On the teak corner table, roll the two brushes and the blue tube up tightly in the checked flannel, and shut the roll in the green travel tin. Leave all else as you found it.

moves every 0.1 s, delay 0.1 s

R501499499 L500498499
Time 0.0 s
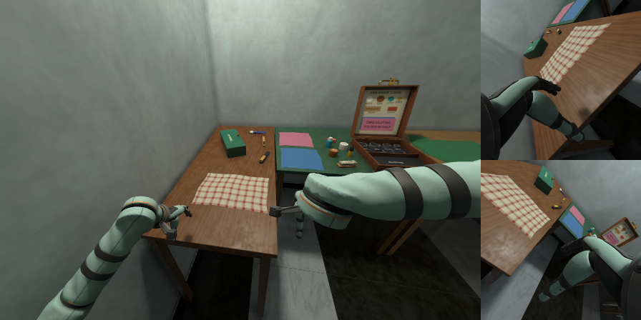C533 R532590321500600500524500597081t513490603i518589604m503590605e595526274 L441620338500600500475500403080t513510603i518411604m503411605e394612265 E514525

R500499498
R498500497499501503500 L501498499
R494503494496502507500e502502500
R490505491494504511500e502504500
R485507488492506515500e502507501
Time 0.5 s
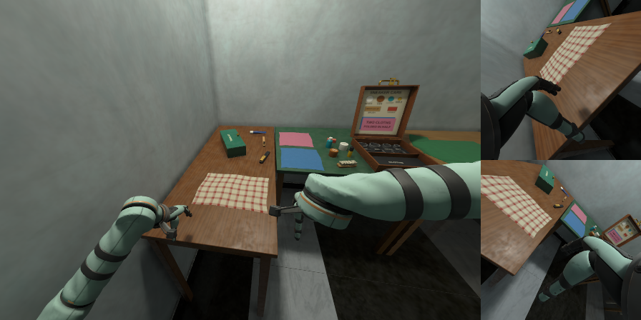C533 R530591320495600497526504597081t513490603i518589604m503590605e595526274 L441620338500600500475500403080t513510603i518411604m503411605e394612265 E514525

R480507484488509520500e502508501
R475506481485511524500e505509500
R471503479482514527500e506512500
R467498478478518531500e505512500
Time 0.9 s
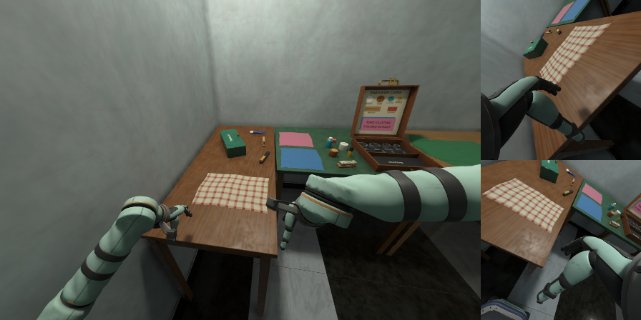C533 R520594313466592483533529590081t513490603i518589604m503590605e596529275 L441620338500600500475500403080t513510603i518411604m503411605e394612265 E514525

R464492478474522535500e507514499
R463484480470527537500e507517499
R463475485465531539500e508518498
R466467493460533540500e507517498
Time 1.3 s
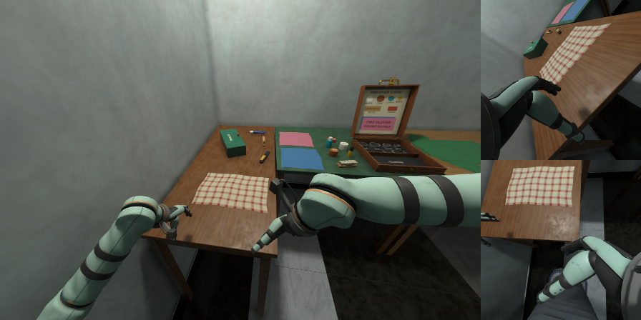C533 R503590304420554474532575557081t513490603i518589604m503590605e598535274 L441620338500600500475500403080t513510603i518411604m503411605e394612265 E514525

R472461503455536541500e509520497
R481458514450539541500e510522496
R493458526446540541500e509522495
R505460536443541542500e510522494
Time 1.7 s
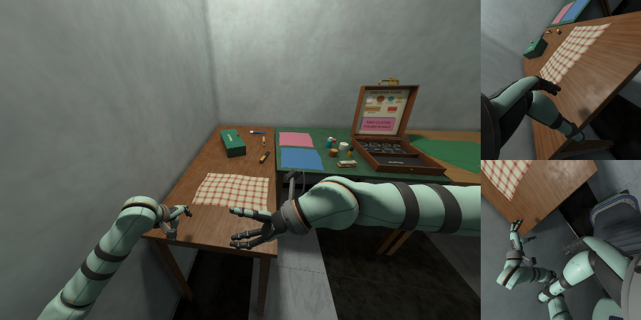C533 R490572306401490513488598487081t513490603i518589604m503590605e602542273 L441620338500600500475500403080t513510603i518411604m503411605e395612265 E514525

R519464543442541544500e511522492
R533469546443540546500e513522489
R547476545445541547500e515521486
R558489540448541547500e515520485
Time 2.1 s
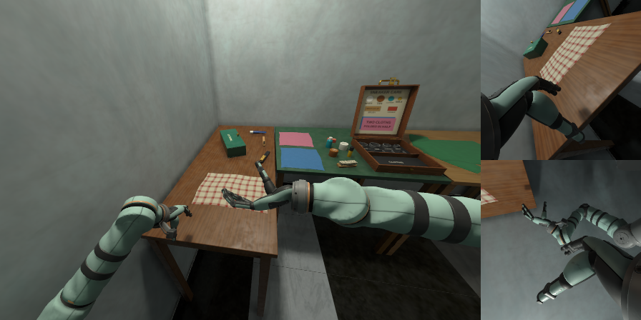C533 R498556327446481582418533453081t513490603i518589604m503590605e606549270 L441620338500600500475500403080t513510603i518411604m503411605e395612265 E514525

R564503532450540546500
R566514521453539543500
R564524508456538539500
R559531496459537536500
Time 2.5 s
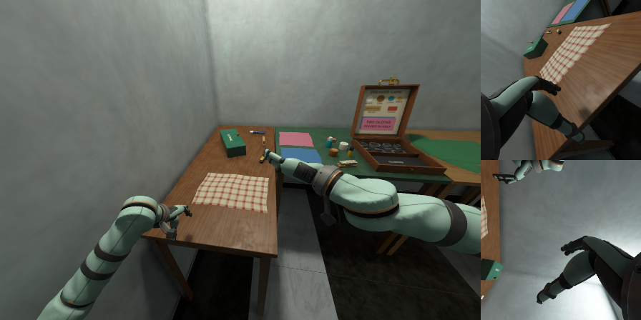C533 R527559343499536593412454516081t513490603i518589604m503590605e612556263 L441620338500600500475500403080t513510603i518411604m503411605e394612265 E514525

R553533487463535531500
R546533479466533526500e509508485
R539530473470530521500e507509486
R534526470473527516500e507507487 L500499499
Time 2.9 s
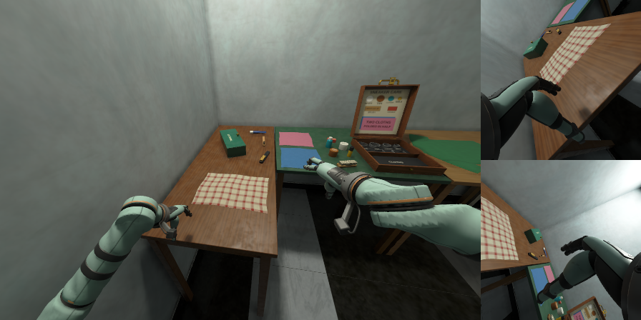C533 R550575337509584554464452580081t513490603i518589604m503590605e617560255 L441620338500600500475500403080t513510603i518411604m503411605e394612265 E514525

R529522469476524512500e506505489
R524517470480521509500e504504491
R519512472483518506500e504503492
R515509476486514504500e503502494
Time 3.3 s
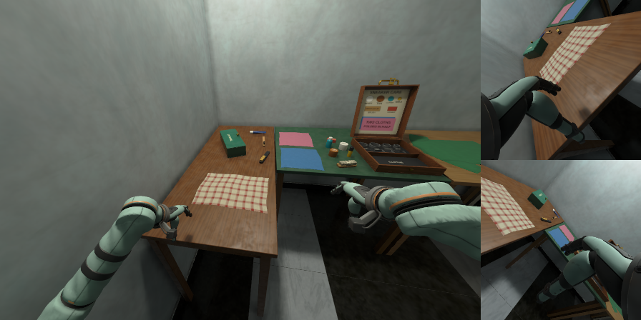C533 R563586323503598519505481598081t513490603i518589604m503590605e620562249 L441620338500600500475500403080t513510603i518411604m503411605e394612265 E514525

R512506481490511502500e502501495
R509503485493508501500e501501497
R505501490495505501500e500501499
R502501495
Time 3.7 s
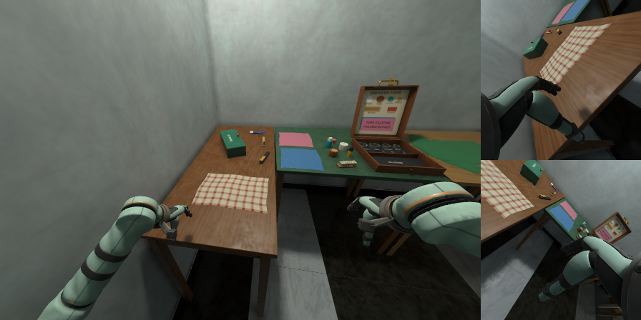C533 R569590314500600502523498597081t513490603i518589604m503590605e622563246 L441620338500600500475500403080t513510603i518411604m503411605e394612265 E514525

hold
hold
R500498499
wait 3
R500497498
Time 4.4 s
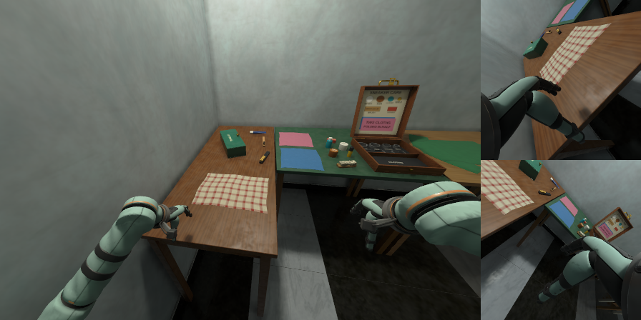C533 R569590313500600500524500597081t513490603i518589604m503590605e622563246 L441620338500600500475500403080t513510603i518411604m503411605e394612265 E514525

hold
hold
hold
E491504
E467514
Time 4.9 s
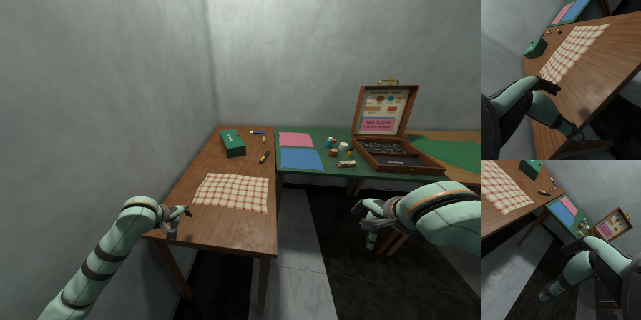C533 R569590313500600500524500597081t513490603i518589604m503590605e622563246 L441620338500600500475500403080t513510603i518411604m503411605e394612265 E514525

E435527
E405539
E390546
E395544
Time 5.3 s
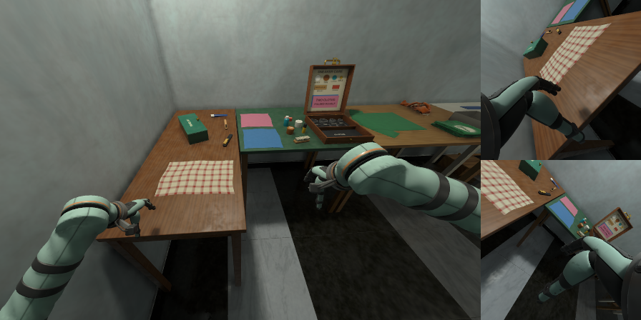C540 R542588332500600500496500600081t513490603i518589604m503590605e612561282 L412618319500600500504500400080t513510603i518411604m503411605e388610236 E498532

E420534
E453519
hold
hold
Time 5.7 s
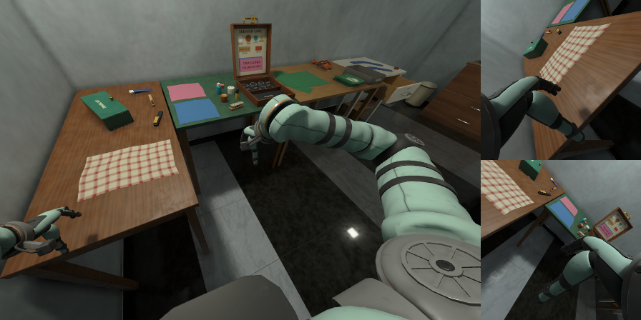C547 R506585343500600500464500593081t513490603i518589604m503590605e588558319 L387616289500600500536500407080t513510603i518411604m503411605e392607202 E479540

hold
hold
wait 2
B500499501
B502495505
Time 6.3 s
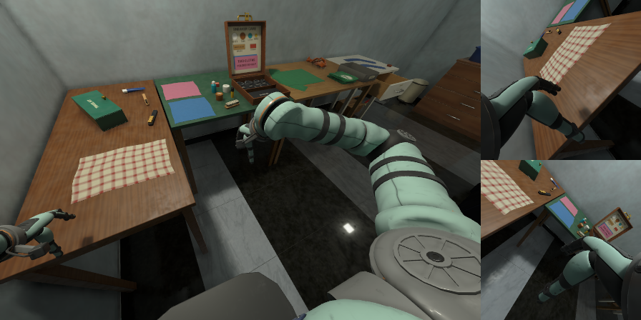C547 R505585343500600500462500593081t513490603i518589604m503590605e587558320 L387616287500600500537500407080t513510603i518411604m503411605e392607201 E478540

B504489512
B506482520
B509476527
B512470533
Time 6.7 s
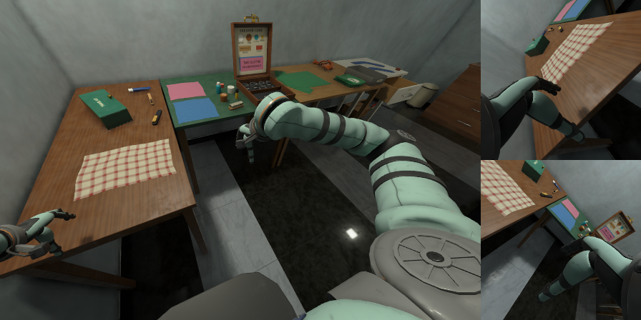C547 R505585343500600500462500593081t513490603i518589604m503590605e588559321 L387616288500600500537500407080t513510603i518411604m503411605e393608202 E478540

B514464540
B516459546
B518454551
B520450556
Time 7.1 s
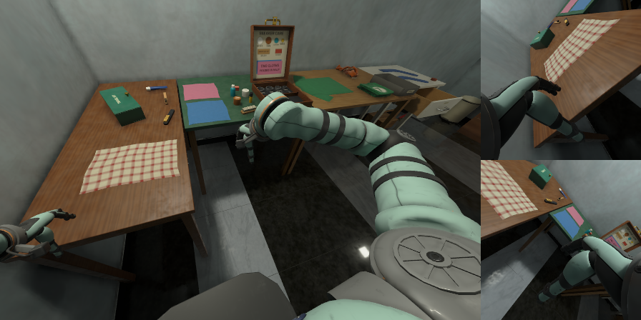C547 R505585343500600500462500593081t513490603i518589604m503590605e587559321 L387616288500600500537500407080t513510603i518411604m503411605e393607202 E478540

B522445561
B523442565
B525440568
B526437571
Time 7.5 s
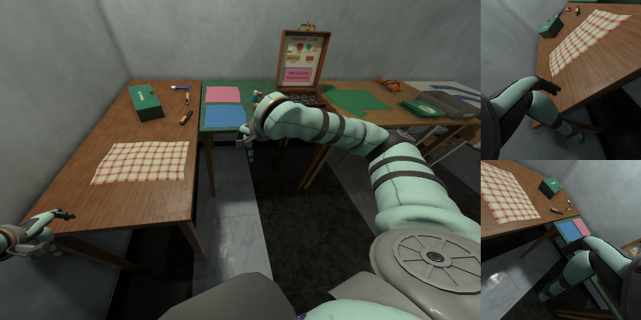C547 R505585343500600500462500593081t513490603i518589604m503590605e587559316 L386616288500600500537500407080t513510603i518411604m503411605e389607202 E478540

B527435572
B527435574
B528434574
B527435573
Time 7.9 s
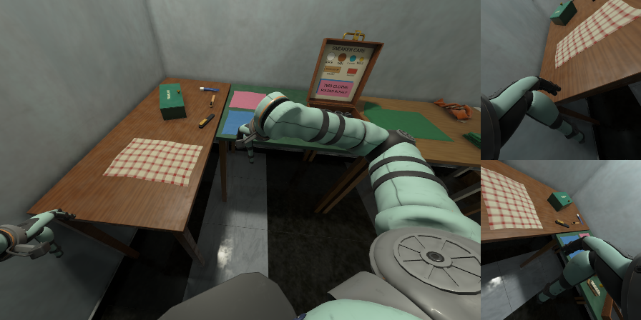C547 R504585343500600500462500593081t513490603i518589604m503590605e586559316 L386616287500600500537500407080t513510603i518411604m503411605e388607202 E478540

B527436573
B526437571
B525439568
B524442566
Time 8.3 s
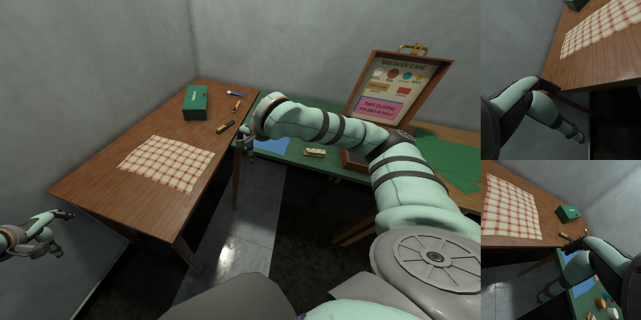C547 R505585343500600500462500593081t513490603i518589604m503590605e586558320 L386616287500600500537500407080t513510603i518411604m503411605e392607201 E478540

B522445561
B521448557
B519453553
B516459547
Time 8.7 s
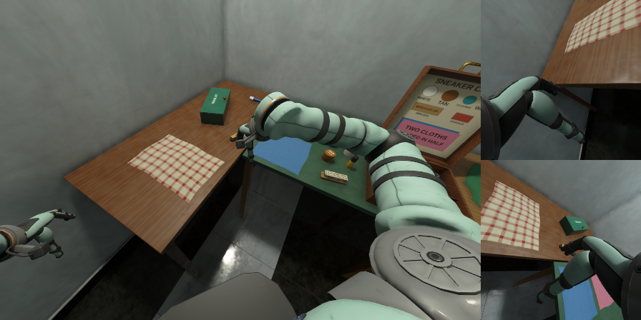C547 R505585343500600500462500593081t513490603i518589604m503590605e586558316 L386615287500600500537500407080t513510603i518411604m503411605e389607201 E478540

B514463541
B512469534
B510475528
B507481521
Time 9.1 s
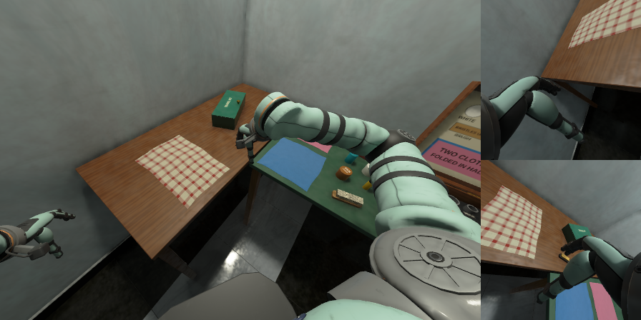C547 R504585343500600500462500593081t513490603i518589604m503590605e586558318 L386615287500600500537500407080t513510603i518411604m503411605e390607201 E478540

B504488514
B502494506
B503495505
B508490512
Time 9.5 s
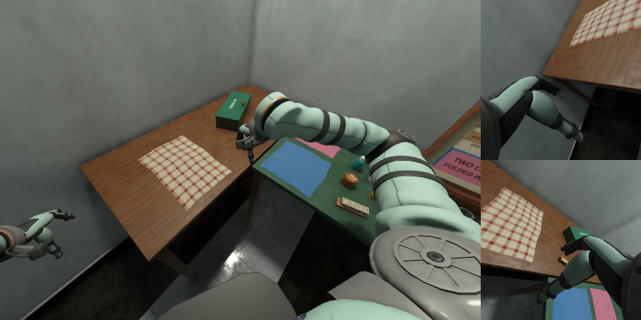C547 R505585343500600500462500593081t513490603i518589604m503590605e586558320 L386616287500600500537500407080t513510603i518411604m503411605e392607200 E478540

B516482524
B524473535
B530465544
B535459551
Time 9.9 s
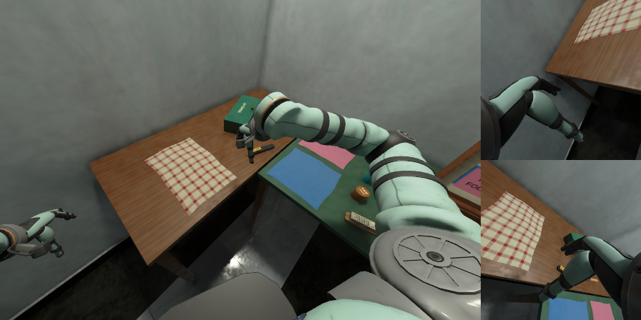C547 R505585344500600500462500593081t513490603i518589604m503590605e588559321 L387616288500600500537500407080t513510603i518411604m503411605e393608203 E478540

B539455556
B542453560
B543452562
B541453560
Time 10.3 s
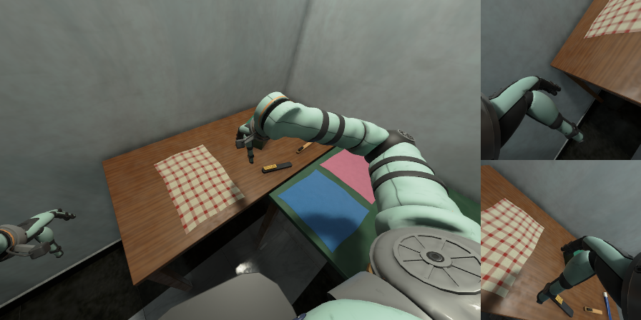C547 R504585343500600500462500593081t513490603i518589604m503590605e586559320 L386616287500600500537500407080t513510603i518411604m503411605e392607201 E478540

B539456556
B535460551
B530466544
B523473535
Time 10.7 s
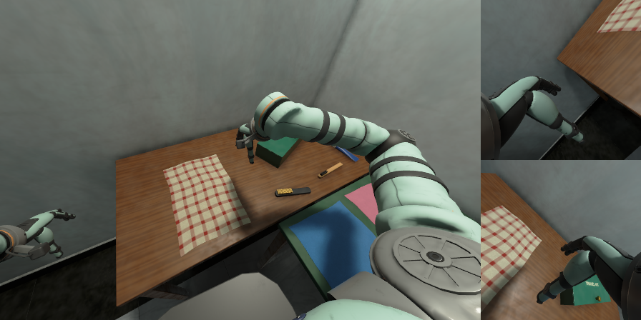C548 R505586343500600500462500593081t513490603i518589604m503590605e587558316 L386615287500600499537500407080t513510603i518411604m503411605e390607200 E478540

B516481524
B508490512
hold
hold
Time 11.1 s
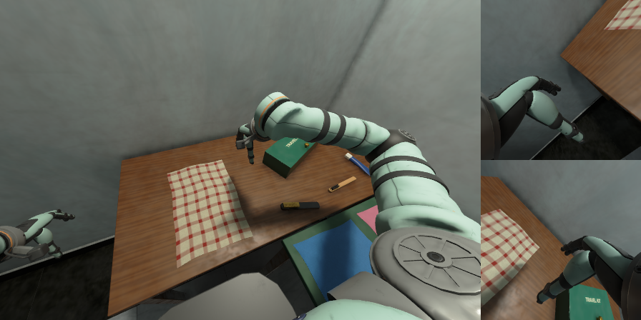C548 R505585342500600500462500593081t513490603i518589604m503590605e586558319 L386615286500600500537500407080t513510603i518411604m503411605e392607199 E478540

hold
hold
hold
hold
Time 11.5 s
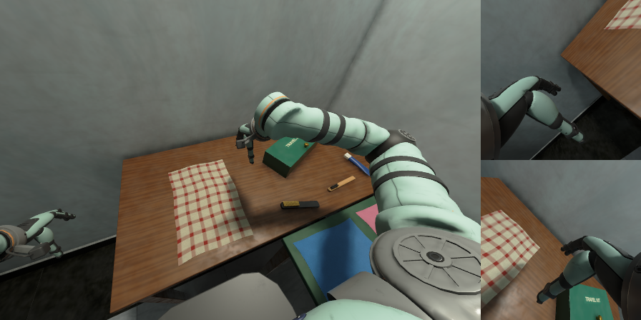C547 R505585343500600500462500593081t513490603i518589604m503590605e587558320 L387616287500600500537500407080t513510603i518411604m503411605e392607201 E478540

hold
hold
R521505499t500502501i500498501m500497500 L510499516t500498501i500502501m500503500
R542513502500499500500t500508501i500492501m500492500 L520500534t500492501i500508501m500508500
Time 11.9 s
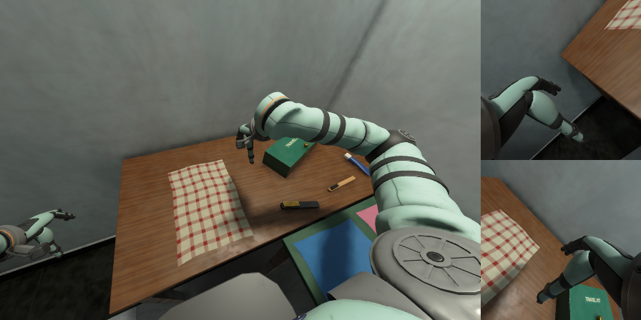C547 R506586343500600500462500593081t513490603i518589604m503590605e587558320 L387616288500600500537500407080t513510603i518411604m503411605e392607201 E478540

R551516503t500511501i500489501m500488500 L525500540t500489501i500511501m500512500
R551516503500499500500t500513500i500488500m500488500 L526500540t500487500i500512500m500512500
R550515502t500512500i500489500m500488500e540483458 L524500539501501500500t500489500i500511500m500512500
R549515501t500511500i500489500m500489500e534473457 L523500539t500488500i500511500m500512500e515501541
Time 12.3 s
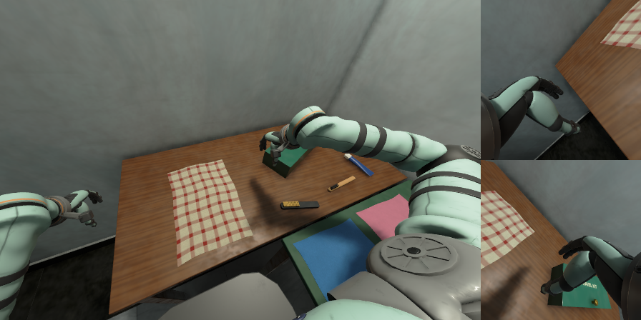C547 R527593344499600500461500592061t513503605i518576605m503576605e606555305 L397617306500600499537499407060t513497605i518425605m504424605e394608218 E478540

R549515501t500509500i500494500m500496500e527458459 L523500538t500492500i500511500m500512500
R548516502500499500500t500502500i500499500m500499500e508428467 L523500538t500490500i500504500m500502500
R544515501500498500500t500503500i500498500m500498500e482407482 L521499536t500499500i500501500m500501500
R540514500t501514498i500490499m500494499 L519501534t500497500i500502500m500503500
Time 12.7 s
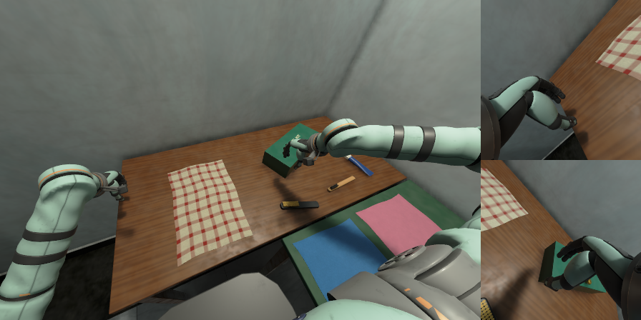C547 R548601346500600501459499591045t513511605i518568606m503570605e617534287 L407617323500600500537500407039t513486605i518435606m504434605e400608236 E478540

R543511501t500501500i500498500m500497500 L513500524t500491499i500509499m500505499
R546515500499500500500 L506499509t502477495i500517497m500509498
R549517499500499500500i500504500 Lt500496500i500503500m500502500
R548518499 Lt499507501i500494501m500498501
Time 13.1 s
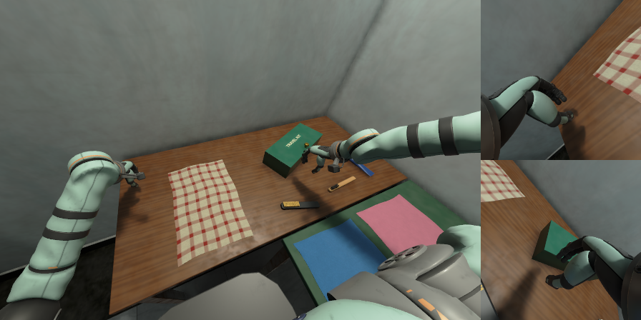C547 R571609347499600500458499591040t513514604i518566605m504566605e610512283 L413618332500600500537500407015t514472603i518446604m504441604e405606245 E478540

R546519500500499499500 Lt499512502
R546520501t500499500
R546520501
R546520501500499499500
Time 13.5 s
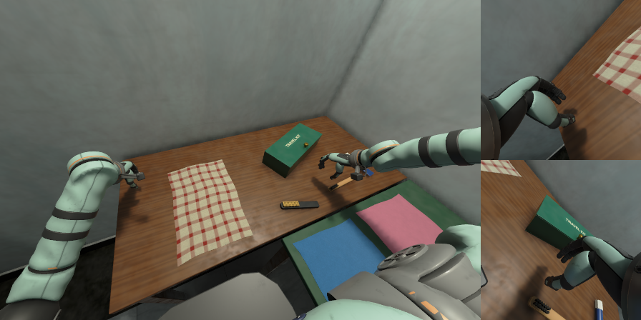C547 R589617348500600500457500590041t513512605i518566605m504566605e612516283 L412618332500600500536500407033t513483605i518438606m504437605e405606245 E478540

R546520501
R547519501
R538519500500500500500
R523520499
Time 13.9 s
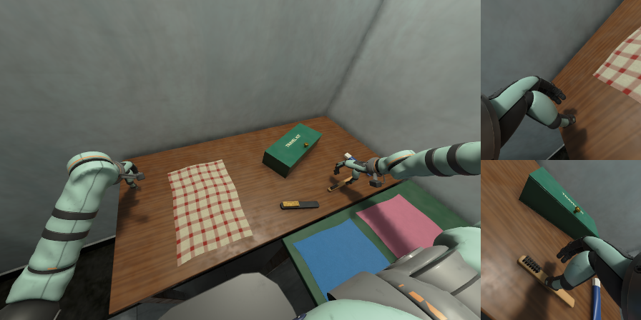C547 R609626349500600500456500590042t513512605i518566605m504566605e615524284 L412618332500600500536500407033t513484605i518438606m504437605e404606244 E478540

R511515499
R503505499501500499500
hold
hold
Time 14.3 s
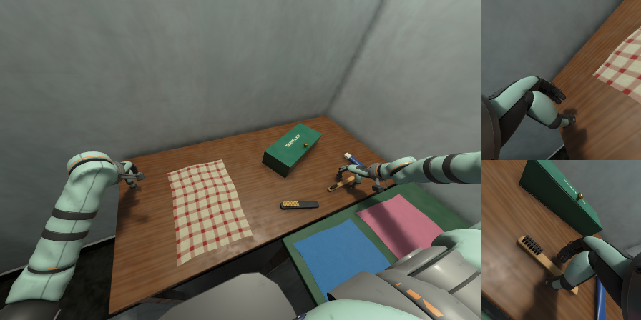C547 R614632349500600500455500589042t513512605i518566605m504566605e618532284 L412618332500600500536500407033t513484605i518438606m504437605e404606244 E478540

hold
hold
L500498499
R498497498 L499497498
hold
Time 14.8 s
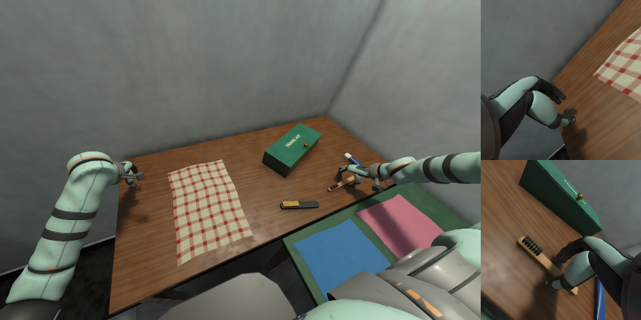C547 R614632349500600500455500590042t513512605i518566605m504566605e618532284 L412617332500600500536500407033t513484605i518438606m504437605e404606244 E478540

hold
hold
Rt500501500m500499500
R498503498t500505500i500495500m500495500
R496507497
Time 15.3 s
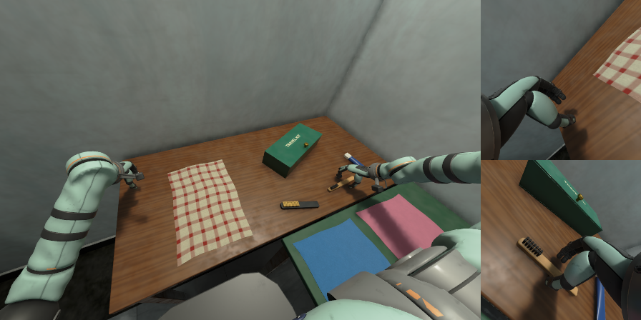C547 R614632349500600500455500590042t513512605i518566605m504566605e618531284 L412617332500600500537500407033t513484605i518438606m504437605e404606244 E478540

R497507497t500505500i500495500m500495500
R498505498t500504500i500495500m500495500
Rt500504500i500495500m500495500
R500499498t500504500i500495500m500495500
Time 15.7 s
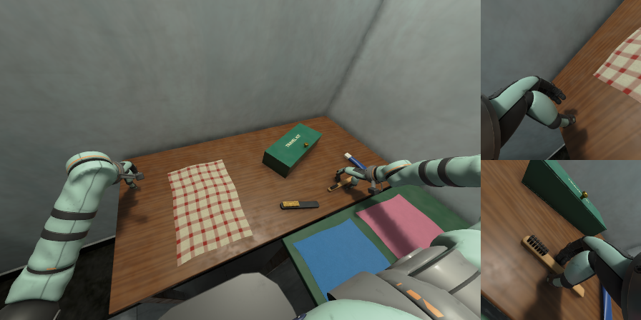C547 R612636349500600500455500590030t513518605i518560605m504560605e619535284 L412617332500600500537500407033t513484605i518438606m504437605e404606244 E478540

Rt500505500i500495500m500495500
Rt500505500i500495500m500495500
R499498498t500505500i500495500m500495500
Rt500505500i500495500m500495500
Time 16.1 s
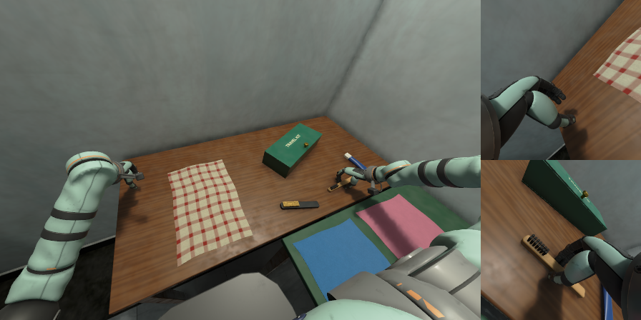C547 R613636349500600500455500590018t513523605i518554605m504554605e619535284 L412617332500600500537500407033t513484605i518438606m504437605e404606244 E478540

Rt499500500i500497500m500499500
R499496498t500507498i500496499m500498499
R498486498t501514495i500493497m500496497
R495475497t502520493i499490496m500494497
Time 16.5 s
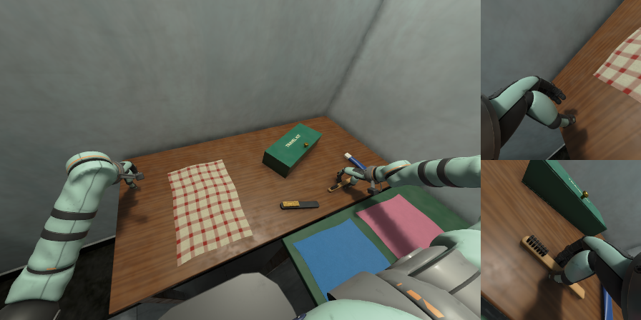C547 R612636349500600500455500590015t513524605i518551606m504552606e619535284 L412617332500600500537500407033t513484605i518438606m504437605e404606244 E478540

R480470495t502518494
R465470493i499489496m500493498
R457473492500501500500
R455477491
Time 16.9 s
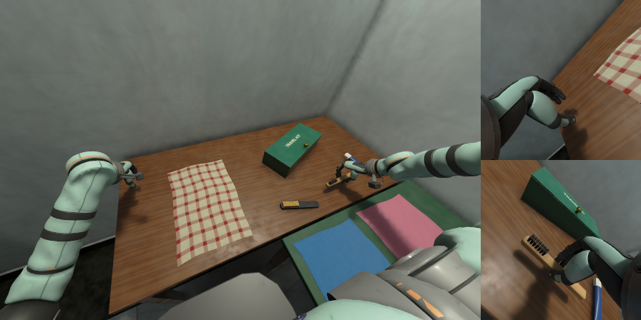C547 R604624348500600500456500590013t513526604i517551605m503551605e614522285 L412617332500600500537500407033t513484605i518438606m504437605e404606244 E478540

R455479490
R454480490500501501500
R453480490
R452480491
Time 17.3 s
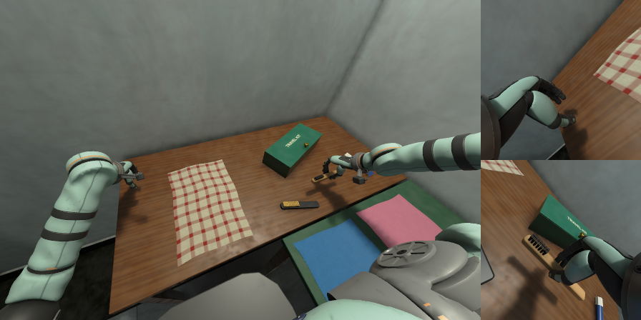C547 R582614345500600500457500591013t513526604i517551605m503551606e614516279 L412617332500600500537500407033t513484605i518438606m504437605e404606245 E478540

R452481492500500500500
R452482492500501500500
R452486492
R451491492
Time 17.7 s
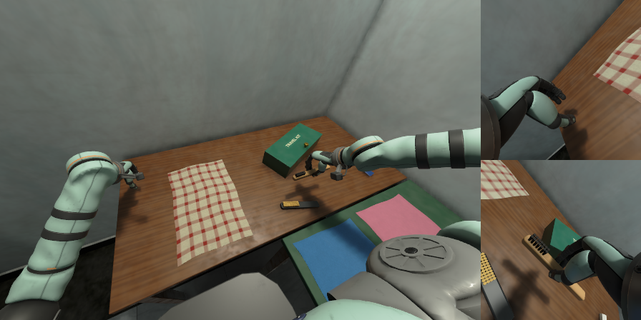C547 R564608342501600500458500591013t513526604i517551605m503551606e615518280 L412617332500600500537500407033t513484605i518438606m504437605e405606245 E478540

R451496492500501501500
R451499492
R451503492e489543538
R451507492
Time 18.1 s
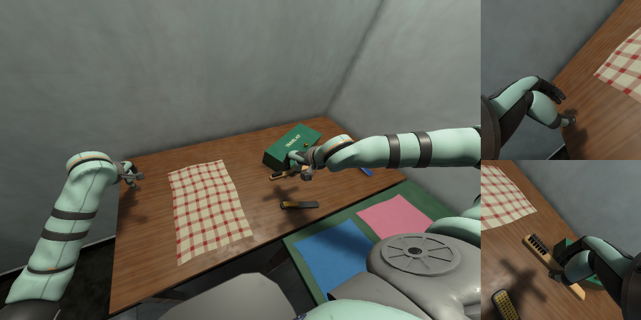C547 R542606339500600500459500591013t513526604i517551605m503551606e614531291 L412617332500600500537500407033t513484605i518438606m504437605e405606245 E478540

R452510492501501500500
R453512492
R453513492500501500500t500517494m501494497
R452513491
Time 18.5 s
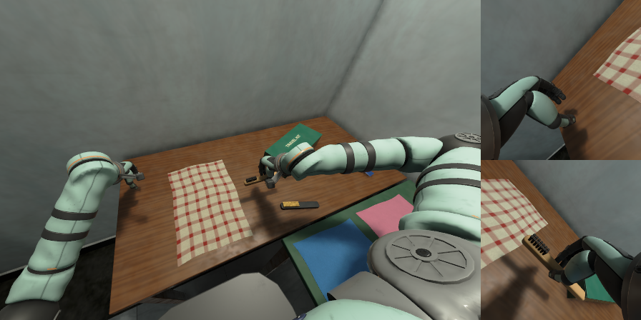C547 R521611336500600500460500592013t513526604i517551605m503551606e604552308 L412618332500600500537500407033t513484605i518438606m504437605e405606244 E478540

R452512491
R453512492501501500500
R453513492
R453513491e450523513
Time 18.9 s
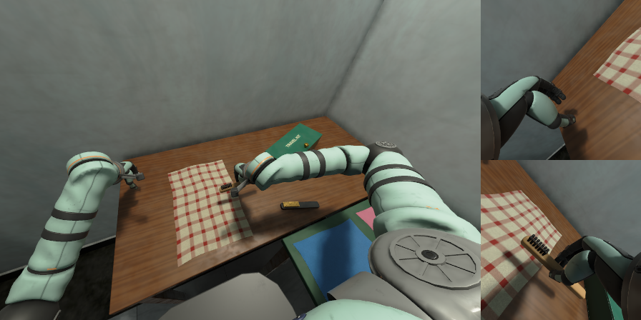C547 R500617332500600500462500592013t513526604i517551605m504551605e584568319 L412618331500600500537500407033t513484605i518438606m504437605e405606244 E478540

R454516491e451520508
R457519492500501501500
R463522493
R471524494
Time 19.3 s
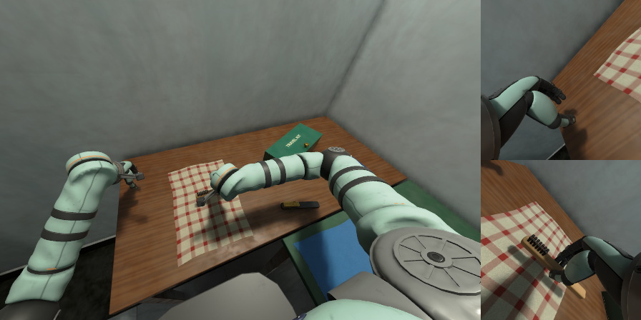C547 R478626329500600500463500593013t512526604i517551605m504551605e558580322 L412617331500600500537500407033t513484605i518438606m504437605e405606244 E478540

R484521497 L501498499
R496516499
R502509500
hold
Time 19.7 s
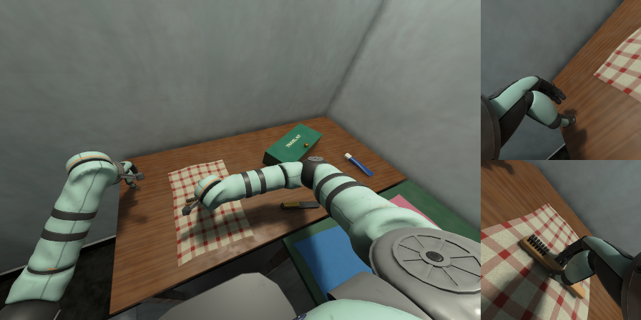C547 R472635328500600500463500593013t512526604i517551605m504551605e554585320 L412617331500600500537500407033t513484605i518438606m504437605e405606244 E478540

hold
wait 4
R501499500
hold
hold
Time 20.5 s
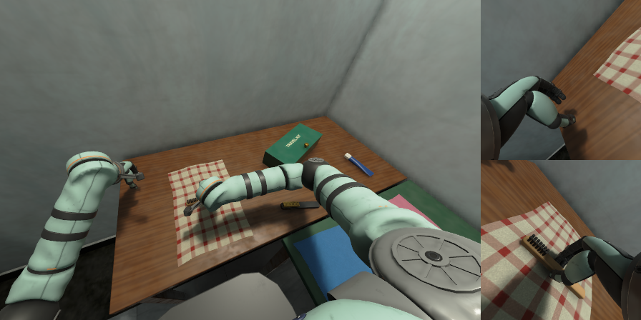C547 R472636328500600500463500593013t512526604i517551605m504551605e555585320 L412617331500600500537500407033t513484605i518438606m504437605e405606244 E478540

R501498499t501513496i500491497m500495498
Rt500504499i500497499m500498499
R500496499t500499500i500501500m500501500
R500494499t500499500i500502500m500501500
R500486499t500499500i500502500m500502500
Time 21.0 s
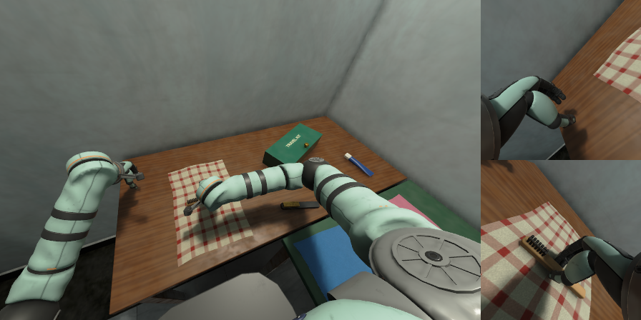C547 R472635328500600500463500593016t512524604i517553605m504553606e555585320 L412617331500600500537500407033t513484605i518438606m504437605e405606244 E478540

R502477499500501500500t500498500i500502500m500502500
R509473499t500495500i500506500m500507500e504485507
R517474498500502499500t500490500i500511500m500511500
R533483497500503500500t500485500i500515500m500515500
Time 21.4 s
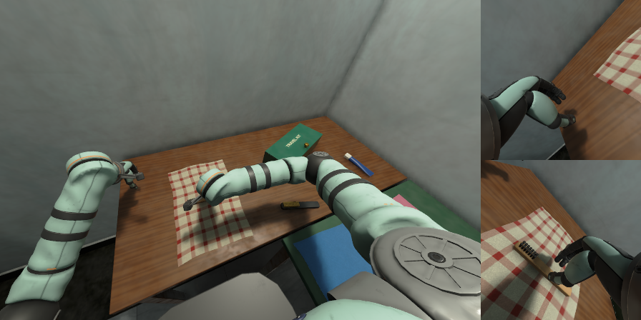C547 R475626328500600500464500593024t512521604i517557605m503557606e556581322 L412617331500600500536500407033t513484605i518438606m504437605e405606244 E478540

R547495497500504500500t500489500
R553500497500505499500
R554501496500506499500
R553501496500505500500
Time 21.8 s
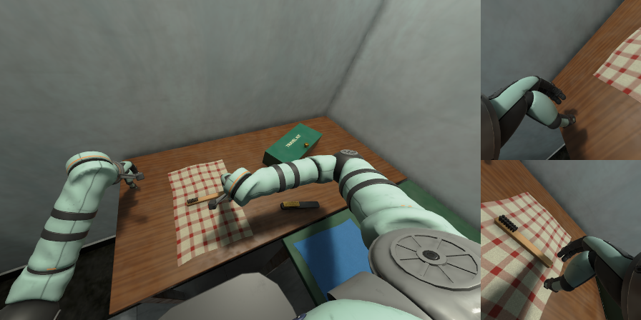C547 R494623327500600500470500595049t512508605i517570605m503570606e572577321 L412617331500600500536500407033t513484605i518438606m504437605e405606244 E478540

R552501497500505500500e548480483
R552501498500505499500
R552501499500505499500
R551501501500505499500
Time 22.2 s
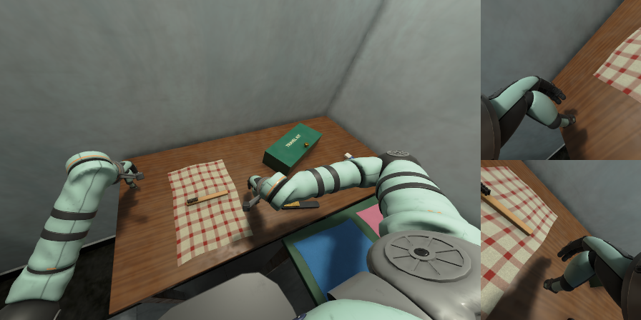C547 R518624326500600501477499597050t512508604i517570605m503570606e594569313 L412617331500600500536500407033t513484605i518438606m504437605e405606244 E478540

R550501503499506499500
R549500504500506500500
R549500503500505500500
R551503499500505499500
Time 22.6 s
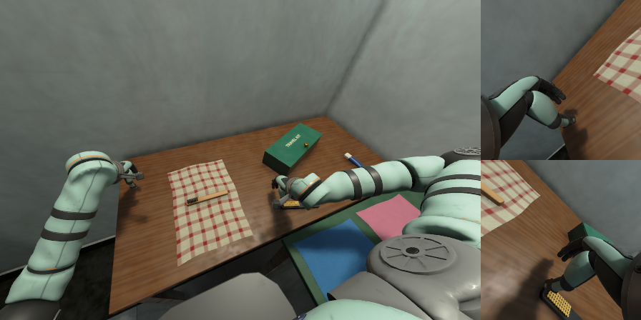C547 R540625328499600500486500599050t512508604i517570605m503571606e610554300 L412617331500600500536500407033t513484605i518438606m504437605e405606244 E478540

R550506494500505499500
R539511489500504500500
R526515486
R513511490
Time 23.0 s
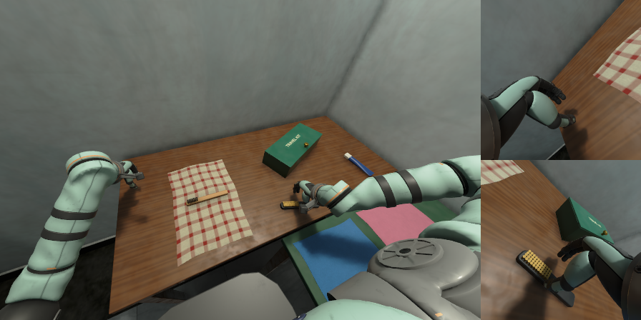C547 R559629325500600500492500600050t512508604i517570605m503571606e617538290 L412617332500600500537500407033t513484605i518438606m504437605e405606245 E478540

hold
hold
hold
hold
hold
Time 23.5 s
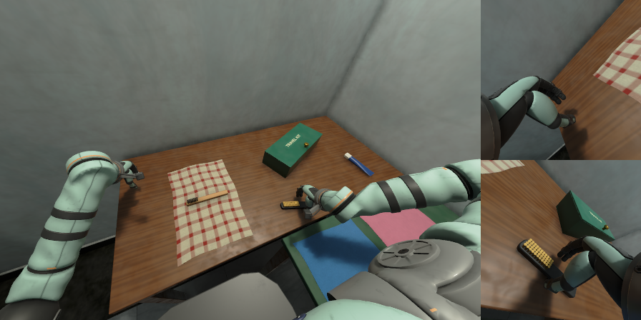C547 R561632323500600500492500600050t512508604i517570605m503571606e617538288 L412617332500600500537500407033t513484605i518438606m504437605e405606245 E478540

R499498499
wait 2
R499493499
R499487499
R499485498e502492493
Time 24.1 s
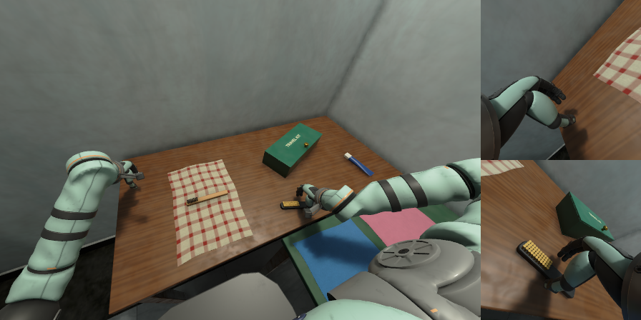C547 R561630324500600500492500600050t512508604i517570605m503571606e617537288 L412617332500600500537500407033t513484605i518438606m504437605e405606245 E478540

R500485498e504495489
R501485498e503494489
R499486499e503498490
R498486500e506502488
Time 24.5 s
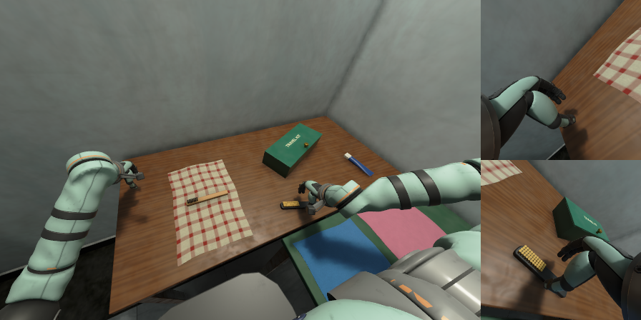C547 R560624323500600500492500600050t512508604i517570605m503571606e619533284 L412617332500600500537500407033t513484605i518438606m504437605e405606245 E478540

R500488500e505502489
Re503500494
hold
hold
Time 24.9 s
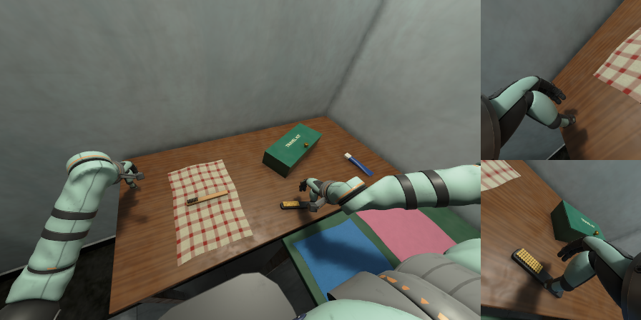C547 R560621323500600500492500600050t512508604i517570605m503571606e620534281 L412617332500600500537500407033t513484605i518438606m504437605e405606245 E478540

B499500503
B495500516
B490501533
B487501546
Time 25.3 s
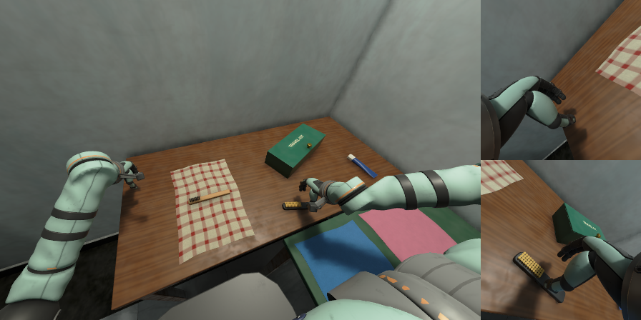C548 R560621323500600500492500600050t512508604i517570605m503571606e621534278 L412617331500600500537500407033t513484605i518438606m504437605e405605246 E478540

B486500550
B487500544
B492501528
hold
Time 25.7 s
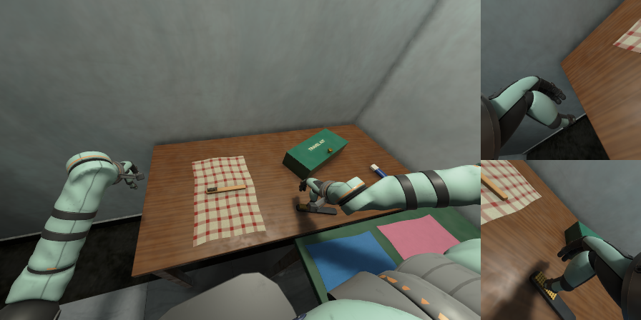C547 R560621324500600500492500600050t512508604i517570605m503571606e621534281 L412617332500600500537500407033t513484605i518438606m504437605e405606247 E478540

hold
hold
hold
hold
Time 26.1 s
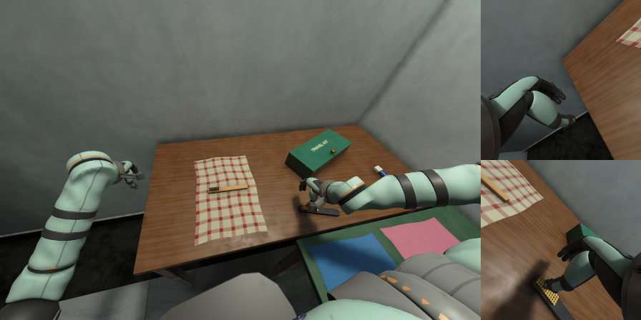C548 R560621323500600500492500600050t512508604i517570605m503571606e620534280 L412617332500600500536500407033t513484605i518438606m504437605e405605244 E478540

hold
hold
hold
R511504504500505500500 L513499513500503500500
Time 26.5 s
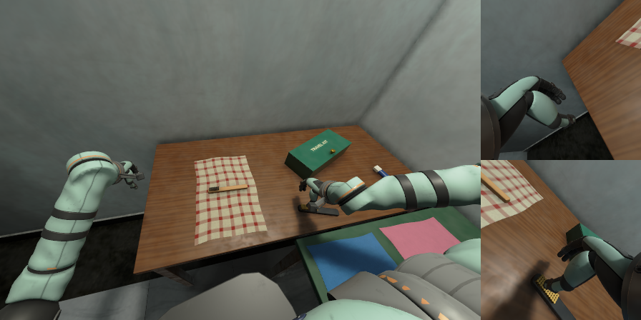C547 R560621324500600500492500600050t512508604i517570605m503571606e620534281 L412617332500600500537500407033t513484605i518438606m504437605e405606245 E478540

R523511506500510500500 L526499526500507500500
R532514497500511500500 L531498531500508500500
R536514485500510500500 L532498532500508500500
R528513480500507499500e511513471 L532498531501508500500
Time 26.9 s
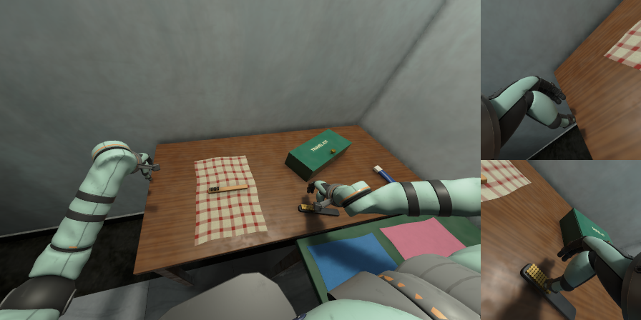C547 R571627323500600500505500600050t512508604i517570605m503571606e623538275 L423617343500600499528499404033t513484605i518438606m504437605e409602253 E478540

R514513483500503499500e505508487 L528498528501507500500
R503508490500501500500e501506497 L516499517501504500500
hold
R499498499 L500498500
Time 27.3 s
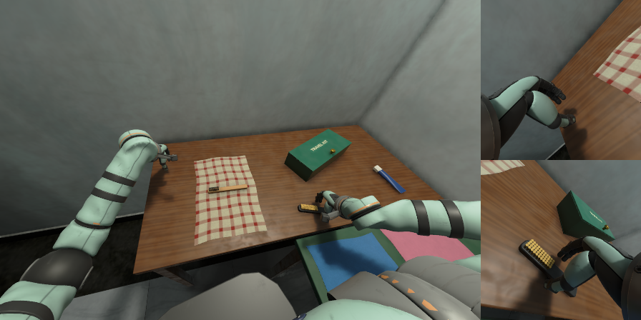C547 R576632318500600500510500599050t512508604i517570605m503571606e626543266 L432618353500600500520500402033t513484605i518438606m504437605e415596263 E478540

hold
R500499498t500503500i500497500m500497500
R500503499t500505500i500495500m500495500
R500507501500501500500t500505500m500494500
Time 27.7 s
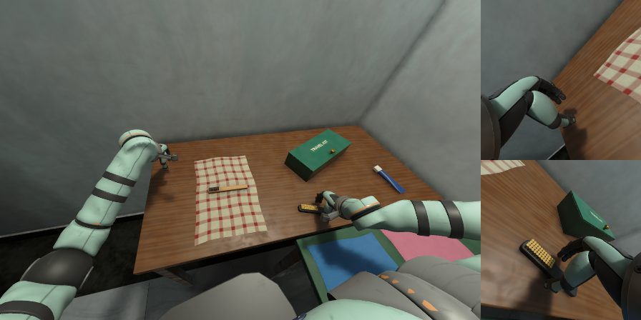C547 R577632318500600500510500599047t512509605i517569605m503569606e627543266 L433617353500600500520500402033t513484605i518438606m504437605e415596263 E478540

R500507500t500505500i500495500m500494500
R500505499t500504500i500495500m500494500
R499502499t500504500i500495500m500494500
R499500499t500504500i500495500m500494500
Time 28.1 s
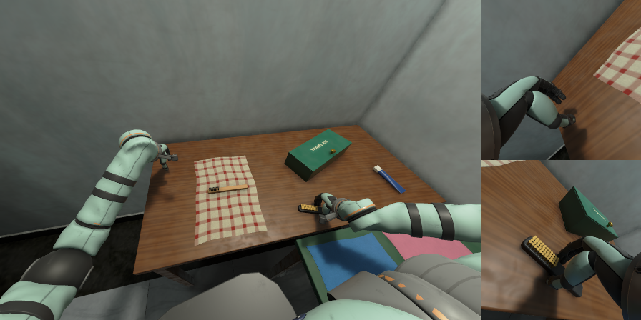C547 R577636319500600500511500599035t512515605i517562605m504561606e627546266 L433617353500600500520500402033t513484605i518438606m504437605e415596263 E478540

Rt500504500i500495500m500494500
Rt500504500i500495500m500494500
Rt500505500i500495500m500494500
Rt501500500i500495500m500499499
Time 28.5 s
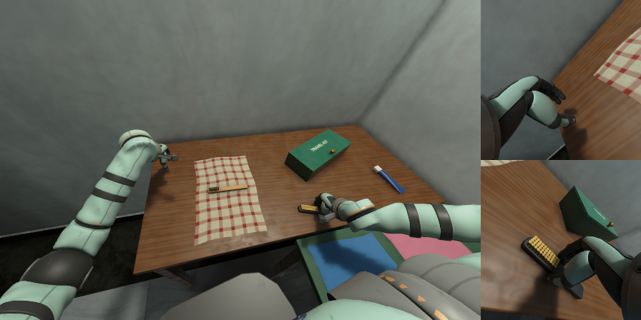C547 R577636319500600500511500599025t513518605i517556605m504555606e627547267 L433617353500600500520500402033t513484605i518438606m504437605e415596263 E478540

Ri500494500
R500496499t500506499i500498499m500496499
R498486502t500514497i500495498m500494499e496485509
R493477504t501521495i500491497m500493498e495477512
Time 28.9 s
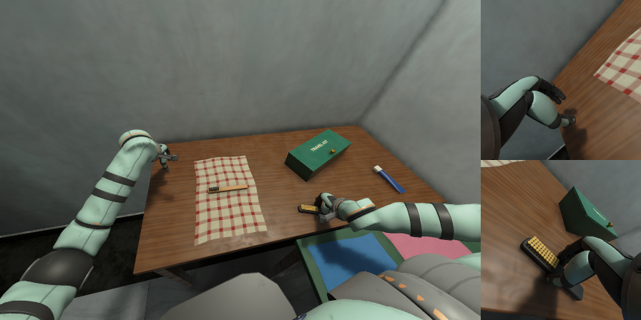C547 R577635319500600500511500599023t513518605i518554606m503553605e627547267 L432617353500600500520500402033t513484605i518438606m504437605e415596263 E478540

R485479507499499500500t501520494i500489496m500493497e491483520
R478486509498498500500m500492496e488487530
R476488511498498499500e489492530
R476489511497498499500t501519495m501492497
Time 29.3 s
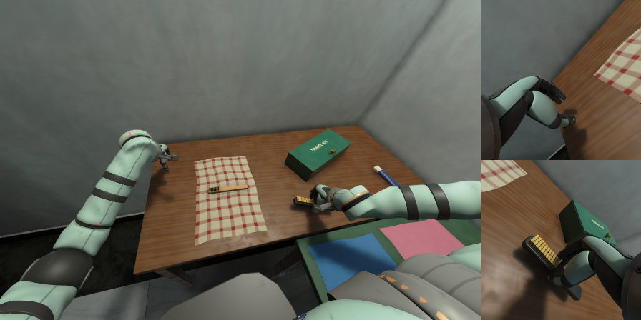C547 R569628323500600498509502600021t513520604i518553605m503553605e623539276 L432618353500600500520500402033t513484605i518438606m504437605e415596263 E478540

R468492508496497500500
R459495506495496501500
R453497506495495501500 L500498498
R451498508495495500500
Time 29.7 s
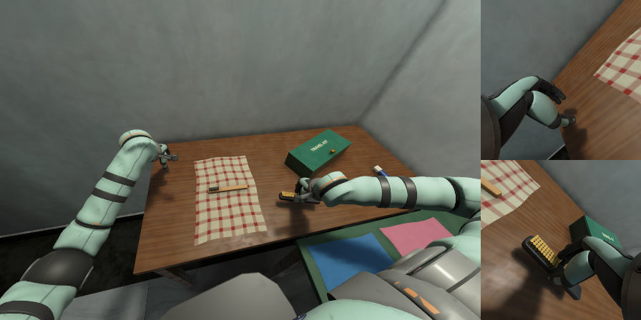C547 R552626327501599490504510599021t513520605i518553605m504553606e619560285 L433617353500600500520500402033t513484605i518438606m504437605e415596263 E478540

R451498511495496500500
R450497513495496500500
R450496513495495500500
R451497513495496501500
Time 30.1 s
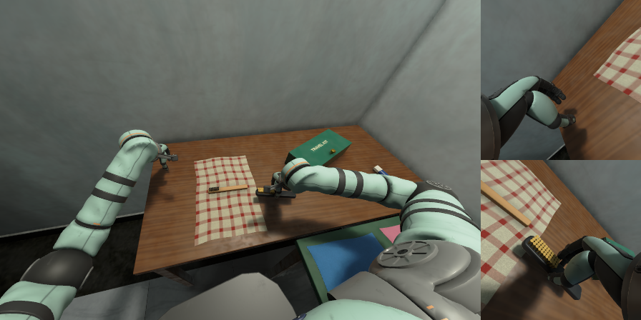C547 R533626331502598482498518598021t513520605i518553605m504553606e608576296 L433617353500600500520500402033t513484605i518438606m504437605e415596262 E478540

R452498513496496501500
R452498513496496500500
R451497514495496500500
R451498514495496501500
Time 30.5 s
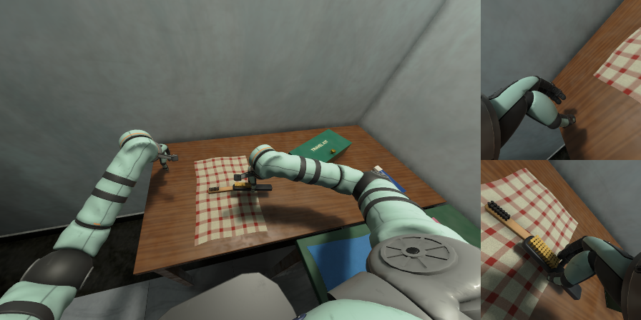C547 R512626337504597475492526596021t513520605i518553605m504553606e588584309 L433617353500600500520500402033t513484605i518438606m504437605e415596262 E478540

R452500513495496501500
R453502512495496500500
R458508511496496501500
R466515509497497501500
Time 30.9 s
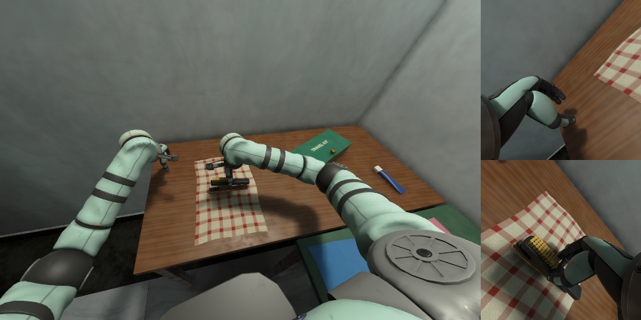C547 R491627343507594467486534593021t513520605i518553605m504553606e566586318 L433617353500600500520500402033t513484605i518438606m504437605e415596262 E478540

R481517506
R494515502
R501508500
R502502499
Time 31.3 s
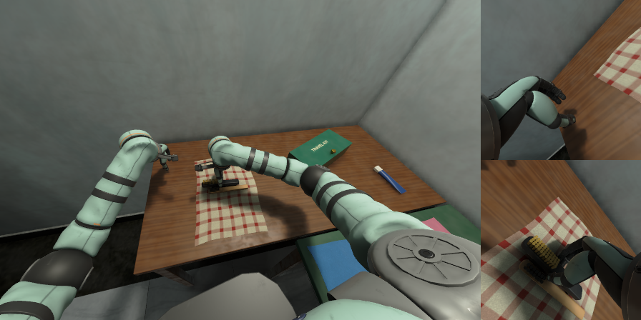C547 R483634345507593465484536592021t513520605i518553605m504553606e556589317 L433617353500600500520500402033t513484605i518438606m504437605e416596262 E478540

hold
hold
R500498499t501515497i499492498m500493498
R500497499t500505499i500497499m500498499
R500496499t500499500i500501500m500501500
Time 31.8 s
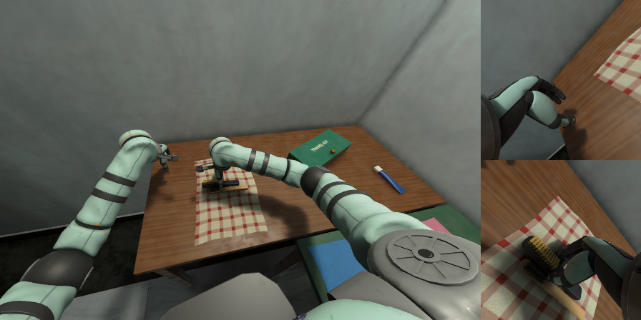C547 R483634345506593465484536592021t513520605i518553605m504553606e557590317 L433617353500600500520500402033t513484605i518438606m504437605e415596262 E478540

R501493499t500499500i500501500m500501500
R501485499t500499500i500502500m500502500
R501477499t500498500i500502500m500502500e499493504
R506472500500501500500t500495500i500506500m500507500
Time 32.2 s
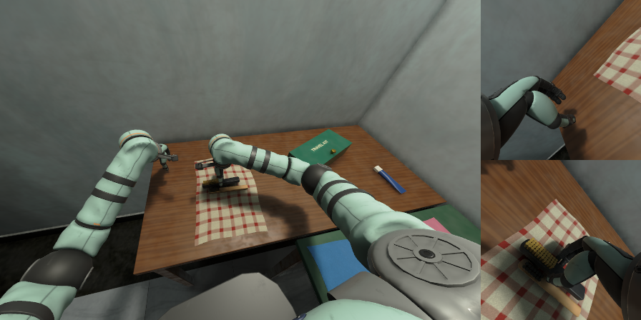C547 R484629345506593465484535592026t513517605i518556605m504556606e557588318 L433617353500600500520500402033t513484605i518438606m504437605e415596262 E478540

R515470500500503500500t500491500i500511500m500512500
R531476501501506499500t500489499i500514500m500514499
R545484503502509498500t500493499
R552488503503510498500t500497500
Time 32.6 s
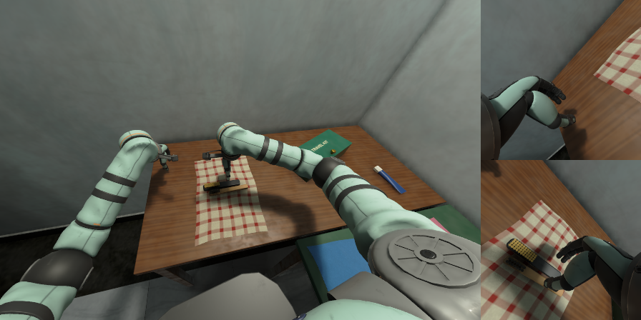C547 R493620346504594466490534593048t513508604i518568605m504568605e564583320 L433618353500600500520500402033t513484605i518438606m504437605e416596262 E478540

R553489503503511498500e542489491
R552489503502511498500e541488488
R552489503502511498500e540485487
R552489503502510498500e539483484
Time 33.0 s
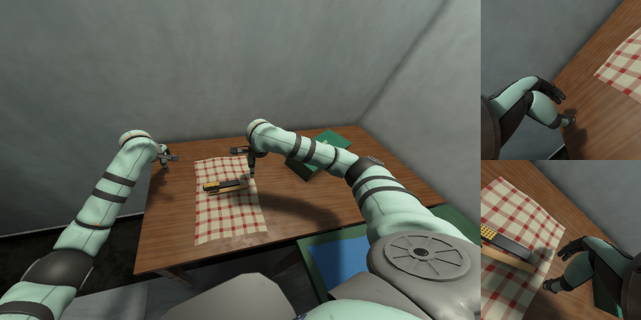C547 R516615348501595470506530595052t513507605i518571605m504571605e583578316 L433617353500600500520500402033t513484605i518438606m504437605e415596262 E478540

R551489503502510498500e537481482
R551488503503511498500e535478480
R552489503503511497500e533478478
R551489503502510497500e530477477
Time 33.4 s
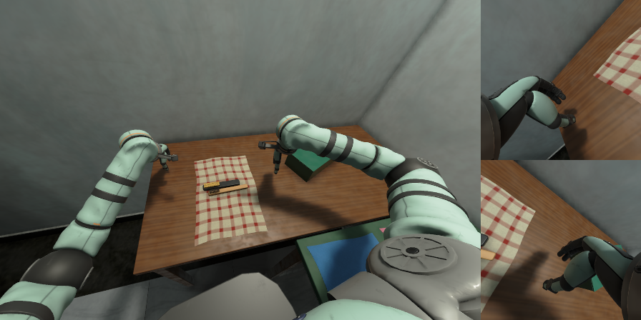C547 R539611350499596474522526594052t513507605i518571605m504571605e600569308 L433617353500600500520500402033t513484605i518438606m504437605e415596262 E478540

R551488503502510498500e527474476
R551489503503511498500e524472475
R551490502503511498500e520470475
R551492502503511498500
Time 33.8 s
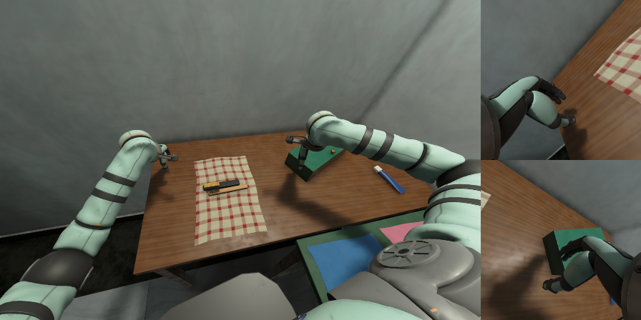C547 R562607352497597478538522590052t513507605i518571605m504571605e613557296 L433618353500600500520500402033t513484605i518438606m504437605e415597262 E478540

R552495502503510498500
R552497503503510498500e508466479
R551498503502510498500e507481481
R551499502502511497500e510504480
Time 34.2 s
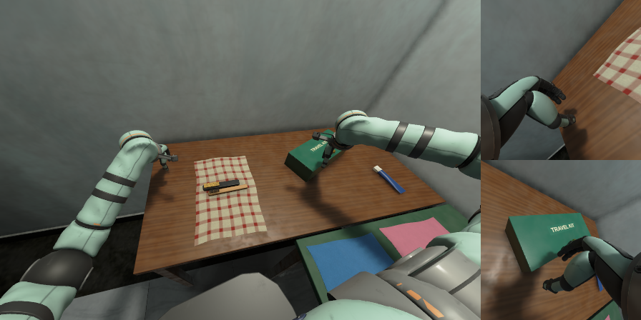C547 R584606354496598482552517584052t513507605i518571605m504571605e619540285 L433618353500600500520500402033t513484605i518438606m504437605e415596263 E478540

R553499501503511497500e511517480
R553503500503511498500
R552507501503511498500
R551511501503511497500
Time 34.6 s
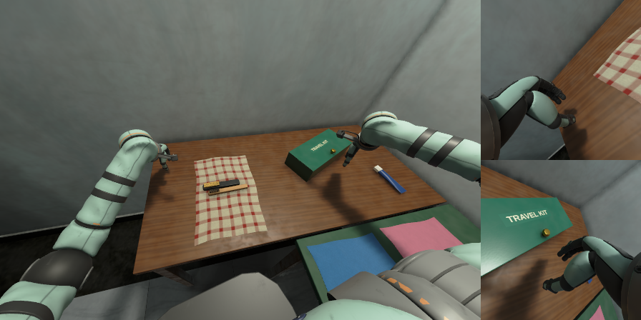C547 R607606356495599487565513575052t513507605i518571605m504571605e623545276 L433617353500600500520500402033t513484605i518438606m504437605e415596263 E478540

R549513501503510497500
R549515501502511497500
R550515501502511498500
R549515502503510498500
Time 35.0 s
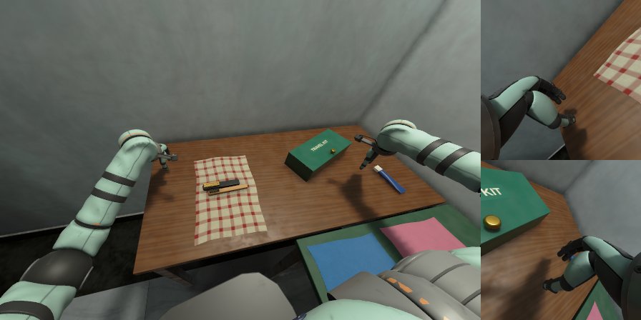C547 R632613358496600492578508562052t513507605i518571605m504571605e625553273 L432617353500600500520500402033t513484605i518438606m504437605e415596262 E478540

R549516502503511498500
R549515502503511498500
R548515502503510497500
R548515502503510497500
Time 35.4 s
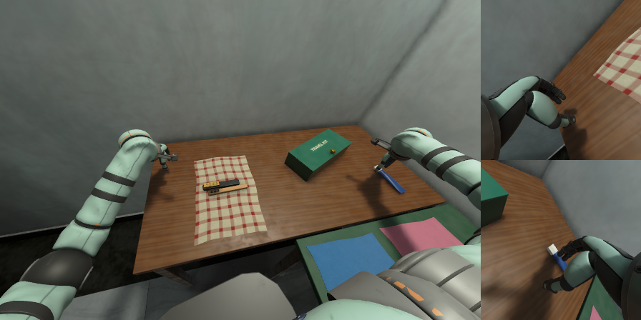C547 R652619359497600496586504551052t513507605i518571605m504571605e624558275 L432617353500600500520500402033t513484605i518438606m504437605e415596262 E478540

R546516502503510498500
R533519501502508498500
R518520500501505498500
R506512499
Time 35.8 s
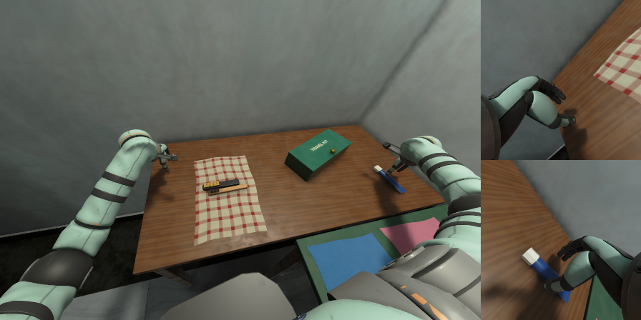C547 R671628360499600500592501539052t513507605i518571605m504571605e617569285 L432617353500600500520500402033t513484605i518438606m504437605e414596262 E478540

R499504499
hold
hold
hold
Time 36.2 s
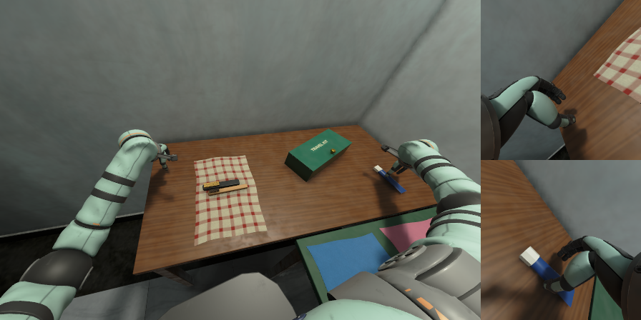C547 R671629361500600500592500539052t513507605i518571605m504571605e617570286 L432617353500600500520500402033t513484605i518438606m504437605e415596262 E478540

hold
hold
R498498498
hold
hold
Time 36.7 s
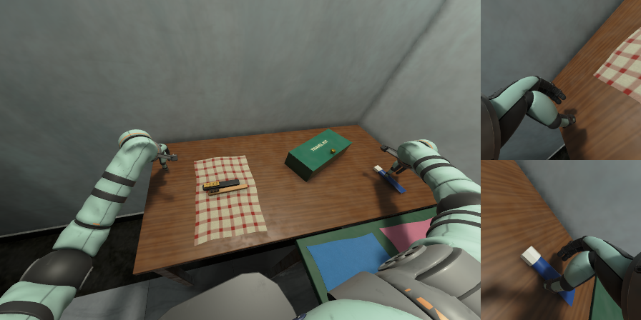C547 R670630361500600500592500539052t513507605i518571605m504571605e617570285 L432617353500600500520500402033t513484605i518438606m504437605e415596262 E478540

hold
R496504497t500505500i499495500m500495500
R493509496500501500500
R495510497t500505500i500495500m500495500
R497507498t500504500i500495500m500495500
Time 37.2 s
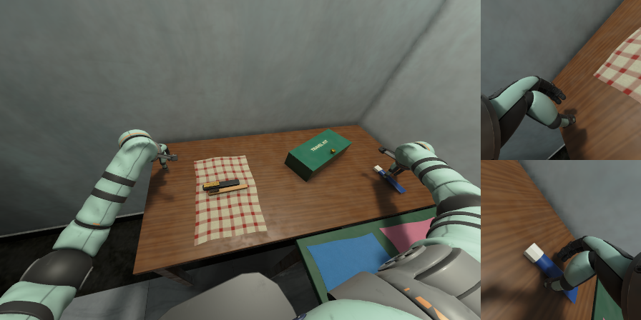C547 R669632360500600500592500538045t513510605i518568605m504568605e617571285 L432617353500600500520500402033t513484605i518438606m504437605e415596262 E478540

R498503498t500504500i500495500m500495500
Rt500504500i500495500m500495500
Rt500504500i500495500m500495500
Rt500505500i500495500m500496500
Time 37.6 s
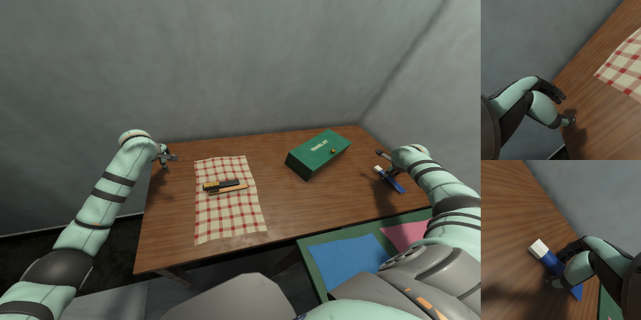C547 R669635360500600500593500538034t513515605i518561605m504561605e616572285 L432617353500600500520500402033t513484605i518438606m504437605e415596262 E478540

Rt500505500i500495500m500496500
Rt500505500i500495500m500495500
Rt500505500i500495500
R499496499t500502500i500499500m499500500
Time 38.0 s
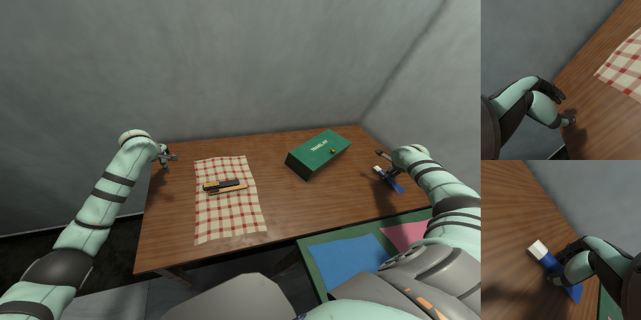C547 R669635360500600500593500538025t513519605i518557606m504557605e616572285 L432617353500600500520500402033t513484605i518438606m504437605e415596262 E478540

R498486498t500506499i500497499m500500499
R494474498500499500500t500511497i500494498m500498499
R482466497501492500500t501512497i500493498m500497499
R467465495501484500500
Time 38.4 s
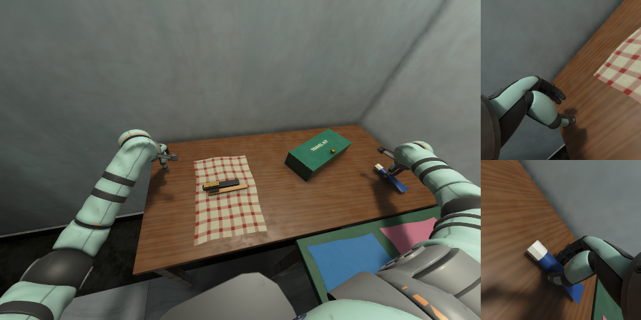C548 R668630360500600500592500538023t513521605i518555605m504557605e618569282 L432617353500600500520500402033t513484605i518438606m504437605e415596262 E478540

R457470494500481500500t501511497i499492498m500495499
R452475494499481501500
R451478494499481501500
R451480494500480501500
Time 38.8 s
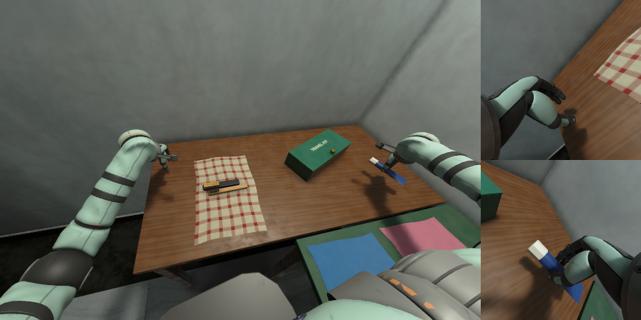C547 R648616358501600500577499564021t513522604i517555605m503556605e626554269 L432617353500600500520500402033t513484605i518438606m504437605e415596263 E478540

R452480494500480501500
R452480494500481501500
R451482494500481501500
R449485494500480501500
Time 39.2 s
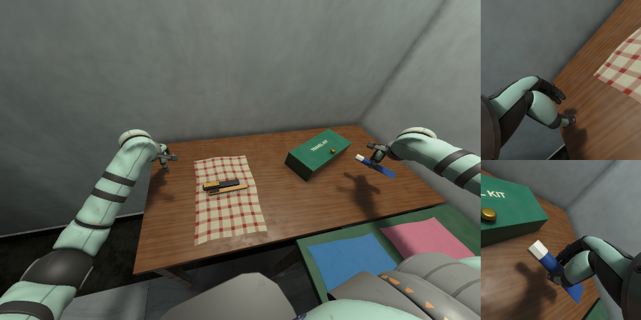C547 R630609356501600500558499581021t513522604i517555605m503556605e627552264 L432617353500600500520500402033t513484605i518438606m504437605e415596263 E478540

R448490494499480501500
R448495493499481501500
R449497494500481501500
R449498494500480501500
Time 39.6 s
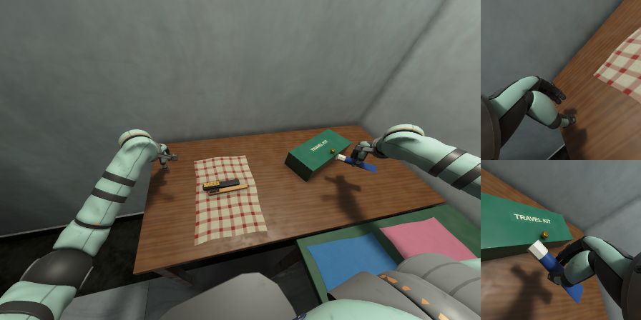C547 R607605354501600500532500595021t513522604i517555605m503556605e628551263 L432617353500600500520500402033t513484605i518438606m504437605e415596263 E478540

R448498494500480501500
R448498494500481500500
R448498494500481500500
R447497494500480501500
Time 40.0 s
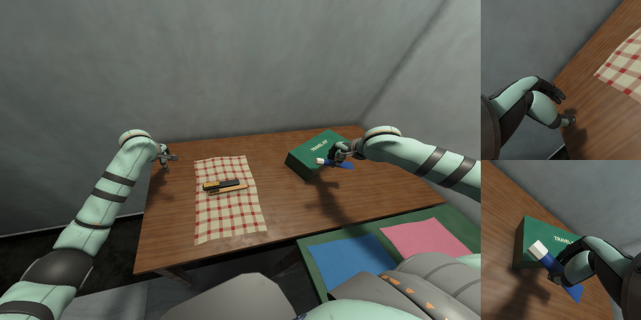C547 R585606352501600500504500600021t513522604i517555605m503556605e626549268 L432617353500600500520500402033t513484605i518438606m504437605e415596263 E478540

R447497494500480501500e488478529
R448498494500481501500e484469532
R456499495500483501500e482468530
R465499496500486501500e488491522
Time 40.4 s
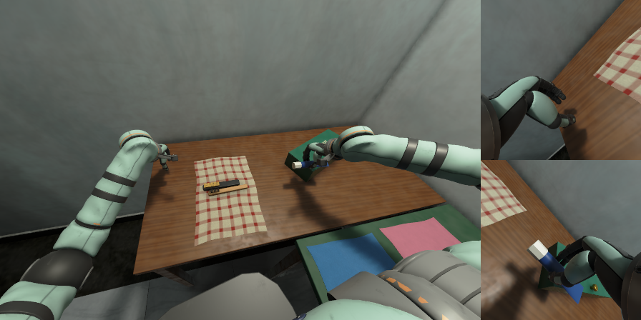C547 R562606349501600500475501597021t513522604i517555605m503556605e621540280 L432617353500600500520500402033t513484605i518438606m504437605e415596263 E478540

R468499496501488501500e497522515
R461504495500485501500
R454508494500482501500
R449511494500481501500
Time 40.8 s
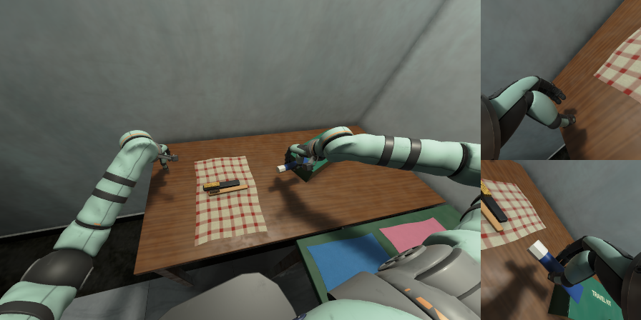C547 R546608348501600500455500589021t513522604i517555605m503556605e618547289 L433618353500600500520500402033t513484605i518438606m504437605e415596263 E478540

R448511495500481500500
R449511495500481500500
R450510494500481501500
R451511493500481501500
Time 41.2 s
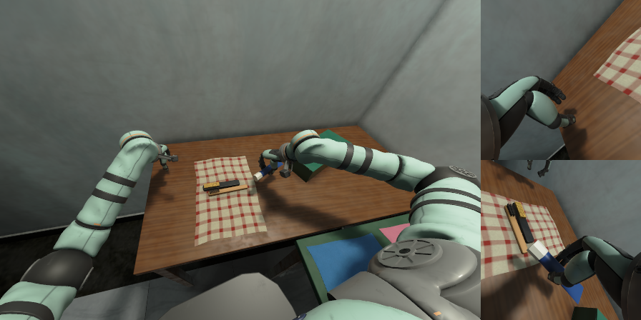C547 R524614346501600500431501572021t513522604i517555605m503556605e608567300 L433618353500600500520500402033t513484605i518438606m504437605e415596262 E478540

R451511493501481501500
R451511494501481501500
R453511495500482500500e461523517
R470506496500489500500
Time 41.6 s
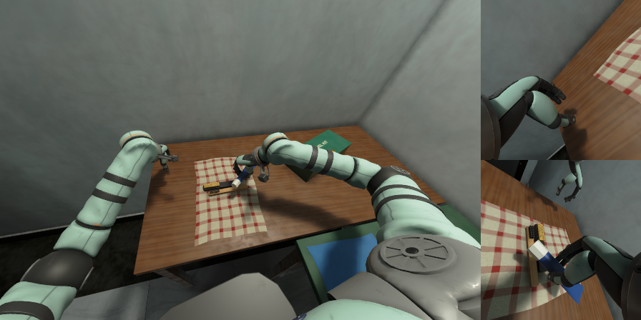C547 R502619344500600500413500549021t513522604i517555605m503556605e592579310 L433618353500600500520500402033t513484605i518438606m504437605e415596262 E478540

R490501497500496501500
R500498498
hold
hold
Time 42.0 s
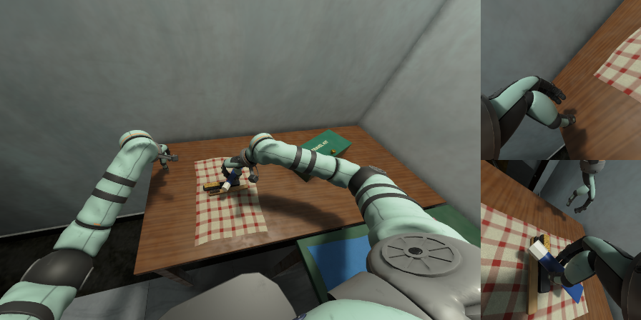C547 R495621342500600500408500539021t513522604i517555605m503556605e586582312 L433618353500600500520500402033t513484605i518438606m504437605e415596262 E478540

hold
R500499500
R501498500
hold
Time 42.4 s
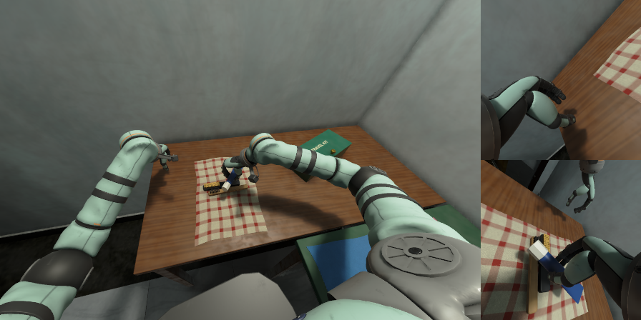C547 R495621343500600500408500539021t513522604i517555605m503556605e586582312 L433618353500600500520500402033t513484605i518438606m504437605e415596262 E478540

hold
R500499499
hold
R500498499500491500500
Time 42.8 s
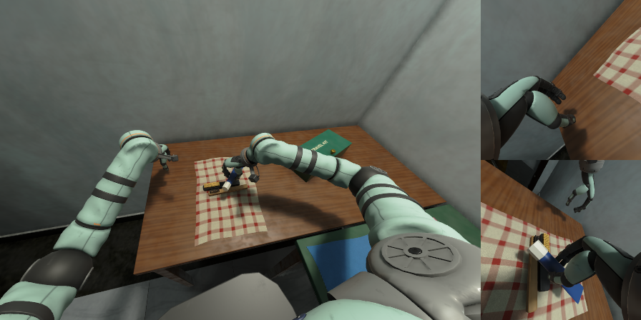C547 R495621343500600500408500539021t513522604i517555605m503556605e586582312 L433618353500600500520500402033t513484605i518438606m504437605e415596262 E478540

R500498499500471499500
R500499499500457499500e487496510
R499498499500452500500
R499497499500451501500
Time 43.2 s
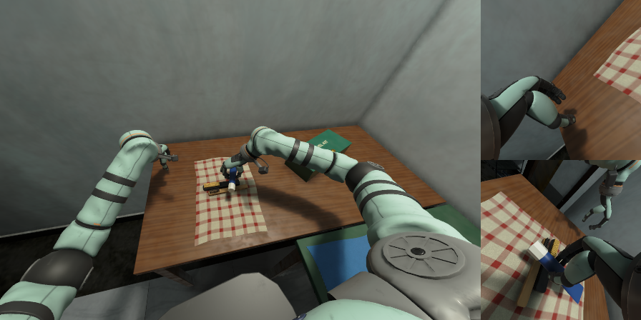C547 R495622343501600500400501494021t513522604i517555605m503556605e584580314 L433618353500600500520500402033t513484605i518438606m504437605e415596262 E478540

R499497499500451501500
R499498498500451500500
R499498498500451499500
R499498499500451499500t500510498i500492498
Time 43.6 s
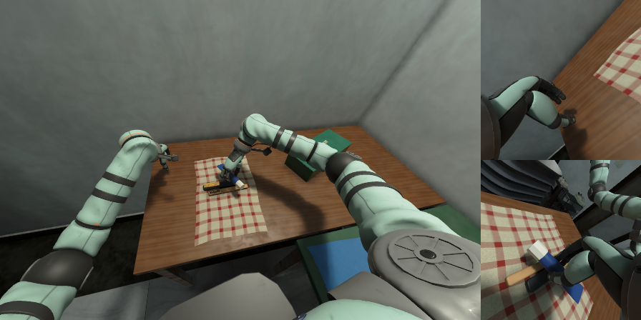C547 R495621343500600500431499428021t513522604i517555605m503556605e571578320 L433617353500600500520500402033t513484605i518438606m504437605e415596262 E478540

R500498499501451500500
R500498499501451500500
R500498499501451499500
R500501499501460499500
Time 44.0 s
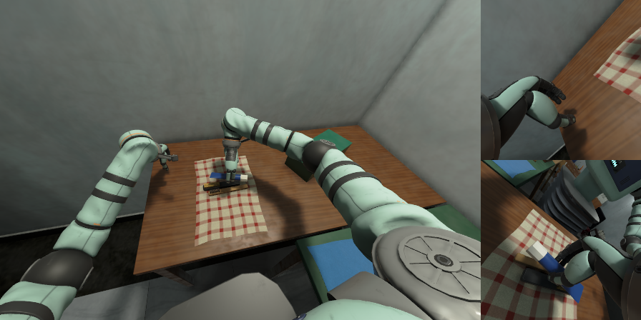C547 R495621343499600499498499400021t512521605i517554605m503555605e554573325 L433617353500600500520500402033t513484605i518438606m504437605e415596262 E478540

R500507499501480499500e482495501
R501512499
R501513499
R501511498
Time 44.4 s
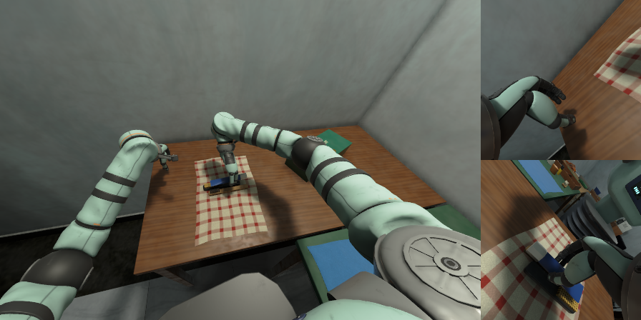C547 R495625343499600499525499403021t512521605i517554605m503555605e546571326 L433617353500600500520500402033t513484605i518438606m504437605e416596262 E478540

hold
hold
R500498499
hold
R500500498500500503500
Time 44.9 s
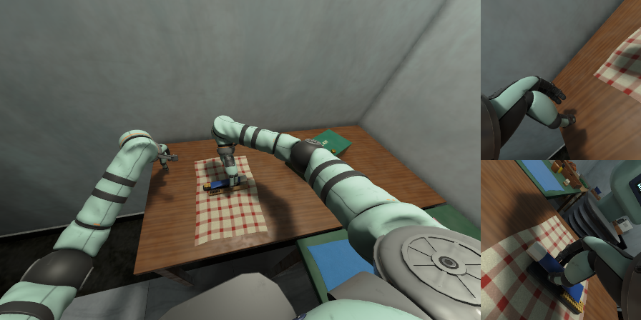C547 R495628343500600500525500403021t512521605i517554605m503555605e546573325 L433617353500600500520500402033t513484605i518438606m504437605e415596262 E478540

R500503497498501509500
R501505498498501511500
R502505499
R501504498
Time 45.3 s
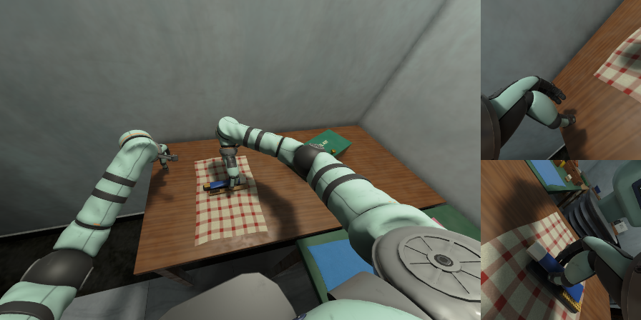C547 R495630342489599498524500403021t512521605i517554605m503555605e549577324 L433617353500600500520500402033t513484605i518438606m504437605e415596262 E478540

hold
hold
hold
Rt501509498i500495498
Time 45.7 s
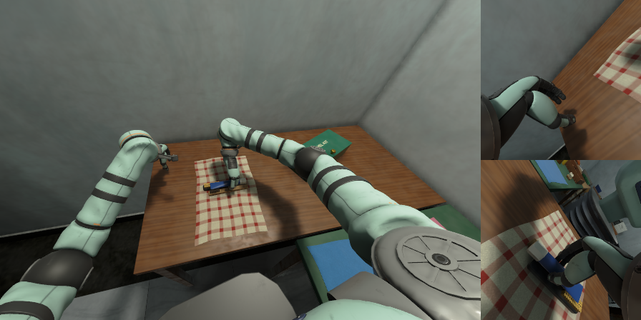C547 R495631342488599498524501403021t512521605i517554605m503555605e550578324 L433618353500600500520500402033t513484605i518438606m504437605e415596262 E478540

Rt501503499i500498499m500499499
Rt500499500i500501500m500501500
Rt500499500i500501500m500502500
Rt500499500i500502500m500502500
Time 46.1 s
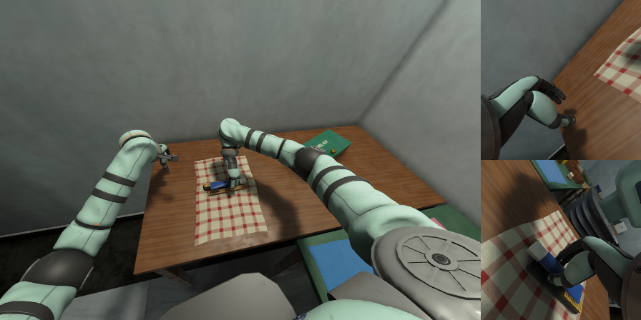C547 R495631342488599498524501403024t512519605i518555605m503556605e550578324 L433618353500600500520500402033t513484605i518438606m504437605e415596262 E478540

Rt500498500i500502500m500502500
Rt500496500i500506500m500505500
R500498499t500495500i500508500m500506500
Rt500497500i500506500
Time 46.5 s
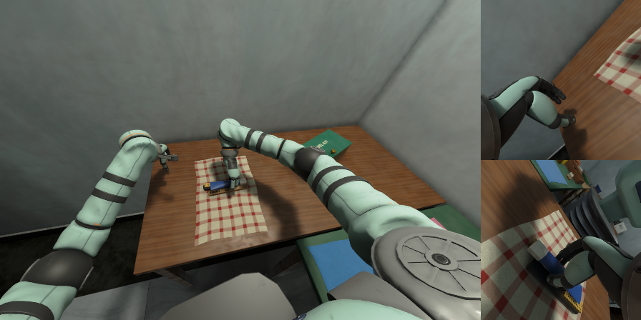C547 R495631342488599498524501403031t512516605i518559605m503560605e550578324 L433617353500600500520500402033t513484605i518438606m504437605e415596262 E478540

Rt501499500
hold
R500493499
R500487499
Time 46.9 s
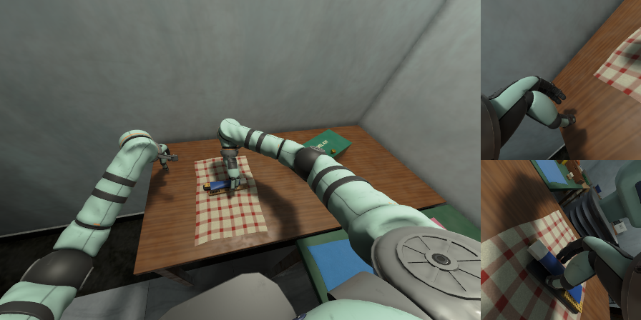C547 R495631342488599498524501403037t513514605i518564605m503564605e550578324 L433617353500600500520500402033t513484605i518438606m504437605e415596262 E478540

R500481498
R500476498
R500477499501500494500
R499481499502503488500
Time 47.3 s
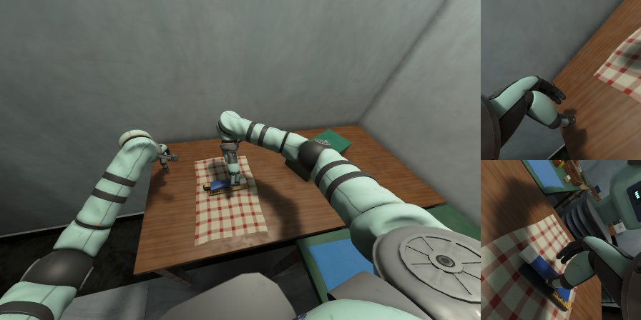C547 R495621342492600499524501403037t513514605i518564605m503564605e550571326 L433617353500600500520500402033t513484605i518438606m504437605e415596262 E478540

R498488499501521491500
R499495499500542497500
R501498499499552500500
R502498499499554500500
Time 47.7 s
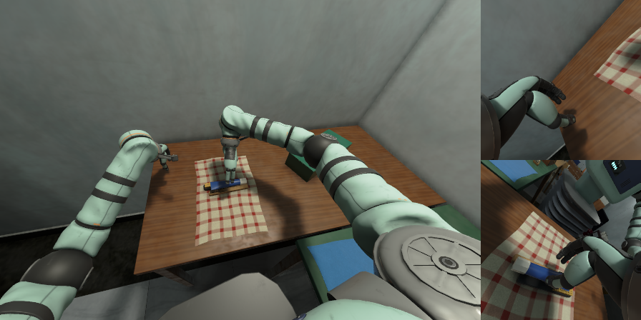C547 R495619342500600500482501402037t513514605i518564605m503564605e555569327 L433618353500600500520500402033t513484605i518438606m504437605e416596262 E478540

R501499499500555500500
R500499499501555501500
R500499499501554501500
R500499499500555501500
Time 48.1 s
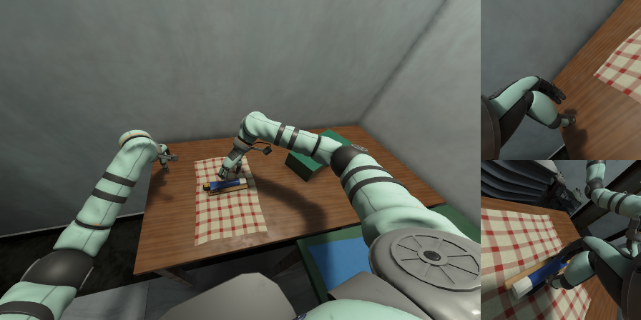C547 R495619342501600500411501455037t513514605i518564605m503564605e578573320 L433617353500600500520500402033t513484605i518438606m504437605e415596262 E478540

R500499499500555501500e530499487
R500498499501554501500 L499499499
R500498499501554501500 L495500500500498500500
R498498500500552501500 L491500502500496500500
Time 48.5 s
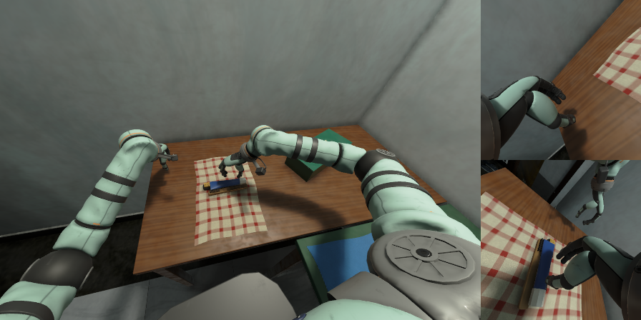C548 R495619342502600500403501526037t513514605i518564605m503564605e586572316 L432617353500600500520500402033t513484605i518438606m504437605e415596262 E478540

R487498512500538501500 L489501502500495500500
R475500526501522501500 L488502502500494500500
R470502532501514500500 L488502503500494500500
R469502533500512500500 L489502503500494500500
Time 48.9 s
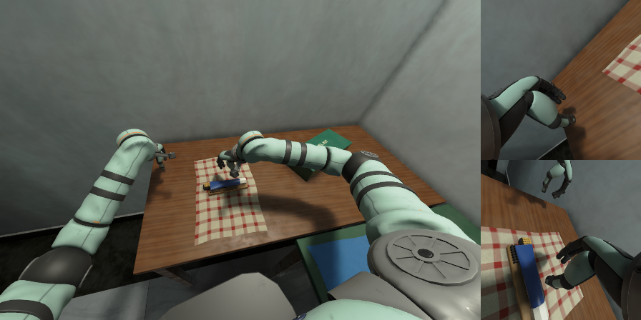C547 R488619350500600500427500569037t513514605i518564605m503564605e580575318 L428619354500600500528500404033t513484605i518438606m504437605e415596263 E478540

R469501532500512500500 L489501502500494500500
R470500532501512500500 L489501502500495500500
R470500532501511500500 L489501502501495500500
R470501532501511500500 L489502502501494500500
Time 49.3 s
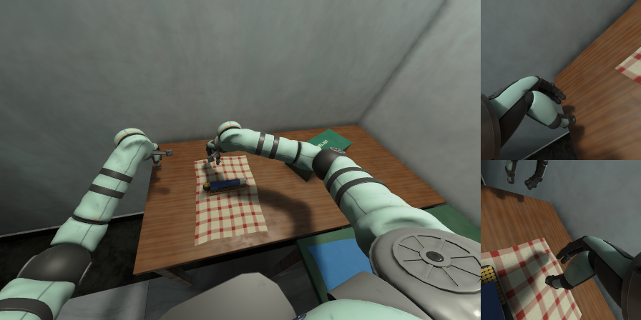C548 R473620366500600499443501582037t513514605i518564605m503564605e557577323 L422620356500600500537500407033t513484605i518438606m504437605e415594264 E478540

R470502532501512500500 L490502502500494500500
R471502530501511500500 L490501502500495500500
R481500519501507500500 L494500501500497500500
hold
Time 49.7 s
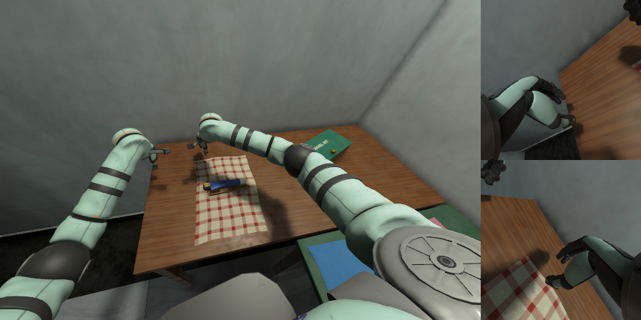C548 R462621378500600500455500589037t513514605i518564605m503564605e542576324 L419621357500600500543500410033t513484605i518438606m504437605e415594264 E478540

hold
R502499498500500500500
R501499499
hold
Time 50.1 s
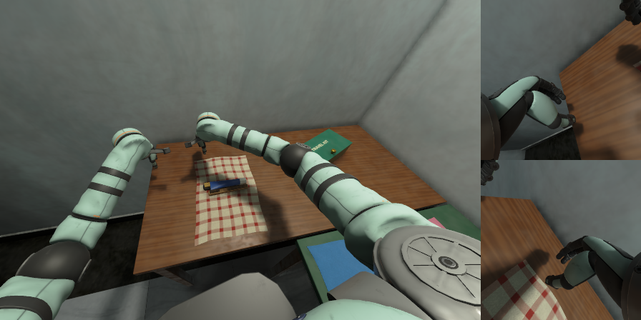C548 R462621379500600500456500590037t513514605i518564605m503564605e539575324 L419621357500600500544500410033t513484605i518438606m504437605e415593264 E478540

hold
R500498498 B499500491
B498501474
B498502457
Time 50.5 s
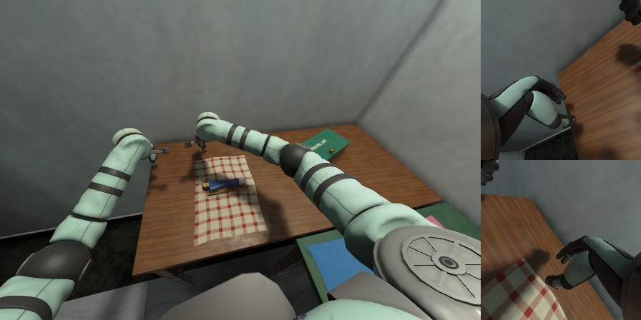C548 R462621379500600500456500590037t513514605i518564605m503564605e538575324 L419622357501600500544499410033t513484605i518438606m504437605e415593263 E478540

B497502446
B496501441
B496501444
B497502453
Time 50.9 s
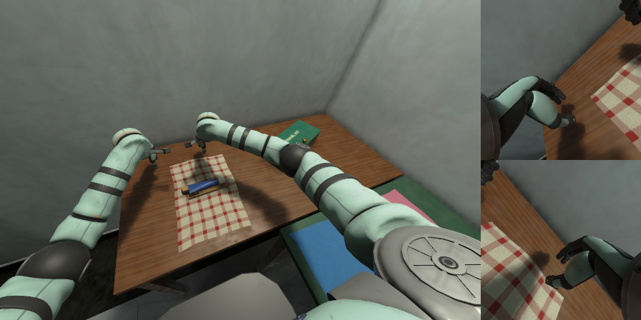C548 R462621379500600500456500590037t513514605i518564605m503564605e536575324 L419622357500600500544500410033t513484605i518438606m504437605e414593263 E478540

B498501468
B499500486
hold
hold
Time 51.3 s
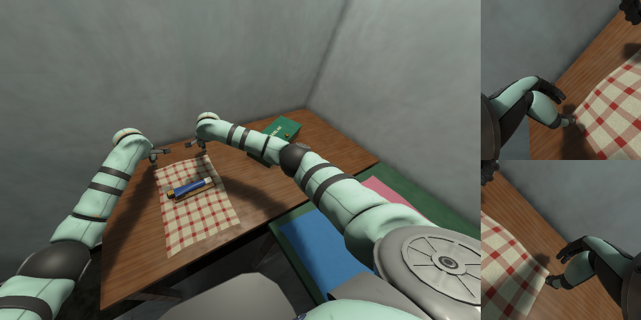C548 R462621379500600500456500590037t513514605i518564605m503564605e539575324 L418621357500600500544500410033t513484605i518438606m504437605e415593265 E478540

hold
hold
hold
R501515498t500504500i500499500 L500515497
R500531497t500508499i500496500m500498500 L500531496
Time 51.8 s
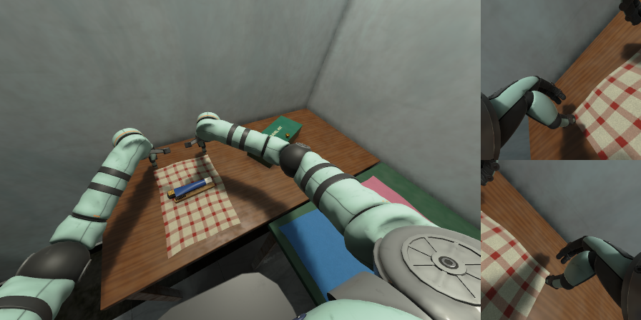C548 R462622379500600500456500590037t513515605i518564605m503564605e538577323 L419622357500600500544500410033t513484605i518438606m504437605e415594264 E478540

R500529497t500503500i500499500m500499500 L500529497
R500518498t500498500 L500519498
R501512498 L500512498
R501510498 L501509498
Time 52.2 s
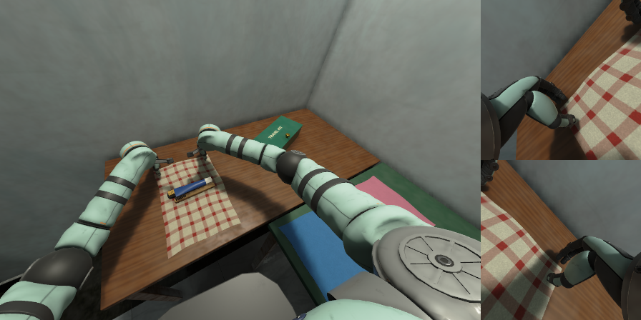C548 R462633378500600500456500590031t513519604i518562605m503563605e537580321 L419633357500600500544499410033t513484605i518438606m504437605e416596262 E478540

L501505499
R500500499 L500501499
hold
hold
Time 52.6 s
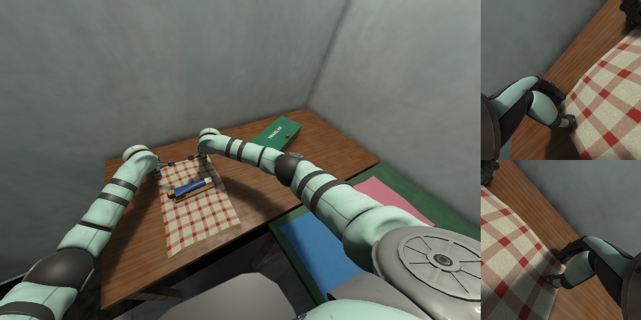C547 R461636379500600500456500590034t513516604i518563605m503563605e536582321 L418636357500600500544500410033t513484605i518438605m504437605e416597262 E478540

Rt500505500i500495500m500496500 L500500499500500500500t500494500i500505500m500505500
hold
Ri500495500m500496500 Li500506500m500505500
Rt500504500i500495500m500496500 Lt500495500i500506500m500505500
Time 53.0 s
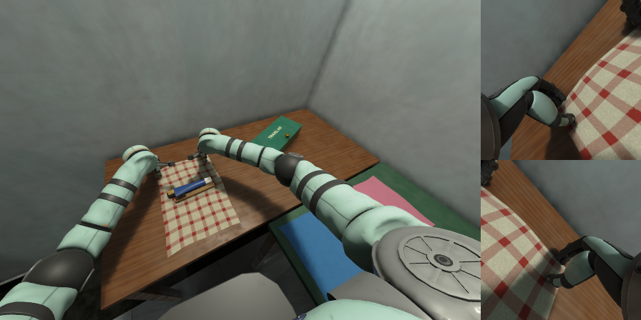C547 R461636379500600500456500590028t513519604i518559605m503559605e536581321 L418636357500600500544500410026t513480605i518441606m504442605e416597262 E478540

Rt500504500i500495500m500496500 Lt500495500i500506500m500505500
Rt500505500i500495500m500496501 Lt500495500i500506500m500505500
Rt500505500i500494500m500496501 Lt500495500i500506500m500505500
Rt500505500i500494500m500495500 Lt500494500i500506500m500505500
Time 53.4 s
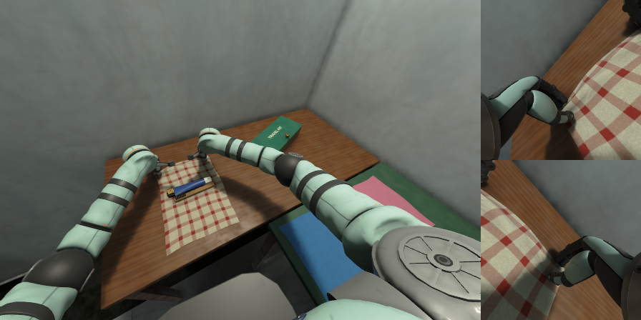C547 R461636379500600500456500590019t513522605i518554606m503555605e536581321 L418636357500600500544500410015t513476605i518448606m504447605e416597262 E478540

Rt500505500i500494500m500495500 Lt500494500i500506500m500505500
Rt500505500i500494500m500495500 Lt500494500i500507500m500505500
Rt500506500i500494500m500495500 Lt500493499i500507499m500505500
Rt500506499i500493499m500495500 Lt500493499i500507498m500505500
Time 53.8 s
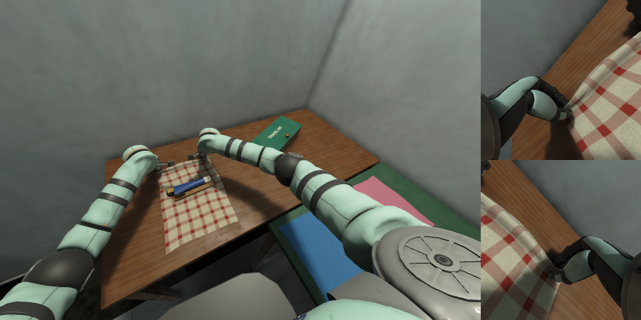C547 R461636379500600500456500590010t513526605i518548606m503549605e536581321 L418636357500600500544500410005t513471605i518454606m504453605e416597262 E478540

Rt500507500i500493499m500495500 Lt500493499i500506498m500505500
Rt500506500i500494499m500495500 Lt500497500m500505500
Rt500506500m500495500 Lt500496499i499502500m500502500
Rt500503499m500495500 Lt500491497i499505498m500502498
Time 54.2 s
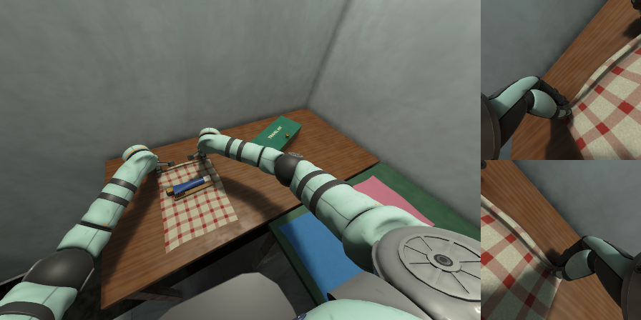C547 R461636379500600500456500590000t512531605i518542605m503543605e536581321 L418636357500600500544500410000t513469606i519457606m504458606e416597262 E478540

Rt501508497i499495498m500499499 Lt501486496i499508497m500504498
Rt501513496i499493497m500498498 Lt501485495i499509497m500504498
Rt501515495i499492497m500498498
hold
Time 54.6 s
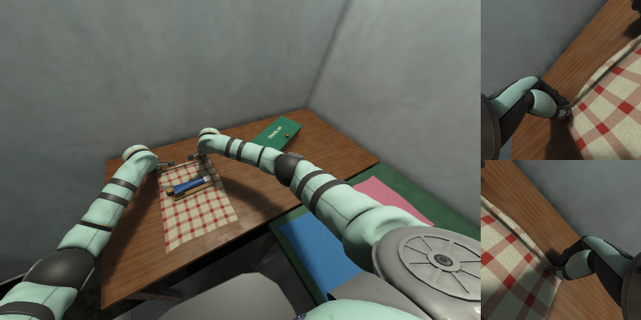C547 R461636379500600500456500590000t512531605i518541605m503541605e536581321 L418636357500600500544500410000t513469606i518458606m503459605e416597262 E478540

hold
hold
R502497499 L500498499
R502492498 L500492497
R503484496 L502484494
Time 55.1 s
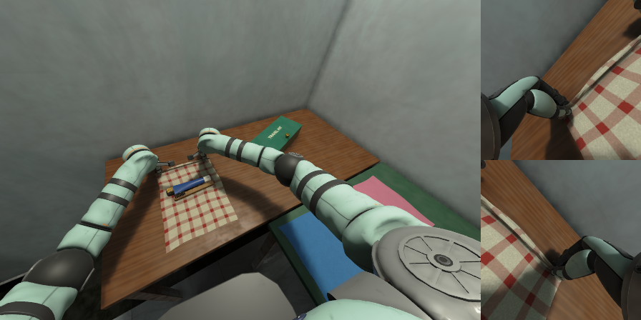C548 R462635378500600500456500590000t512532605i519540605m503541605e537581321 L419635357500600500544500410000t513468606i518457606m503459605e416597262 E478540

R505476491 L504477490
R505479491 L504479491
R503489494 L502489495
R502497498500500500500
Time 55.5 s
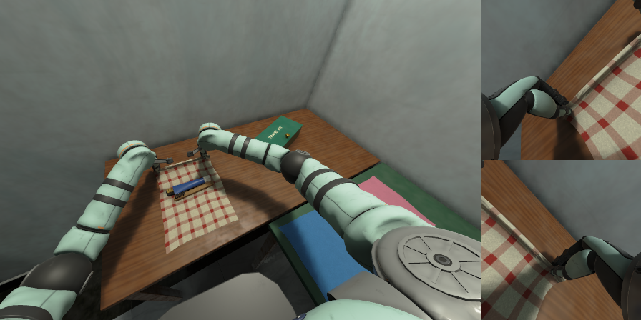C548 R463628376500600500456500590000t512532605i519540605m503541605e541580322 L420628354500600500544500410000t513468606i518457606m503459605e415598260 E478540

hold
R500499500
hold
hold
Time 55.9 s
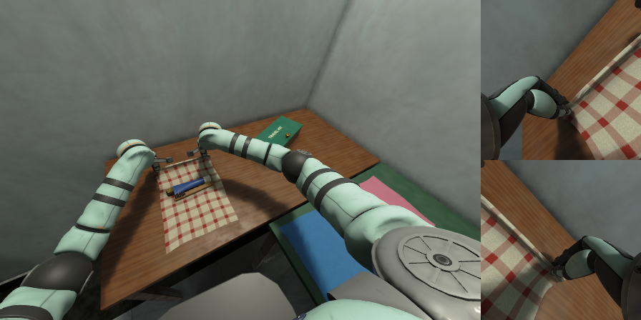C548 R463628375500600500456500590000t512532605i519540605m503541605e541580322 L420628354500600500544500410000t513468606i518457606m503459605e415598260 E478540

hold
hold
R509489482 L510488481500499500500
R518480464500499500500e532501502 L520478463e503519482
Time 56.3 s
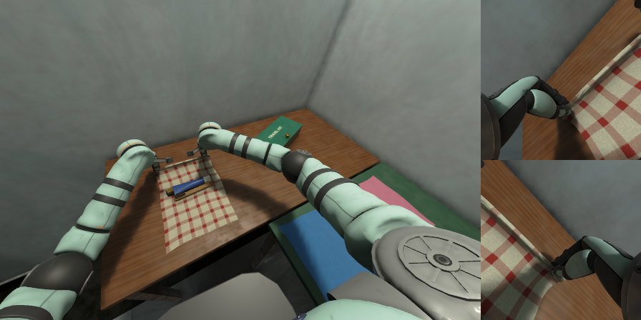C548 R463628375500600500456500590000t512532605i519540605m503541605e541580322 L420628354500600500544500410000t513468606i518457606m503459605e415598260 E478540

R522478457e535500501 L524476456500499501500e506520480
R523481456500499500500e531501499 L525480455e504516481
R522487457499499500500 L524487455499499500500e504516481
R520494458 L523495457e507517480
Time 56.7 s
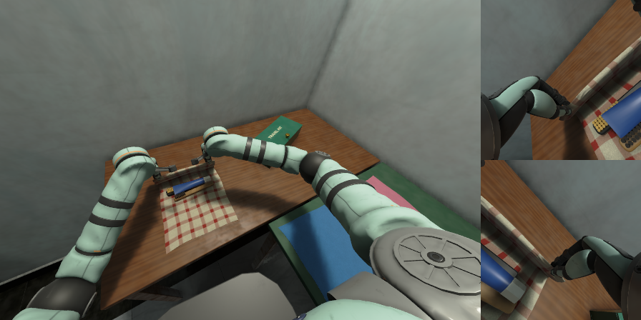C547 R472619357499600501455499589000t512532605i519540605m503541605e559581322 L430619334499600501545501411000t513468606i518457606m503459605e417609249 E478540

R518504463499499499500 L519507464499499500500e507516478
R514513471 L515518473
R509518481 L509522483
R505520490 L504521491
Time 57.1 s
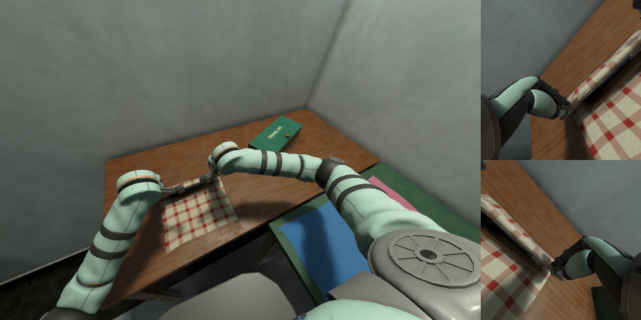C547 R480623343500600500454499589000t512532605i519540605m503541605e566585318 L438624321499600501547501411000t513468606i518457606m503459605e419615240 E478540

R502520495 L501521497
R500518498 L500520499
R500511499 L500512499
hold
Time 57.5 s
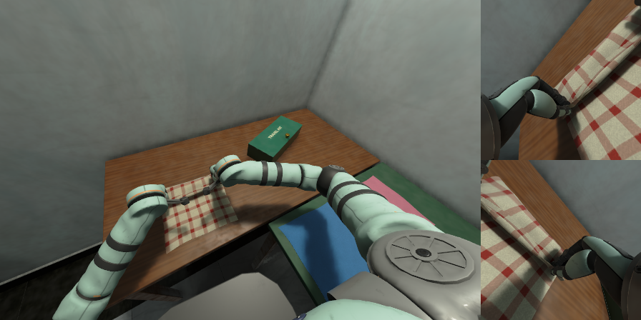C547 R480631341500600500454500589000t512532605i519540605m503541605e566589316 L439632319499600500546500411000t513468606i518457606m503459605e417616237 E478540

hold
hold
hold
hold
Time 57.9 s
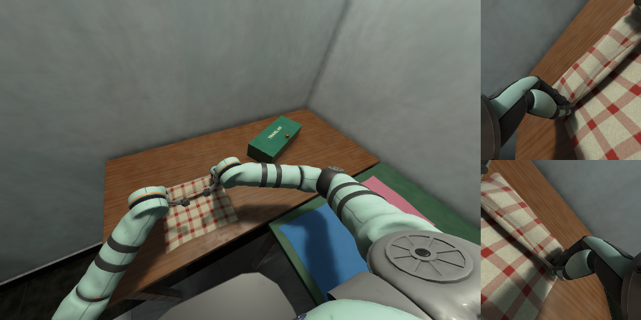C547 R481632341500600500454500589000t512532605i519540605m503541605e566589316 L438633319500600500546500411000t513468606i518457606m503459605e417616236 E478540

R500498498t502513496 L501498498
R501497497t502506498i499500500m501503500 L501497497t500493498i499502499m500497500
R502496497t501494499i499512501m500512500 L501496496t500506499i500488501m500488500
R502493496t501485499i500519500m500516500 L502493496t500515499i499482500m500478501
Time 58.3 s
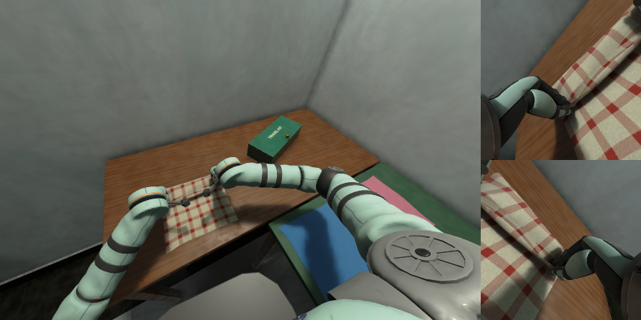C547 R481632341500600500454500589000t512532605i519540605m503542605e567589316 L439633319499600500546500411000t513468605i518457606m503458605e417616236 E478540

R501486496t501483500i500521500m500517500 L502486496t500517499i499483500m501484500e502499504
R502480494t500488500i499514499 L502480494i500489499m501490500
R508485480t500495500i499506500 L506481486t500505500
R515494466500501500500 L511486475e508507490
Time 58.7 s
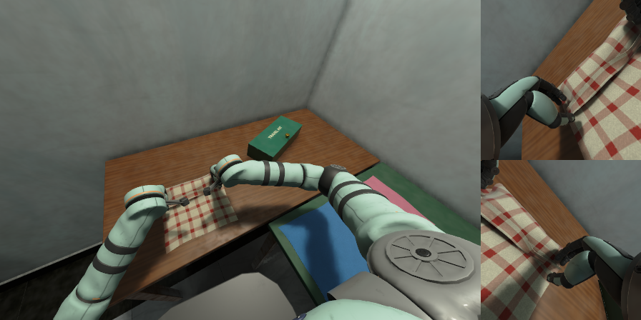C547 R482627339500600500454500589031t513518605i518561605m503560605e568587317 L439628317500600500546500411031t513482604i517439606m504439606e419616237 E478540

R519499460m500501500 L515494465500501500500e506509480
R519502458500501500500 L517502459e508512472
R517507460 L517509458500501500500e507512467
R516513463 L516514460e503509466
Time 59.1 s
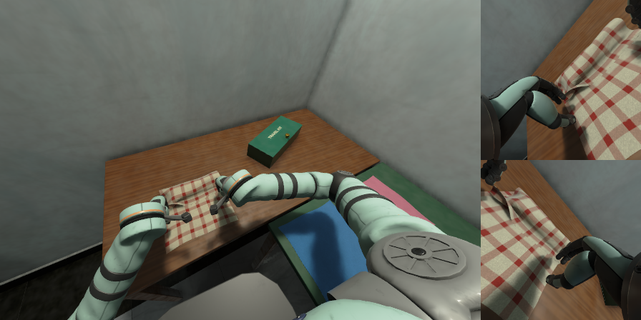C547 R489626323499600500455499589034t513516604i518563605m503562605e574591313 L445625304500600501546501411034t513484605i518437605m504438606e423620228 E478540

R512516473500501499500 L513517468499501500500e497504472
R508516483 L509518478e492500480
R503515491 L504517489
R501512497 L501514497
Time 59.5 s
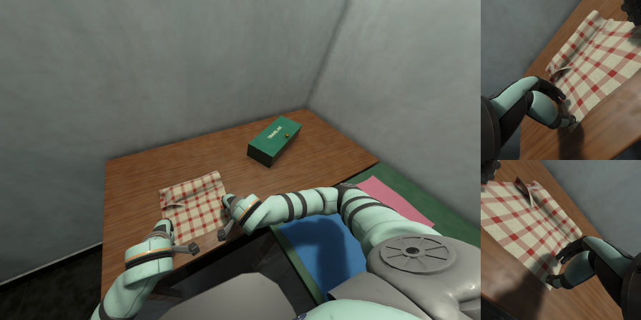C547 R494633312500600501456499590034t513516604i518563605m503563605e578597307 L451632290499600501544501410034t513484605i518437605m504438606e421623216 E478540

R500507499 L500507499
hold
hold
R500500499 Lm499499500
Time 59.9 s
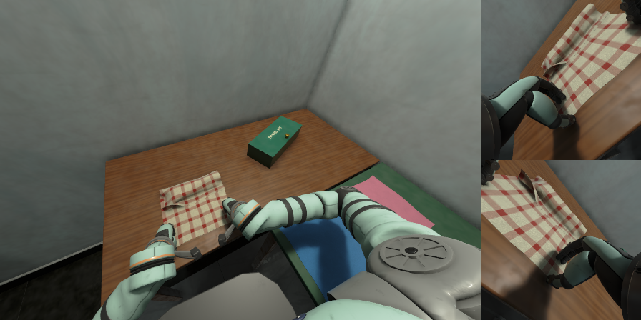C547 R494636311500600501456499590034t513516604i518563605m503562605e578598306 L451636290499600500544501410034t513484605i518437605m504438605e419622215 E478540

Rt500503500i500497500m500498500 Lt500496500i500503500m499503500
Rt500505500i500495500m500495500 Lt500494500i500505500m500505500
Ri500495500 Li500505500m500505500
Rt500505500i500495500m500495500 Lt500494500i500505500m500505500
Rt500504500i500494500m500495500 Lt500495500i500505500m500505500
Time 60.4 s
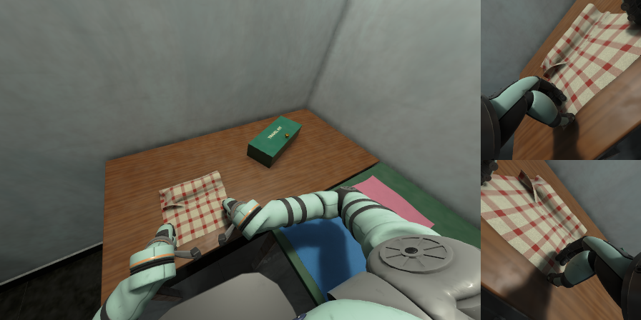C547 R494636311500600501456499590026t513520604i518559605m503558605e578598306 L451636289500600500544500410026t513480605i518442605m503442605e419622215 E478540

Rt500504500i500494500m500495500 Lt500494500i500505500m500505500
Rt500504500i500494500m500495500 Lt500494500i500506500m500505500
Rt500504500i500494500m500495500 Lt500493499i500506500m500505500
Rt500505500i500493500m500495500 Lt500492499i500506500m500505500
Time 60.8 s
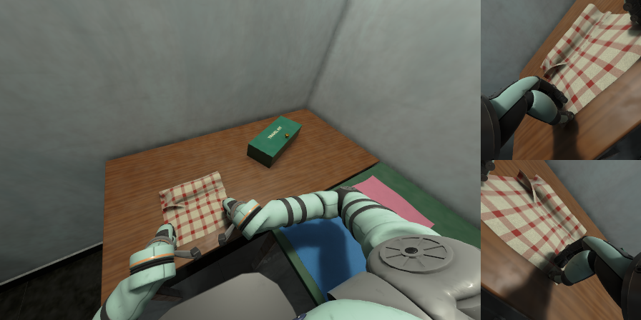C547 R494636311500600501456499590016t513524605i518553606m503552605e578598306 L451636289500600500544500410017t513477605i518447606m503448605e420622215 E478540

Rt500505500i500493499m500495500 Li500507500m500505500
Rt500505500i500492499m500495500 Lt500495500i500507500m500505500
Rt500505500i500493500m500495500 Lt500496500i500508499m500506500
Rt500505500i500494500m500495500 Lt500495500i500509498m500506500
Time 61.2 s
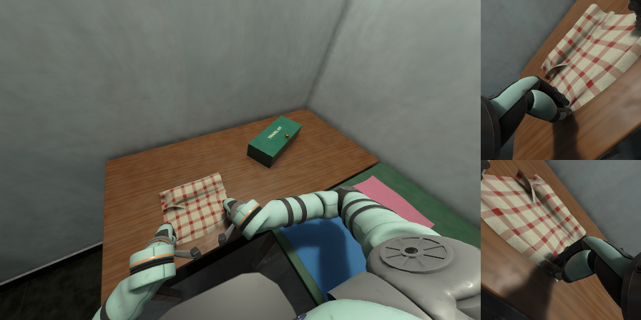C547 R494636311500600500456500590004t513529605i518546606m503546605e578598306 L451636290500600500544500410003t513470605i518453607m503454606e419622215 E478540

Rt500506500i500494499m500495500 Lt500495500m500506500
Rt500507500i500494498m500495500 Lt500494500m500505500
Rt500508499m500495499 L500501500t500496499i499503499m500502499
Rt500508497i499495498m500497498 Lt500490497i498506498m500504498
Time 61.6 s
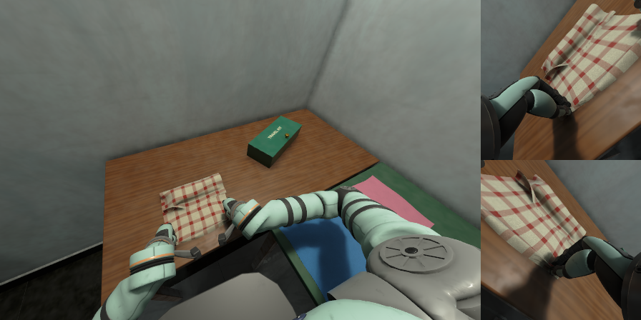C547 R494636311500600500456500590000t513531606i519542605m503541606e578598306 L451636290500600500544500410000t513468606i519459605m503459606e419622215 E478540

Rt501513496i498492497m501496498 Lt501485495i498509496m501506497
Rt501515495i498490496m501496498
hold
R500500500 L500500499
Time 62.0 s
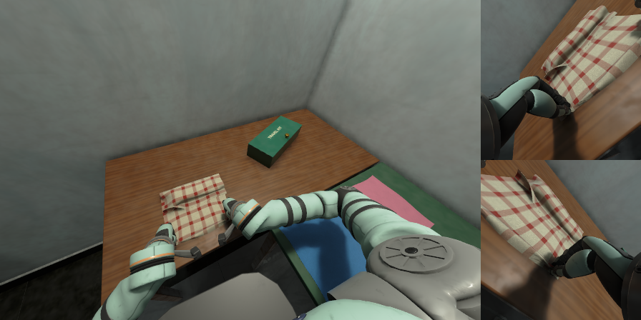C547 R494636311500600500456500590000t513531606i518541605m504540606e578598306 L451636290500600500544500410000t513467606i517461604m504459606e420622215 E478540

R500495501 L499495501
R499489503e498494506 L498489503
R497481506e496491510 L497481505
R496477507 L496478506
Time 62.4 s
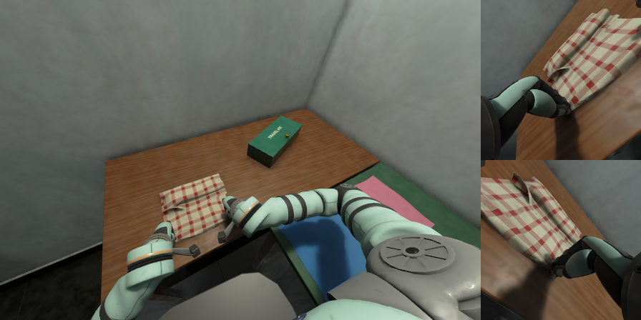C547 R494633312500600500456500590000t513531606i518541605m504540606e578597307 L451633290500600500544500410000t513467605i517461604m504459606e421623215 E478540

R497484504 L498485504
L500494501
R500498499
hold
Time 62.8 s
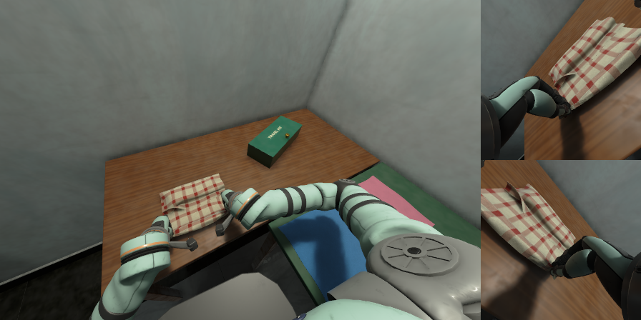C547 R493628314500600500456500590000t513531606i518541605m504540606e576594309 L450628292500600500544500410000t513467605i517461604m504459606e425623218 E478540

R498497502 L498497502
R490491517 L491490517e497496518
R482484532500499500500 L483484532500499500500e494492532
R478481539 L479481539e485486539
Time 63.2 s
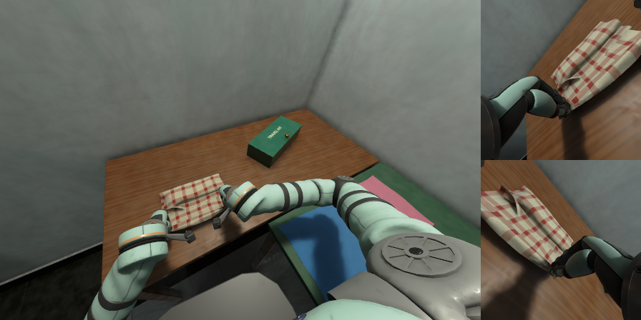C547 R490626320500600500455500590000t513531606i518541605m504540606e574593311 L447625298500600500544500410000t513467605i517461604m504459606e425623222 E478540

R477480541500499501500 L479481540501499500500e482482539
R477481541 L479482539501499500500e484481536
R477485540501499500500 L479484539501499500500e489482532
R478492538501498500500 L480492538501499500500
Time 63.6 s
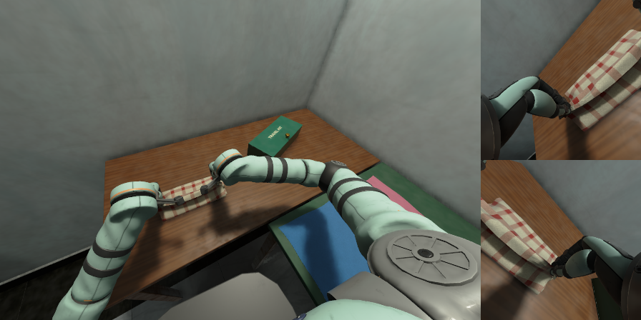C548 R480618337500600500454500589000t513531606i518541605m504540606e566585318 L438618315500600499546500411000t513467605i517461604m504459606e419616238 E478540

R480501536 L482501535501499500500
R483510531 L484511530
R486517526 L486518523
R490518519 L490519516
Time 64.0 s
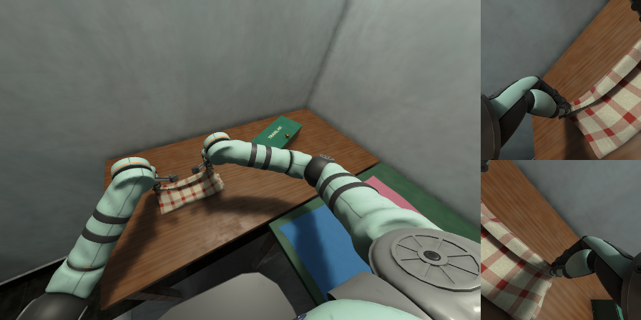C548 R472620353500600499453501588000t513531606i518541605m504540606e557583321 L431621330500600499547499412000t513467605i517461604m504459606e414608247 E478540

R493517512 L493517511
R495517509 L495516509
R496517509 L495516509
R496517509 L495517508
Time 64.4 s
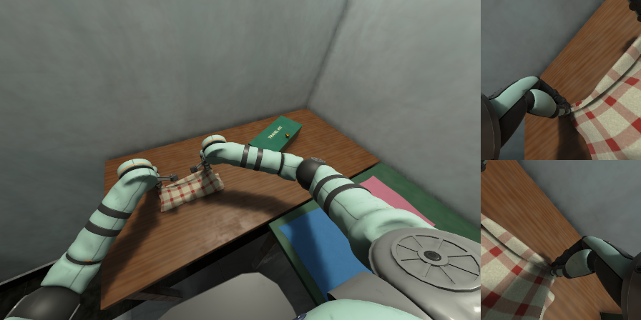C547 R468628359500600500453500588000t513531606i518541605m504540606e553585320 L427629336500600500547500412000t513467605i517461604m504459606e411606249 E478540

R495516508 L496515507
R497509505 L497509504
hold
hold
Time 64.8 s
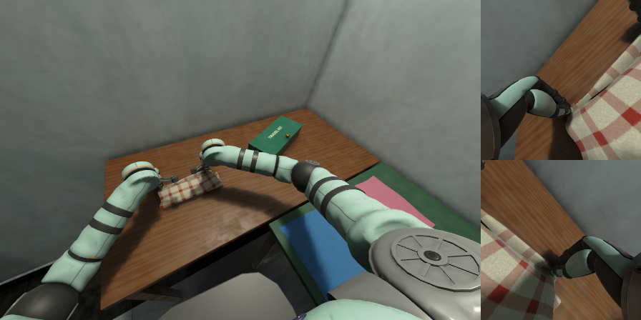C548 R467634362500600500453500588000t513531606i518541605m504540606e550587319 L426635339500600500547500412000t513467605i517461604m504459606e411605249 E478540

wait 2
R500499499
hold
Rt501513495i499493497m500498498 L500498500t501490496i500504498m500502498
R500497500t501505497i500501499m500504499 L500497501t500505499i501489502m499489500
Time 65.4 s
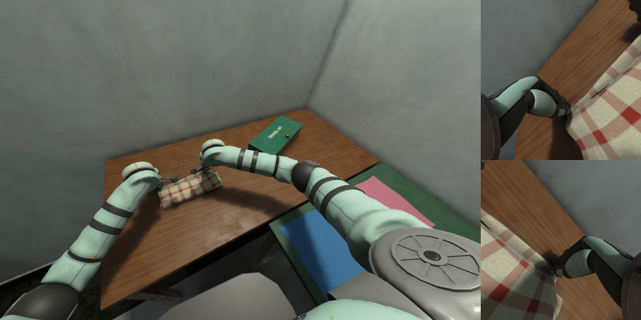C548 R467634362500600500453500588000t513531606i518541605m504540606e549587319 L426634339500600500547500412000t513467605i517461604m504459606e411605249 E478540

R499496501t500496499i500511501m500512501 L500496501t500520500i502471503m499476500
R499495502t501494499i500514501m500512500 L499495502t500526500i500471501m500473500
R499490502t501492499i500514500m500510500 L499490502t500522499i499482499m500482499
R499482502t500495500i500507500 L499482502t500512499i499490498m500489499e497493507
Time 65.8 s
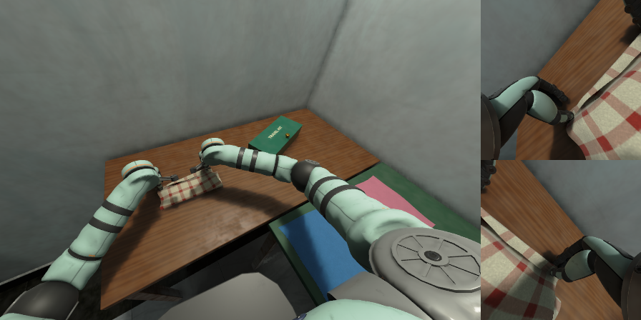C548 R466633363500600500453500588008t513529605i518548606m504549605e549586319 L425634340500600500547500412031t513482606i519438607m503438606e411605250 E478540

R499473502500499501500t500498500 L500478500499503503500
R498466503501497502500 L502480497496508508500
R498463504502496502500e502482509 L504482495494511512500
R498461505503495503500 L505483494494512513500
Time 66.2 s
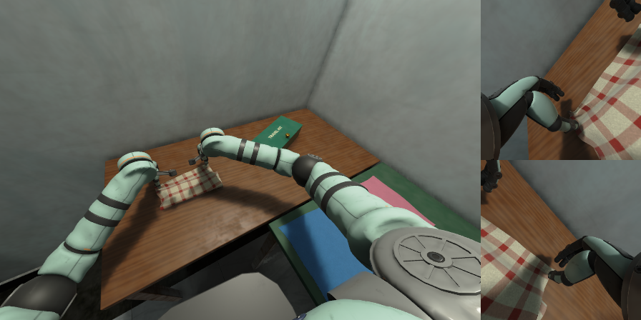C548 R465621365498600501450498587019t513524604i518555606m504554605e550580323 L426625340492600497540500408053t513494605i518428605m503428605e410601254 E478540

R497462505502495503500 L506483494494512513500
R497463506502496503500 L505483494493512513500
R495463509502495503500 L505483494493513512500
R494464511502495502500 L506484494494513512500
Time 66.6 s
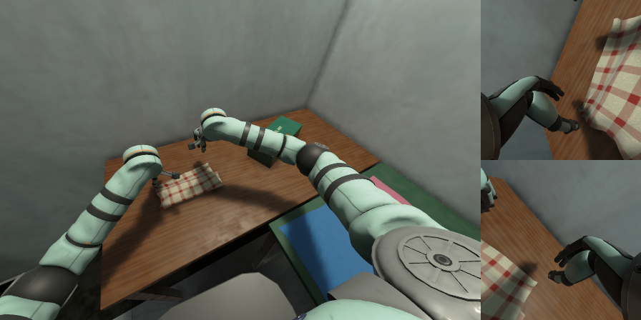C548 R464607367494600504445493583019t513524604i518555606m504555605e551575325 L427619338473596491524498403054t513494605i518428605m503428605e410599257 E478540

R493465514502495502500 L507485495494512513500
R491468517502495503500 L508486495494512513500
R490470519503496503500 L510485496494512512500
R490471520503496503500 L512485496493512512500e505490511
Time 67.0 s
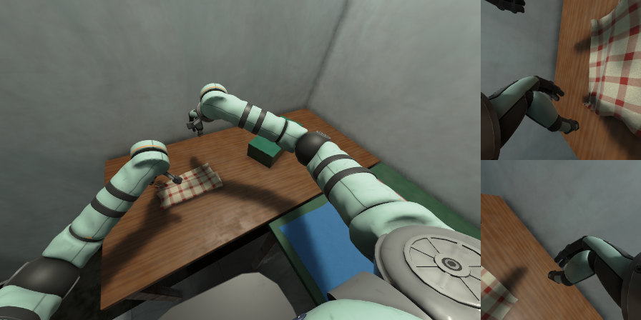C548 R461592374490599506439489579019t513524604i518555606m504555605e547567327 L429612336453588490506492401054t513494605i518428605m503428605e411596260 E478540

R489472521503495503500 L516484496493512513500e507489513
R488472522503495503500 L520484497494512513500e511491513
R489473522502496503500 L522485499494512512500
R489473522502496503500 L524485500494512512500
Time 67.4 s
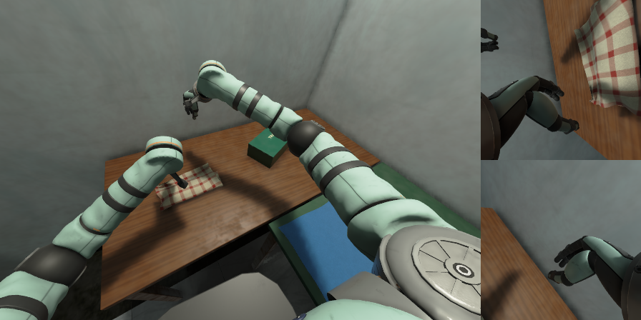C548 R455579386485598509434483573019t513524604i518555606m504555605e537557328 L437605335434574493488480403054t513494605i518428605m503428605e416592266 E478540

R491479516503497502500 L524486499494512512500
R496489506502498501500 L524486499494512513500
L525486499494512513500
L525486500494513512500
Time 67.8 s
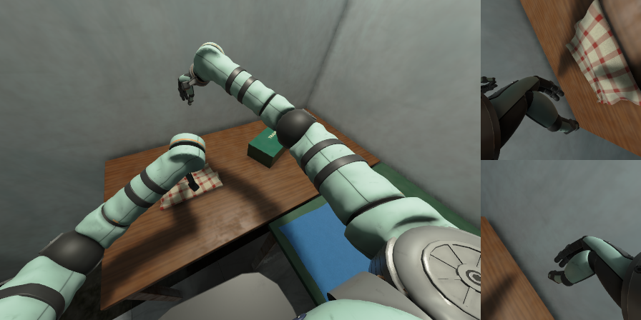C548 R452572391482598510431480570019t513524604i518555606m504555605e532553328 L445600335421562499477469408054t513494605i518428605m503428605e423590270 E478540

L524487500494513512500
L524487499494512513500
L524486499494512513500e516487510
L524486499494512512500e514485510
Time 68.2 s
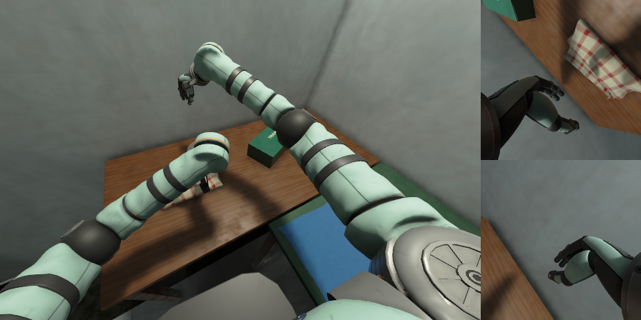C548 R452572391482598510431480570019t513524604i518555606m504555605e532553328 L456594336411545510468455417054t513494605i518428605m503428605e431586274 E478540

L518490498495509509500
L508494498498504504500
hold
L499498498500500500500
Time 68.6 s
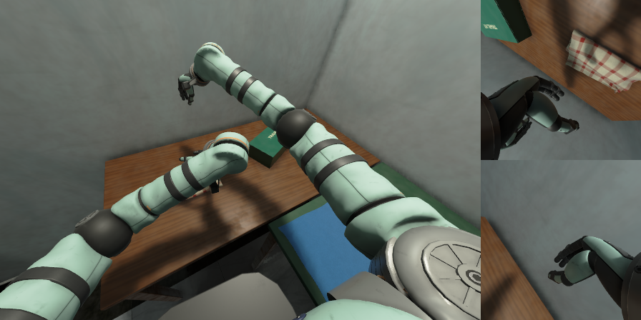C548 R451572392482598510431480570019t513524604i518555606m504555605e532553328 L463590337408534519464445425054t513494605i518428605m503428605e436582277 E478540

hold
hold
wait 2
R500497498
L499499497
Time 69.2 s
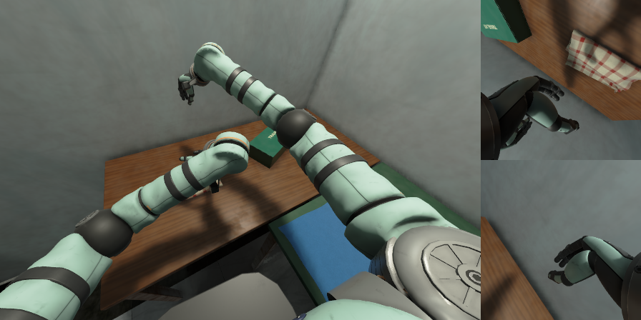C548 R451572391482598510431480570019t513524604i518555606m504555605e532553328 L463590337408534519464445425054t513494605i518428605m503428605e436582277 E478540

hold
L500498498
hold
hold
Le488481508
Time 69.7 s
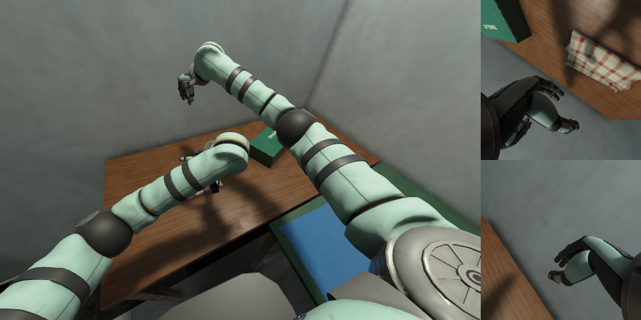C548 R452572392482598510431480570019t513524604i518555606m504555605e532553328 L463590336408534519464445425054t513494605i518428605m503428605e436583277 E478540

L500498498e480462515
Le480452516
L499498498500500499500e485448514
Le491446511
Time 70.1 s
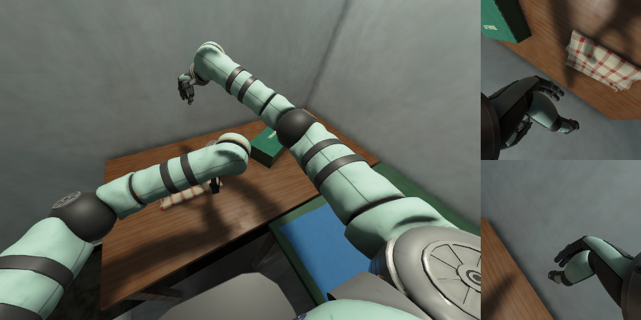C548 R452572391482598510431480570019t513524604i518555606m504555605e532553328 L463590336408533519464445425054t513494605i518428605m503428605e430569282 E478540

Le497446507
Le504449504
Le504464501
hold
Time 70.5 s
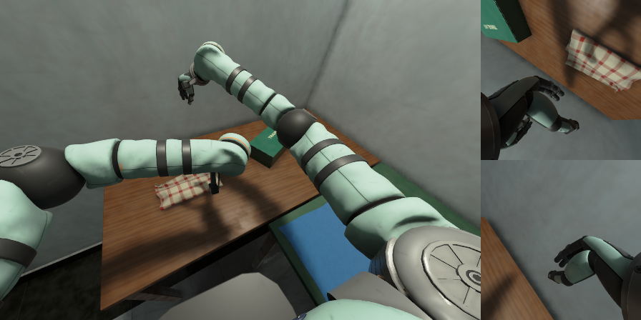C548 R452572391482598510431480570019t513524604i518555606m504555605e532553328 L463590336408533520464445424054t513494605i518428605m503428605e429542285 E478540

R500499498
hold
hold
B500500499
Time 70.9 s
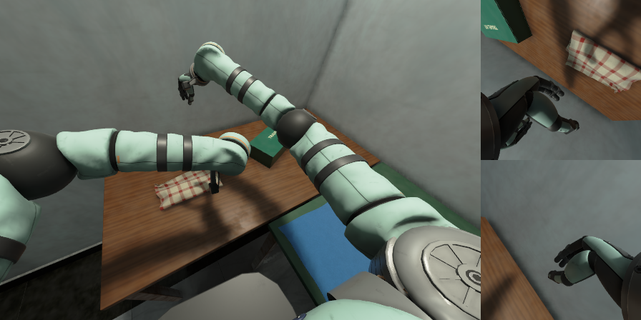C548 R452572391482598510431480570019t513524604i518555606m504555605e532553327 L463590336408534519464445425054t513494605i518428605m503428605e429542285 E478540

B501500491
B504501478
B506501464
B508501452
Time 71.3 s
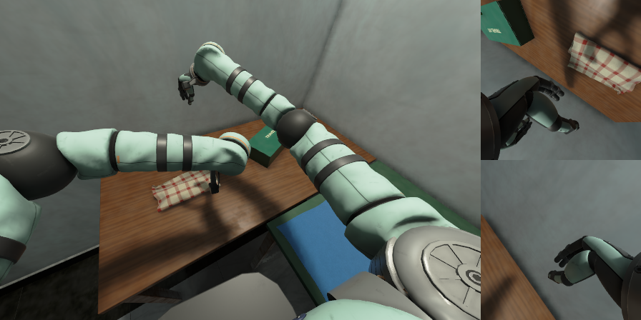C547 R452572392482598511431480570019t513524604i518555606m504555605e532553328 L463590336408534519464445425054t513494605i518428605m503428605e429542286 E478540

B510502442
B512502434
B513501429
B512501428
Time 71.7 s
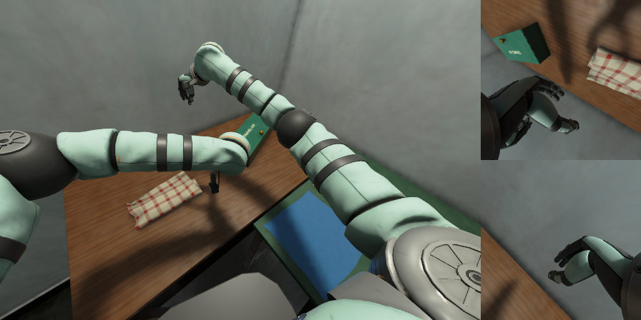C548 R452572391482598510431480570019t513524604i518555606m504555605e532553328 L463590336408534519464445425054t513494605i518428605m503428605e430542285 E478540

B512502429
B511502434
B510501441
B509501451
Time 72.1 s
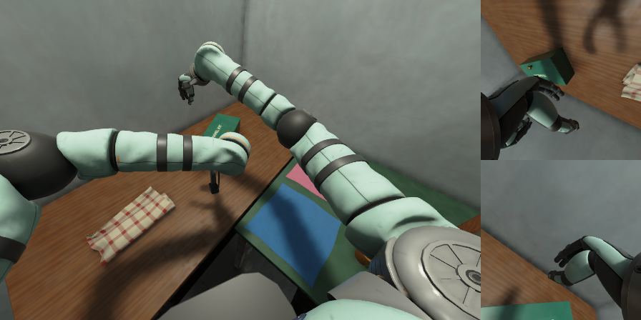C548 R452572391482598510431480570019t513524604i518555606m504555605e535553327 L463590336408534519464445425054t513494605i518428605m503428605e431542287 E478540

B507501463
B504501477
B501501490
hold
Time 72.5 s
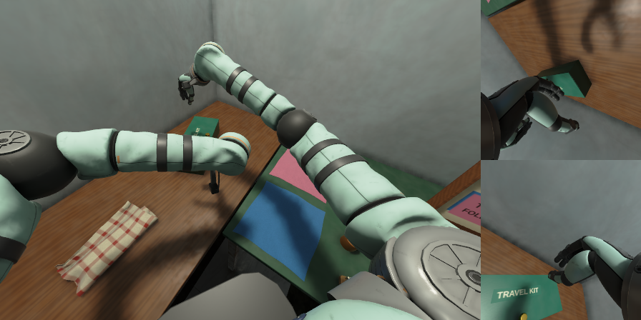C548 R452572391482598510431480570019t513524604i518555606m504555605e532553327 L463590336408534519464445425054t513494605i518428605m503428605e429542285 E478540

hold
R500498498
hold
hold
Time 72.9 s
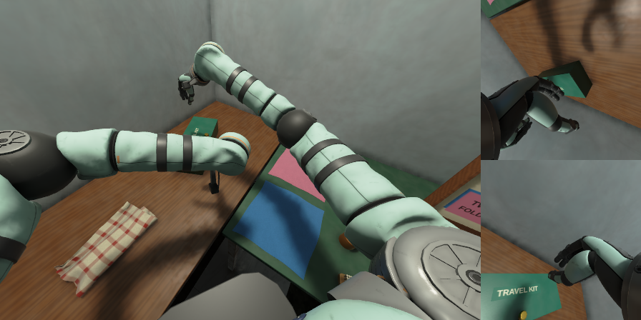C547 R452572391482598510431480570019t513524604i518555606m504555605e533553328 L463590336408534519464445425054t513494605i518428605m503428605e429542286 E478540

hold
L499498498
hold
hold
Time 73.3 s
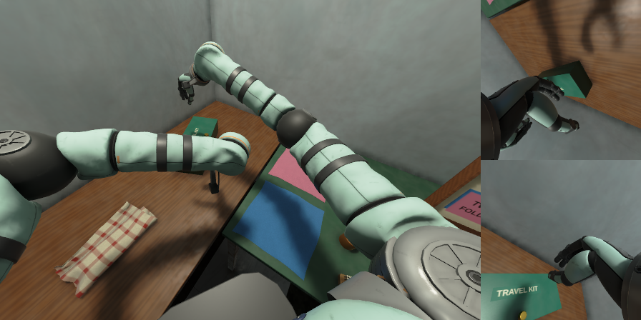C548 R452572391482598510431480570019t513524604i518555606m504555605e532553327 L463590336408534519464445425054t513494605i518428605m503428605e429542285 E478540

R500499498
R500504499e496507500 L500503499e500504501
R500512499e496518502 L499511499e500507504
R499519499e497527505 L499518499e500512506
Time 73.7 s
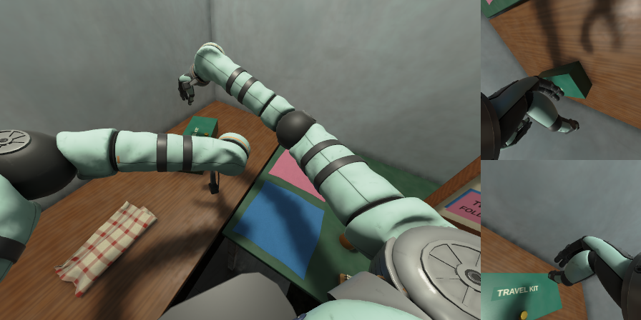C548 R452573391482598510431480570019t513524604i518555606m504555605e532554327 L463590336408534519464445425054t513494605i518428605m503428605e430541285 E478540

R499524500499500500500e497531506 L499523500499500499500e500516508
R499525500e498532507 L500524500e500517508
R500521498e500530508 L500521499e500516508
R500517498e500527508 L500518498e500514508
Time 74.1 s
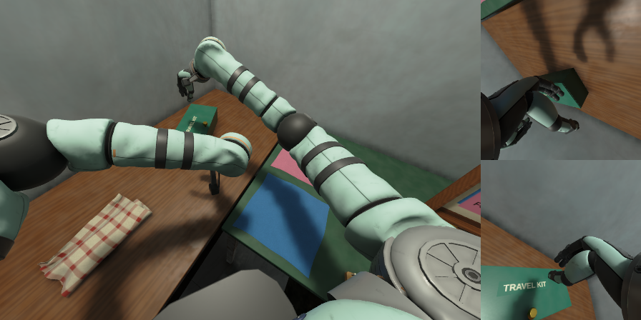C550 R454575386482598509431481570019t513524604i518555606m504555605e535557324 L466591331408535519463445425054t513494605i518428605m503428605e432537283 E478540

R500516498e499526508 L500517498e500514508
R500517498e499527508 L500517498e500514508
R500518498e499527508 L500517499e501513508
R500516498e499525508 L500515499e501512507
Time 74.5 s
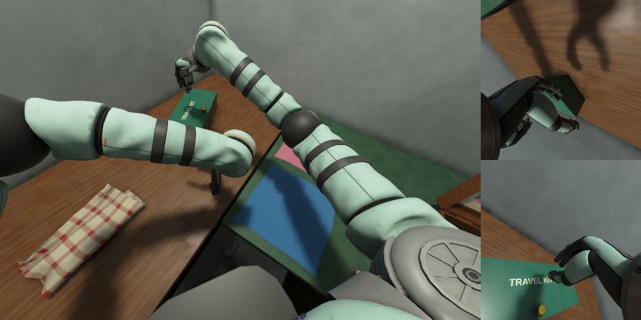C553 R457572381482598510432481570019t513524604i518555606m504555605e539558322 L468589325409535520462445426054t513494605i518428605m503428605e434531281 E478540

R500513498e498523509 L500514498e501511507
R500514497e498524509 L500514498e501510507
R500514498e499525509 L499515498e503508506
R500512498e499524510 L500513499e504505505
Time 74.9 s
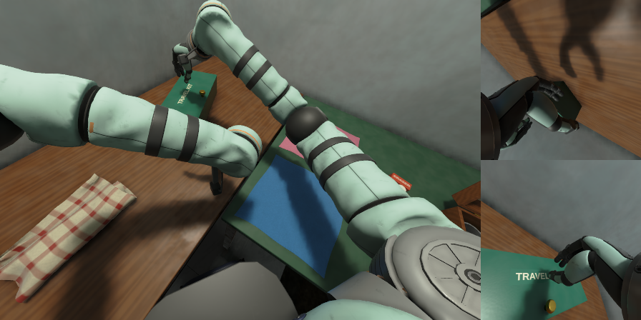C555 R460569375482598510432481571019t513524604i518555606m504555605e542559320 L471586320409535520462445426054t513494605i518428605m503428605e438524278 E478540

R500507497501500500500e498522511 L500509498e505503504
R500500497e498513508 L500502497501500501500e506496501
R500495497 L500496498e504493498
hold
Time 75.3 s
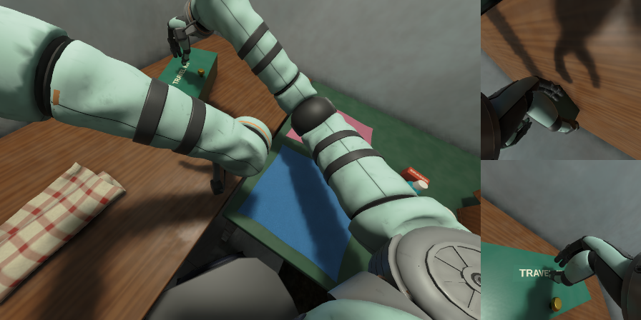C558 R463561369482598510433480571019t513524604i518555606m504555605e545557318 L474578314409534521462445426054t513494605i518428605m503428605e443513273 E478540

L500499497
hold
hold
Re503495503
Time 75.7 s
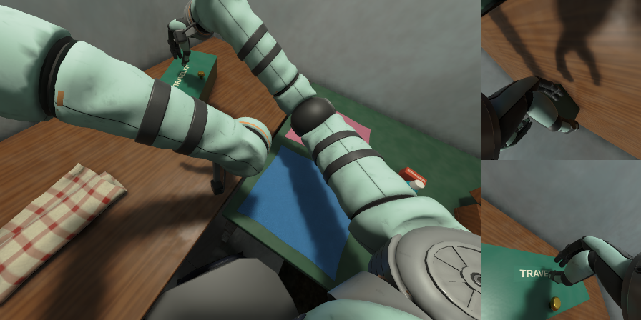C558 R463562370482598511432480571019t513524604i518555606m504555605e545557319 L473579314408534521462445426054t513494605i518428605m503428605e443513274 E478540

R500498498e511482505
R500497498e515472505
Re514468504
Re511470502
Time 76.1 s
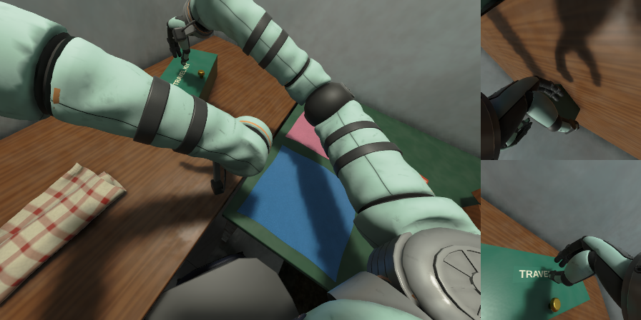C558 R463561369482598511432480571019t513524604i518555606m504555605e550549320 L473579314408534521462445425054t513494605i518428605m503428605e443512274 E478540

Re508470500
Re506469498
Rt500501500i500498499e501471498
R489502502t500506500i500493499m500495500e487482498 L504501503499503503500
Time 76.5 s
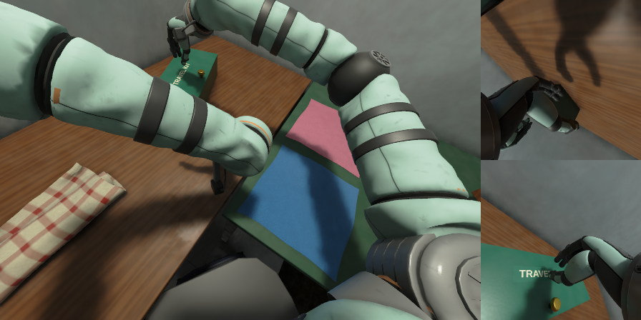C558 R463561369482598511432480571018t513524604i518555606m504555605e554535320 L473579314408534521462445426054t513494605i518428605m503428605e443512274 E478540

R471509508e465500499 L510506511496507508500
R459514511t500505500m500495500e451511497 L513509516495510510500
R456516512501499500500t500501500i500499500m500499500 L513509516495510511500
R465516509501499500500t500504498i500498499m500499499 L513507515495510511500
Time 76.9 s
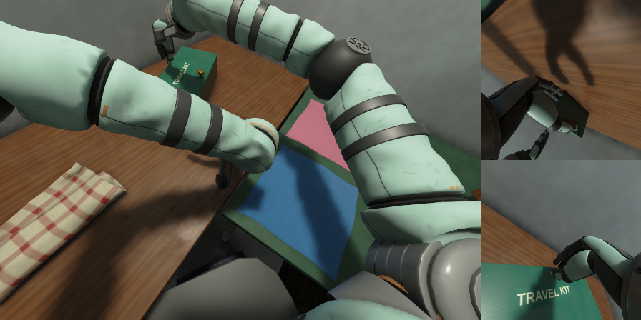C558 R450566374482598510432480571007t513529605i518548605m504549605e543532319 L478581320408525529462436433054t513494605i518428605m503428605e447517275 E478540

R500497497500500500500t500502500i500498500m500497500 L500498498500500500500
R514489493t500503499i500499500m500499500
Rt500505499i500498500m500499500
Ri500497499m500499499
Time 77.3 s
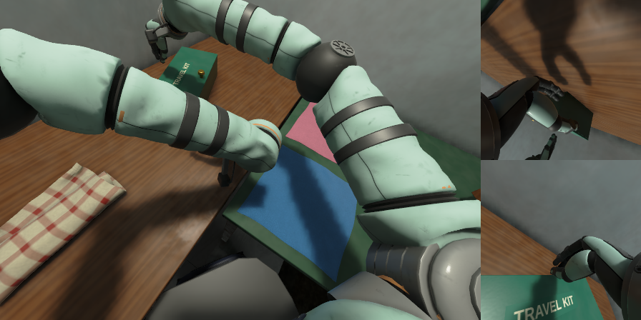C558 R448566374482598510432480571003t513532604i518547605m504548605e537533318 L479582321408523531462434435054t513494605i518428605m503428605e449519276 E478540

Rt500504499
hold
Rm500499500 L500498498e493511503
Rt500497501i500502501m500502501 Le485528507
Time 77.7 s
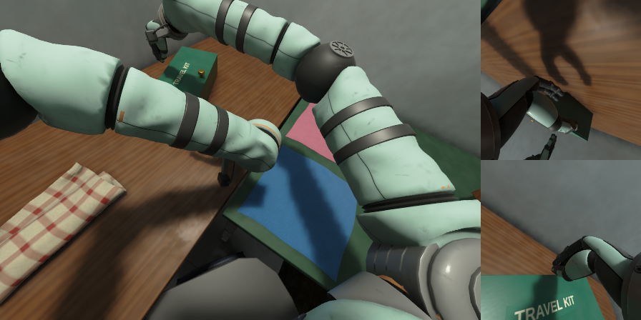C558 R448566374482598510432480571000t513536603i518545604m504547604e537533318 L479582321408523531462434435054t513494605i518428605m503428605e448521276 E478540

Rt500501500i500499500m500501500 Le482539508
Rt500503499i500498499m500499500 Le484543506
Le487544503
Rm500499500 Le491540501
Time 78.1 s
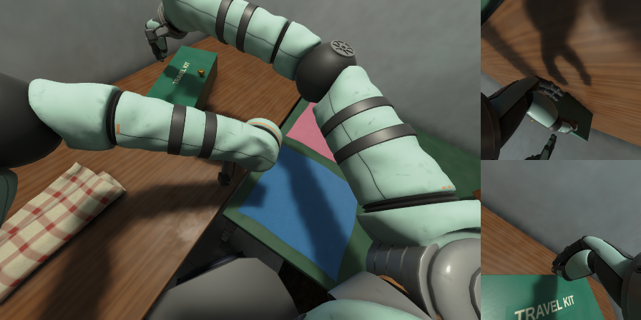C558 R448566374482598510432480571000t513536603i518545604m504547604e537533318 L479582320408523530462434435054t513494605i518428605m503428605e443532278 E478540

Rt500499500i499500500m500501500
hold
Rt500501500i500499500m500501500
Rt501503499i500498499m500499500
hold
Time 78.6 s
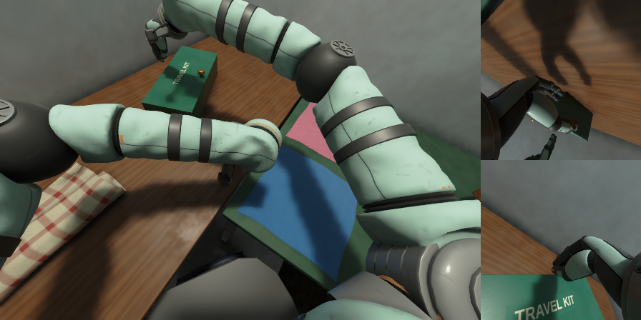C558 R448566374482598510432480571000t513535603i517545604m504547604e537533318 L479582321408523530462435435054t513494605i518428605m503428605e441542279 E478540

Re496495498
R499499498t500499500i500500501m500501500e496486497
Re495481496
Ri500499500e493480495
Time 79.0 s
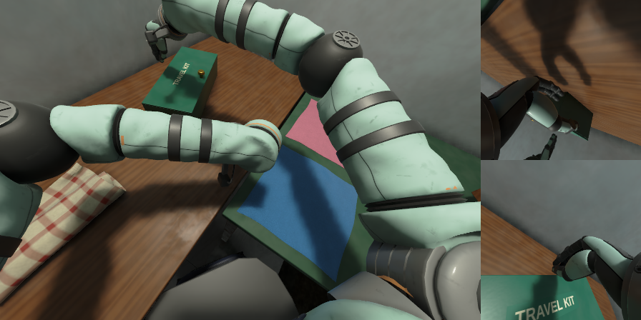C558 R447566374482598510432480571000t513536603i517546605m504547604e537529318 L479582321408523531462434435054t513494605i518428605m503428605e441541279 E478540

Rt501503500i500497499m500499500e491481494
Ri500498499e491483493
Rt501503499e490485493
Rt500496501i500502501m500500501e491490494
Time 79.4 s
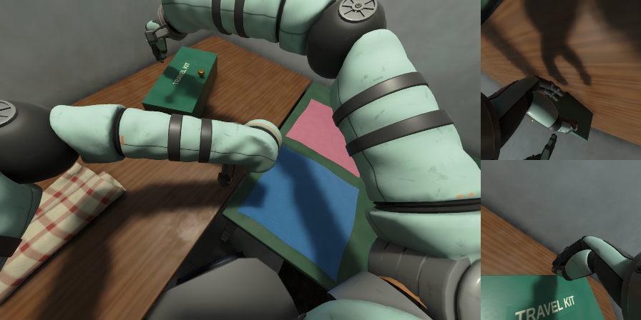C558 R447566374482598510432480571000t513536603i517545605m504546604e535520315 L479582321408523530462435435054t513494605i518428605m503428605e441542279 E478540

hold
hold
hold
R500498498
R500498498
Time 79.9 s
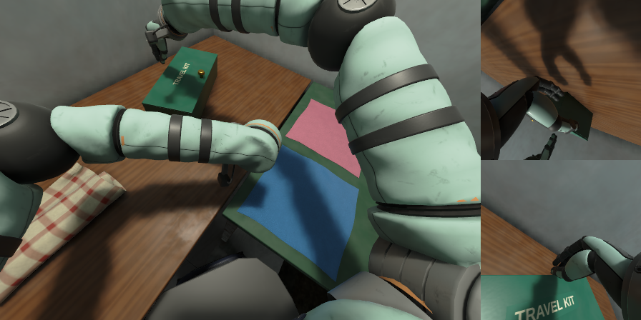C558 R447567374482598510432480571002t513532604i517547606m504547605e533516314 L479582321408523531462434435054t513494605i518428605m503428605e441542279 E478540

R493504500 L503500506499502502500
R483511503501501500500 L507504516498505506500e509513500
R484516504 L508506522497508507500e513513500
R492517501 L509505523497509507500
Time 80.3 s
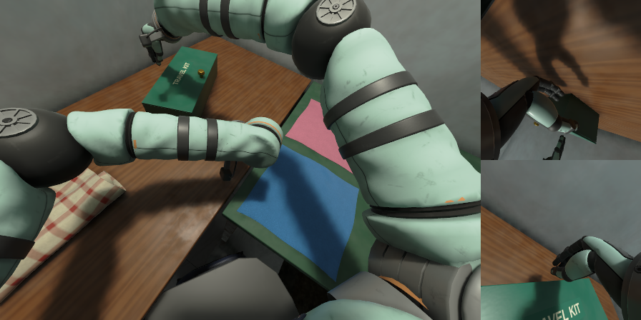C558 R443570376482598510432480571002t513532604i517547606m504547605e529519313 L481583326408518534463431438054t513494605i518428605m503428605e443544279 E478540

R500513498 L508503522498507506500
R505510497500500500500 L505502522498505505500
R506505497 L502500522498505504500
R503501497 L500499522499504503500
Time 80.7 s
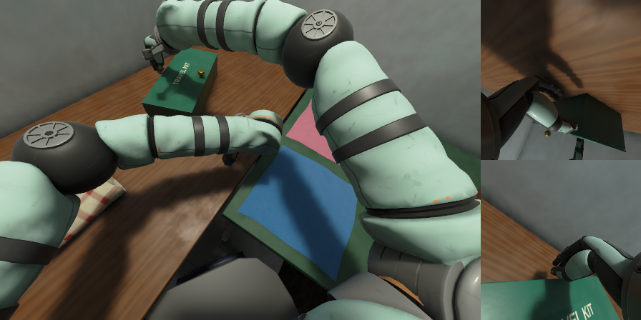C558 R443576376482598510432480571002t513532604i517547606m504547605e527524314 L484585337410512542464425444054t513494605i518428605m503428605e449548278 E478540

R502499497 L497498516500503502500
R505499497 L493498506
R507499497 L491499498
R506498499 L491499494
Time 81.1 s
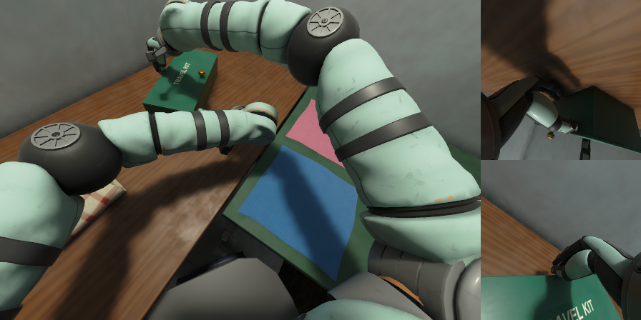C558 R445576376482598510432480571000t514534604i517547606m504547605e528523314 L482585343411510545464424446054t513494604i518428605m503428605e451548278 E478540

R507498500t498495502 L491498492
R508499500t497494502 L489498490
R508499500t496493502 L488498489
R509499500t496493502e504500501 L488498490t503502500
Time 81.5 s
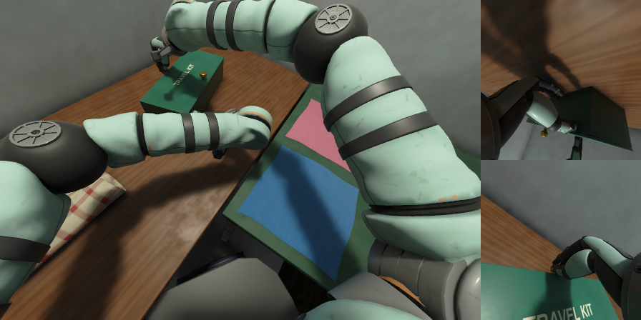C558 R447576376482598510433480571000t515536604i517547606m504547605e531522315 L478585339411510545464424446052t511493604i518428605m503428605e446548279 E478540

R510499500t496492502 L489499491
R510499500t496492502 L489499491
R509500499t496493501 L489498493t502502500
R509500499 L490498494
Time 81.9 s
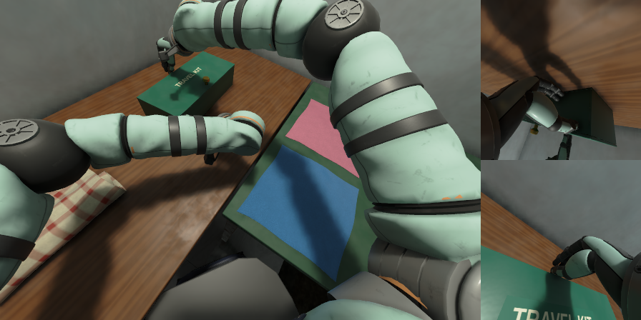C558 R451576377482598510433480571002t513532605i517547606m504547605e533520315 L474585336411510545464424446053t513494604i518428605m503428605e440548279 E478540

R507500499 L493498496
hold
Rt497492501 L498498499t499500500
Rt498491501 Lt499499500
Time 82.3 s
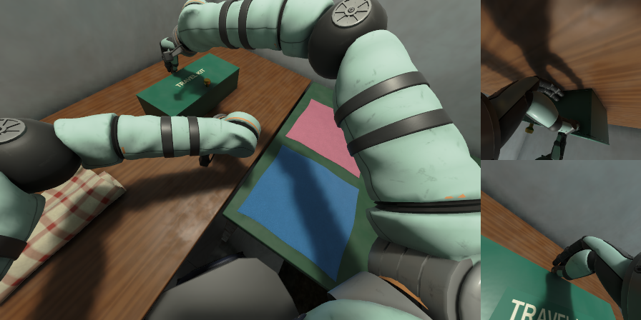C558 R452576378482598510433480571000t512534604i517547606m504547605e536520316 L473585335411510545464424446055t514495604i518428605m503427605e437548278 E478540

L499498499500499500500
Rt499491501 Lt499499500
hold
Rt499491502 Lm500499501
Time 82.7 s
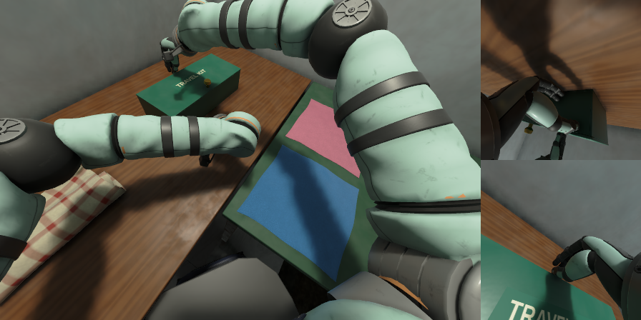C558 R453576378482598510433480571001t511533604i517547606m504547605e536520316 L473585335411511545464424446053t513494604i518428605m503428605e437548278 E478540

Rt500491502
R499500497501499500500t500491502 L499498499m500498501
R490500493501495500500t501491502 L504498498
R480499487502491499500 L510498499
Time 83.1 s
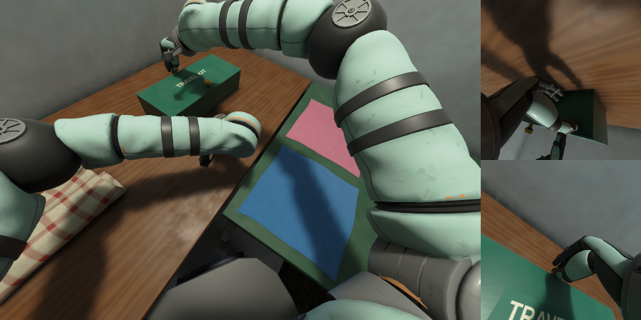C558 R452576377482598511431480570004t511530604i517547606m504547605e535520316 L473585335411511545464424446053t513494604i518428605m504428606e437548278 E478540

R477499477503488499500 L512498505
R479499468503487499500t501502500 L510498510m500500499
R486498468502489499500t501507499 L504498508m500501499
R494498473501491499500e501495499 L498498504
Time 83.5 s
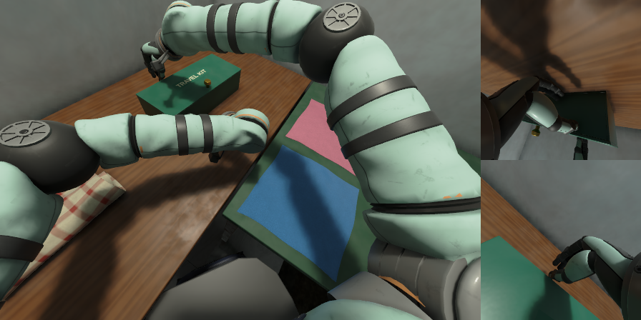C558 R442576366482598511419479555007t512527605i517547606m504547605e533521315 L477585338411510544464424446054t513494604i518428605m504427605e443549278 E478540

R500498482t500505499e502496500 L495498502
R503499491t500502500 L494498501
R504499495 L494498501
R504499496 L493499502
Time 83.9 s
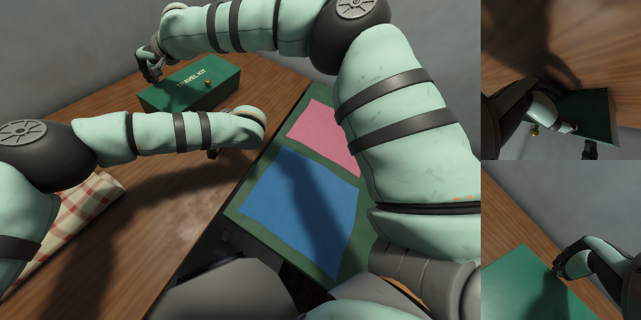C558 R443576361482598510417479551000t513537603i517547606m504547605e535518315 L476585339411511545464424446054t513494604i518428605m504428604e442548279 E478540

R503499497t500495501 L492499502m500500501
Rt500492502 L492498502
R501501498t500490503 L493498502
Rt500487503 Lm499499502
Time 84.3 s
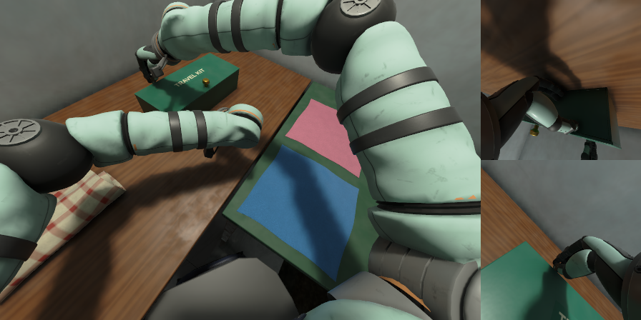C558 R443576361482598510417479551000t513540602i518548606m504547605e535517315 L474585340412511545463424447053t513494604i518428605m504428604e441548279 E478540

Rt500485503
Rt500483504i500498499
Rt500482505 Lm500499502
Rt499481505
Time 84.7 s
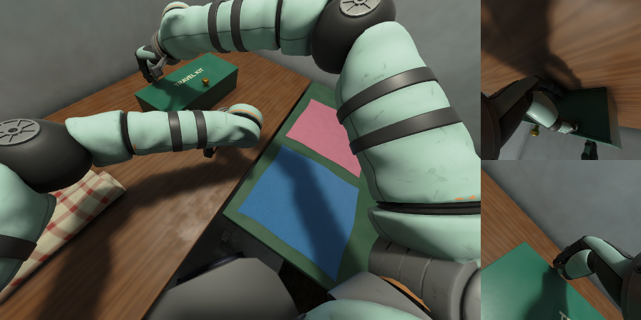C558 R443575361482598510417479551000t514540602i518548606m504547605e535517315 L474585340412511546463424447054t512494604i518428605m503427605e441548279 E478540

Rt499479505
Rt499477505
Rt499476505
Rt499474505 Lm500501501
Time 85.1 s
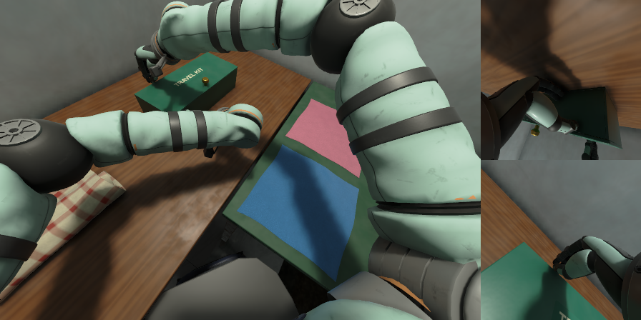C558 R443575361482598510417479551000t514539602i518548606m504547605e535517315 L474585340412511545463424446054t512493604i518428605m503426606e441548279 E478540

Rt499473505 Lt501501501
Rt499472504 Lm501502501
Rt498471504 Lt502501501
Rt498470504 Lt502501500
Rt498469504 Lt501502500i499501500m500501500
Rt498468503 L493498501499499501500i499500500
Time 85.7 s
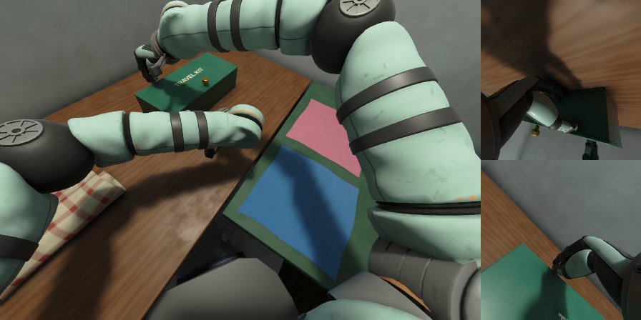C558 R442575361482598510417479551000t513537604i518548605m504547605e535517315 L475585340411511545463424446054t512494605i518428605m504427606e441548279 E478540

Rt498468502 L493496502496499503500t501505500i500496500m500497500
L492494502495500504500t500508500i500492500m500493500
L492494502495500504500t498509500i500492500m500492500
L492494502495500504500t497510499m499491500
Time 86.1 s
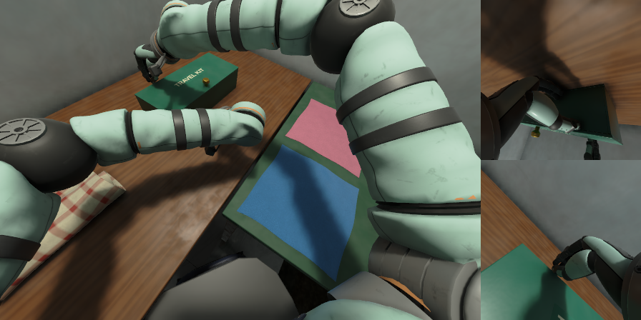C558 R442575361482598510417479551000t513536603i518547605m504547605e535517315 L475584340411509545467420451058t515495605i518422606m504425605e442548279 E478540

Rt498468503 L492493502495500504500t495512498m499492500
L491493503495501503500t493514498i500499500m499492501
Rt498468503 L490493503495501502500t491516497m500492501
Rt499468503 L491494503497501501500t495510498
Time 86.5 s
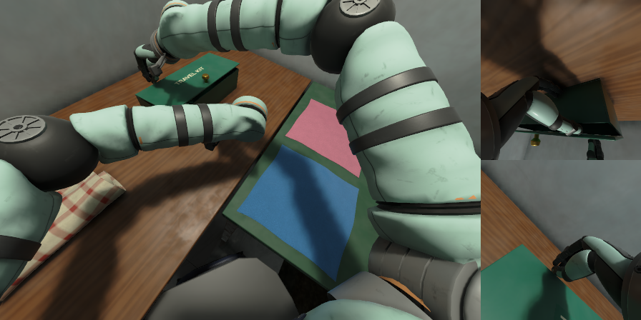C558 R442575361482598510417479551000t512534603i518547605m504547605e535517315 L474582340412510547469414459074t512505605i518419605m504417604e443547279 E478540

Rt499468502 Lt497506498
L493498503500498502500t499501500m499500502
Rt500468502 L493499503t502492502i500503501m499504502
Lt502489502i500504501m499505502
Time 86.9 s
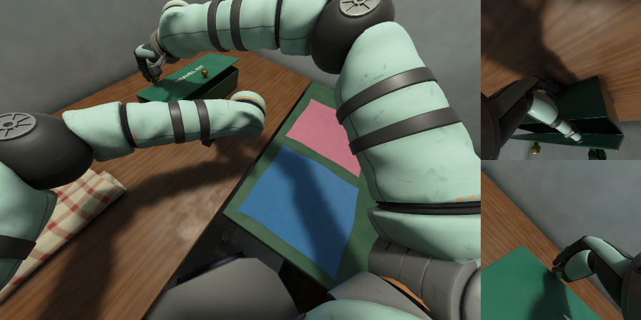C558 R442575361482598510417479551001t512533603i518547605m504547605e535518315 L474582340413511548468414461078t511508604i518419606m504416604e442546279 E478540

Rt500468503
hold
Lt500499500i500501500
R503505499t500465502i500503500m500504500 L493498502501498502500i500501500m500504501
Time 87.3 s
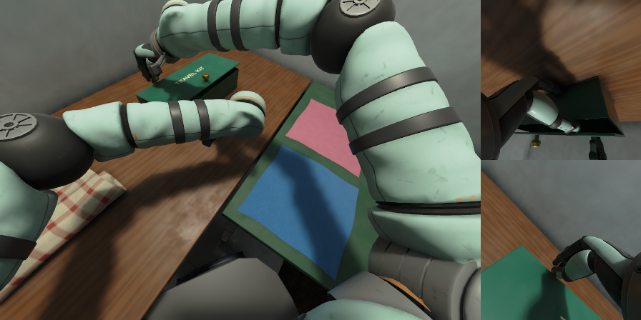C558 R442574361482598510417479551001t512533604i518547605m504547605e535518315 L474582340413511548468414461064t513497606i518422606m504417604e442546279 E478540

R499496501t501458499i500509500m500509500 L494498501498502498500t499502500i500499500m500502502
R496484503t501452496i500514500m500513500 L496497499495507494500t499507499i500495499m500500501
R499468503t501454493i500517500m500514500 L496495497493510492500t499510498i500492499m500497501
R508457501t500462490i500518500m500515500 L496493496492511491500t499510498m500496501
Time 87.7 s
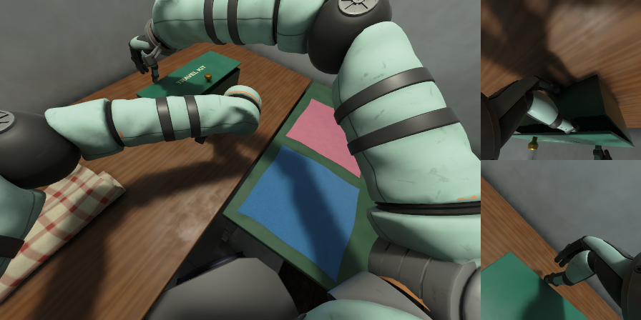C558 R441570362482598510416480551037t516508606i518557605m504557605e534517314 L475582339419521554458414470068t513499606i518420606m503417604e439546278 E478540

R522458503500500499500t498473490i500518500m500517500 L497491496493511491500t500508499m500497501
R534467507499499497500t499481491i500518500m500520500e522491501 L499490497494509490500t500506499
R541476511498499496500t500505503i500511500m500516500e524495502 L500488500499502489500t500503499
R544482513497500496500t498516507i500508499e526498503 L500486504505494489500m500501500
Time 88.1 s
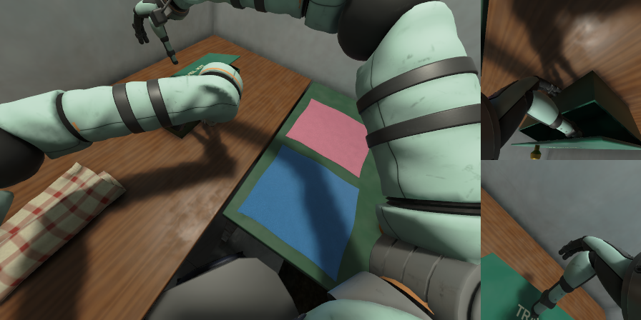C558 R452554365485598509416482551081t515475597i518581606m503579606e541512314 L474579339432538563442420485080t513508604i518414605m503413605e429545277 E478540

R544484513497500496500t498516507i500503500e523500501 L499484506508489489500
R544485512497500496500t498510504 L498484506509488489500
R545484512498500496500 L498483506509489489500t499501500
R545486510498500495500 L497482506509489489500
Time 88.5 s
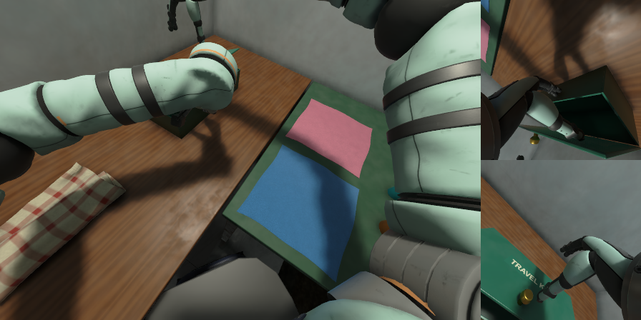C558 R472547371490599505415489551081t513491604i518586605m503585606e554510314 L474573342429543557433434467080t513508604i518414605m504413605e427544277 E478540

R546491507498500495500 L493479508509489488500
R547496504497500495500 L490477509509489488500
R547500501497501496500e525500495 L488476510508489489500t499500499
R546504499498501496500 L486476511508489489500
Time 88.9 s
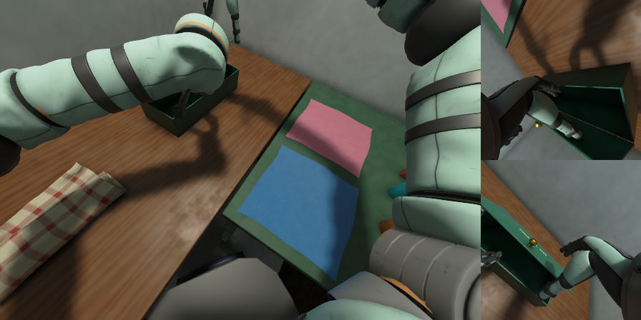C558 R493545375497600501414497551080t513493604i518585606m503585606e566510313 L471565346429549550430452447080t513508604i518414605m504414605e425542276 E478540

R529502497499500497500 L485477511509489489500
R509500497 L483478511509489489500
L478479513508489489500
L474480515508490489500t499499500e491494497
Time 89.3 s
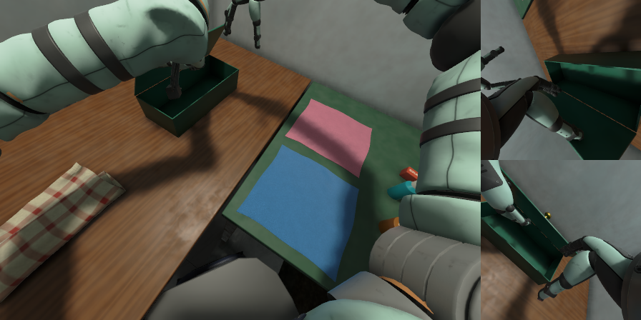C558 R503546374500600500415500552080t513493604i518585606m503585606e574510310 L464555351429555545434471431080t513507603i518414605m504414605e422539276 E478540

R499498499 L472482516508490490500t499498501
L470485516508490490500t499497501
L468489517509490490500
L469493516508490490500t500500501
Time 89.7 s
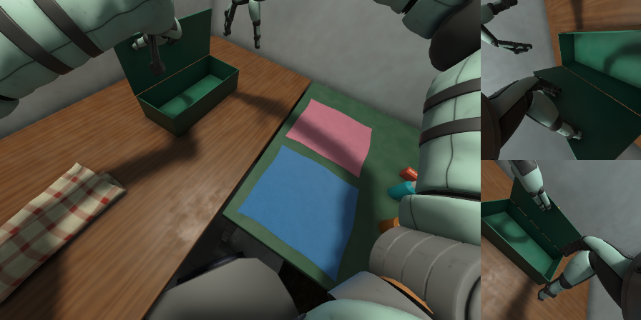C558 R503546375500600500415500552080t513493604i518585606m503585606e574510311 L451549359432561540443491418078t512505604i518414605m504414605e418537274 E478540

L480496510505494493500t501502500
L493498502
hold
Lt500501500
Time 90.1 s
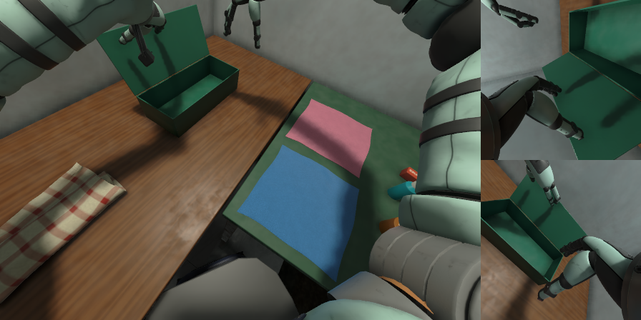C558 R503546374500600500415500552080t513493604i518585606m503585606e574510310 L445548363434564539449500414079t513506604i518414605m504414605e415538273 E478540

E502500
E517500
E544500
E574500
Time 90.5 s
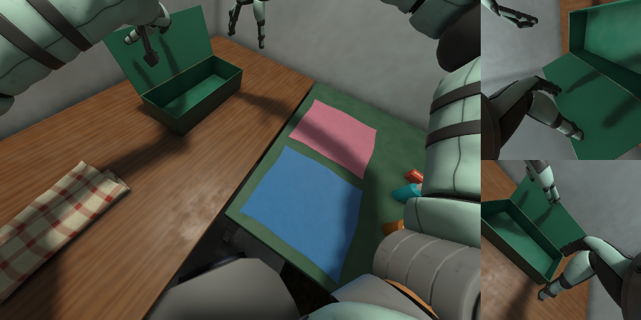C558 R508546374500600500416500555080t513493604i518585606m503585606e577510308 L449548365436564542446500416080t513507604i518414605m504414605e417538276 E480540

E592500
E590500
E566500
hold
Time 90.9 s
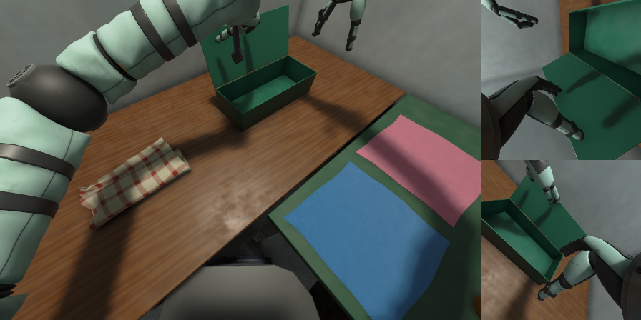C560 R557545362500600500440500580080t513493604i518585606m503585606e599509276 L498547373454564561420500439080t513507604i518414605m504414605e437537300 E501540

hold
hold
hold
hold
hold
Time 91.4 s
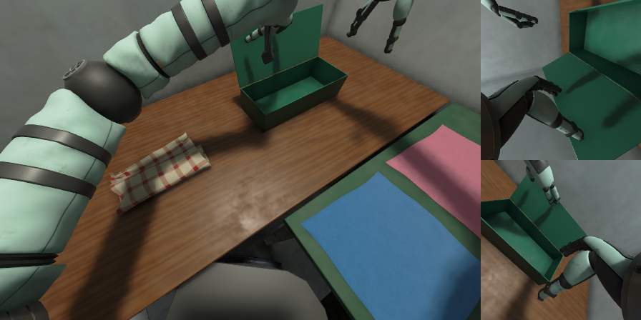C560 R567545356500600500447500585080t513493604i518585606m503585606e602509267 L509547372459564564416500446080t513507604i518414605m504414605e443537305 E506540

R496499498 L498498497500499499500
R482502495499500501500 L494498485499495495500
R467505491498499502500 L490497472497490491500
R460506489499499502500 L486498468496488489500
R459506489499500502500 L484499469496487488500
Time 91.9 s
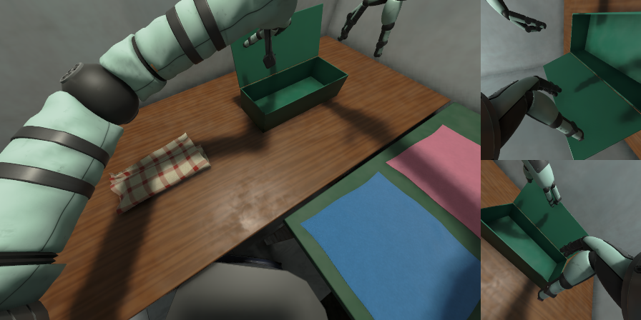C560 R559547355499600498446501584080t513493604i518585606m503585606e601508268 L507547366459568560420505440080t513507604i518414605m504414605e440539305 E506540

R459507490498499503500e487496509 L481501473496487488500
R460507490498499503500 L477503476496487488500e481506499
R460507490499500502500 L473505479496487488500e477506498
R460507489499500502500 L470506482495487489500e475507497
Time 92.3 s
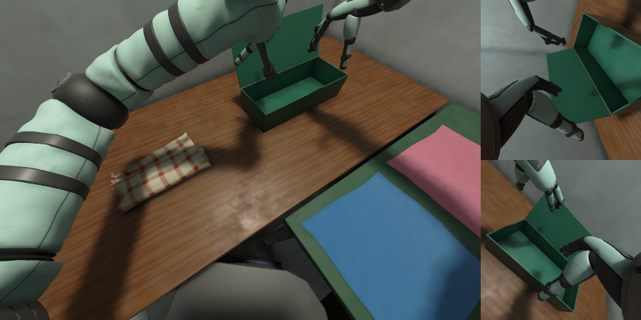C560 R540551350495600496445501584080t513493604i518585606m503585606e595505271 L498549353463580547437516424080t513507604i518414605m504414605e430542305 E506540

R460506489498499503500 L468507483495487489500
R460507490498499503500 L468506483496487488500
R461507490499499503500 L469506483496488488500
R461507490499499503500 L469507482495488489500
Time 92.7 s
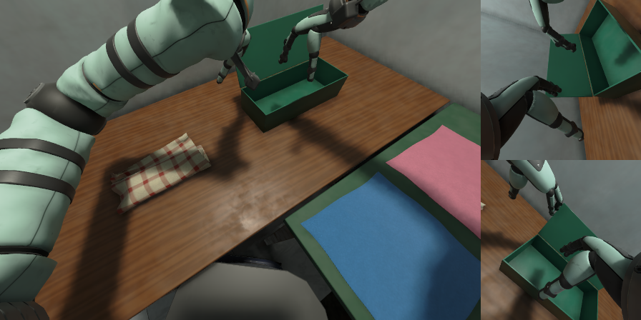C560 R522555346491599493445501583080t513493604i518585606m503585606e588504276 L485552346471589536456520413080t513507604i518414605m504414605e417545302 E506540

R461507490498500502500 L468507482495487489500
R461507489498500502500 L469507483496487488500
R461507489499499503500 L469507483496487488500
R460507490499499503500e474500510 L469506482495487489500
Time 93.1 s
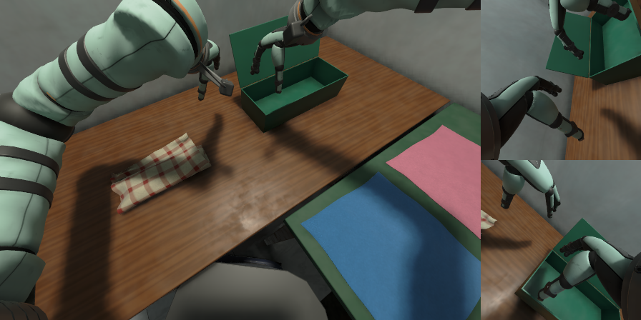C560 R507558342489599491444501583080t513493604i518585606m503585606e581504279 L474556339480594527474521406080t513507604i518414605m504414605e407544298 E506540

R461507490499500503500e471498509 L469506482495487489500
R462507489499500503500 L469507483496488489500
R461506489499499503500 L469507483496488489500
R461507490498499502500 L469507483495487488500
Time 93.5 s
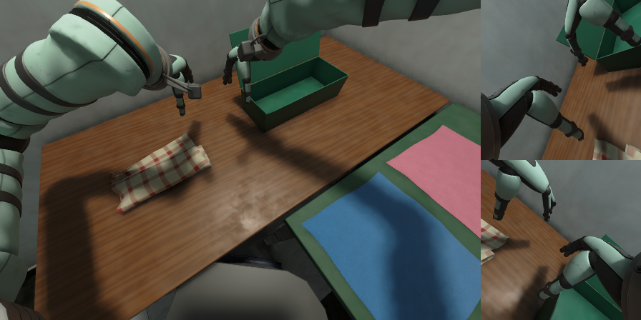C560 R490562338485598489444500583080t513493604i518585606m503585606e570502282 L461560332493598519495518402080t513507604i518414605m504414605e392543289 E506540

R462507490498500502500 L470507483496487488500
R462507490499500503500 L471507483496488489500
R462508489499499503500 L473509484496488489500e474497467
R466510490499499503500e470509504 L476513486496488489500e479498468
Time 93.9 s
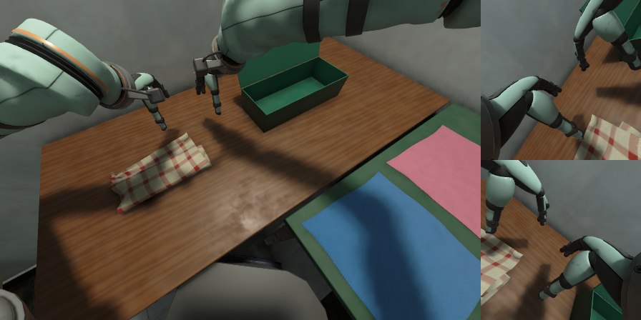C560 R472566334482597486443501582080t513493604i518585606m503585606e557504285 L448564324508599513517511402080t513507604i518414605m504414605e378540275 E506540

R477516493 L484521491496488489500e487503477
R490520496 L493525496496490490500
R498515498 L499517498497494495500
hold
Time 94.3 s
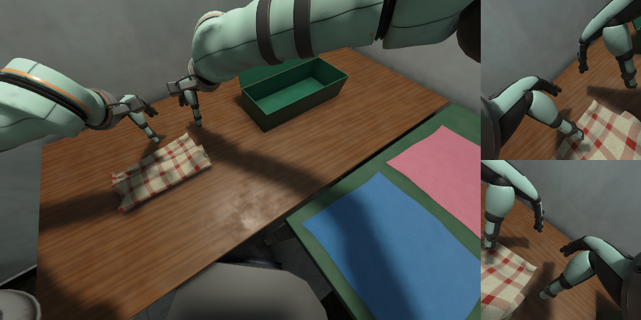C560 R461573331480597485442501582080t513493604i518585606m503585606e547507287 L441573321523597509535501406080t513507604i518414605m504414605e371541264 E506540

R502498499
hold
hold
hold
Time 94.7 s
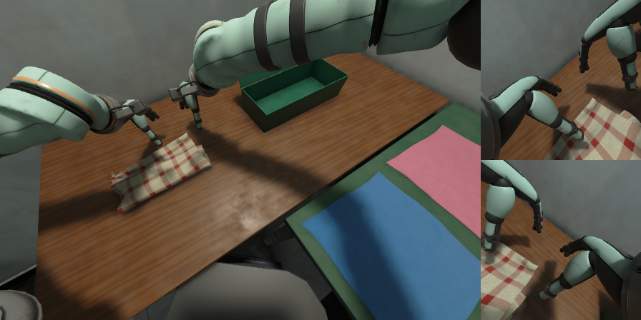C560 R461574331479597485442500582080t513493604i518585606m503585606e547508287 L441574320524597509537500407080t513507604i518414605m504414605e371541264 E506540

R502499499 L502499500
R502499499
hold
R501498499 L501498499
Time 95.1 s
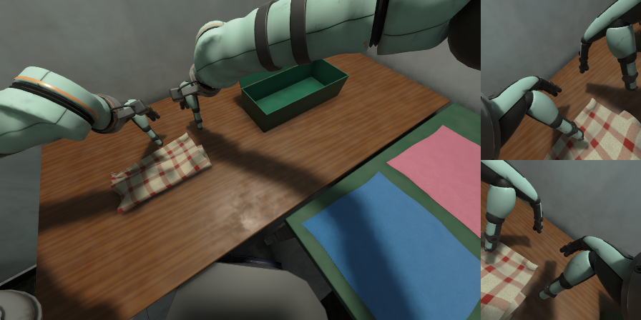C560 R461575331479597485442500582080t513493604i518585606m503585606e547508287 L441574320524597509537500407080t513507604i518414605m504414605e371541265 E506540

hold
hold
B496499502
B485494509
B470489517
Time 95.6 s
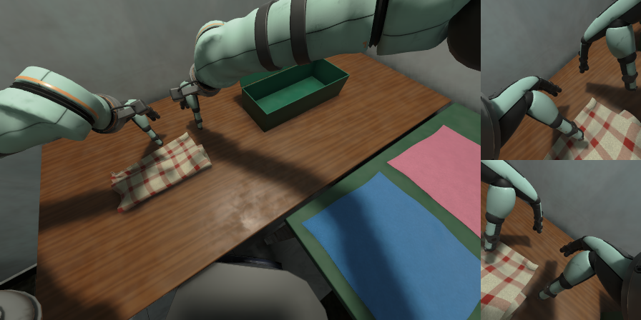C560 R461575331479597485442501582080t513493604i518585606m503585606e547508286 L441575320524597508537499407080t513507604i518414605m504414605e371541265 E506540

B459485523
B455483526
B458484524
B468488518
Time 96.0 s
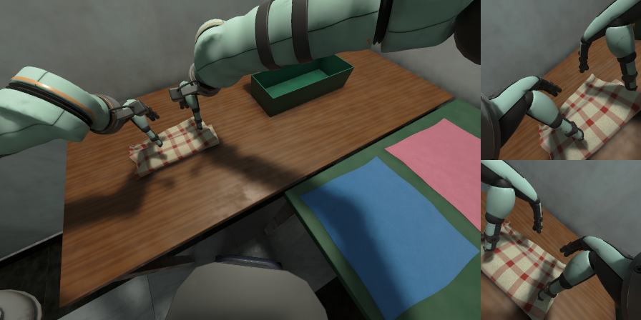C560 R461574331479597486442500582080t513493604i518585606m503585606e548507290 L441574320523597510536500407080t513507604i518414605m504414605e371541269 E506540

B483494510
hold
L500501503500500499500
hold
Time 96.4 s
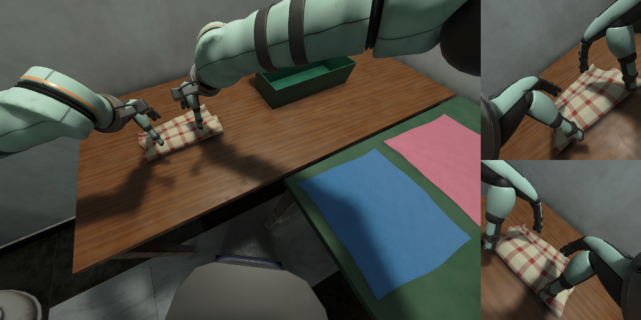C560 R461575332479597485442501582080t513493604i518585606m503585606e547509287 L441575321524597508536499407080t513507604i518414605m504414605e371542265 E506540

hold
hold
L501497498
hold
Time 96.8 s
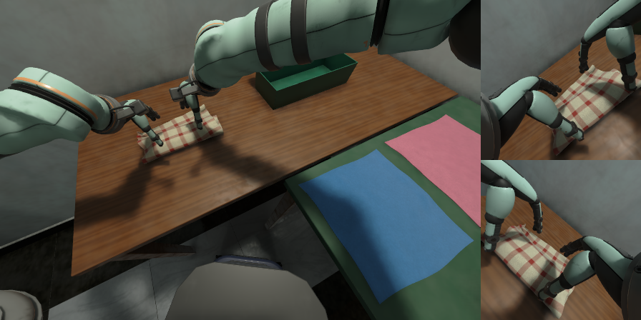C560 R461574332479597485442500582080t513493604i518585606m503585606e547508287 L441574321524597509536500407080t513507604i518414605m504414605e371541265 E506540

hold
hold
R501500497 L501499498
R501508494500502500500 L500508496500502500500
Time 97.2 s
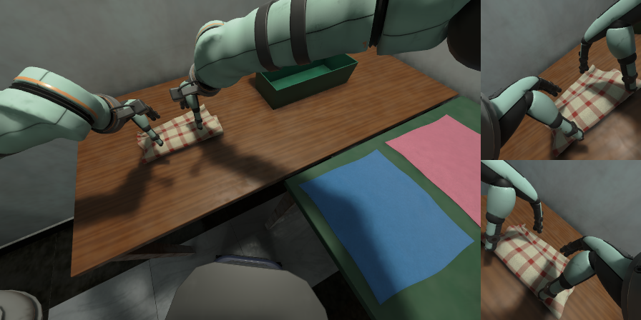C560 R461575331479597485442500582080t513493604i518585606m503585606e547508287 L441574321524597509536500407080t513507604i518414605m504414605e371541264 E506540

R501517492500503500500 L498518494500504500500
R500519494500503501500 L498520495
R500518496 L499517497501501500500
R501516497 L501515498
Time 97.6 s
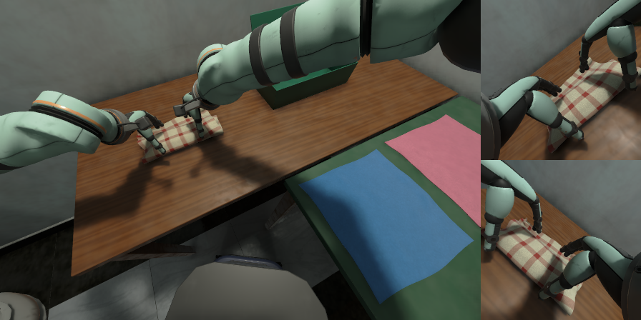C560 R461582330478596486445500584080t513493604i518585606m503585606e545508287 L440582319525597508533500406080t513507604i518414605m504414605e369544262 E506540

R501515498 L501514499
R501515498 L501514499
R501513498 L501514499
R500511498e493506501 L500508499
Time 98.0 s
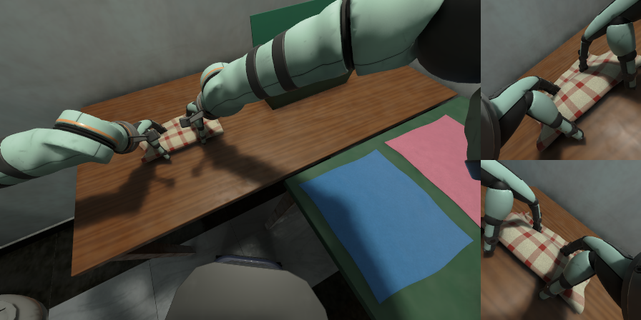C560 R461588330477596487446499584080t513493604i518585606m505586604e542510288 L440589319525596509533500406080t513507604i518414605m504414605e369549261 E506540

R500510498e495507502
R500509498498500498500m498498502e499510504 L500500501
Rm497495502 Li500501500
hold
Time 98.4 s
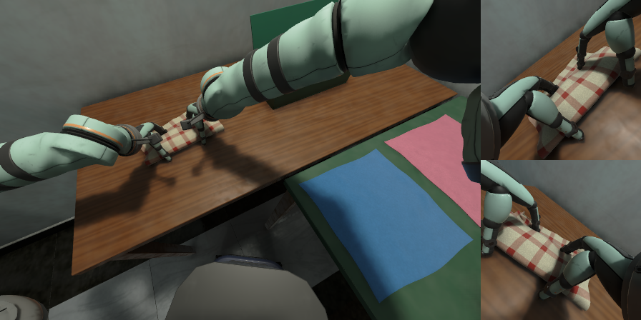C560 R461589331477597488446498584081t513493604i518587605m505589604e540510287 L440591320525596509533500406080t513507604i518414605m504414605e369550261 E506540

R502506496m497494502
Rm497493502
Ri499498500m496492502
Ri499497500
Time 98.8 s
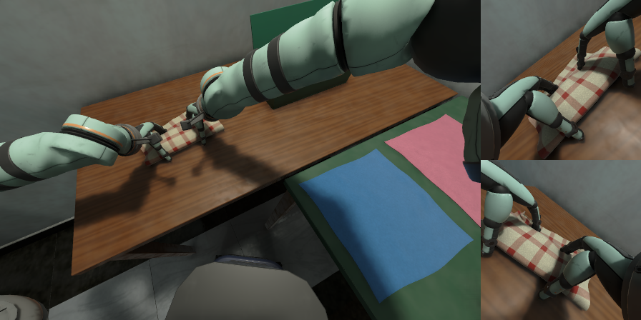C560 R461589330477597488445497584081t513493604i518587605m505589604e540509287 L440591319525596509533500406080t513507604i518415605m504414605e369550261 E506540

Rt500507500i500495500m498491501 Lt500494500i500506500m500505500
Rt500512500i500490500m499487501 Lt500488500i500512500m500511500
Rt500512500i500486501m500486501 Lt500488500i500512500m500512500
Rt500511500i500485501m499486501 Lt500490500i500512500m500512500
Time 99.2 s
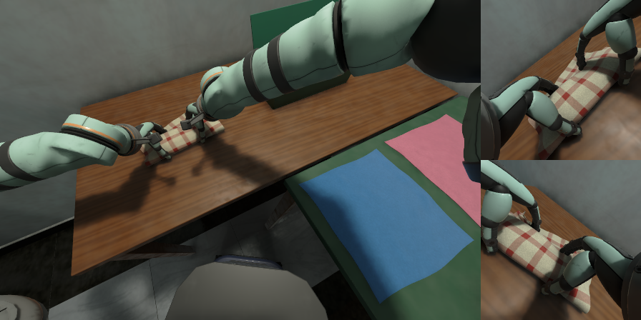C560 R461589330477597488446498584066t513503605i518580605m504583604e540509287 L440591319525596509533500406061t513497605i518424605m504424605e369550261 E506540

Rt500513500i500486501m499486501 Lt500488500i500513500m500512500
Rt500502500i500499500m499487501 Lt500488500i500512500m500512500
Lt500493500i500505500m500507500
Rt500504499i499497500m500500501 Lt500496500i500502500m500500499
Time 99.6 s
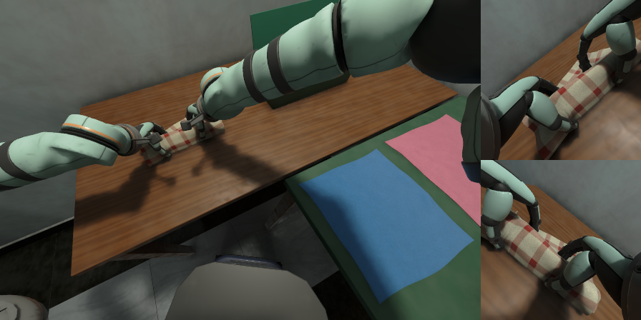C560 R461590330478597487445499584052t513508605i518574605m504571605e540510287 L440591319525596509533500406046t513492605i518431606m504435606e369550261 E506540

Rt500511499i499491500m500501500 Lt500491499i500505499m500501499
Rt500512499 Lt500488499i500507499m500502499
Rt500511499i500492500m500498500 Lt500488499
Rt500511499i500491500 Lt500488499i500508500m500504500
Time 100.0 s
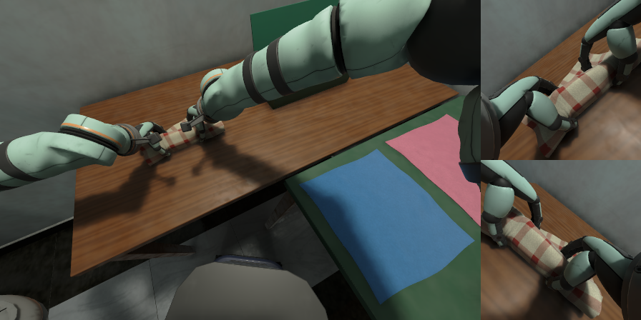C560 R461591329478597486446500584046t513512604i517571605m504571605e540510287 L440590319525596509533500406044t513490605i518432605m504435605e369550261 E506540

R502494498m500498500 L501494499
R502484498t500511499m500498500 L501484499i500509499
R508475500499501500500i500491499 L507475502499502500500
R518469503497504499500i500491499 L516469506497504499500t500488498i500509499m500504499
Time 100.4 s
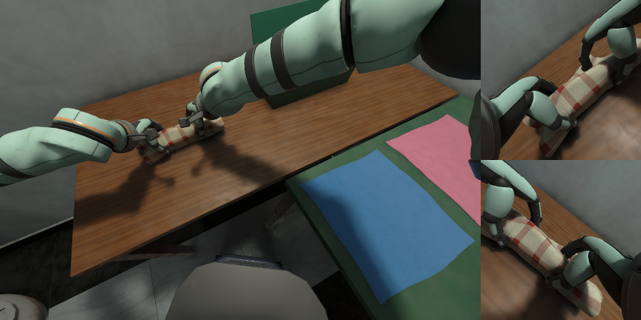C560 R462586329478597486446500584043t513514604i518570606m504569605e542509287 L441586319525596509533500405041t513489605i518433605m504437605e369548261 E506540

R526467505495505498500t500509498i500492499m500496499 L525467510495505498500t500490498i500507499m500505499
R531468505495506498500i500491499 L530467511495506498500t500492499i500506500m500505500
R537473503496505499500t500507499 L536473507496506499500i500506499m500504500
R543482498499504499500t500506499m500498500e536489492 L542482502499505500500t500494499i500505499m500503500
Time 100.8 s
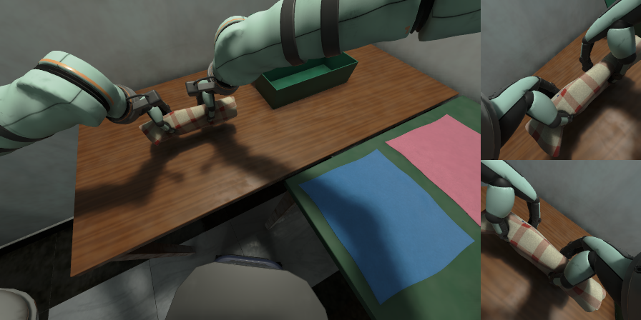C560 R473573332479596481453507588032t513522603i518566605m504566604e553504285 L452573323528596500525493403022t513477603i518442605m504443605e376546272 E506540

R548490495501503500500t500506499i500492499m500498500e537488489 L547489498501504500500t500495499i500505499m500503499
R550494493501503500500t500505499i500493499m500498500e539491487 L549494495502503500500t500498500i500503500m500502500
R550497493501503500500t500505499i500494499m500498500e539496487 L549497495502502500500t500501501i500501501
R550499494501502500500t500504500i500496500m500497500e540500486 L549498496502502500500t500502501
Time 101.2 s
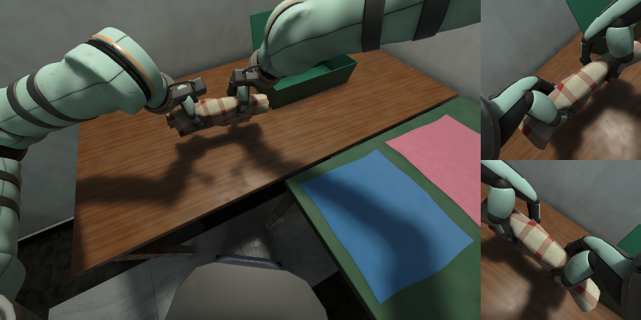C560 R494569330478596483458506590022t513527602i518558604m504564604e569497280 L472570323527596499520493402016t513474603i518445604m504446604e391545289 E506540

R550498496e541506486 L550497497t500502501
R550499499501499500500t500504500i500497500m500497500e542514487 L550498498501499500500i500502500m500501501
R549499502501497500500e541519487 L550498499502497500500
R549499503501496500500t500501500e538521486 L550498499502497500500t499500500
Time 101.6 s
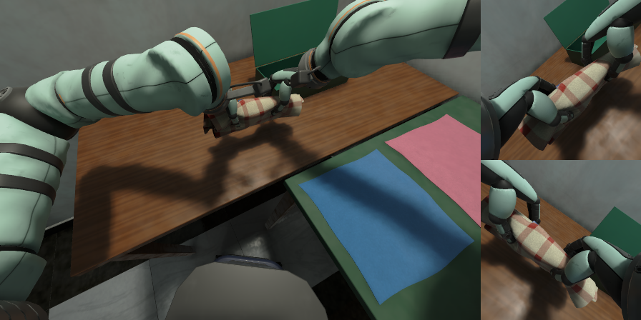C560 R516569330477596485458504591017t513529603i518557605m504560604e588499272 L494569323526597501520495402019t513477604i518444605m504446605e411543300 E506540

R548499504501496500500t501500500i500499500e535522485 L549498500501497500500m500501500
R548499505501496500500t500499500e530521485 L548498501501496499500
R548498505501496500500t500499500 L548498501502496499500
R547499504501496500500t500498501i500501501m500500501 L548498501502496500500e552501498
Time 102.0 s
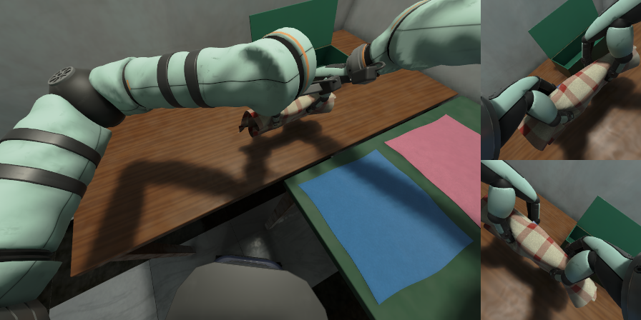C560 R537570332478596485452502588018t513527603i518556605m504560604e604507265 L515569324525597504526497403019t513477604i518444606m504447605e434540305 E506540

R547499504501496500500m500501501 L549498501501496500500
R547499505501496500500i500501500 L549498501501497499500
R547498505501496500500i500499500m500499500 L548498502502497499500
R547498504501496499500 L547498502502496499500
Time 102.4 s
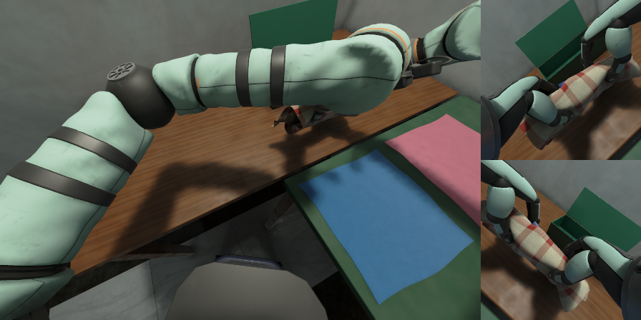C560 R558570335478596485447500585022t513525604i518558605m504560605e613515257 L538569325524597507531499405018t513477604i518445605m504447605e458538302 E506540

R536498503501497499500e504506497 L536498501501497499500
R515498501 L516499500
hold
R497498499
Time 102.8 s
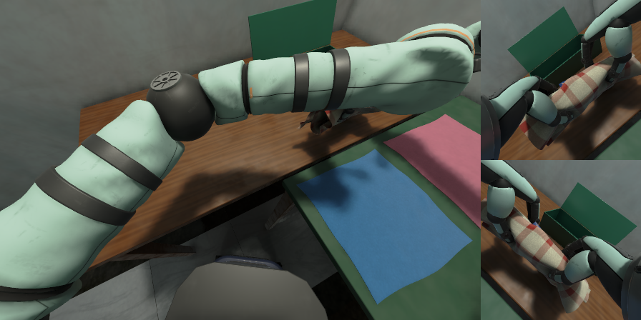C560 R571570336478597486444500583021t513524605i518557606m504559605e615518255 L550570326523597509535500406018t513477604i518445605m504447605e473537296 E506540

L497498499
hold
hold
hold
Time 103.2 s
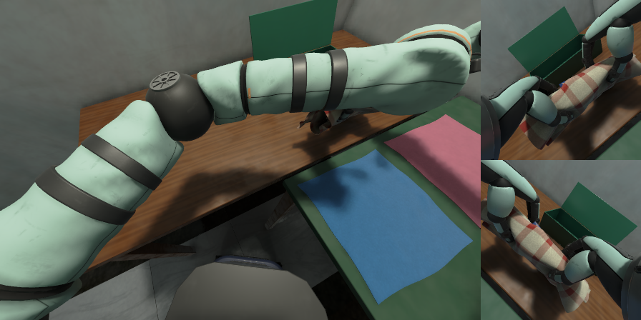C560 R571570336479597486444500583021t513524605i518557606m504559605e616518254 L550570325524597509534500406018t513477604i518445605m504447605e473537296 E506540

hold
R496498499 L497497499
R496498499 L497497499
hold
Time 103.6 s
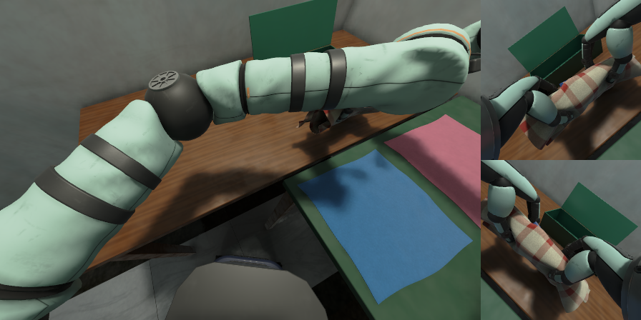C560 R570570336479597486444500583021t513524605i518557606m504559605e616518254 L550570326524597509534500406018t513477604i518445605m504447605e473537296 E506540

hold
hold
hold
L498498498
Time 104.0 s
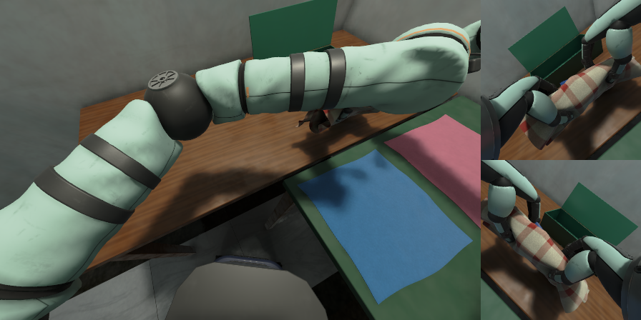C560 R570570336479597486444500583021t513524605i518557606m504559605e616518255 L550569326524597509534500406018t513477604i518445605m504447605e473537296 E506540

hold
hold
hold
hold
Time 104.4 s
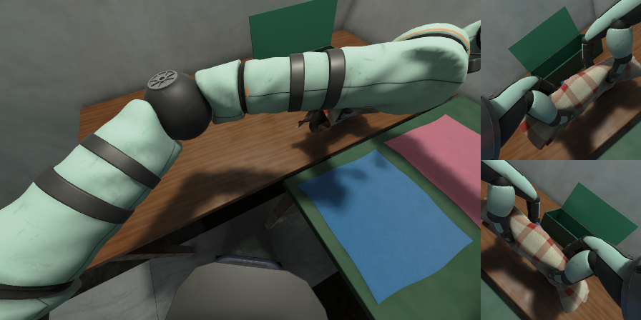C560 R570570336479597486444500583021t513524605i518557606m504559605e616518255 L549570325524597509534500406018t513477604i518445605m504447605e473537296 E506540

hold
hold
B502501500
B504501499
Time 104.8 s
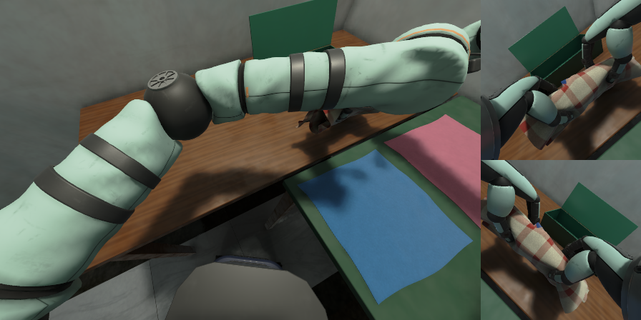C560 R570570336479597486444500583021t513524605i518557606m504559605e616518255 L549569326524597509534500406018t513477604i518445605m504447605e473537296 E506540

B505501499
B506501499
B508502499
B509503498
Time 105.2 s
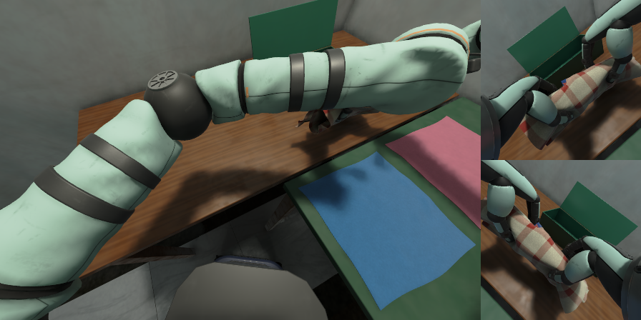C560 R570570336479597486444500583021t513524605i518557606m504559605e616518255 L549570326524597509534500406018t513477604i518445605m504447605e473537297 E506540

B509503498
B509502498
B510502499
B510502499
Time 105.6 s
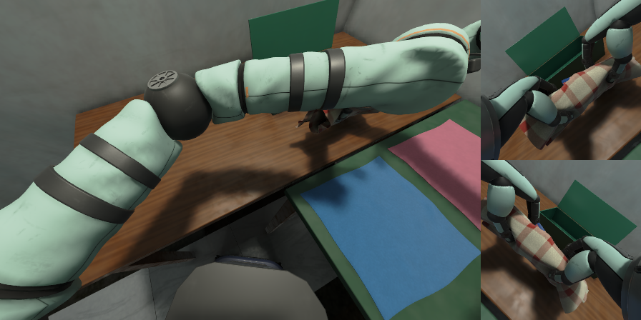C560 R570570336479597486444500583021t513524605i518557606m504559605e616518255 L550569326524597509534500406018t513477604i518445605m504447605e473537297 E506540

B509503498
B509503498
B509502498
B507502499
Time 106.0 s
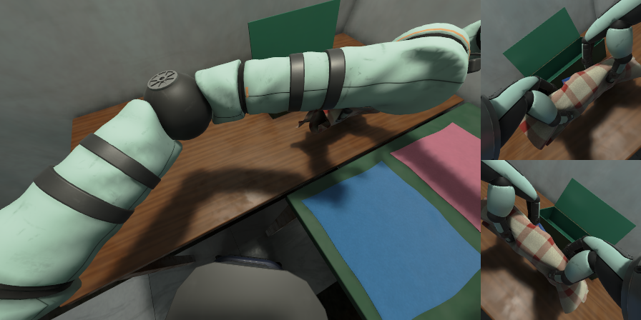C560 R570570336479597486444500583021t513524605i518557606m504559605e616518254 L549569325524597509534500406018t513477604i518445605m504447605e473537296 E506540

B506502499
B505501499
B504501499
hold
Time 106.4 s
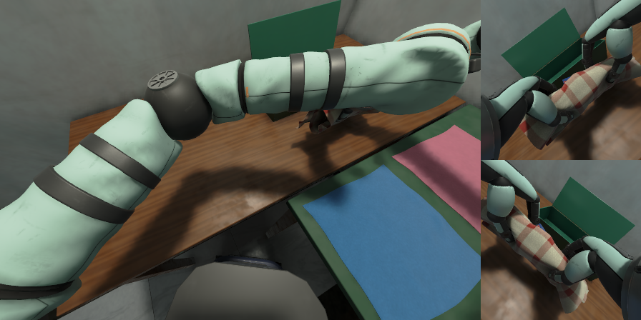C560 R570570336479597486444500583021t513524605i518557606m504559605e616518254 L550569325524597509534500406018t513477604i518445605m504447605e473537296 E506540

B501500500
B501500500
B503501500
B504501499
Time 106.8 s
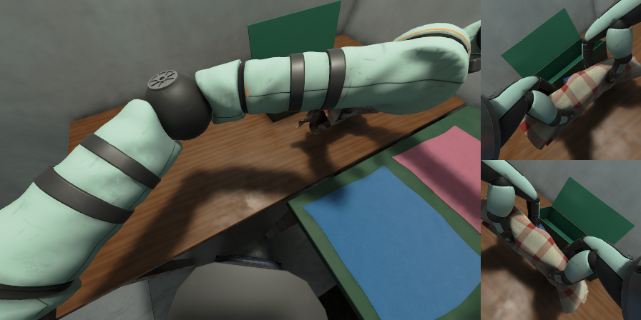C560 R570570336479597486444500583021t513524605i518557606m504559605e616518255 L549569326524597509534500406018t513477604i518445605m504447605e473537297 E506540

B505501499
B506502499
B508502499
B509502498
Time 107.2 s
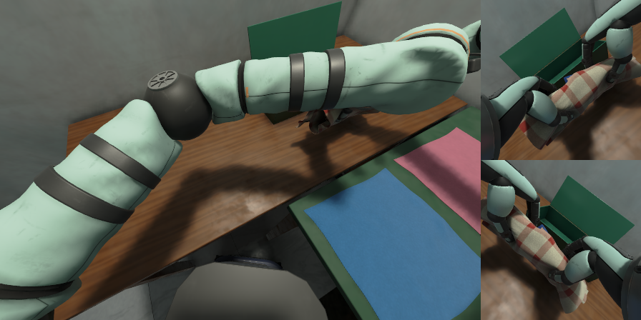C560 R570570336479597486444500583021t513524605i518557606m504559605e616518254 L549570326524597509534500406018t513477604i518445605m504447605e473537296 E506540

B509502498
B509502498
B510503499
B510503499
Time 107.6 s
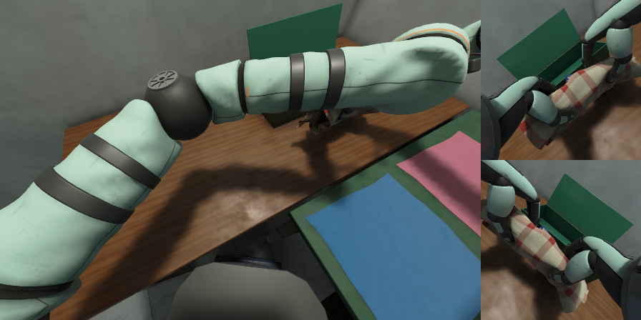C560 R570570336479597486444500583021t513524605i518557606m504559605e616518254 L549570325524597509534500406018t513477604i518445605m504447605e473537296 E506540

B509502498
B508502498
B508502498
B507502499
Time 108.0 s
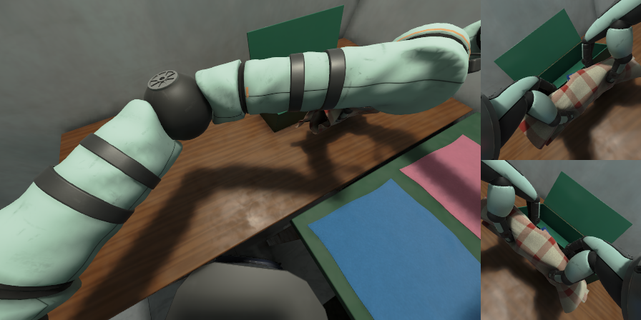C560 R570570336479597486444500583021t513524605i518557606m504559605e616518254 L549569325524597509534500406018t513477604i518445605m504447605e473537296 E506540

B506502499
B504501499
B503501500
hold
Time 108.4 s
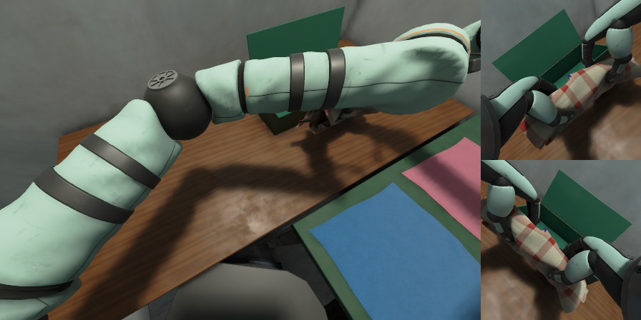C560 R570570336479597486444500583021t513524605i518557606m504559605e616518254 L549570325524597509534500406018t513477604i518445605m504447605e473537296 E506540

B502500499
B504500499
B505501499
B503501499
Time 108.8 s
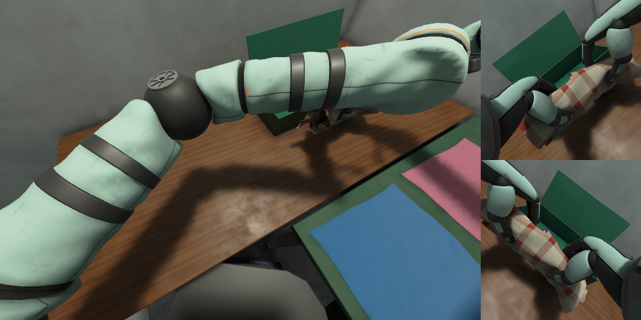C560 R570570336479597486444500583021t513524605i518557606m504559605e616518255 L549569326524597509534500406018t513477604i518445605m504447605e473537297 E506540

hold
hold
L499497497
hold
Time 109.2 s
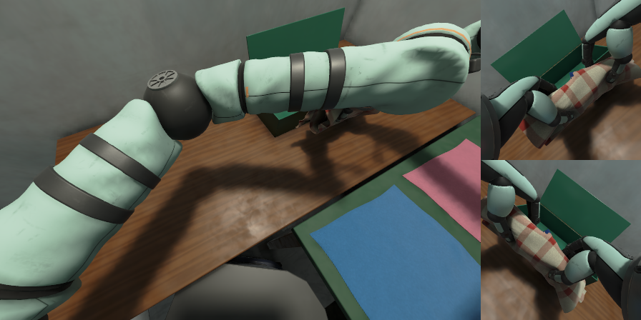C560 R570570336479597486444500583021t513524605i518557606m504559605e616518254 L550569325524597509534500406018t513477604i518445605m504447605e473537297 E506540

hold
hold
hold
hold
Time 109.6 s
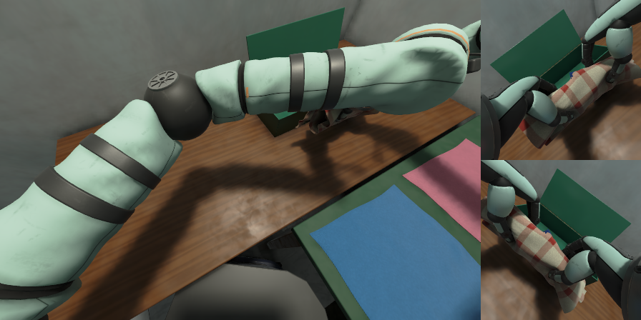C560 R570570336479597486444500583021t513524605i518557606m504559605e616518254 L549570325524597509534500406018t513477604i518445605m504447605e473537296 E506540

hold
hold
R493482505503499493500 L493489505504500493500
R486469512506499488500 L487481512507499487500
R480474522505500491500 L481484522505499490500
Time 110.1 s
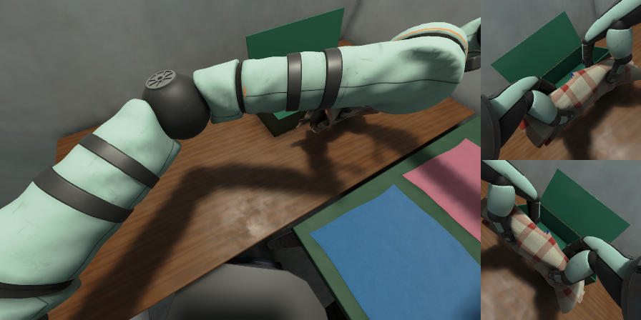C560 R568565338485598488443501582021t513525605i518557606m504559605e613514257 L548567328530594513535501406018t513477604i518445605m504447605e466538299 E506540

R479487531502500496500 L479491531
R480496536t500494500i500502500 L480496536
R481501537 L481499536
R482508533501500500500e470510531 L481507532
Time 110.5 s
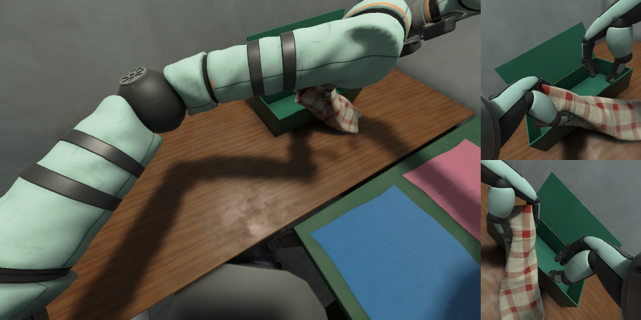C560 R562561350491599491443503582021t513524604i518557606m504559605e605514267 L541564340536592515535502406018t512477604i518445605m504447605e461539302 E506540

R484516527t500498500e474518528 L483516527
R488525517e484524521 L489525517
R494534508 L494532508
R498534503501500501500 L497533503500500501500
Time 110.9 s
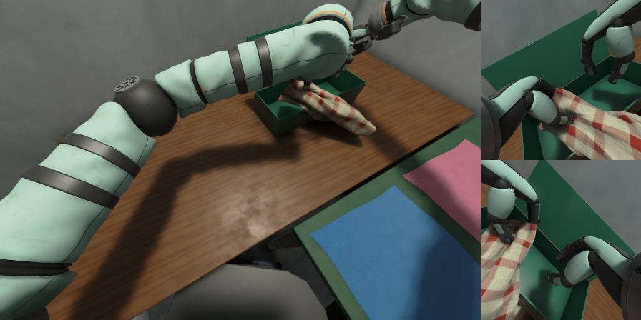C560 R555568362491599491443502582027t513520604i518559606m504559605e596520278 L535571352536592515535502406018t513477604i518446605m504447605e456544303 E506540

R499530501500500502500 L498528501499500502500
R499527499499500503500 L499523499499500503500
R500523499498500504500 L499519498498500504500t500502500i500497500m500495500
R500519499497501507500 L499512499497500506500t500504500i500495500m500493500
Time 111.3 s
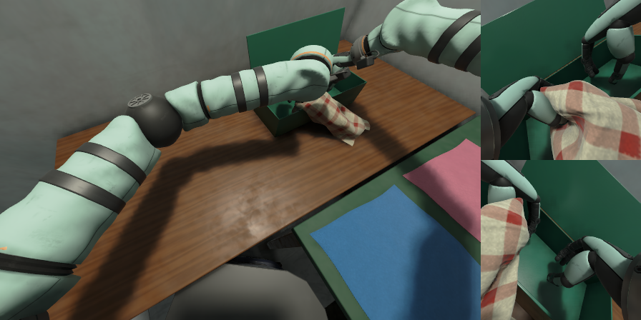C560 R555583364488599490443501582027t513519605i518559606m504559605e595529280 L534585353533593514535501406018t513477604i518446605m504447605e456551302 E506540

R500515499496500508500 L500508499496500508500
R500508498497500505500
L499499498499500502500
hold
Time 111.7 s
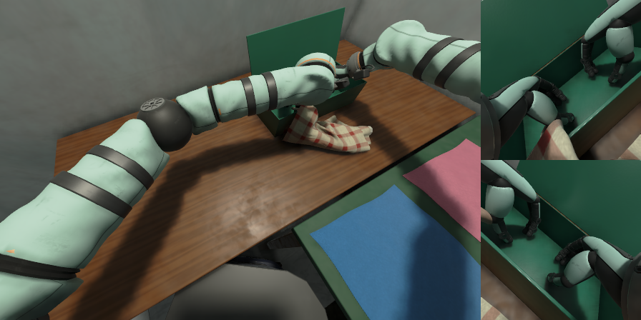C560 R555590364479597485443500582027t513519605i518559606m504559605e595536281 L534590353524597509535500406027t512480604i518441605m504441605e461551300 E506540

hold
R499498499
hold
L500499499
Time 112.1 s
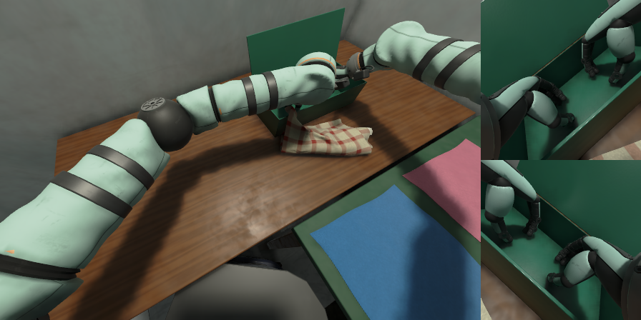C560 R555590364479597485443500582027t513519605i518559606m504559605e595536281 L534589353524597509535500406027t512481604i518441605m504440605e461551300 E506540

R499498498
hold
hold
R499479499t500498500i500503500m500502500e498503501 L499478499t500503500i500497500m500497500
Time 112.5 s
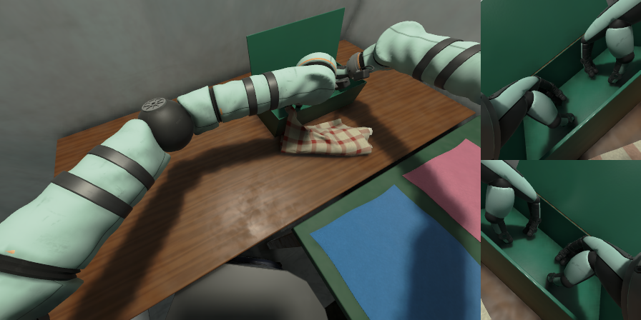C560 R555590364479597485443500582027t513519605i518559606m504559605e595536281 L534590353524597509535500406027t512481604i518441605m504440605e461551300 E506540

R499460499t500492500i500508500m500508500 L499459499t500509500i500491500m500492500
R499452498t500491500i500509500m500509500 L499452498t500514500i500486500m500487500
R500453496 L498453496t500517500i500484500m500484500e502475500
R506458491500501501500t500497500e504490496 L496459488500503500500t500518500i500483500m500483500
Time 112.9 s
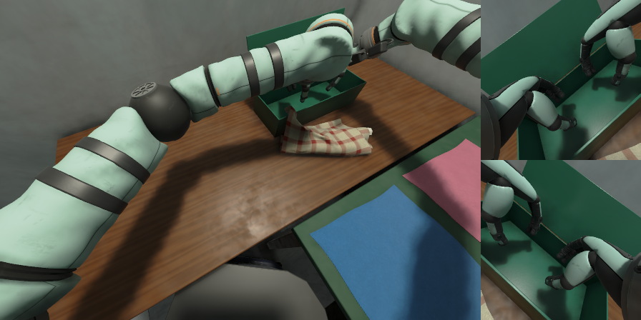C560 R555574364479597485443500582042t513512605i518566606m504567605e595532280 L535574353524597509535500406048t512491604i518430606m504430605e462544301 E506540

R513465485499503503500e512491491 L496467477500506500500t500513500i500487500m500487500
R524480476498505505500e524494480 L494482465500509500500
R531493469497506507500 L492495455500512500500
R534499466496507507500 L492502451500513500500
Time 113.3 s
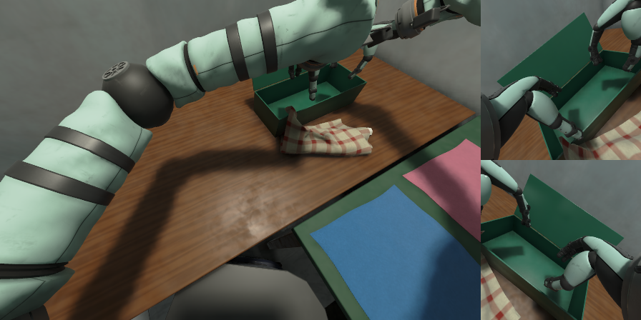C560 R563562356473595485448499586045t513511605i518568606m504568605e603527274 L533563341525596507525501403079t512507604i518414605m504415606e457537303 E506540

R535501465496507507500 L492505450499513500500
R535502465496507507500 L491505450499513500500
R534502465496507507500 L491504454499512501500
R534501466497507507500 L495502471498508501500
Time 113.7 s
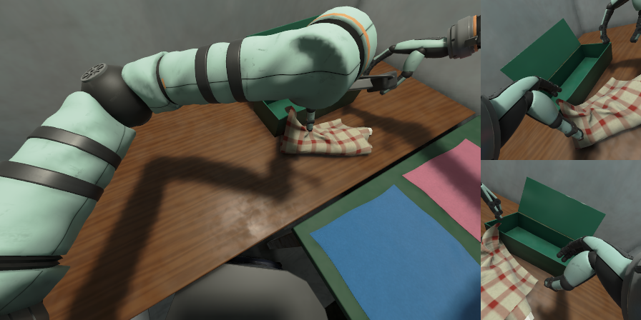C560 R580563339460590484460498591045t513511605i518568606m504568605e619527253 L529565318526596502504501400079t512507604i518414605m504415606e446538305 E506540

R535503467497506507500
R534509471496506507500 L499500498499500500500
R533516478496506507500
R528524487497506505500e505515491 Le501503500
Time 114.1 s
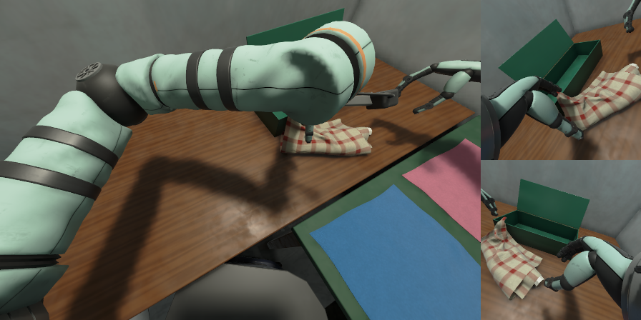C560 R593567328450585484468499595045t513511605i518568606m504568605e624527242 L529566316526597501501500400079t512507604i518414605m504415606e445538305 E506540

R522527495498505504500e503523500
R513518498e501517504
Re500508503
R499498498
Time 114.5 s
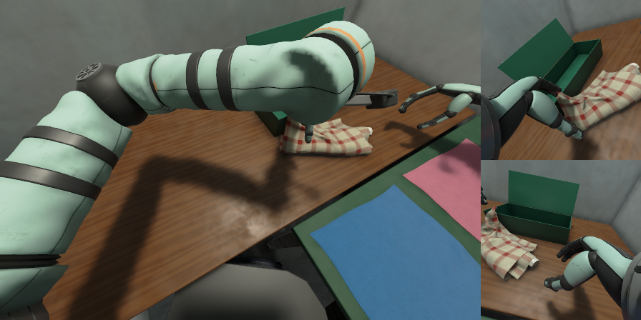C560 R601576327445582485473499596045t513511605i518568606m504568605e626534238 L529566316526597500501500400079t512507604i518414605m504415606e445539305 E506540

R498499498499500500500
R499497500
hold
hold
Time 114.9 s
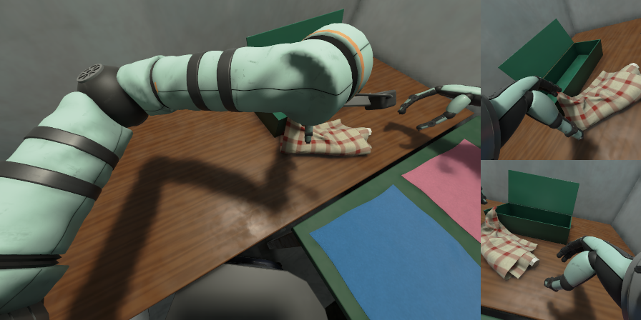C560 R602576327445582484473500596045t513511605i518568606m504568605e626533238 L529566316526597500501500400079t512507604i518414605m504415606e445539305 E506540

hold
hold
L499497498
R499498499
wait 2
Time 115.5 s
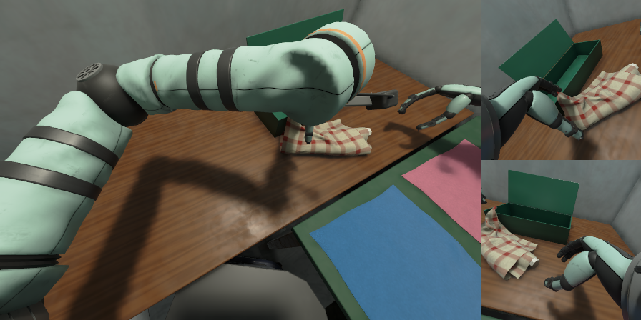C560 R601576327445582484473500596045t513511605i518568606m504568605e626533239 L529566316526597500501500400079t512507604i518414605m504415606e446538305 E506540

R497502495500502500500t500495500i500505500m500505500
R494506492500504500500t500489500i500511500m500511500
R493507490501505500500t500484500i500515500m500515500
R494508490500506499500t500483498i500513499m500516500
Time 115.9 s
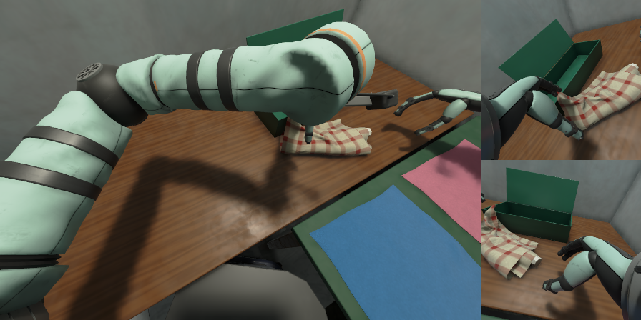C560 R600579324444582488478500598066t513500605i518579606m504579605e627532235 L529566316526597500501500400079t512507604i518414605m504415606e446538305 E506540

R494508491500506499500t500489498i500510498
R493508491500505500500
R493508491500505500500
R493508491500505500500
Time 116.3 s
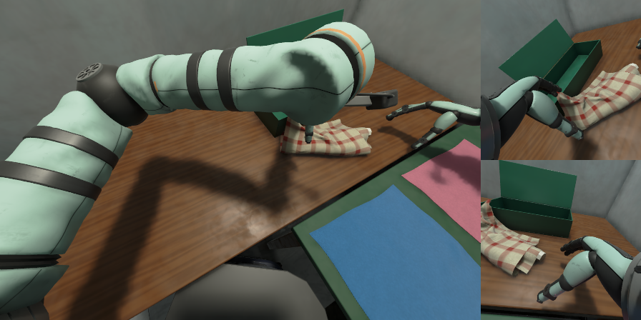C560 R598583321444582492485500599081t513490603i518588604m504589605e627530231 L529566316526597500501500400079t512507604i518414605m504415606e446538305 E506540

R493508490500505500500
R494508490500505500500
R494507491500505500500
R493507491500505500500
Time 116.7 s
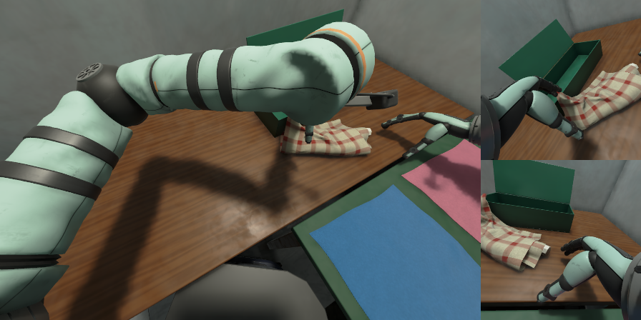C560 R595587318443582496494500600081t513489603i518589604m504589605e627528227 L529566316526597500501500400079t512507604i518414605m504415606e446538305 E506540

R492506492500504500500
R491504494500503500500
R490502497
R490500498
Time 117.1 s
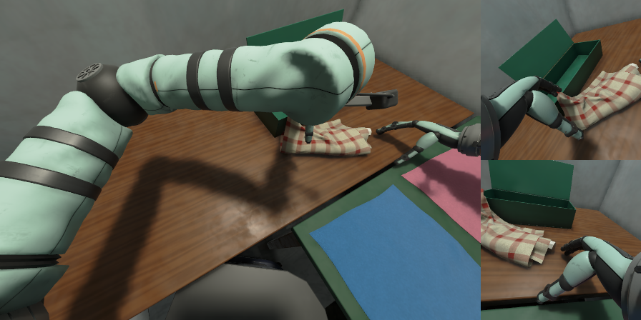C560 R592590315443582499499500600081t513489603i518589604m504589605e627526225 L529566316526597500501500400079t512507604i518414605m504415606e446538305 E506540

R489498499
R487498500
R486498500
R485498499
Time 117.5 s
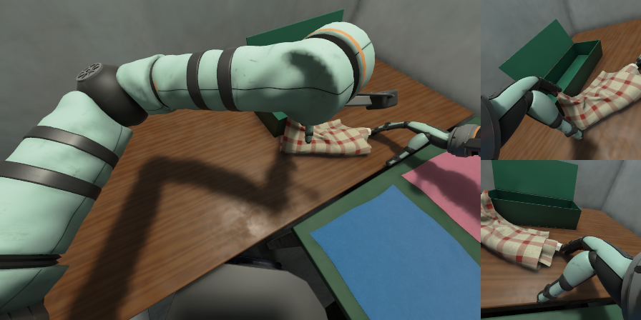C560 R587590315443582499499500600081t513489603i518589604m504589605e627526225 L529566316526597500501500400079t512507604i518414605m504415606e446538305 E506540

R486498499
R486498499
R486498500
R485498500
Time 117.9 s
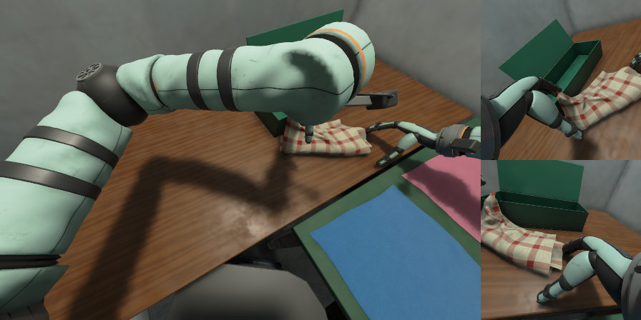C560 R581590315443582499499500600081t513489603i518589604m504589605e627527227 L529566316526597500501500400079t512507604i518414605m504415606e446538305 E506540

R486498499
R487497499
R496493500500499499500
R504487501501499497500
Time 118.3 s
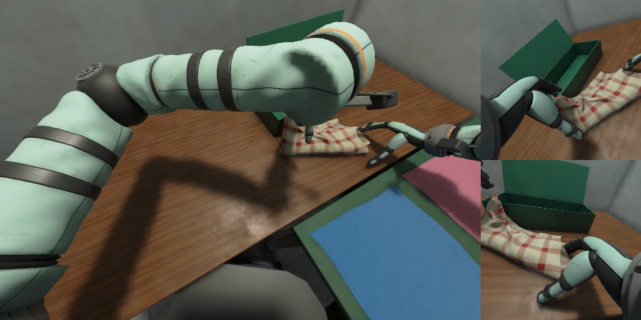C560 R576590315443582499499500600081t513489603i518589604m504589605e627528228 L529566316526597500501500400079t512507604i518414605m504415606e446538305 E506540

R502479502501497492500
R494475503501495488500
R487476505501495486500 L498499499
R483480506501495486500
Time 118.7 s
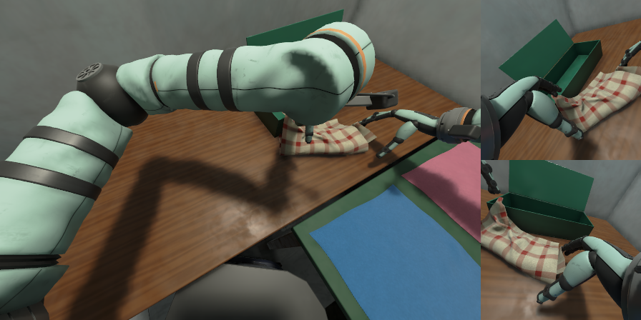C560 R576582317455589498494499600081t513489603i518589604m504589605e627526228 L529566316526597500501500400079t512507604i518414605m504415606e446538305 E506540

R477486507501496486500
R473492508501496487500
R482495505501497492500
L499498499
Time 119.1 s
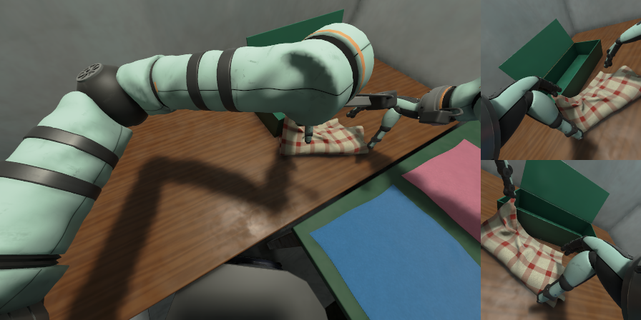C560 R567577320474597497487500599081t513489603i518589604m504589605e625528238 L529566316526597500501500400079t512507604i518414605m504415606e446539305 E506540

R499498498500500499500
hold
hold
hold
hold
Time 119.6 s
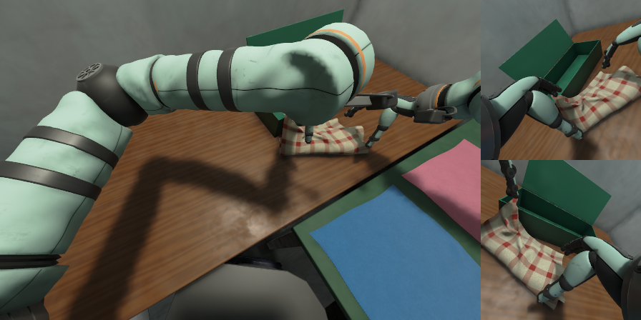C560 R567577320475597496487500599081t513489603i518589604m504589605e625528239 L529566316526597500501500400079t512507604i518414605m504415606e446539305 E506540

R499499499
hold
R499499500
hold
hold
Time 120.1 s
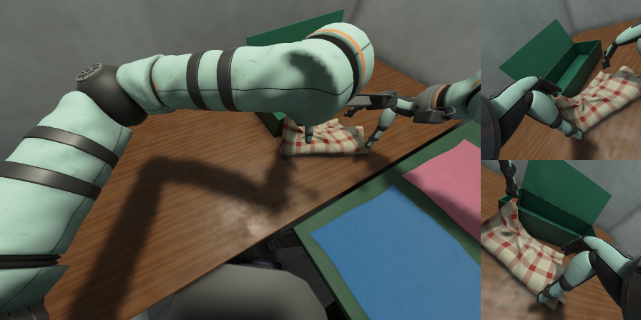C560 R567578320475597496487500599081t513489603i518589604m504589605e625529239 L529566316526597500501500400079t512507604i518414605m504415606e446538305 E506540

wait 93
R498499499 L501500499500501500500i500499500
R495505499 L509509501500506500500t500499500i500502500
R493512500 L516519502500510500500t500495501m500501500
R494513500 L514525502500508500500t500498500i499500500
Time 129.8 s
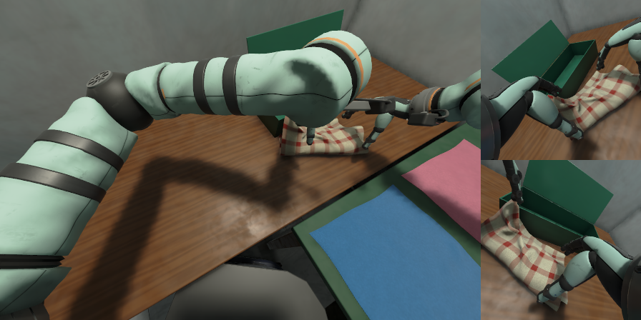C560 R566580321475597496487500599081t513489603i518589604m504589605e625529240 L532569316526597499495500400077t512506605i518416606m504415606e447541305 E506540

R497511500 L508526500500505499500t500499500i500496499m500500499
R498510499 L503526499t500495501i500499500m500502500
R498509498 L500525498t500501500i500501500e499525497
R499509499e500502503 L499522499t500498500i500501500
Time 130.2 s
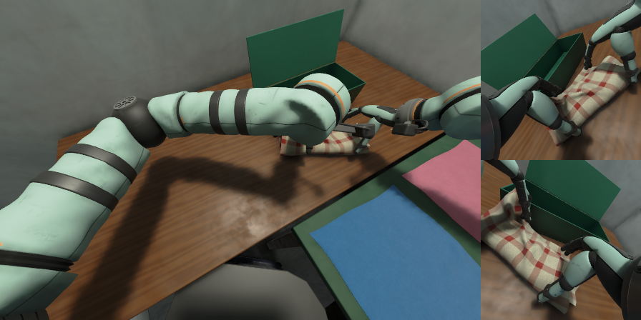C560 R565585321475597496487500599081t513489603i518589604m504589605e625532241 L535581317526597497489500401073t512502605i518416606m504416605e448552304 E506540

R500510499 L499518499t500494500i500502500m500502500
R500508499 L499515499t500502500i500498500m499500500
R499508499 L499514498i500500499m500499500
R499505499 L499508499t500505499i500500499m500499500
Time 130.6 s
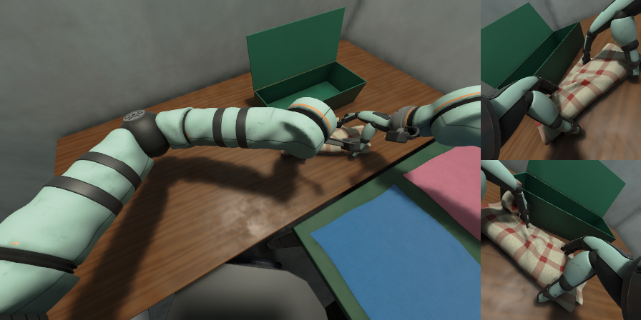C560 R565590320475597496487500599081t513489603i518589604m504589605e625532241 L535589316526597497489500401072t512501605i518416606m503418605e448559302 E506540

hold
hold
L499499499
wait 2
Lm500499500
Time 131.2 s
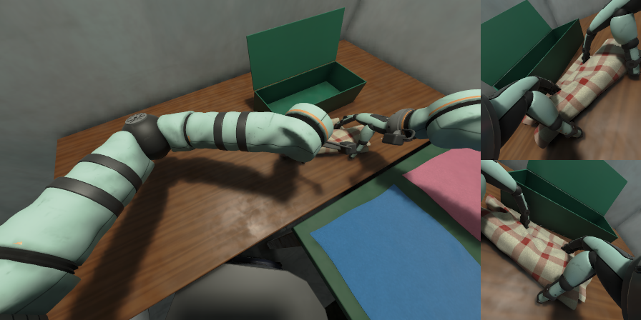C560 R565591320475597496487500599081t513489603i518589604m504589605e625533242 L535591316526597497489500401074t512504605i518417605m504417605e448560302 E506540

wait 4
R499498498t500509501i500492501m500496500 Lt500496500i500505500m500504500
Rt500514501i500487501m500491500 Lt500491500i500511500m500509500
R499498497t500515501i500486501m500488500 Lt500488500i500513500m500512500
Rt500513500i500488500m500488500 Lt500489500i500513500m500512500
R499498497t500513500i500488500m500488500 Lt500489500i500513500m500512500
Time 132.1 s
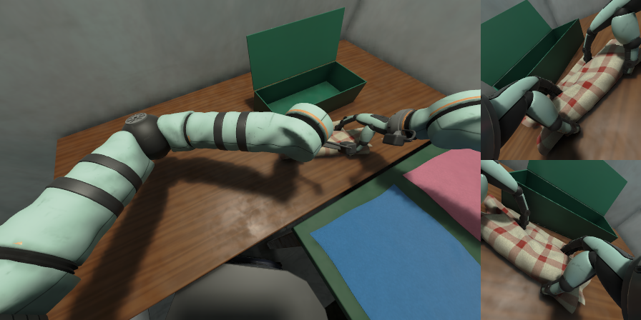C560 R565591320475597496487500599065t513502604i518577605m504581605e625533241 L535591316526597497489500401058t512497605i518427605m504424605e448560302 E506540

R499498496t500514500i500488500m500488500 Lt500498500i500509500m499512500
Rt501513500i500488500m500488500 Lt501502500i500498500m499512500
R499499497t501508500i500494500m500488500 Li500497500m499512500
R499499496t501498500i499500500m500488500 Lt501494500i500502500m500500499
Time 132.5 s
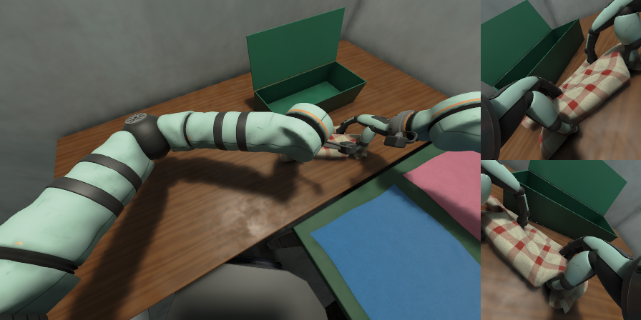C560 R565591319475597497487500599043t512512605i518569606m504566605e625532241 L535591316526597497489500401050t511497604i518434605m504435606e448560302 E506540

Rt500500499m500490500 L499499499500500500500t501488500i500508499m500500498
R499499497t500506499i500497499m500498498 Lt501484500i500510499m500501498
R499499497t500512499i500494499m500499498 Lm500504499
Rt500515499i500492499m500497498 Lt502486500
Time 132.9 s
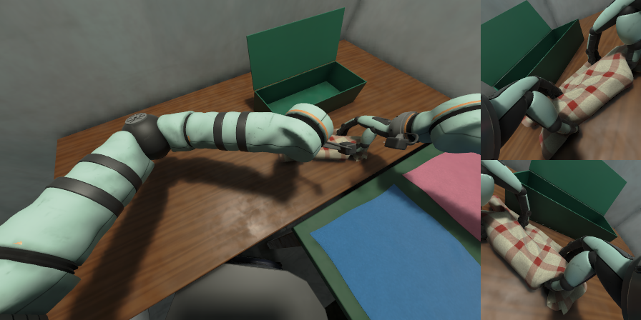C560 R565591318475597497487500599042t513510604i517568606m504560606e626532240 L535591316526597497488500401049t511497604i518435605m504434605e448560302 E506540

Rt500512499i500492500m500497499
Rt500512498i500491499
Rt500512498m500496499
hold
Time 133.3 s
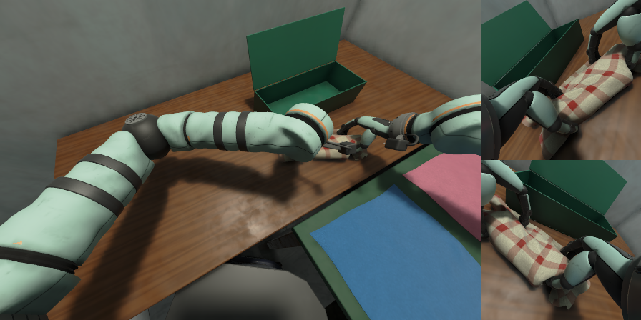C560 R565591317475597496487500599038t513514605i518568605m504560605e626532240 L535591316526597497489500401049t511497604i518435605m504434605e447560302 E506540

hold
Ri500491499
hold
L499499500
hold
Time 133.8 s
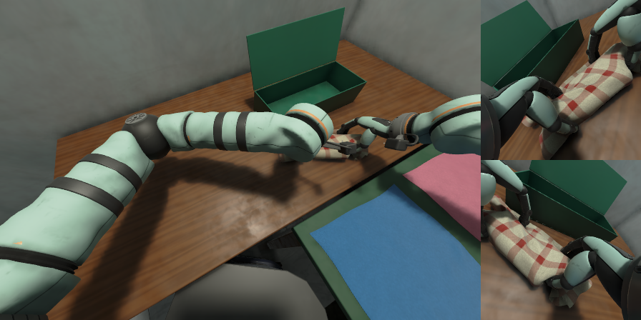C560 R565591317475597496487500599037t513514604i518568605m504559605e625532240 L535591316526597497488500401049t511497604i518435605m504434605e447560302 E506540

hold
Rt500512498
R499496499 L499498499
R499489499m500497499 L499490499
R500480500500499500500i500490499 L500481500500499500500
R503473506500493500500 L502473500500493500500
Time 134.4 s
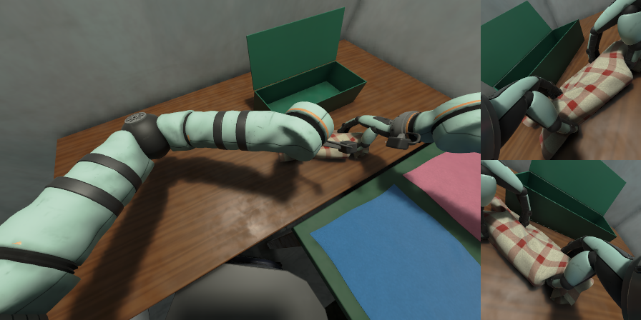C560 R565589317475597496487500599035t513515604i518568605m504558605e625531239 L535589316526597497489500401049t511497604i518435605m504434605e448559302 E506540

R505469513500487500500 L506469499500487500500
R505468518500484500500 L508468501500484500500
R504470522501483500500 L509470504500483500500
R502474529501483500500 L507475512500483500500
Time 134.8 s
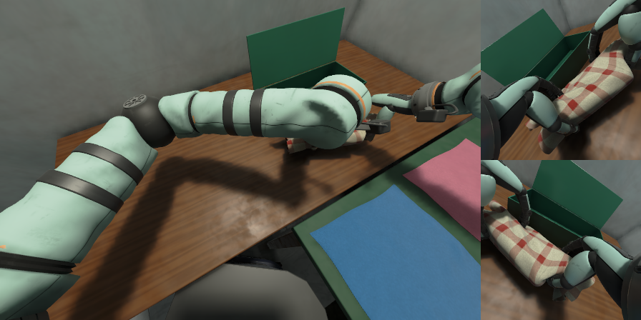C560 R567577323476597492471501596035t513516604i518568605m504558605e624529242 L538577317526596501505500400049t511497604i518435605m504434605e455549303 E506540

R500480537500484500500 L506481521500484500500
R497488543500485500500 L503488529500486500500
R493495545501488500500 L498494534500488500500
R489498541501493500500 L492498535501493500500
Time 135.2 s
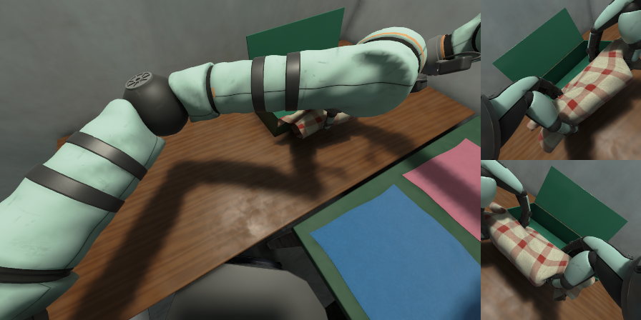C560 R567569339478596486449501586035t513516604i517568605m504557604e617534258 L541569326525597507529500404049t511497604i518435605m504434605e463540301 E506540

R485499536 L486498534
R483502533 L483500532
R484506530 L484505530
R489517519 L489516520
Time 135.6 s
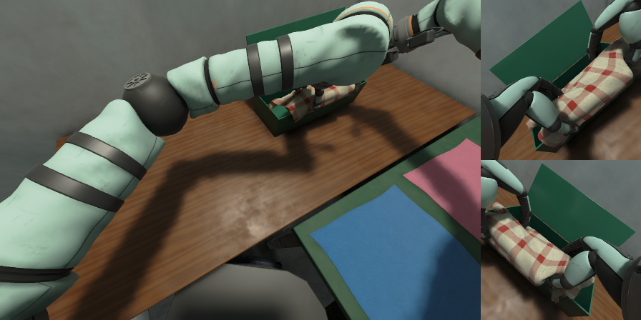C560 R562569356478596484443500582035t513516604i517568605m504557604e604537274 L536570342524597509534500406049t511497604i518435605m504434605e461541301 E506540

R494527509e488513509 L494526509
R497529505 L497528504
R497525504 L496525504
R495520505 L495520505
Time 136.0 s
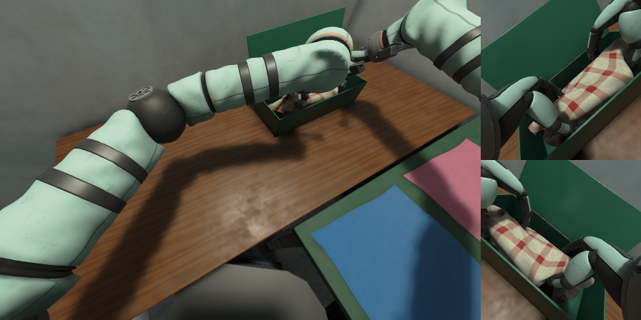C560 R559579362478596485443500582035t513516604i517568605m504557604e598542279 L534580348524597509534500406049t511496604i518435605m504434605e459547301 E506540

R494516506 L494515506
R495513506t500508499i500493499m500498500 L494512506t501490499i500507499m500506500
R495510505 L495513506t501490499
R496506503i500493499m500498500 L497512505
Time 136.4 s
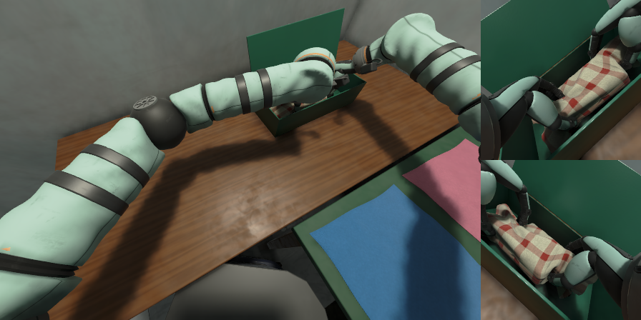C560 R558587366478597485444500583027t513520604i517563605m504556604e594547282 L532586352524597510534501406036t513490605i518442604m504439604e458551302 E506540

R498503502t501509498i500492500m500498500
Rt501510498m500498500
hold
Ri501492499
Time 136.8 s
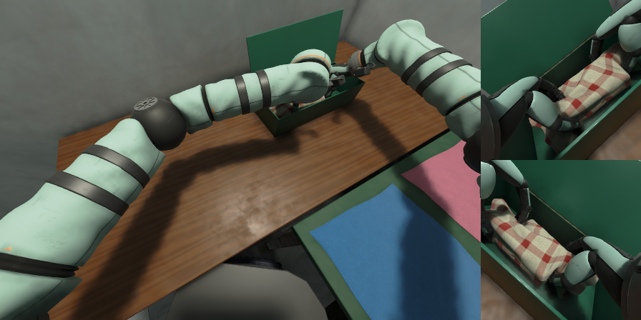C559 R557590368478597485444500583026t512520604i517563605m504553604e592548284 L531587354524596511534502406035t515493605i518446604m504445602e458552303 E506540

Rt501511498i501491499m500499500
hold
Rm500499500
Rm500499500
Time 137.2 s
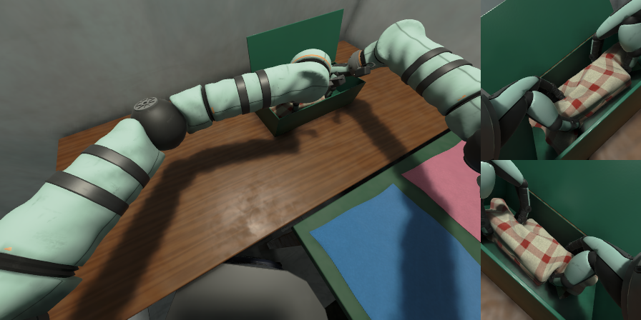C559 R557590368478597485444500583026t512519604i517562605m504552604e592548284 L531587354524596511534502406034t515493605i518446603m504446602e458552303 E506540

hold
Rt501512498m500499500
hold
Ri500491499
Rt501513497m500499500
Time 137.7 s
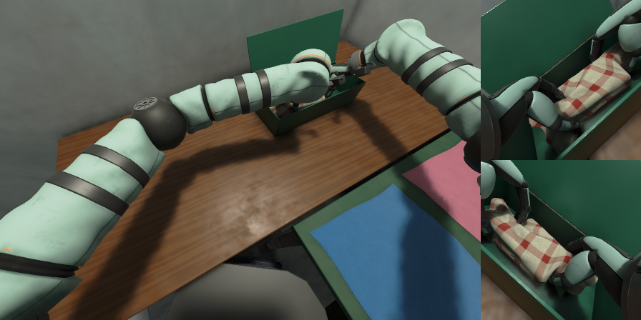C560 R557589368478597485444500583025t512519605i518562605m504551604e592548284 L531587354524596511534502406034t515493605i518447603m504446602e458552303 E506540

Ri500490498
hold
hold
hold
hold
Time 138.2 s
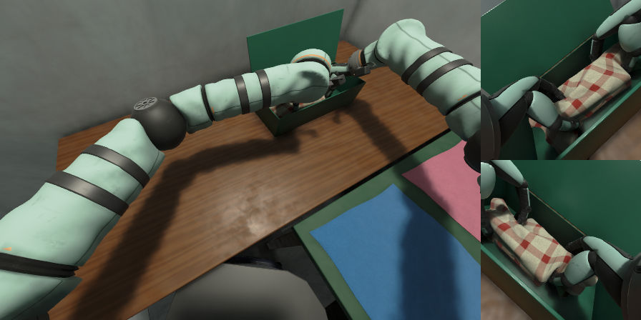C560 R557589368478597485444500583024t512519605i517561605m504550604e592548284 L531587354524596511534502406034t515493605i518447603m504446602e458552303 E506540

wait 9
Lt498484499
hold
hold
Lm500497502
hold
hold
L499505501i500501501
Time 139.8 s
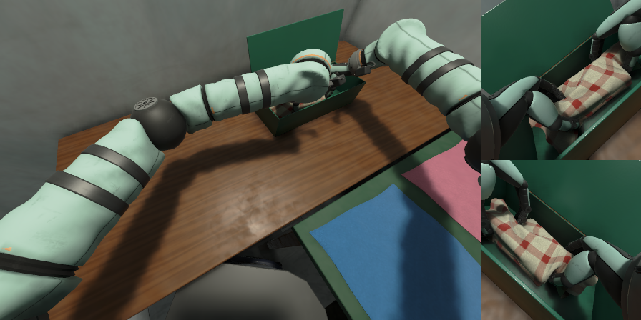C560 R557589368478597485444500583024t512519605i517561605m504550604e592548284 L531587353524596511534502406034t515493605i518447603m504446602e458552303 E506540

R499498500t501508499i500495500m500504501 L499500501t498487499i500497501m500494503
Rt500496500i500505501m500515502 L499499500t499498500i500487503m500486504
R499497498t500484500i500513500m500518501 L499499499t500508500i500479502m500481503
R499496498t500483500i500514500m500519500 L499499498t500510500i500480501m500484502
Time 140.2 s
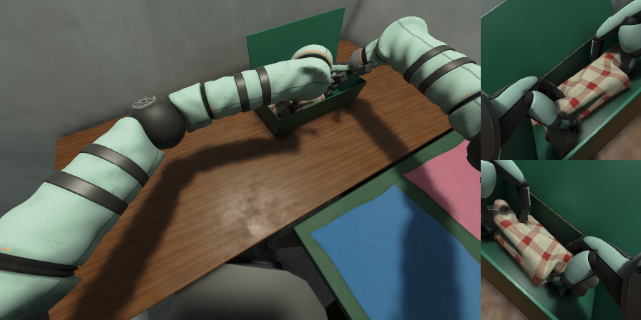C560 R557589367478597485444500583032t513517605i517564606m504559606e592547283 L531586353524597510535501406035t513488605i518440605m504440604e458551302 E506540

R499496498t500486499i500511499m500513499 L500498498i500485499m499484501
R499493498t500494500i500504500 L500495498i500495499m499487500
R499488498m500505500 L499490498m499490500
R499480498t500501500 L498481498i500502500m500498500
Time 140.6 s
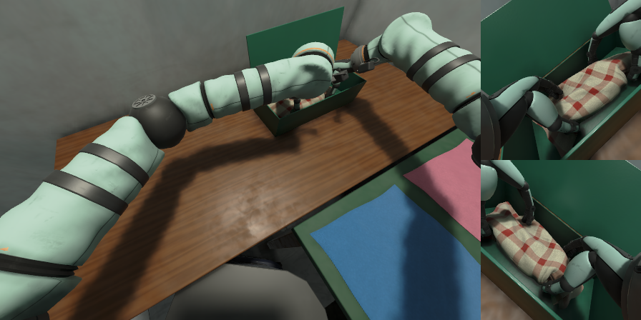C560 R557586367478597485444500583061t513502605i517577605m504574605e593546282 L531585353524597509534501406062t513497605i518423605m503421605e458550301 E506540

R498471498t500501500m500502500 L498473498m500502500
R498460498m500500499 L496462497m500504500
R496452499501500499500m500499500 L492456494e496476502
R489449499504502498500 L478465485499504502500m500502500
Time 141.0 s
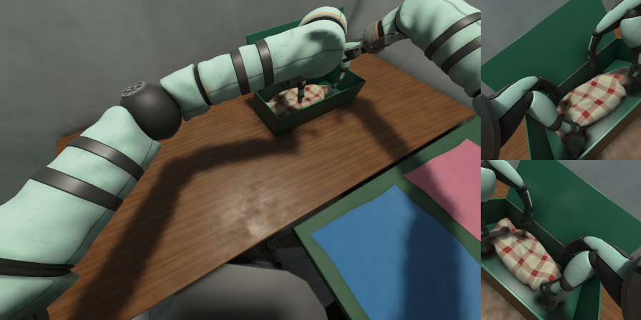C560 R557572367479597486444500583061t513503605i517576605m504576605e593540283 L530571352524597509534501406061t513497605i518424605m503422605e458545302 E506540

R480450498508504496500e498474500 L464479477499508505500
R474453499510505495500e498474498 L456488473499510506500m500501500
R472454499511506495500 L455491472499510506500
R471455500512506494500 L456493471498510506500
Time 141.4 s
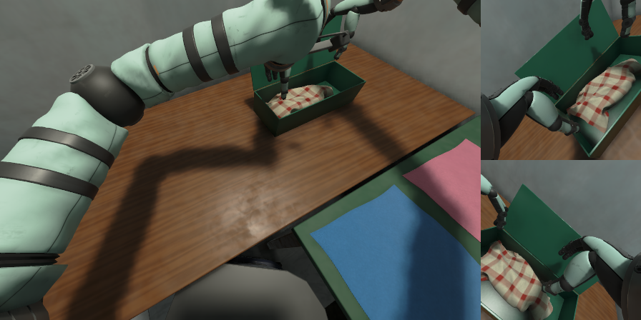C560 R547549367485599501450491586060t513503605i517576605m504576605e593526281 L513562341518598507521503402061t513497605i518424605m503424605e438538305 E506540

R469458501512506494500 L456493471498510506500
R465470505509504496500 L455493471498510507500
R463485509505502498500 L456493471498509507500
R463497513 L456494472498509506500e458497488
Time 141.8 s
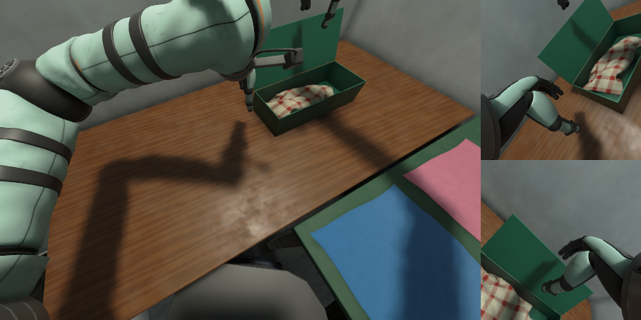C560 R535536370492599514454484587060t513503605i517576605m504576605e587519283 L496560330511599504508503400060t513497605i518424605m503424605e423535304 E506540

R466503513 L456494472498510506500e458499485
R479504508 L456493471498510507500e459497482
R493501501 L460493473498509506500
L476495482499506504500
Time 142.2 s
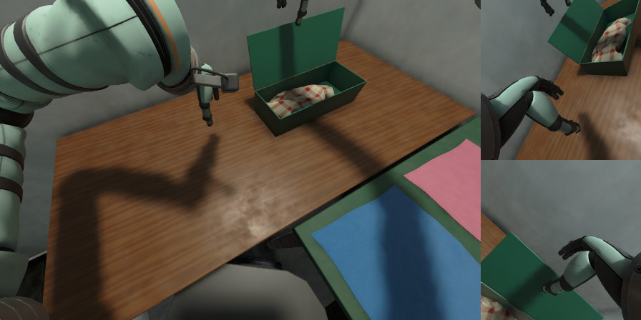C560 R523537375492599515455483588060t513503605i517576605m504576605e575518287 L477557318503600501493502400060t513497605i518424605m503424605e404533296 E506540

L492498493499502502500
L500499499
hold
hold
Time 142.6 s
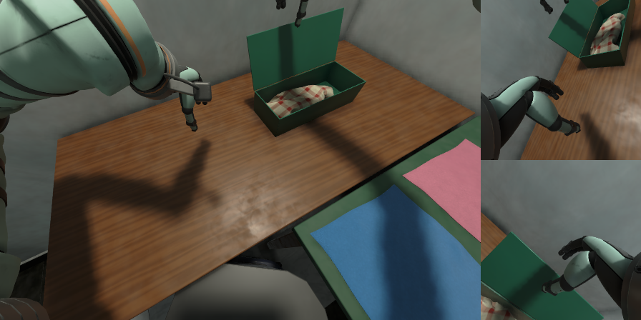C560 R523537375492599515455483587060t513503605i517576605m504576605e575518288 L472557315500600500490500401060t513497605i518424605m503424605e397532293 E506540

hold
R501498497 L501498498
R502498497 L502498498
hold
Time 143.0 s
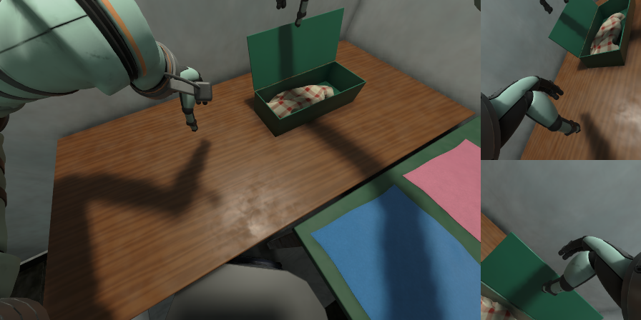C560 R524537374492599515455483587060t513503605i517576605m504576605e576518287 L473557315500600500490500401060t513497605i518424605m503424605e398531293 E506540

hold
hold
R515498488498499501500t500497500i500503500m500503500 L517501509500496498500t500503500i500497500m500497500
R530499478495498502500t500493500i500507500m500507500 L534502520501492495500t500509500i500491500m500491500
R537504477494497503500t500493500m500507500 L542503524501490494500t500511499m500489500
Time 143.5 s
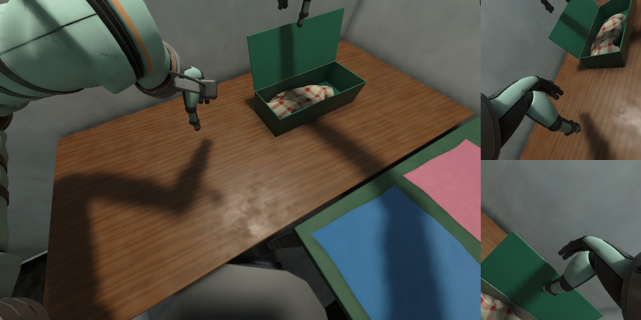C560 R528537371491599513454484587064t513501605i517578606m504577605e584519285 L478557318503600500494500400064t513499605i518423605m503422605e406531297 E506540

R537509480493496504500 L542503524501490494500e541509517
R533518488492496504500 L540503524502490494500i500496500e542512515
R529526495492496504500 L539503524502490494500e542512512
R527530500492496503500 L539504524501490494500e542512509
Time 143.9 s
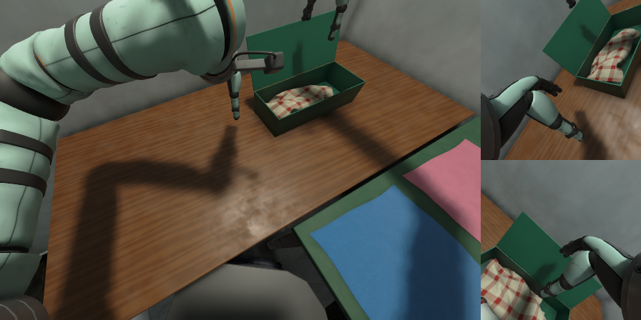C560 R541542365486599504451490586075t512495605i518583605m504583605e591523281 L493559328510599502508501400080t513508604i518415605m503413605e418533302 E506540

R527531502492496503500 L540503524502490494500
R525532502493497503500 L540503524502490494500
R523533501493497503500 L539504524502490493500
R518533500495497502500 L537508522502490493500
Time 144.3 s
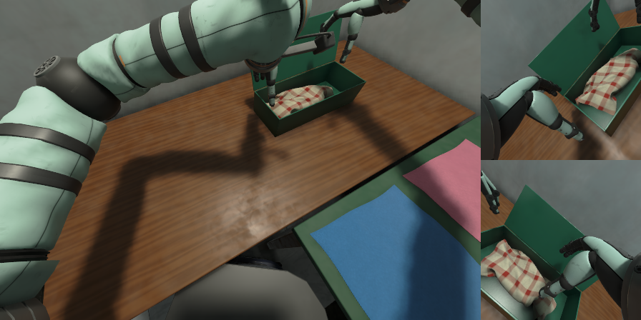C560 R554558366480598490445498584075t512495605i518583605m504583605e593533282 L514561341518598505525500403080t513509604i518413605m503413605e441537305 E506540

R511532500497498501500 L532514519502491494500
R505531499e497515503 L520523512502495496500
R501531499 L508532505
R498529499 L502535501
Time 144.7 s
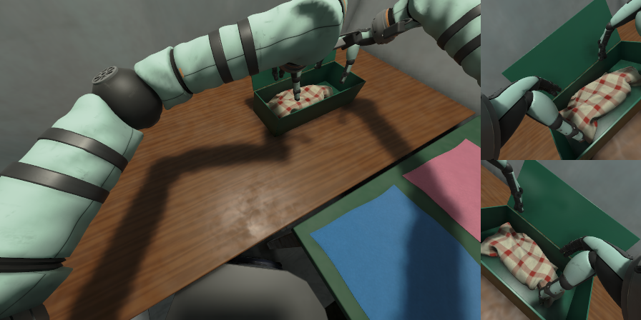C560 R558571366479597485443500582075t512495605i518583605m504583605e593538282 L525568348524597508534500406080t513509604i518413605m503413605e451541304 E506540

R498528498 L499534500
R499522498 L499528499
R499516498 L499522498
R499514498 L499519498500499500500
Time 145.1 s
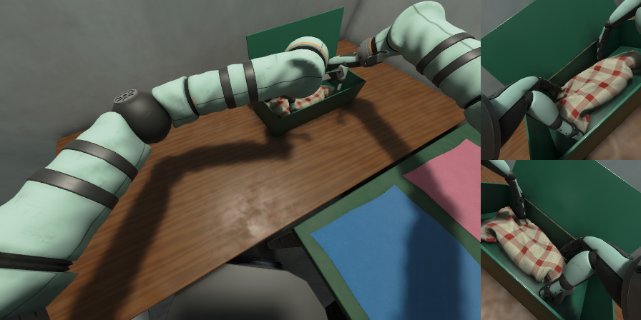C560 R558584366479597485443500582075t512495605i518583605m504583605e594545282 L526583348524597509534500406080t513509604i518413605m503413605e451549303 E506540

R499513498 L498516499
R499508498 L498508499500500500500
L499501499
hold
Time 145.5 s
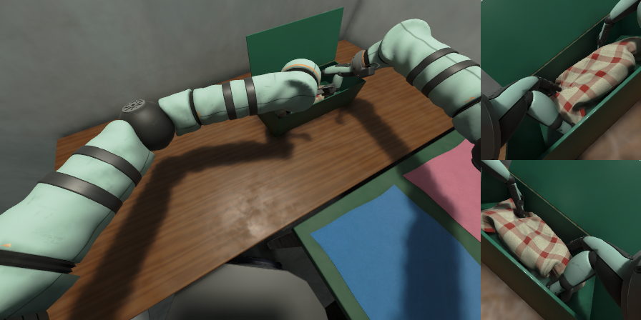C560 R559590366479597485443500582075t512495605i518583605m504583605e594548282 L526590348524597509535500406080t513509604i518413605m503413605e451553303 E506540

hold
R499498499
hold
L498499499
hold
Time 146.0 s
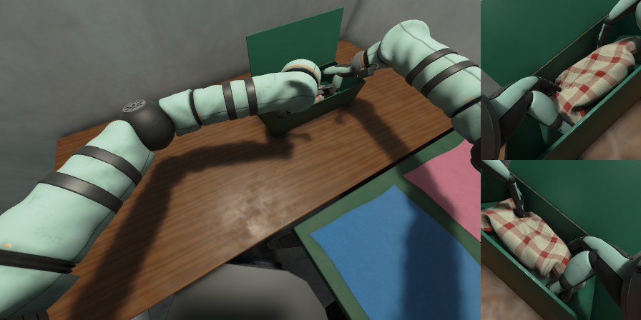C560 R558590366479597485443500582075t512495605i518583605m504583605e594548282 L526590349524597509535500406080t513509604i518413605m503413605e451553303 E506540

hold
hold
Rt500505500i500495500m500495500 Lt500492501i500507501m500506500
Rt500511500i500489500m500489500 Lt500486501i500512501m500511500
Rt500511500i500489500m500488500 Lt500487500i500512500m500512500
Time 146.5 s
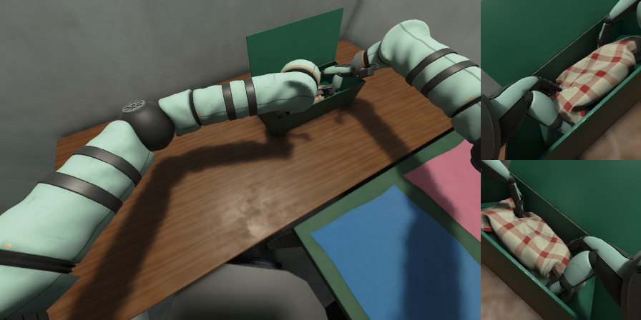C560 R559590366479597485443500582069t513498605i517580606m504580605e594548282 L526590349524597509535500406075t513504605i518417606m503415605e451554303 E506540

Rt500510500i500489500m500488500 Lt500490499i500510499m500512500
Rt500510500i500489500m500488500 Lt500490499i500510499m500512500
Rt500510500i500489500m500488500 Lt500487500i500512500m500512500
Rt500509500i500488500m500487500 Lt500487500i500512500m500512500
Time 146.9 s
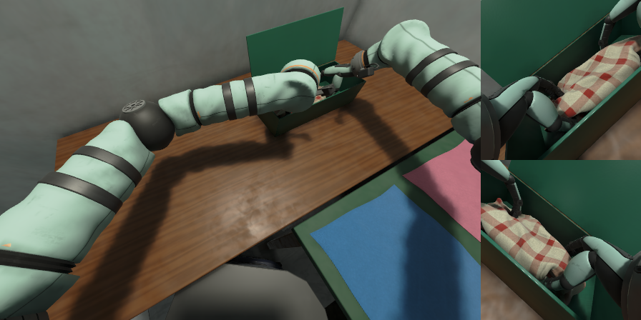C560 R559590366479597485443500582044t513510605i517567606m504565606e594548282 L526590349524597509535500406046t513490604i518432605m504430605e451554303 E506540

Rt500502500i500493500m500490500 Lt500489500i500512500m500512500
Rt500504499i500496499m500499499 Lt500490500i500512500m500512500
Rt500511498i500493498m500498498 Lt500490500i500505500m500510500
Rt500515498i500492498m500498498 Lt501501500i500505500m500505500
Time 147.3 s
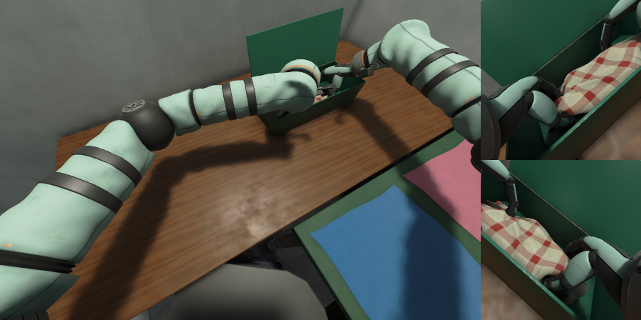C560 R559590366479597486444500583039t514510605i517565606m504558605e594548282 L526590349524597509535500406025t512482605i518446606m504443606e451554303 E506540

Ri500491498 Lt501494499i500504499m500503499
Ri500491498m500497499 Lt501488497i499507498m500505498
Rt500510499i500491499m500497500 Lt501483496i499509497m500505498
Rt500509499m500497500
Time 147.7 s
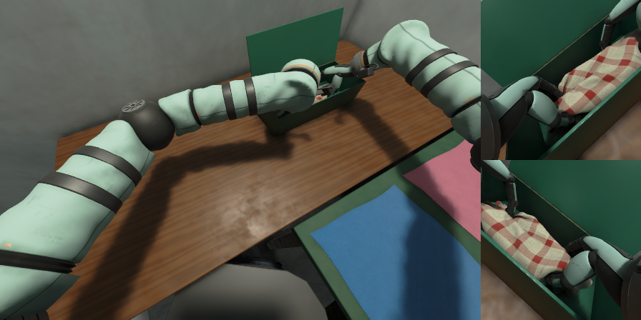C560 R559590366479597485443500582029t514517604i517561605m504555604e594548282 L526590349524597509535500406024t513483605i518447606m504444606e451553303 E506540

Ri500492499
Rt500510499i500490499m500498500
Rt500510498m500498499
hold
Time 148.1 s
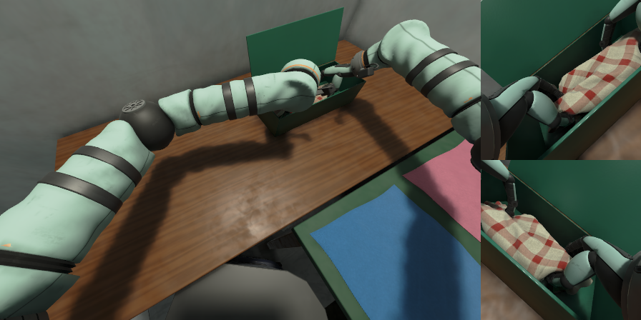C560 R559590366479597486444500583027t514518604i517561605m504553604e594548282 L526590349524597509535500406024t513483605i518447606m504444606e451553303 E506540

Ri500489498m500498500
hold
hold
Rt499510498
hold
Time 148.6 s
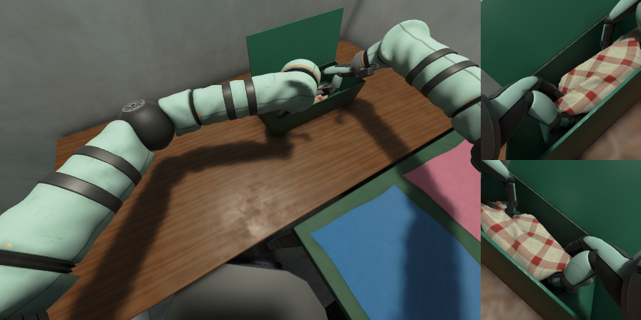C560 R559590366479597486444500583025t514518604i517561605m504551604e594548282 L526590349524597509535500406024t513483605i518447606m504444606e451553303 E506540

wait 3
R498498498
hold
hold
R499489499 L498490499
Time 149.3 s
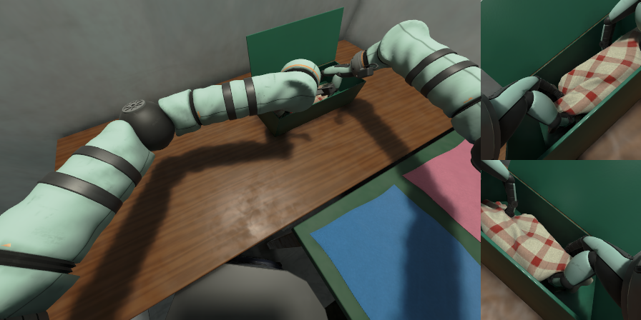C560 R558590366479597486444500583025t514518604i517561605m504551604e594548282 L526590349524597509535500406024t513483605i518447606m504444606e451553303 E506540

R499478499 L498480499
R499470498 L499471499
R498466497m500499500 L499466498
R498462497 L499462498
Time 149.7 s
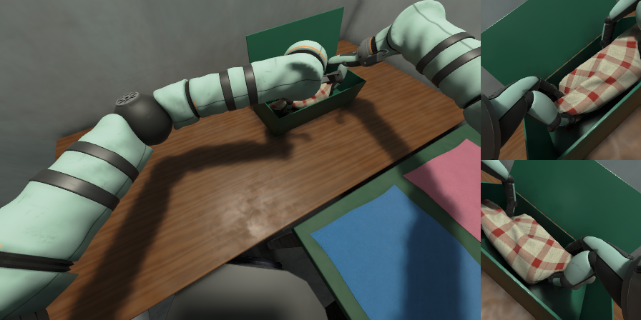C560 R558581366479597486444500583023t514519604i517559605m504551604e594544282 L526581348524597509535500406024t512483605i518447606m504445605e451550303 E506540

R497461496500500500500e495480502 L496462497500501500500
R490467487500504500500t500509499i500491499e508481494 L487468492500504500500
R481476475500508500500t500508499i500492499m500499500 L477477487500508500500
R475487467500511500500t500507499 L469487482500512500500
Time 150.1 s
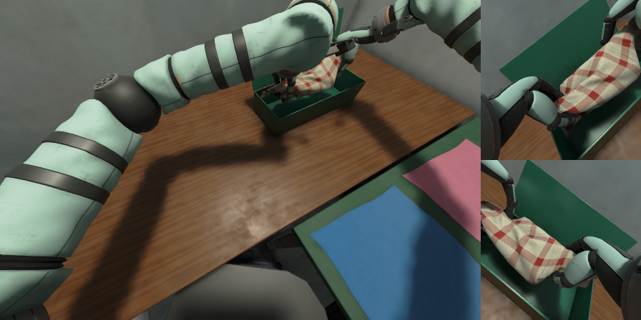C560 R554566361478597487449500586017t514523604i517555605m504550604e599534278 L521566346525597508529500404024t512483605i518446606m504445605e445542305 E506540

R472495462500513500500t500508499i500493499m500498500 L465495479500514500500
R470499461499514501500i500493499 L464499479500514500500
R469499461499513501500t500507498m500498499 L464500480499514500500
R469499461499513500500t500507498i500493498m500497499 L465500479499514500500
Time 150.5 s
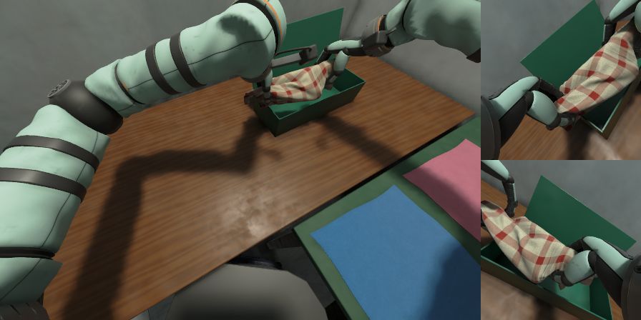C560 R544565347476597492466500594012t513525604i517552605m504548604e607530271 L508565338526596504511501401024t512483605i518446606m504445605e430544305 E506540

R468499461499514500500t500507498 L466499479499514500500
R468499461500514501500 L466499479500514500500
R470499463500512501500 L468500481500513501500
R481498477499507500500 L480500488499509501500
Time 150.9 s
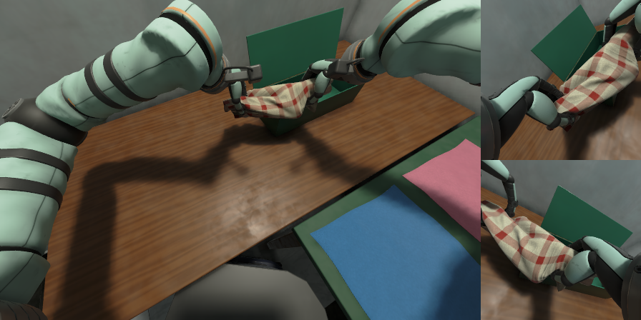C560 R530565330475597497486499599009t513527603i517551605m504545603e608524268 L493565329526596498490501401024t512483605i518446606m504445605e411548300 E506540

R493498492499503500500t500506499
hold
hold
L500498498
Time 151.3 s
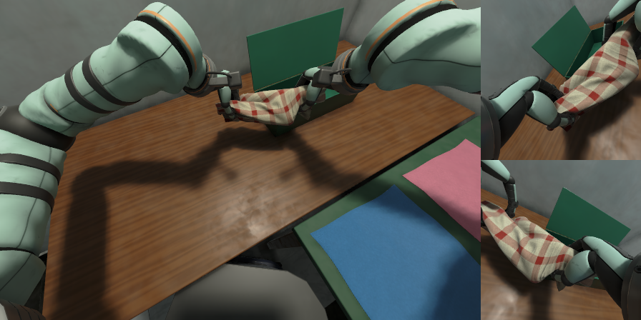C560 R527565327475597498491500600008t513527603i517551605m504545603e607522269 L490566328526597496484500401024t512482605i518446606m504445605e405549297 E506540

hold
hold
hold
hold
hold
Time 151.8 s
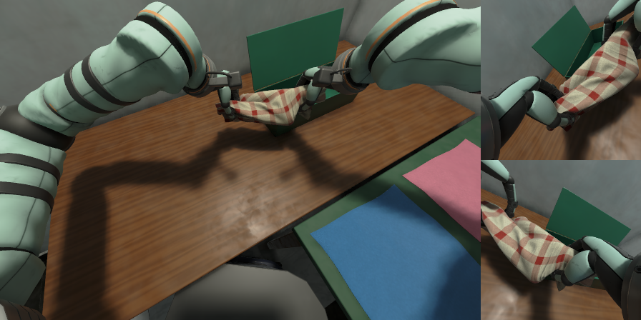C560 R527565327475597498491500600008t513527603i517551605m504545603e607522269 L490565327526597496484500401024t512482605i518446606m504445605e405549297 E506540

hold
B500500501
B499500504
B498500506
B498500509
R500498498 B497500511
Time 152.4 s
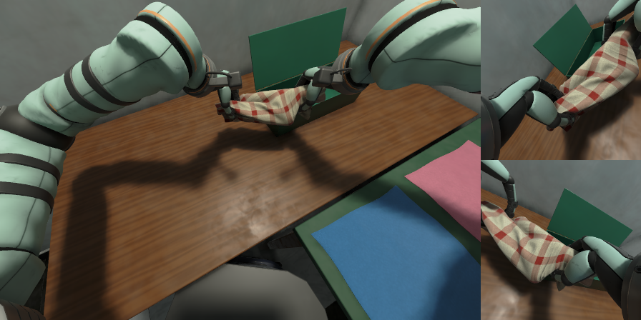C560 R527565327475597498491500600008t513527603i517551605m504545603e607522269 L490566327526597496484500401024t512482605i518446606m504445605e405549297 E506540

B497500513
B497499514
B496499515
B496500516
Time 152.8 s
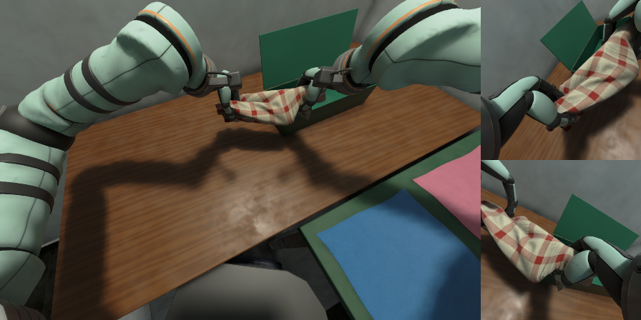C560 R527565327475597498491500600008t513527603i517551605m504545603e607522269 L490565327526597496484500401024t512482605i518446606m504445605e405549297 E506540

B496500517
B496500517
B496500516
B496500514
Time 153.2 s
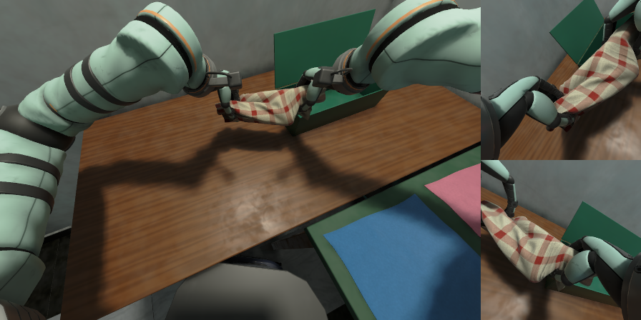C560 R527565327475597498491500600008t513527603i517551605m504545603e607522269 L490565327526597496484500401024t512482605i518446606m504445605e405549297 E506540

B496499513
B497499512
B498500510
B498500508
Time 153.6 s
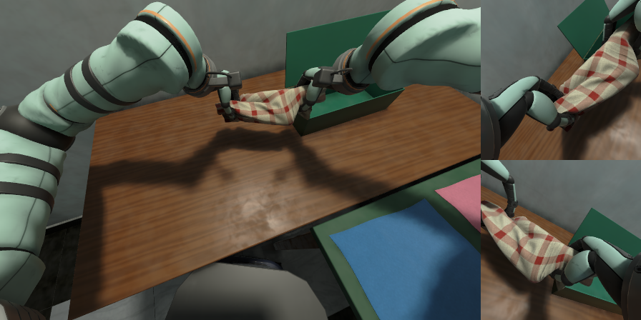C560 R527565327475597498491500600008t513528603i517551605m504545603e606522269 L490565327526597496484500401024t512482605i518446606m504445605e405549297 E506540

B499500506
hold
hold
B499500502
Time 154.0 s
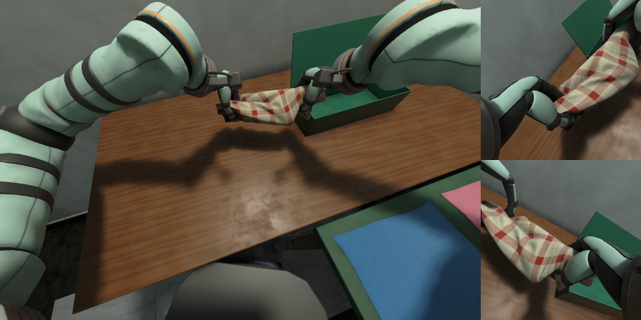C560 R527565327475597498491500600008t513528603i517551605m504545603e607522269 L490565327526597496484500401024t512482605i518446606m504445605e405549297 E506540

B498500505
B498500508
B498500510
B497500512
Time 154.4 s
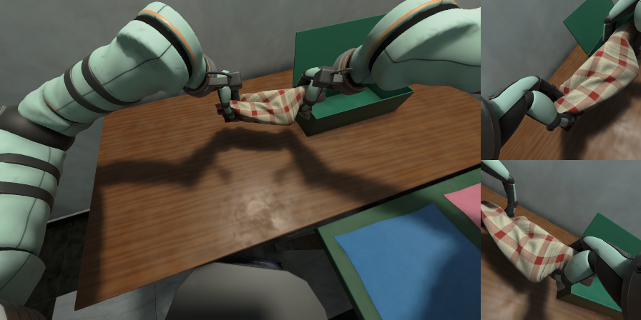C560 R527565327475597498491500600008t513528603i517551605m504545603e607522269 L490565327526597496484500401024t512482605i518446606m504445605e405549297 E506540

Rm500499500 B496500514
B496499515
Rt500506498i500493498 B496499515
B496500516
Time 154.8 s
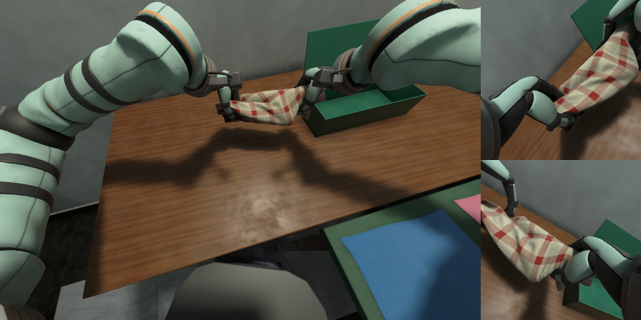C560 R527565327475597498491500600008t513528603i517551605m504545603e607522269 L490565327526597496484500401024t512482605i518446606m504445605e405549297 E506540

B496500517
Rt500506499 B496500517
B496500516
B497500514
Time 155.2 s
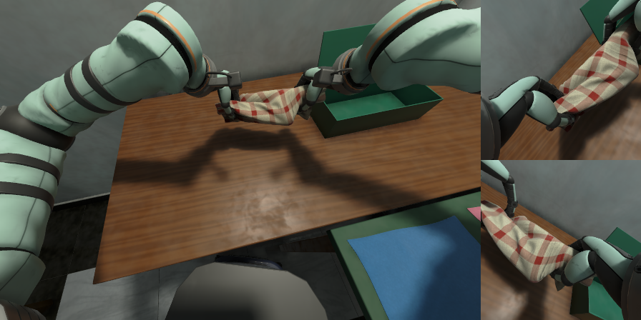C560 R527565327475597498491500600007t513528603i517551604m504544603e607522269 L490566327526597496484500401024t512482605i518446606m504445605e405549297 E506540

B497499513
B497499511
Ri500494499 B497500509
B498500507
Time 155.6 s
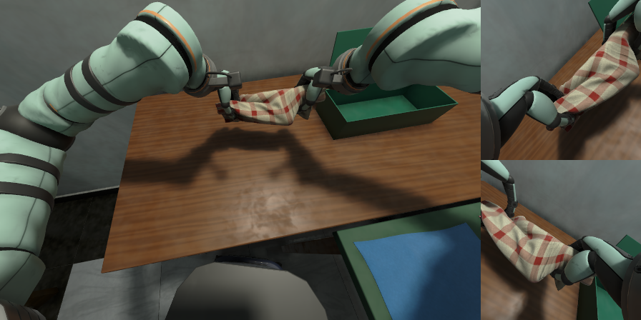C560 R527565327475597498491500600006t513529603i517550604m504544603e606522269 L490566327526597496484500401024t512482605i518446606m504445605e405549297 E506540

Rt500506498m500499500 B499500505
Ri500493498
B500500502
Rt500506499 B499500503
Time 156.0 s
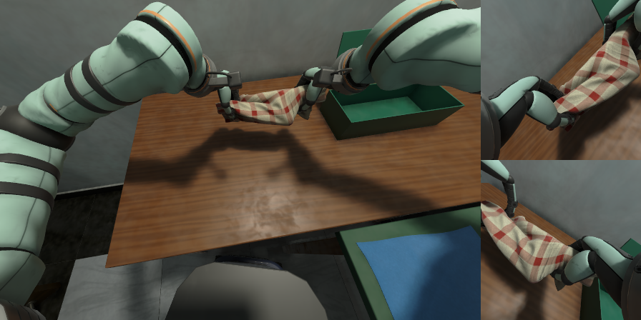C560 R527565327475597498491500600005t513529603i517550605m504544603e607522269 L490565327526597496484500401024t512482605i518446606m504445605e405549297 E506540

B499500506
B498500508
Rt500505499i500494499 B497500510
Rt500504499i500495499m500500501 B497500512
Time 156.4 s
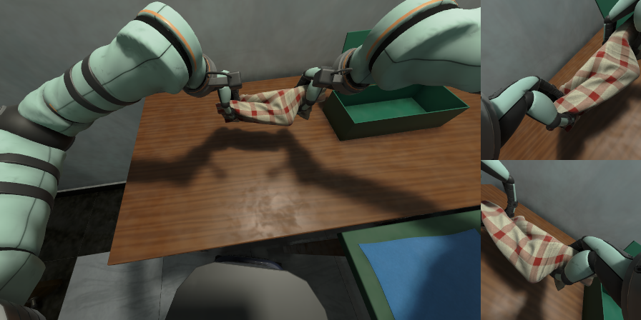C560 R527565327475597498491500600006t513528604i518550605m504544603e607522269 L490565327526597496484500401024t512483605i518446606m504445605e405549297 E506540

Rt500503499 B497499514
Rt500502500i500496499 B496499516
Rt500501500 B496500516
Rt500501500i500497499m500501500 B496500516
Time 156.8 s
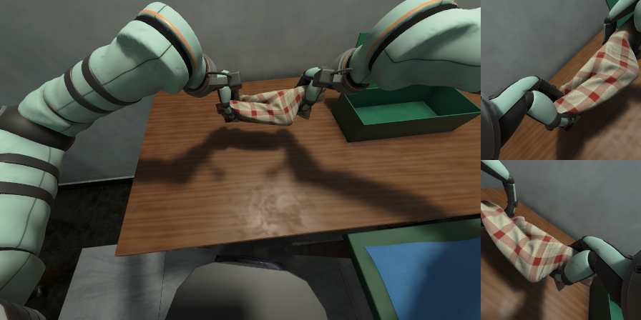C560 R527565327475597498491500600007t513527604i518550606m504544604e607522269 L490566327526597496484500401024t512482605i518446606m504445605e405549297 E506540

Rt500501500 B496500516
B496500516
Rt500501500i500498500m500500501 B496500515
B497499514
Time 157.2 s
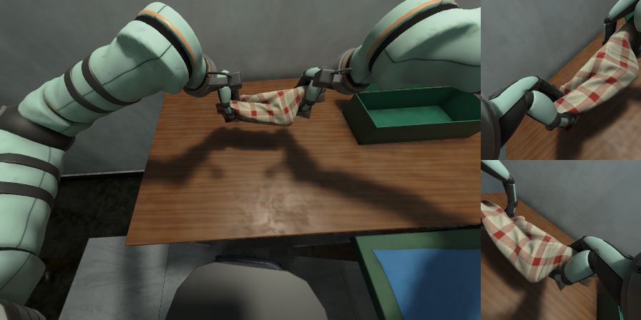C560 R527565327475597498491500600009t513526604i518550605m504545604e607522269 L490565327526597496484500401024t512482605i518446606m504445605e405549297 E506540

Rt500501500 B497499512
B497500510
B498500507
B499500505
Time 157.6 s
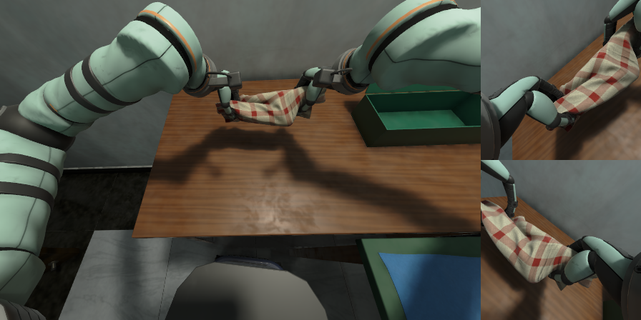C560 R527565327475597498491500600010t513525605i518550606m504544605e607522269 L490565327526597496484500401024t512482605i518446606m504445605e405549297 E506540

hold
hold
hold
hold
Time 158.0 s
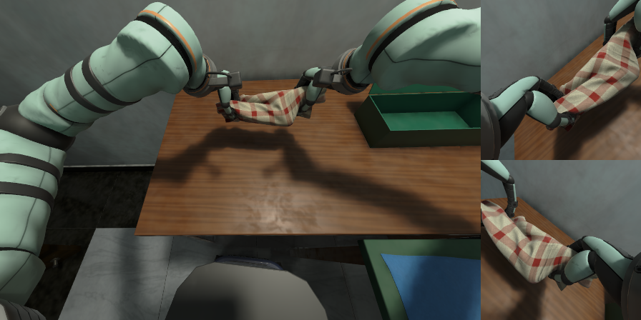C560 R527565327475597498491500600010t513525605i518550606m504544605e607522269 L490566327526597496484500401024t512482605i518446606m504445605e405549297 E506540

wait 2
R499513498 L499513498
R498528497 L498528497
R498533497 L498533497
R498531495 L498531496
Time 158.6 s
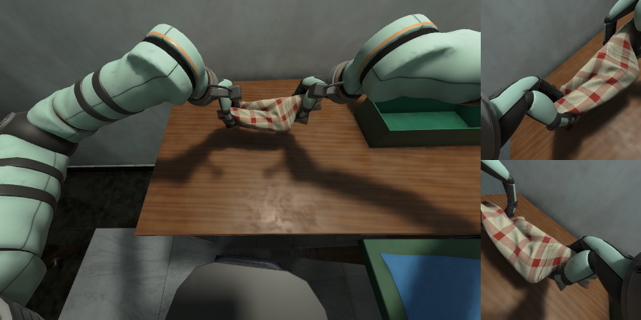C560 R527572327475597498491500600010t513525605i518550606m504544605e607525270 L490572327526597496484500401024t512482605i518446606m504445605e404553296 E506540

R499525492 L499526492
R499520490 L499520489
R499517488 L500516488
R500515488 L500515489
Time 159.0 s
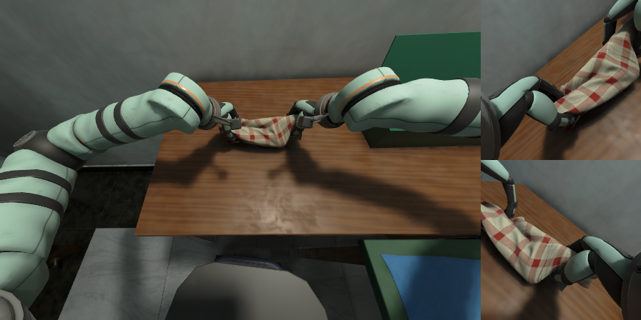C560 R526584324475597498491500600010t513525605i518550606m504544605e608532271 L489584324526597496484500401024t512482605i518446606m504445605e402561293 E506540

R500512489 L500512489
R500508490 L499508490
R499503493 L499504493
hold
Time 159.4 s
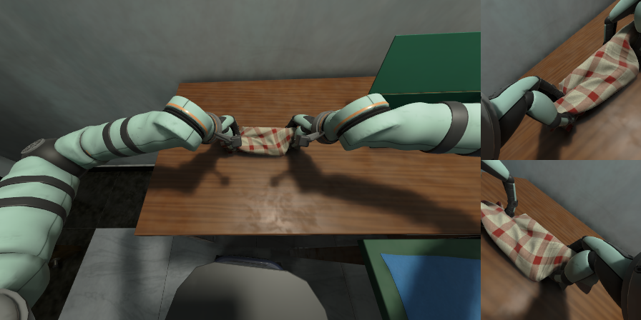C560 R526590319475597498491500600012t513524605i518552606m504544605e609536270 L489590320526597496484500401024t512482605i518446606m504445605e401566292 E506540

L500499499
hold
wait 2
R500499500
hold
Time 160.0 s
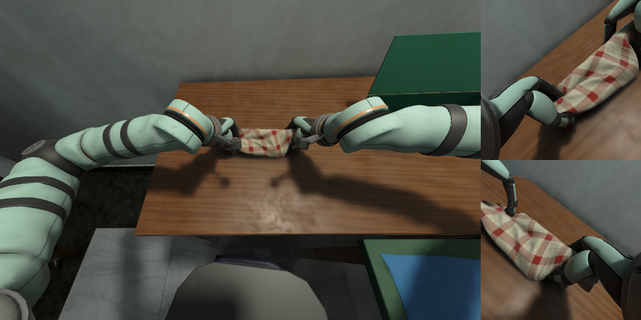C560 R526590319475597498491500600012t513524605i518552606m504544605e609536270 L489590320526597496484500401024t512482605i518446606m504445605e401566292 E506540

R500499500
hold
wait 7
R500498499t499501500i500499500m500503501 Lt501488497i500506498m500502499
R500497499t499494500i500508500m500514501 L500498499t500497499i500496500m500494500
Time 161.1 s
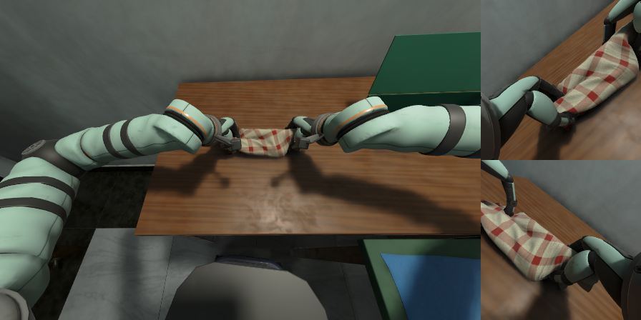C560 R526591319475597498491500600013t513523605i518552606m504545605e609536270 L489590320526597496484500401024t513482605i518446606m504445605e401565292 E506540

Rt500487499i500516499m500520500 Lt500506500i500486500m500487500
R499497499t500487499i499517499m500521499 L500497499t500510500i500485500m500487500
Rt500490499i499512499
R500497499t500495500 L500496499
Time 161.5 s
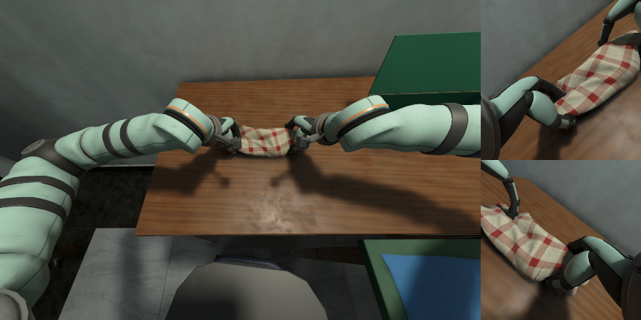C560 R526590319475597498491500600043t513512604i518568606m504566605e609535270 L489590319526597496484500401043t513488605i518433606m504432606e402565292 E506540

R500496499t500498500i500501500 L500496499t500502500
R500493499 L500494499
R500490499t500501500 L500491499
R500485499i500499500 L500485499
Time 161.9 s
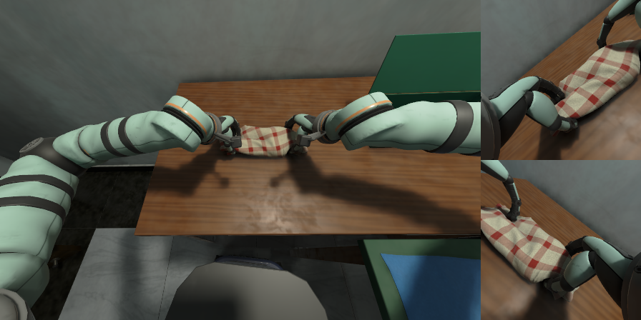C560 R526588319475597498491500600049t513508604i517570605m504570605e609535270 L489588319526597496484500401048t512491605i518430606m504430606e402564292 E506540

R500481499 L499479500
R502476500500501499500 L497475501500499501500
R505474502500501497500 L494474503500498503500
R512480508500503492500 L487481509501496509500e503481506
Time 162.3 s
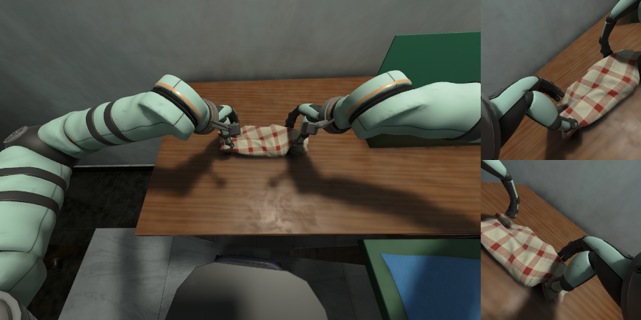C560 R528578320477597498492500600048t513509604i517570605m504570605e609528269 L488578320524597496486500401048t512491605i518430606m504430606e402555295 E506540

R520489513501506487500 L480490515501494513500
R524495516501507485500e492488505 L477494517502493515500
R523496515500507485500 L478495516502493515500
R514496508500504490500 L486496509501495509500
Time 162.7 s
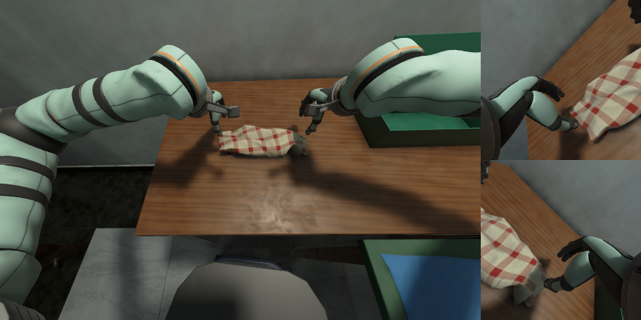C560 R537576326494600500500500600048t513509604i517570605m504570605e607524269 L479576327506600500495500400048t512491605i518430606m504430606e402549296 E506540

R504498502 L495498502
hold
hold
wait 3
L501499499
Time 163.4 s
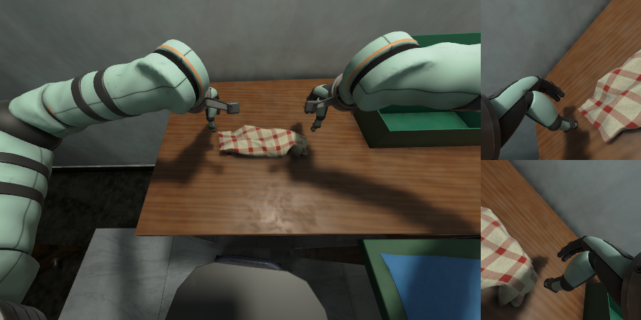C560 R539576328500600500502500600048t513509604i517570605m504570605e606522270 L477576329500600500497500400048t512491605i518430606m504430606e403546296 E506540

hold
hold
hold
R500496498 L500495498
R500489498501500500500e499497499 L500489497e500483498
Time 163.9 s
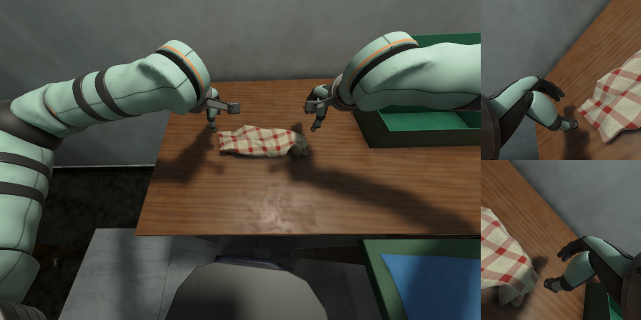C560 R539576328500600500502500600048t513509604i517570605m504570605e606522270 L477576329501600500497500400048t512491605i518430606m504430606e403546297 E506540

R500481498e498491497 L500481497501500500500e499469493
R500474497e497484495 L500474497e500464490
R500471497501500500500e496482495 L500471497501500500500e501465490
R499475498e496483496 L499475499e502470491
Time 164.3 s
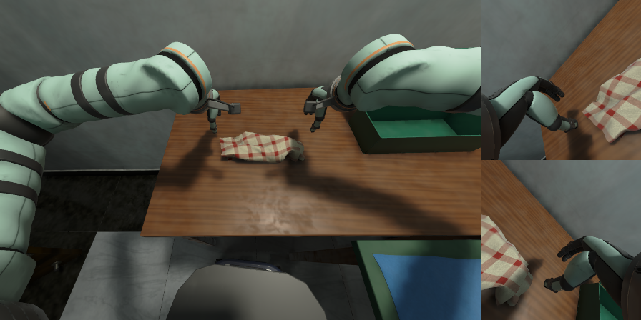C558 R540575331500600501502499600048t513509604i517570605m504570605e606525272 L477576332500600501497501400048t512491605i518430606m504430606e403541298 E506540

R499479500e495484496 L500479500e502475492
R500481501e496485496 L500481500e502478492
R500481500e496484496 L500480500e502478492
R500480498e496484496 L500480499e502479492
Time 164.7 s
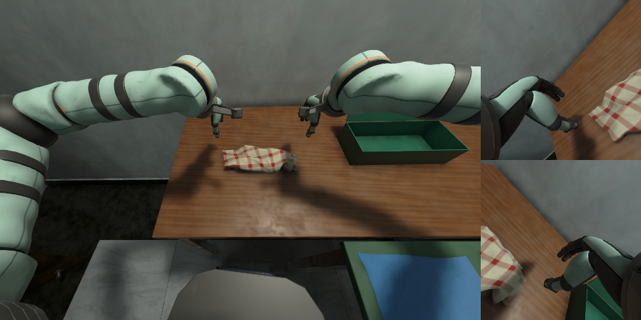C554 R541578338500600501502499600048t513509604i517570605m504570605e605529276 L478578339500600501497501400048t512491605i518430606m504430606e404540301 E506540

R500479498e496484496 L499479498e502478493
R500481499e496486497 L500481499500500500500e502481494
R500485500e496488497 L500484500e503484494
R500482501e495486497 L500483500e503481493
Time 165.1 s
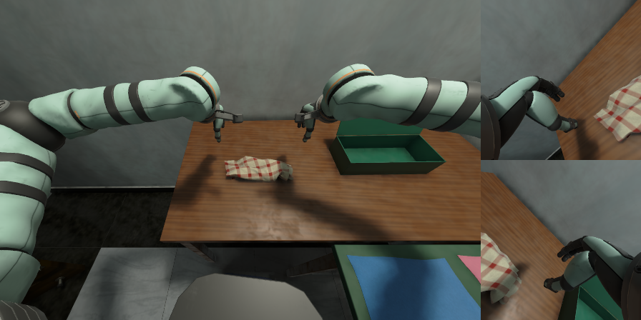C551 R541580344500600501503499600048t513509604i517570605m504570605e605532280 L479580346500600501497501400048t512491605i518430606m504430606e405541304 E506540

R500481500499500500500e495486497 L500482499e503479493
R500486499e495490497 L500485499499500500500e503483494
R499493499e496496498 L499492500e503489496
R500498500e498502500 L500498500
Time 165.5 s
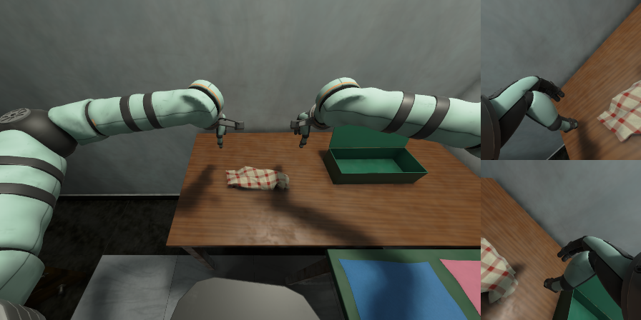C548 R542585350500600500503500600048t513509604i517570605m504570605e603537284 L480585352500600500497500400048t512491605i518430606m504430606e407544307 E506540

R500500500
hold
hold
hold
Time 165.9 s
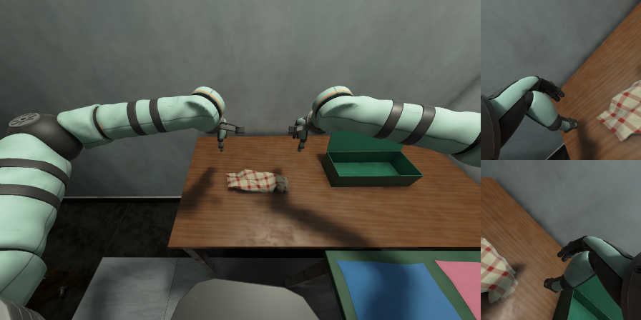C548 R542588352500600500503500600048t513509604i517570605m504570605e603540285 L480588353500600500497500400048t512491605i518430606m504430606e407545308 E506540

R501505500t500505500i500496500m500496500 L501520496500497500500t500496500i500504500m500505500
R502515504i500495500m500495500 L503543496500493500500t500495500
R502519506t500505500i500495500m500495500 L504551497500492500500t500495500i500505500m500505500
R501519506t500501500i500499500m500499500 L504551497501492500500t500496500i500505500m500505500
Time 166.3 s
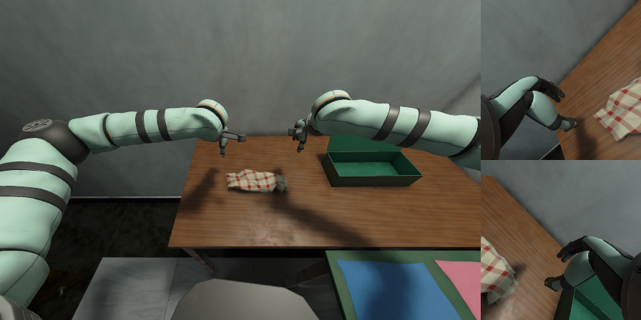C548 R543591353500600500503500600042t513512604i517567605m504567605e603542286 L481597353500600500502500400043t513489605i518433606m504434606e409550309 E506540

R502518506500500500500t500505500i500497500m500499500 L504550496501492500500t500496500i500505500m500505500
R502517504t500501500m500498500 L504548495500493500500t500496500
R502517504t500502500m500499500 L503542495500494500500t500496499i500503499m500502499
R501518505t500506499i500495499m500497499 L502534496501496500500t500498500i500501500
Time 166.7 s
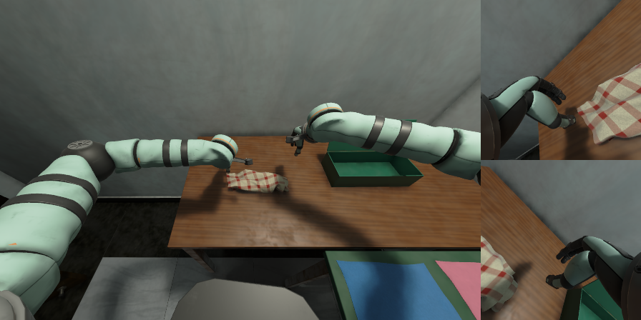C548 R544600356500600500503500600035t513516604i517563605m504564605e602547286 L483620351500600499514499401032t513484605i518438606m504439606e414564308 E506540

R502518506t499500500i501500500m500499500 L500524498501498500500
R502518505t500499500i500501500 L500517499m500499500
R502518505 L500514499
R502516505i500501500 L500512499
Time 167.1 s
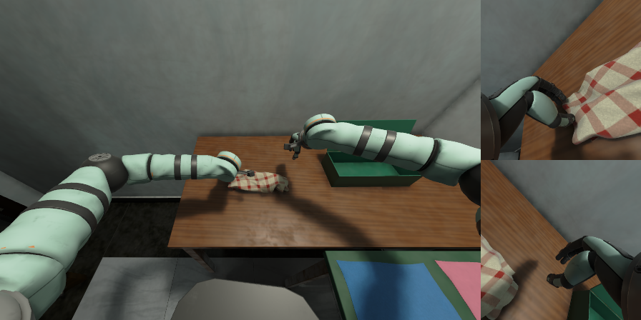C548 R544609359500600500503500600032t512517604i518562605m504563605e600553287 L483633351500600500518500402030t513482605i518439606m504440605e417571307 E506540

R500509502 L499507499
hold
L499501499
hold
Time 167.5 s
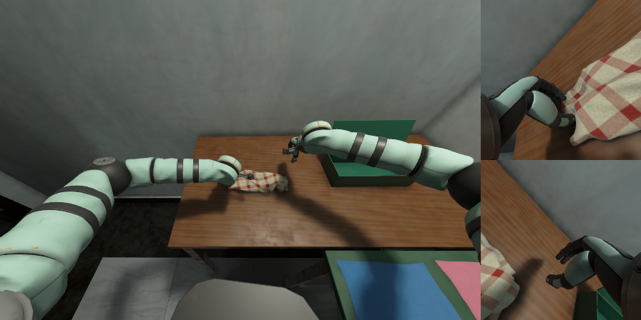C548 R545614360500600500503500600034t513516604i518562605m504563605e599556287 L483636351500600500518500402030t513482605i518439606m504439605e417573307 E506540

hold
hold
R500498500
R499497500
R499497500
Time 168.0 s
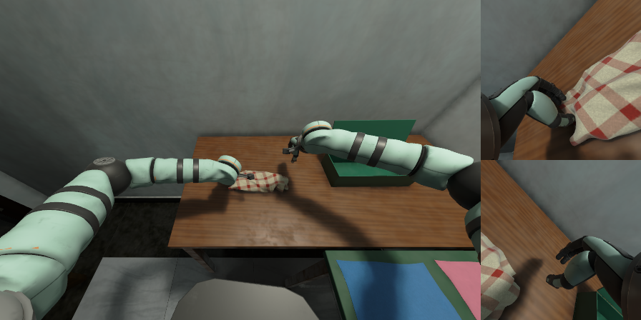C548 R545614360500600500503500600034t513516604i518562605m504563605e599556288 L483636351500600500518500402030t513482605i518439606m504439605e417573307 E506540

Li500500499
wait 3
Lt500495500i500503501m500504501
hold
Lt500495500i500504500m500505500
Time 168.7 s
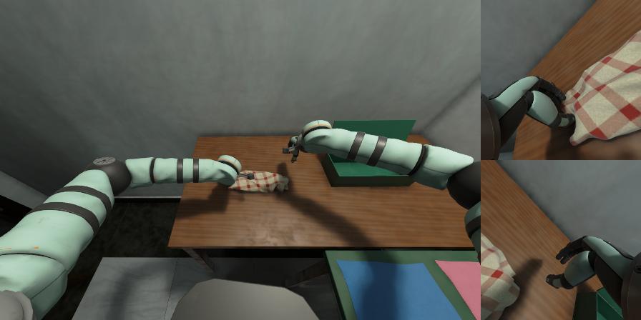C548 R545614361500600500503500600034t513516604i518562605m504563605e599556288 L483636351500600500518500402029t513482605i518440605m504440605e417573307 E506540

Lt500495500i500506500m500505500
Lt500495500m500505500
Lt500495500i500505500m500505500
Lt500494500i500506500m500505500
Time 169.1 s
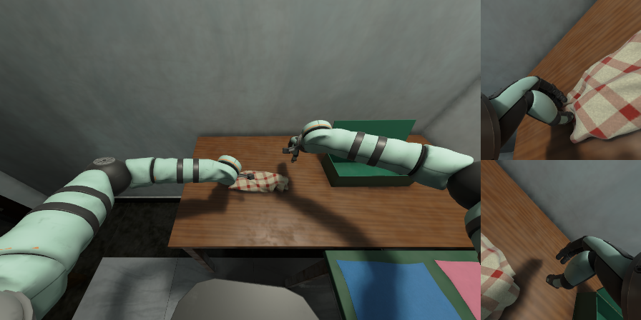C548 R545614361500600500503500600034t513516604i518562605m504563605e599556288 L483636351500600500518500402019t513477605i518446606m504446605e417573307 E506540

Lt500494500i500506500m500505500
Lt500493500i500506500m500505500
Lt500493500i500506500m500505500
Lt500492499i500506500m500505500
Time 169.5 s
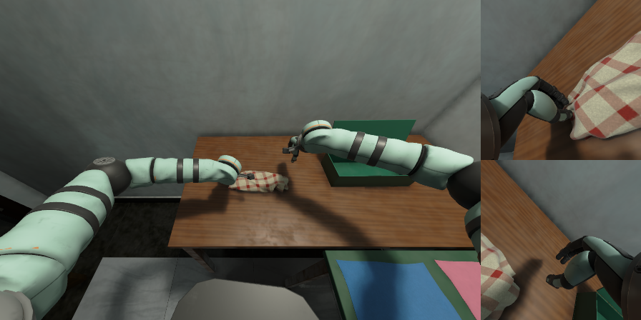C548 R545614361500600500503500600034t513516604i518562605m504563605e599556288 L483636351500600500518500402007t512472605i518453606m504453606e417573307 E506540

Lt501491499i500507499m500505500
Lt501491499i500507498m500506500
Lt501497499m500506499
Lt501491497i499505498m500503498
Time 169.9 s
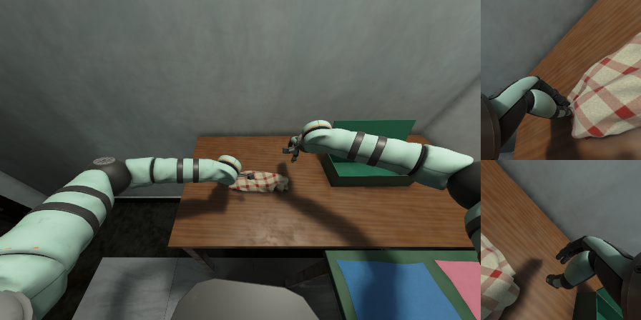C548 R545614361500600500503500600034t513516604i518562605m504563605e599556288 L483636351500600500518500402000t512469606i518457606m504457606e417573307 E506540

Lt501485496i498508497m500504498
Lt502482495i498509497m500504498
hold
hold
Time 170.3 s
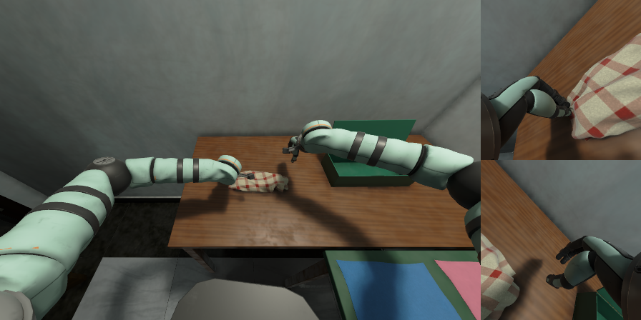C548 R545614361500600500503500600034t513516604i518562605m504563605e599556288 L483636351500600500518500402000t512469606i517458605m503459606e417573307 E506540

hold
L498499499
L498493498e499494502
L499483496t502484495
L500473492
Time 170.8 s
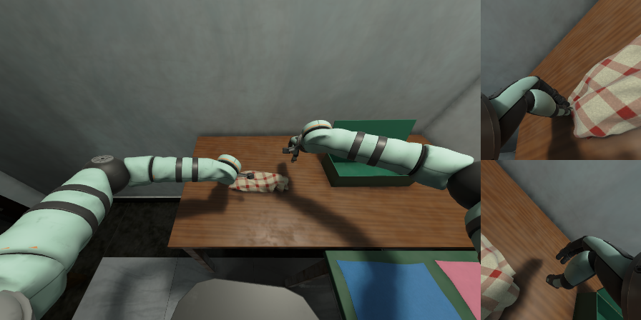C548 R545614360500600500503500600034t513516604i518562605m504563605e599556287 L483634350500600500518500402000t511468606i517457606m503458606e417572307 E506540

L500468488
L499468485
L499476487
L500489493
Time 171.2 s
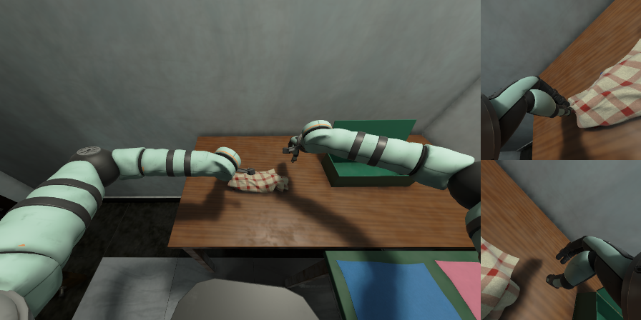C548 R545613360500600500503500600034t513516604i518562605m504563605e599556287 L483622345500600501518501402000t511468606i517457606m503458606e414566308 E506540

hold
hold
hold
R484509501500497500500t500501500i500499500
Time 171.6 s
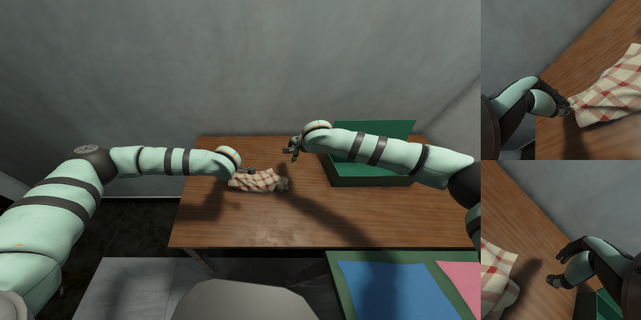C548 R545614360500600500503500600034t513516604i518562605m504563605e599556287 L483621344500600500518500402000t511468606i517457606m503458606e414565308 E506540

R468519503500493500500t500505500i500497500m500498500
R462522503500492500500t500501500i500499500m499500500
R464522503500493500500t500505500i500497500m500498500e473515512
R474523500501495500500t500499500i500499500e479514508
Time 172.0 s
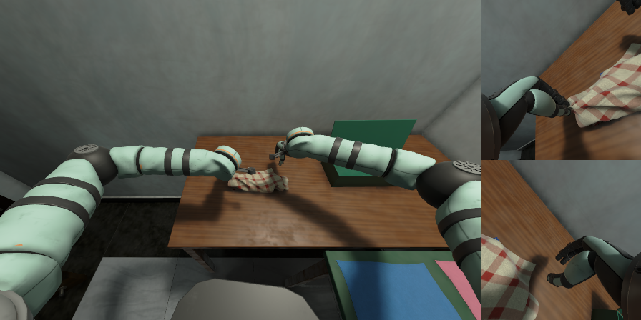C548 R532622362500600499493501600030t513519604i518561605m503562605e592561291 L483621344500600500518500402000t511468606i517457606m503458606e414565308 E506540

R485522497501496500500t500502500i500498500
R494520495t500498500i500501500
R499518495i500501500
R500515496
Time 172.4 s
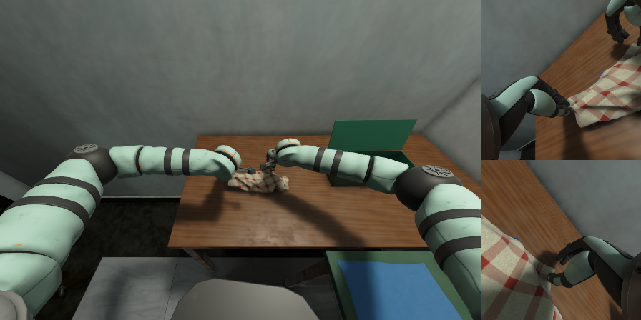C548 R526632361500600500489500599028t513520604i518560605m504560605e586567293 L483620344500600500518500402000t511468606i517457606m503458606e414565308 E506540

R500512497
R500506498
hold
hold
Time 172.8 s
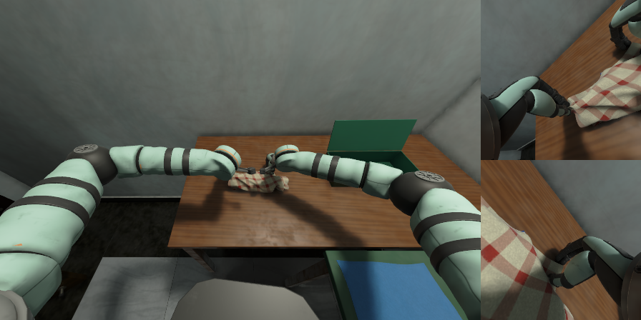C548 R526636361500600500489500599029t513519604i518560605m504560605e585570292 L483620344500600500518500402000t511468606i517457606m503458606e414565308 E506540

hold
Rt500504500i500495500m500495500
hold
Rt500504500i500495500m500495500
Rt500504500i500495500m500495500
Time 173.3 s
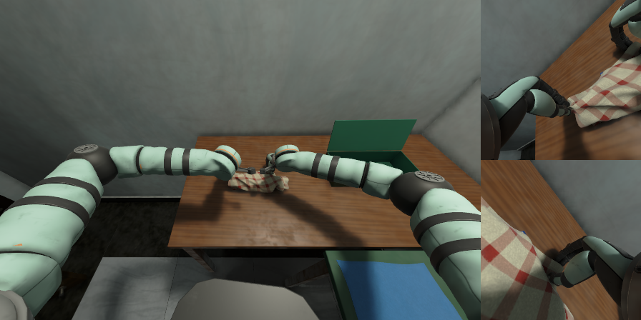C548 R526636361500600500489500599022t513522604i518557605m504556605e585570292 L483620344500600500518500402000t511468606i517457606m503458606e414565308 E506540

Ri500495500m500495500
Rt500504500i500494500m500495500
Rt500504500i500493500m500495500
Rt500504500i500493499m500495500
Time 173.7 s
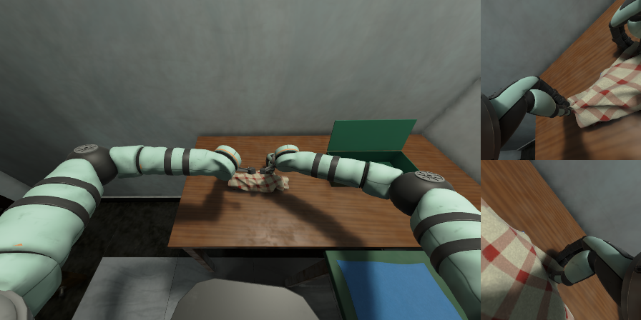C548 R526636361500600500489500599014t513525604i518554606m504550605e585570292 L483620344500600500518500402000t511468606i517457606m503458606e414565308 E506540

Rt500504500i500492499m500495500
Rt500504500i500493499m500495500
Rt500504500i500494500m500495500
Rt500504500i500495500m500495500
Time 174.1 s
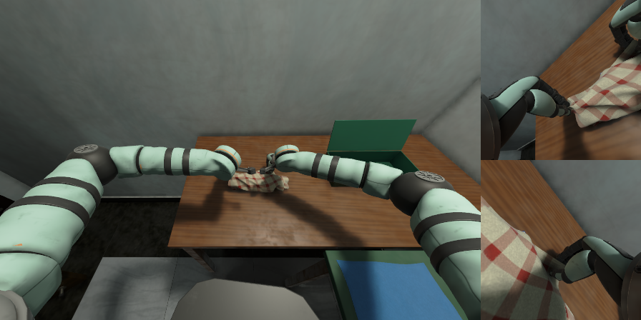C548 R526636361500600500489500599002t513530604i518545606m504544605e585570292 L483620344500600500518500402000t511468606i517457606m503458606e414565308 E506540

Rt500505500i500494499m500495500
Rt500505500i500494498m500496500
Rt500503499i500497499m500499499
Rt500508497i499494498m500497498
Rt501512496i498492497m500495498
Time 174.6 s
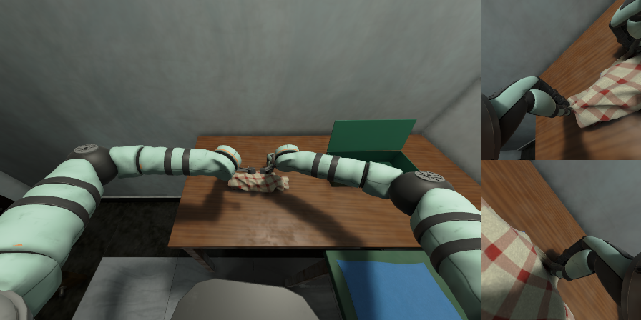C548 R526636361500600500489500599000t513531605i519542605m504540606e585570292 L483620345500600500518500402000t511468606i517457606m503458606e414565308 E506540

Rt501513496i498492497m500495498
Ri499492497
hold
R500497499
R500492498
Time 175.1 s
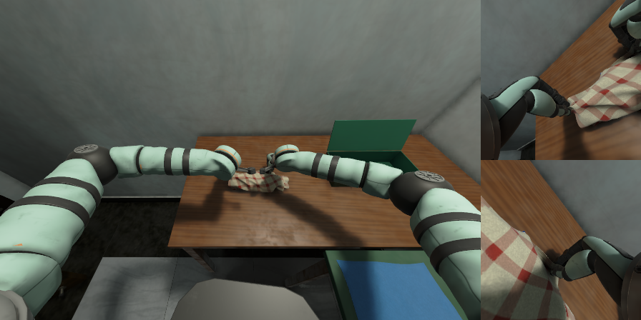C548 R526636361500600500489500599000t512531605i519541605m503538605e585570292 L483620344500600500518500402000t511468606i517457606m503458606e414565308 E506540

R502484495
R506478491i498492497
R509473487
R512468482
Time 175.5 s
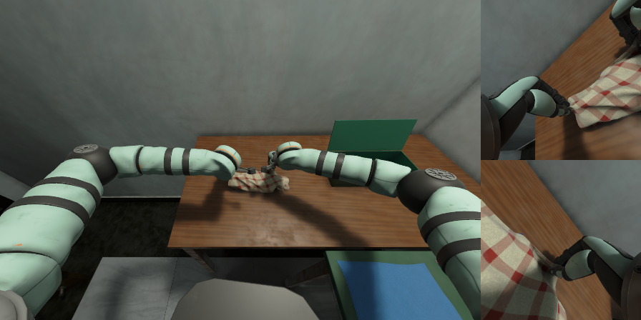C548 R528629358500600500489500599000t512531605i519540605m503538605e590566291 L483620344500600500518500402000t511468606i517457606m503458606e414565308 E506540

R510474483
R505487491
hold
hold
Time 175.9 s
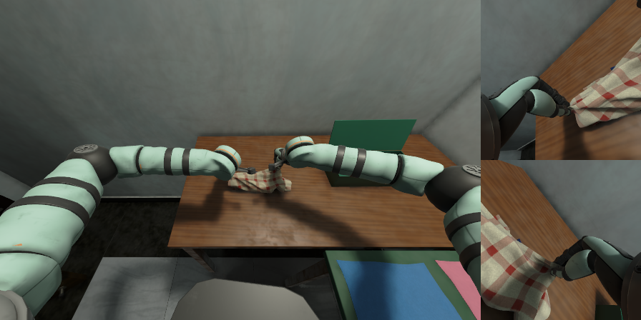C548 R531621353500600500489500599000t512531605i518541605m503538605e595562289 L483620344500600500518500402000t511468606i517457606m503458606e414565308 E506540

hold
hold
hold
R500498498
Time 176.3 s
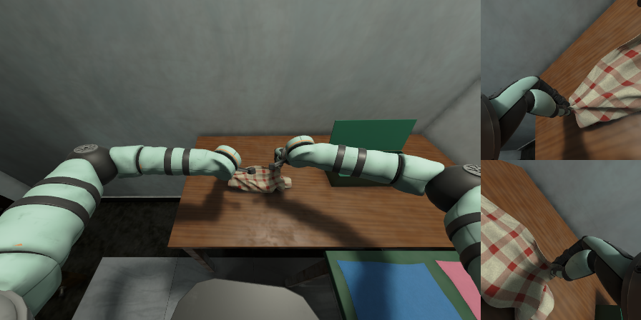C548 R531621353500600500489500599000t512531605i518541605m503538605e595562289 L483620344500600500518500402000t511468606i517457606m503458606e414565308 E506540

hold
hold
hold
hold
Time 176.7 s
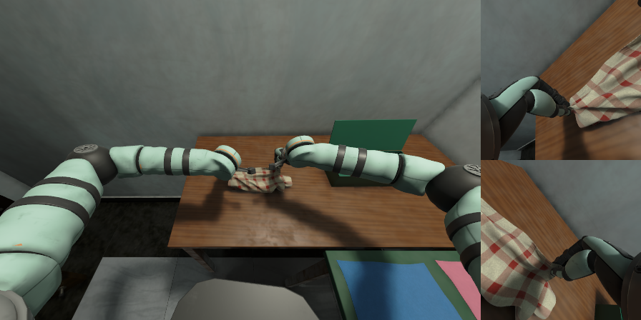C548 R531621353500600500489500599000t512531605i518541605m503538605e595562289 L483620344500600500518500402000t511468606i517457606m503458606e414565308 E506540

hold
R502491487500502500500e505492498 L500489491500503500500
R504483476500503500500 L501481483500506500500
R504480472500503500500 L501481478500507500500
R504482470500504500500 L501485476500507500500
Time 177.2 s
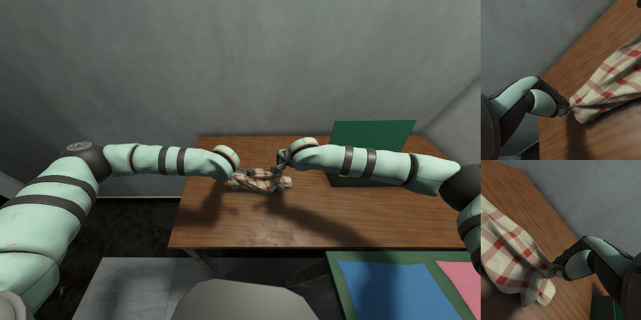C548 R532617347500600500492500600000t512531605i518541605m503538605e598559288 L483616340500600500512500401000t511468606i517457606m503458606e412563308 E506540

R504486468500504500500 L501492473500506500500
R503491467499504500500 L501499471499505500500
R502499465499504500500 L500504470499505500500
R501505463499503500500 L499507470500504500500
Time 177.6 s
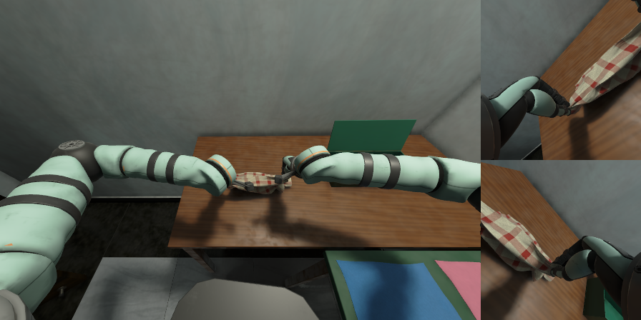C548 R534612333500600501498499600000t512531605i518541605m503538605e604555284 L484614328500600500503500400000t511468606i517457606m503458606e410561308 E506540

R500508463500503500500 L500510471500504500500e501507499
R501511465500503499500 L500512473499504500500
R501515469499502499500 L500515477
R500518473499501500500 L500517481
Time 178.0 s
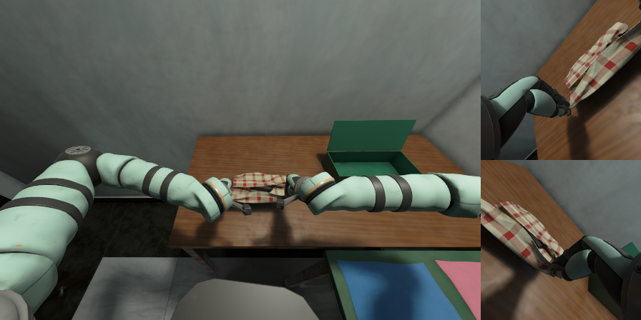C548 R534617318500600501502499600000t512531605i518541605m503538605e606558281 L484619316500600500497500400000t511468606i517457606m503458606e410564307 E506540

R500521478e500515495 L500518484
R500524480e499516495 L500520484
R500524482 L499520485
R500522483 L499518486
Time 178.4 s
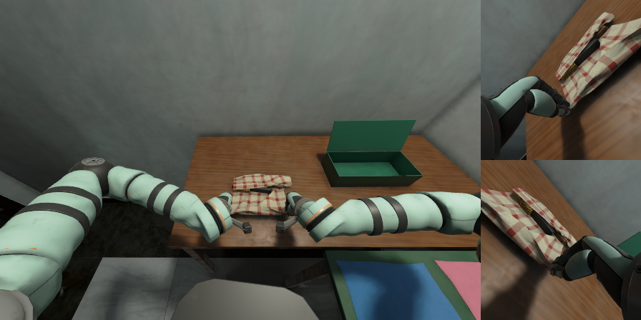C548 R534627309500600500503500600000t512531605i518541605m503538605e607566279 L484628310500600500497500400000t511468606i517457606m503458606e411572305 E506540

R500513489 L500511491
hold
hold
hold
hold
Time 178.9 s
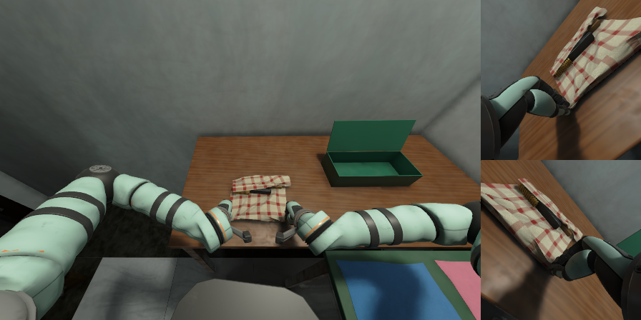C548 R534632305500600500503500600000t512531605i518541605m503538605e607571277 L484633307500600500497500400000t511468606i517457606m503458606e412577304 E506540

R499503498 L499503498
R500508497 L499507497
R500508498 L500507497
R500506498 L500506498
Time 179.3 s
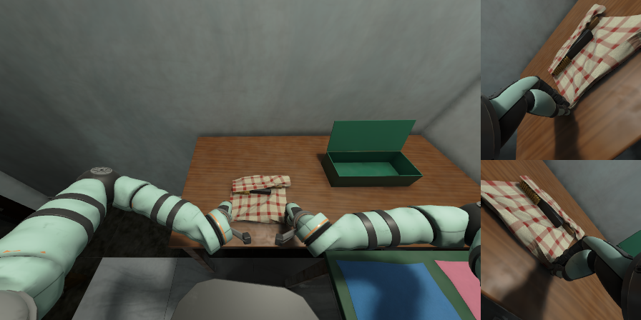C548 R535635305500600500503500600000t512531605i518541605m503538605e607572276 L484635306500600500497500400000t511468606i517457606m503458606e412578303 E506540

hold
hold
hold
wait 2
R499499499t501510497i499495498m501499499 L500501498t502487496i500508497m500502498
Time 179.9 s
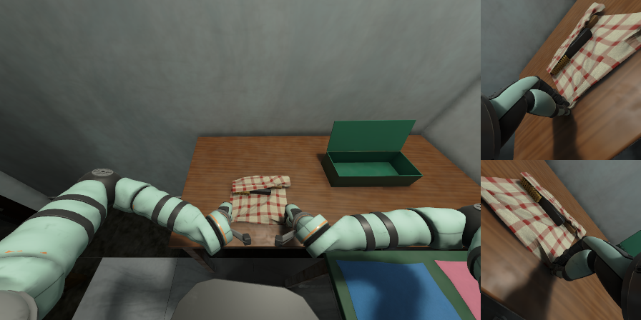C548 R535636305500600500503500600000t512531605i518540605m503538605e606574276 L484636306500600500497500400000t511468606i517457606m503458606e412579303 E506540

Rt501501499i500506501m500509501 Lt502498498i501497500m500493499
R500499498t501490500i500516501m500518501 Lt501511499i501486501m500487500
Rt500485500i500519500m500520501 Lt501516499i500482500m500485500
Rt500486500i499519499m501515499 Lt500516499i500481499m500487500
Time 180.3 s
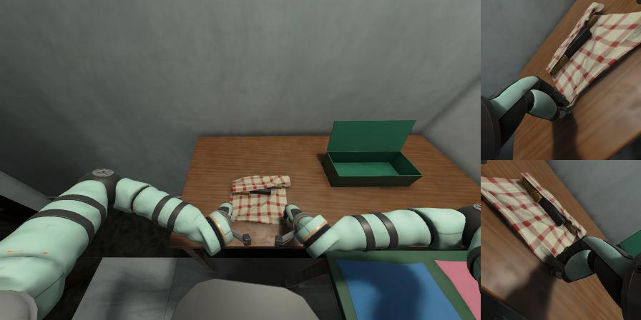C548 R534636304500600500503500600009t513527605i518549606m503549606e606574276 L484636306500600500497500400008t512472605i518452605m503450606e412579303 E506540

Ri498514498m501514498 L499500499t500508500i499484499m500491500
Rt500497500i499504500m501510499 Lt500503500i499488499
Ri500499501m500502501 Lm500496500
Rm499497501
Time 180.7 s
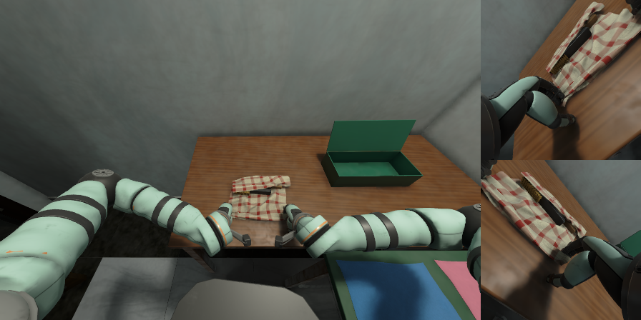C548 R534636304500600500503500600035t513517605i517564605m504566605e606574276 L483636306500600500497500400035t512483605i517433604m503439605e412579303 E506540

Li500499500m500497500
Ri500498500 L500499498i501504501
R499498497 L500498497i501506501m501498501
R499497495 L500497495i501506501m501499501
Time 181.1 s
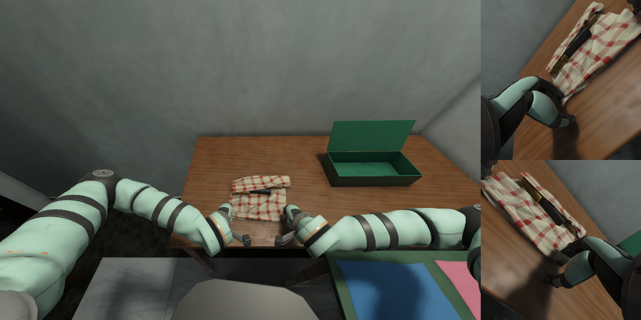C548 R534636304500600500503500600033t513517605i517562606m503562605e606574276 L484636305500600500497500400035t513483605i518435605m503437605e412579302 E506540

R500496494 L500496494i500505500m500501500
R500495492 L499494492
R499492491 L499492491i500501500m500502500
R499486491e500494503 L500486491m500501500e503496504
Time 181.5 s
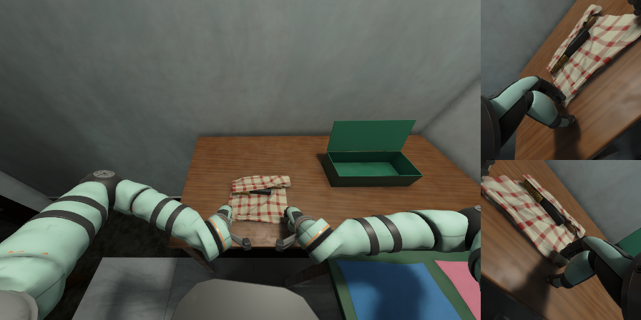C548 R534635301500600500503500600032t512517605i517561606m503562605e607574275 L483635303500600500497500400032t512483605i518439605m504437605e412580302 E506540

R500479493 L500479493i500499500e504491506
R500472500 L500471502
R501466510 L500465514
R503471522 L500470527
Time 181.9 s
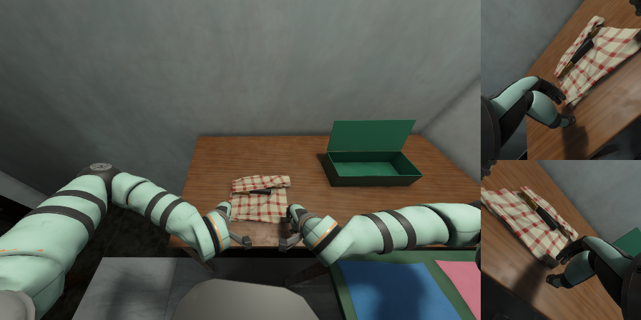C548 R534625300500600500503500600032t513517605i517561606m503562605e608569277 L483624303500600500497500400032t512483605i518438605m504438605e413576305 E506540

R506485534 L501485540
R508495541 L502495547
R509499542 L501498549
R510499541e499493503 L501498550
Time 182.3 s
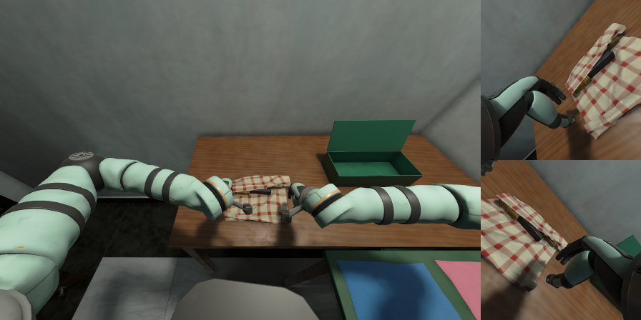C548 R538619318500600499503501600032t513517605i517561606m503562605e609561278 L484619324500600499497499400033t512483605i518438605m504438605e409567306 E506540

R510499541e496494505 L501498549
R510500541e494497506 L500499537
R510500541 L500499517
R507499531
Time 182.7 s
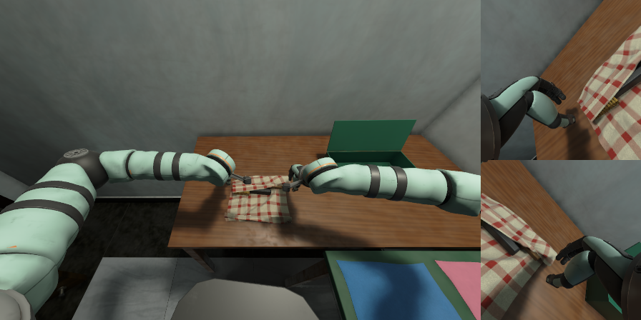C548 R542620337500600499503501600032t513517605i517561606m503562605e607558280 L484619339500600499497499400033t512483605i518438605m504438605e410566306 E506540

R503499514
L499499498501500500500
hold
hold
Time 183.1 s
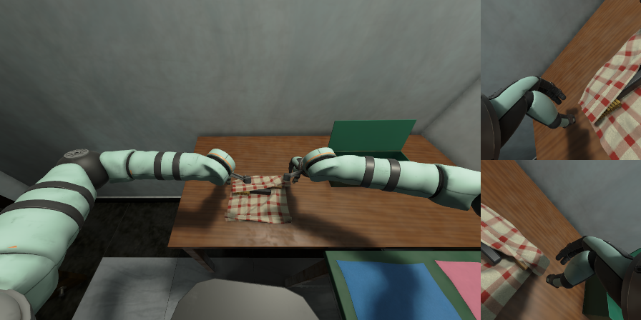C548 R543620341500600500503500600032t513517605i517561606m503562605e606558281 L484619339500600500497500400033t512483605i518438605m504438605e409566306 E506540

R498511496t500502500i500499500m500498500 L507506493t500498500i500501500m500501500
R497522495t500506499i500496499m500499500 L514512487t501493499i500503500m500502500
R497523495t500503500i500497500m500498500 L515514486t500498500i500501500m500501500
R498520496t500502500i500498500m500499500 L512513488t500495499i500503500m500502500
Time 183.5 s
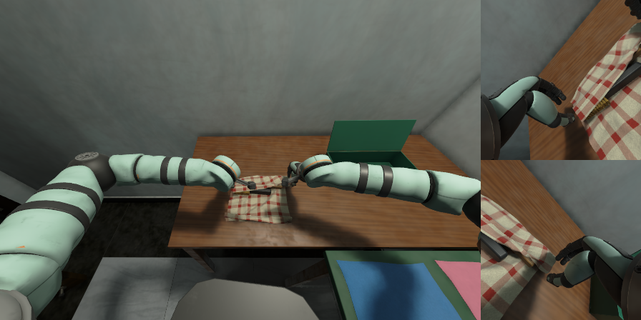C548 R543626340500600500503500600027t513520604i517559605m503561605e606562281 L488622336500600500497500400027t513480604i518440605m504439605e412569307 E506540

R499516497t500505499i500496500m500498500 L507511492t500502500i500501500m500501500
R499513498t500501500i500499500m501500500 L503509496
R500512499m500498500 L500508498i500499500
R499511499i500502500 L499507499t500501500
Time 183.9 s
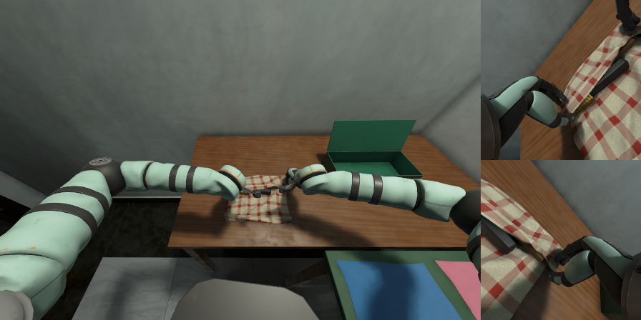C548 R542635339500600500503500600023t513522604i517556605m504559605e604568280 L491628333500600500497500400027t513481604i518441605m504440605e416574306 E506540

R499506499t500499500 L500504499
R500501499 L500500499
Ri501502500
hold
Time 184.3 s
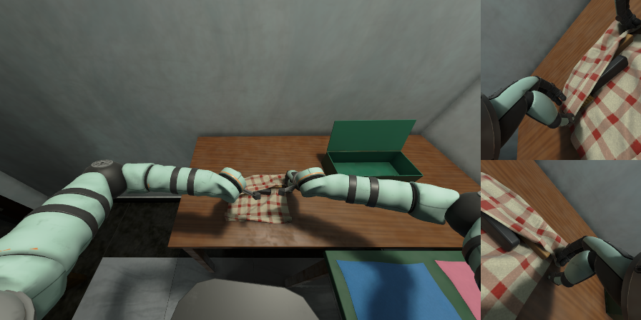C548 R542636339500600500503500600024t512521604i518557605m503558605e604569280 L491630333500600500497500400028t513481604i518440605m504440605e416575306 E506540

hold
hold
Ri500501501
Rm501500501
L499499500
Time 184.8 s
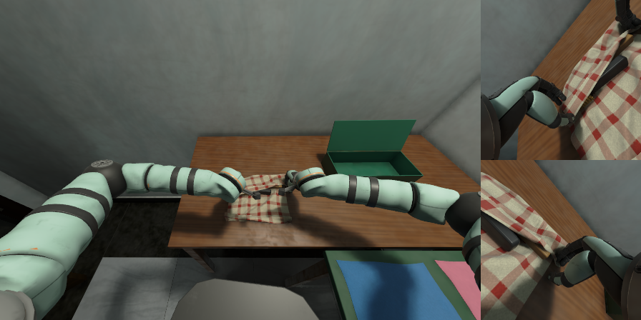C548 R542636339500600500503500600024t513521604i518557605m503557605e604569280 L491630333500600500497500400028t513481604i518440605m504440605e416575306 E506540

hold
hold
Rm500501500
Rt500505500i500494500m499495500 L500498499t500496500i500505500m500505500
hold
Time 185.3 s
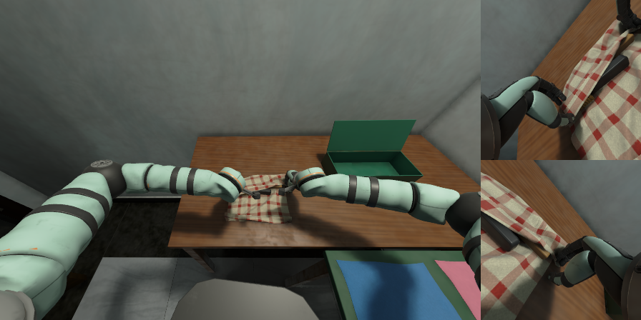C548 R542636339500600500503500600023t513521604i518557606m504557605e604569280 L491630334500600500497500400028t513481604i518440605m504441605e416575306 E506540

Ri500493500m500495500 Lt500496500i500505500m500505500
Rt500504500i500493500m500494500 Lt500496500i500505500m500505500
Rt500504500i500493500m500494500 Li500505500m500505500
Rt500504500i500493499m500494499 Lt500497500i500505500m500505500
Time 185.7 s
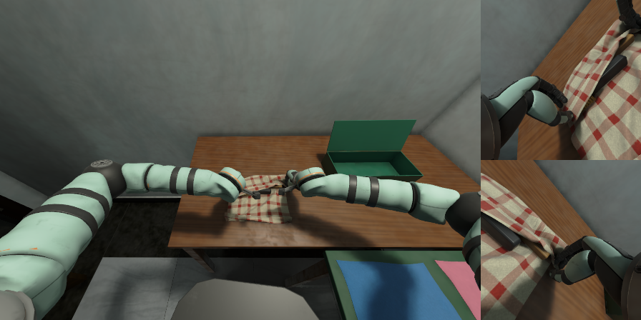C548 R542636339500600500503500600008t513528604i518548606m503549606e604569280 L491630334500600500497500400015t513475604i518448605m504448605e416575306 E506540

Rt500504500i500493499m500494500 Lt500497500i500505500m500505500
Rt500504500i500494499m500495500 Lt500496500i500505500m500505500
Rt500504500i500495499m500495500 Lt499496500i500505500m500506500
Rt500505500i500496499m500495500 Lt499496500i500506500m500506500
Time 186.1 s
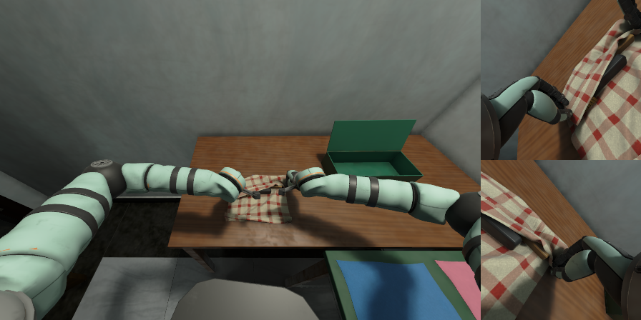C548 R542636339500600500503500600000t513531605i518542605m503542605e604569280 L491630334500600500497500400005t513471604i518454606m504454606e416575306 E506540

Rt500506500m500496500 Lt500496500i500506499m500506499
R500500499t500507500 Lt500496500i500506498m500506499
Rt500508499 Lt500496500i500505498
Ri499496498m500498499 Lt500495500i500503499
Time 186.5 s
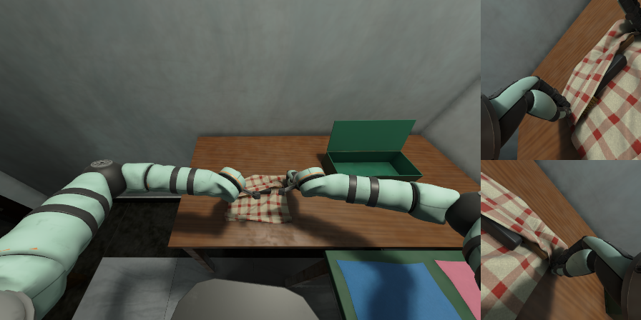C548 R542636339500600500503500600000t512533606i519540605m503539606e604569280 L491630334500600500497500400000t513468605i518459605m504460605e416575306 E506540

Rt501512496i498493497m501497498 Lt500494500
Rt501515495i498491496m501496498 Lt500493499
Lt500492499
Lt501493497i499502499m500502499
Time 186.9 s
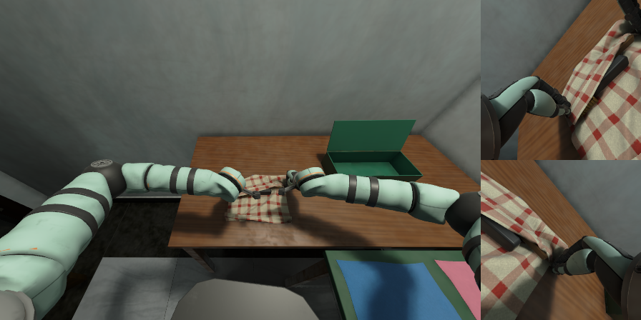C548 R542636339500600500503500600000t512536605i518540605m504538605e604569280 L491629334500600500497500400000t512466606i519459605m504461605e416575306 E506540

Lt501489496i499505498m500503498
Lt501486495i498508497m500505498
hold
hold
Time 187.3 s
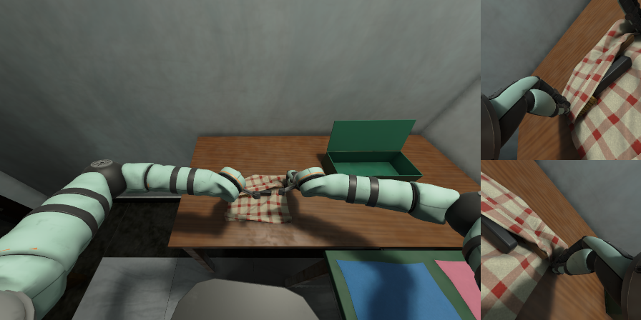C548 R542636339500600500503500600000t512536605i519540605m504538605e604569280 L491630334500600500497500400000t512464605i518458605m503461605e416575306 E506540

R500497500 L500497499
R500491500 L500494499
R500483500e501488503 L500490501e500492503
R499476500 L500486502
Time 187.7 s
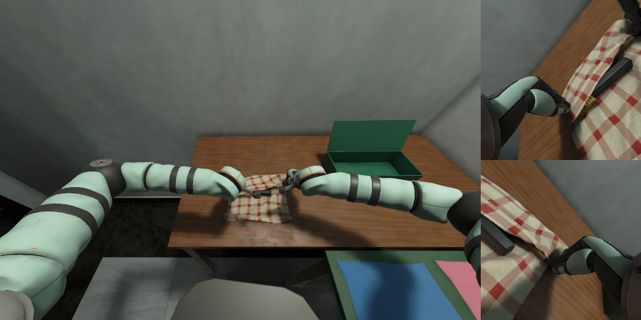C548 R542633339500600500503500600000t512536605i519540605m504538605e604567280 L491628334500600500497500400000t511464605i517459605m502462605e416573306 E506540

R498473501 L500483504
R498473504 L499482506
R498478504 L499486505t501499500i501500500m501497500
R499489502t501501499i499502500m500504500 L500493502
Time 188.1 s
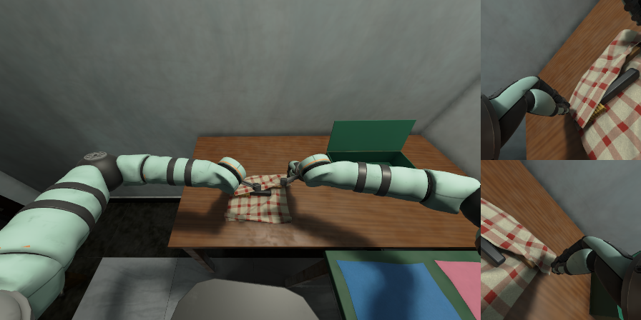C548 R542623341500600500503500600000t512536605i519540605m504538605e605562282 L491622336500600500497500400000t511464605i517459605m503462605e416570308 E506540

hold
Ri499500500 Lt501498499
R499498499t500504498i499497499m500501500
hold
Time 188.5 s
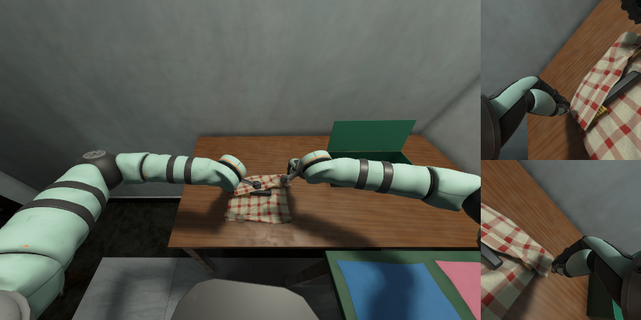C548 R542622341500600500503500600000t512536605i518543606m504541605e605561282 L491621336500600500497500400000t512465605i518458605m503459606e416569308 E506540

Rt501505499i500496499m500499500 Lt501497499
Rt501505499
Rt501504499i500497499
Rt500501499i500498499m499501500
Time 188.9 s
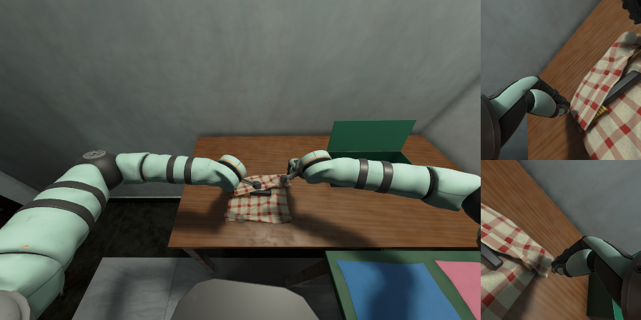C548 R541622341500600500503500600000t512536605i518542606m504540605e605561282 L491621336500600500497500400000t512465605i518458605m503459606e416569308 E506540

Ri500499500
Ri500501500
Ri500501500
Rt501504499i500500499m501500500 Lt500497499
hold
Rt501504499
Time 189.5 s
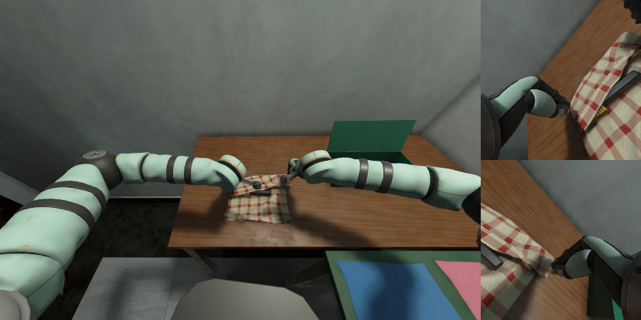C548 R541622341500600500503500600000t512535605i518541605m503541605e605561282 L491621336500600500497500400000t512465605i518458605m503459606e416569308 E506540

Rt501503499i500501500
hold
Rt500503499
hold
hold
hold
hold
hold
hold
hold
hold
Ri501502500
hold
hold
hold
hold
hold
hold
hold
hold
hold
hold
Lt500498499
hold
Lt500497499
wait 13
Ri500501500
hold
hold
hold
hold
hold
hold
hold
hold
Ri500502500
hold
hold
hold
hold
hold
Rt500502498
hold
Rt500503498m500499500
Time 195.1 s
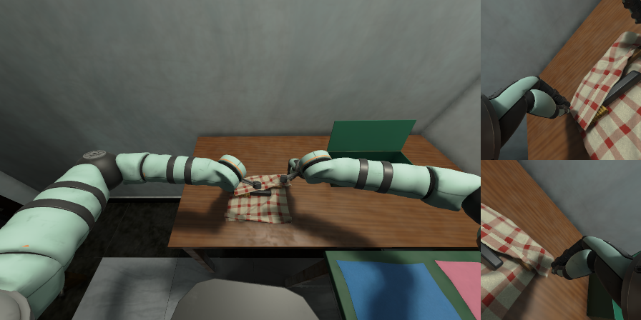C548 R541622341500600500503500600000t511534604i518541605m504541605e605561282 L491621336500600500497500400000t512465605i518458605m503459606e416569308 E506540

Rt500505499i500501500
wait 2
R502506502i501501500
R504512504t500500499i501505501m500503500
R504514504t500491500i501513502m499511501
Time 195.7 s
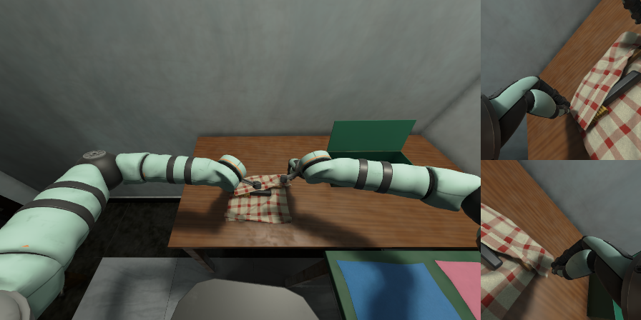C548 R542623342500600500503500600000t511535604i518540605m504541605e605561282 L491621336500600500497500400000t512465605i518458605m503459606e416569308 E506540

R503513503t500483500i502518502m500515501
R501510501t500484500i501518500m500515500
R500508499t501490500i499512499
R500507499i499506499
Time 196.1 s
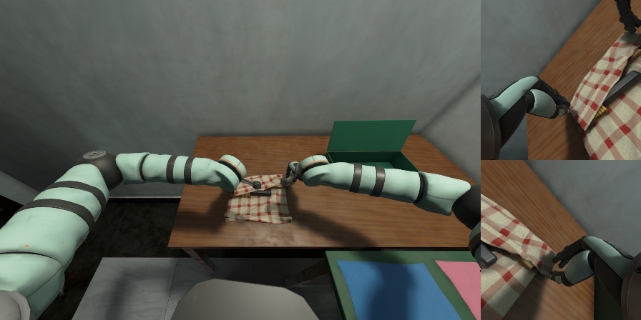C548 R543630343500600500503500600021t511521604i520555607m504555606e604565281 L491621336500600500497500400000t512465605i518458605m503459606e416569308 E506540

R500507499t501499500i499502499
R500508499i499501499
R500509499t500501500
R500510499
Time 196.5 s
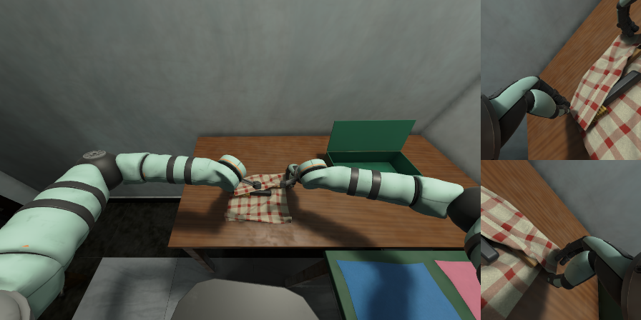C548 R543633343500600500503500600029t512518604i518558605m504560605e604567281 L491621337500600500497500400000t512465605i518458605m503459606e416569308 E506540

R499507500t501501500i499500500 L500498500
R499503499
hold
hold
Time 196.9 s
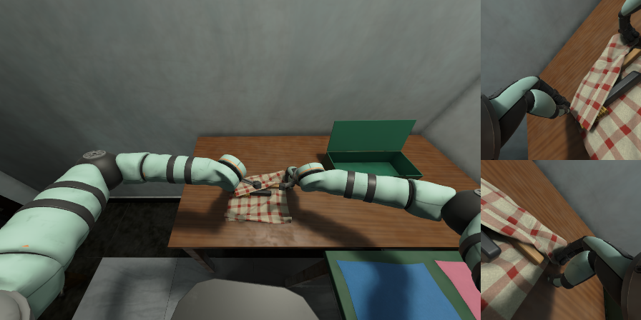C548 R543636343500600500503500600029t513518604i517560605m504560605e603569281 L491621337500600500497500400000t512465605i518458605m503459606e416569308 E506540

Ri501499500
hold
hold
Ri500499501
hold
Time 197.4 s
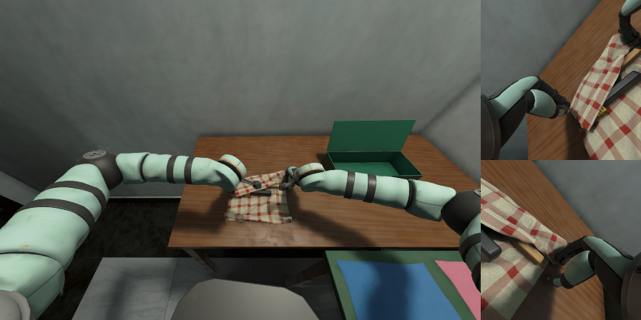C548 R543636344500600500503500600029t513518604i518560605m504560605e603569281 L491621337500600500497500400000t512465605i518458605m503459606e416569308 E506540

hold
hold
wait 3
Ri500500499
hold
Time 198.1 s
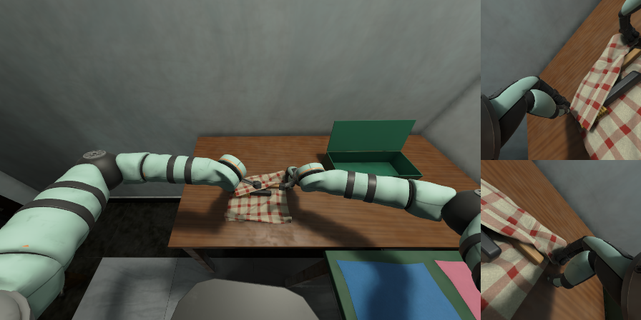C548 R543636344500600500503500600029t513518604i518559606m504560605e603569281 L491621337500600500497500400000t512465605i518458605m503459606e416569308 E506540

hold
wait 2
Rt500502500m500499500
Rt500506499i500497499m500498499
Rt501509498i500495499m500497499
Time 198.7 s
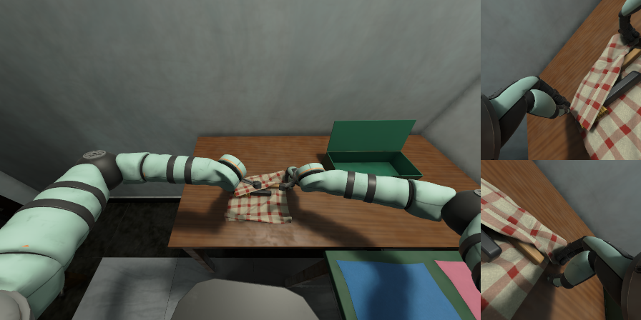C548 R543636343500600500503500600028t513519604i518560605m504560605e603569281 L491621337500600500497500400000t512465605i518458605m503459606e416569308 E506540

R500500499
Rt500496501i500503501m500502501
Rt499493502
Rt499495502i500504502m500500501
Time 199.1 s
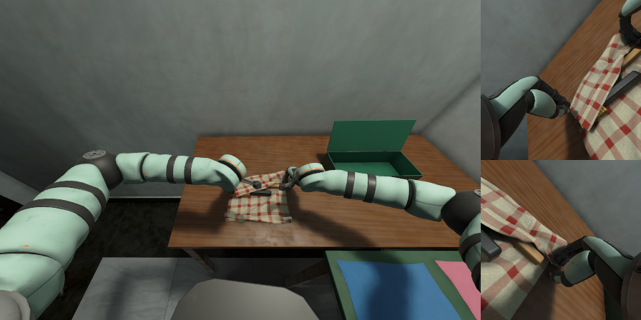C548 R543637343500600500503500600019t514526603i518556604m504557605e603569281 L491621337500600500497500400000t512465605i518458605m503459606e416569308 E506540

Rt500503500i500498501m500496500
Rt500505500m500495500
Rt500505500i500495500m500495500
Rt500504500i500495500m500495500
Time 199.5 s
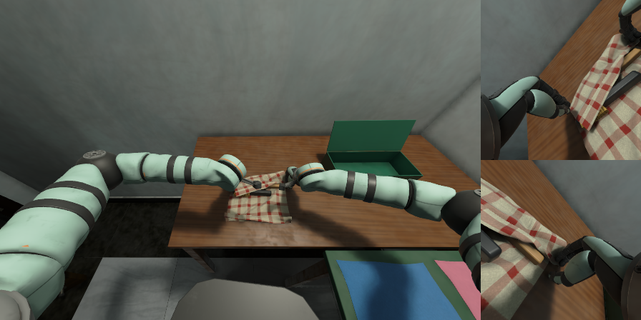C548 R543636344500600500503500600020t513524604i517557605m504555605e603569281 L491621337500600500497500400000t512465605i518458605m503459606e416569308 E506540

Rt500504500i500495500m500495500
Rt500504500i500495500m500495500
Rt500504500i500494500m500495500
Rt500504500i500494500m500495500
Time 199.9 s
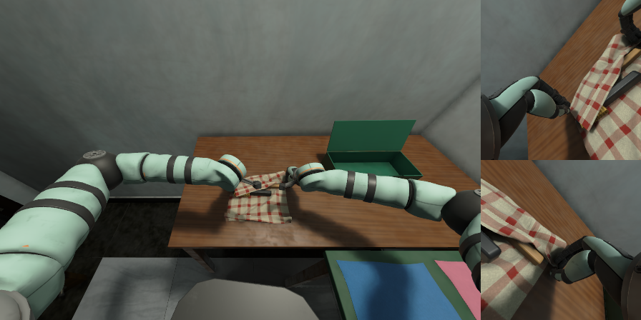C548 R543636344500600500503500600009t513529604i517552606m504549605e603569281 L491621337500600500497500400000t512465605i518458605m503459606e416569308 E506540

Rt500504500i500494500m500495500
Rt499504500i500494500m500495500
Rt499504500i500494499m500495500
Rt500504500i500493498m500494500
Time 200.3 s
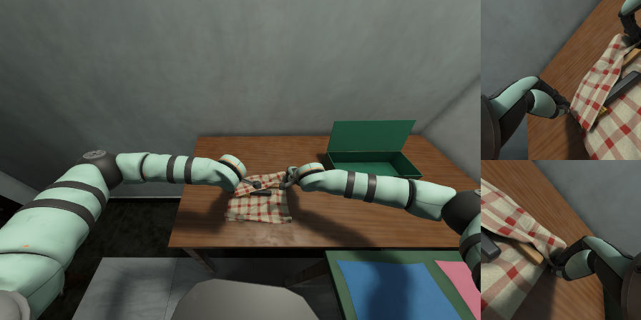C548 R543636344500600500503500600000t513533604i518545606m504543606e603569281 L491621337500600500497500400000t512465605i518458605m503459606e416569308 E506540

Rt500505500
Rt500507499i500498499
Ri500497499
Rt501508497i499494498m500497498
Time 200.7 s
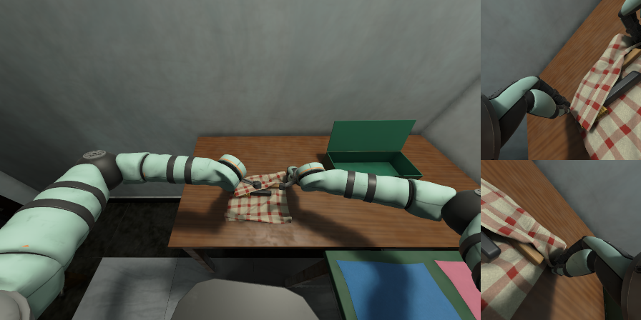C548 R543636344500600500503500600000t512534606i518543606m504539606e603569281 L491621337500600500497500400000t512465605i518458605m503459606e416569308 E506540

Rt501512495i499491496m500495497
hold
hold
Ri498492497
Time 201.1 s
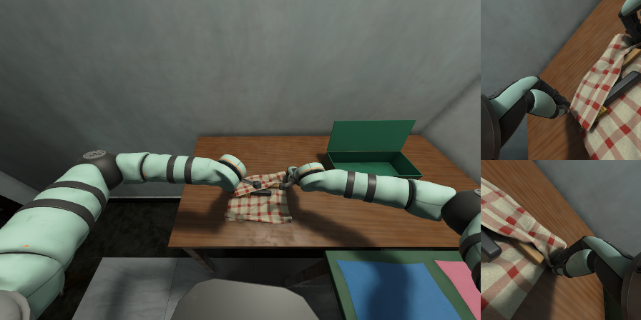C548 R543636344500600500503500600000t512536605i519542605m503537605e603569281 L491621337500600500497500400000t512465605i518458605m503459606e416569308 E506540

R500496499e499496502
R500490499e500492503
R500482500
R500476502
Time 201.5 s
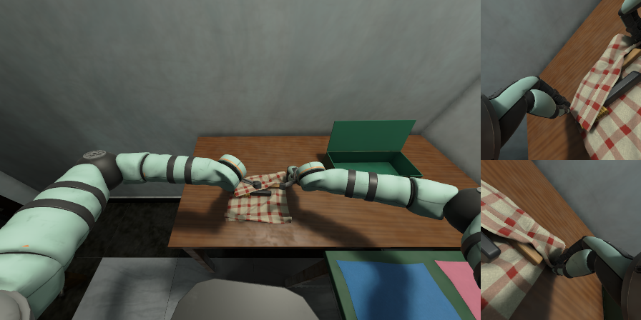C548 R543634343500600500503500600000t512536605i518542605m503537605e604566281 L491621336500600500497500400000t512465605i518458605m503459606e416569308 E506540

R498472505
R497472508
R498481507 L499499499
R499492503
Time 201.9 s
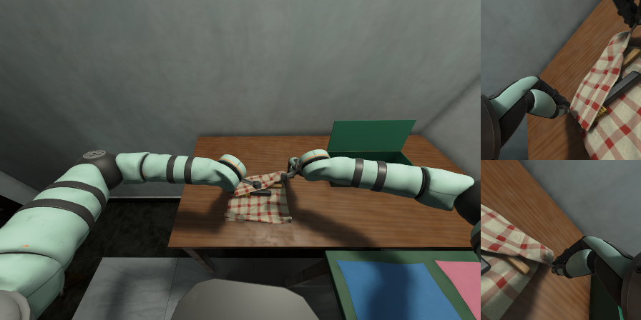C548 R543623346500600500503500600000t512536605i518542605m503537605e604561283 L491621337500600500497500400000t512465605i518458605m503459606e416569308 E506540

R499497500
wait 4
Lt501496499
hold
hold
Lt500497499
hold
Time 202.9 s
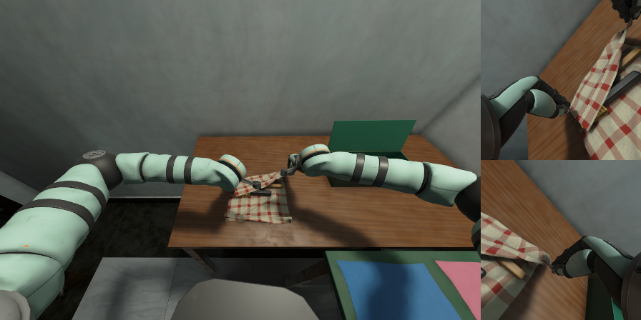C548 R543622347500600500503500600000t512536605i518542605m503537605e603561283 L491621336500600500497500400000t512465605i518458605m503459606e416569308 E506540

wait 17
R499492507 L497498500
R498486516 L493497501t500502500i500496501m500496500
R497486520 L492496501t500510500i501488501m500489500
R497489521 L492496501t500517500i501484500m500486500
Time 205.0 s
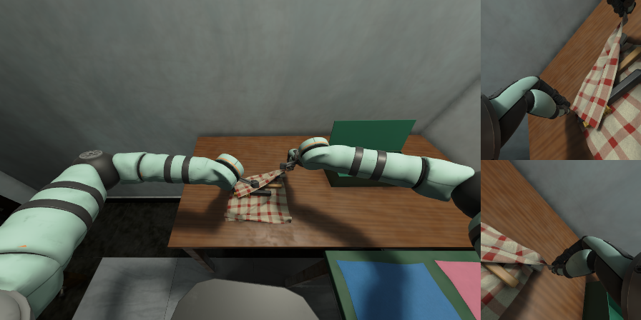C548 R542619352500600500503500600000t512536605i518542605m503537605e602559285 L489620337500600500497500400000t512466605i518457606m503457605e414568307 E506540

R498495522 L492496501i500484500m500486500
R498501522 L492496501i499489499m500490500
R499505522 L492497501t501504500
R499508521 L492497501t501501500i499499499
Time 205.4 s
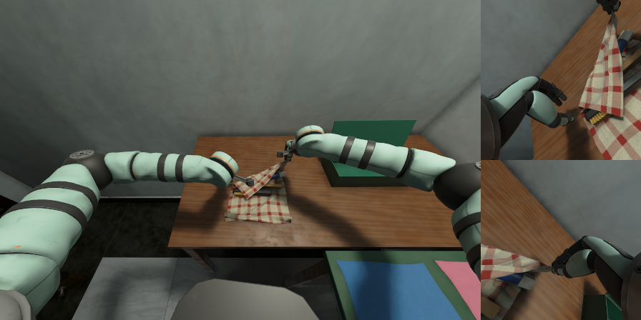C548 R541619362500600499503501600000t512536605i518542605m503537605e597559289 L486619338500600500497500400029t512482605i518440606m503441605e411567307 E506540

R499510519 L493496501
R499511517 L493496501
R499512515e483506507 L492496500
R499512514 L492496501
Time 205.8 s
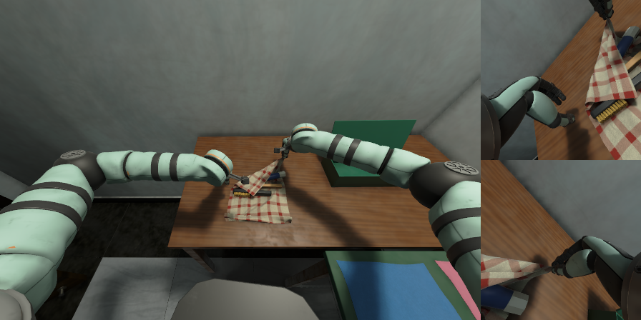C548 R541624371500600499503501600000t512536605i518542605m503537605e590563292 L483619339500600500497500400030t512482605i518439605m503439605e408566305 E506540

R500513513 L492496501
R500513511 L493497501
R500507506
L499498499
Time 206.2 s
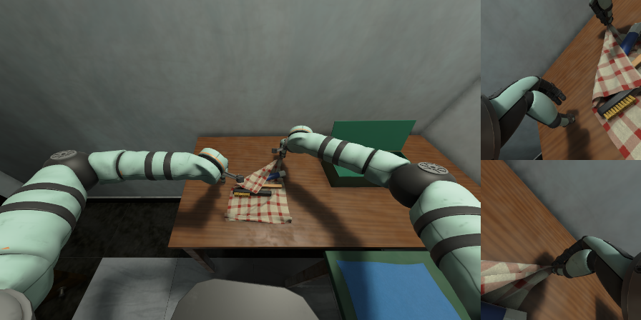C548 R541630376500600499503501600000t512536605i518542605m503537605e583566294 L480618340500600500497500400030t512482605i517439605m503439605e405565304 E506540

hold
hold
hold
hold
R500502504
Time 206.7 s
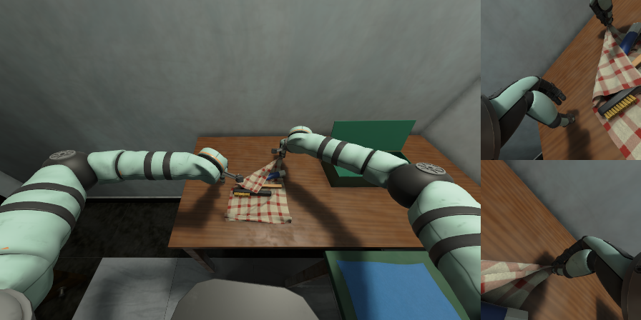C548 R541630377500600500503500600000t512536605i518542605m503537605e583566294 L479618340500600500497500400030t512482605i517439605m503439605e405565304 E506540

R500506509
R500507510
R500507510
R500508509
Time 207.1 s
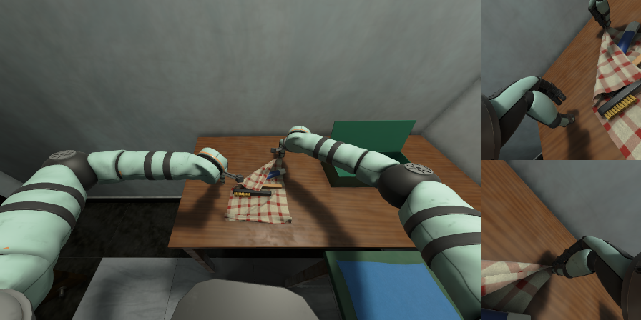C548 R541633380500600499503501600000t512536605i518542605m503537605e578568295 L479618340500600500497500400030t512482605i517439605m503439605e405565304 E506540

R500507507
R500504503
hold
hold
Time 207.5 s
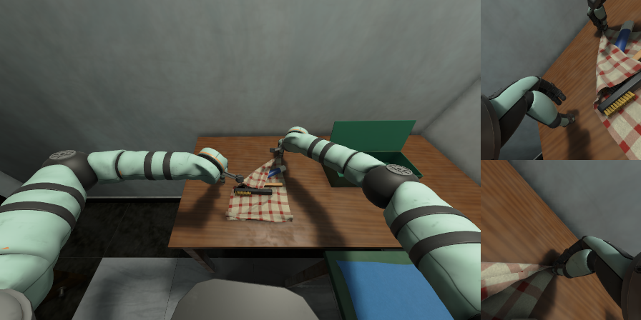C548 R541636384500600500503500600000t512536605i518542605m503537605e572570296 L479618340500600500497500400030t512482605i517439605m503439605e405565304 E506540

hold
Rm501498499
Rt501503499i500500499m500505501
R501498499t501487501i500515502m499519502
Rt501477501i500522501m499525501
Rt501474500i500523500m500524501
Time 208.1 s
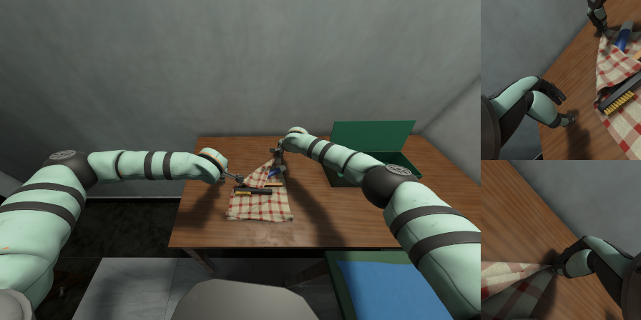C548 R541636384500600500503500600000t512534605i518546606m503543606e572570297 L479618340500600500497500400030t512482605i517439605m503439605e405565304 E506540

Rt500478497i500519497m502516498
Rt500487497i500510497m501511498
Rt500497499i500502499
Rt500502501i500499501m500501500
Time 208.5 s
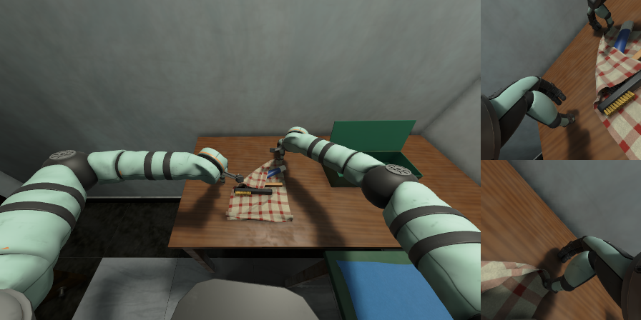C548 R541636384500600500503500600049t513507604i518570604m504568605e572570296 L479618340500600500497500400030t512482605i517439605m503439605e405565304 E506540

R500498499t500504501i500498501
R500497500
R500496501
R500495502
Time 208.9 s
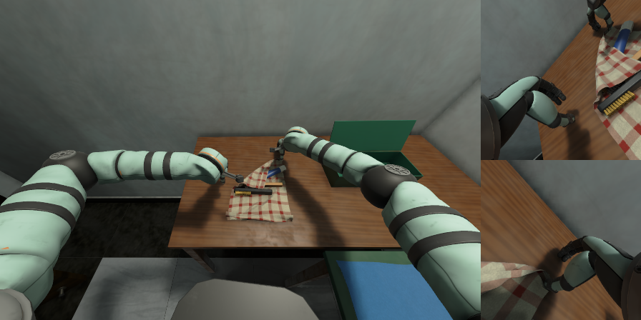C548 R541636385500600500503500600047t513510604i518569605m504569605e571570297 L479618340500600500497500400030t512482605i517439605m503439605e405565304 E506540

R500492502
R500488501
R501481500
R500475498
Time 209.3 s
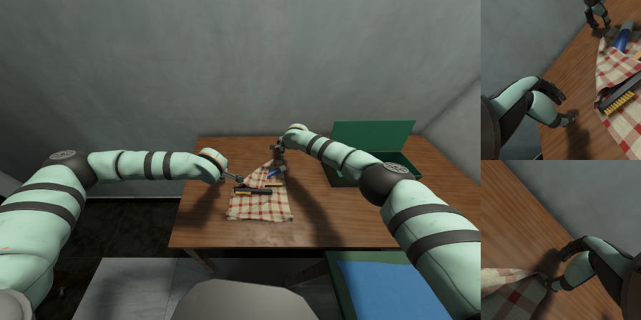C548 R541634386500600500503500600046t513510604i518569605m504569605e571569297 L479618340500600500497500400030t512482605i517439605m503439605e405565304 E506540

R499470490500499500500
R498470481500497500500
R494480471500493500500e530488493
R491492463500488500500e530493490
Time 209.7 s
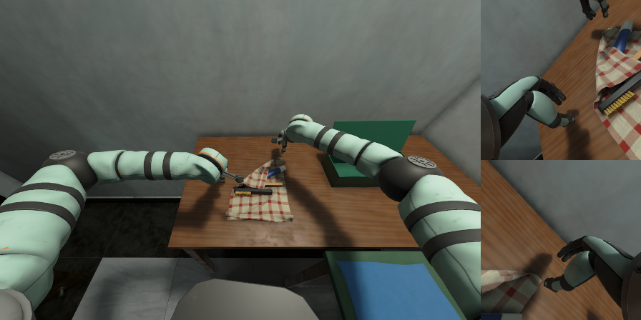C548 R541622382500600500501500600046t513510604i518569605m504569605e579563296 L479618340500600500497500400030t512482605i517439605m503439605e405565304 E506540

R490499459499486500500e528498488
R489500459499485500500e524500487
R488501458499485500500e521501487
R489501461499487501500e518500489
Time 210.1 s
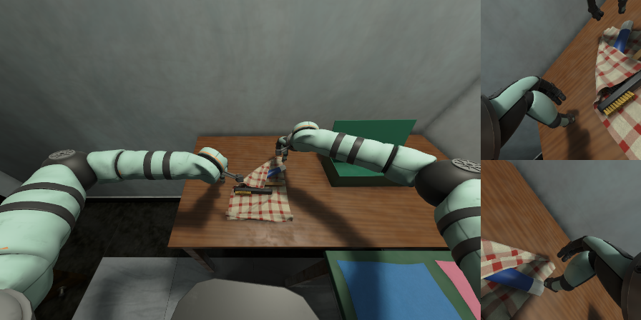C548 R536620366501600501481499598046t513510604i518569605m504569605e592561291 L479617339500600500497500400030t512482605i517439605m503439605e405565304 E506540

R494501475499492501500
hold
R499499498499499500500
hold
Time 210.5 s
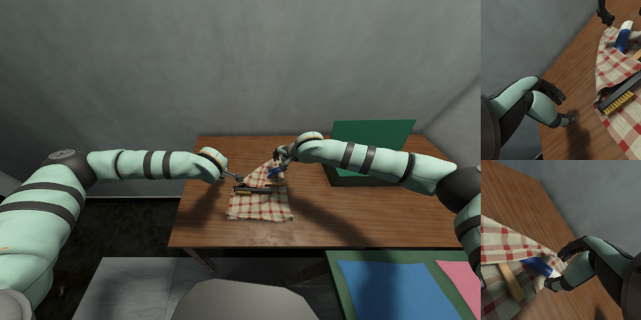C548 R533621355500600500469500595046t513510604i518569605m504569605e598560288 L479617339500600500497500400030t512482605i517439605m503439605e405565304 E506540

R499500499500499500500t500502500i500497500m500498500
R498507503500495500500t500503500i500498500m500499500
R498514506500490500500t500507500i500495500m500498500
R499516505500491500500t500501500i500499500m500500501
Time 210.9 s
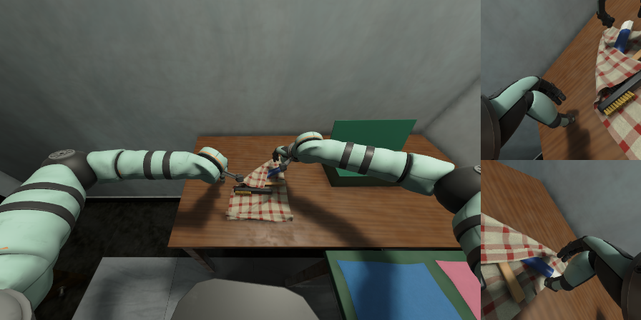C548 R533622356500600500465500594044t513511604i518567605m504568605e597561288 L479617339500600500497500400030t512482605i517439605m503439605e405565304 E506540

R499515503501494500500t500504500i500497500m500498500
R499513501501496500500t500498500i500501500
R500511500
R500511499i500501500
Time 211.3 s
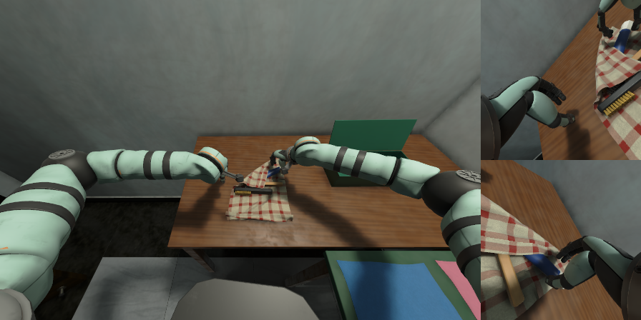C548 R532630358500600500456500590038t513515604i518565605m504566605e595565288 L479617339500600500497500400030t512482605i517439605m503439605e405565304 E506540

R499510498t500499500
R500505498
hold
hold
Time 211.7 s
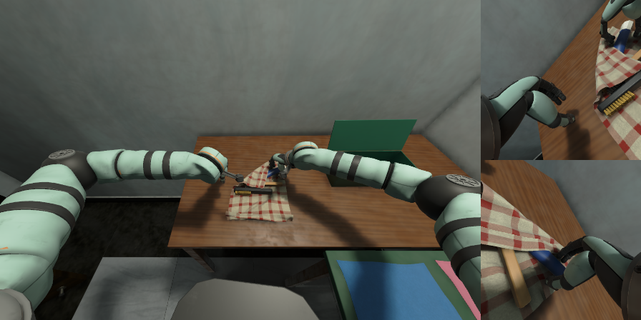C548 R532634358500600500455500590040t513513604i518566605m504566605e594568288 L479617339500600500497500400030t512482605i517439605m503439605e405565304 E506540

hold
Rt500505500i500495500m500495500
hold
Ri500495500m500496500
Rt500504500i500495500m500496500
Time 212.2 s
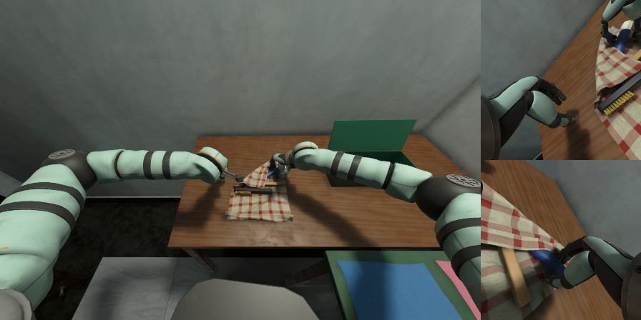C548 R532634358500600500455500590032t513517604i518561605m504562605e594568288 L479617339500600500497500400030t512482605i517439605m503439605e405565304 E506540

Rt500504500i500495500m500496500
Rt500504500i500495500m500496500
Rt500504500i500498500m500496500
Rt500499500i500501500m500496500
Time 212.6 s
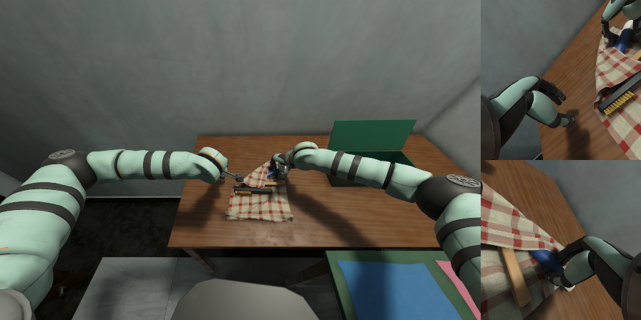C548 R532634358500600500456500590025t513520605i518557605m504557605e594568288 L479617339500600500497500400030t512482605i517439605m503439605e405565304 E506540

Rm500496500
Rm500495500
Rt500504500i500498500m500501500
Rt500509498i500495499m500501499
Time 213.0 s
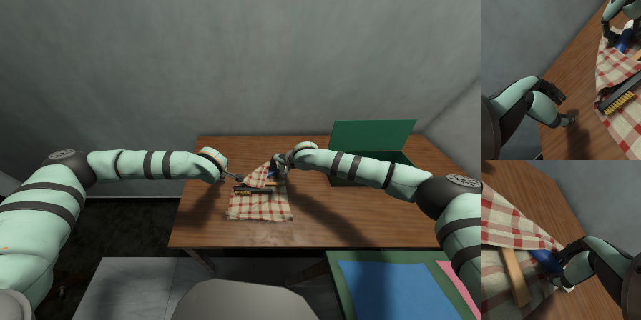C548 R532634358500600500456500590025t513518605i518558605m504553605e594568288 L479617339500600500497500400030t512482605i517439605m503439605e405565304 E506540

Rt500513497i500493498m500499499
Ri500493498m500496499
Rt501510498m500495499
hold
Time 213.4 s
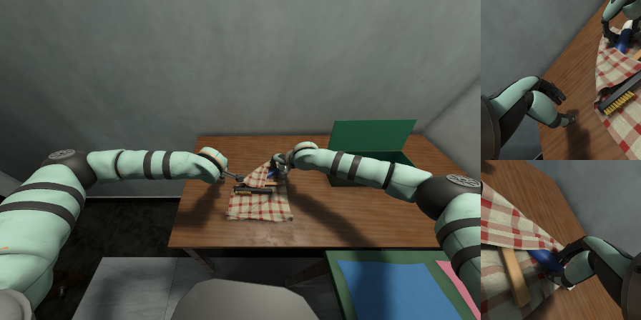C548 R532634358500600500456500590021t512522604i518556605m504554605e594568288 L479617339500600500497500400030t512482605i517439605m503439605e405565304 E506540

hold
hold
R499496499
R499493499
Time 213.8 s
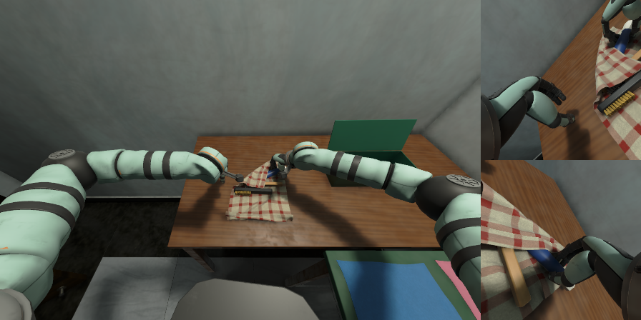C548 R532634358500600500456500590020t512522604i518556605m504554605e594568288 L479617339500600500497500400030t512482605i517439605m503439605e405565304 E506540

R500489499
R500486499
R500485499
R500486499
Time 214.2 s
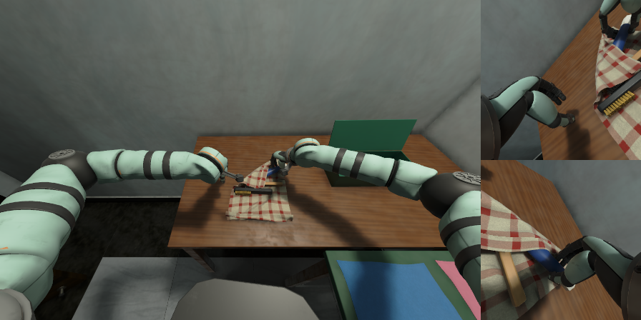C548 R532629358500600500456500590020t512522604i518556605m504554605e595565288 L479617339500600500497500400030t512482605i517439605m503439605e405565304 E506540

R500489499
hold
hold
hold
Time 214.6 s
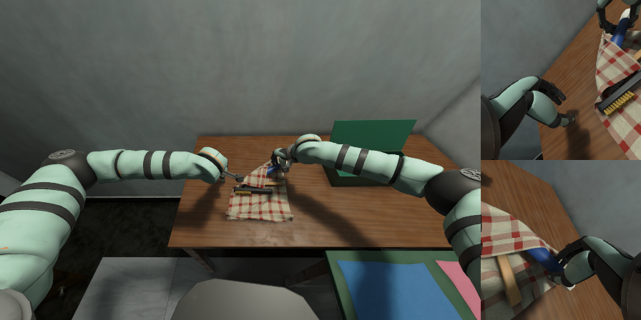C548 R532627358500600500456500590020t512522604i518556605m504554605e596564288 L479617339500600500497500400030t512482605i517439605m503439605e405565304 E506540

hold
R494498505
R488499512
R485499514
R486499514
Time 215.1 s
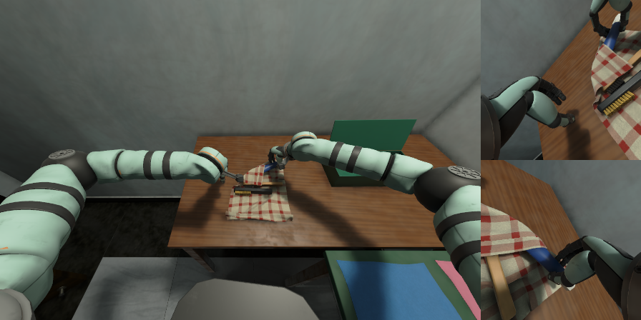C548 R528627363500600500455500590020t512522604i518556605m504554605e590564291 L479617339500600500497500400030t512482605i517439605m503439605e405565304 E506540

R487499514
R487499514
R488500512t502510498
R489500511
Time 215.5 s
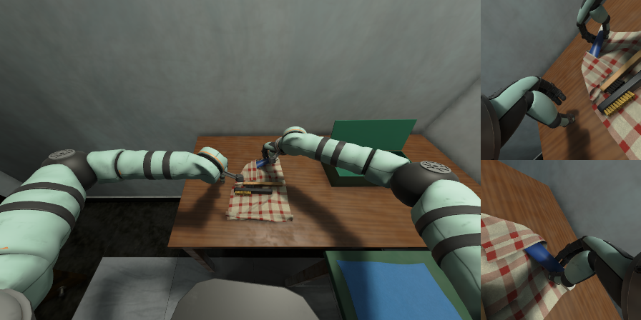C548 R523627368500600500455500590020t512522604i518556605m504554605e584565294 L479617339500600500497500400030t512482605i517439605m503439605e405565304 E506540

R490500511
R491501511
R491501511
R490501511
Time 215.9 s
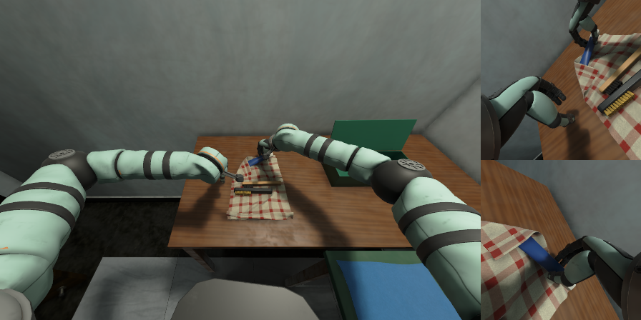C548 R519629374500600500455500589020t513523604i518555605m504554605e575566297 L479617339500600500497500400030t512482605i517439605m503439605e405565304 E506540

R489501511
R490501511
R490501511
R490501511
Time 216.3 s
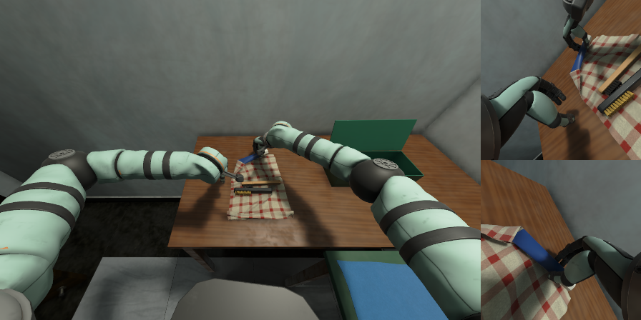C548 R514630380500600500455500590019t513523604i518555605m504554605e565568298 L479617339500600500497500400030t512482605i517439605m503439605e405565304 E506540

R490501511
R491500509
R495499504
R499499499
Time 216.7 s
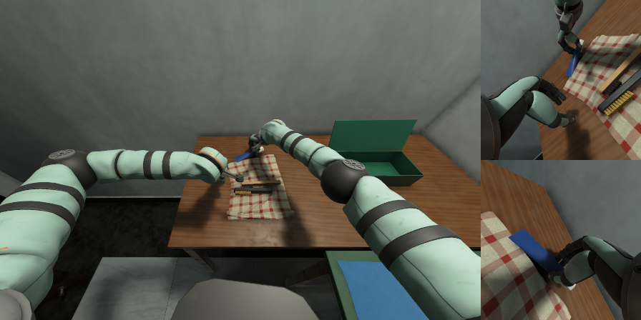C548 R510631385500600500455500589019t513523604i518555605m504554605e550568299 L479617339500600500497500400030t512482605i517439605m503439605e405565304 E506540

hold
hold
hold
hold
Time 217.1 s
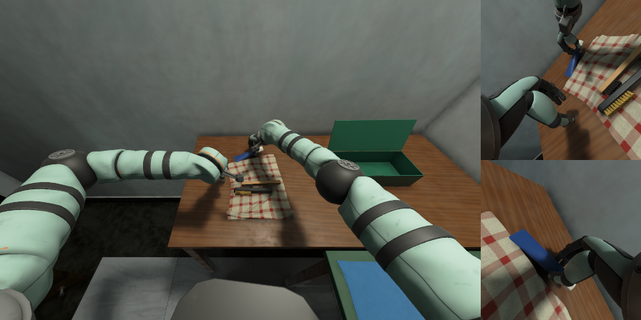C548 R510632385500600500455500590019t513523605i518555605m504554605e547568298 L479617339500600500497500400030t512482605i517439605m503439605e405565304 E506540

R503486492500502504500 L501503495
R505478485500504509500e554493503 L501508491
R508479477500505510500 L502510489
R508483472499505509500 L502510489
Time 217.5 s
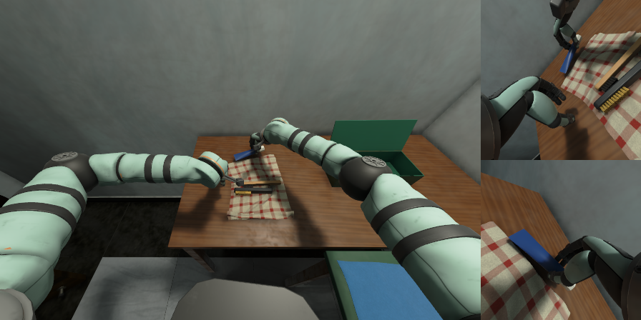C548 R511626382492600501459496591019t513523605i518555605m504554605e560567299 L480620337500600500497500400030t512482605i517439605m503439605e405566304 E506540

R507490468499506507500 L501510490
R507496466498506505500 L500510490
R507498466498506504500 L500511490
R507499466498506504500 L501510490
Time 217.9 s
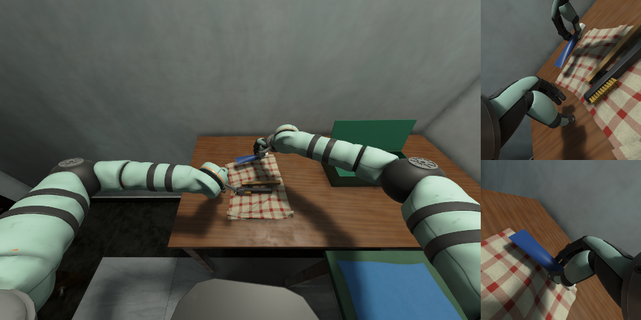C548 R514623369483599501468494595019t513523605i518555605m504554605e579564296 L480625333500600500497500400030t512482605i517439605m503439605e405570303 E506540

R508499465498506504500 L502509491e503505499
R508499465499506504500 L503508493e504504500
R507500466499506504500 L503508495
R507500466498506504500 L504507495
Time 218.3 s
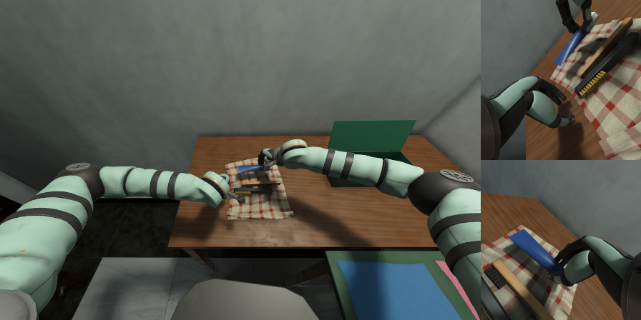C548 R517624354478597501478494597019t513523605i518555605m504554605e591567290 L481630330500600500497500400030t512482605i517439605m503439605e406573302 E506540

R507499467498506504500 L504507495
R507499469498506503500 L503506496
R504499480499504502500 L502503497
Rt500509498i499495499m500496498
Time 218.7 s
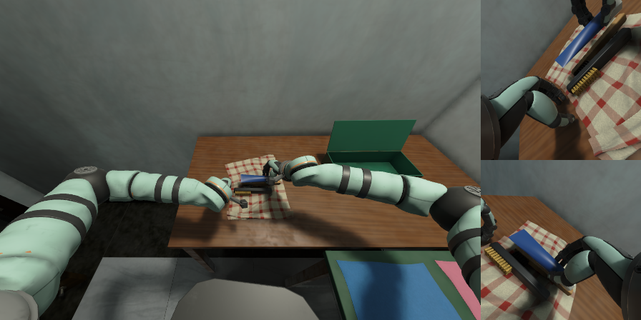C548 R520624341472596502487495599019t513523605i518555605m504554605e600571283 L482634329500600500497500400030t512482605i517439605m503439605e408576302 E506540

hold
hold
hold
R500500498 L505498499
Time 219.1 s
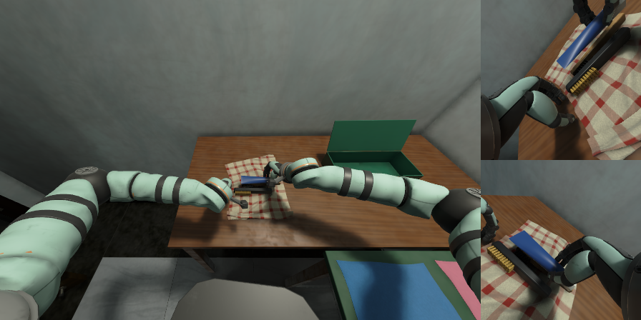C548 R520624341472596501487495599019t513522605i517555605m503553605e600571282 L482634329500600500497500400030t512482605i517439605m503439605e408576302 E506540

R500501496 L511499499
R500502496 L511499499
R500502497 L510498499
R500502497 L508498499
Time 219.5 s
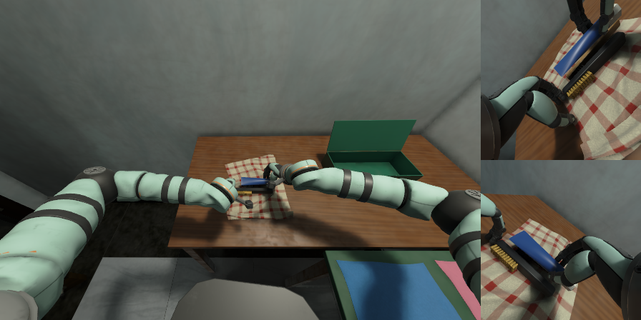C548 R520626340472596501487495599019t513522605i517555605m503553605e600572282 L486634329500600500497500400030t512482605i517439605m503439605e411577303 E506540

R500502497 L508499499
R500502497 L508499499
R500502497 L508498498
L505498498
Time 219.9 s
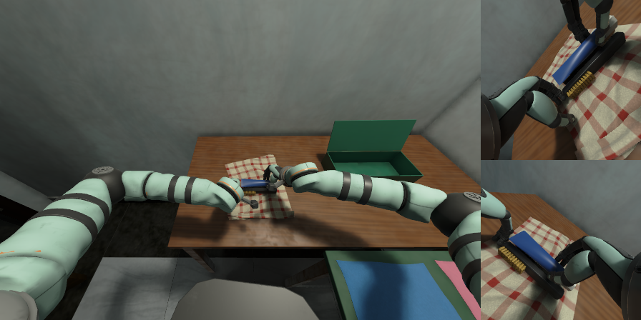C548 R520627339472596501487495599019t513522605i517555605m503553605e601573282 L490634329500600500497500400030t512482605i517439605m503439605e415578304 E506540

hold
Rt499510497
hold
hold
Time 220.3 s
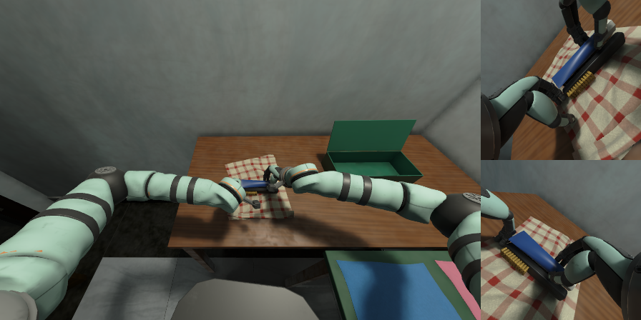C548 R520627339472596501487495599019t512523604i517555605m503554605e601573281 L491634329500600500497500400030t512482605i517439605m503439605e416579304 E506540

R500500499500500501500 L496497499
R500502499500500502500 L493495498
R500503499500500502500 L492494497
R500503499500500502500 L493494497
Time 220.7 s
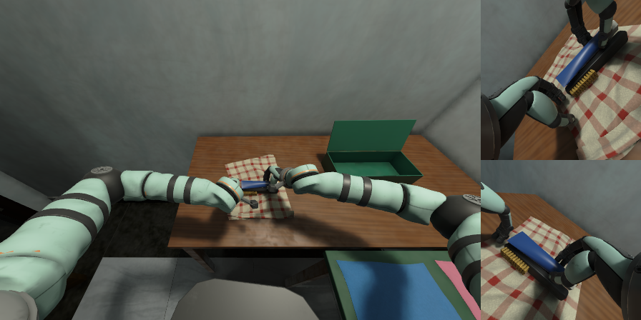C548 R520629339470595501487495599019t512523604i517555605m503554605e601574281 L488633328500600500497500400030t512482605i517439605m503439605e413578303 E506540

L495496498
hold
L500498499
hold
Rt501507498i500496499 L499497498
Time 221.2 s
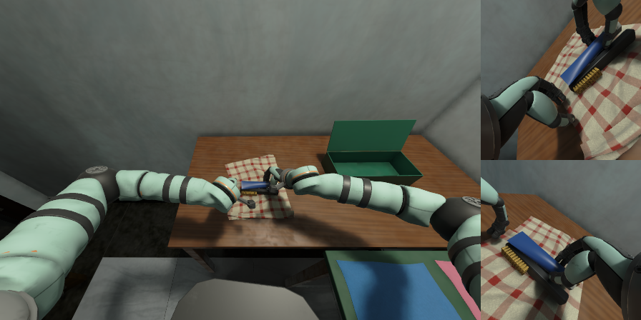C548 R520629339469595501487495599019t512523604i517555605m503554605e601575280 L487632328500600500497500400030t512482605i517439605m503439605e412577303 E506540

Rt500502500i500499500m500499500 L497492493e498494502
Rt500499500i500501500m500501500 L495488488
Rt500499500i500501500m500502500 L496488484
Rt500498500i500502500m500502500 L498490482
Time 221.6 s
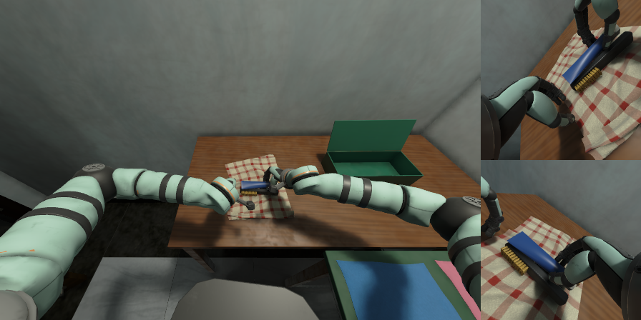C548 R520629339469595501487495599021t512522604i517556605m503555605e601575280 L486629325500600500497500400030t512482605i517439605m503439605e411575304 E506540

Rt500498500i500502500m500502500 L500494480
R500498499t500496500i500503500m500503500 L502498479
R502493499i500502500 L503500479
R503487499m500502500e504489502 L502500481
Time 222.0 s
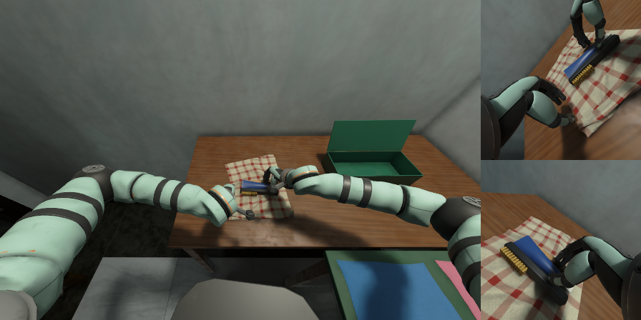C548 R520629339469595501487495599027t512519604i517559605m503558605e602574280 L486627316500600500497500400030t512482605i517439605m503439605e412578303 E506540

R505485498t500499500i500501500m500502500 L502500487
R509486498500501498500t501500500
R516490496499503493500
R523493494498506488500
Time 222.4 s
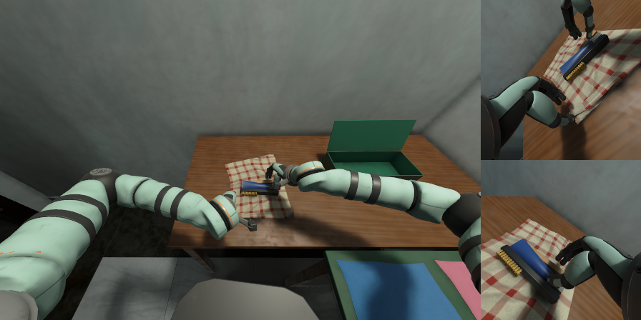C548 R523624338470596501488495599030t512517604i517560605m503560605e604570280 L487628312500600500497500400030t512482605i517439605m503439605e413579303 E506540

R527495493498507486500
R526496493498506487500 L499498499
R515497495499504492500
R505498498
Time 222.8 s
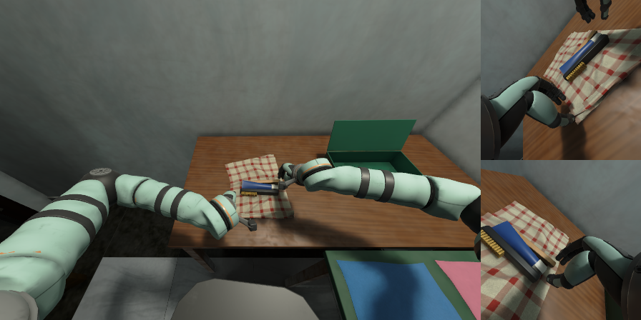C548 R535622336490599500497499600030t513517604i517560605m503560605e606564280 L487627312500600500497500400030t512482605i517439605m503439605e413579303 E506540

R500499499500500499500
hold
hold
hold
R501501483500501497500 L501500498
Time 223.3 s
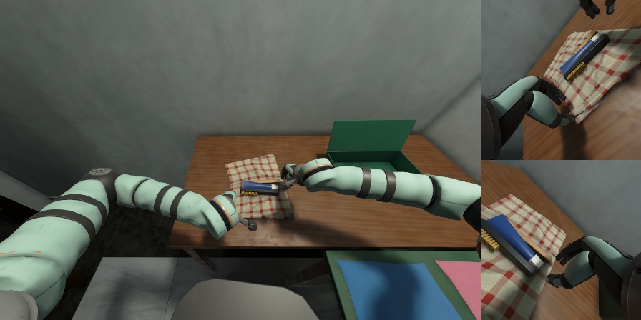C548 R536622335491600500498499600030t513517604i517560605m503560605e606564280 L487627312500600500497500400030t512482605i517439605m503439605e413579303 E506540

R502504468500503495500 L502502498
R502505463500504495500e502504496 L502502497
R501506465499503495500 L502502497
R501508470 L502502498
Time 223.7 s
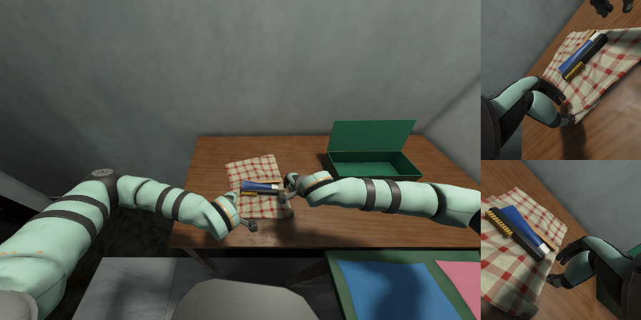C548 R537624325497600501501499600030t513517604i517560605m503560605e608565278 L487629311500600500497500400030t512482605i517439605m503439605e414580303 E506540

R500510475 L502502498
R499510477500500499500 L502502498
R499510478 L502502498
R499505487 L501501498
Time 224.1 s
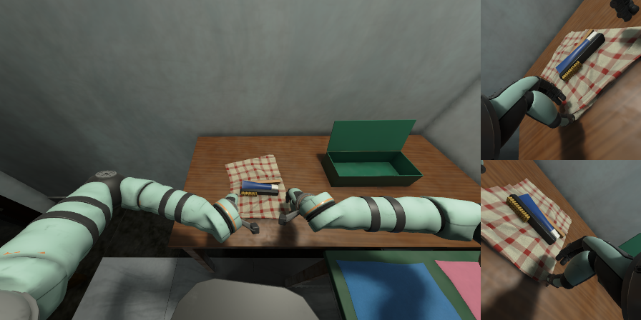C548 R537630312500600500503500600030t513517604i517560605m503560605e609571275 L489630311500600500497500400030t512482605i517439605m503439605e415581303 E506540

R499500495
hold
hold
hold
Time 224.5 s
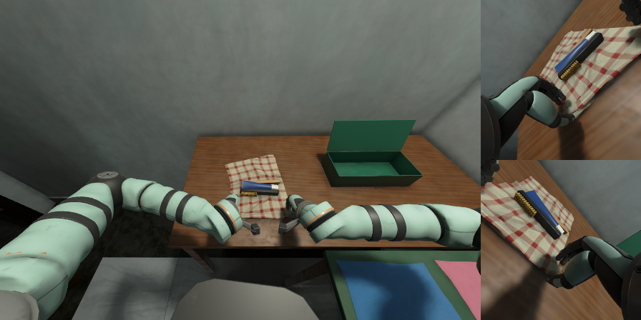C548 R537631310500600500503500600030t513517604i517560605m503560605e609572274 L489631311500600500497500400030t512482605i517439605m503439605e415581302 E506540

hold
R500505502 L500504497
R500511503 L501510495
R499511502 L501511496
R500508501e498502501 L500508498
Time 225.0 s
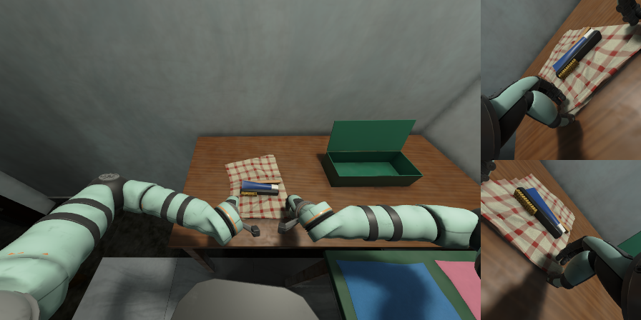C548 R537634311500600500503500600030t513517604i517560605m503560605e608574274 L489634310500600500497500400030t512482605i517439605m503439605e416584301 E506540

L500504499
hold
hold
hold
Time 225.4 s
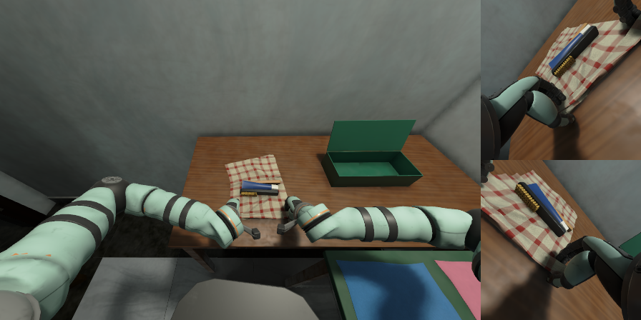C548 R537636311500600500503500600030t513517604i517560605m503560605e608574274 L489636310500600500497500400030t512482605i517439605m503439605e416585301 E506540

R499499499t500505500i500495500m500495500 Lt500493500i500504500m500505500
hold
Ri500495500m500495500 Lt500494500i500504500m500505500
Rt500504500i500495500m500495500 Lt500495500i500504500m500506500
Rt500504500i500495500m500495500 Lt500495500i500504500m500505500
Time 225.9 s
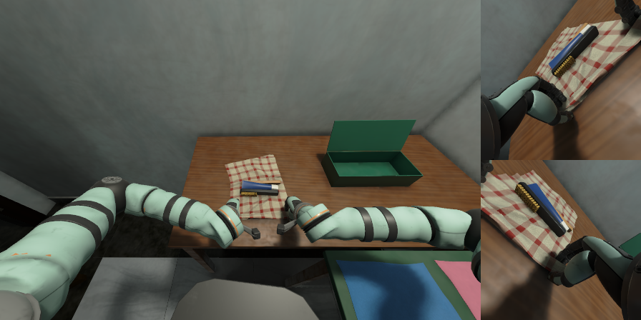C548 R537636311500600500503500600021t513522604i517556605m503556605e608574274 L489636310500600500497500400020t513476605i517443605m503444605e416585301 E506540

Ri500495500m500495500 Lt500495500i500504500m500506500
Rt500504500i500494500m500495500 Lt500494499i500504500m500506499
Rt500504500i500494500m500495500 Lt500494499i500504500m500506499
Rt500504500i500494500m500495500 Lt500495500i500504500m500505500
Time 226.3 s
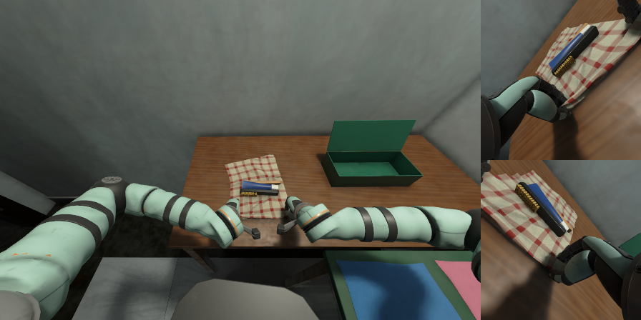C548 R537636311500600500503500600011t513526604i517550606m503550605e608574274 L489636310500600500497500400008t513470605i517448605m503451605e416585301 E506540

Rt500504500i500494500m500495500 Li500505500m500504500
Rt500504500i500494499m500495500 Lt500496500i500505500m500505500
Rt500505500i500494498m500495500 Lt500495500i500505500m500505500
Rt500505500m500494500 Lt500494500i500506500m500506500
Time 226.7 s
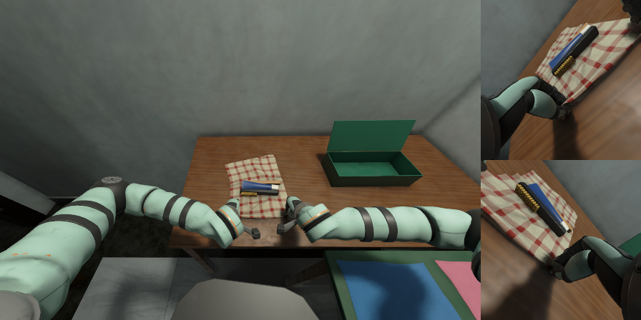C548 R537636311500600500503500600000t513530604i517543606m503543605e608574274 L489636310500600500497500400000t513466605i517453606m503456606e416585301 E506540

Rt500506500i500496499 Li500507499
Rt500507499 Lt500497499i500507498
Ri500497499m501497498 Lt500490498i500505499m501504498
Rt501511496i499494497m501495497 Lt500485496i499507498m501505497
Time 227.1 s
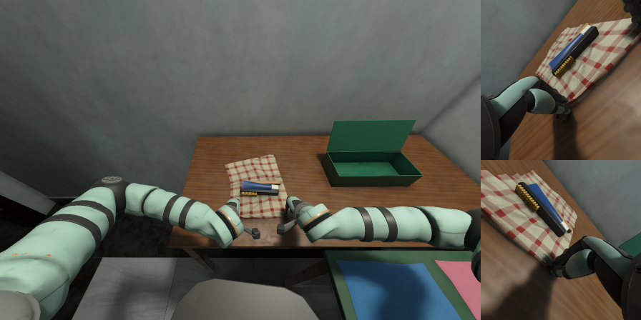C548 R537636311500600500503500600000t513532606i518542605m503540607e608574274 L489636310500600500497500400000t513467606i518456606m503459607e416585301 E506540

Rt501514495i499492497 Lt501481494i499509496m501506496
hold
hold
R500496500 L499496499
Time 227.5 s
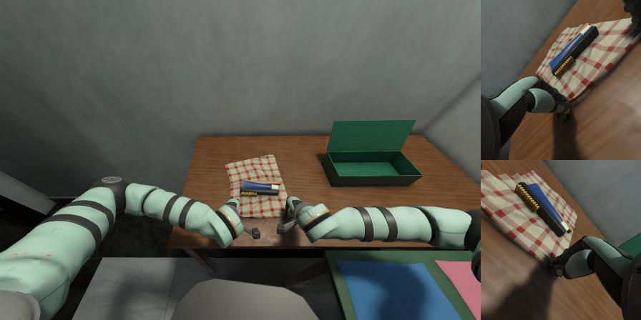C548 R537636311500600500503500600000t513533605i519541605m503540606e608574274 L489636310500600500497500400000t514466606i519455606m504458607e416585301 E506540

R500491501 L499491500
R500485502 L500486503e500490506
R500481504 L500481505
R500484504 L500484504
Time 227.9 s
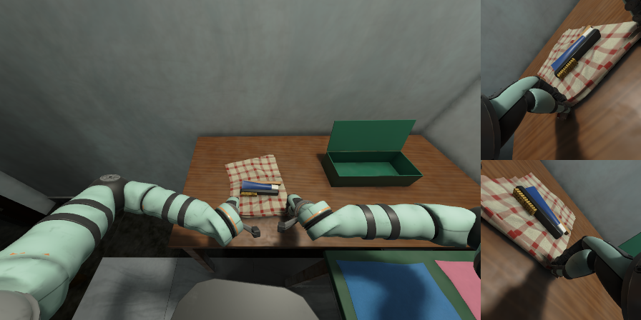C548 R537633312500600500503500600000t513533605i519541605m503540606e608572275 L489633310500600500497500400000t514465606i519454606m504458607e416582302 E506540

L500492501
hold
hold
hold
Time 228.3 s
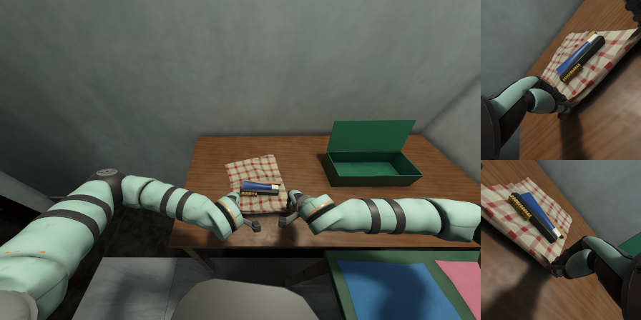C548 R537629313500600500503500600000t513533605i519541605m503540606e609569275 L489629312500600500497500400000t514465606i519454606m504458607e416580303 E506540

R499491506 L499489505
R500483512 L499481512
R500482515 L499480516
R500484517 L499481518
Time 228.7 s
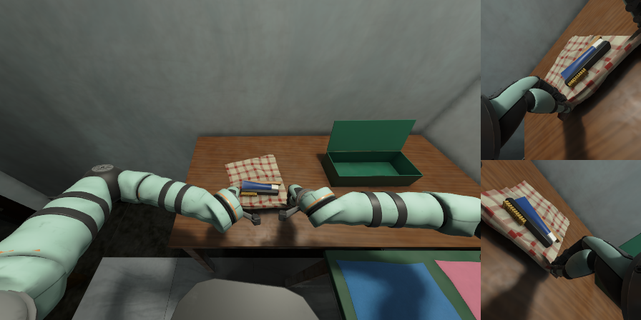C548 R537625317500600500502500600000t513533605i519541605m503540606e608567277 L489624315500600500497500400000t514465606i519454606m504458607e415577305 E506540

R500488519 L499485520
R501491521 L499488522
R501492521 L499490523
R500493520e495493507 L499492522
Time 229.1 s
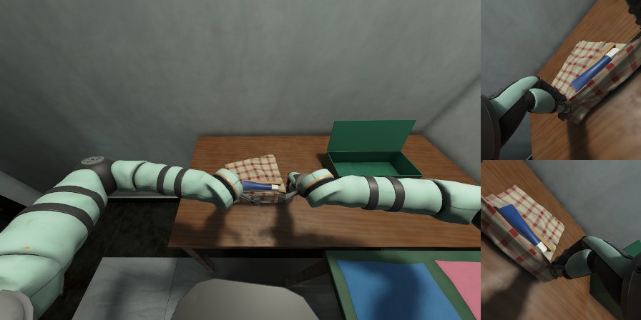C548 R537620326500600500503500600000t513533605i519541605m503540606e607563279 L489618325500600500497500400000t514465606i519454606m504458607e414572306 E506540

R500495512 L499494513
hold
hold
hold
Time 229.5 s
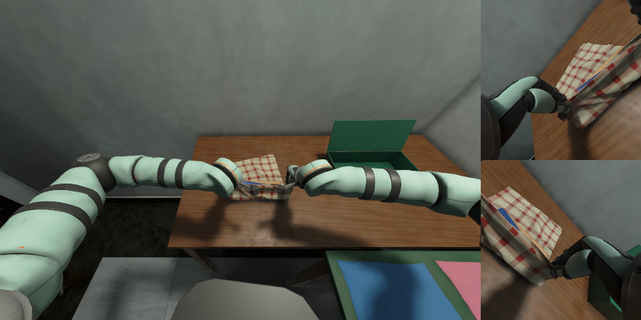C548 R537619330500600500503500600000t513533605i519541605m503540606e606561281 L489617330500600500497500400000t514465606i519454606m504458607e413570306 E506540

L500499499
hold
hold
R499500500
hold
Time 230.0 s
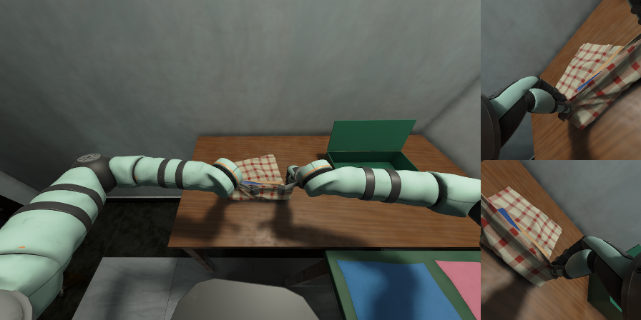C548 R537619330500600500503500600000t513533605i519541605m503540606e606561281 L489617330500600500497500400000t514465606i519454606m504458607e413570306 E506540

hold
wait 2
R502496508 L498498510
R503495518 L498499520
R502501521 L498505522
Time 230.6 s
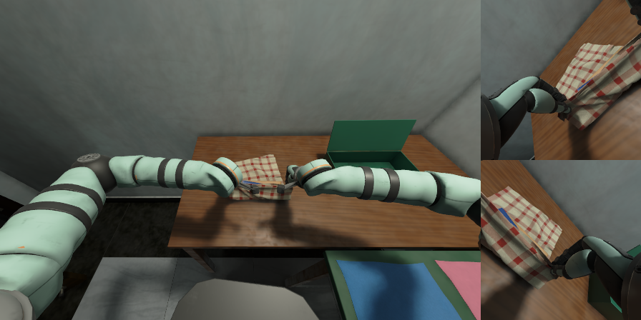C548 R538619332500600500503500600000t513533605i519541605m503540606e606561281 L489617332500600500497500400000t514465606i519454606m504458607e413570307 E506540

R502508519 L499510521
R501512517 L500513518
R501513515 L500515516
R501514511 L500516512
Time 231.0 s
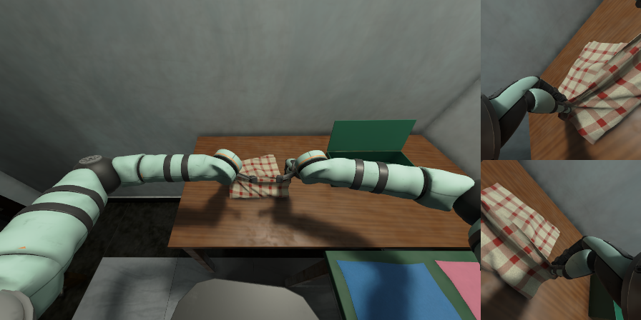C548 R538623342500600500503500600000t513533605i519541605m503540606e602564283 L489622342500600500497500400000t514465606i519454606m504458607e414572306 E506540

R500514508 L499516508
R500515506 L499516506
R501514504 L499515505
R501508502 L500509502e503502500
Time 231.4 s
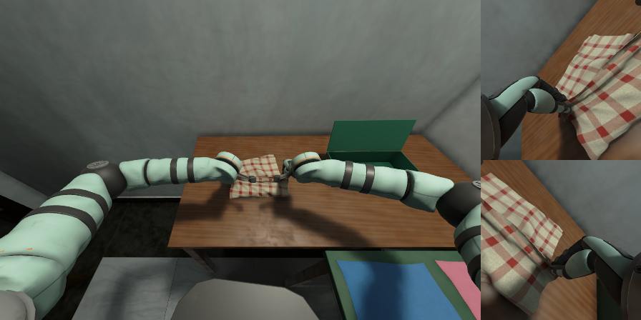C548 R538629346500600500503500600000t513533605i519541605m503540606e600567284 L489629346500600500497500400000t514465606i519454606m504458607e415575305 E506540

R500502500
L499499499
hold
hold
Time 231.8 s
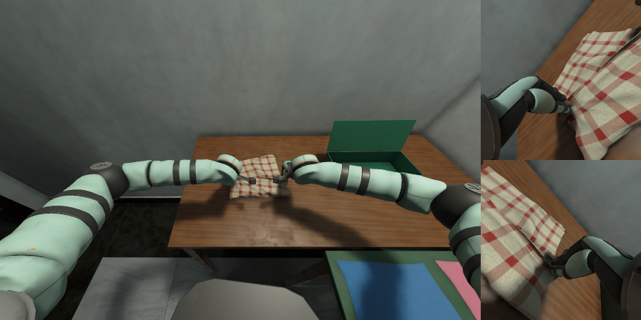C548 R538632347500600500503500600000t513533605i519541605m503540606e599569284 L489631347500600500497500400000t514465606i519454606m504458607e416576305 E506540

R500499500i498493497 L499499500t500484495i498510497m500507497
R501499502t500506497i499499499m500501499 L499499502t499491497i498504498m500501498
R501499503t500495499i500511501m500514501 L500499503t499506499i499493500m500490499
R500499503t500487499i500515500m500517500 L500499504t499514499i499486499m500483499
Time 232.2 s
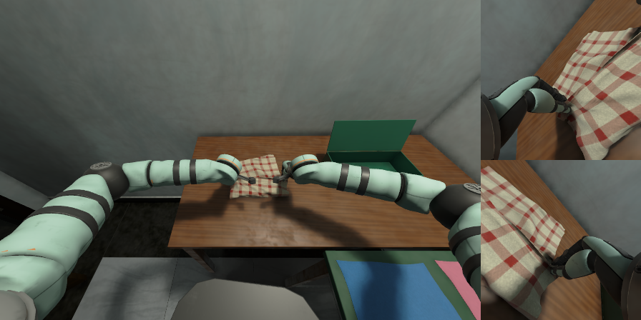C548 R539632347500600500503500600000t513532605i518541605m503540606e599569284 L489632347500600500497500400000t514465606i518454606m503458607e416576305 E506540

R500499504t500485500i499518500 L500499504t499516498i500484498
R500498505t500489500i499513499m500511499 L500498504t500513499i500489498m500489500
R500498506t500495500m500506499 L500498505
R500498507t500499500i500502500 L500498507
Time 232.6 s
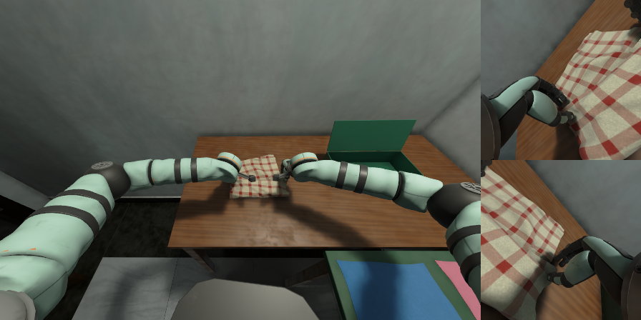C548 R539632349500600500503500600026t513519605i518559605m503557606e598569285 L489632350500600500497500400025t513480604i518441605m503442606e417576305 E506540

R499497509 L500497509t500501500
R498496511 L500496510
R494494513500499500500 L498495510500498500500
R490492515500498500500e486494511 L497494509500495500500
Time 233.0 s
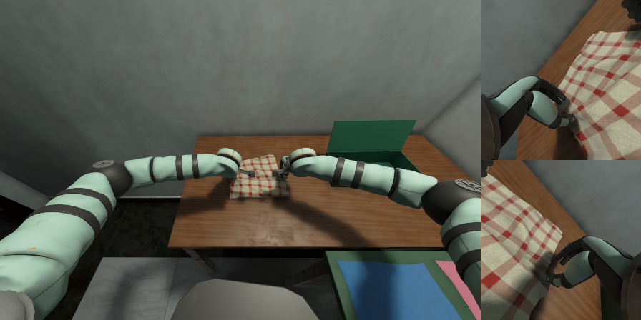C548 R538631354500600500502500600030t513518604i518561605m503560605e595569287 L489631354500600500497500400031t513482604i518439605m503439606e418575306 E506540

R488492517501497500500 L496494509501494500500
R489494520501496500500 L495495508501494500500
R491497523500496500500 L495495509500494500500
R492499525500496500500 L495496510500494500500
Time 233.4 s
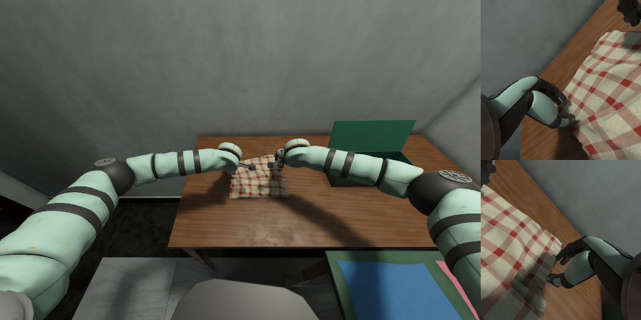C548 R534629362500600500498500600030t513518604i518561605m503560605e590567291 L487630358500600500505500400031t513482604i518439605m503439606e419574307 E506540

R493501526501496500500 L495499511500493500500
R494502526501497500500 L495501511500493500500
R494501526501497500500 L494502511501493500500
R494501524501496500500 L494502510501494500500
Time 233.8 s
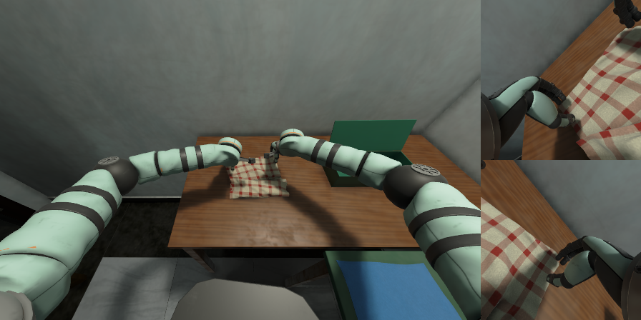C548 R531630375500600499492501600030t513518604i518561605m503560605e577568296 L485630364500600500516500401031t513482604i518439605m503439606e422574307 E506540

R497500514 L496501505500496500500
hold
hold
hold
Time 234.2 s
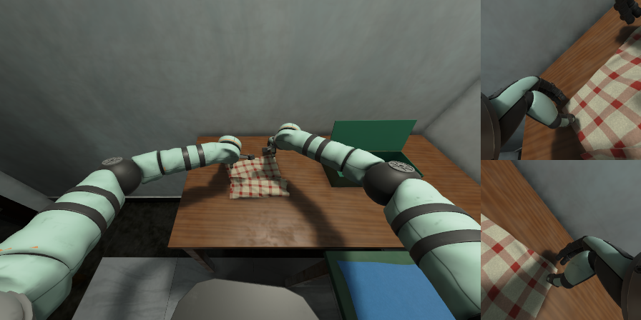C548 R530631381500600500489500599030t513518604i518561605m503560605e572568297 L483631366500600500522500402031t513482604i518439605m503439606e423574307 E506540

hold
hold
R499505499 L500505501
R500512499 L500511502
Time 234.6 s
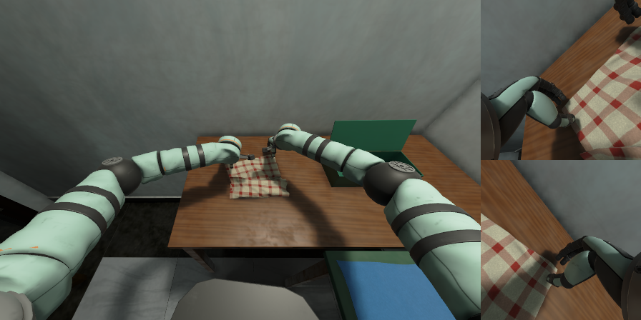C548 R529631381500600500489500599030t513518604i518561605m503560605e572568297 L483631366500600500521500402031t513482604i518439605m503439606e423574307 E506540

R500513499 L499512502
R500510499 L499509500
R500504498 L500505499
hold
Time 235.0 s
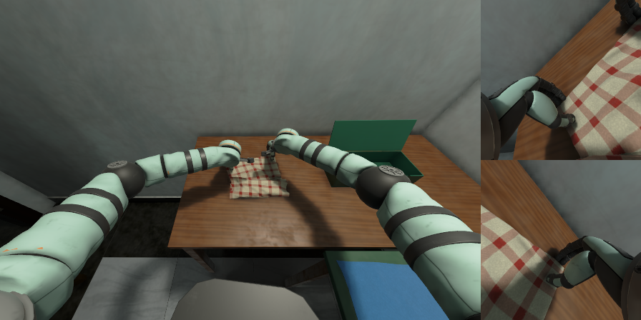C548 R529636381500600500489500599030t512518604i518560605m503560605e569571297 L483636367500600500521500402031t513482604i518439605m503439605e424577307 E506540

hold
L500500499m500501500
Rt500503500i500497500m500498500 Lt500497500i500503500m500503500
Rt500505500i500495500m500496500 Lt500495500i500505500m500505500
Ri500494500m500496500 Li500505500m500505500
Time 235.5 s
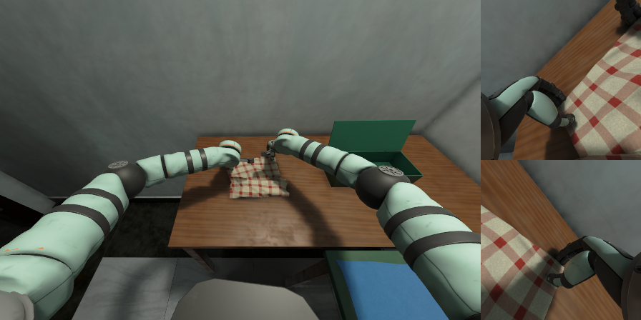C548 R529636381500600500489500599028t512519604i518561606m503559605e569571297 L483636368500600500521500402028t513481604i518441605m503441605e425577307 E506540

Rt500505500i500494500m500495500 Lt500496500i500505500m500505500
Rt500504500i500493499m500495500 Lt500496500i500505500m500505500
Rt500504500i500493499m500495500 Lt500496500i500506500m500505500
Rt500504500i500493499m500495500 Lt500496500i500506500m500505500
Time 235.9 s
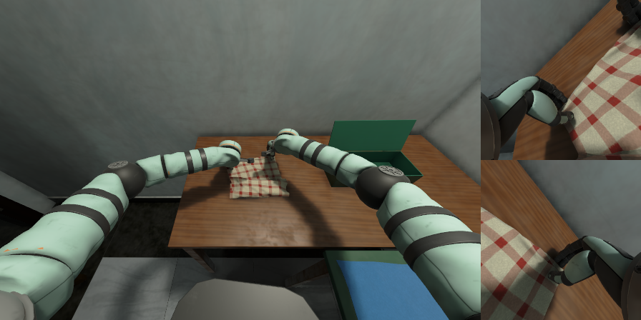C548 R529636381500600500489500599016t512524605i518553605m503553605e569571297 L483636368500600500521500402016t513476604i518447606m503448605e425577307 E506540

Rt500504500i500495500m500495500 Lt500496500i500506500m500505500
Rt500505500i500496500m500495500 Lt500496500i500507500m500505500
Rt500506500i500496500m500495500 Lt500495500i500507499m500505500
Rt500507499i500495500m500495500 Lt500495500i500508499m500505500
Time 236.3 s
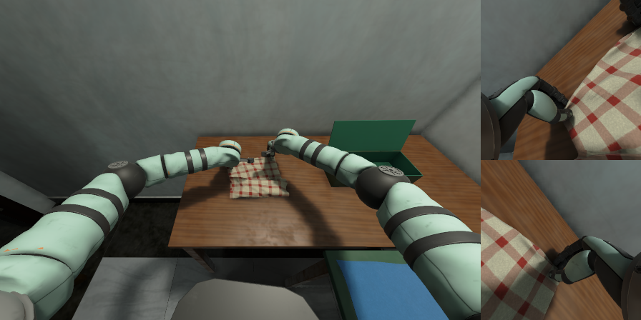C548 R529636381500600500489500599009t512526605i518548605m503547605e569571297 L483636368500600500521500402007t513472605i518453606m503453605e425577307 E506540

Rt500508499m500495500 Lt499495500i500507499m500505500
Rt500508499i500495500m500495500 Lt500495500i500505499m500505500
Ri500495500m500495500 Lt500494500i500505499m500505500
Rt501507500i500494499m500495500 Lt500494498i499505498m500502499
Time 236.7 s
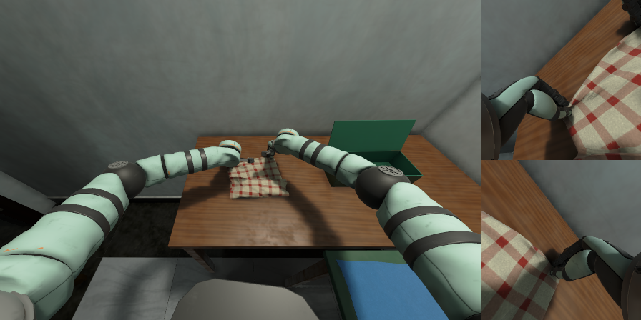C548 R529636381500600500489500599000t512531605i518544606m503542606e569571297 L483636368500600500521500402000t513470606i518458606m503458606e425577307 E506540

Ri500495498 Lt500489497i498509497m501503498
Rt501508497m501497498 Lt501486495i498511496m501505497
Rt501514495i499494497m501495497
Rt502516495i499495498
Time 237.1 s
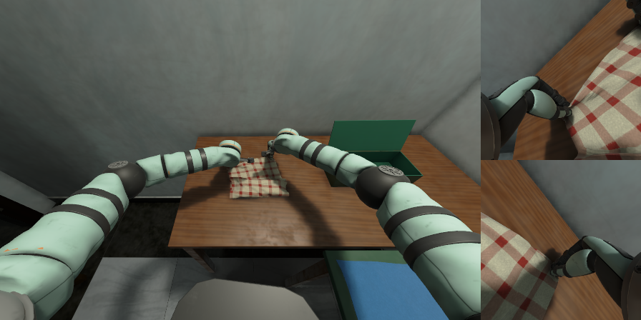C548 R529636381500600500489500599000t512532606i518537604m504540606e569571297 L483636368500600500521500402000t513470606i518458605m504459606e425577307 E506540

Lm500504498
R501501499 L500500499
R501496498 L500495498
R501490497 L500489497e497493502
R500482494t502515495 L500481494e495490503
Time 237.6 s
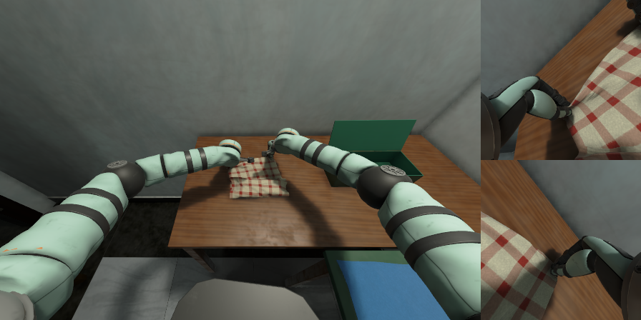C548 R530635381500600500489500599000t512533606i518538604m503540606e570571297 L483635367500600500521500402000t513470605i518459605m504460605e424577307 E506540

R499477490 L499477491e494490502
R500484492 L500485492
R500494496 L500494497
hold
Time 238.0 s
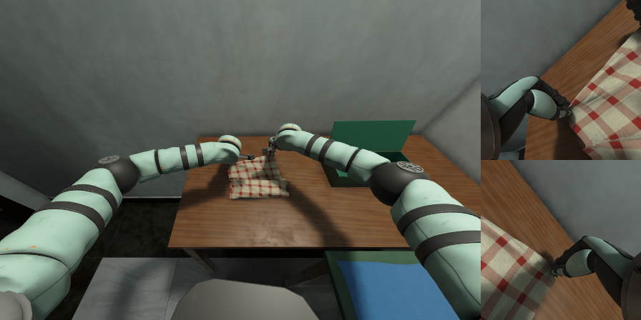C548 R529629379500600501489499599000t512533606i518538604m503540606e575568297 L483629365500600500521500402000t513469605i518459605m504460605e422573308 E506540

hold
hold
hold
R500497498
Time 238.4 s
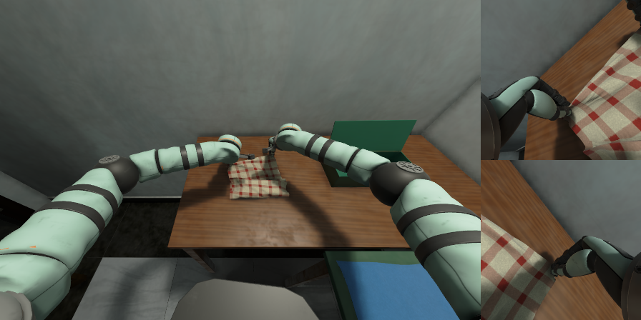C548 R529629378500600500489500599000t512533606i518538604m503540606e575568296 L483629365500600500521500402000t513469605i518459605m504460605e422573308 E506540

R500497498 L500498498
hold
hold
R503484487500502500500e514490499 L501491492500502500500
R505470475500503500500 L502484485500505500500
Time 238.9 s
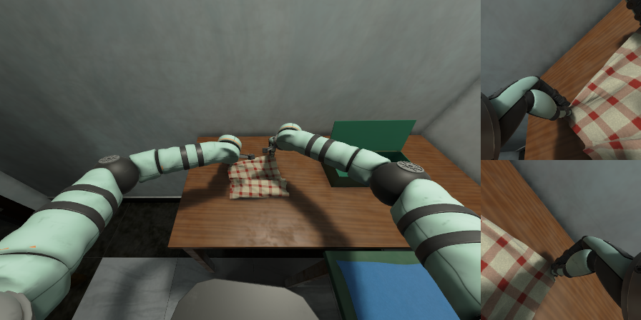C548 R529628378500600500489500599000t512533606i518538604m503540606e578566296 L483628364500600500521500402000t513469605i518459605m504460605e421573308 E506540

R506467470500504500500 L504481481500506500500
R506470468499504500500 L504482481500505500500
R506475465499504500500 L503485480500505500500
R506480462499504500500 L503488479500505500500
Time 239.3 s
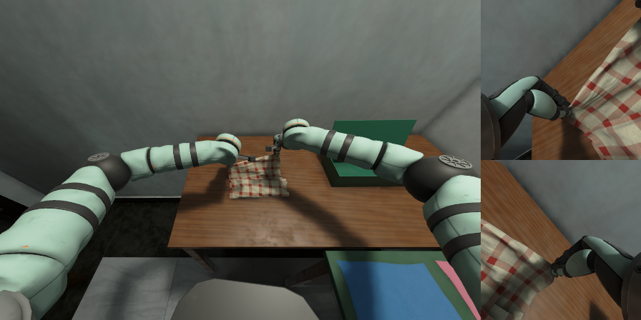C548 R532616367500600501495499600000t512533606i518538604m503540606e588560293 L485622358500600500514500401000t513469605i518459605m504460605e418570308 E506540

R505485460499504500500 L504490478500505500500
R505488458499504500500 L503492477500505500500
R505493458499503500500 L503495476499505500500
R503500459499502500500e515495489 L503498477499505500500
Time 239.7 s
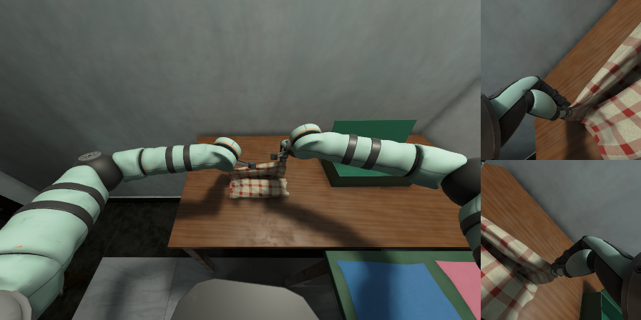C548 R535609348500600501501499600000t512533606i518538604m503540606e600555287 L486617347500600501505501400000t513469605i518459605m504460605e414569307 E506540

R502508461 L503503479500504500500
R502513463 L503506481500503500500
R501517465 L503508482
R500518468 L502509483499502500500
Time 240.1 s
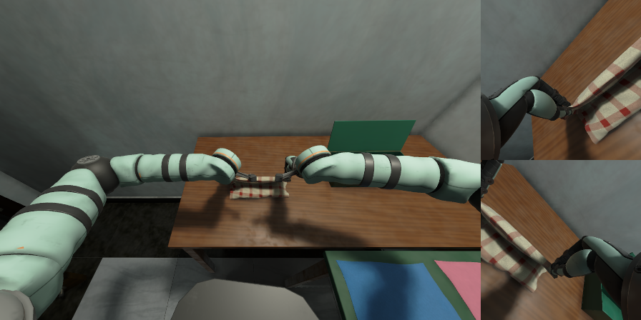C548 R536613333500600500503500600000t512533606i518538604m503540606e605556283 L488619340500600501500501400000t513469605i518459605m504460605e413571306 E506540

R500520475 L501509484
R500521482 L501509487500501500500
R500522486 L501509490e502505499
R500522489 L501509492e502504500
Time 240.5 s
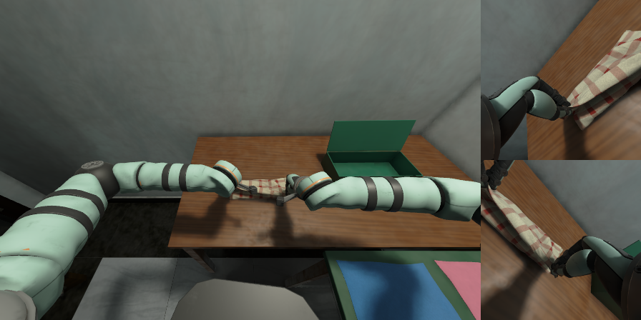C548 R536624322500600500503500600000t512533606i518538604m503540606e607564280 L488624333500600500497500400000t513469605i518459605m504460605e413575305 E506540

R500522491 L501509492
R501521492e498513497 L501509493
R501512494e499506498 L500505495
R500503497
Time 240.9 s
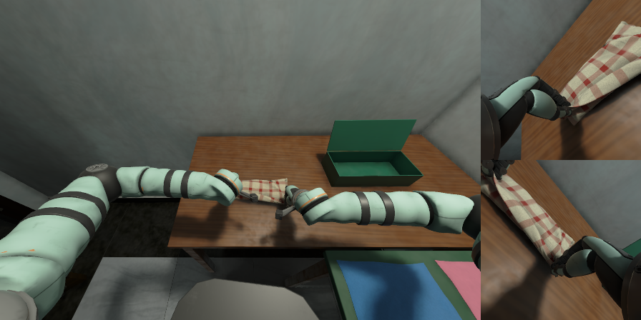C548 R536632318500600500502500600000t512533606i518538604m503540606e606569278 L489628330500600500497500400000t513469605i518459605m504460605e413577304 E506540

hold
hold
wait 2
R500498500
R500499500 L500499500
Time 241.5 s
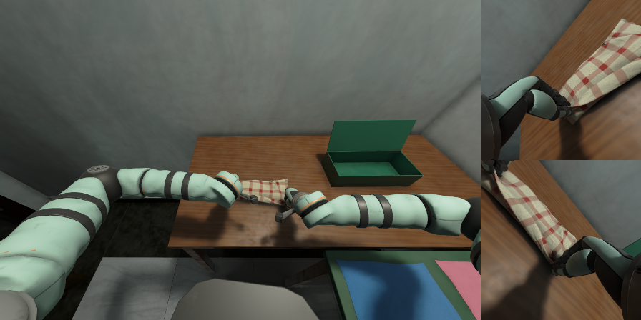C548 R536634318500600500502500600000t512533606i518538604m503540606e606569278 L489629330500600500497500400000t513469605i518459605m504460605e413577304 E506540

R500499500
hold
L499498499
hold
R499499499t501512496i499497499m500496498 Lt501488496i499507497m500501499
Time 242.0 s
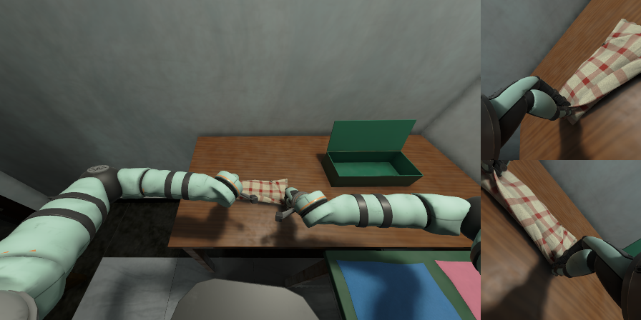C548 R536634318500600500503500600000t512533606i518538604m503540606e606569278 L489629330500600500497500400000t513469605i518459605m504460605e413577304 E506540

R499500498t501501498i501507501m500506499 L500499499t500498498i500496500m500492500
Rt501488499i501514501m500514500 L500500499t500509499i500485500m500486500
R500500498t501484500i501521501m500516500 Lt500513500i500482501m500484500
R500500498t501486500i500518500m500512500 L500500499t500513500i499485500m500487500
R500500498m500509500 Lt500507500m500492500
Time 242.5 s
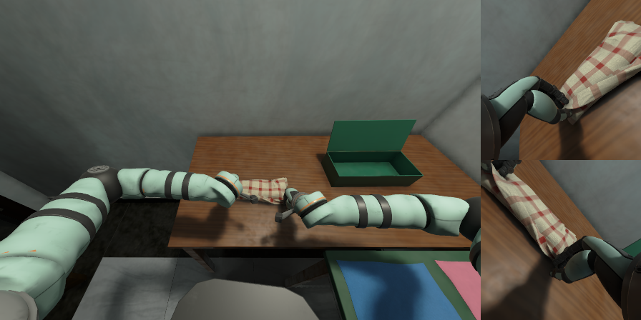C548 R536634318500600500502500600013t513525605i518549606m503552606e606570278 L489629330500600500497500400015t513475605i519447606m503447605e413577304 E506540

R499499497 L500500499
R499499497m500503500
R500499496 L500500497
R500499493 L501500495
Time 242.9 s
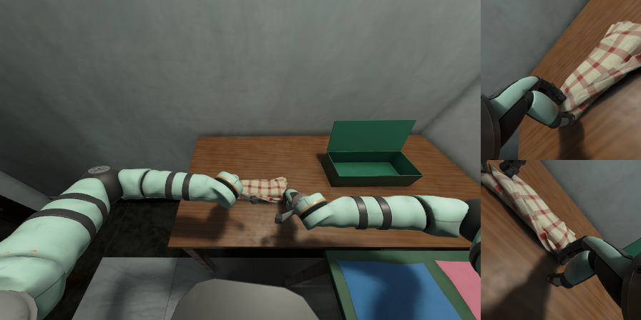C548 R536635317500600500503500600030t513518605i518561606m503561606e606570278 L489630330500600500497500400030t513482604i518439605m503440605e414578304 E506540

R499500489 L501500491
R499500487 L501501486
R499499485 L501503483
R499499484 L500504482
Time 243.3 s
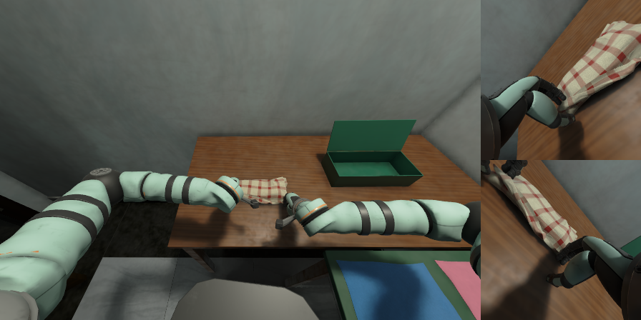C548 R536635313500600500503500600031t513518605i518561606m503561606e607572276 L490631325500600500497500400030t513482605i518439605m503440605e414580303 E506540

R499499484 L500505481
R499499484 L500506481
R499498484e501502498 L500506482
R499496486 L500503483
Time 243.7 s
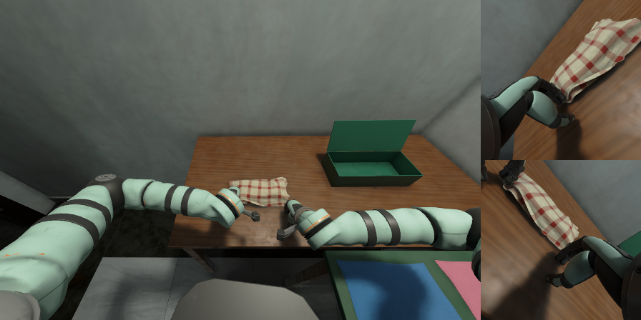C548 R536635307500600500503500600031t513518605i518561606m503561606e608574274 L490633319500600500497500400030t513482605i518439605m503439605e414583301 E506540

R498490491 L501496486
R496482499 L501486490e503496503
R496483502 L500484495
R498491501 L499491498
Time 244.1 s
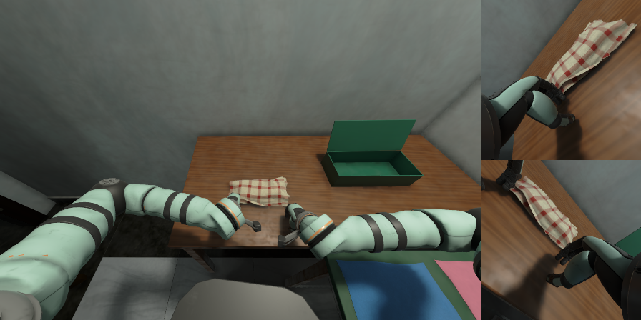C548 R535631304500600500503500600031t513518605i518561606m503561606e608572275 L490632313500600500497500400030t513482605i518439605m503440605e415585301 E506540

hold
hold
hold
R497489507501499502500t500496500i500504500m500505500 L503490504500502498500t500505500i500495500m500495500
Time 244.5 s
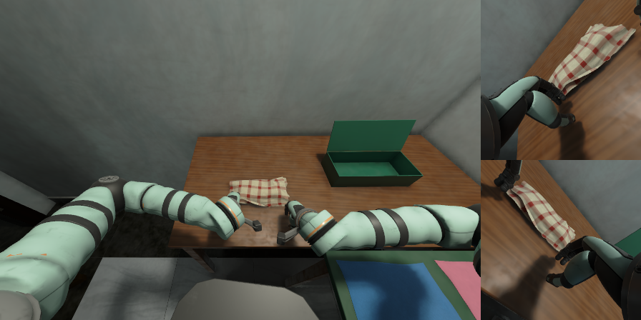C548 R535629304500600500503500600031t513518605i518561606m503561606e608571276 L490630312500600500497500400030t513482605i518439605m503440605e415584301 E506540

R495481515500498505500t500490500i500510500m500510500 L507482509500503495500t500511500i500489500m500489500
R494483520500497507500t500485500i500515500m500515500 L508482513500503493500t500515500i500485500m500485500
R494488522500497507500t500483500i500517500m500517500 L508486515499503493500t500517500i500483500m500483500
R494492523500498506500t500482499i499514500m500517499 L508491516499503494500t500517499i500484499m500482500
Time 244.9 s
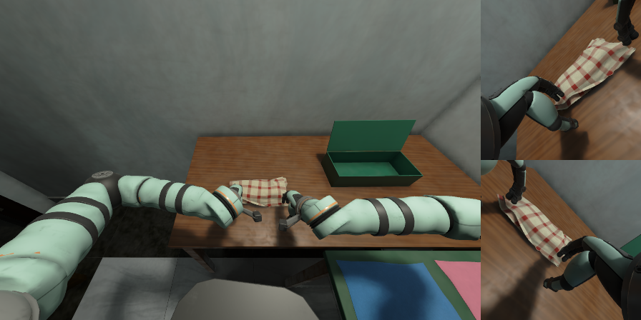C548 R532623312491600499499501600060t513504605i518576606m503576606e609566276 L494624318509600499493499400060t513497605i518423606m503424605e413580303 E506540

R494496523500498505500t500486498i499510499m500514499e498494504 L509495517500502494500t500514498m500486500
R494499523500497505500i500507498e497496505 L509498518500502494500i500493499
R493499523501497506500e497499504 L508499518500503495500
R493499523501498506500 L508499518500503495500
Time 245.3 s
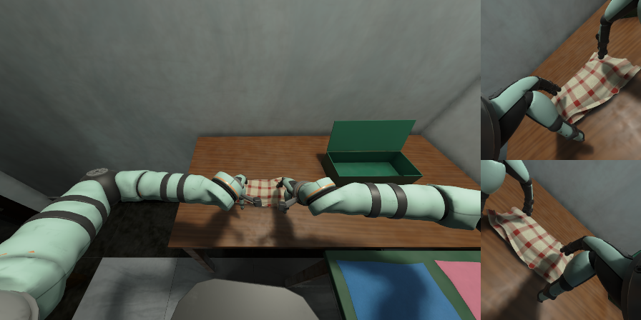C548 R530623322484599498495501600081t513490603i518586605m503589605e608564278 L498623325516599498489499401080t513510603i518412604m503411606e413579303 E506540

R494499523500498506500i500504499 L509498518500502494500
R494499523500497506500 L509498517500502494500
R494498521500498505500 L508499516500502495500
R497499513501499503500 L504499510500501497500
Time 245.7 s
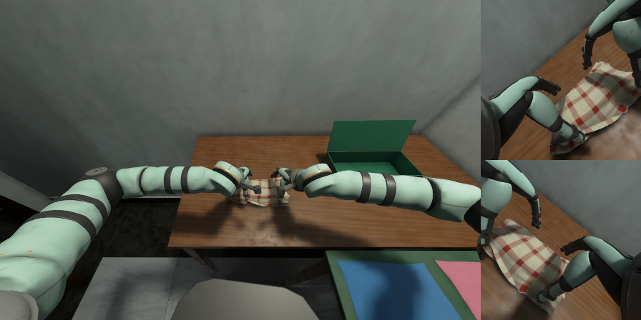C548 R526623333475597497491501600081t513490603i518588605m503590605e606565280 L502623334524597496485500401080t513511603i518411604m503410605e413579303 E506540

R499499504 L501498502
hold
R500498498500500500500
hold
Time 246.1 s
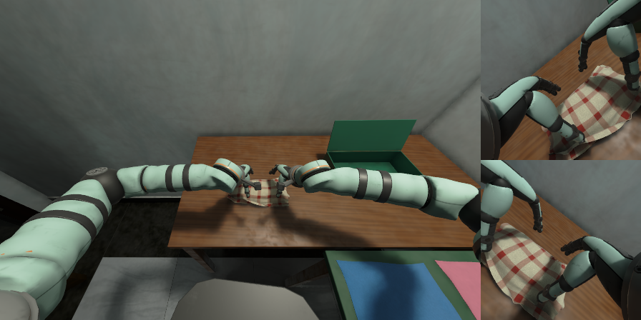C548 R526623335474597498491500600081t513490603i518588604m503590605e606565280 L503623335525597496485500401080t513511603i518411604m503410605e413579303 E506540

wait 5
R499498499 L500498499
Re500501503 Le499500504
Re502503504 Le499503506
R500497499e503506505 L499497500e499507507
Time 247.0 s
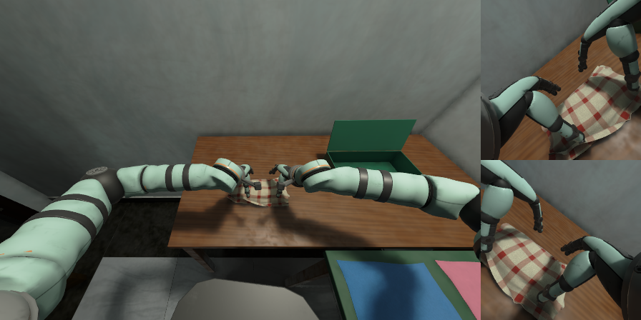C548 R526622334474597498491500600081t513490603i518588604m503590605e606564280 L503622335525597496485500401080t513511603i518411604m503410605e413578304 E506540

Re503506505 Le499508508
Re503507507 Le499509510
Re504508507 Le500510511
Re504510508 L500497499e500511512
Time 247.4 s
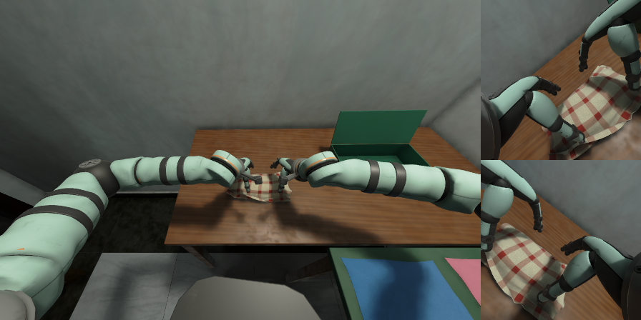C550 R526614330474597498491500600081t513490603i518588604m503590605e607560278 L502614331525597496485500401080t513511603i518411604m503410605e413574303 E506540

Re504510508 Le500511513
Re503510509 Le501512513
Re503509509 Le501511513
R499497499e503509509 Le501510513
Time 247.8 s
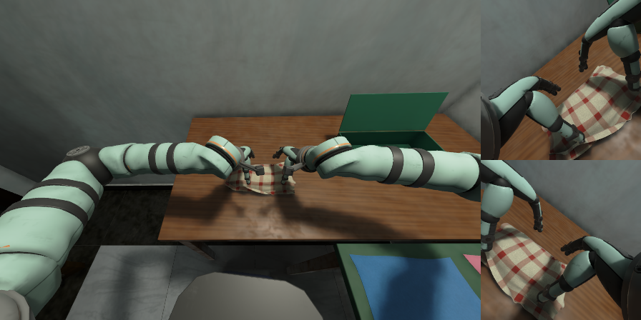C553 R525602323474597498491500600081t513490603i518588604m503590605e609552276 L501602324525597496485500401080t513511603i518411604m503410605e412568303 E506540

Re503510509 Le502510513
Re502510509 Le502510514
Re502511509 L500499499e502510514
R499499499e502511509 L500499499e503509514
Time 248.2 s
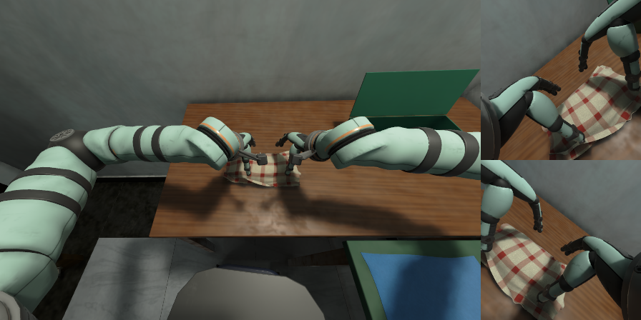C556 R524591318474597498490500600081t513490603i518588604m503590605e609545273 L501591318525597496486500401080t513511603i518411604m503410605e412560302 E506540

Re502509508 Le502507512
Re501508506 Le502506509
R500499499e501506504 L500499498e501505506
Re500505504 L500500498e500505504
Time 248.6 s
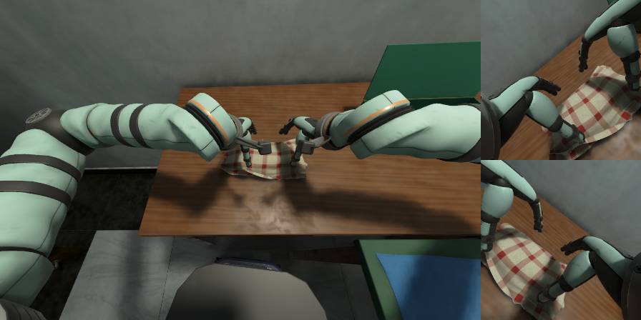C559 R523581312474597498490500600081t513490603i518588604m503590605e609538270 L500581312525597496486500401080t513511603i518411604m503410605e413552300 E506540

Le500504502
hold
hold
hold
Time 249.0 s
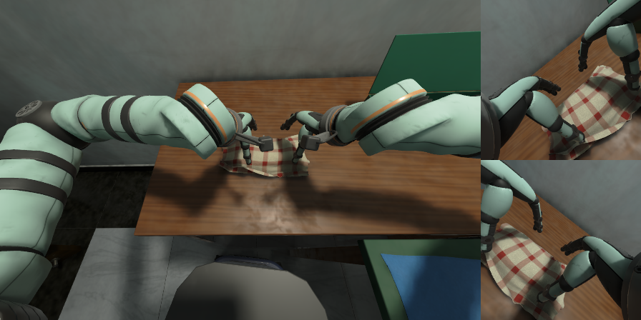C560 R523578310474597498490500600081t513490603i518588604m503590605e610536269 L500578311525597497486500401080t513511603i518411604m503410605e413550300 E506540

hold
hold
hold
hold
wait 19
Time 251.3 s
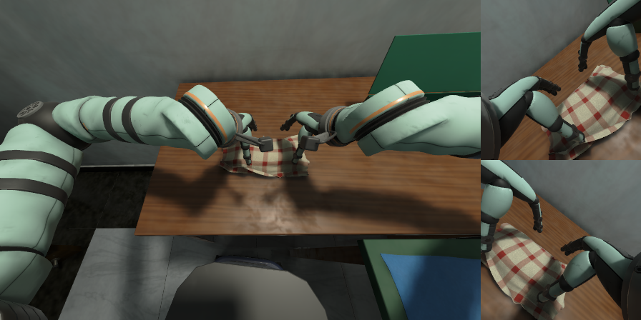C560 R523578310474597498490500600081t513490603i518588604m503590605e610536269 L500579311525597496486500401080t513511603i518411604m503410605e413550300 E506540

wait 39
R499507503500499500500 L500507503
R499515507500498500500 L500515506500498500500
R500517506 L499517504
R500515501500499500500 L499516500
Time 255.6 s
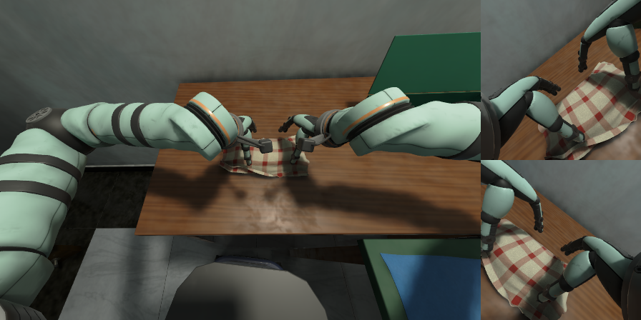C560 R523583313474597497488500599081t513490603i518588604m503590605e609539270 L500583313525597496487500401080t513511603i518411604m503410605e413553300 E506540

R499513496 L500513495
R499511492 L500511491
R500508490 L500508490
R500505490 L500505490
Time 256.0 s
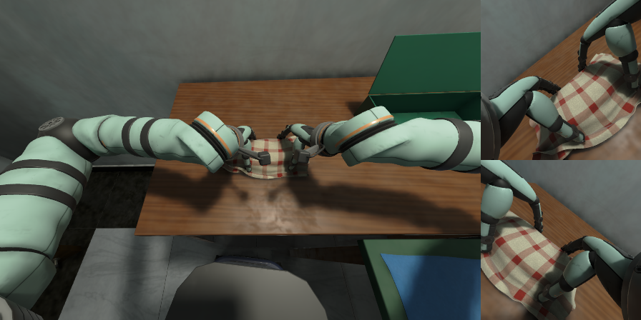C560 R523589311474597497488500599081t513490603i518588604m503590605e610544269 L500589310525597497487500401080t513511603i518411604m503410605e413558299 E506540

R500502493
L499499497
hold
hold
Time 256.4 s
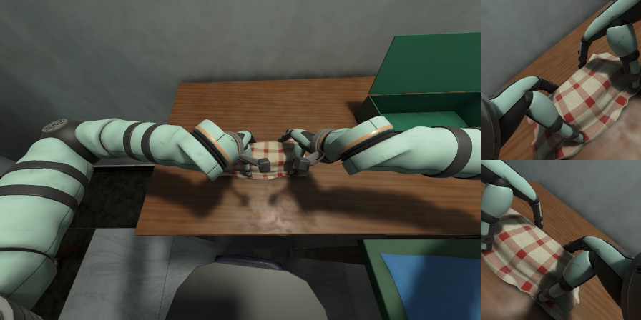C560 R523591309474597497488500599081t513490603i518589604m503590605e610545269 L500590309525597497487500401080t513511603i518410604m503410605e413559299 E506540

hold
hold
hold
hold
Li500501500
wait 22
Rt500502501i500499500m500499500 Lt500498501i500501501m500501500
R499498500t500511501i500494501m500493500 L500499500t500488502i500511502m500506500
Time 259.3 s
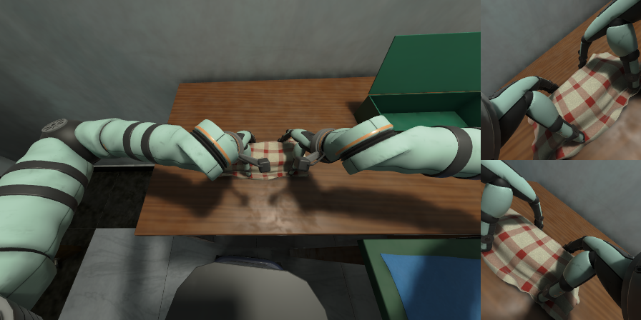C560 R523590309474597497488500599081t513490603i518589604m503590605e610545269 L500590309525597497487500401080t513511603i518411604m503410605e413559299 E506540

R499498502t500517501i500489501m500488500 L500499502t500483501i500516501m500512499
R500499502i500491499m500488500 L500498502m500511500
R500499502t500511500i500494499m500488500 L500498501t500490500i500510500m500512500
Rt500513500i500492499m500488500 L500498501t500499500i500500501m500512500
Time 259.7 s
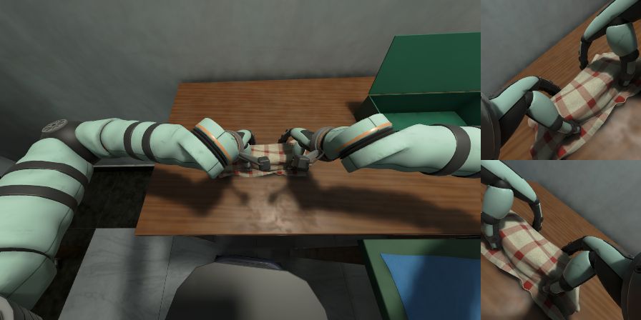C560 R523590310474597496488500599062t513504604i518577606m503579605e610545269 L500591310525597497488500401064t513498604i518423605m503421605e413559299 E506540

R499498501t500514500i500488500m500488500 L500498501m500512500
R499498502t500501500i500488500m500497500 L499498501i500499500m500509500
Rt500504500i500498500 L499498501t500492501i500502500m500500499
R500499500t500509499i500496500m500499499 Lt500487501i500505500m500499499
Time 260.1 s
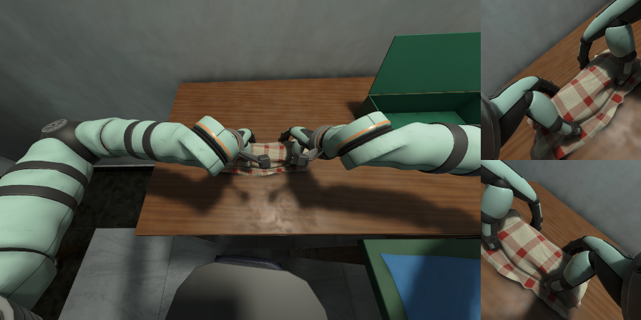C560 R523590311474597497488500599050t513508605i518572605m503570606e610545269 L500590310525597497487500401062t513501604i518423606m503429606e412559299 E506540

Rt500514499i500494500m501497499 Lt500484500i500507500m500501499
hold
Rt500512499i500492500m500497500
Rt500509499i500492499m500495500 Lt500490500i500507500m500505500
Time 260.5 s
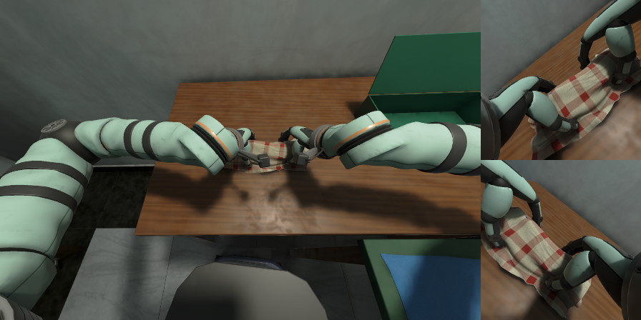C560 R523591311474597497488500599042t513515604i518570605m504569605e610545269 L500590311525597497487500401051t513491605i518427606m503427605e412559299 E506540

Rt500508499i500493499m500495500 L500499499t500490499
Ri500493499m500495500 Lm500506500
Rt500508499i499493500m500496500
Rt501508498i499493499m500496499
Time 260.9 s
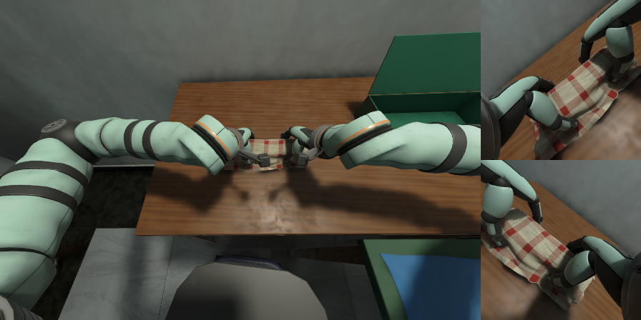C560 R523591311474597497488500599032t513520604i518565605m504564605e610545269 L500590311525597497488500401051t514491605i518427606m503427605e412559299 E506540

Rt501509498i499492499
Ri500492499
Rm500497500
hold
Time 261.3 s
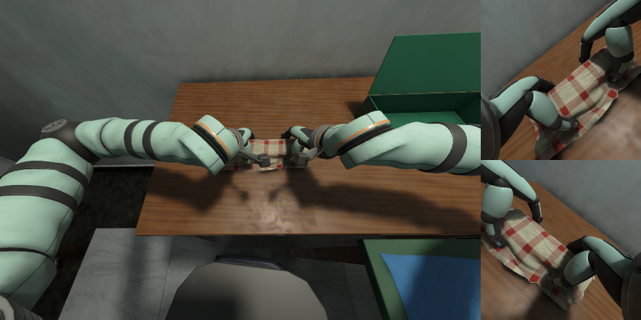C560 R523591311474597497488500599031t513520604i518565605m504562604e610545269 L500590311525597497487500401051t514491604i518427606m503427605e412560299 E506540

Lm500506499
hold
hold
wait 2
R499491499 L500491499
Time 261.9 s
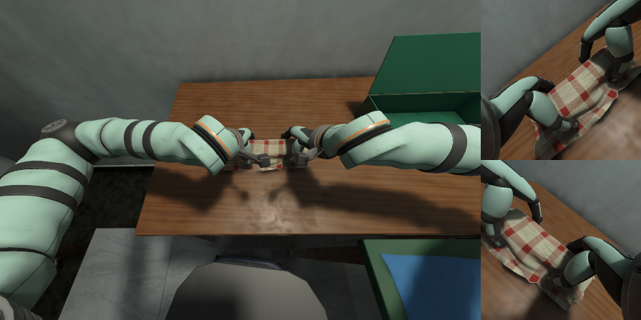C560 R523591311474597497488500599031t513520604i518565605m503562605e610545269 L500590311525597497487500401051t514492604i518427606m503427605e412560299 E506540

R499483499 L500483499
R500475499t500510498 L499475499
R500469498 L499470499
R499465498 L500465499
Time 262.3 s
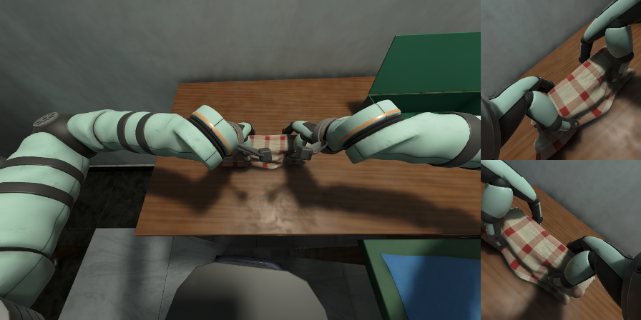C560 R523584311474597497488500599031t513520604i518565605m503562605e610541269 L500584311525597497488500401051t513492604i518427606m503427605e413555300 E506540

R499463499 L500463499
R500462499m500496499 L500463499
R500465499i500492499 L500465499
R499478499 L499477499
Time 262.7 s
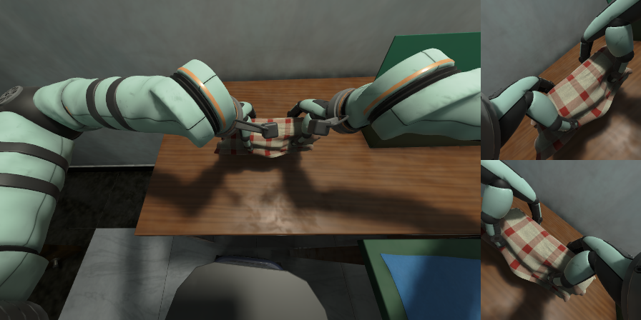C560 R523569311474597497488500599031t513520604i518565605m503562605e609531268 L500569311525597497488500401051t513492604i518428606m503427605e414542301 E506540

R499491499
hold
hold
R500499499
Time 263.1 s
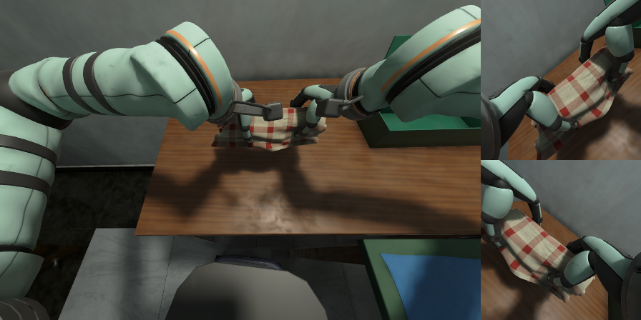C560 R523564311474597496488500599031t513520604i518565605m503562605e609528268 L500564311525597497487500401051t513492604i518428606m503428605e414537301 E506540

hold
hold
hold
hold
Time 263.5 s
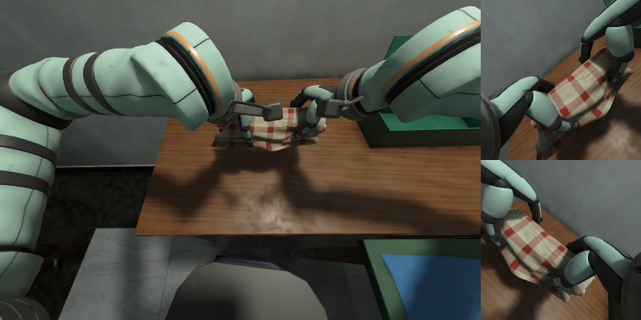C560 R523564311474597497488500599031t513520604i518565605m503562605e609528268 L500564311525597497488500401051t513492604i518428606m503428605e414537301 E506540

hold
hold
hold
hold
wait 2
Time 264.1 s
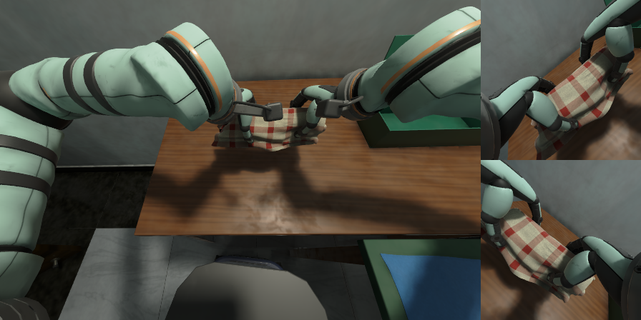C560 R523564311474597497488500599031t513520604i518565605m503562605e609528268 L500564311525597497488500401051t513492604i518428606m503428605e414537301 E506540

hold
hold
hold
hold
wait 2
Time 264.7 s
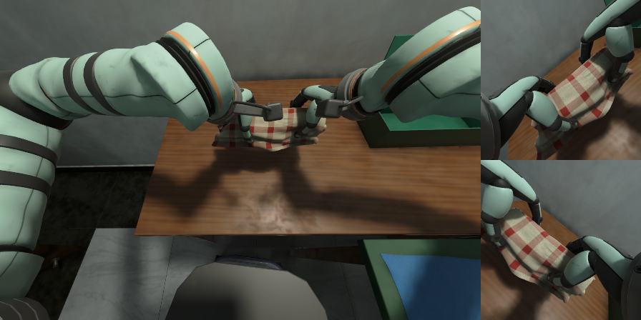C560 R523564311474597497488500599031t513520604i518565605m503562605e609528268 L500564311525597497488500401051t513492604i518428606m503428605e414537301 E506540

hold
hold
hold
hold
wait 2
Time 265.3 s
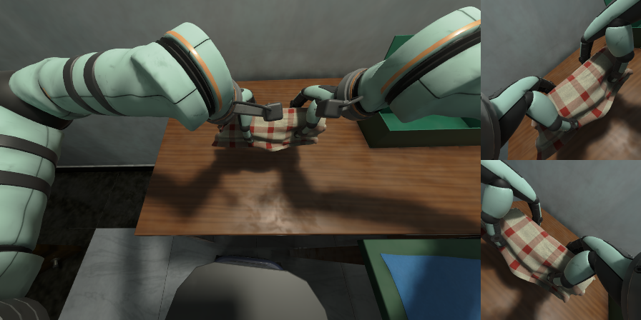C560 R523564311474597497488500599031t513520604i518565605m503562605e609528268 L500564311525597497488500401051t513492604i518428606m503428605e414537301 E506540

hold
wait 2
B501500494
B504500482
B508501467
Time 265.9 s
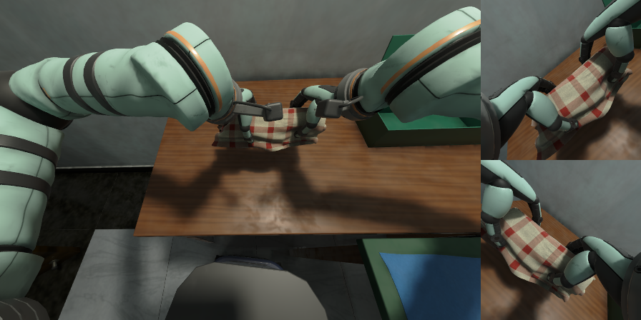C560 R523564311474597497488500599031t513520604i518565605m503562605e609528269 L500564311525597497487500401051t513492604i518428606m503428605e413538301 E506540

L501499500500499500500 B512501453
B514500442
B516500435
B517501431
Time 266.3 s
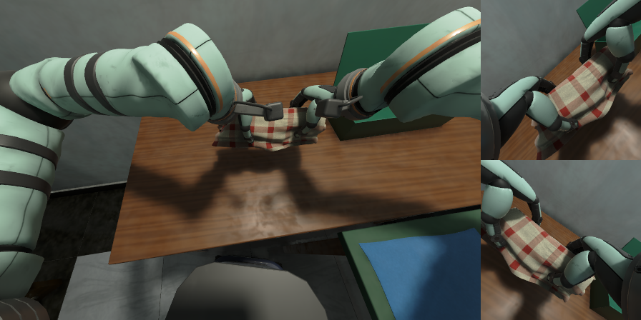C560 R523564311474597496488500599031t513520604i518565605m503562605e607528270 L500564311526597497488500401051t513492604i518428606m503428605e411537298 E506540

B517501430
B516500433
B514500440
Li499507499 B512500451
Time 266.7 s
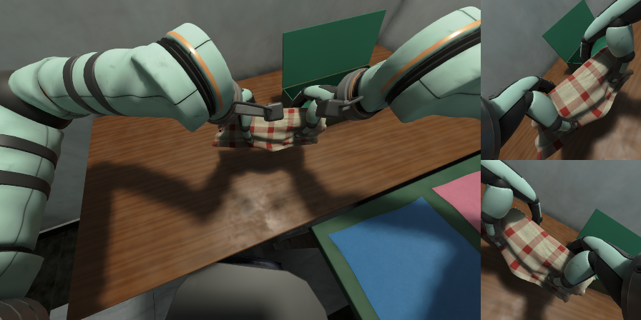C560 R523564311474597496488500599031t513520604i518565605m503562605e607528270 L500564311525597497488500401051t513492604i518428606m503428605e411537298 E506540

B509500463
Lm500506499 B505500478
Lt500488499i500507500
hold
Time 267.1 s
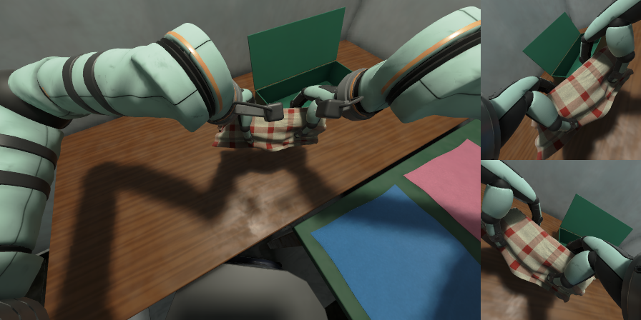C560 R523564311474596496488500599031t513520604i518565605m503562605e609528268 L500564311525597497488500401051t513492604i518428605m503428605e413537301 E506540

hold
hold
hold
hold
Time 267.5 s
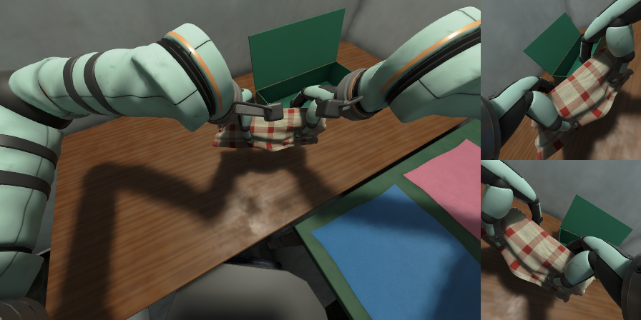C560 R523564311474597497488500599031t513520604i518565605m503562605e609528268 L500564311525597497488500401051t513492604i518428605m503428605e414537301 E506540

hold
hold
hold
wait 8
R514497510500497500500 L514497507500497500500
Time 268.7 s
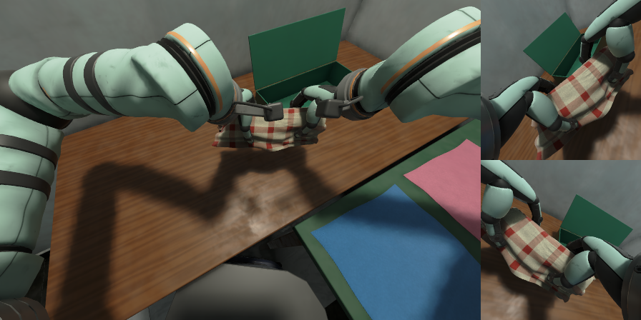C560 R523564311474597497488500599031t513520604i518565605m503562605e609528268 L500564311526597497488500401051t513492604i518428605m503428605e414537301 E506540

R528496522500493500500 L528496516500493500500
R535496526500492500500 L535496519500492500500
R535495526501493500500 L535496519500492500500
R532495526501493500500 L533495520501492500500
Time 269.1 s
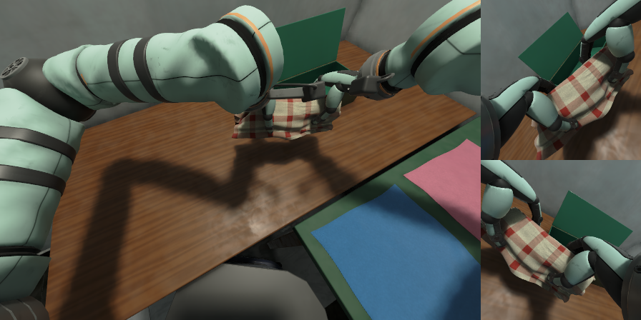C560 R535563320475597494478501598031t513520604i518565605m503562605e614530263 L511563318525597499498499400051t513492604i518428605m503428605e425535304 E506540

R531495527501492500500 L532495520501493500500e538502502
R528496529500492500500 L530496522501492499500e536504500
R526496532500492499500 L527496525501491499500e534503498
R522497536501490499500 L524497528501490500500
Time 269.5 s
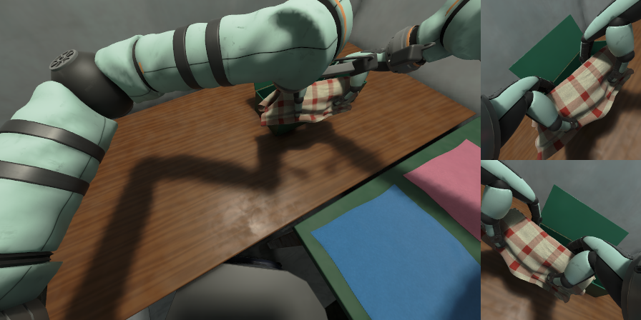C560 R548562334475596490467501594031t513520604i518565605m503562605e616533260 L526562328525597502510499401051t513492604i518428605m503428605e441534305 E506540

R518497538501489500500 L520497530501490500500
R514498540501489500500 L517497532501489499500
R511498541501490499500 L514498533501489499500
R508499540501491499500 L511499532501490499500
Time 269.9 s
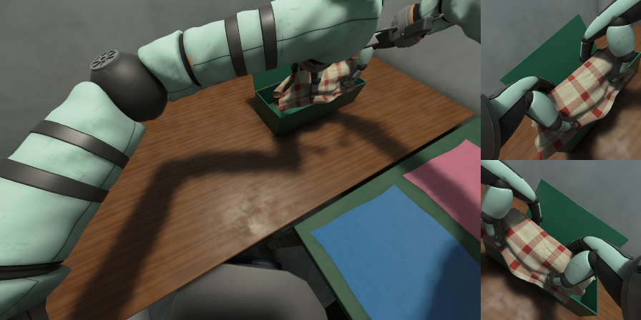C560 R557562354477596486450501587031t513520604i518565605m503562605e605538273 L536562344524597506527499404051t513492604i518428605m503428605e459533302 E506540

R505501537501492499500 L508501531501492499500
R500505530501495499500 L502505526501495500500
R495508521 L496508520
R495505510 L494505510
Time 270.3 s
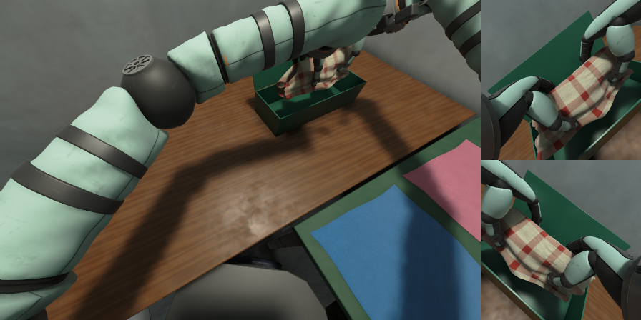C560 R558564366478596484443501582031t513520604i518565605m503562605e592538283 L538564355523597508535499406051t513492604i518428605m503428605e467534299 E506540

L496500502
hold
hold
hold
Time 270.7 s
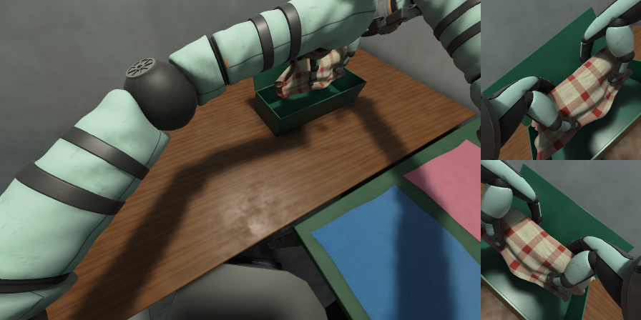C560 R558565368478596485444500583031t513520604i518565605m503562605e588538285 L537565357524597508535500406051t514492604i518428605m503428605e467535299 E506540

hold
hold
hold
hold
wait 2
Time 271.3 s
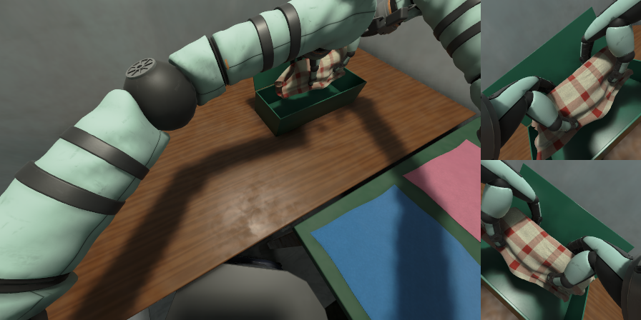C560 R558565368478596485444501583031t513520604i518565605m503562605e588538285 L537565357524597508535500406051t514492604i518428605m503428605e467535299 E506540

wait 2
R499511498 L498512498
R499525498 L498526498
R499531499501500500500 L499531499
R499530498 L499530499
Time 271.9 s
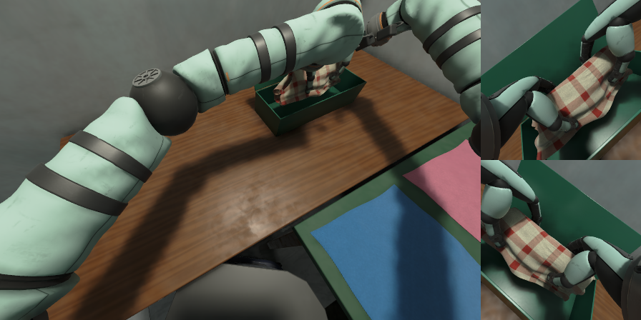C560 R558573369478596485444500583031t513520604i518565605m503562605e589541285 L537573357524597509535500406051t514492604i518428605m503428605e467538299 E506540

R499526497 L499527497
R499521496 L499522496
R501516494 L500516494
R502512492 L501512492
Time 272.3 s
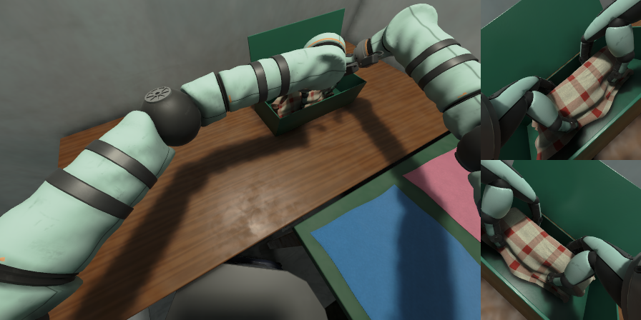C560 R558585368478597485444500583031t513520604i518565605m503562605e590549284 L537585357524597509535500406051t513492604i518428605m503428605e466545299 E506540

R503507490 L503507491
R503503490 L503504491
R503502491 L502502491
R502503492 L501502492
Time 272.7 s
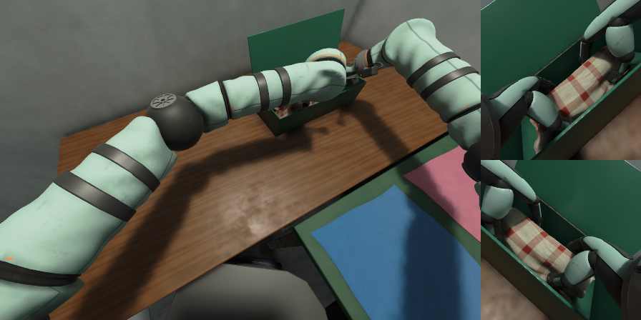C560 R560589364478597486444500583031t513520604i518565605m503562605e595552280 L539589353524597509535500406051t513492604i518428605m503428605e467548299 E506540

hold
L499499498
R499498498
hold
hold
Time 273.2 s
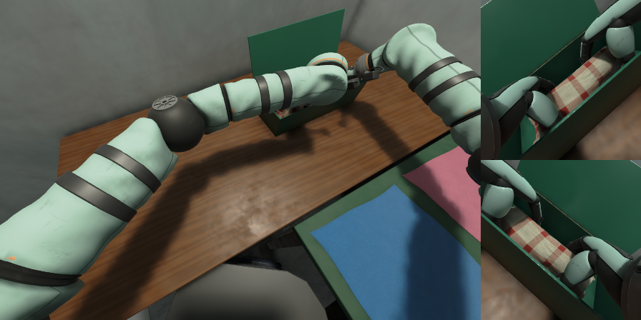C560 R560590363478597486444500583031t513520604i518565605m503562605e596553279 L540590352524597509535500406051t513492604i518428605m503428605e467548299 E506540

hold
hold
hold
R499498498
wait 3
Rt500504500i500496500m500501500 Lt500493500i500504500m500503500
Rt500493500i500504500m500507500 Lt500501500i500498500m500498500
R499498498t500485500i500509500m500512500 Lt500507500i500494500m500494500
Rt500484500i500510500 L499499498t500508500i500493500m500493500
Rt500490500
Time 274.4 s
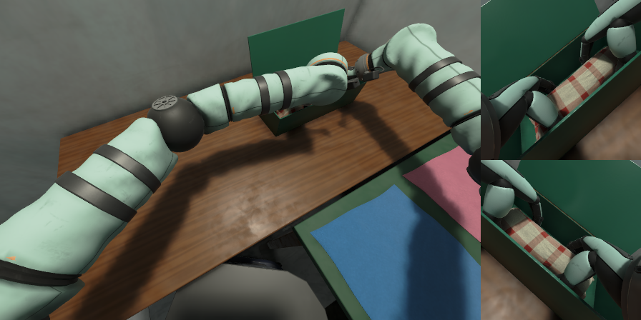C560 R560590363478597485444500583042t513514604i518568606m503568605e597553279 L540590352524597508535500406055t513494604i518426605m503426605e467549299 E506540

Ri500502500 Li500499500m500498500
Lt499504500
R499496498 L499497498
R498492499 L498492499
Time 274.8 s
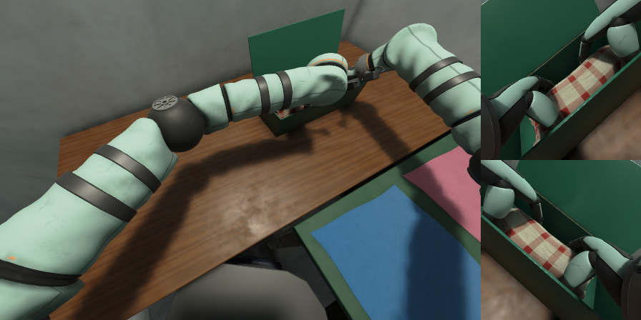C560 R560590363478597485444500583058t513504604i518575606m503574605e597553279 L540590352524597508535500406065t513499605i518421605m503421605e467549299 E506540

R498486500 L498485500
R497477501 L497477501t500498500i500502500m500501500e501487501
R497468501e493482508 L496469502t501493500i500504500m500503500e501483502
R497458500 L496459500t500499500i500499500m501500500e501480501
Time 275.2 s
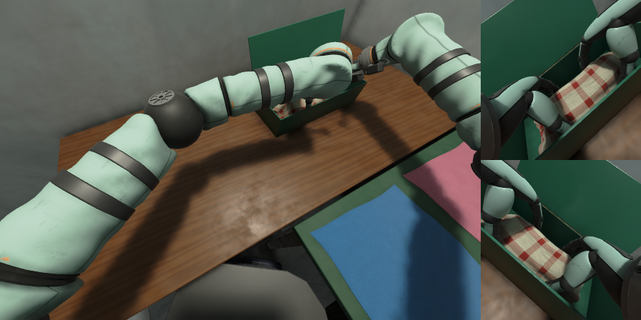C560 R560584364478597486444500583058t513504604i518575606m503574605e596550280 L539584353524597508535500406067t512501605i518422605m503421605e467545299 E506540

R496449499 L494454496i500498500m500499500e497478501
R488448500504502498500 L481463487500503502500
R479450502508504496500 L468475479500507504500
R472453503511505495500 L460485475499508504500
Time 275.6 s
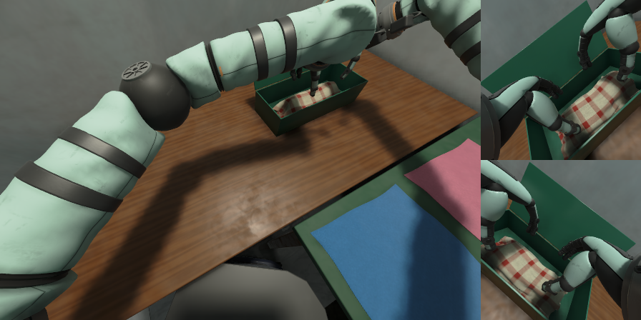C560 R557564364479597488445498583058t513504604i518575606m503574605e595538281 L535567351523597508533500406065t513499605i518422606m503421605e462536301 E506540

R469454503512505494500 L458491473499508505500
R469455503512505494500 L458494473499509506500
R468458504511505495500 L458494473498509506500
R465471507509504497500 L458493472498508505500
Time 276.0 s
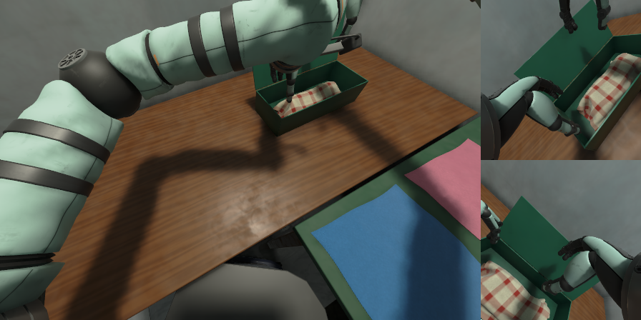C560 R545544367488599506451489586058t513504604i518575606m503574605e592529282 L518562340517598506521502402066t512500605i518422606m503421605e442533305 E506540

R462484511506503498500 L458494472498508505500
R462496514 L458494473498508506500
R465503513e465497513 L458494473498509506500
R478503507 L459493473498509506500
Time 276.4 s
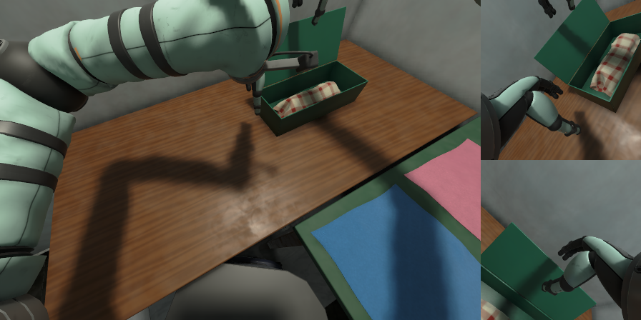C560 R528537373492599515454483587058t513504604i518575606m503574605e577523288 L498559327509600503506502400066t512500605i518422605m503421605e419528302 E506540

L459493472499508505500
L460493471499508505500e461500484
L463494474498508506500e464500483
L477497484498505504500
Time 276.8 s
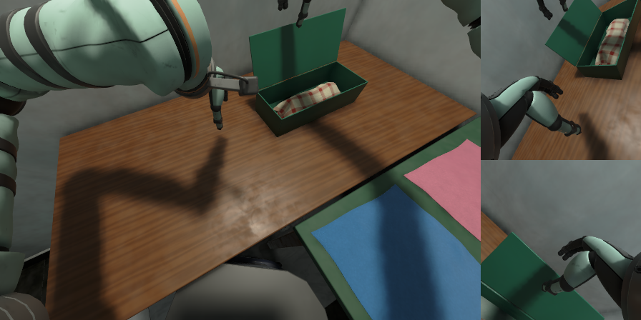C560 R524537375492598515454483587058t513504604i518575606m503574605e576523289 L482557316504600502495502400066t512500605i518422605m503421605e405527297 E506540

R500499499 L492498494
hold
L501499499
hold
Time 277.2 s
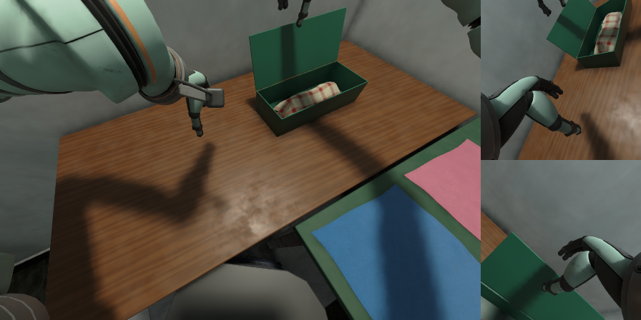C560 R524538375492598515454482587058t513504604i518575606m503574605e576523289 L476557313500600500490500400066t512500605i518422605m503421605e400525293 E506540

hold
R501498498
L501498498
hold
hold
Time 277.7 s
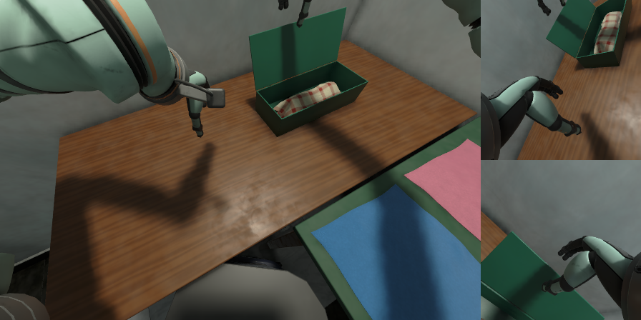C560 R525538375492598515454482587058t513504604i518575606m503574605e576523289 L476557312500600500491500400066t512500605i518422605m503421605e400525293 E506540

hold
Re498495499
R500498498e499485497
Re498480496
Re497478494
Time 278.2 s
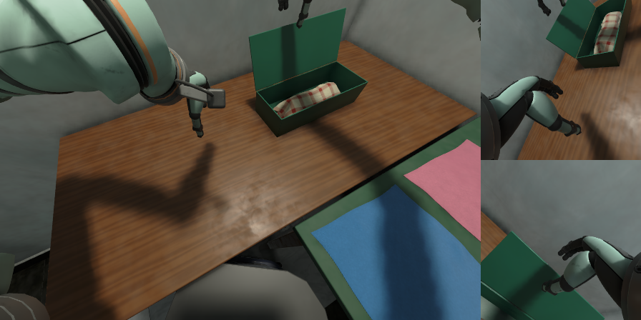C560 R524538375492598515454482587058t513504604i518575606m503574605e576520288 L476557312500600500490500400066t512500605i518422605m503421605e400525293 E506540

Re494478495
Re493480495
Re491482495 Le501503501
Re490485496
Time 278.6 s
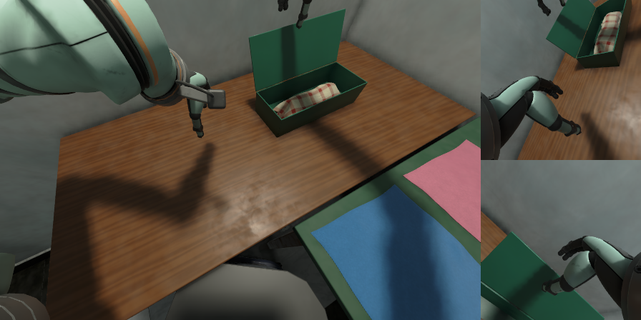C560 R525538375492598515454482587058t513504604i518575606m503574605e576510284 L476557313500600500491500400066t512500605i518422605m503421605e400526293 E506540

Re488485496
Re488486495 L500498499
hold
hold
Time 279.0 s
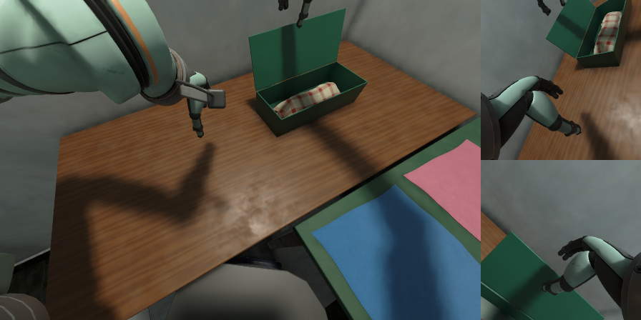C560 R525538375491598516454482587058t513504604i518575606m503574605e572501281 L476557312500600500491500400066t512500605i518422605m503421605e400525293 E506540

hold
R500508500t500503500i500499500m500498500
R499515500t500509500i500494500m500492500
R499517501t500513500i500489500m500488500
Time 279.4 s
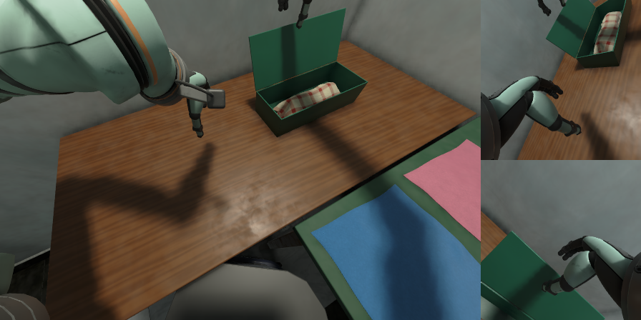C560 R525539375492598515454482587057t513504604i518574606m503574605e572502282 L476557312500600500491500400066t512500605i518422605m503421605e400525293 E506540

R500516499501500500500t500512500i500489500m500488500
R506507488505500502500t500509500i500490500m500495500
R512497476508500504500t500503500m500496500
R515495470508500504500t500502500m500499500
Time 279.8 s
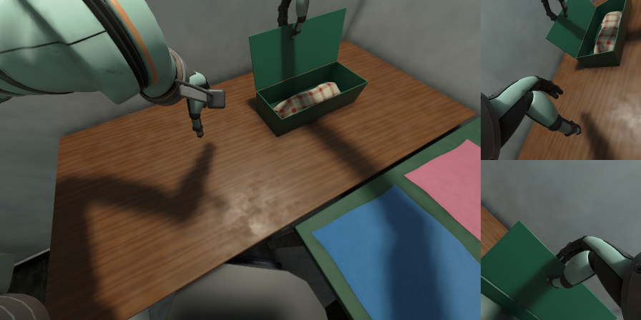C560 R526546372490597520455477586030t513518605i518561606m503562605e579499277 L476557312500600500490500400066t512500605i518422605m503421605e400525293 E506540

R515498469508500504500t500501499i500497499
R514503471508500504500t500507498i500494498m500496499e521487478
R514508473507500504500t500510498i500492498m500495499e518491481
R511512475505500504500e522504487
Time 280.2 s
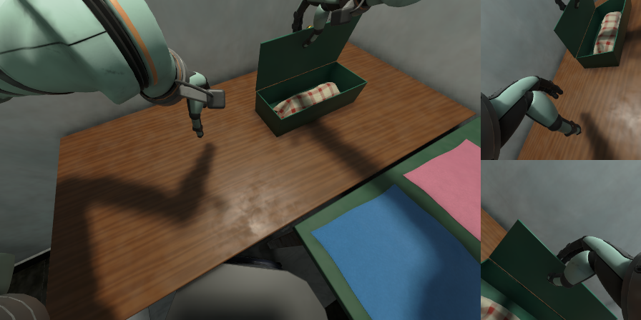C560 R532546361484593533457463583022t513523603i518556604m503558605e589492267 L476557313500600500490500400066t512500605i518422605m503421605e400526294 E506540

R508514477505499503500t499496501i500504501m500501500e534524493
R509516479506499503500m500502501
R510517480507500504500t500493502
R510520480507500504500t500497501
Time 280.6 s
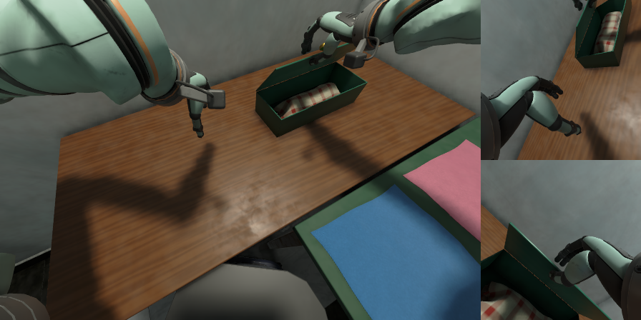C560 R536552353479590539458455579021t512523604i518556605m503558605e601501263 L476557313500600500490500400066t512500605i518422605m503421605e400526293 E506540

R510521482508500504500
R509524484508500504500
R507526486508500504500
R506524487507500503500
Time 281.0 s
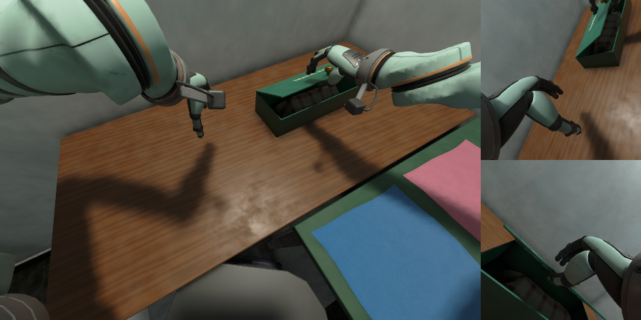C560 R540562346474583549462444574026t512519605i518558605m503558605e614520259 L476557313500600500490500400066t512500605i518422605m503421605e400526294 E506540

R505518487
R505511488
R504507490
R503508492
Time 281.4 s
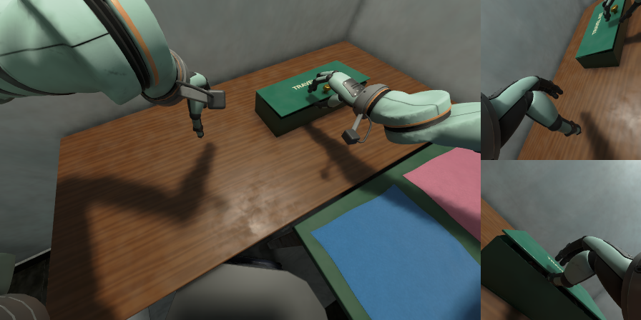C560 R543570340472579555464439570026t512519605i518558605m503558605e619530255 L476557313500600500490500400066t512500605i518422605m503421605e400526293 E506540

R502510496
R500511499e499507504
R499511499e498506505
R499509499
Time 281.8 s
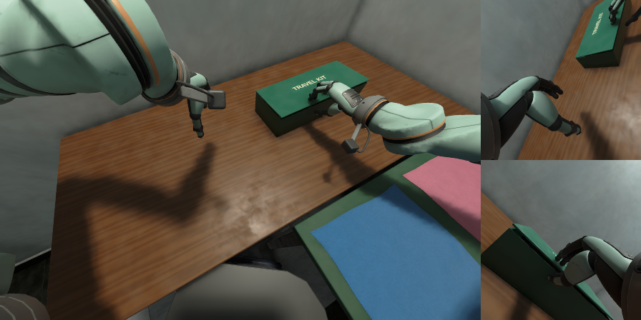C560 R544575339472579555464439570026t512520605i518558605m503559605e620532254 L476557313500600500490500400066t512500605i518422605m503421605e400526294 E506540

hold
R499504500
hold
Rm501496500
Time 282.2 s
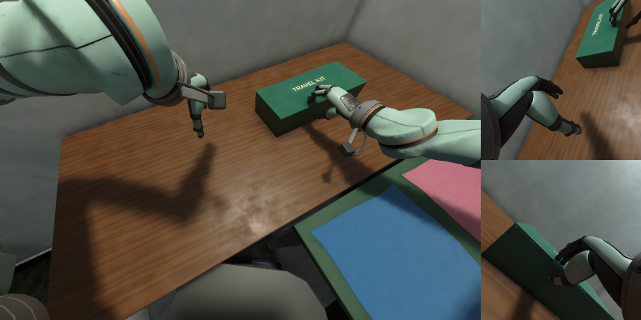C559 R544577339472578556464438569028t512520605i518559605m503561605e620534255 L476558313500600500490500400066t512500605i518422605m503421605e400526294 E506540

R500498500t500496500i500504500m501501500
R501485497t500490500i500511500m501507500
R502472494498499500500t500489500i500513500m500511500
R503466489495499498500i500508500m500508500
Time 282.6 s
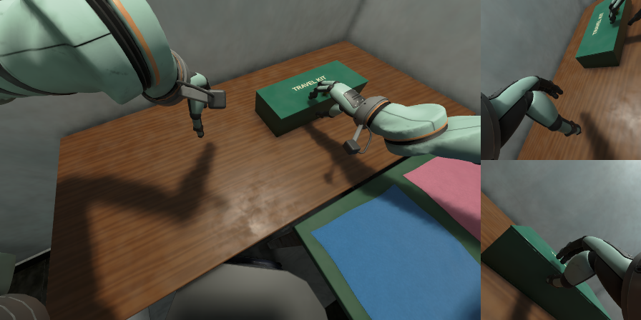C560 R544572338472579554464439570039t512514605i518566605m504565605e620532253 L476557313500600500491500400066t512500605i518422605m503421605e400526293 E506540

R505467487492500495500i500502500
R506470486489500493500
R507472486486500493500
R507472486486501493500
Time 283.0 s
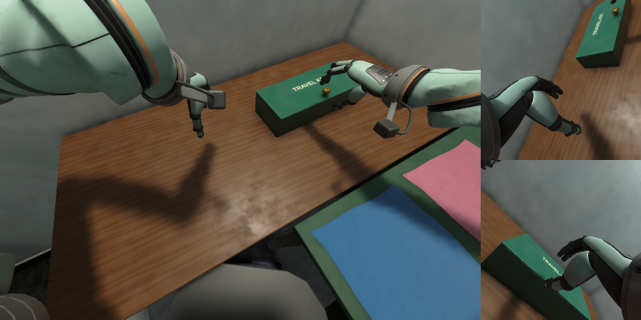C560 R547560332478588543459452577050t512508605i518571605m504571605e620517247 L476557313500600500490500400066t512500605i518422605m503421605e400526294 E506540

R505475487488500494500
R501485491
R500495496498500499500
R499499499
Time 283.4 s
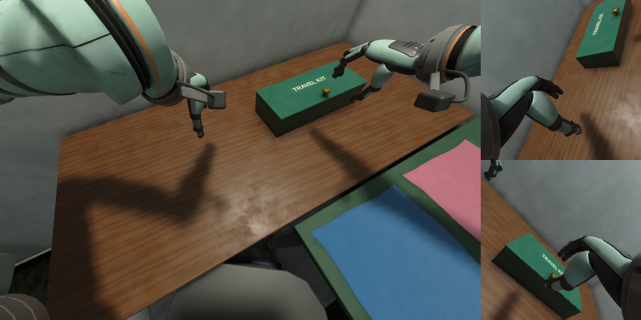C560 R549553328484594531456465583050t512508605i518571605m504571605e618507243 L476557313500600500490500400066t512500605i518422605m503421605e400526294 E506540

hold
R499498499
hold
hold
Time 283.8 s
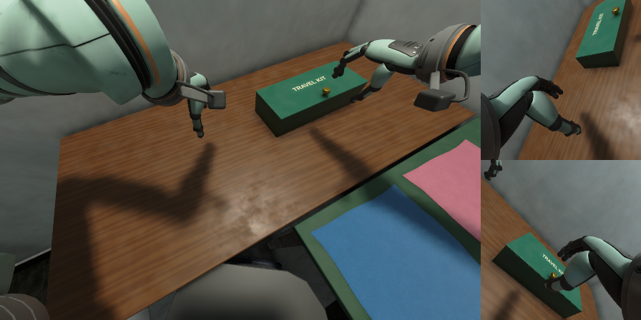C560 R549553328484594531457466583050t512508605i518571605m504571605e618507243 L476557313500600500490500400066t512500605i518422605m503421605e400526294 E506540

hold
hold
hold
hold
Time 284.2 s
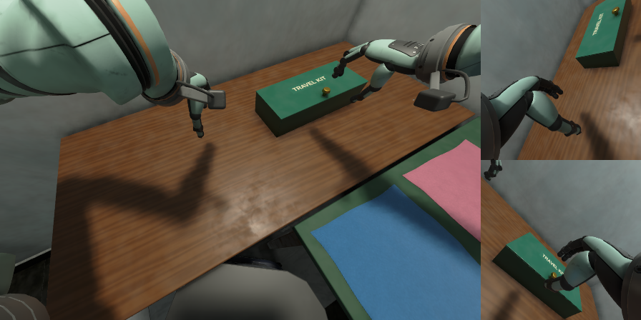C560 R549553328484594531457466583050t512508605i518571605m504571605e618507243 L476557313500600500490500400066t512500605i518422605m503421605e400526294 E506540

hold
hold
hold
hold
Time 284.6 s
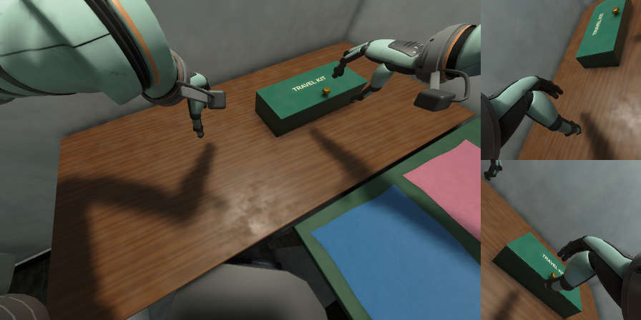C560 R549553328484594531457466583050t512508605i518571605m504571605e618507243 L476557313500600500490500400066t512500605i518422605m503421605e400526294 E506540

done
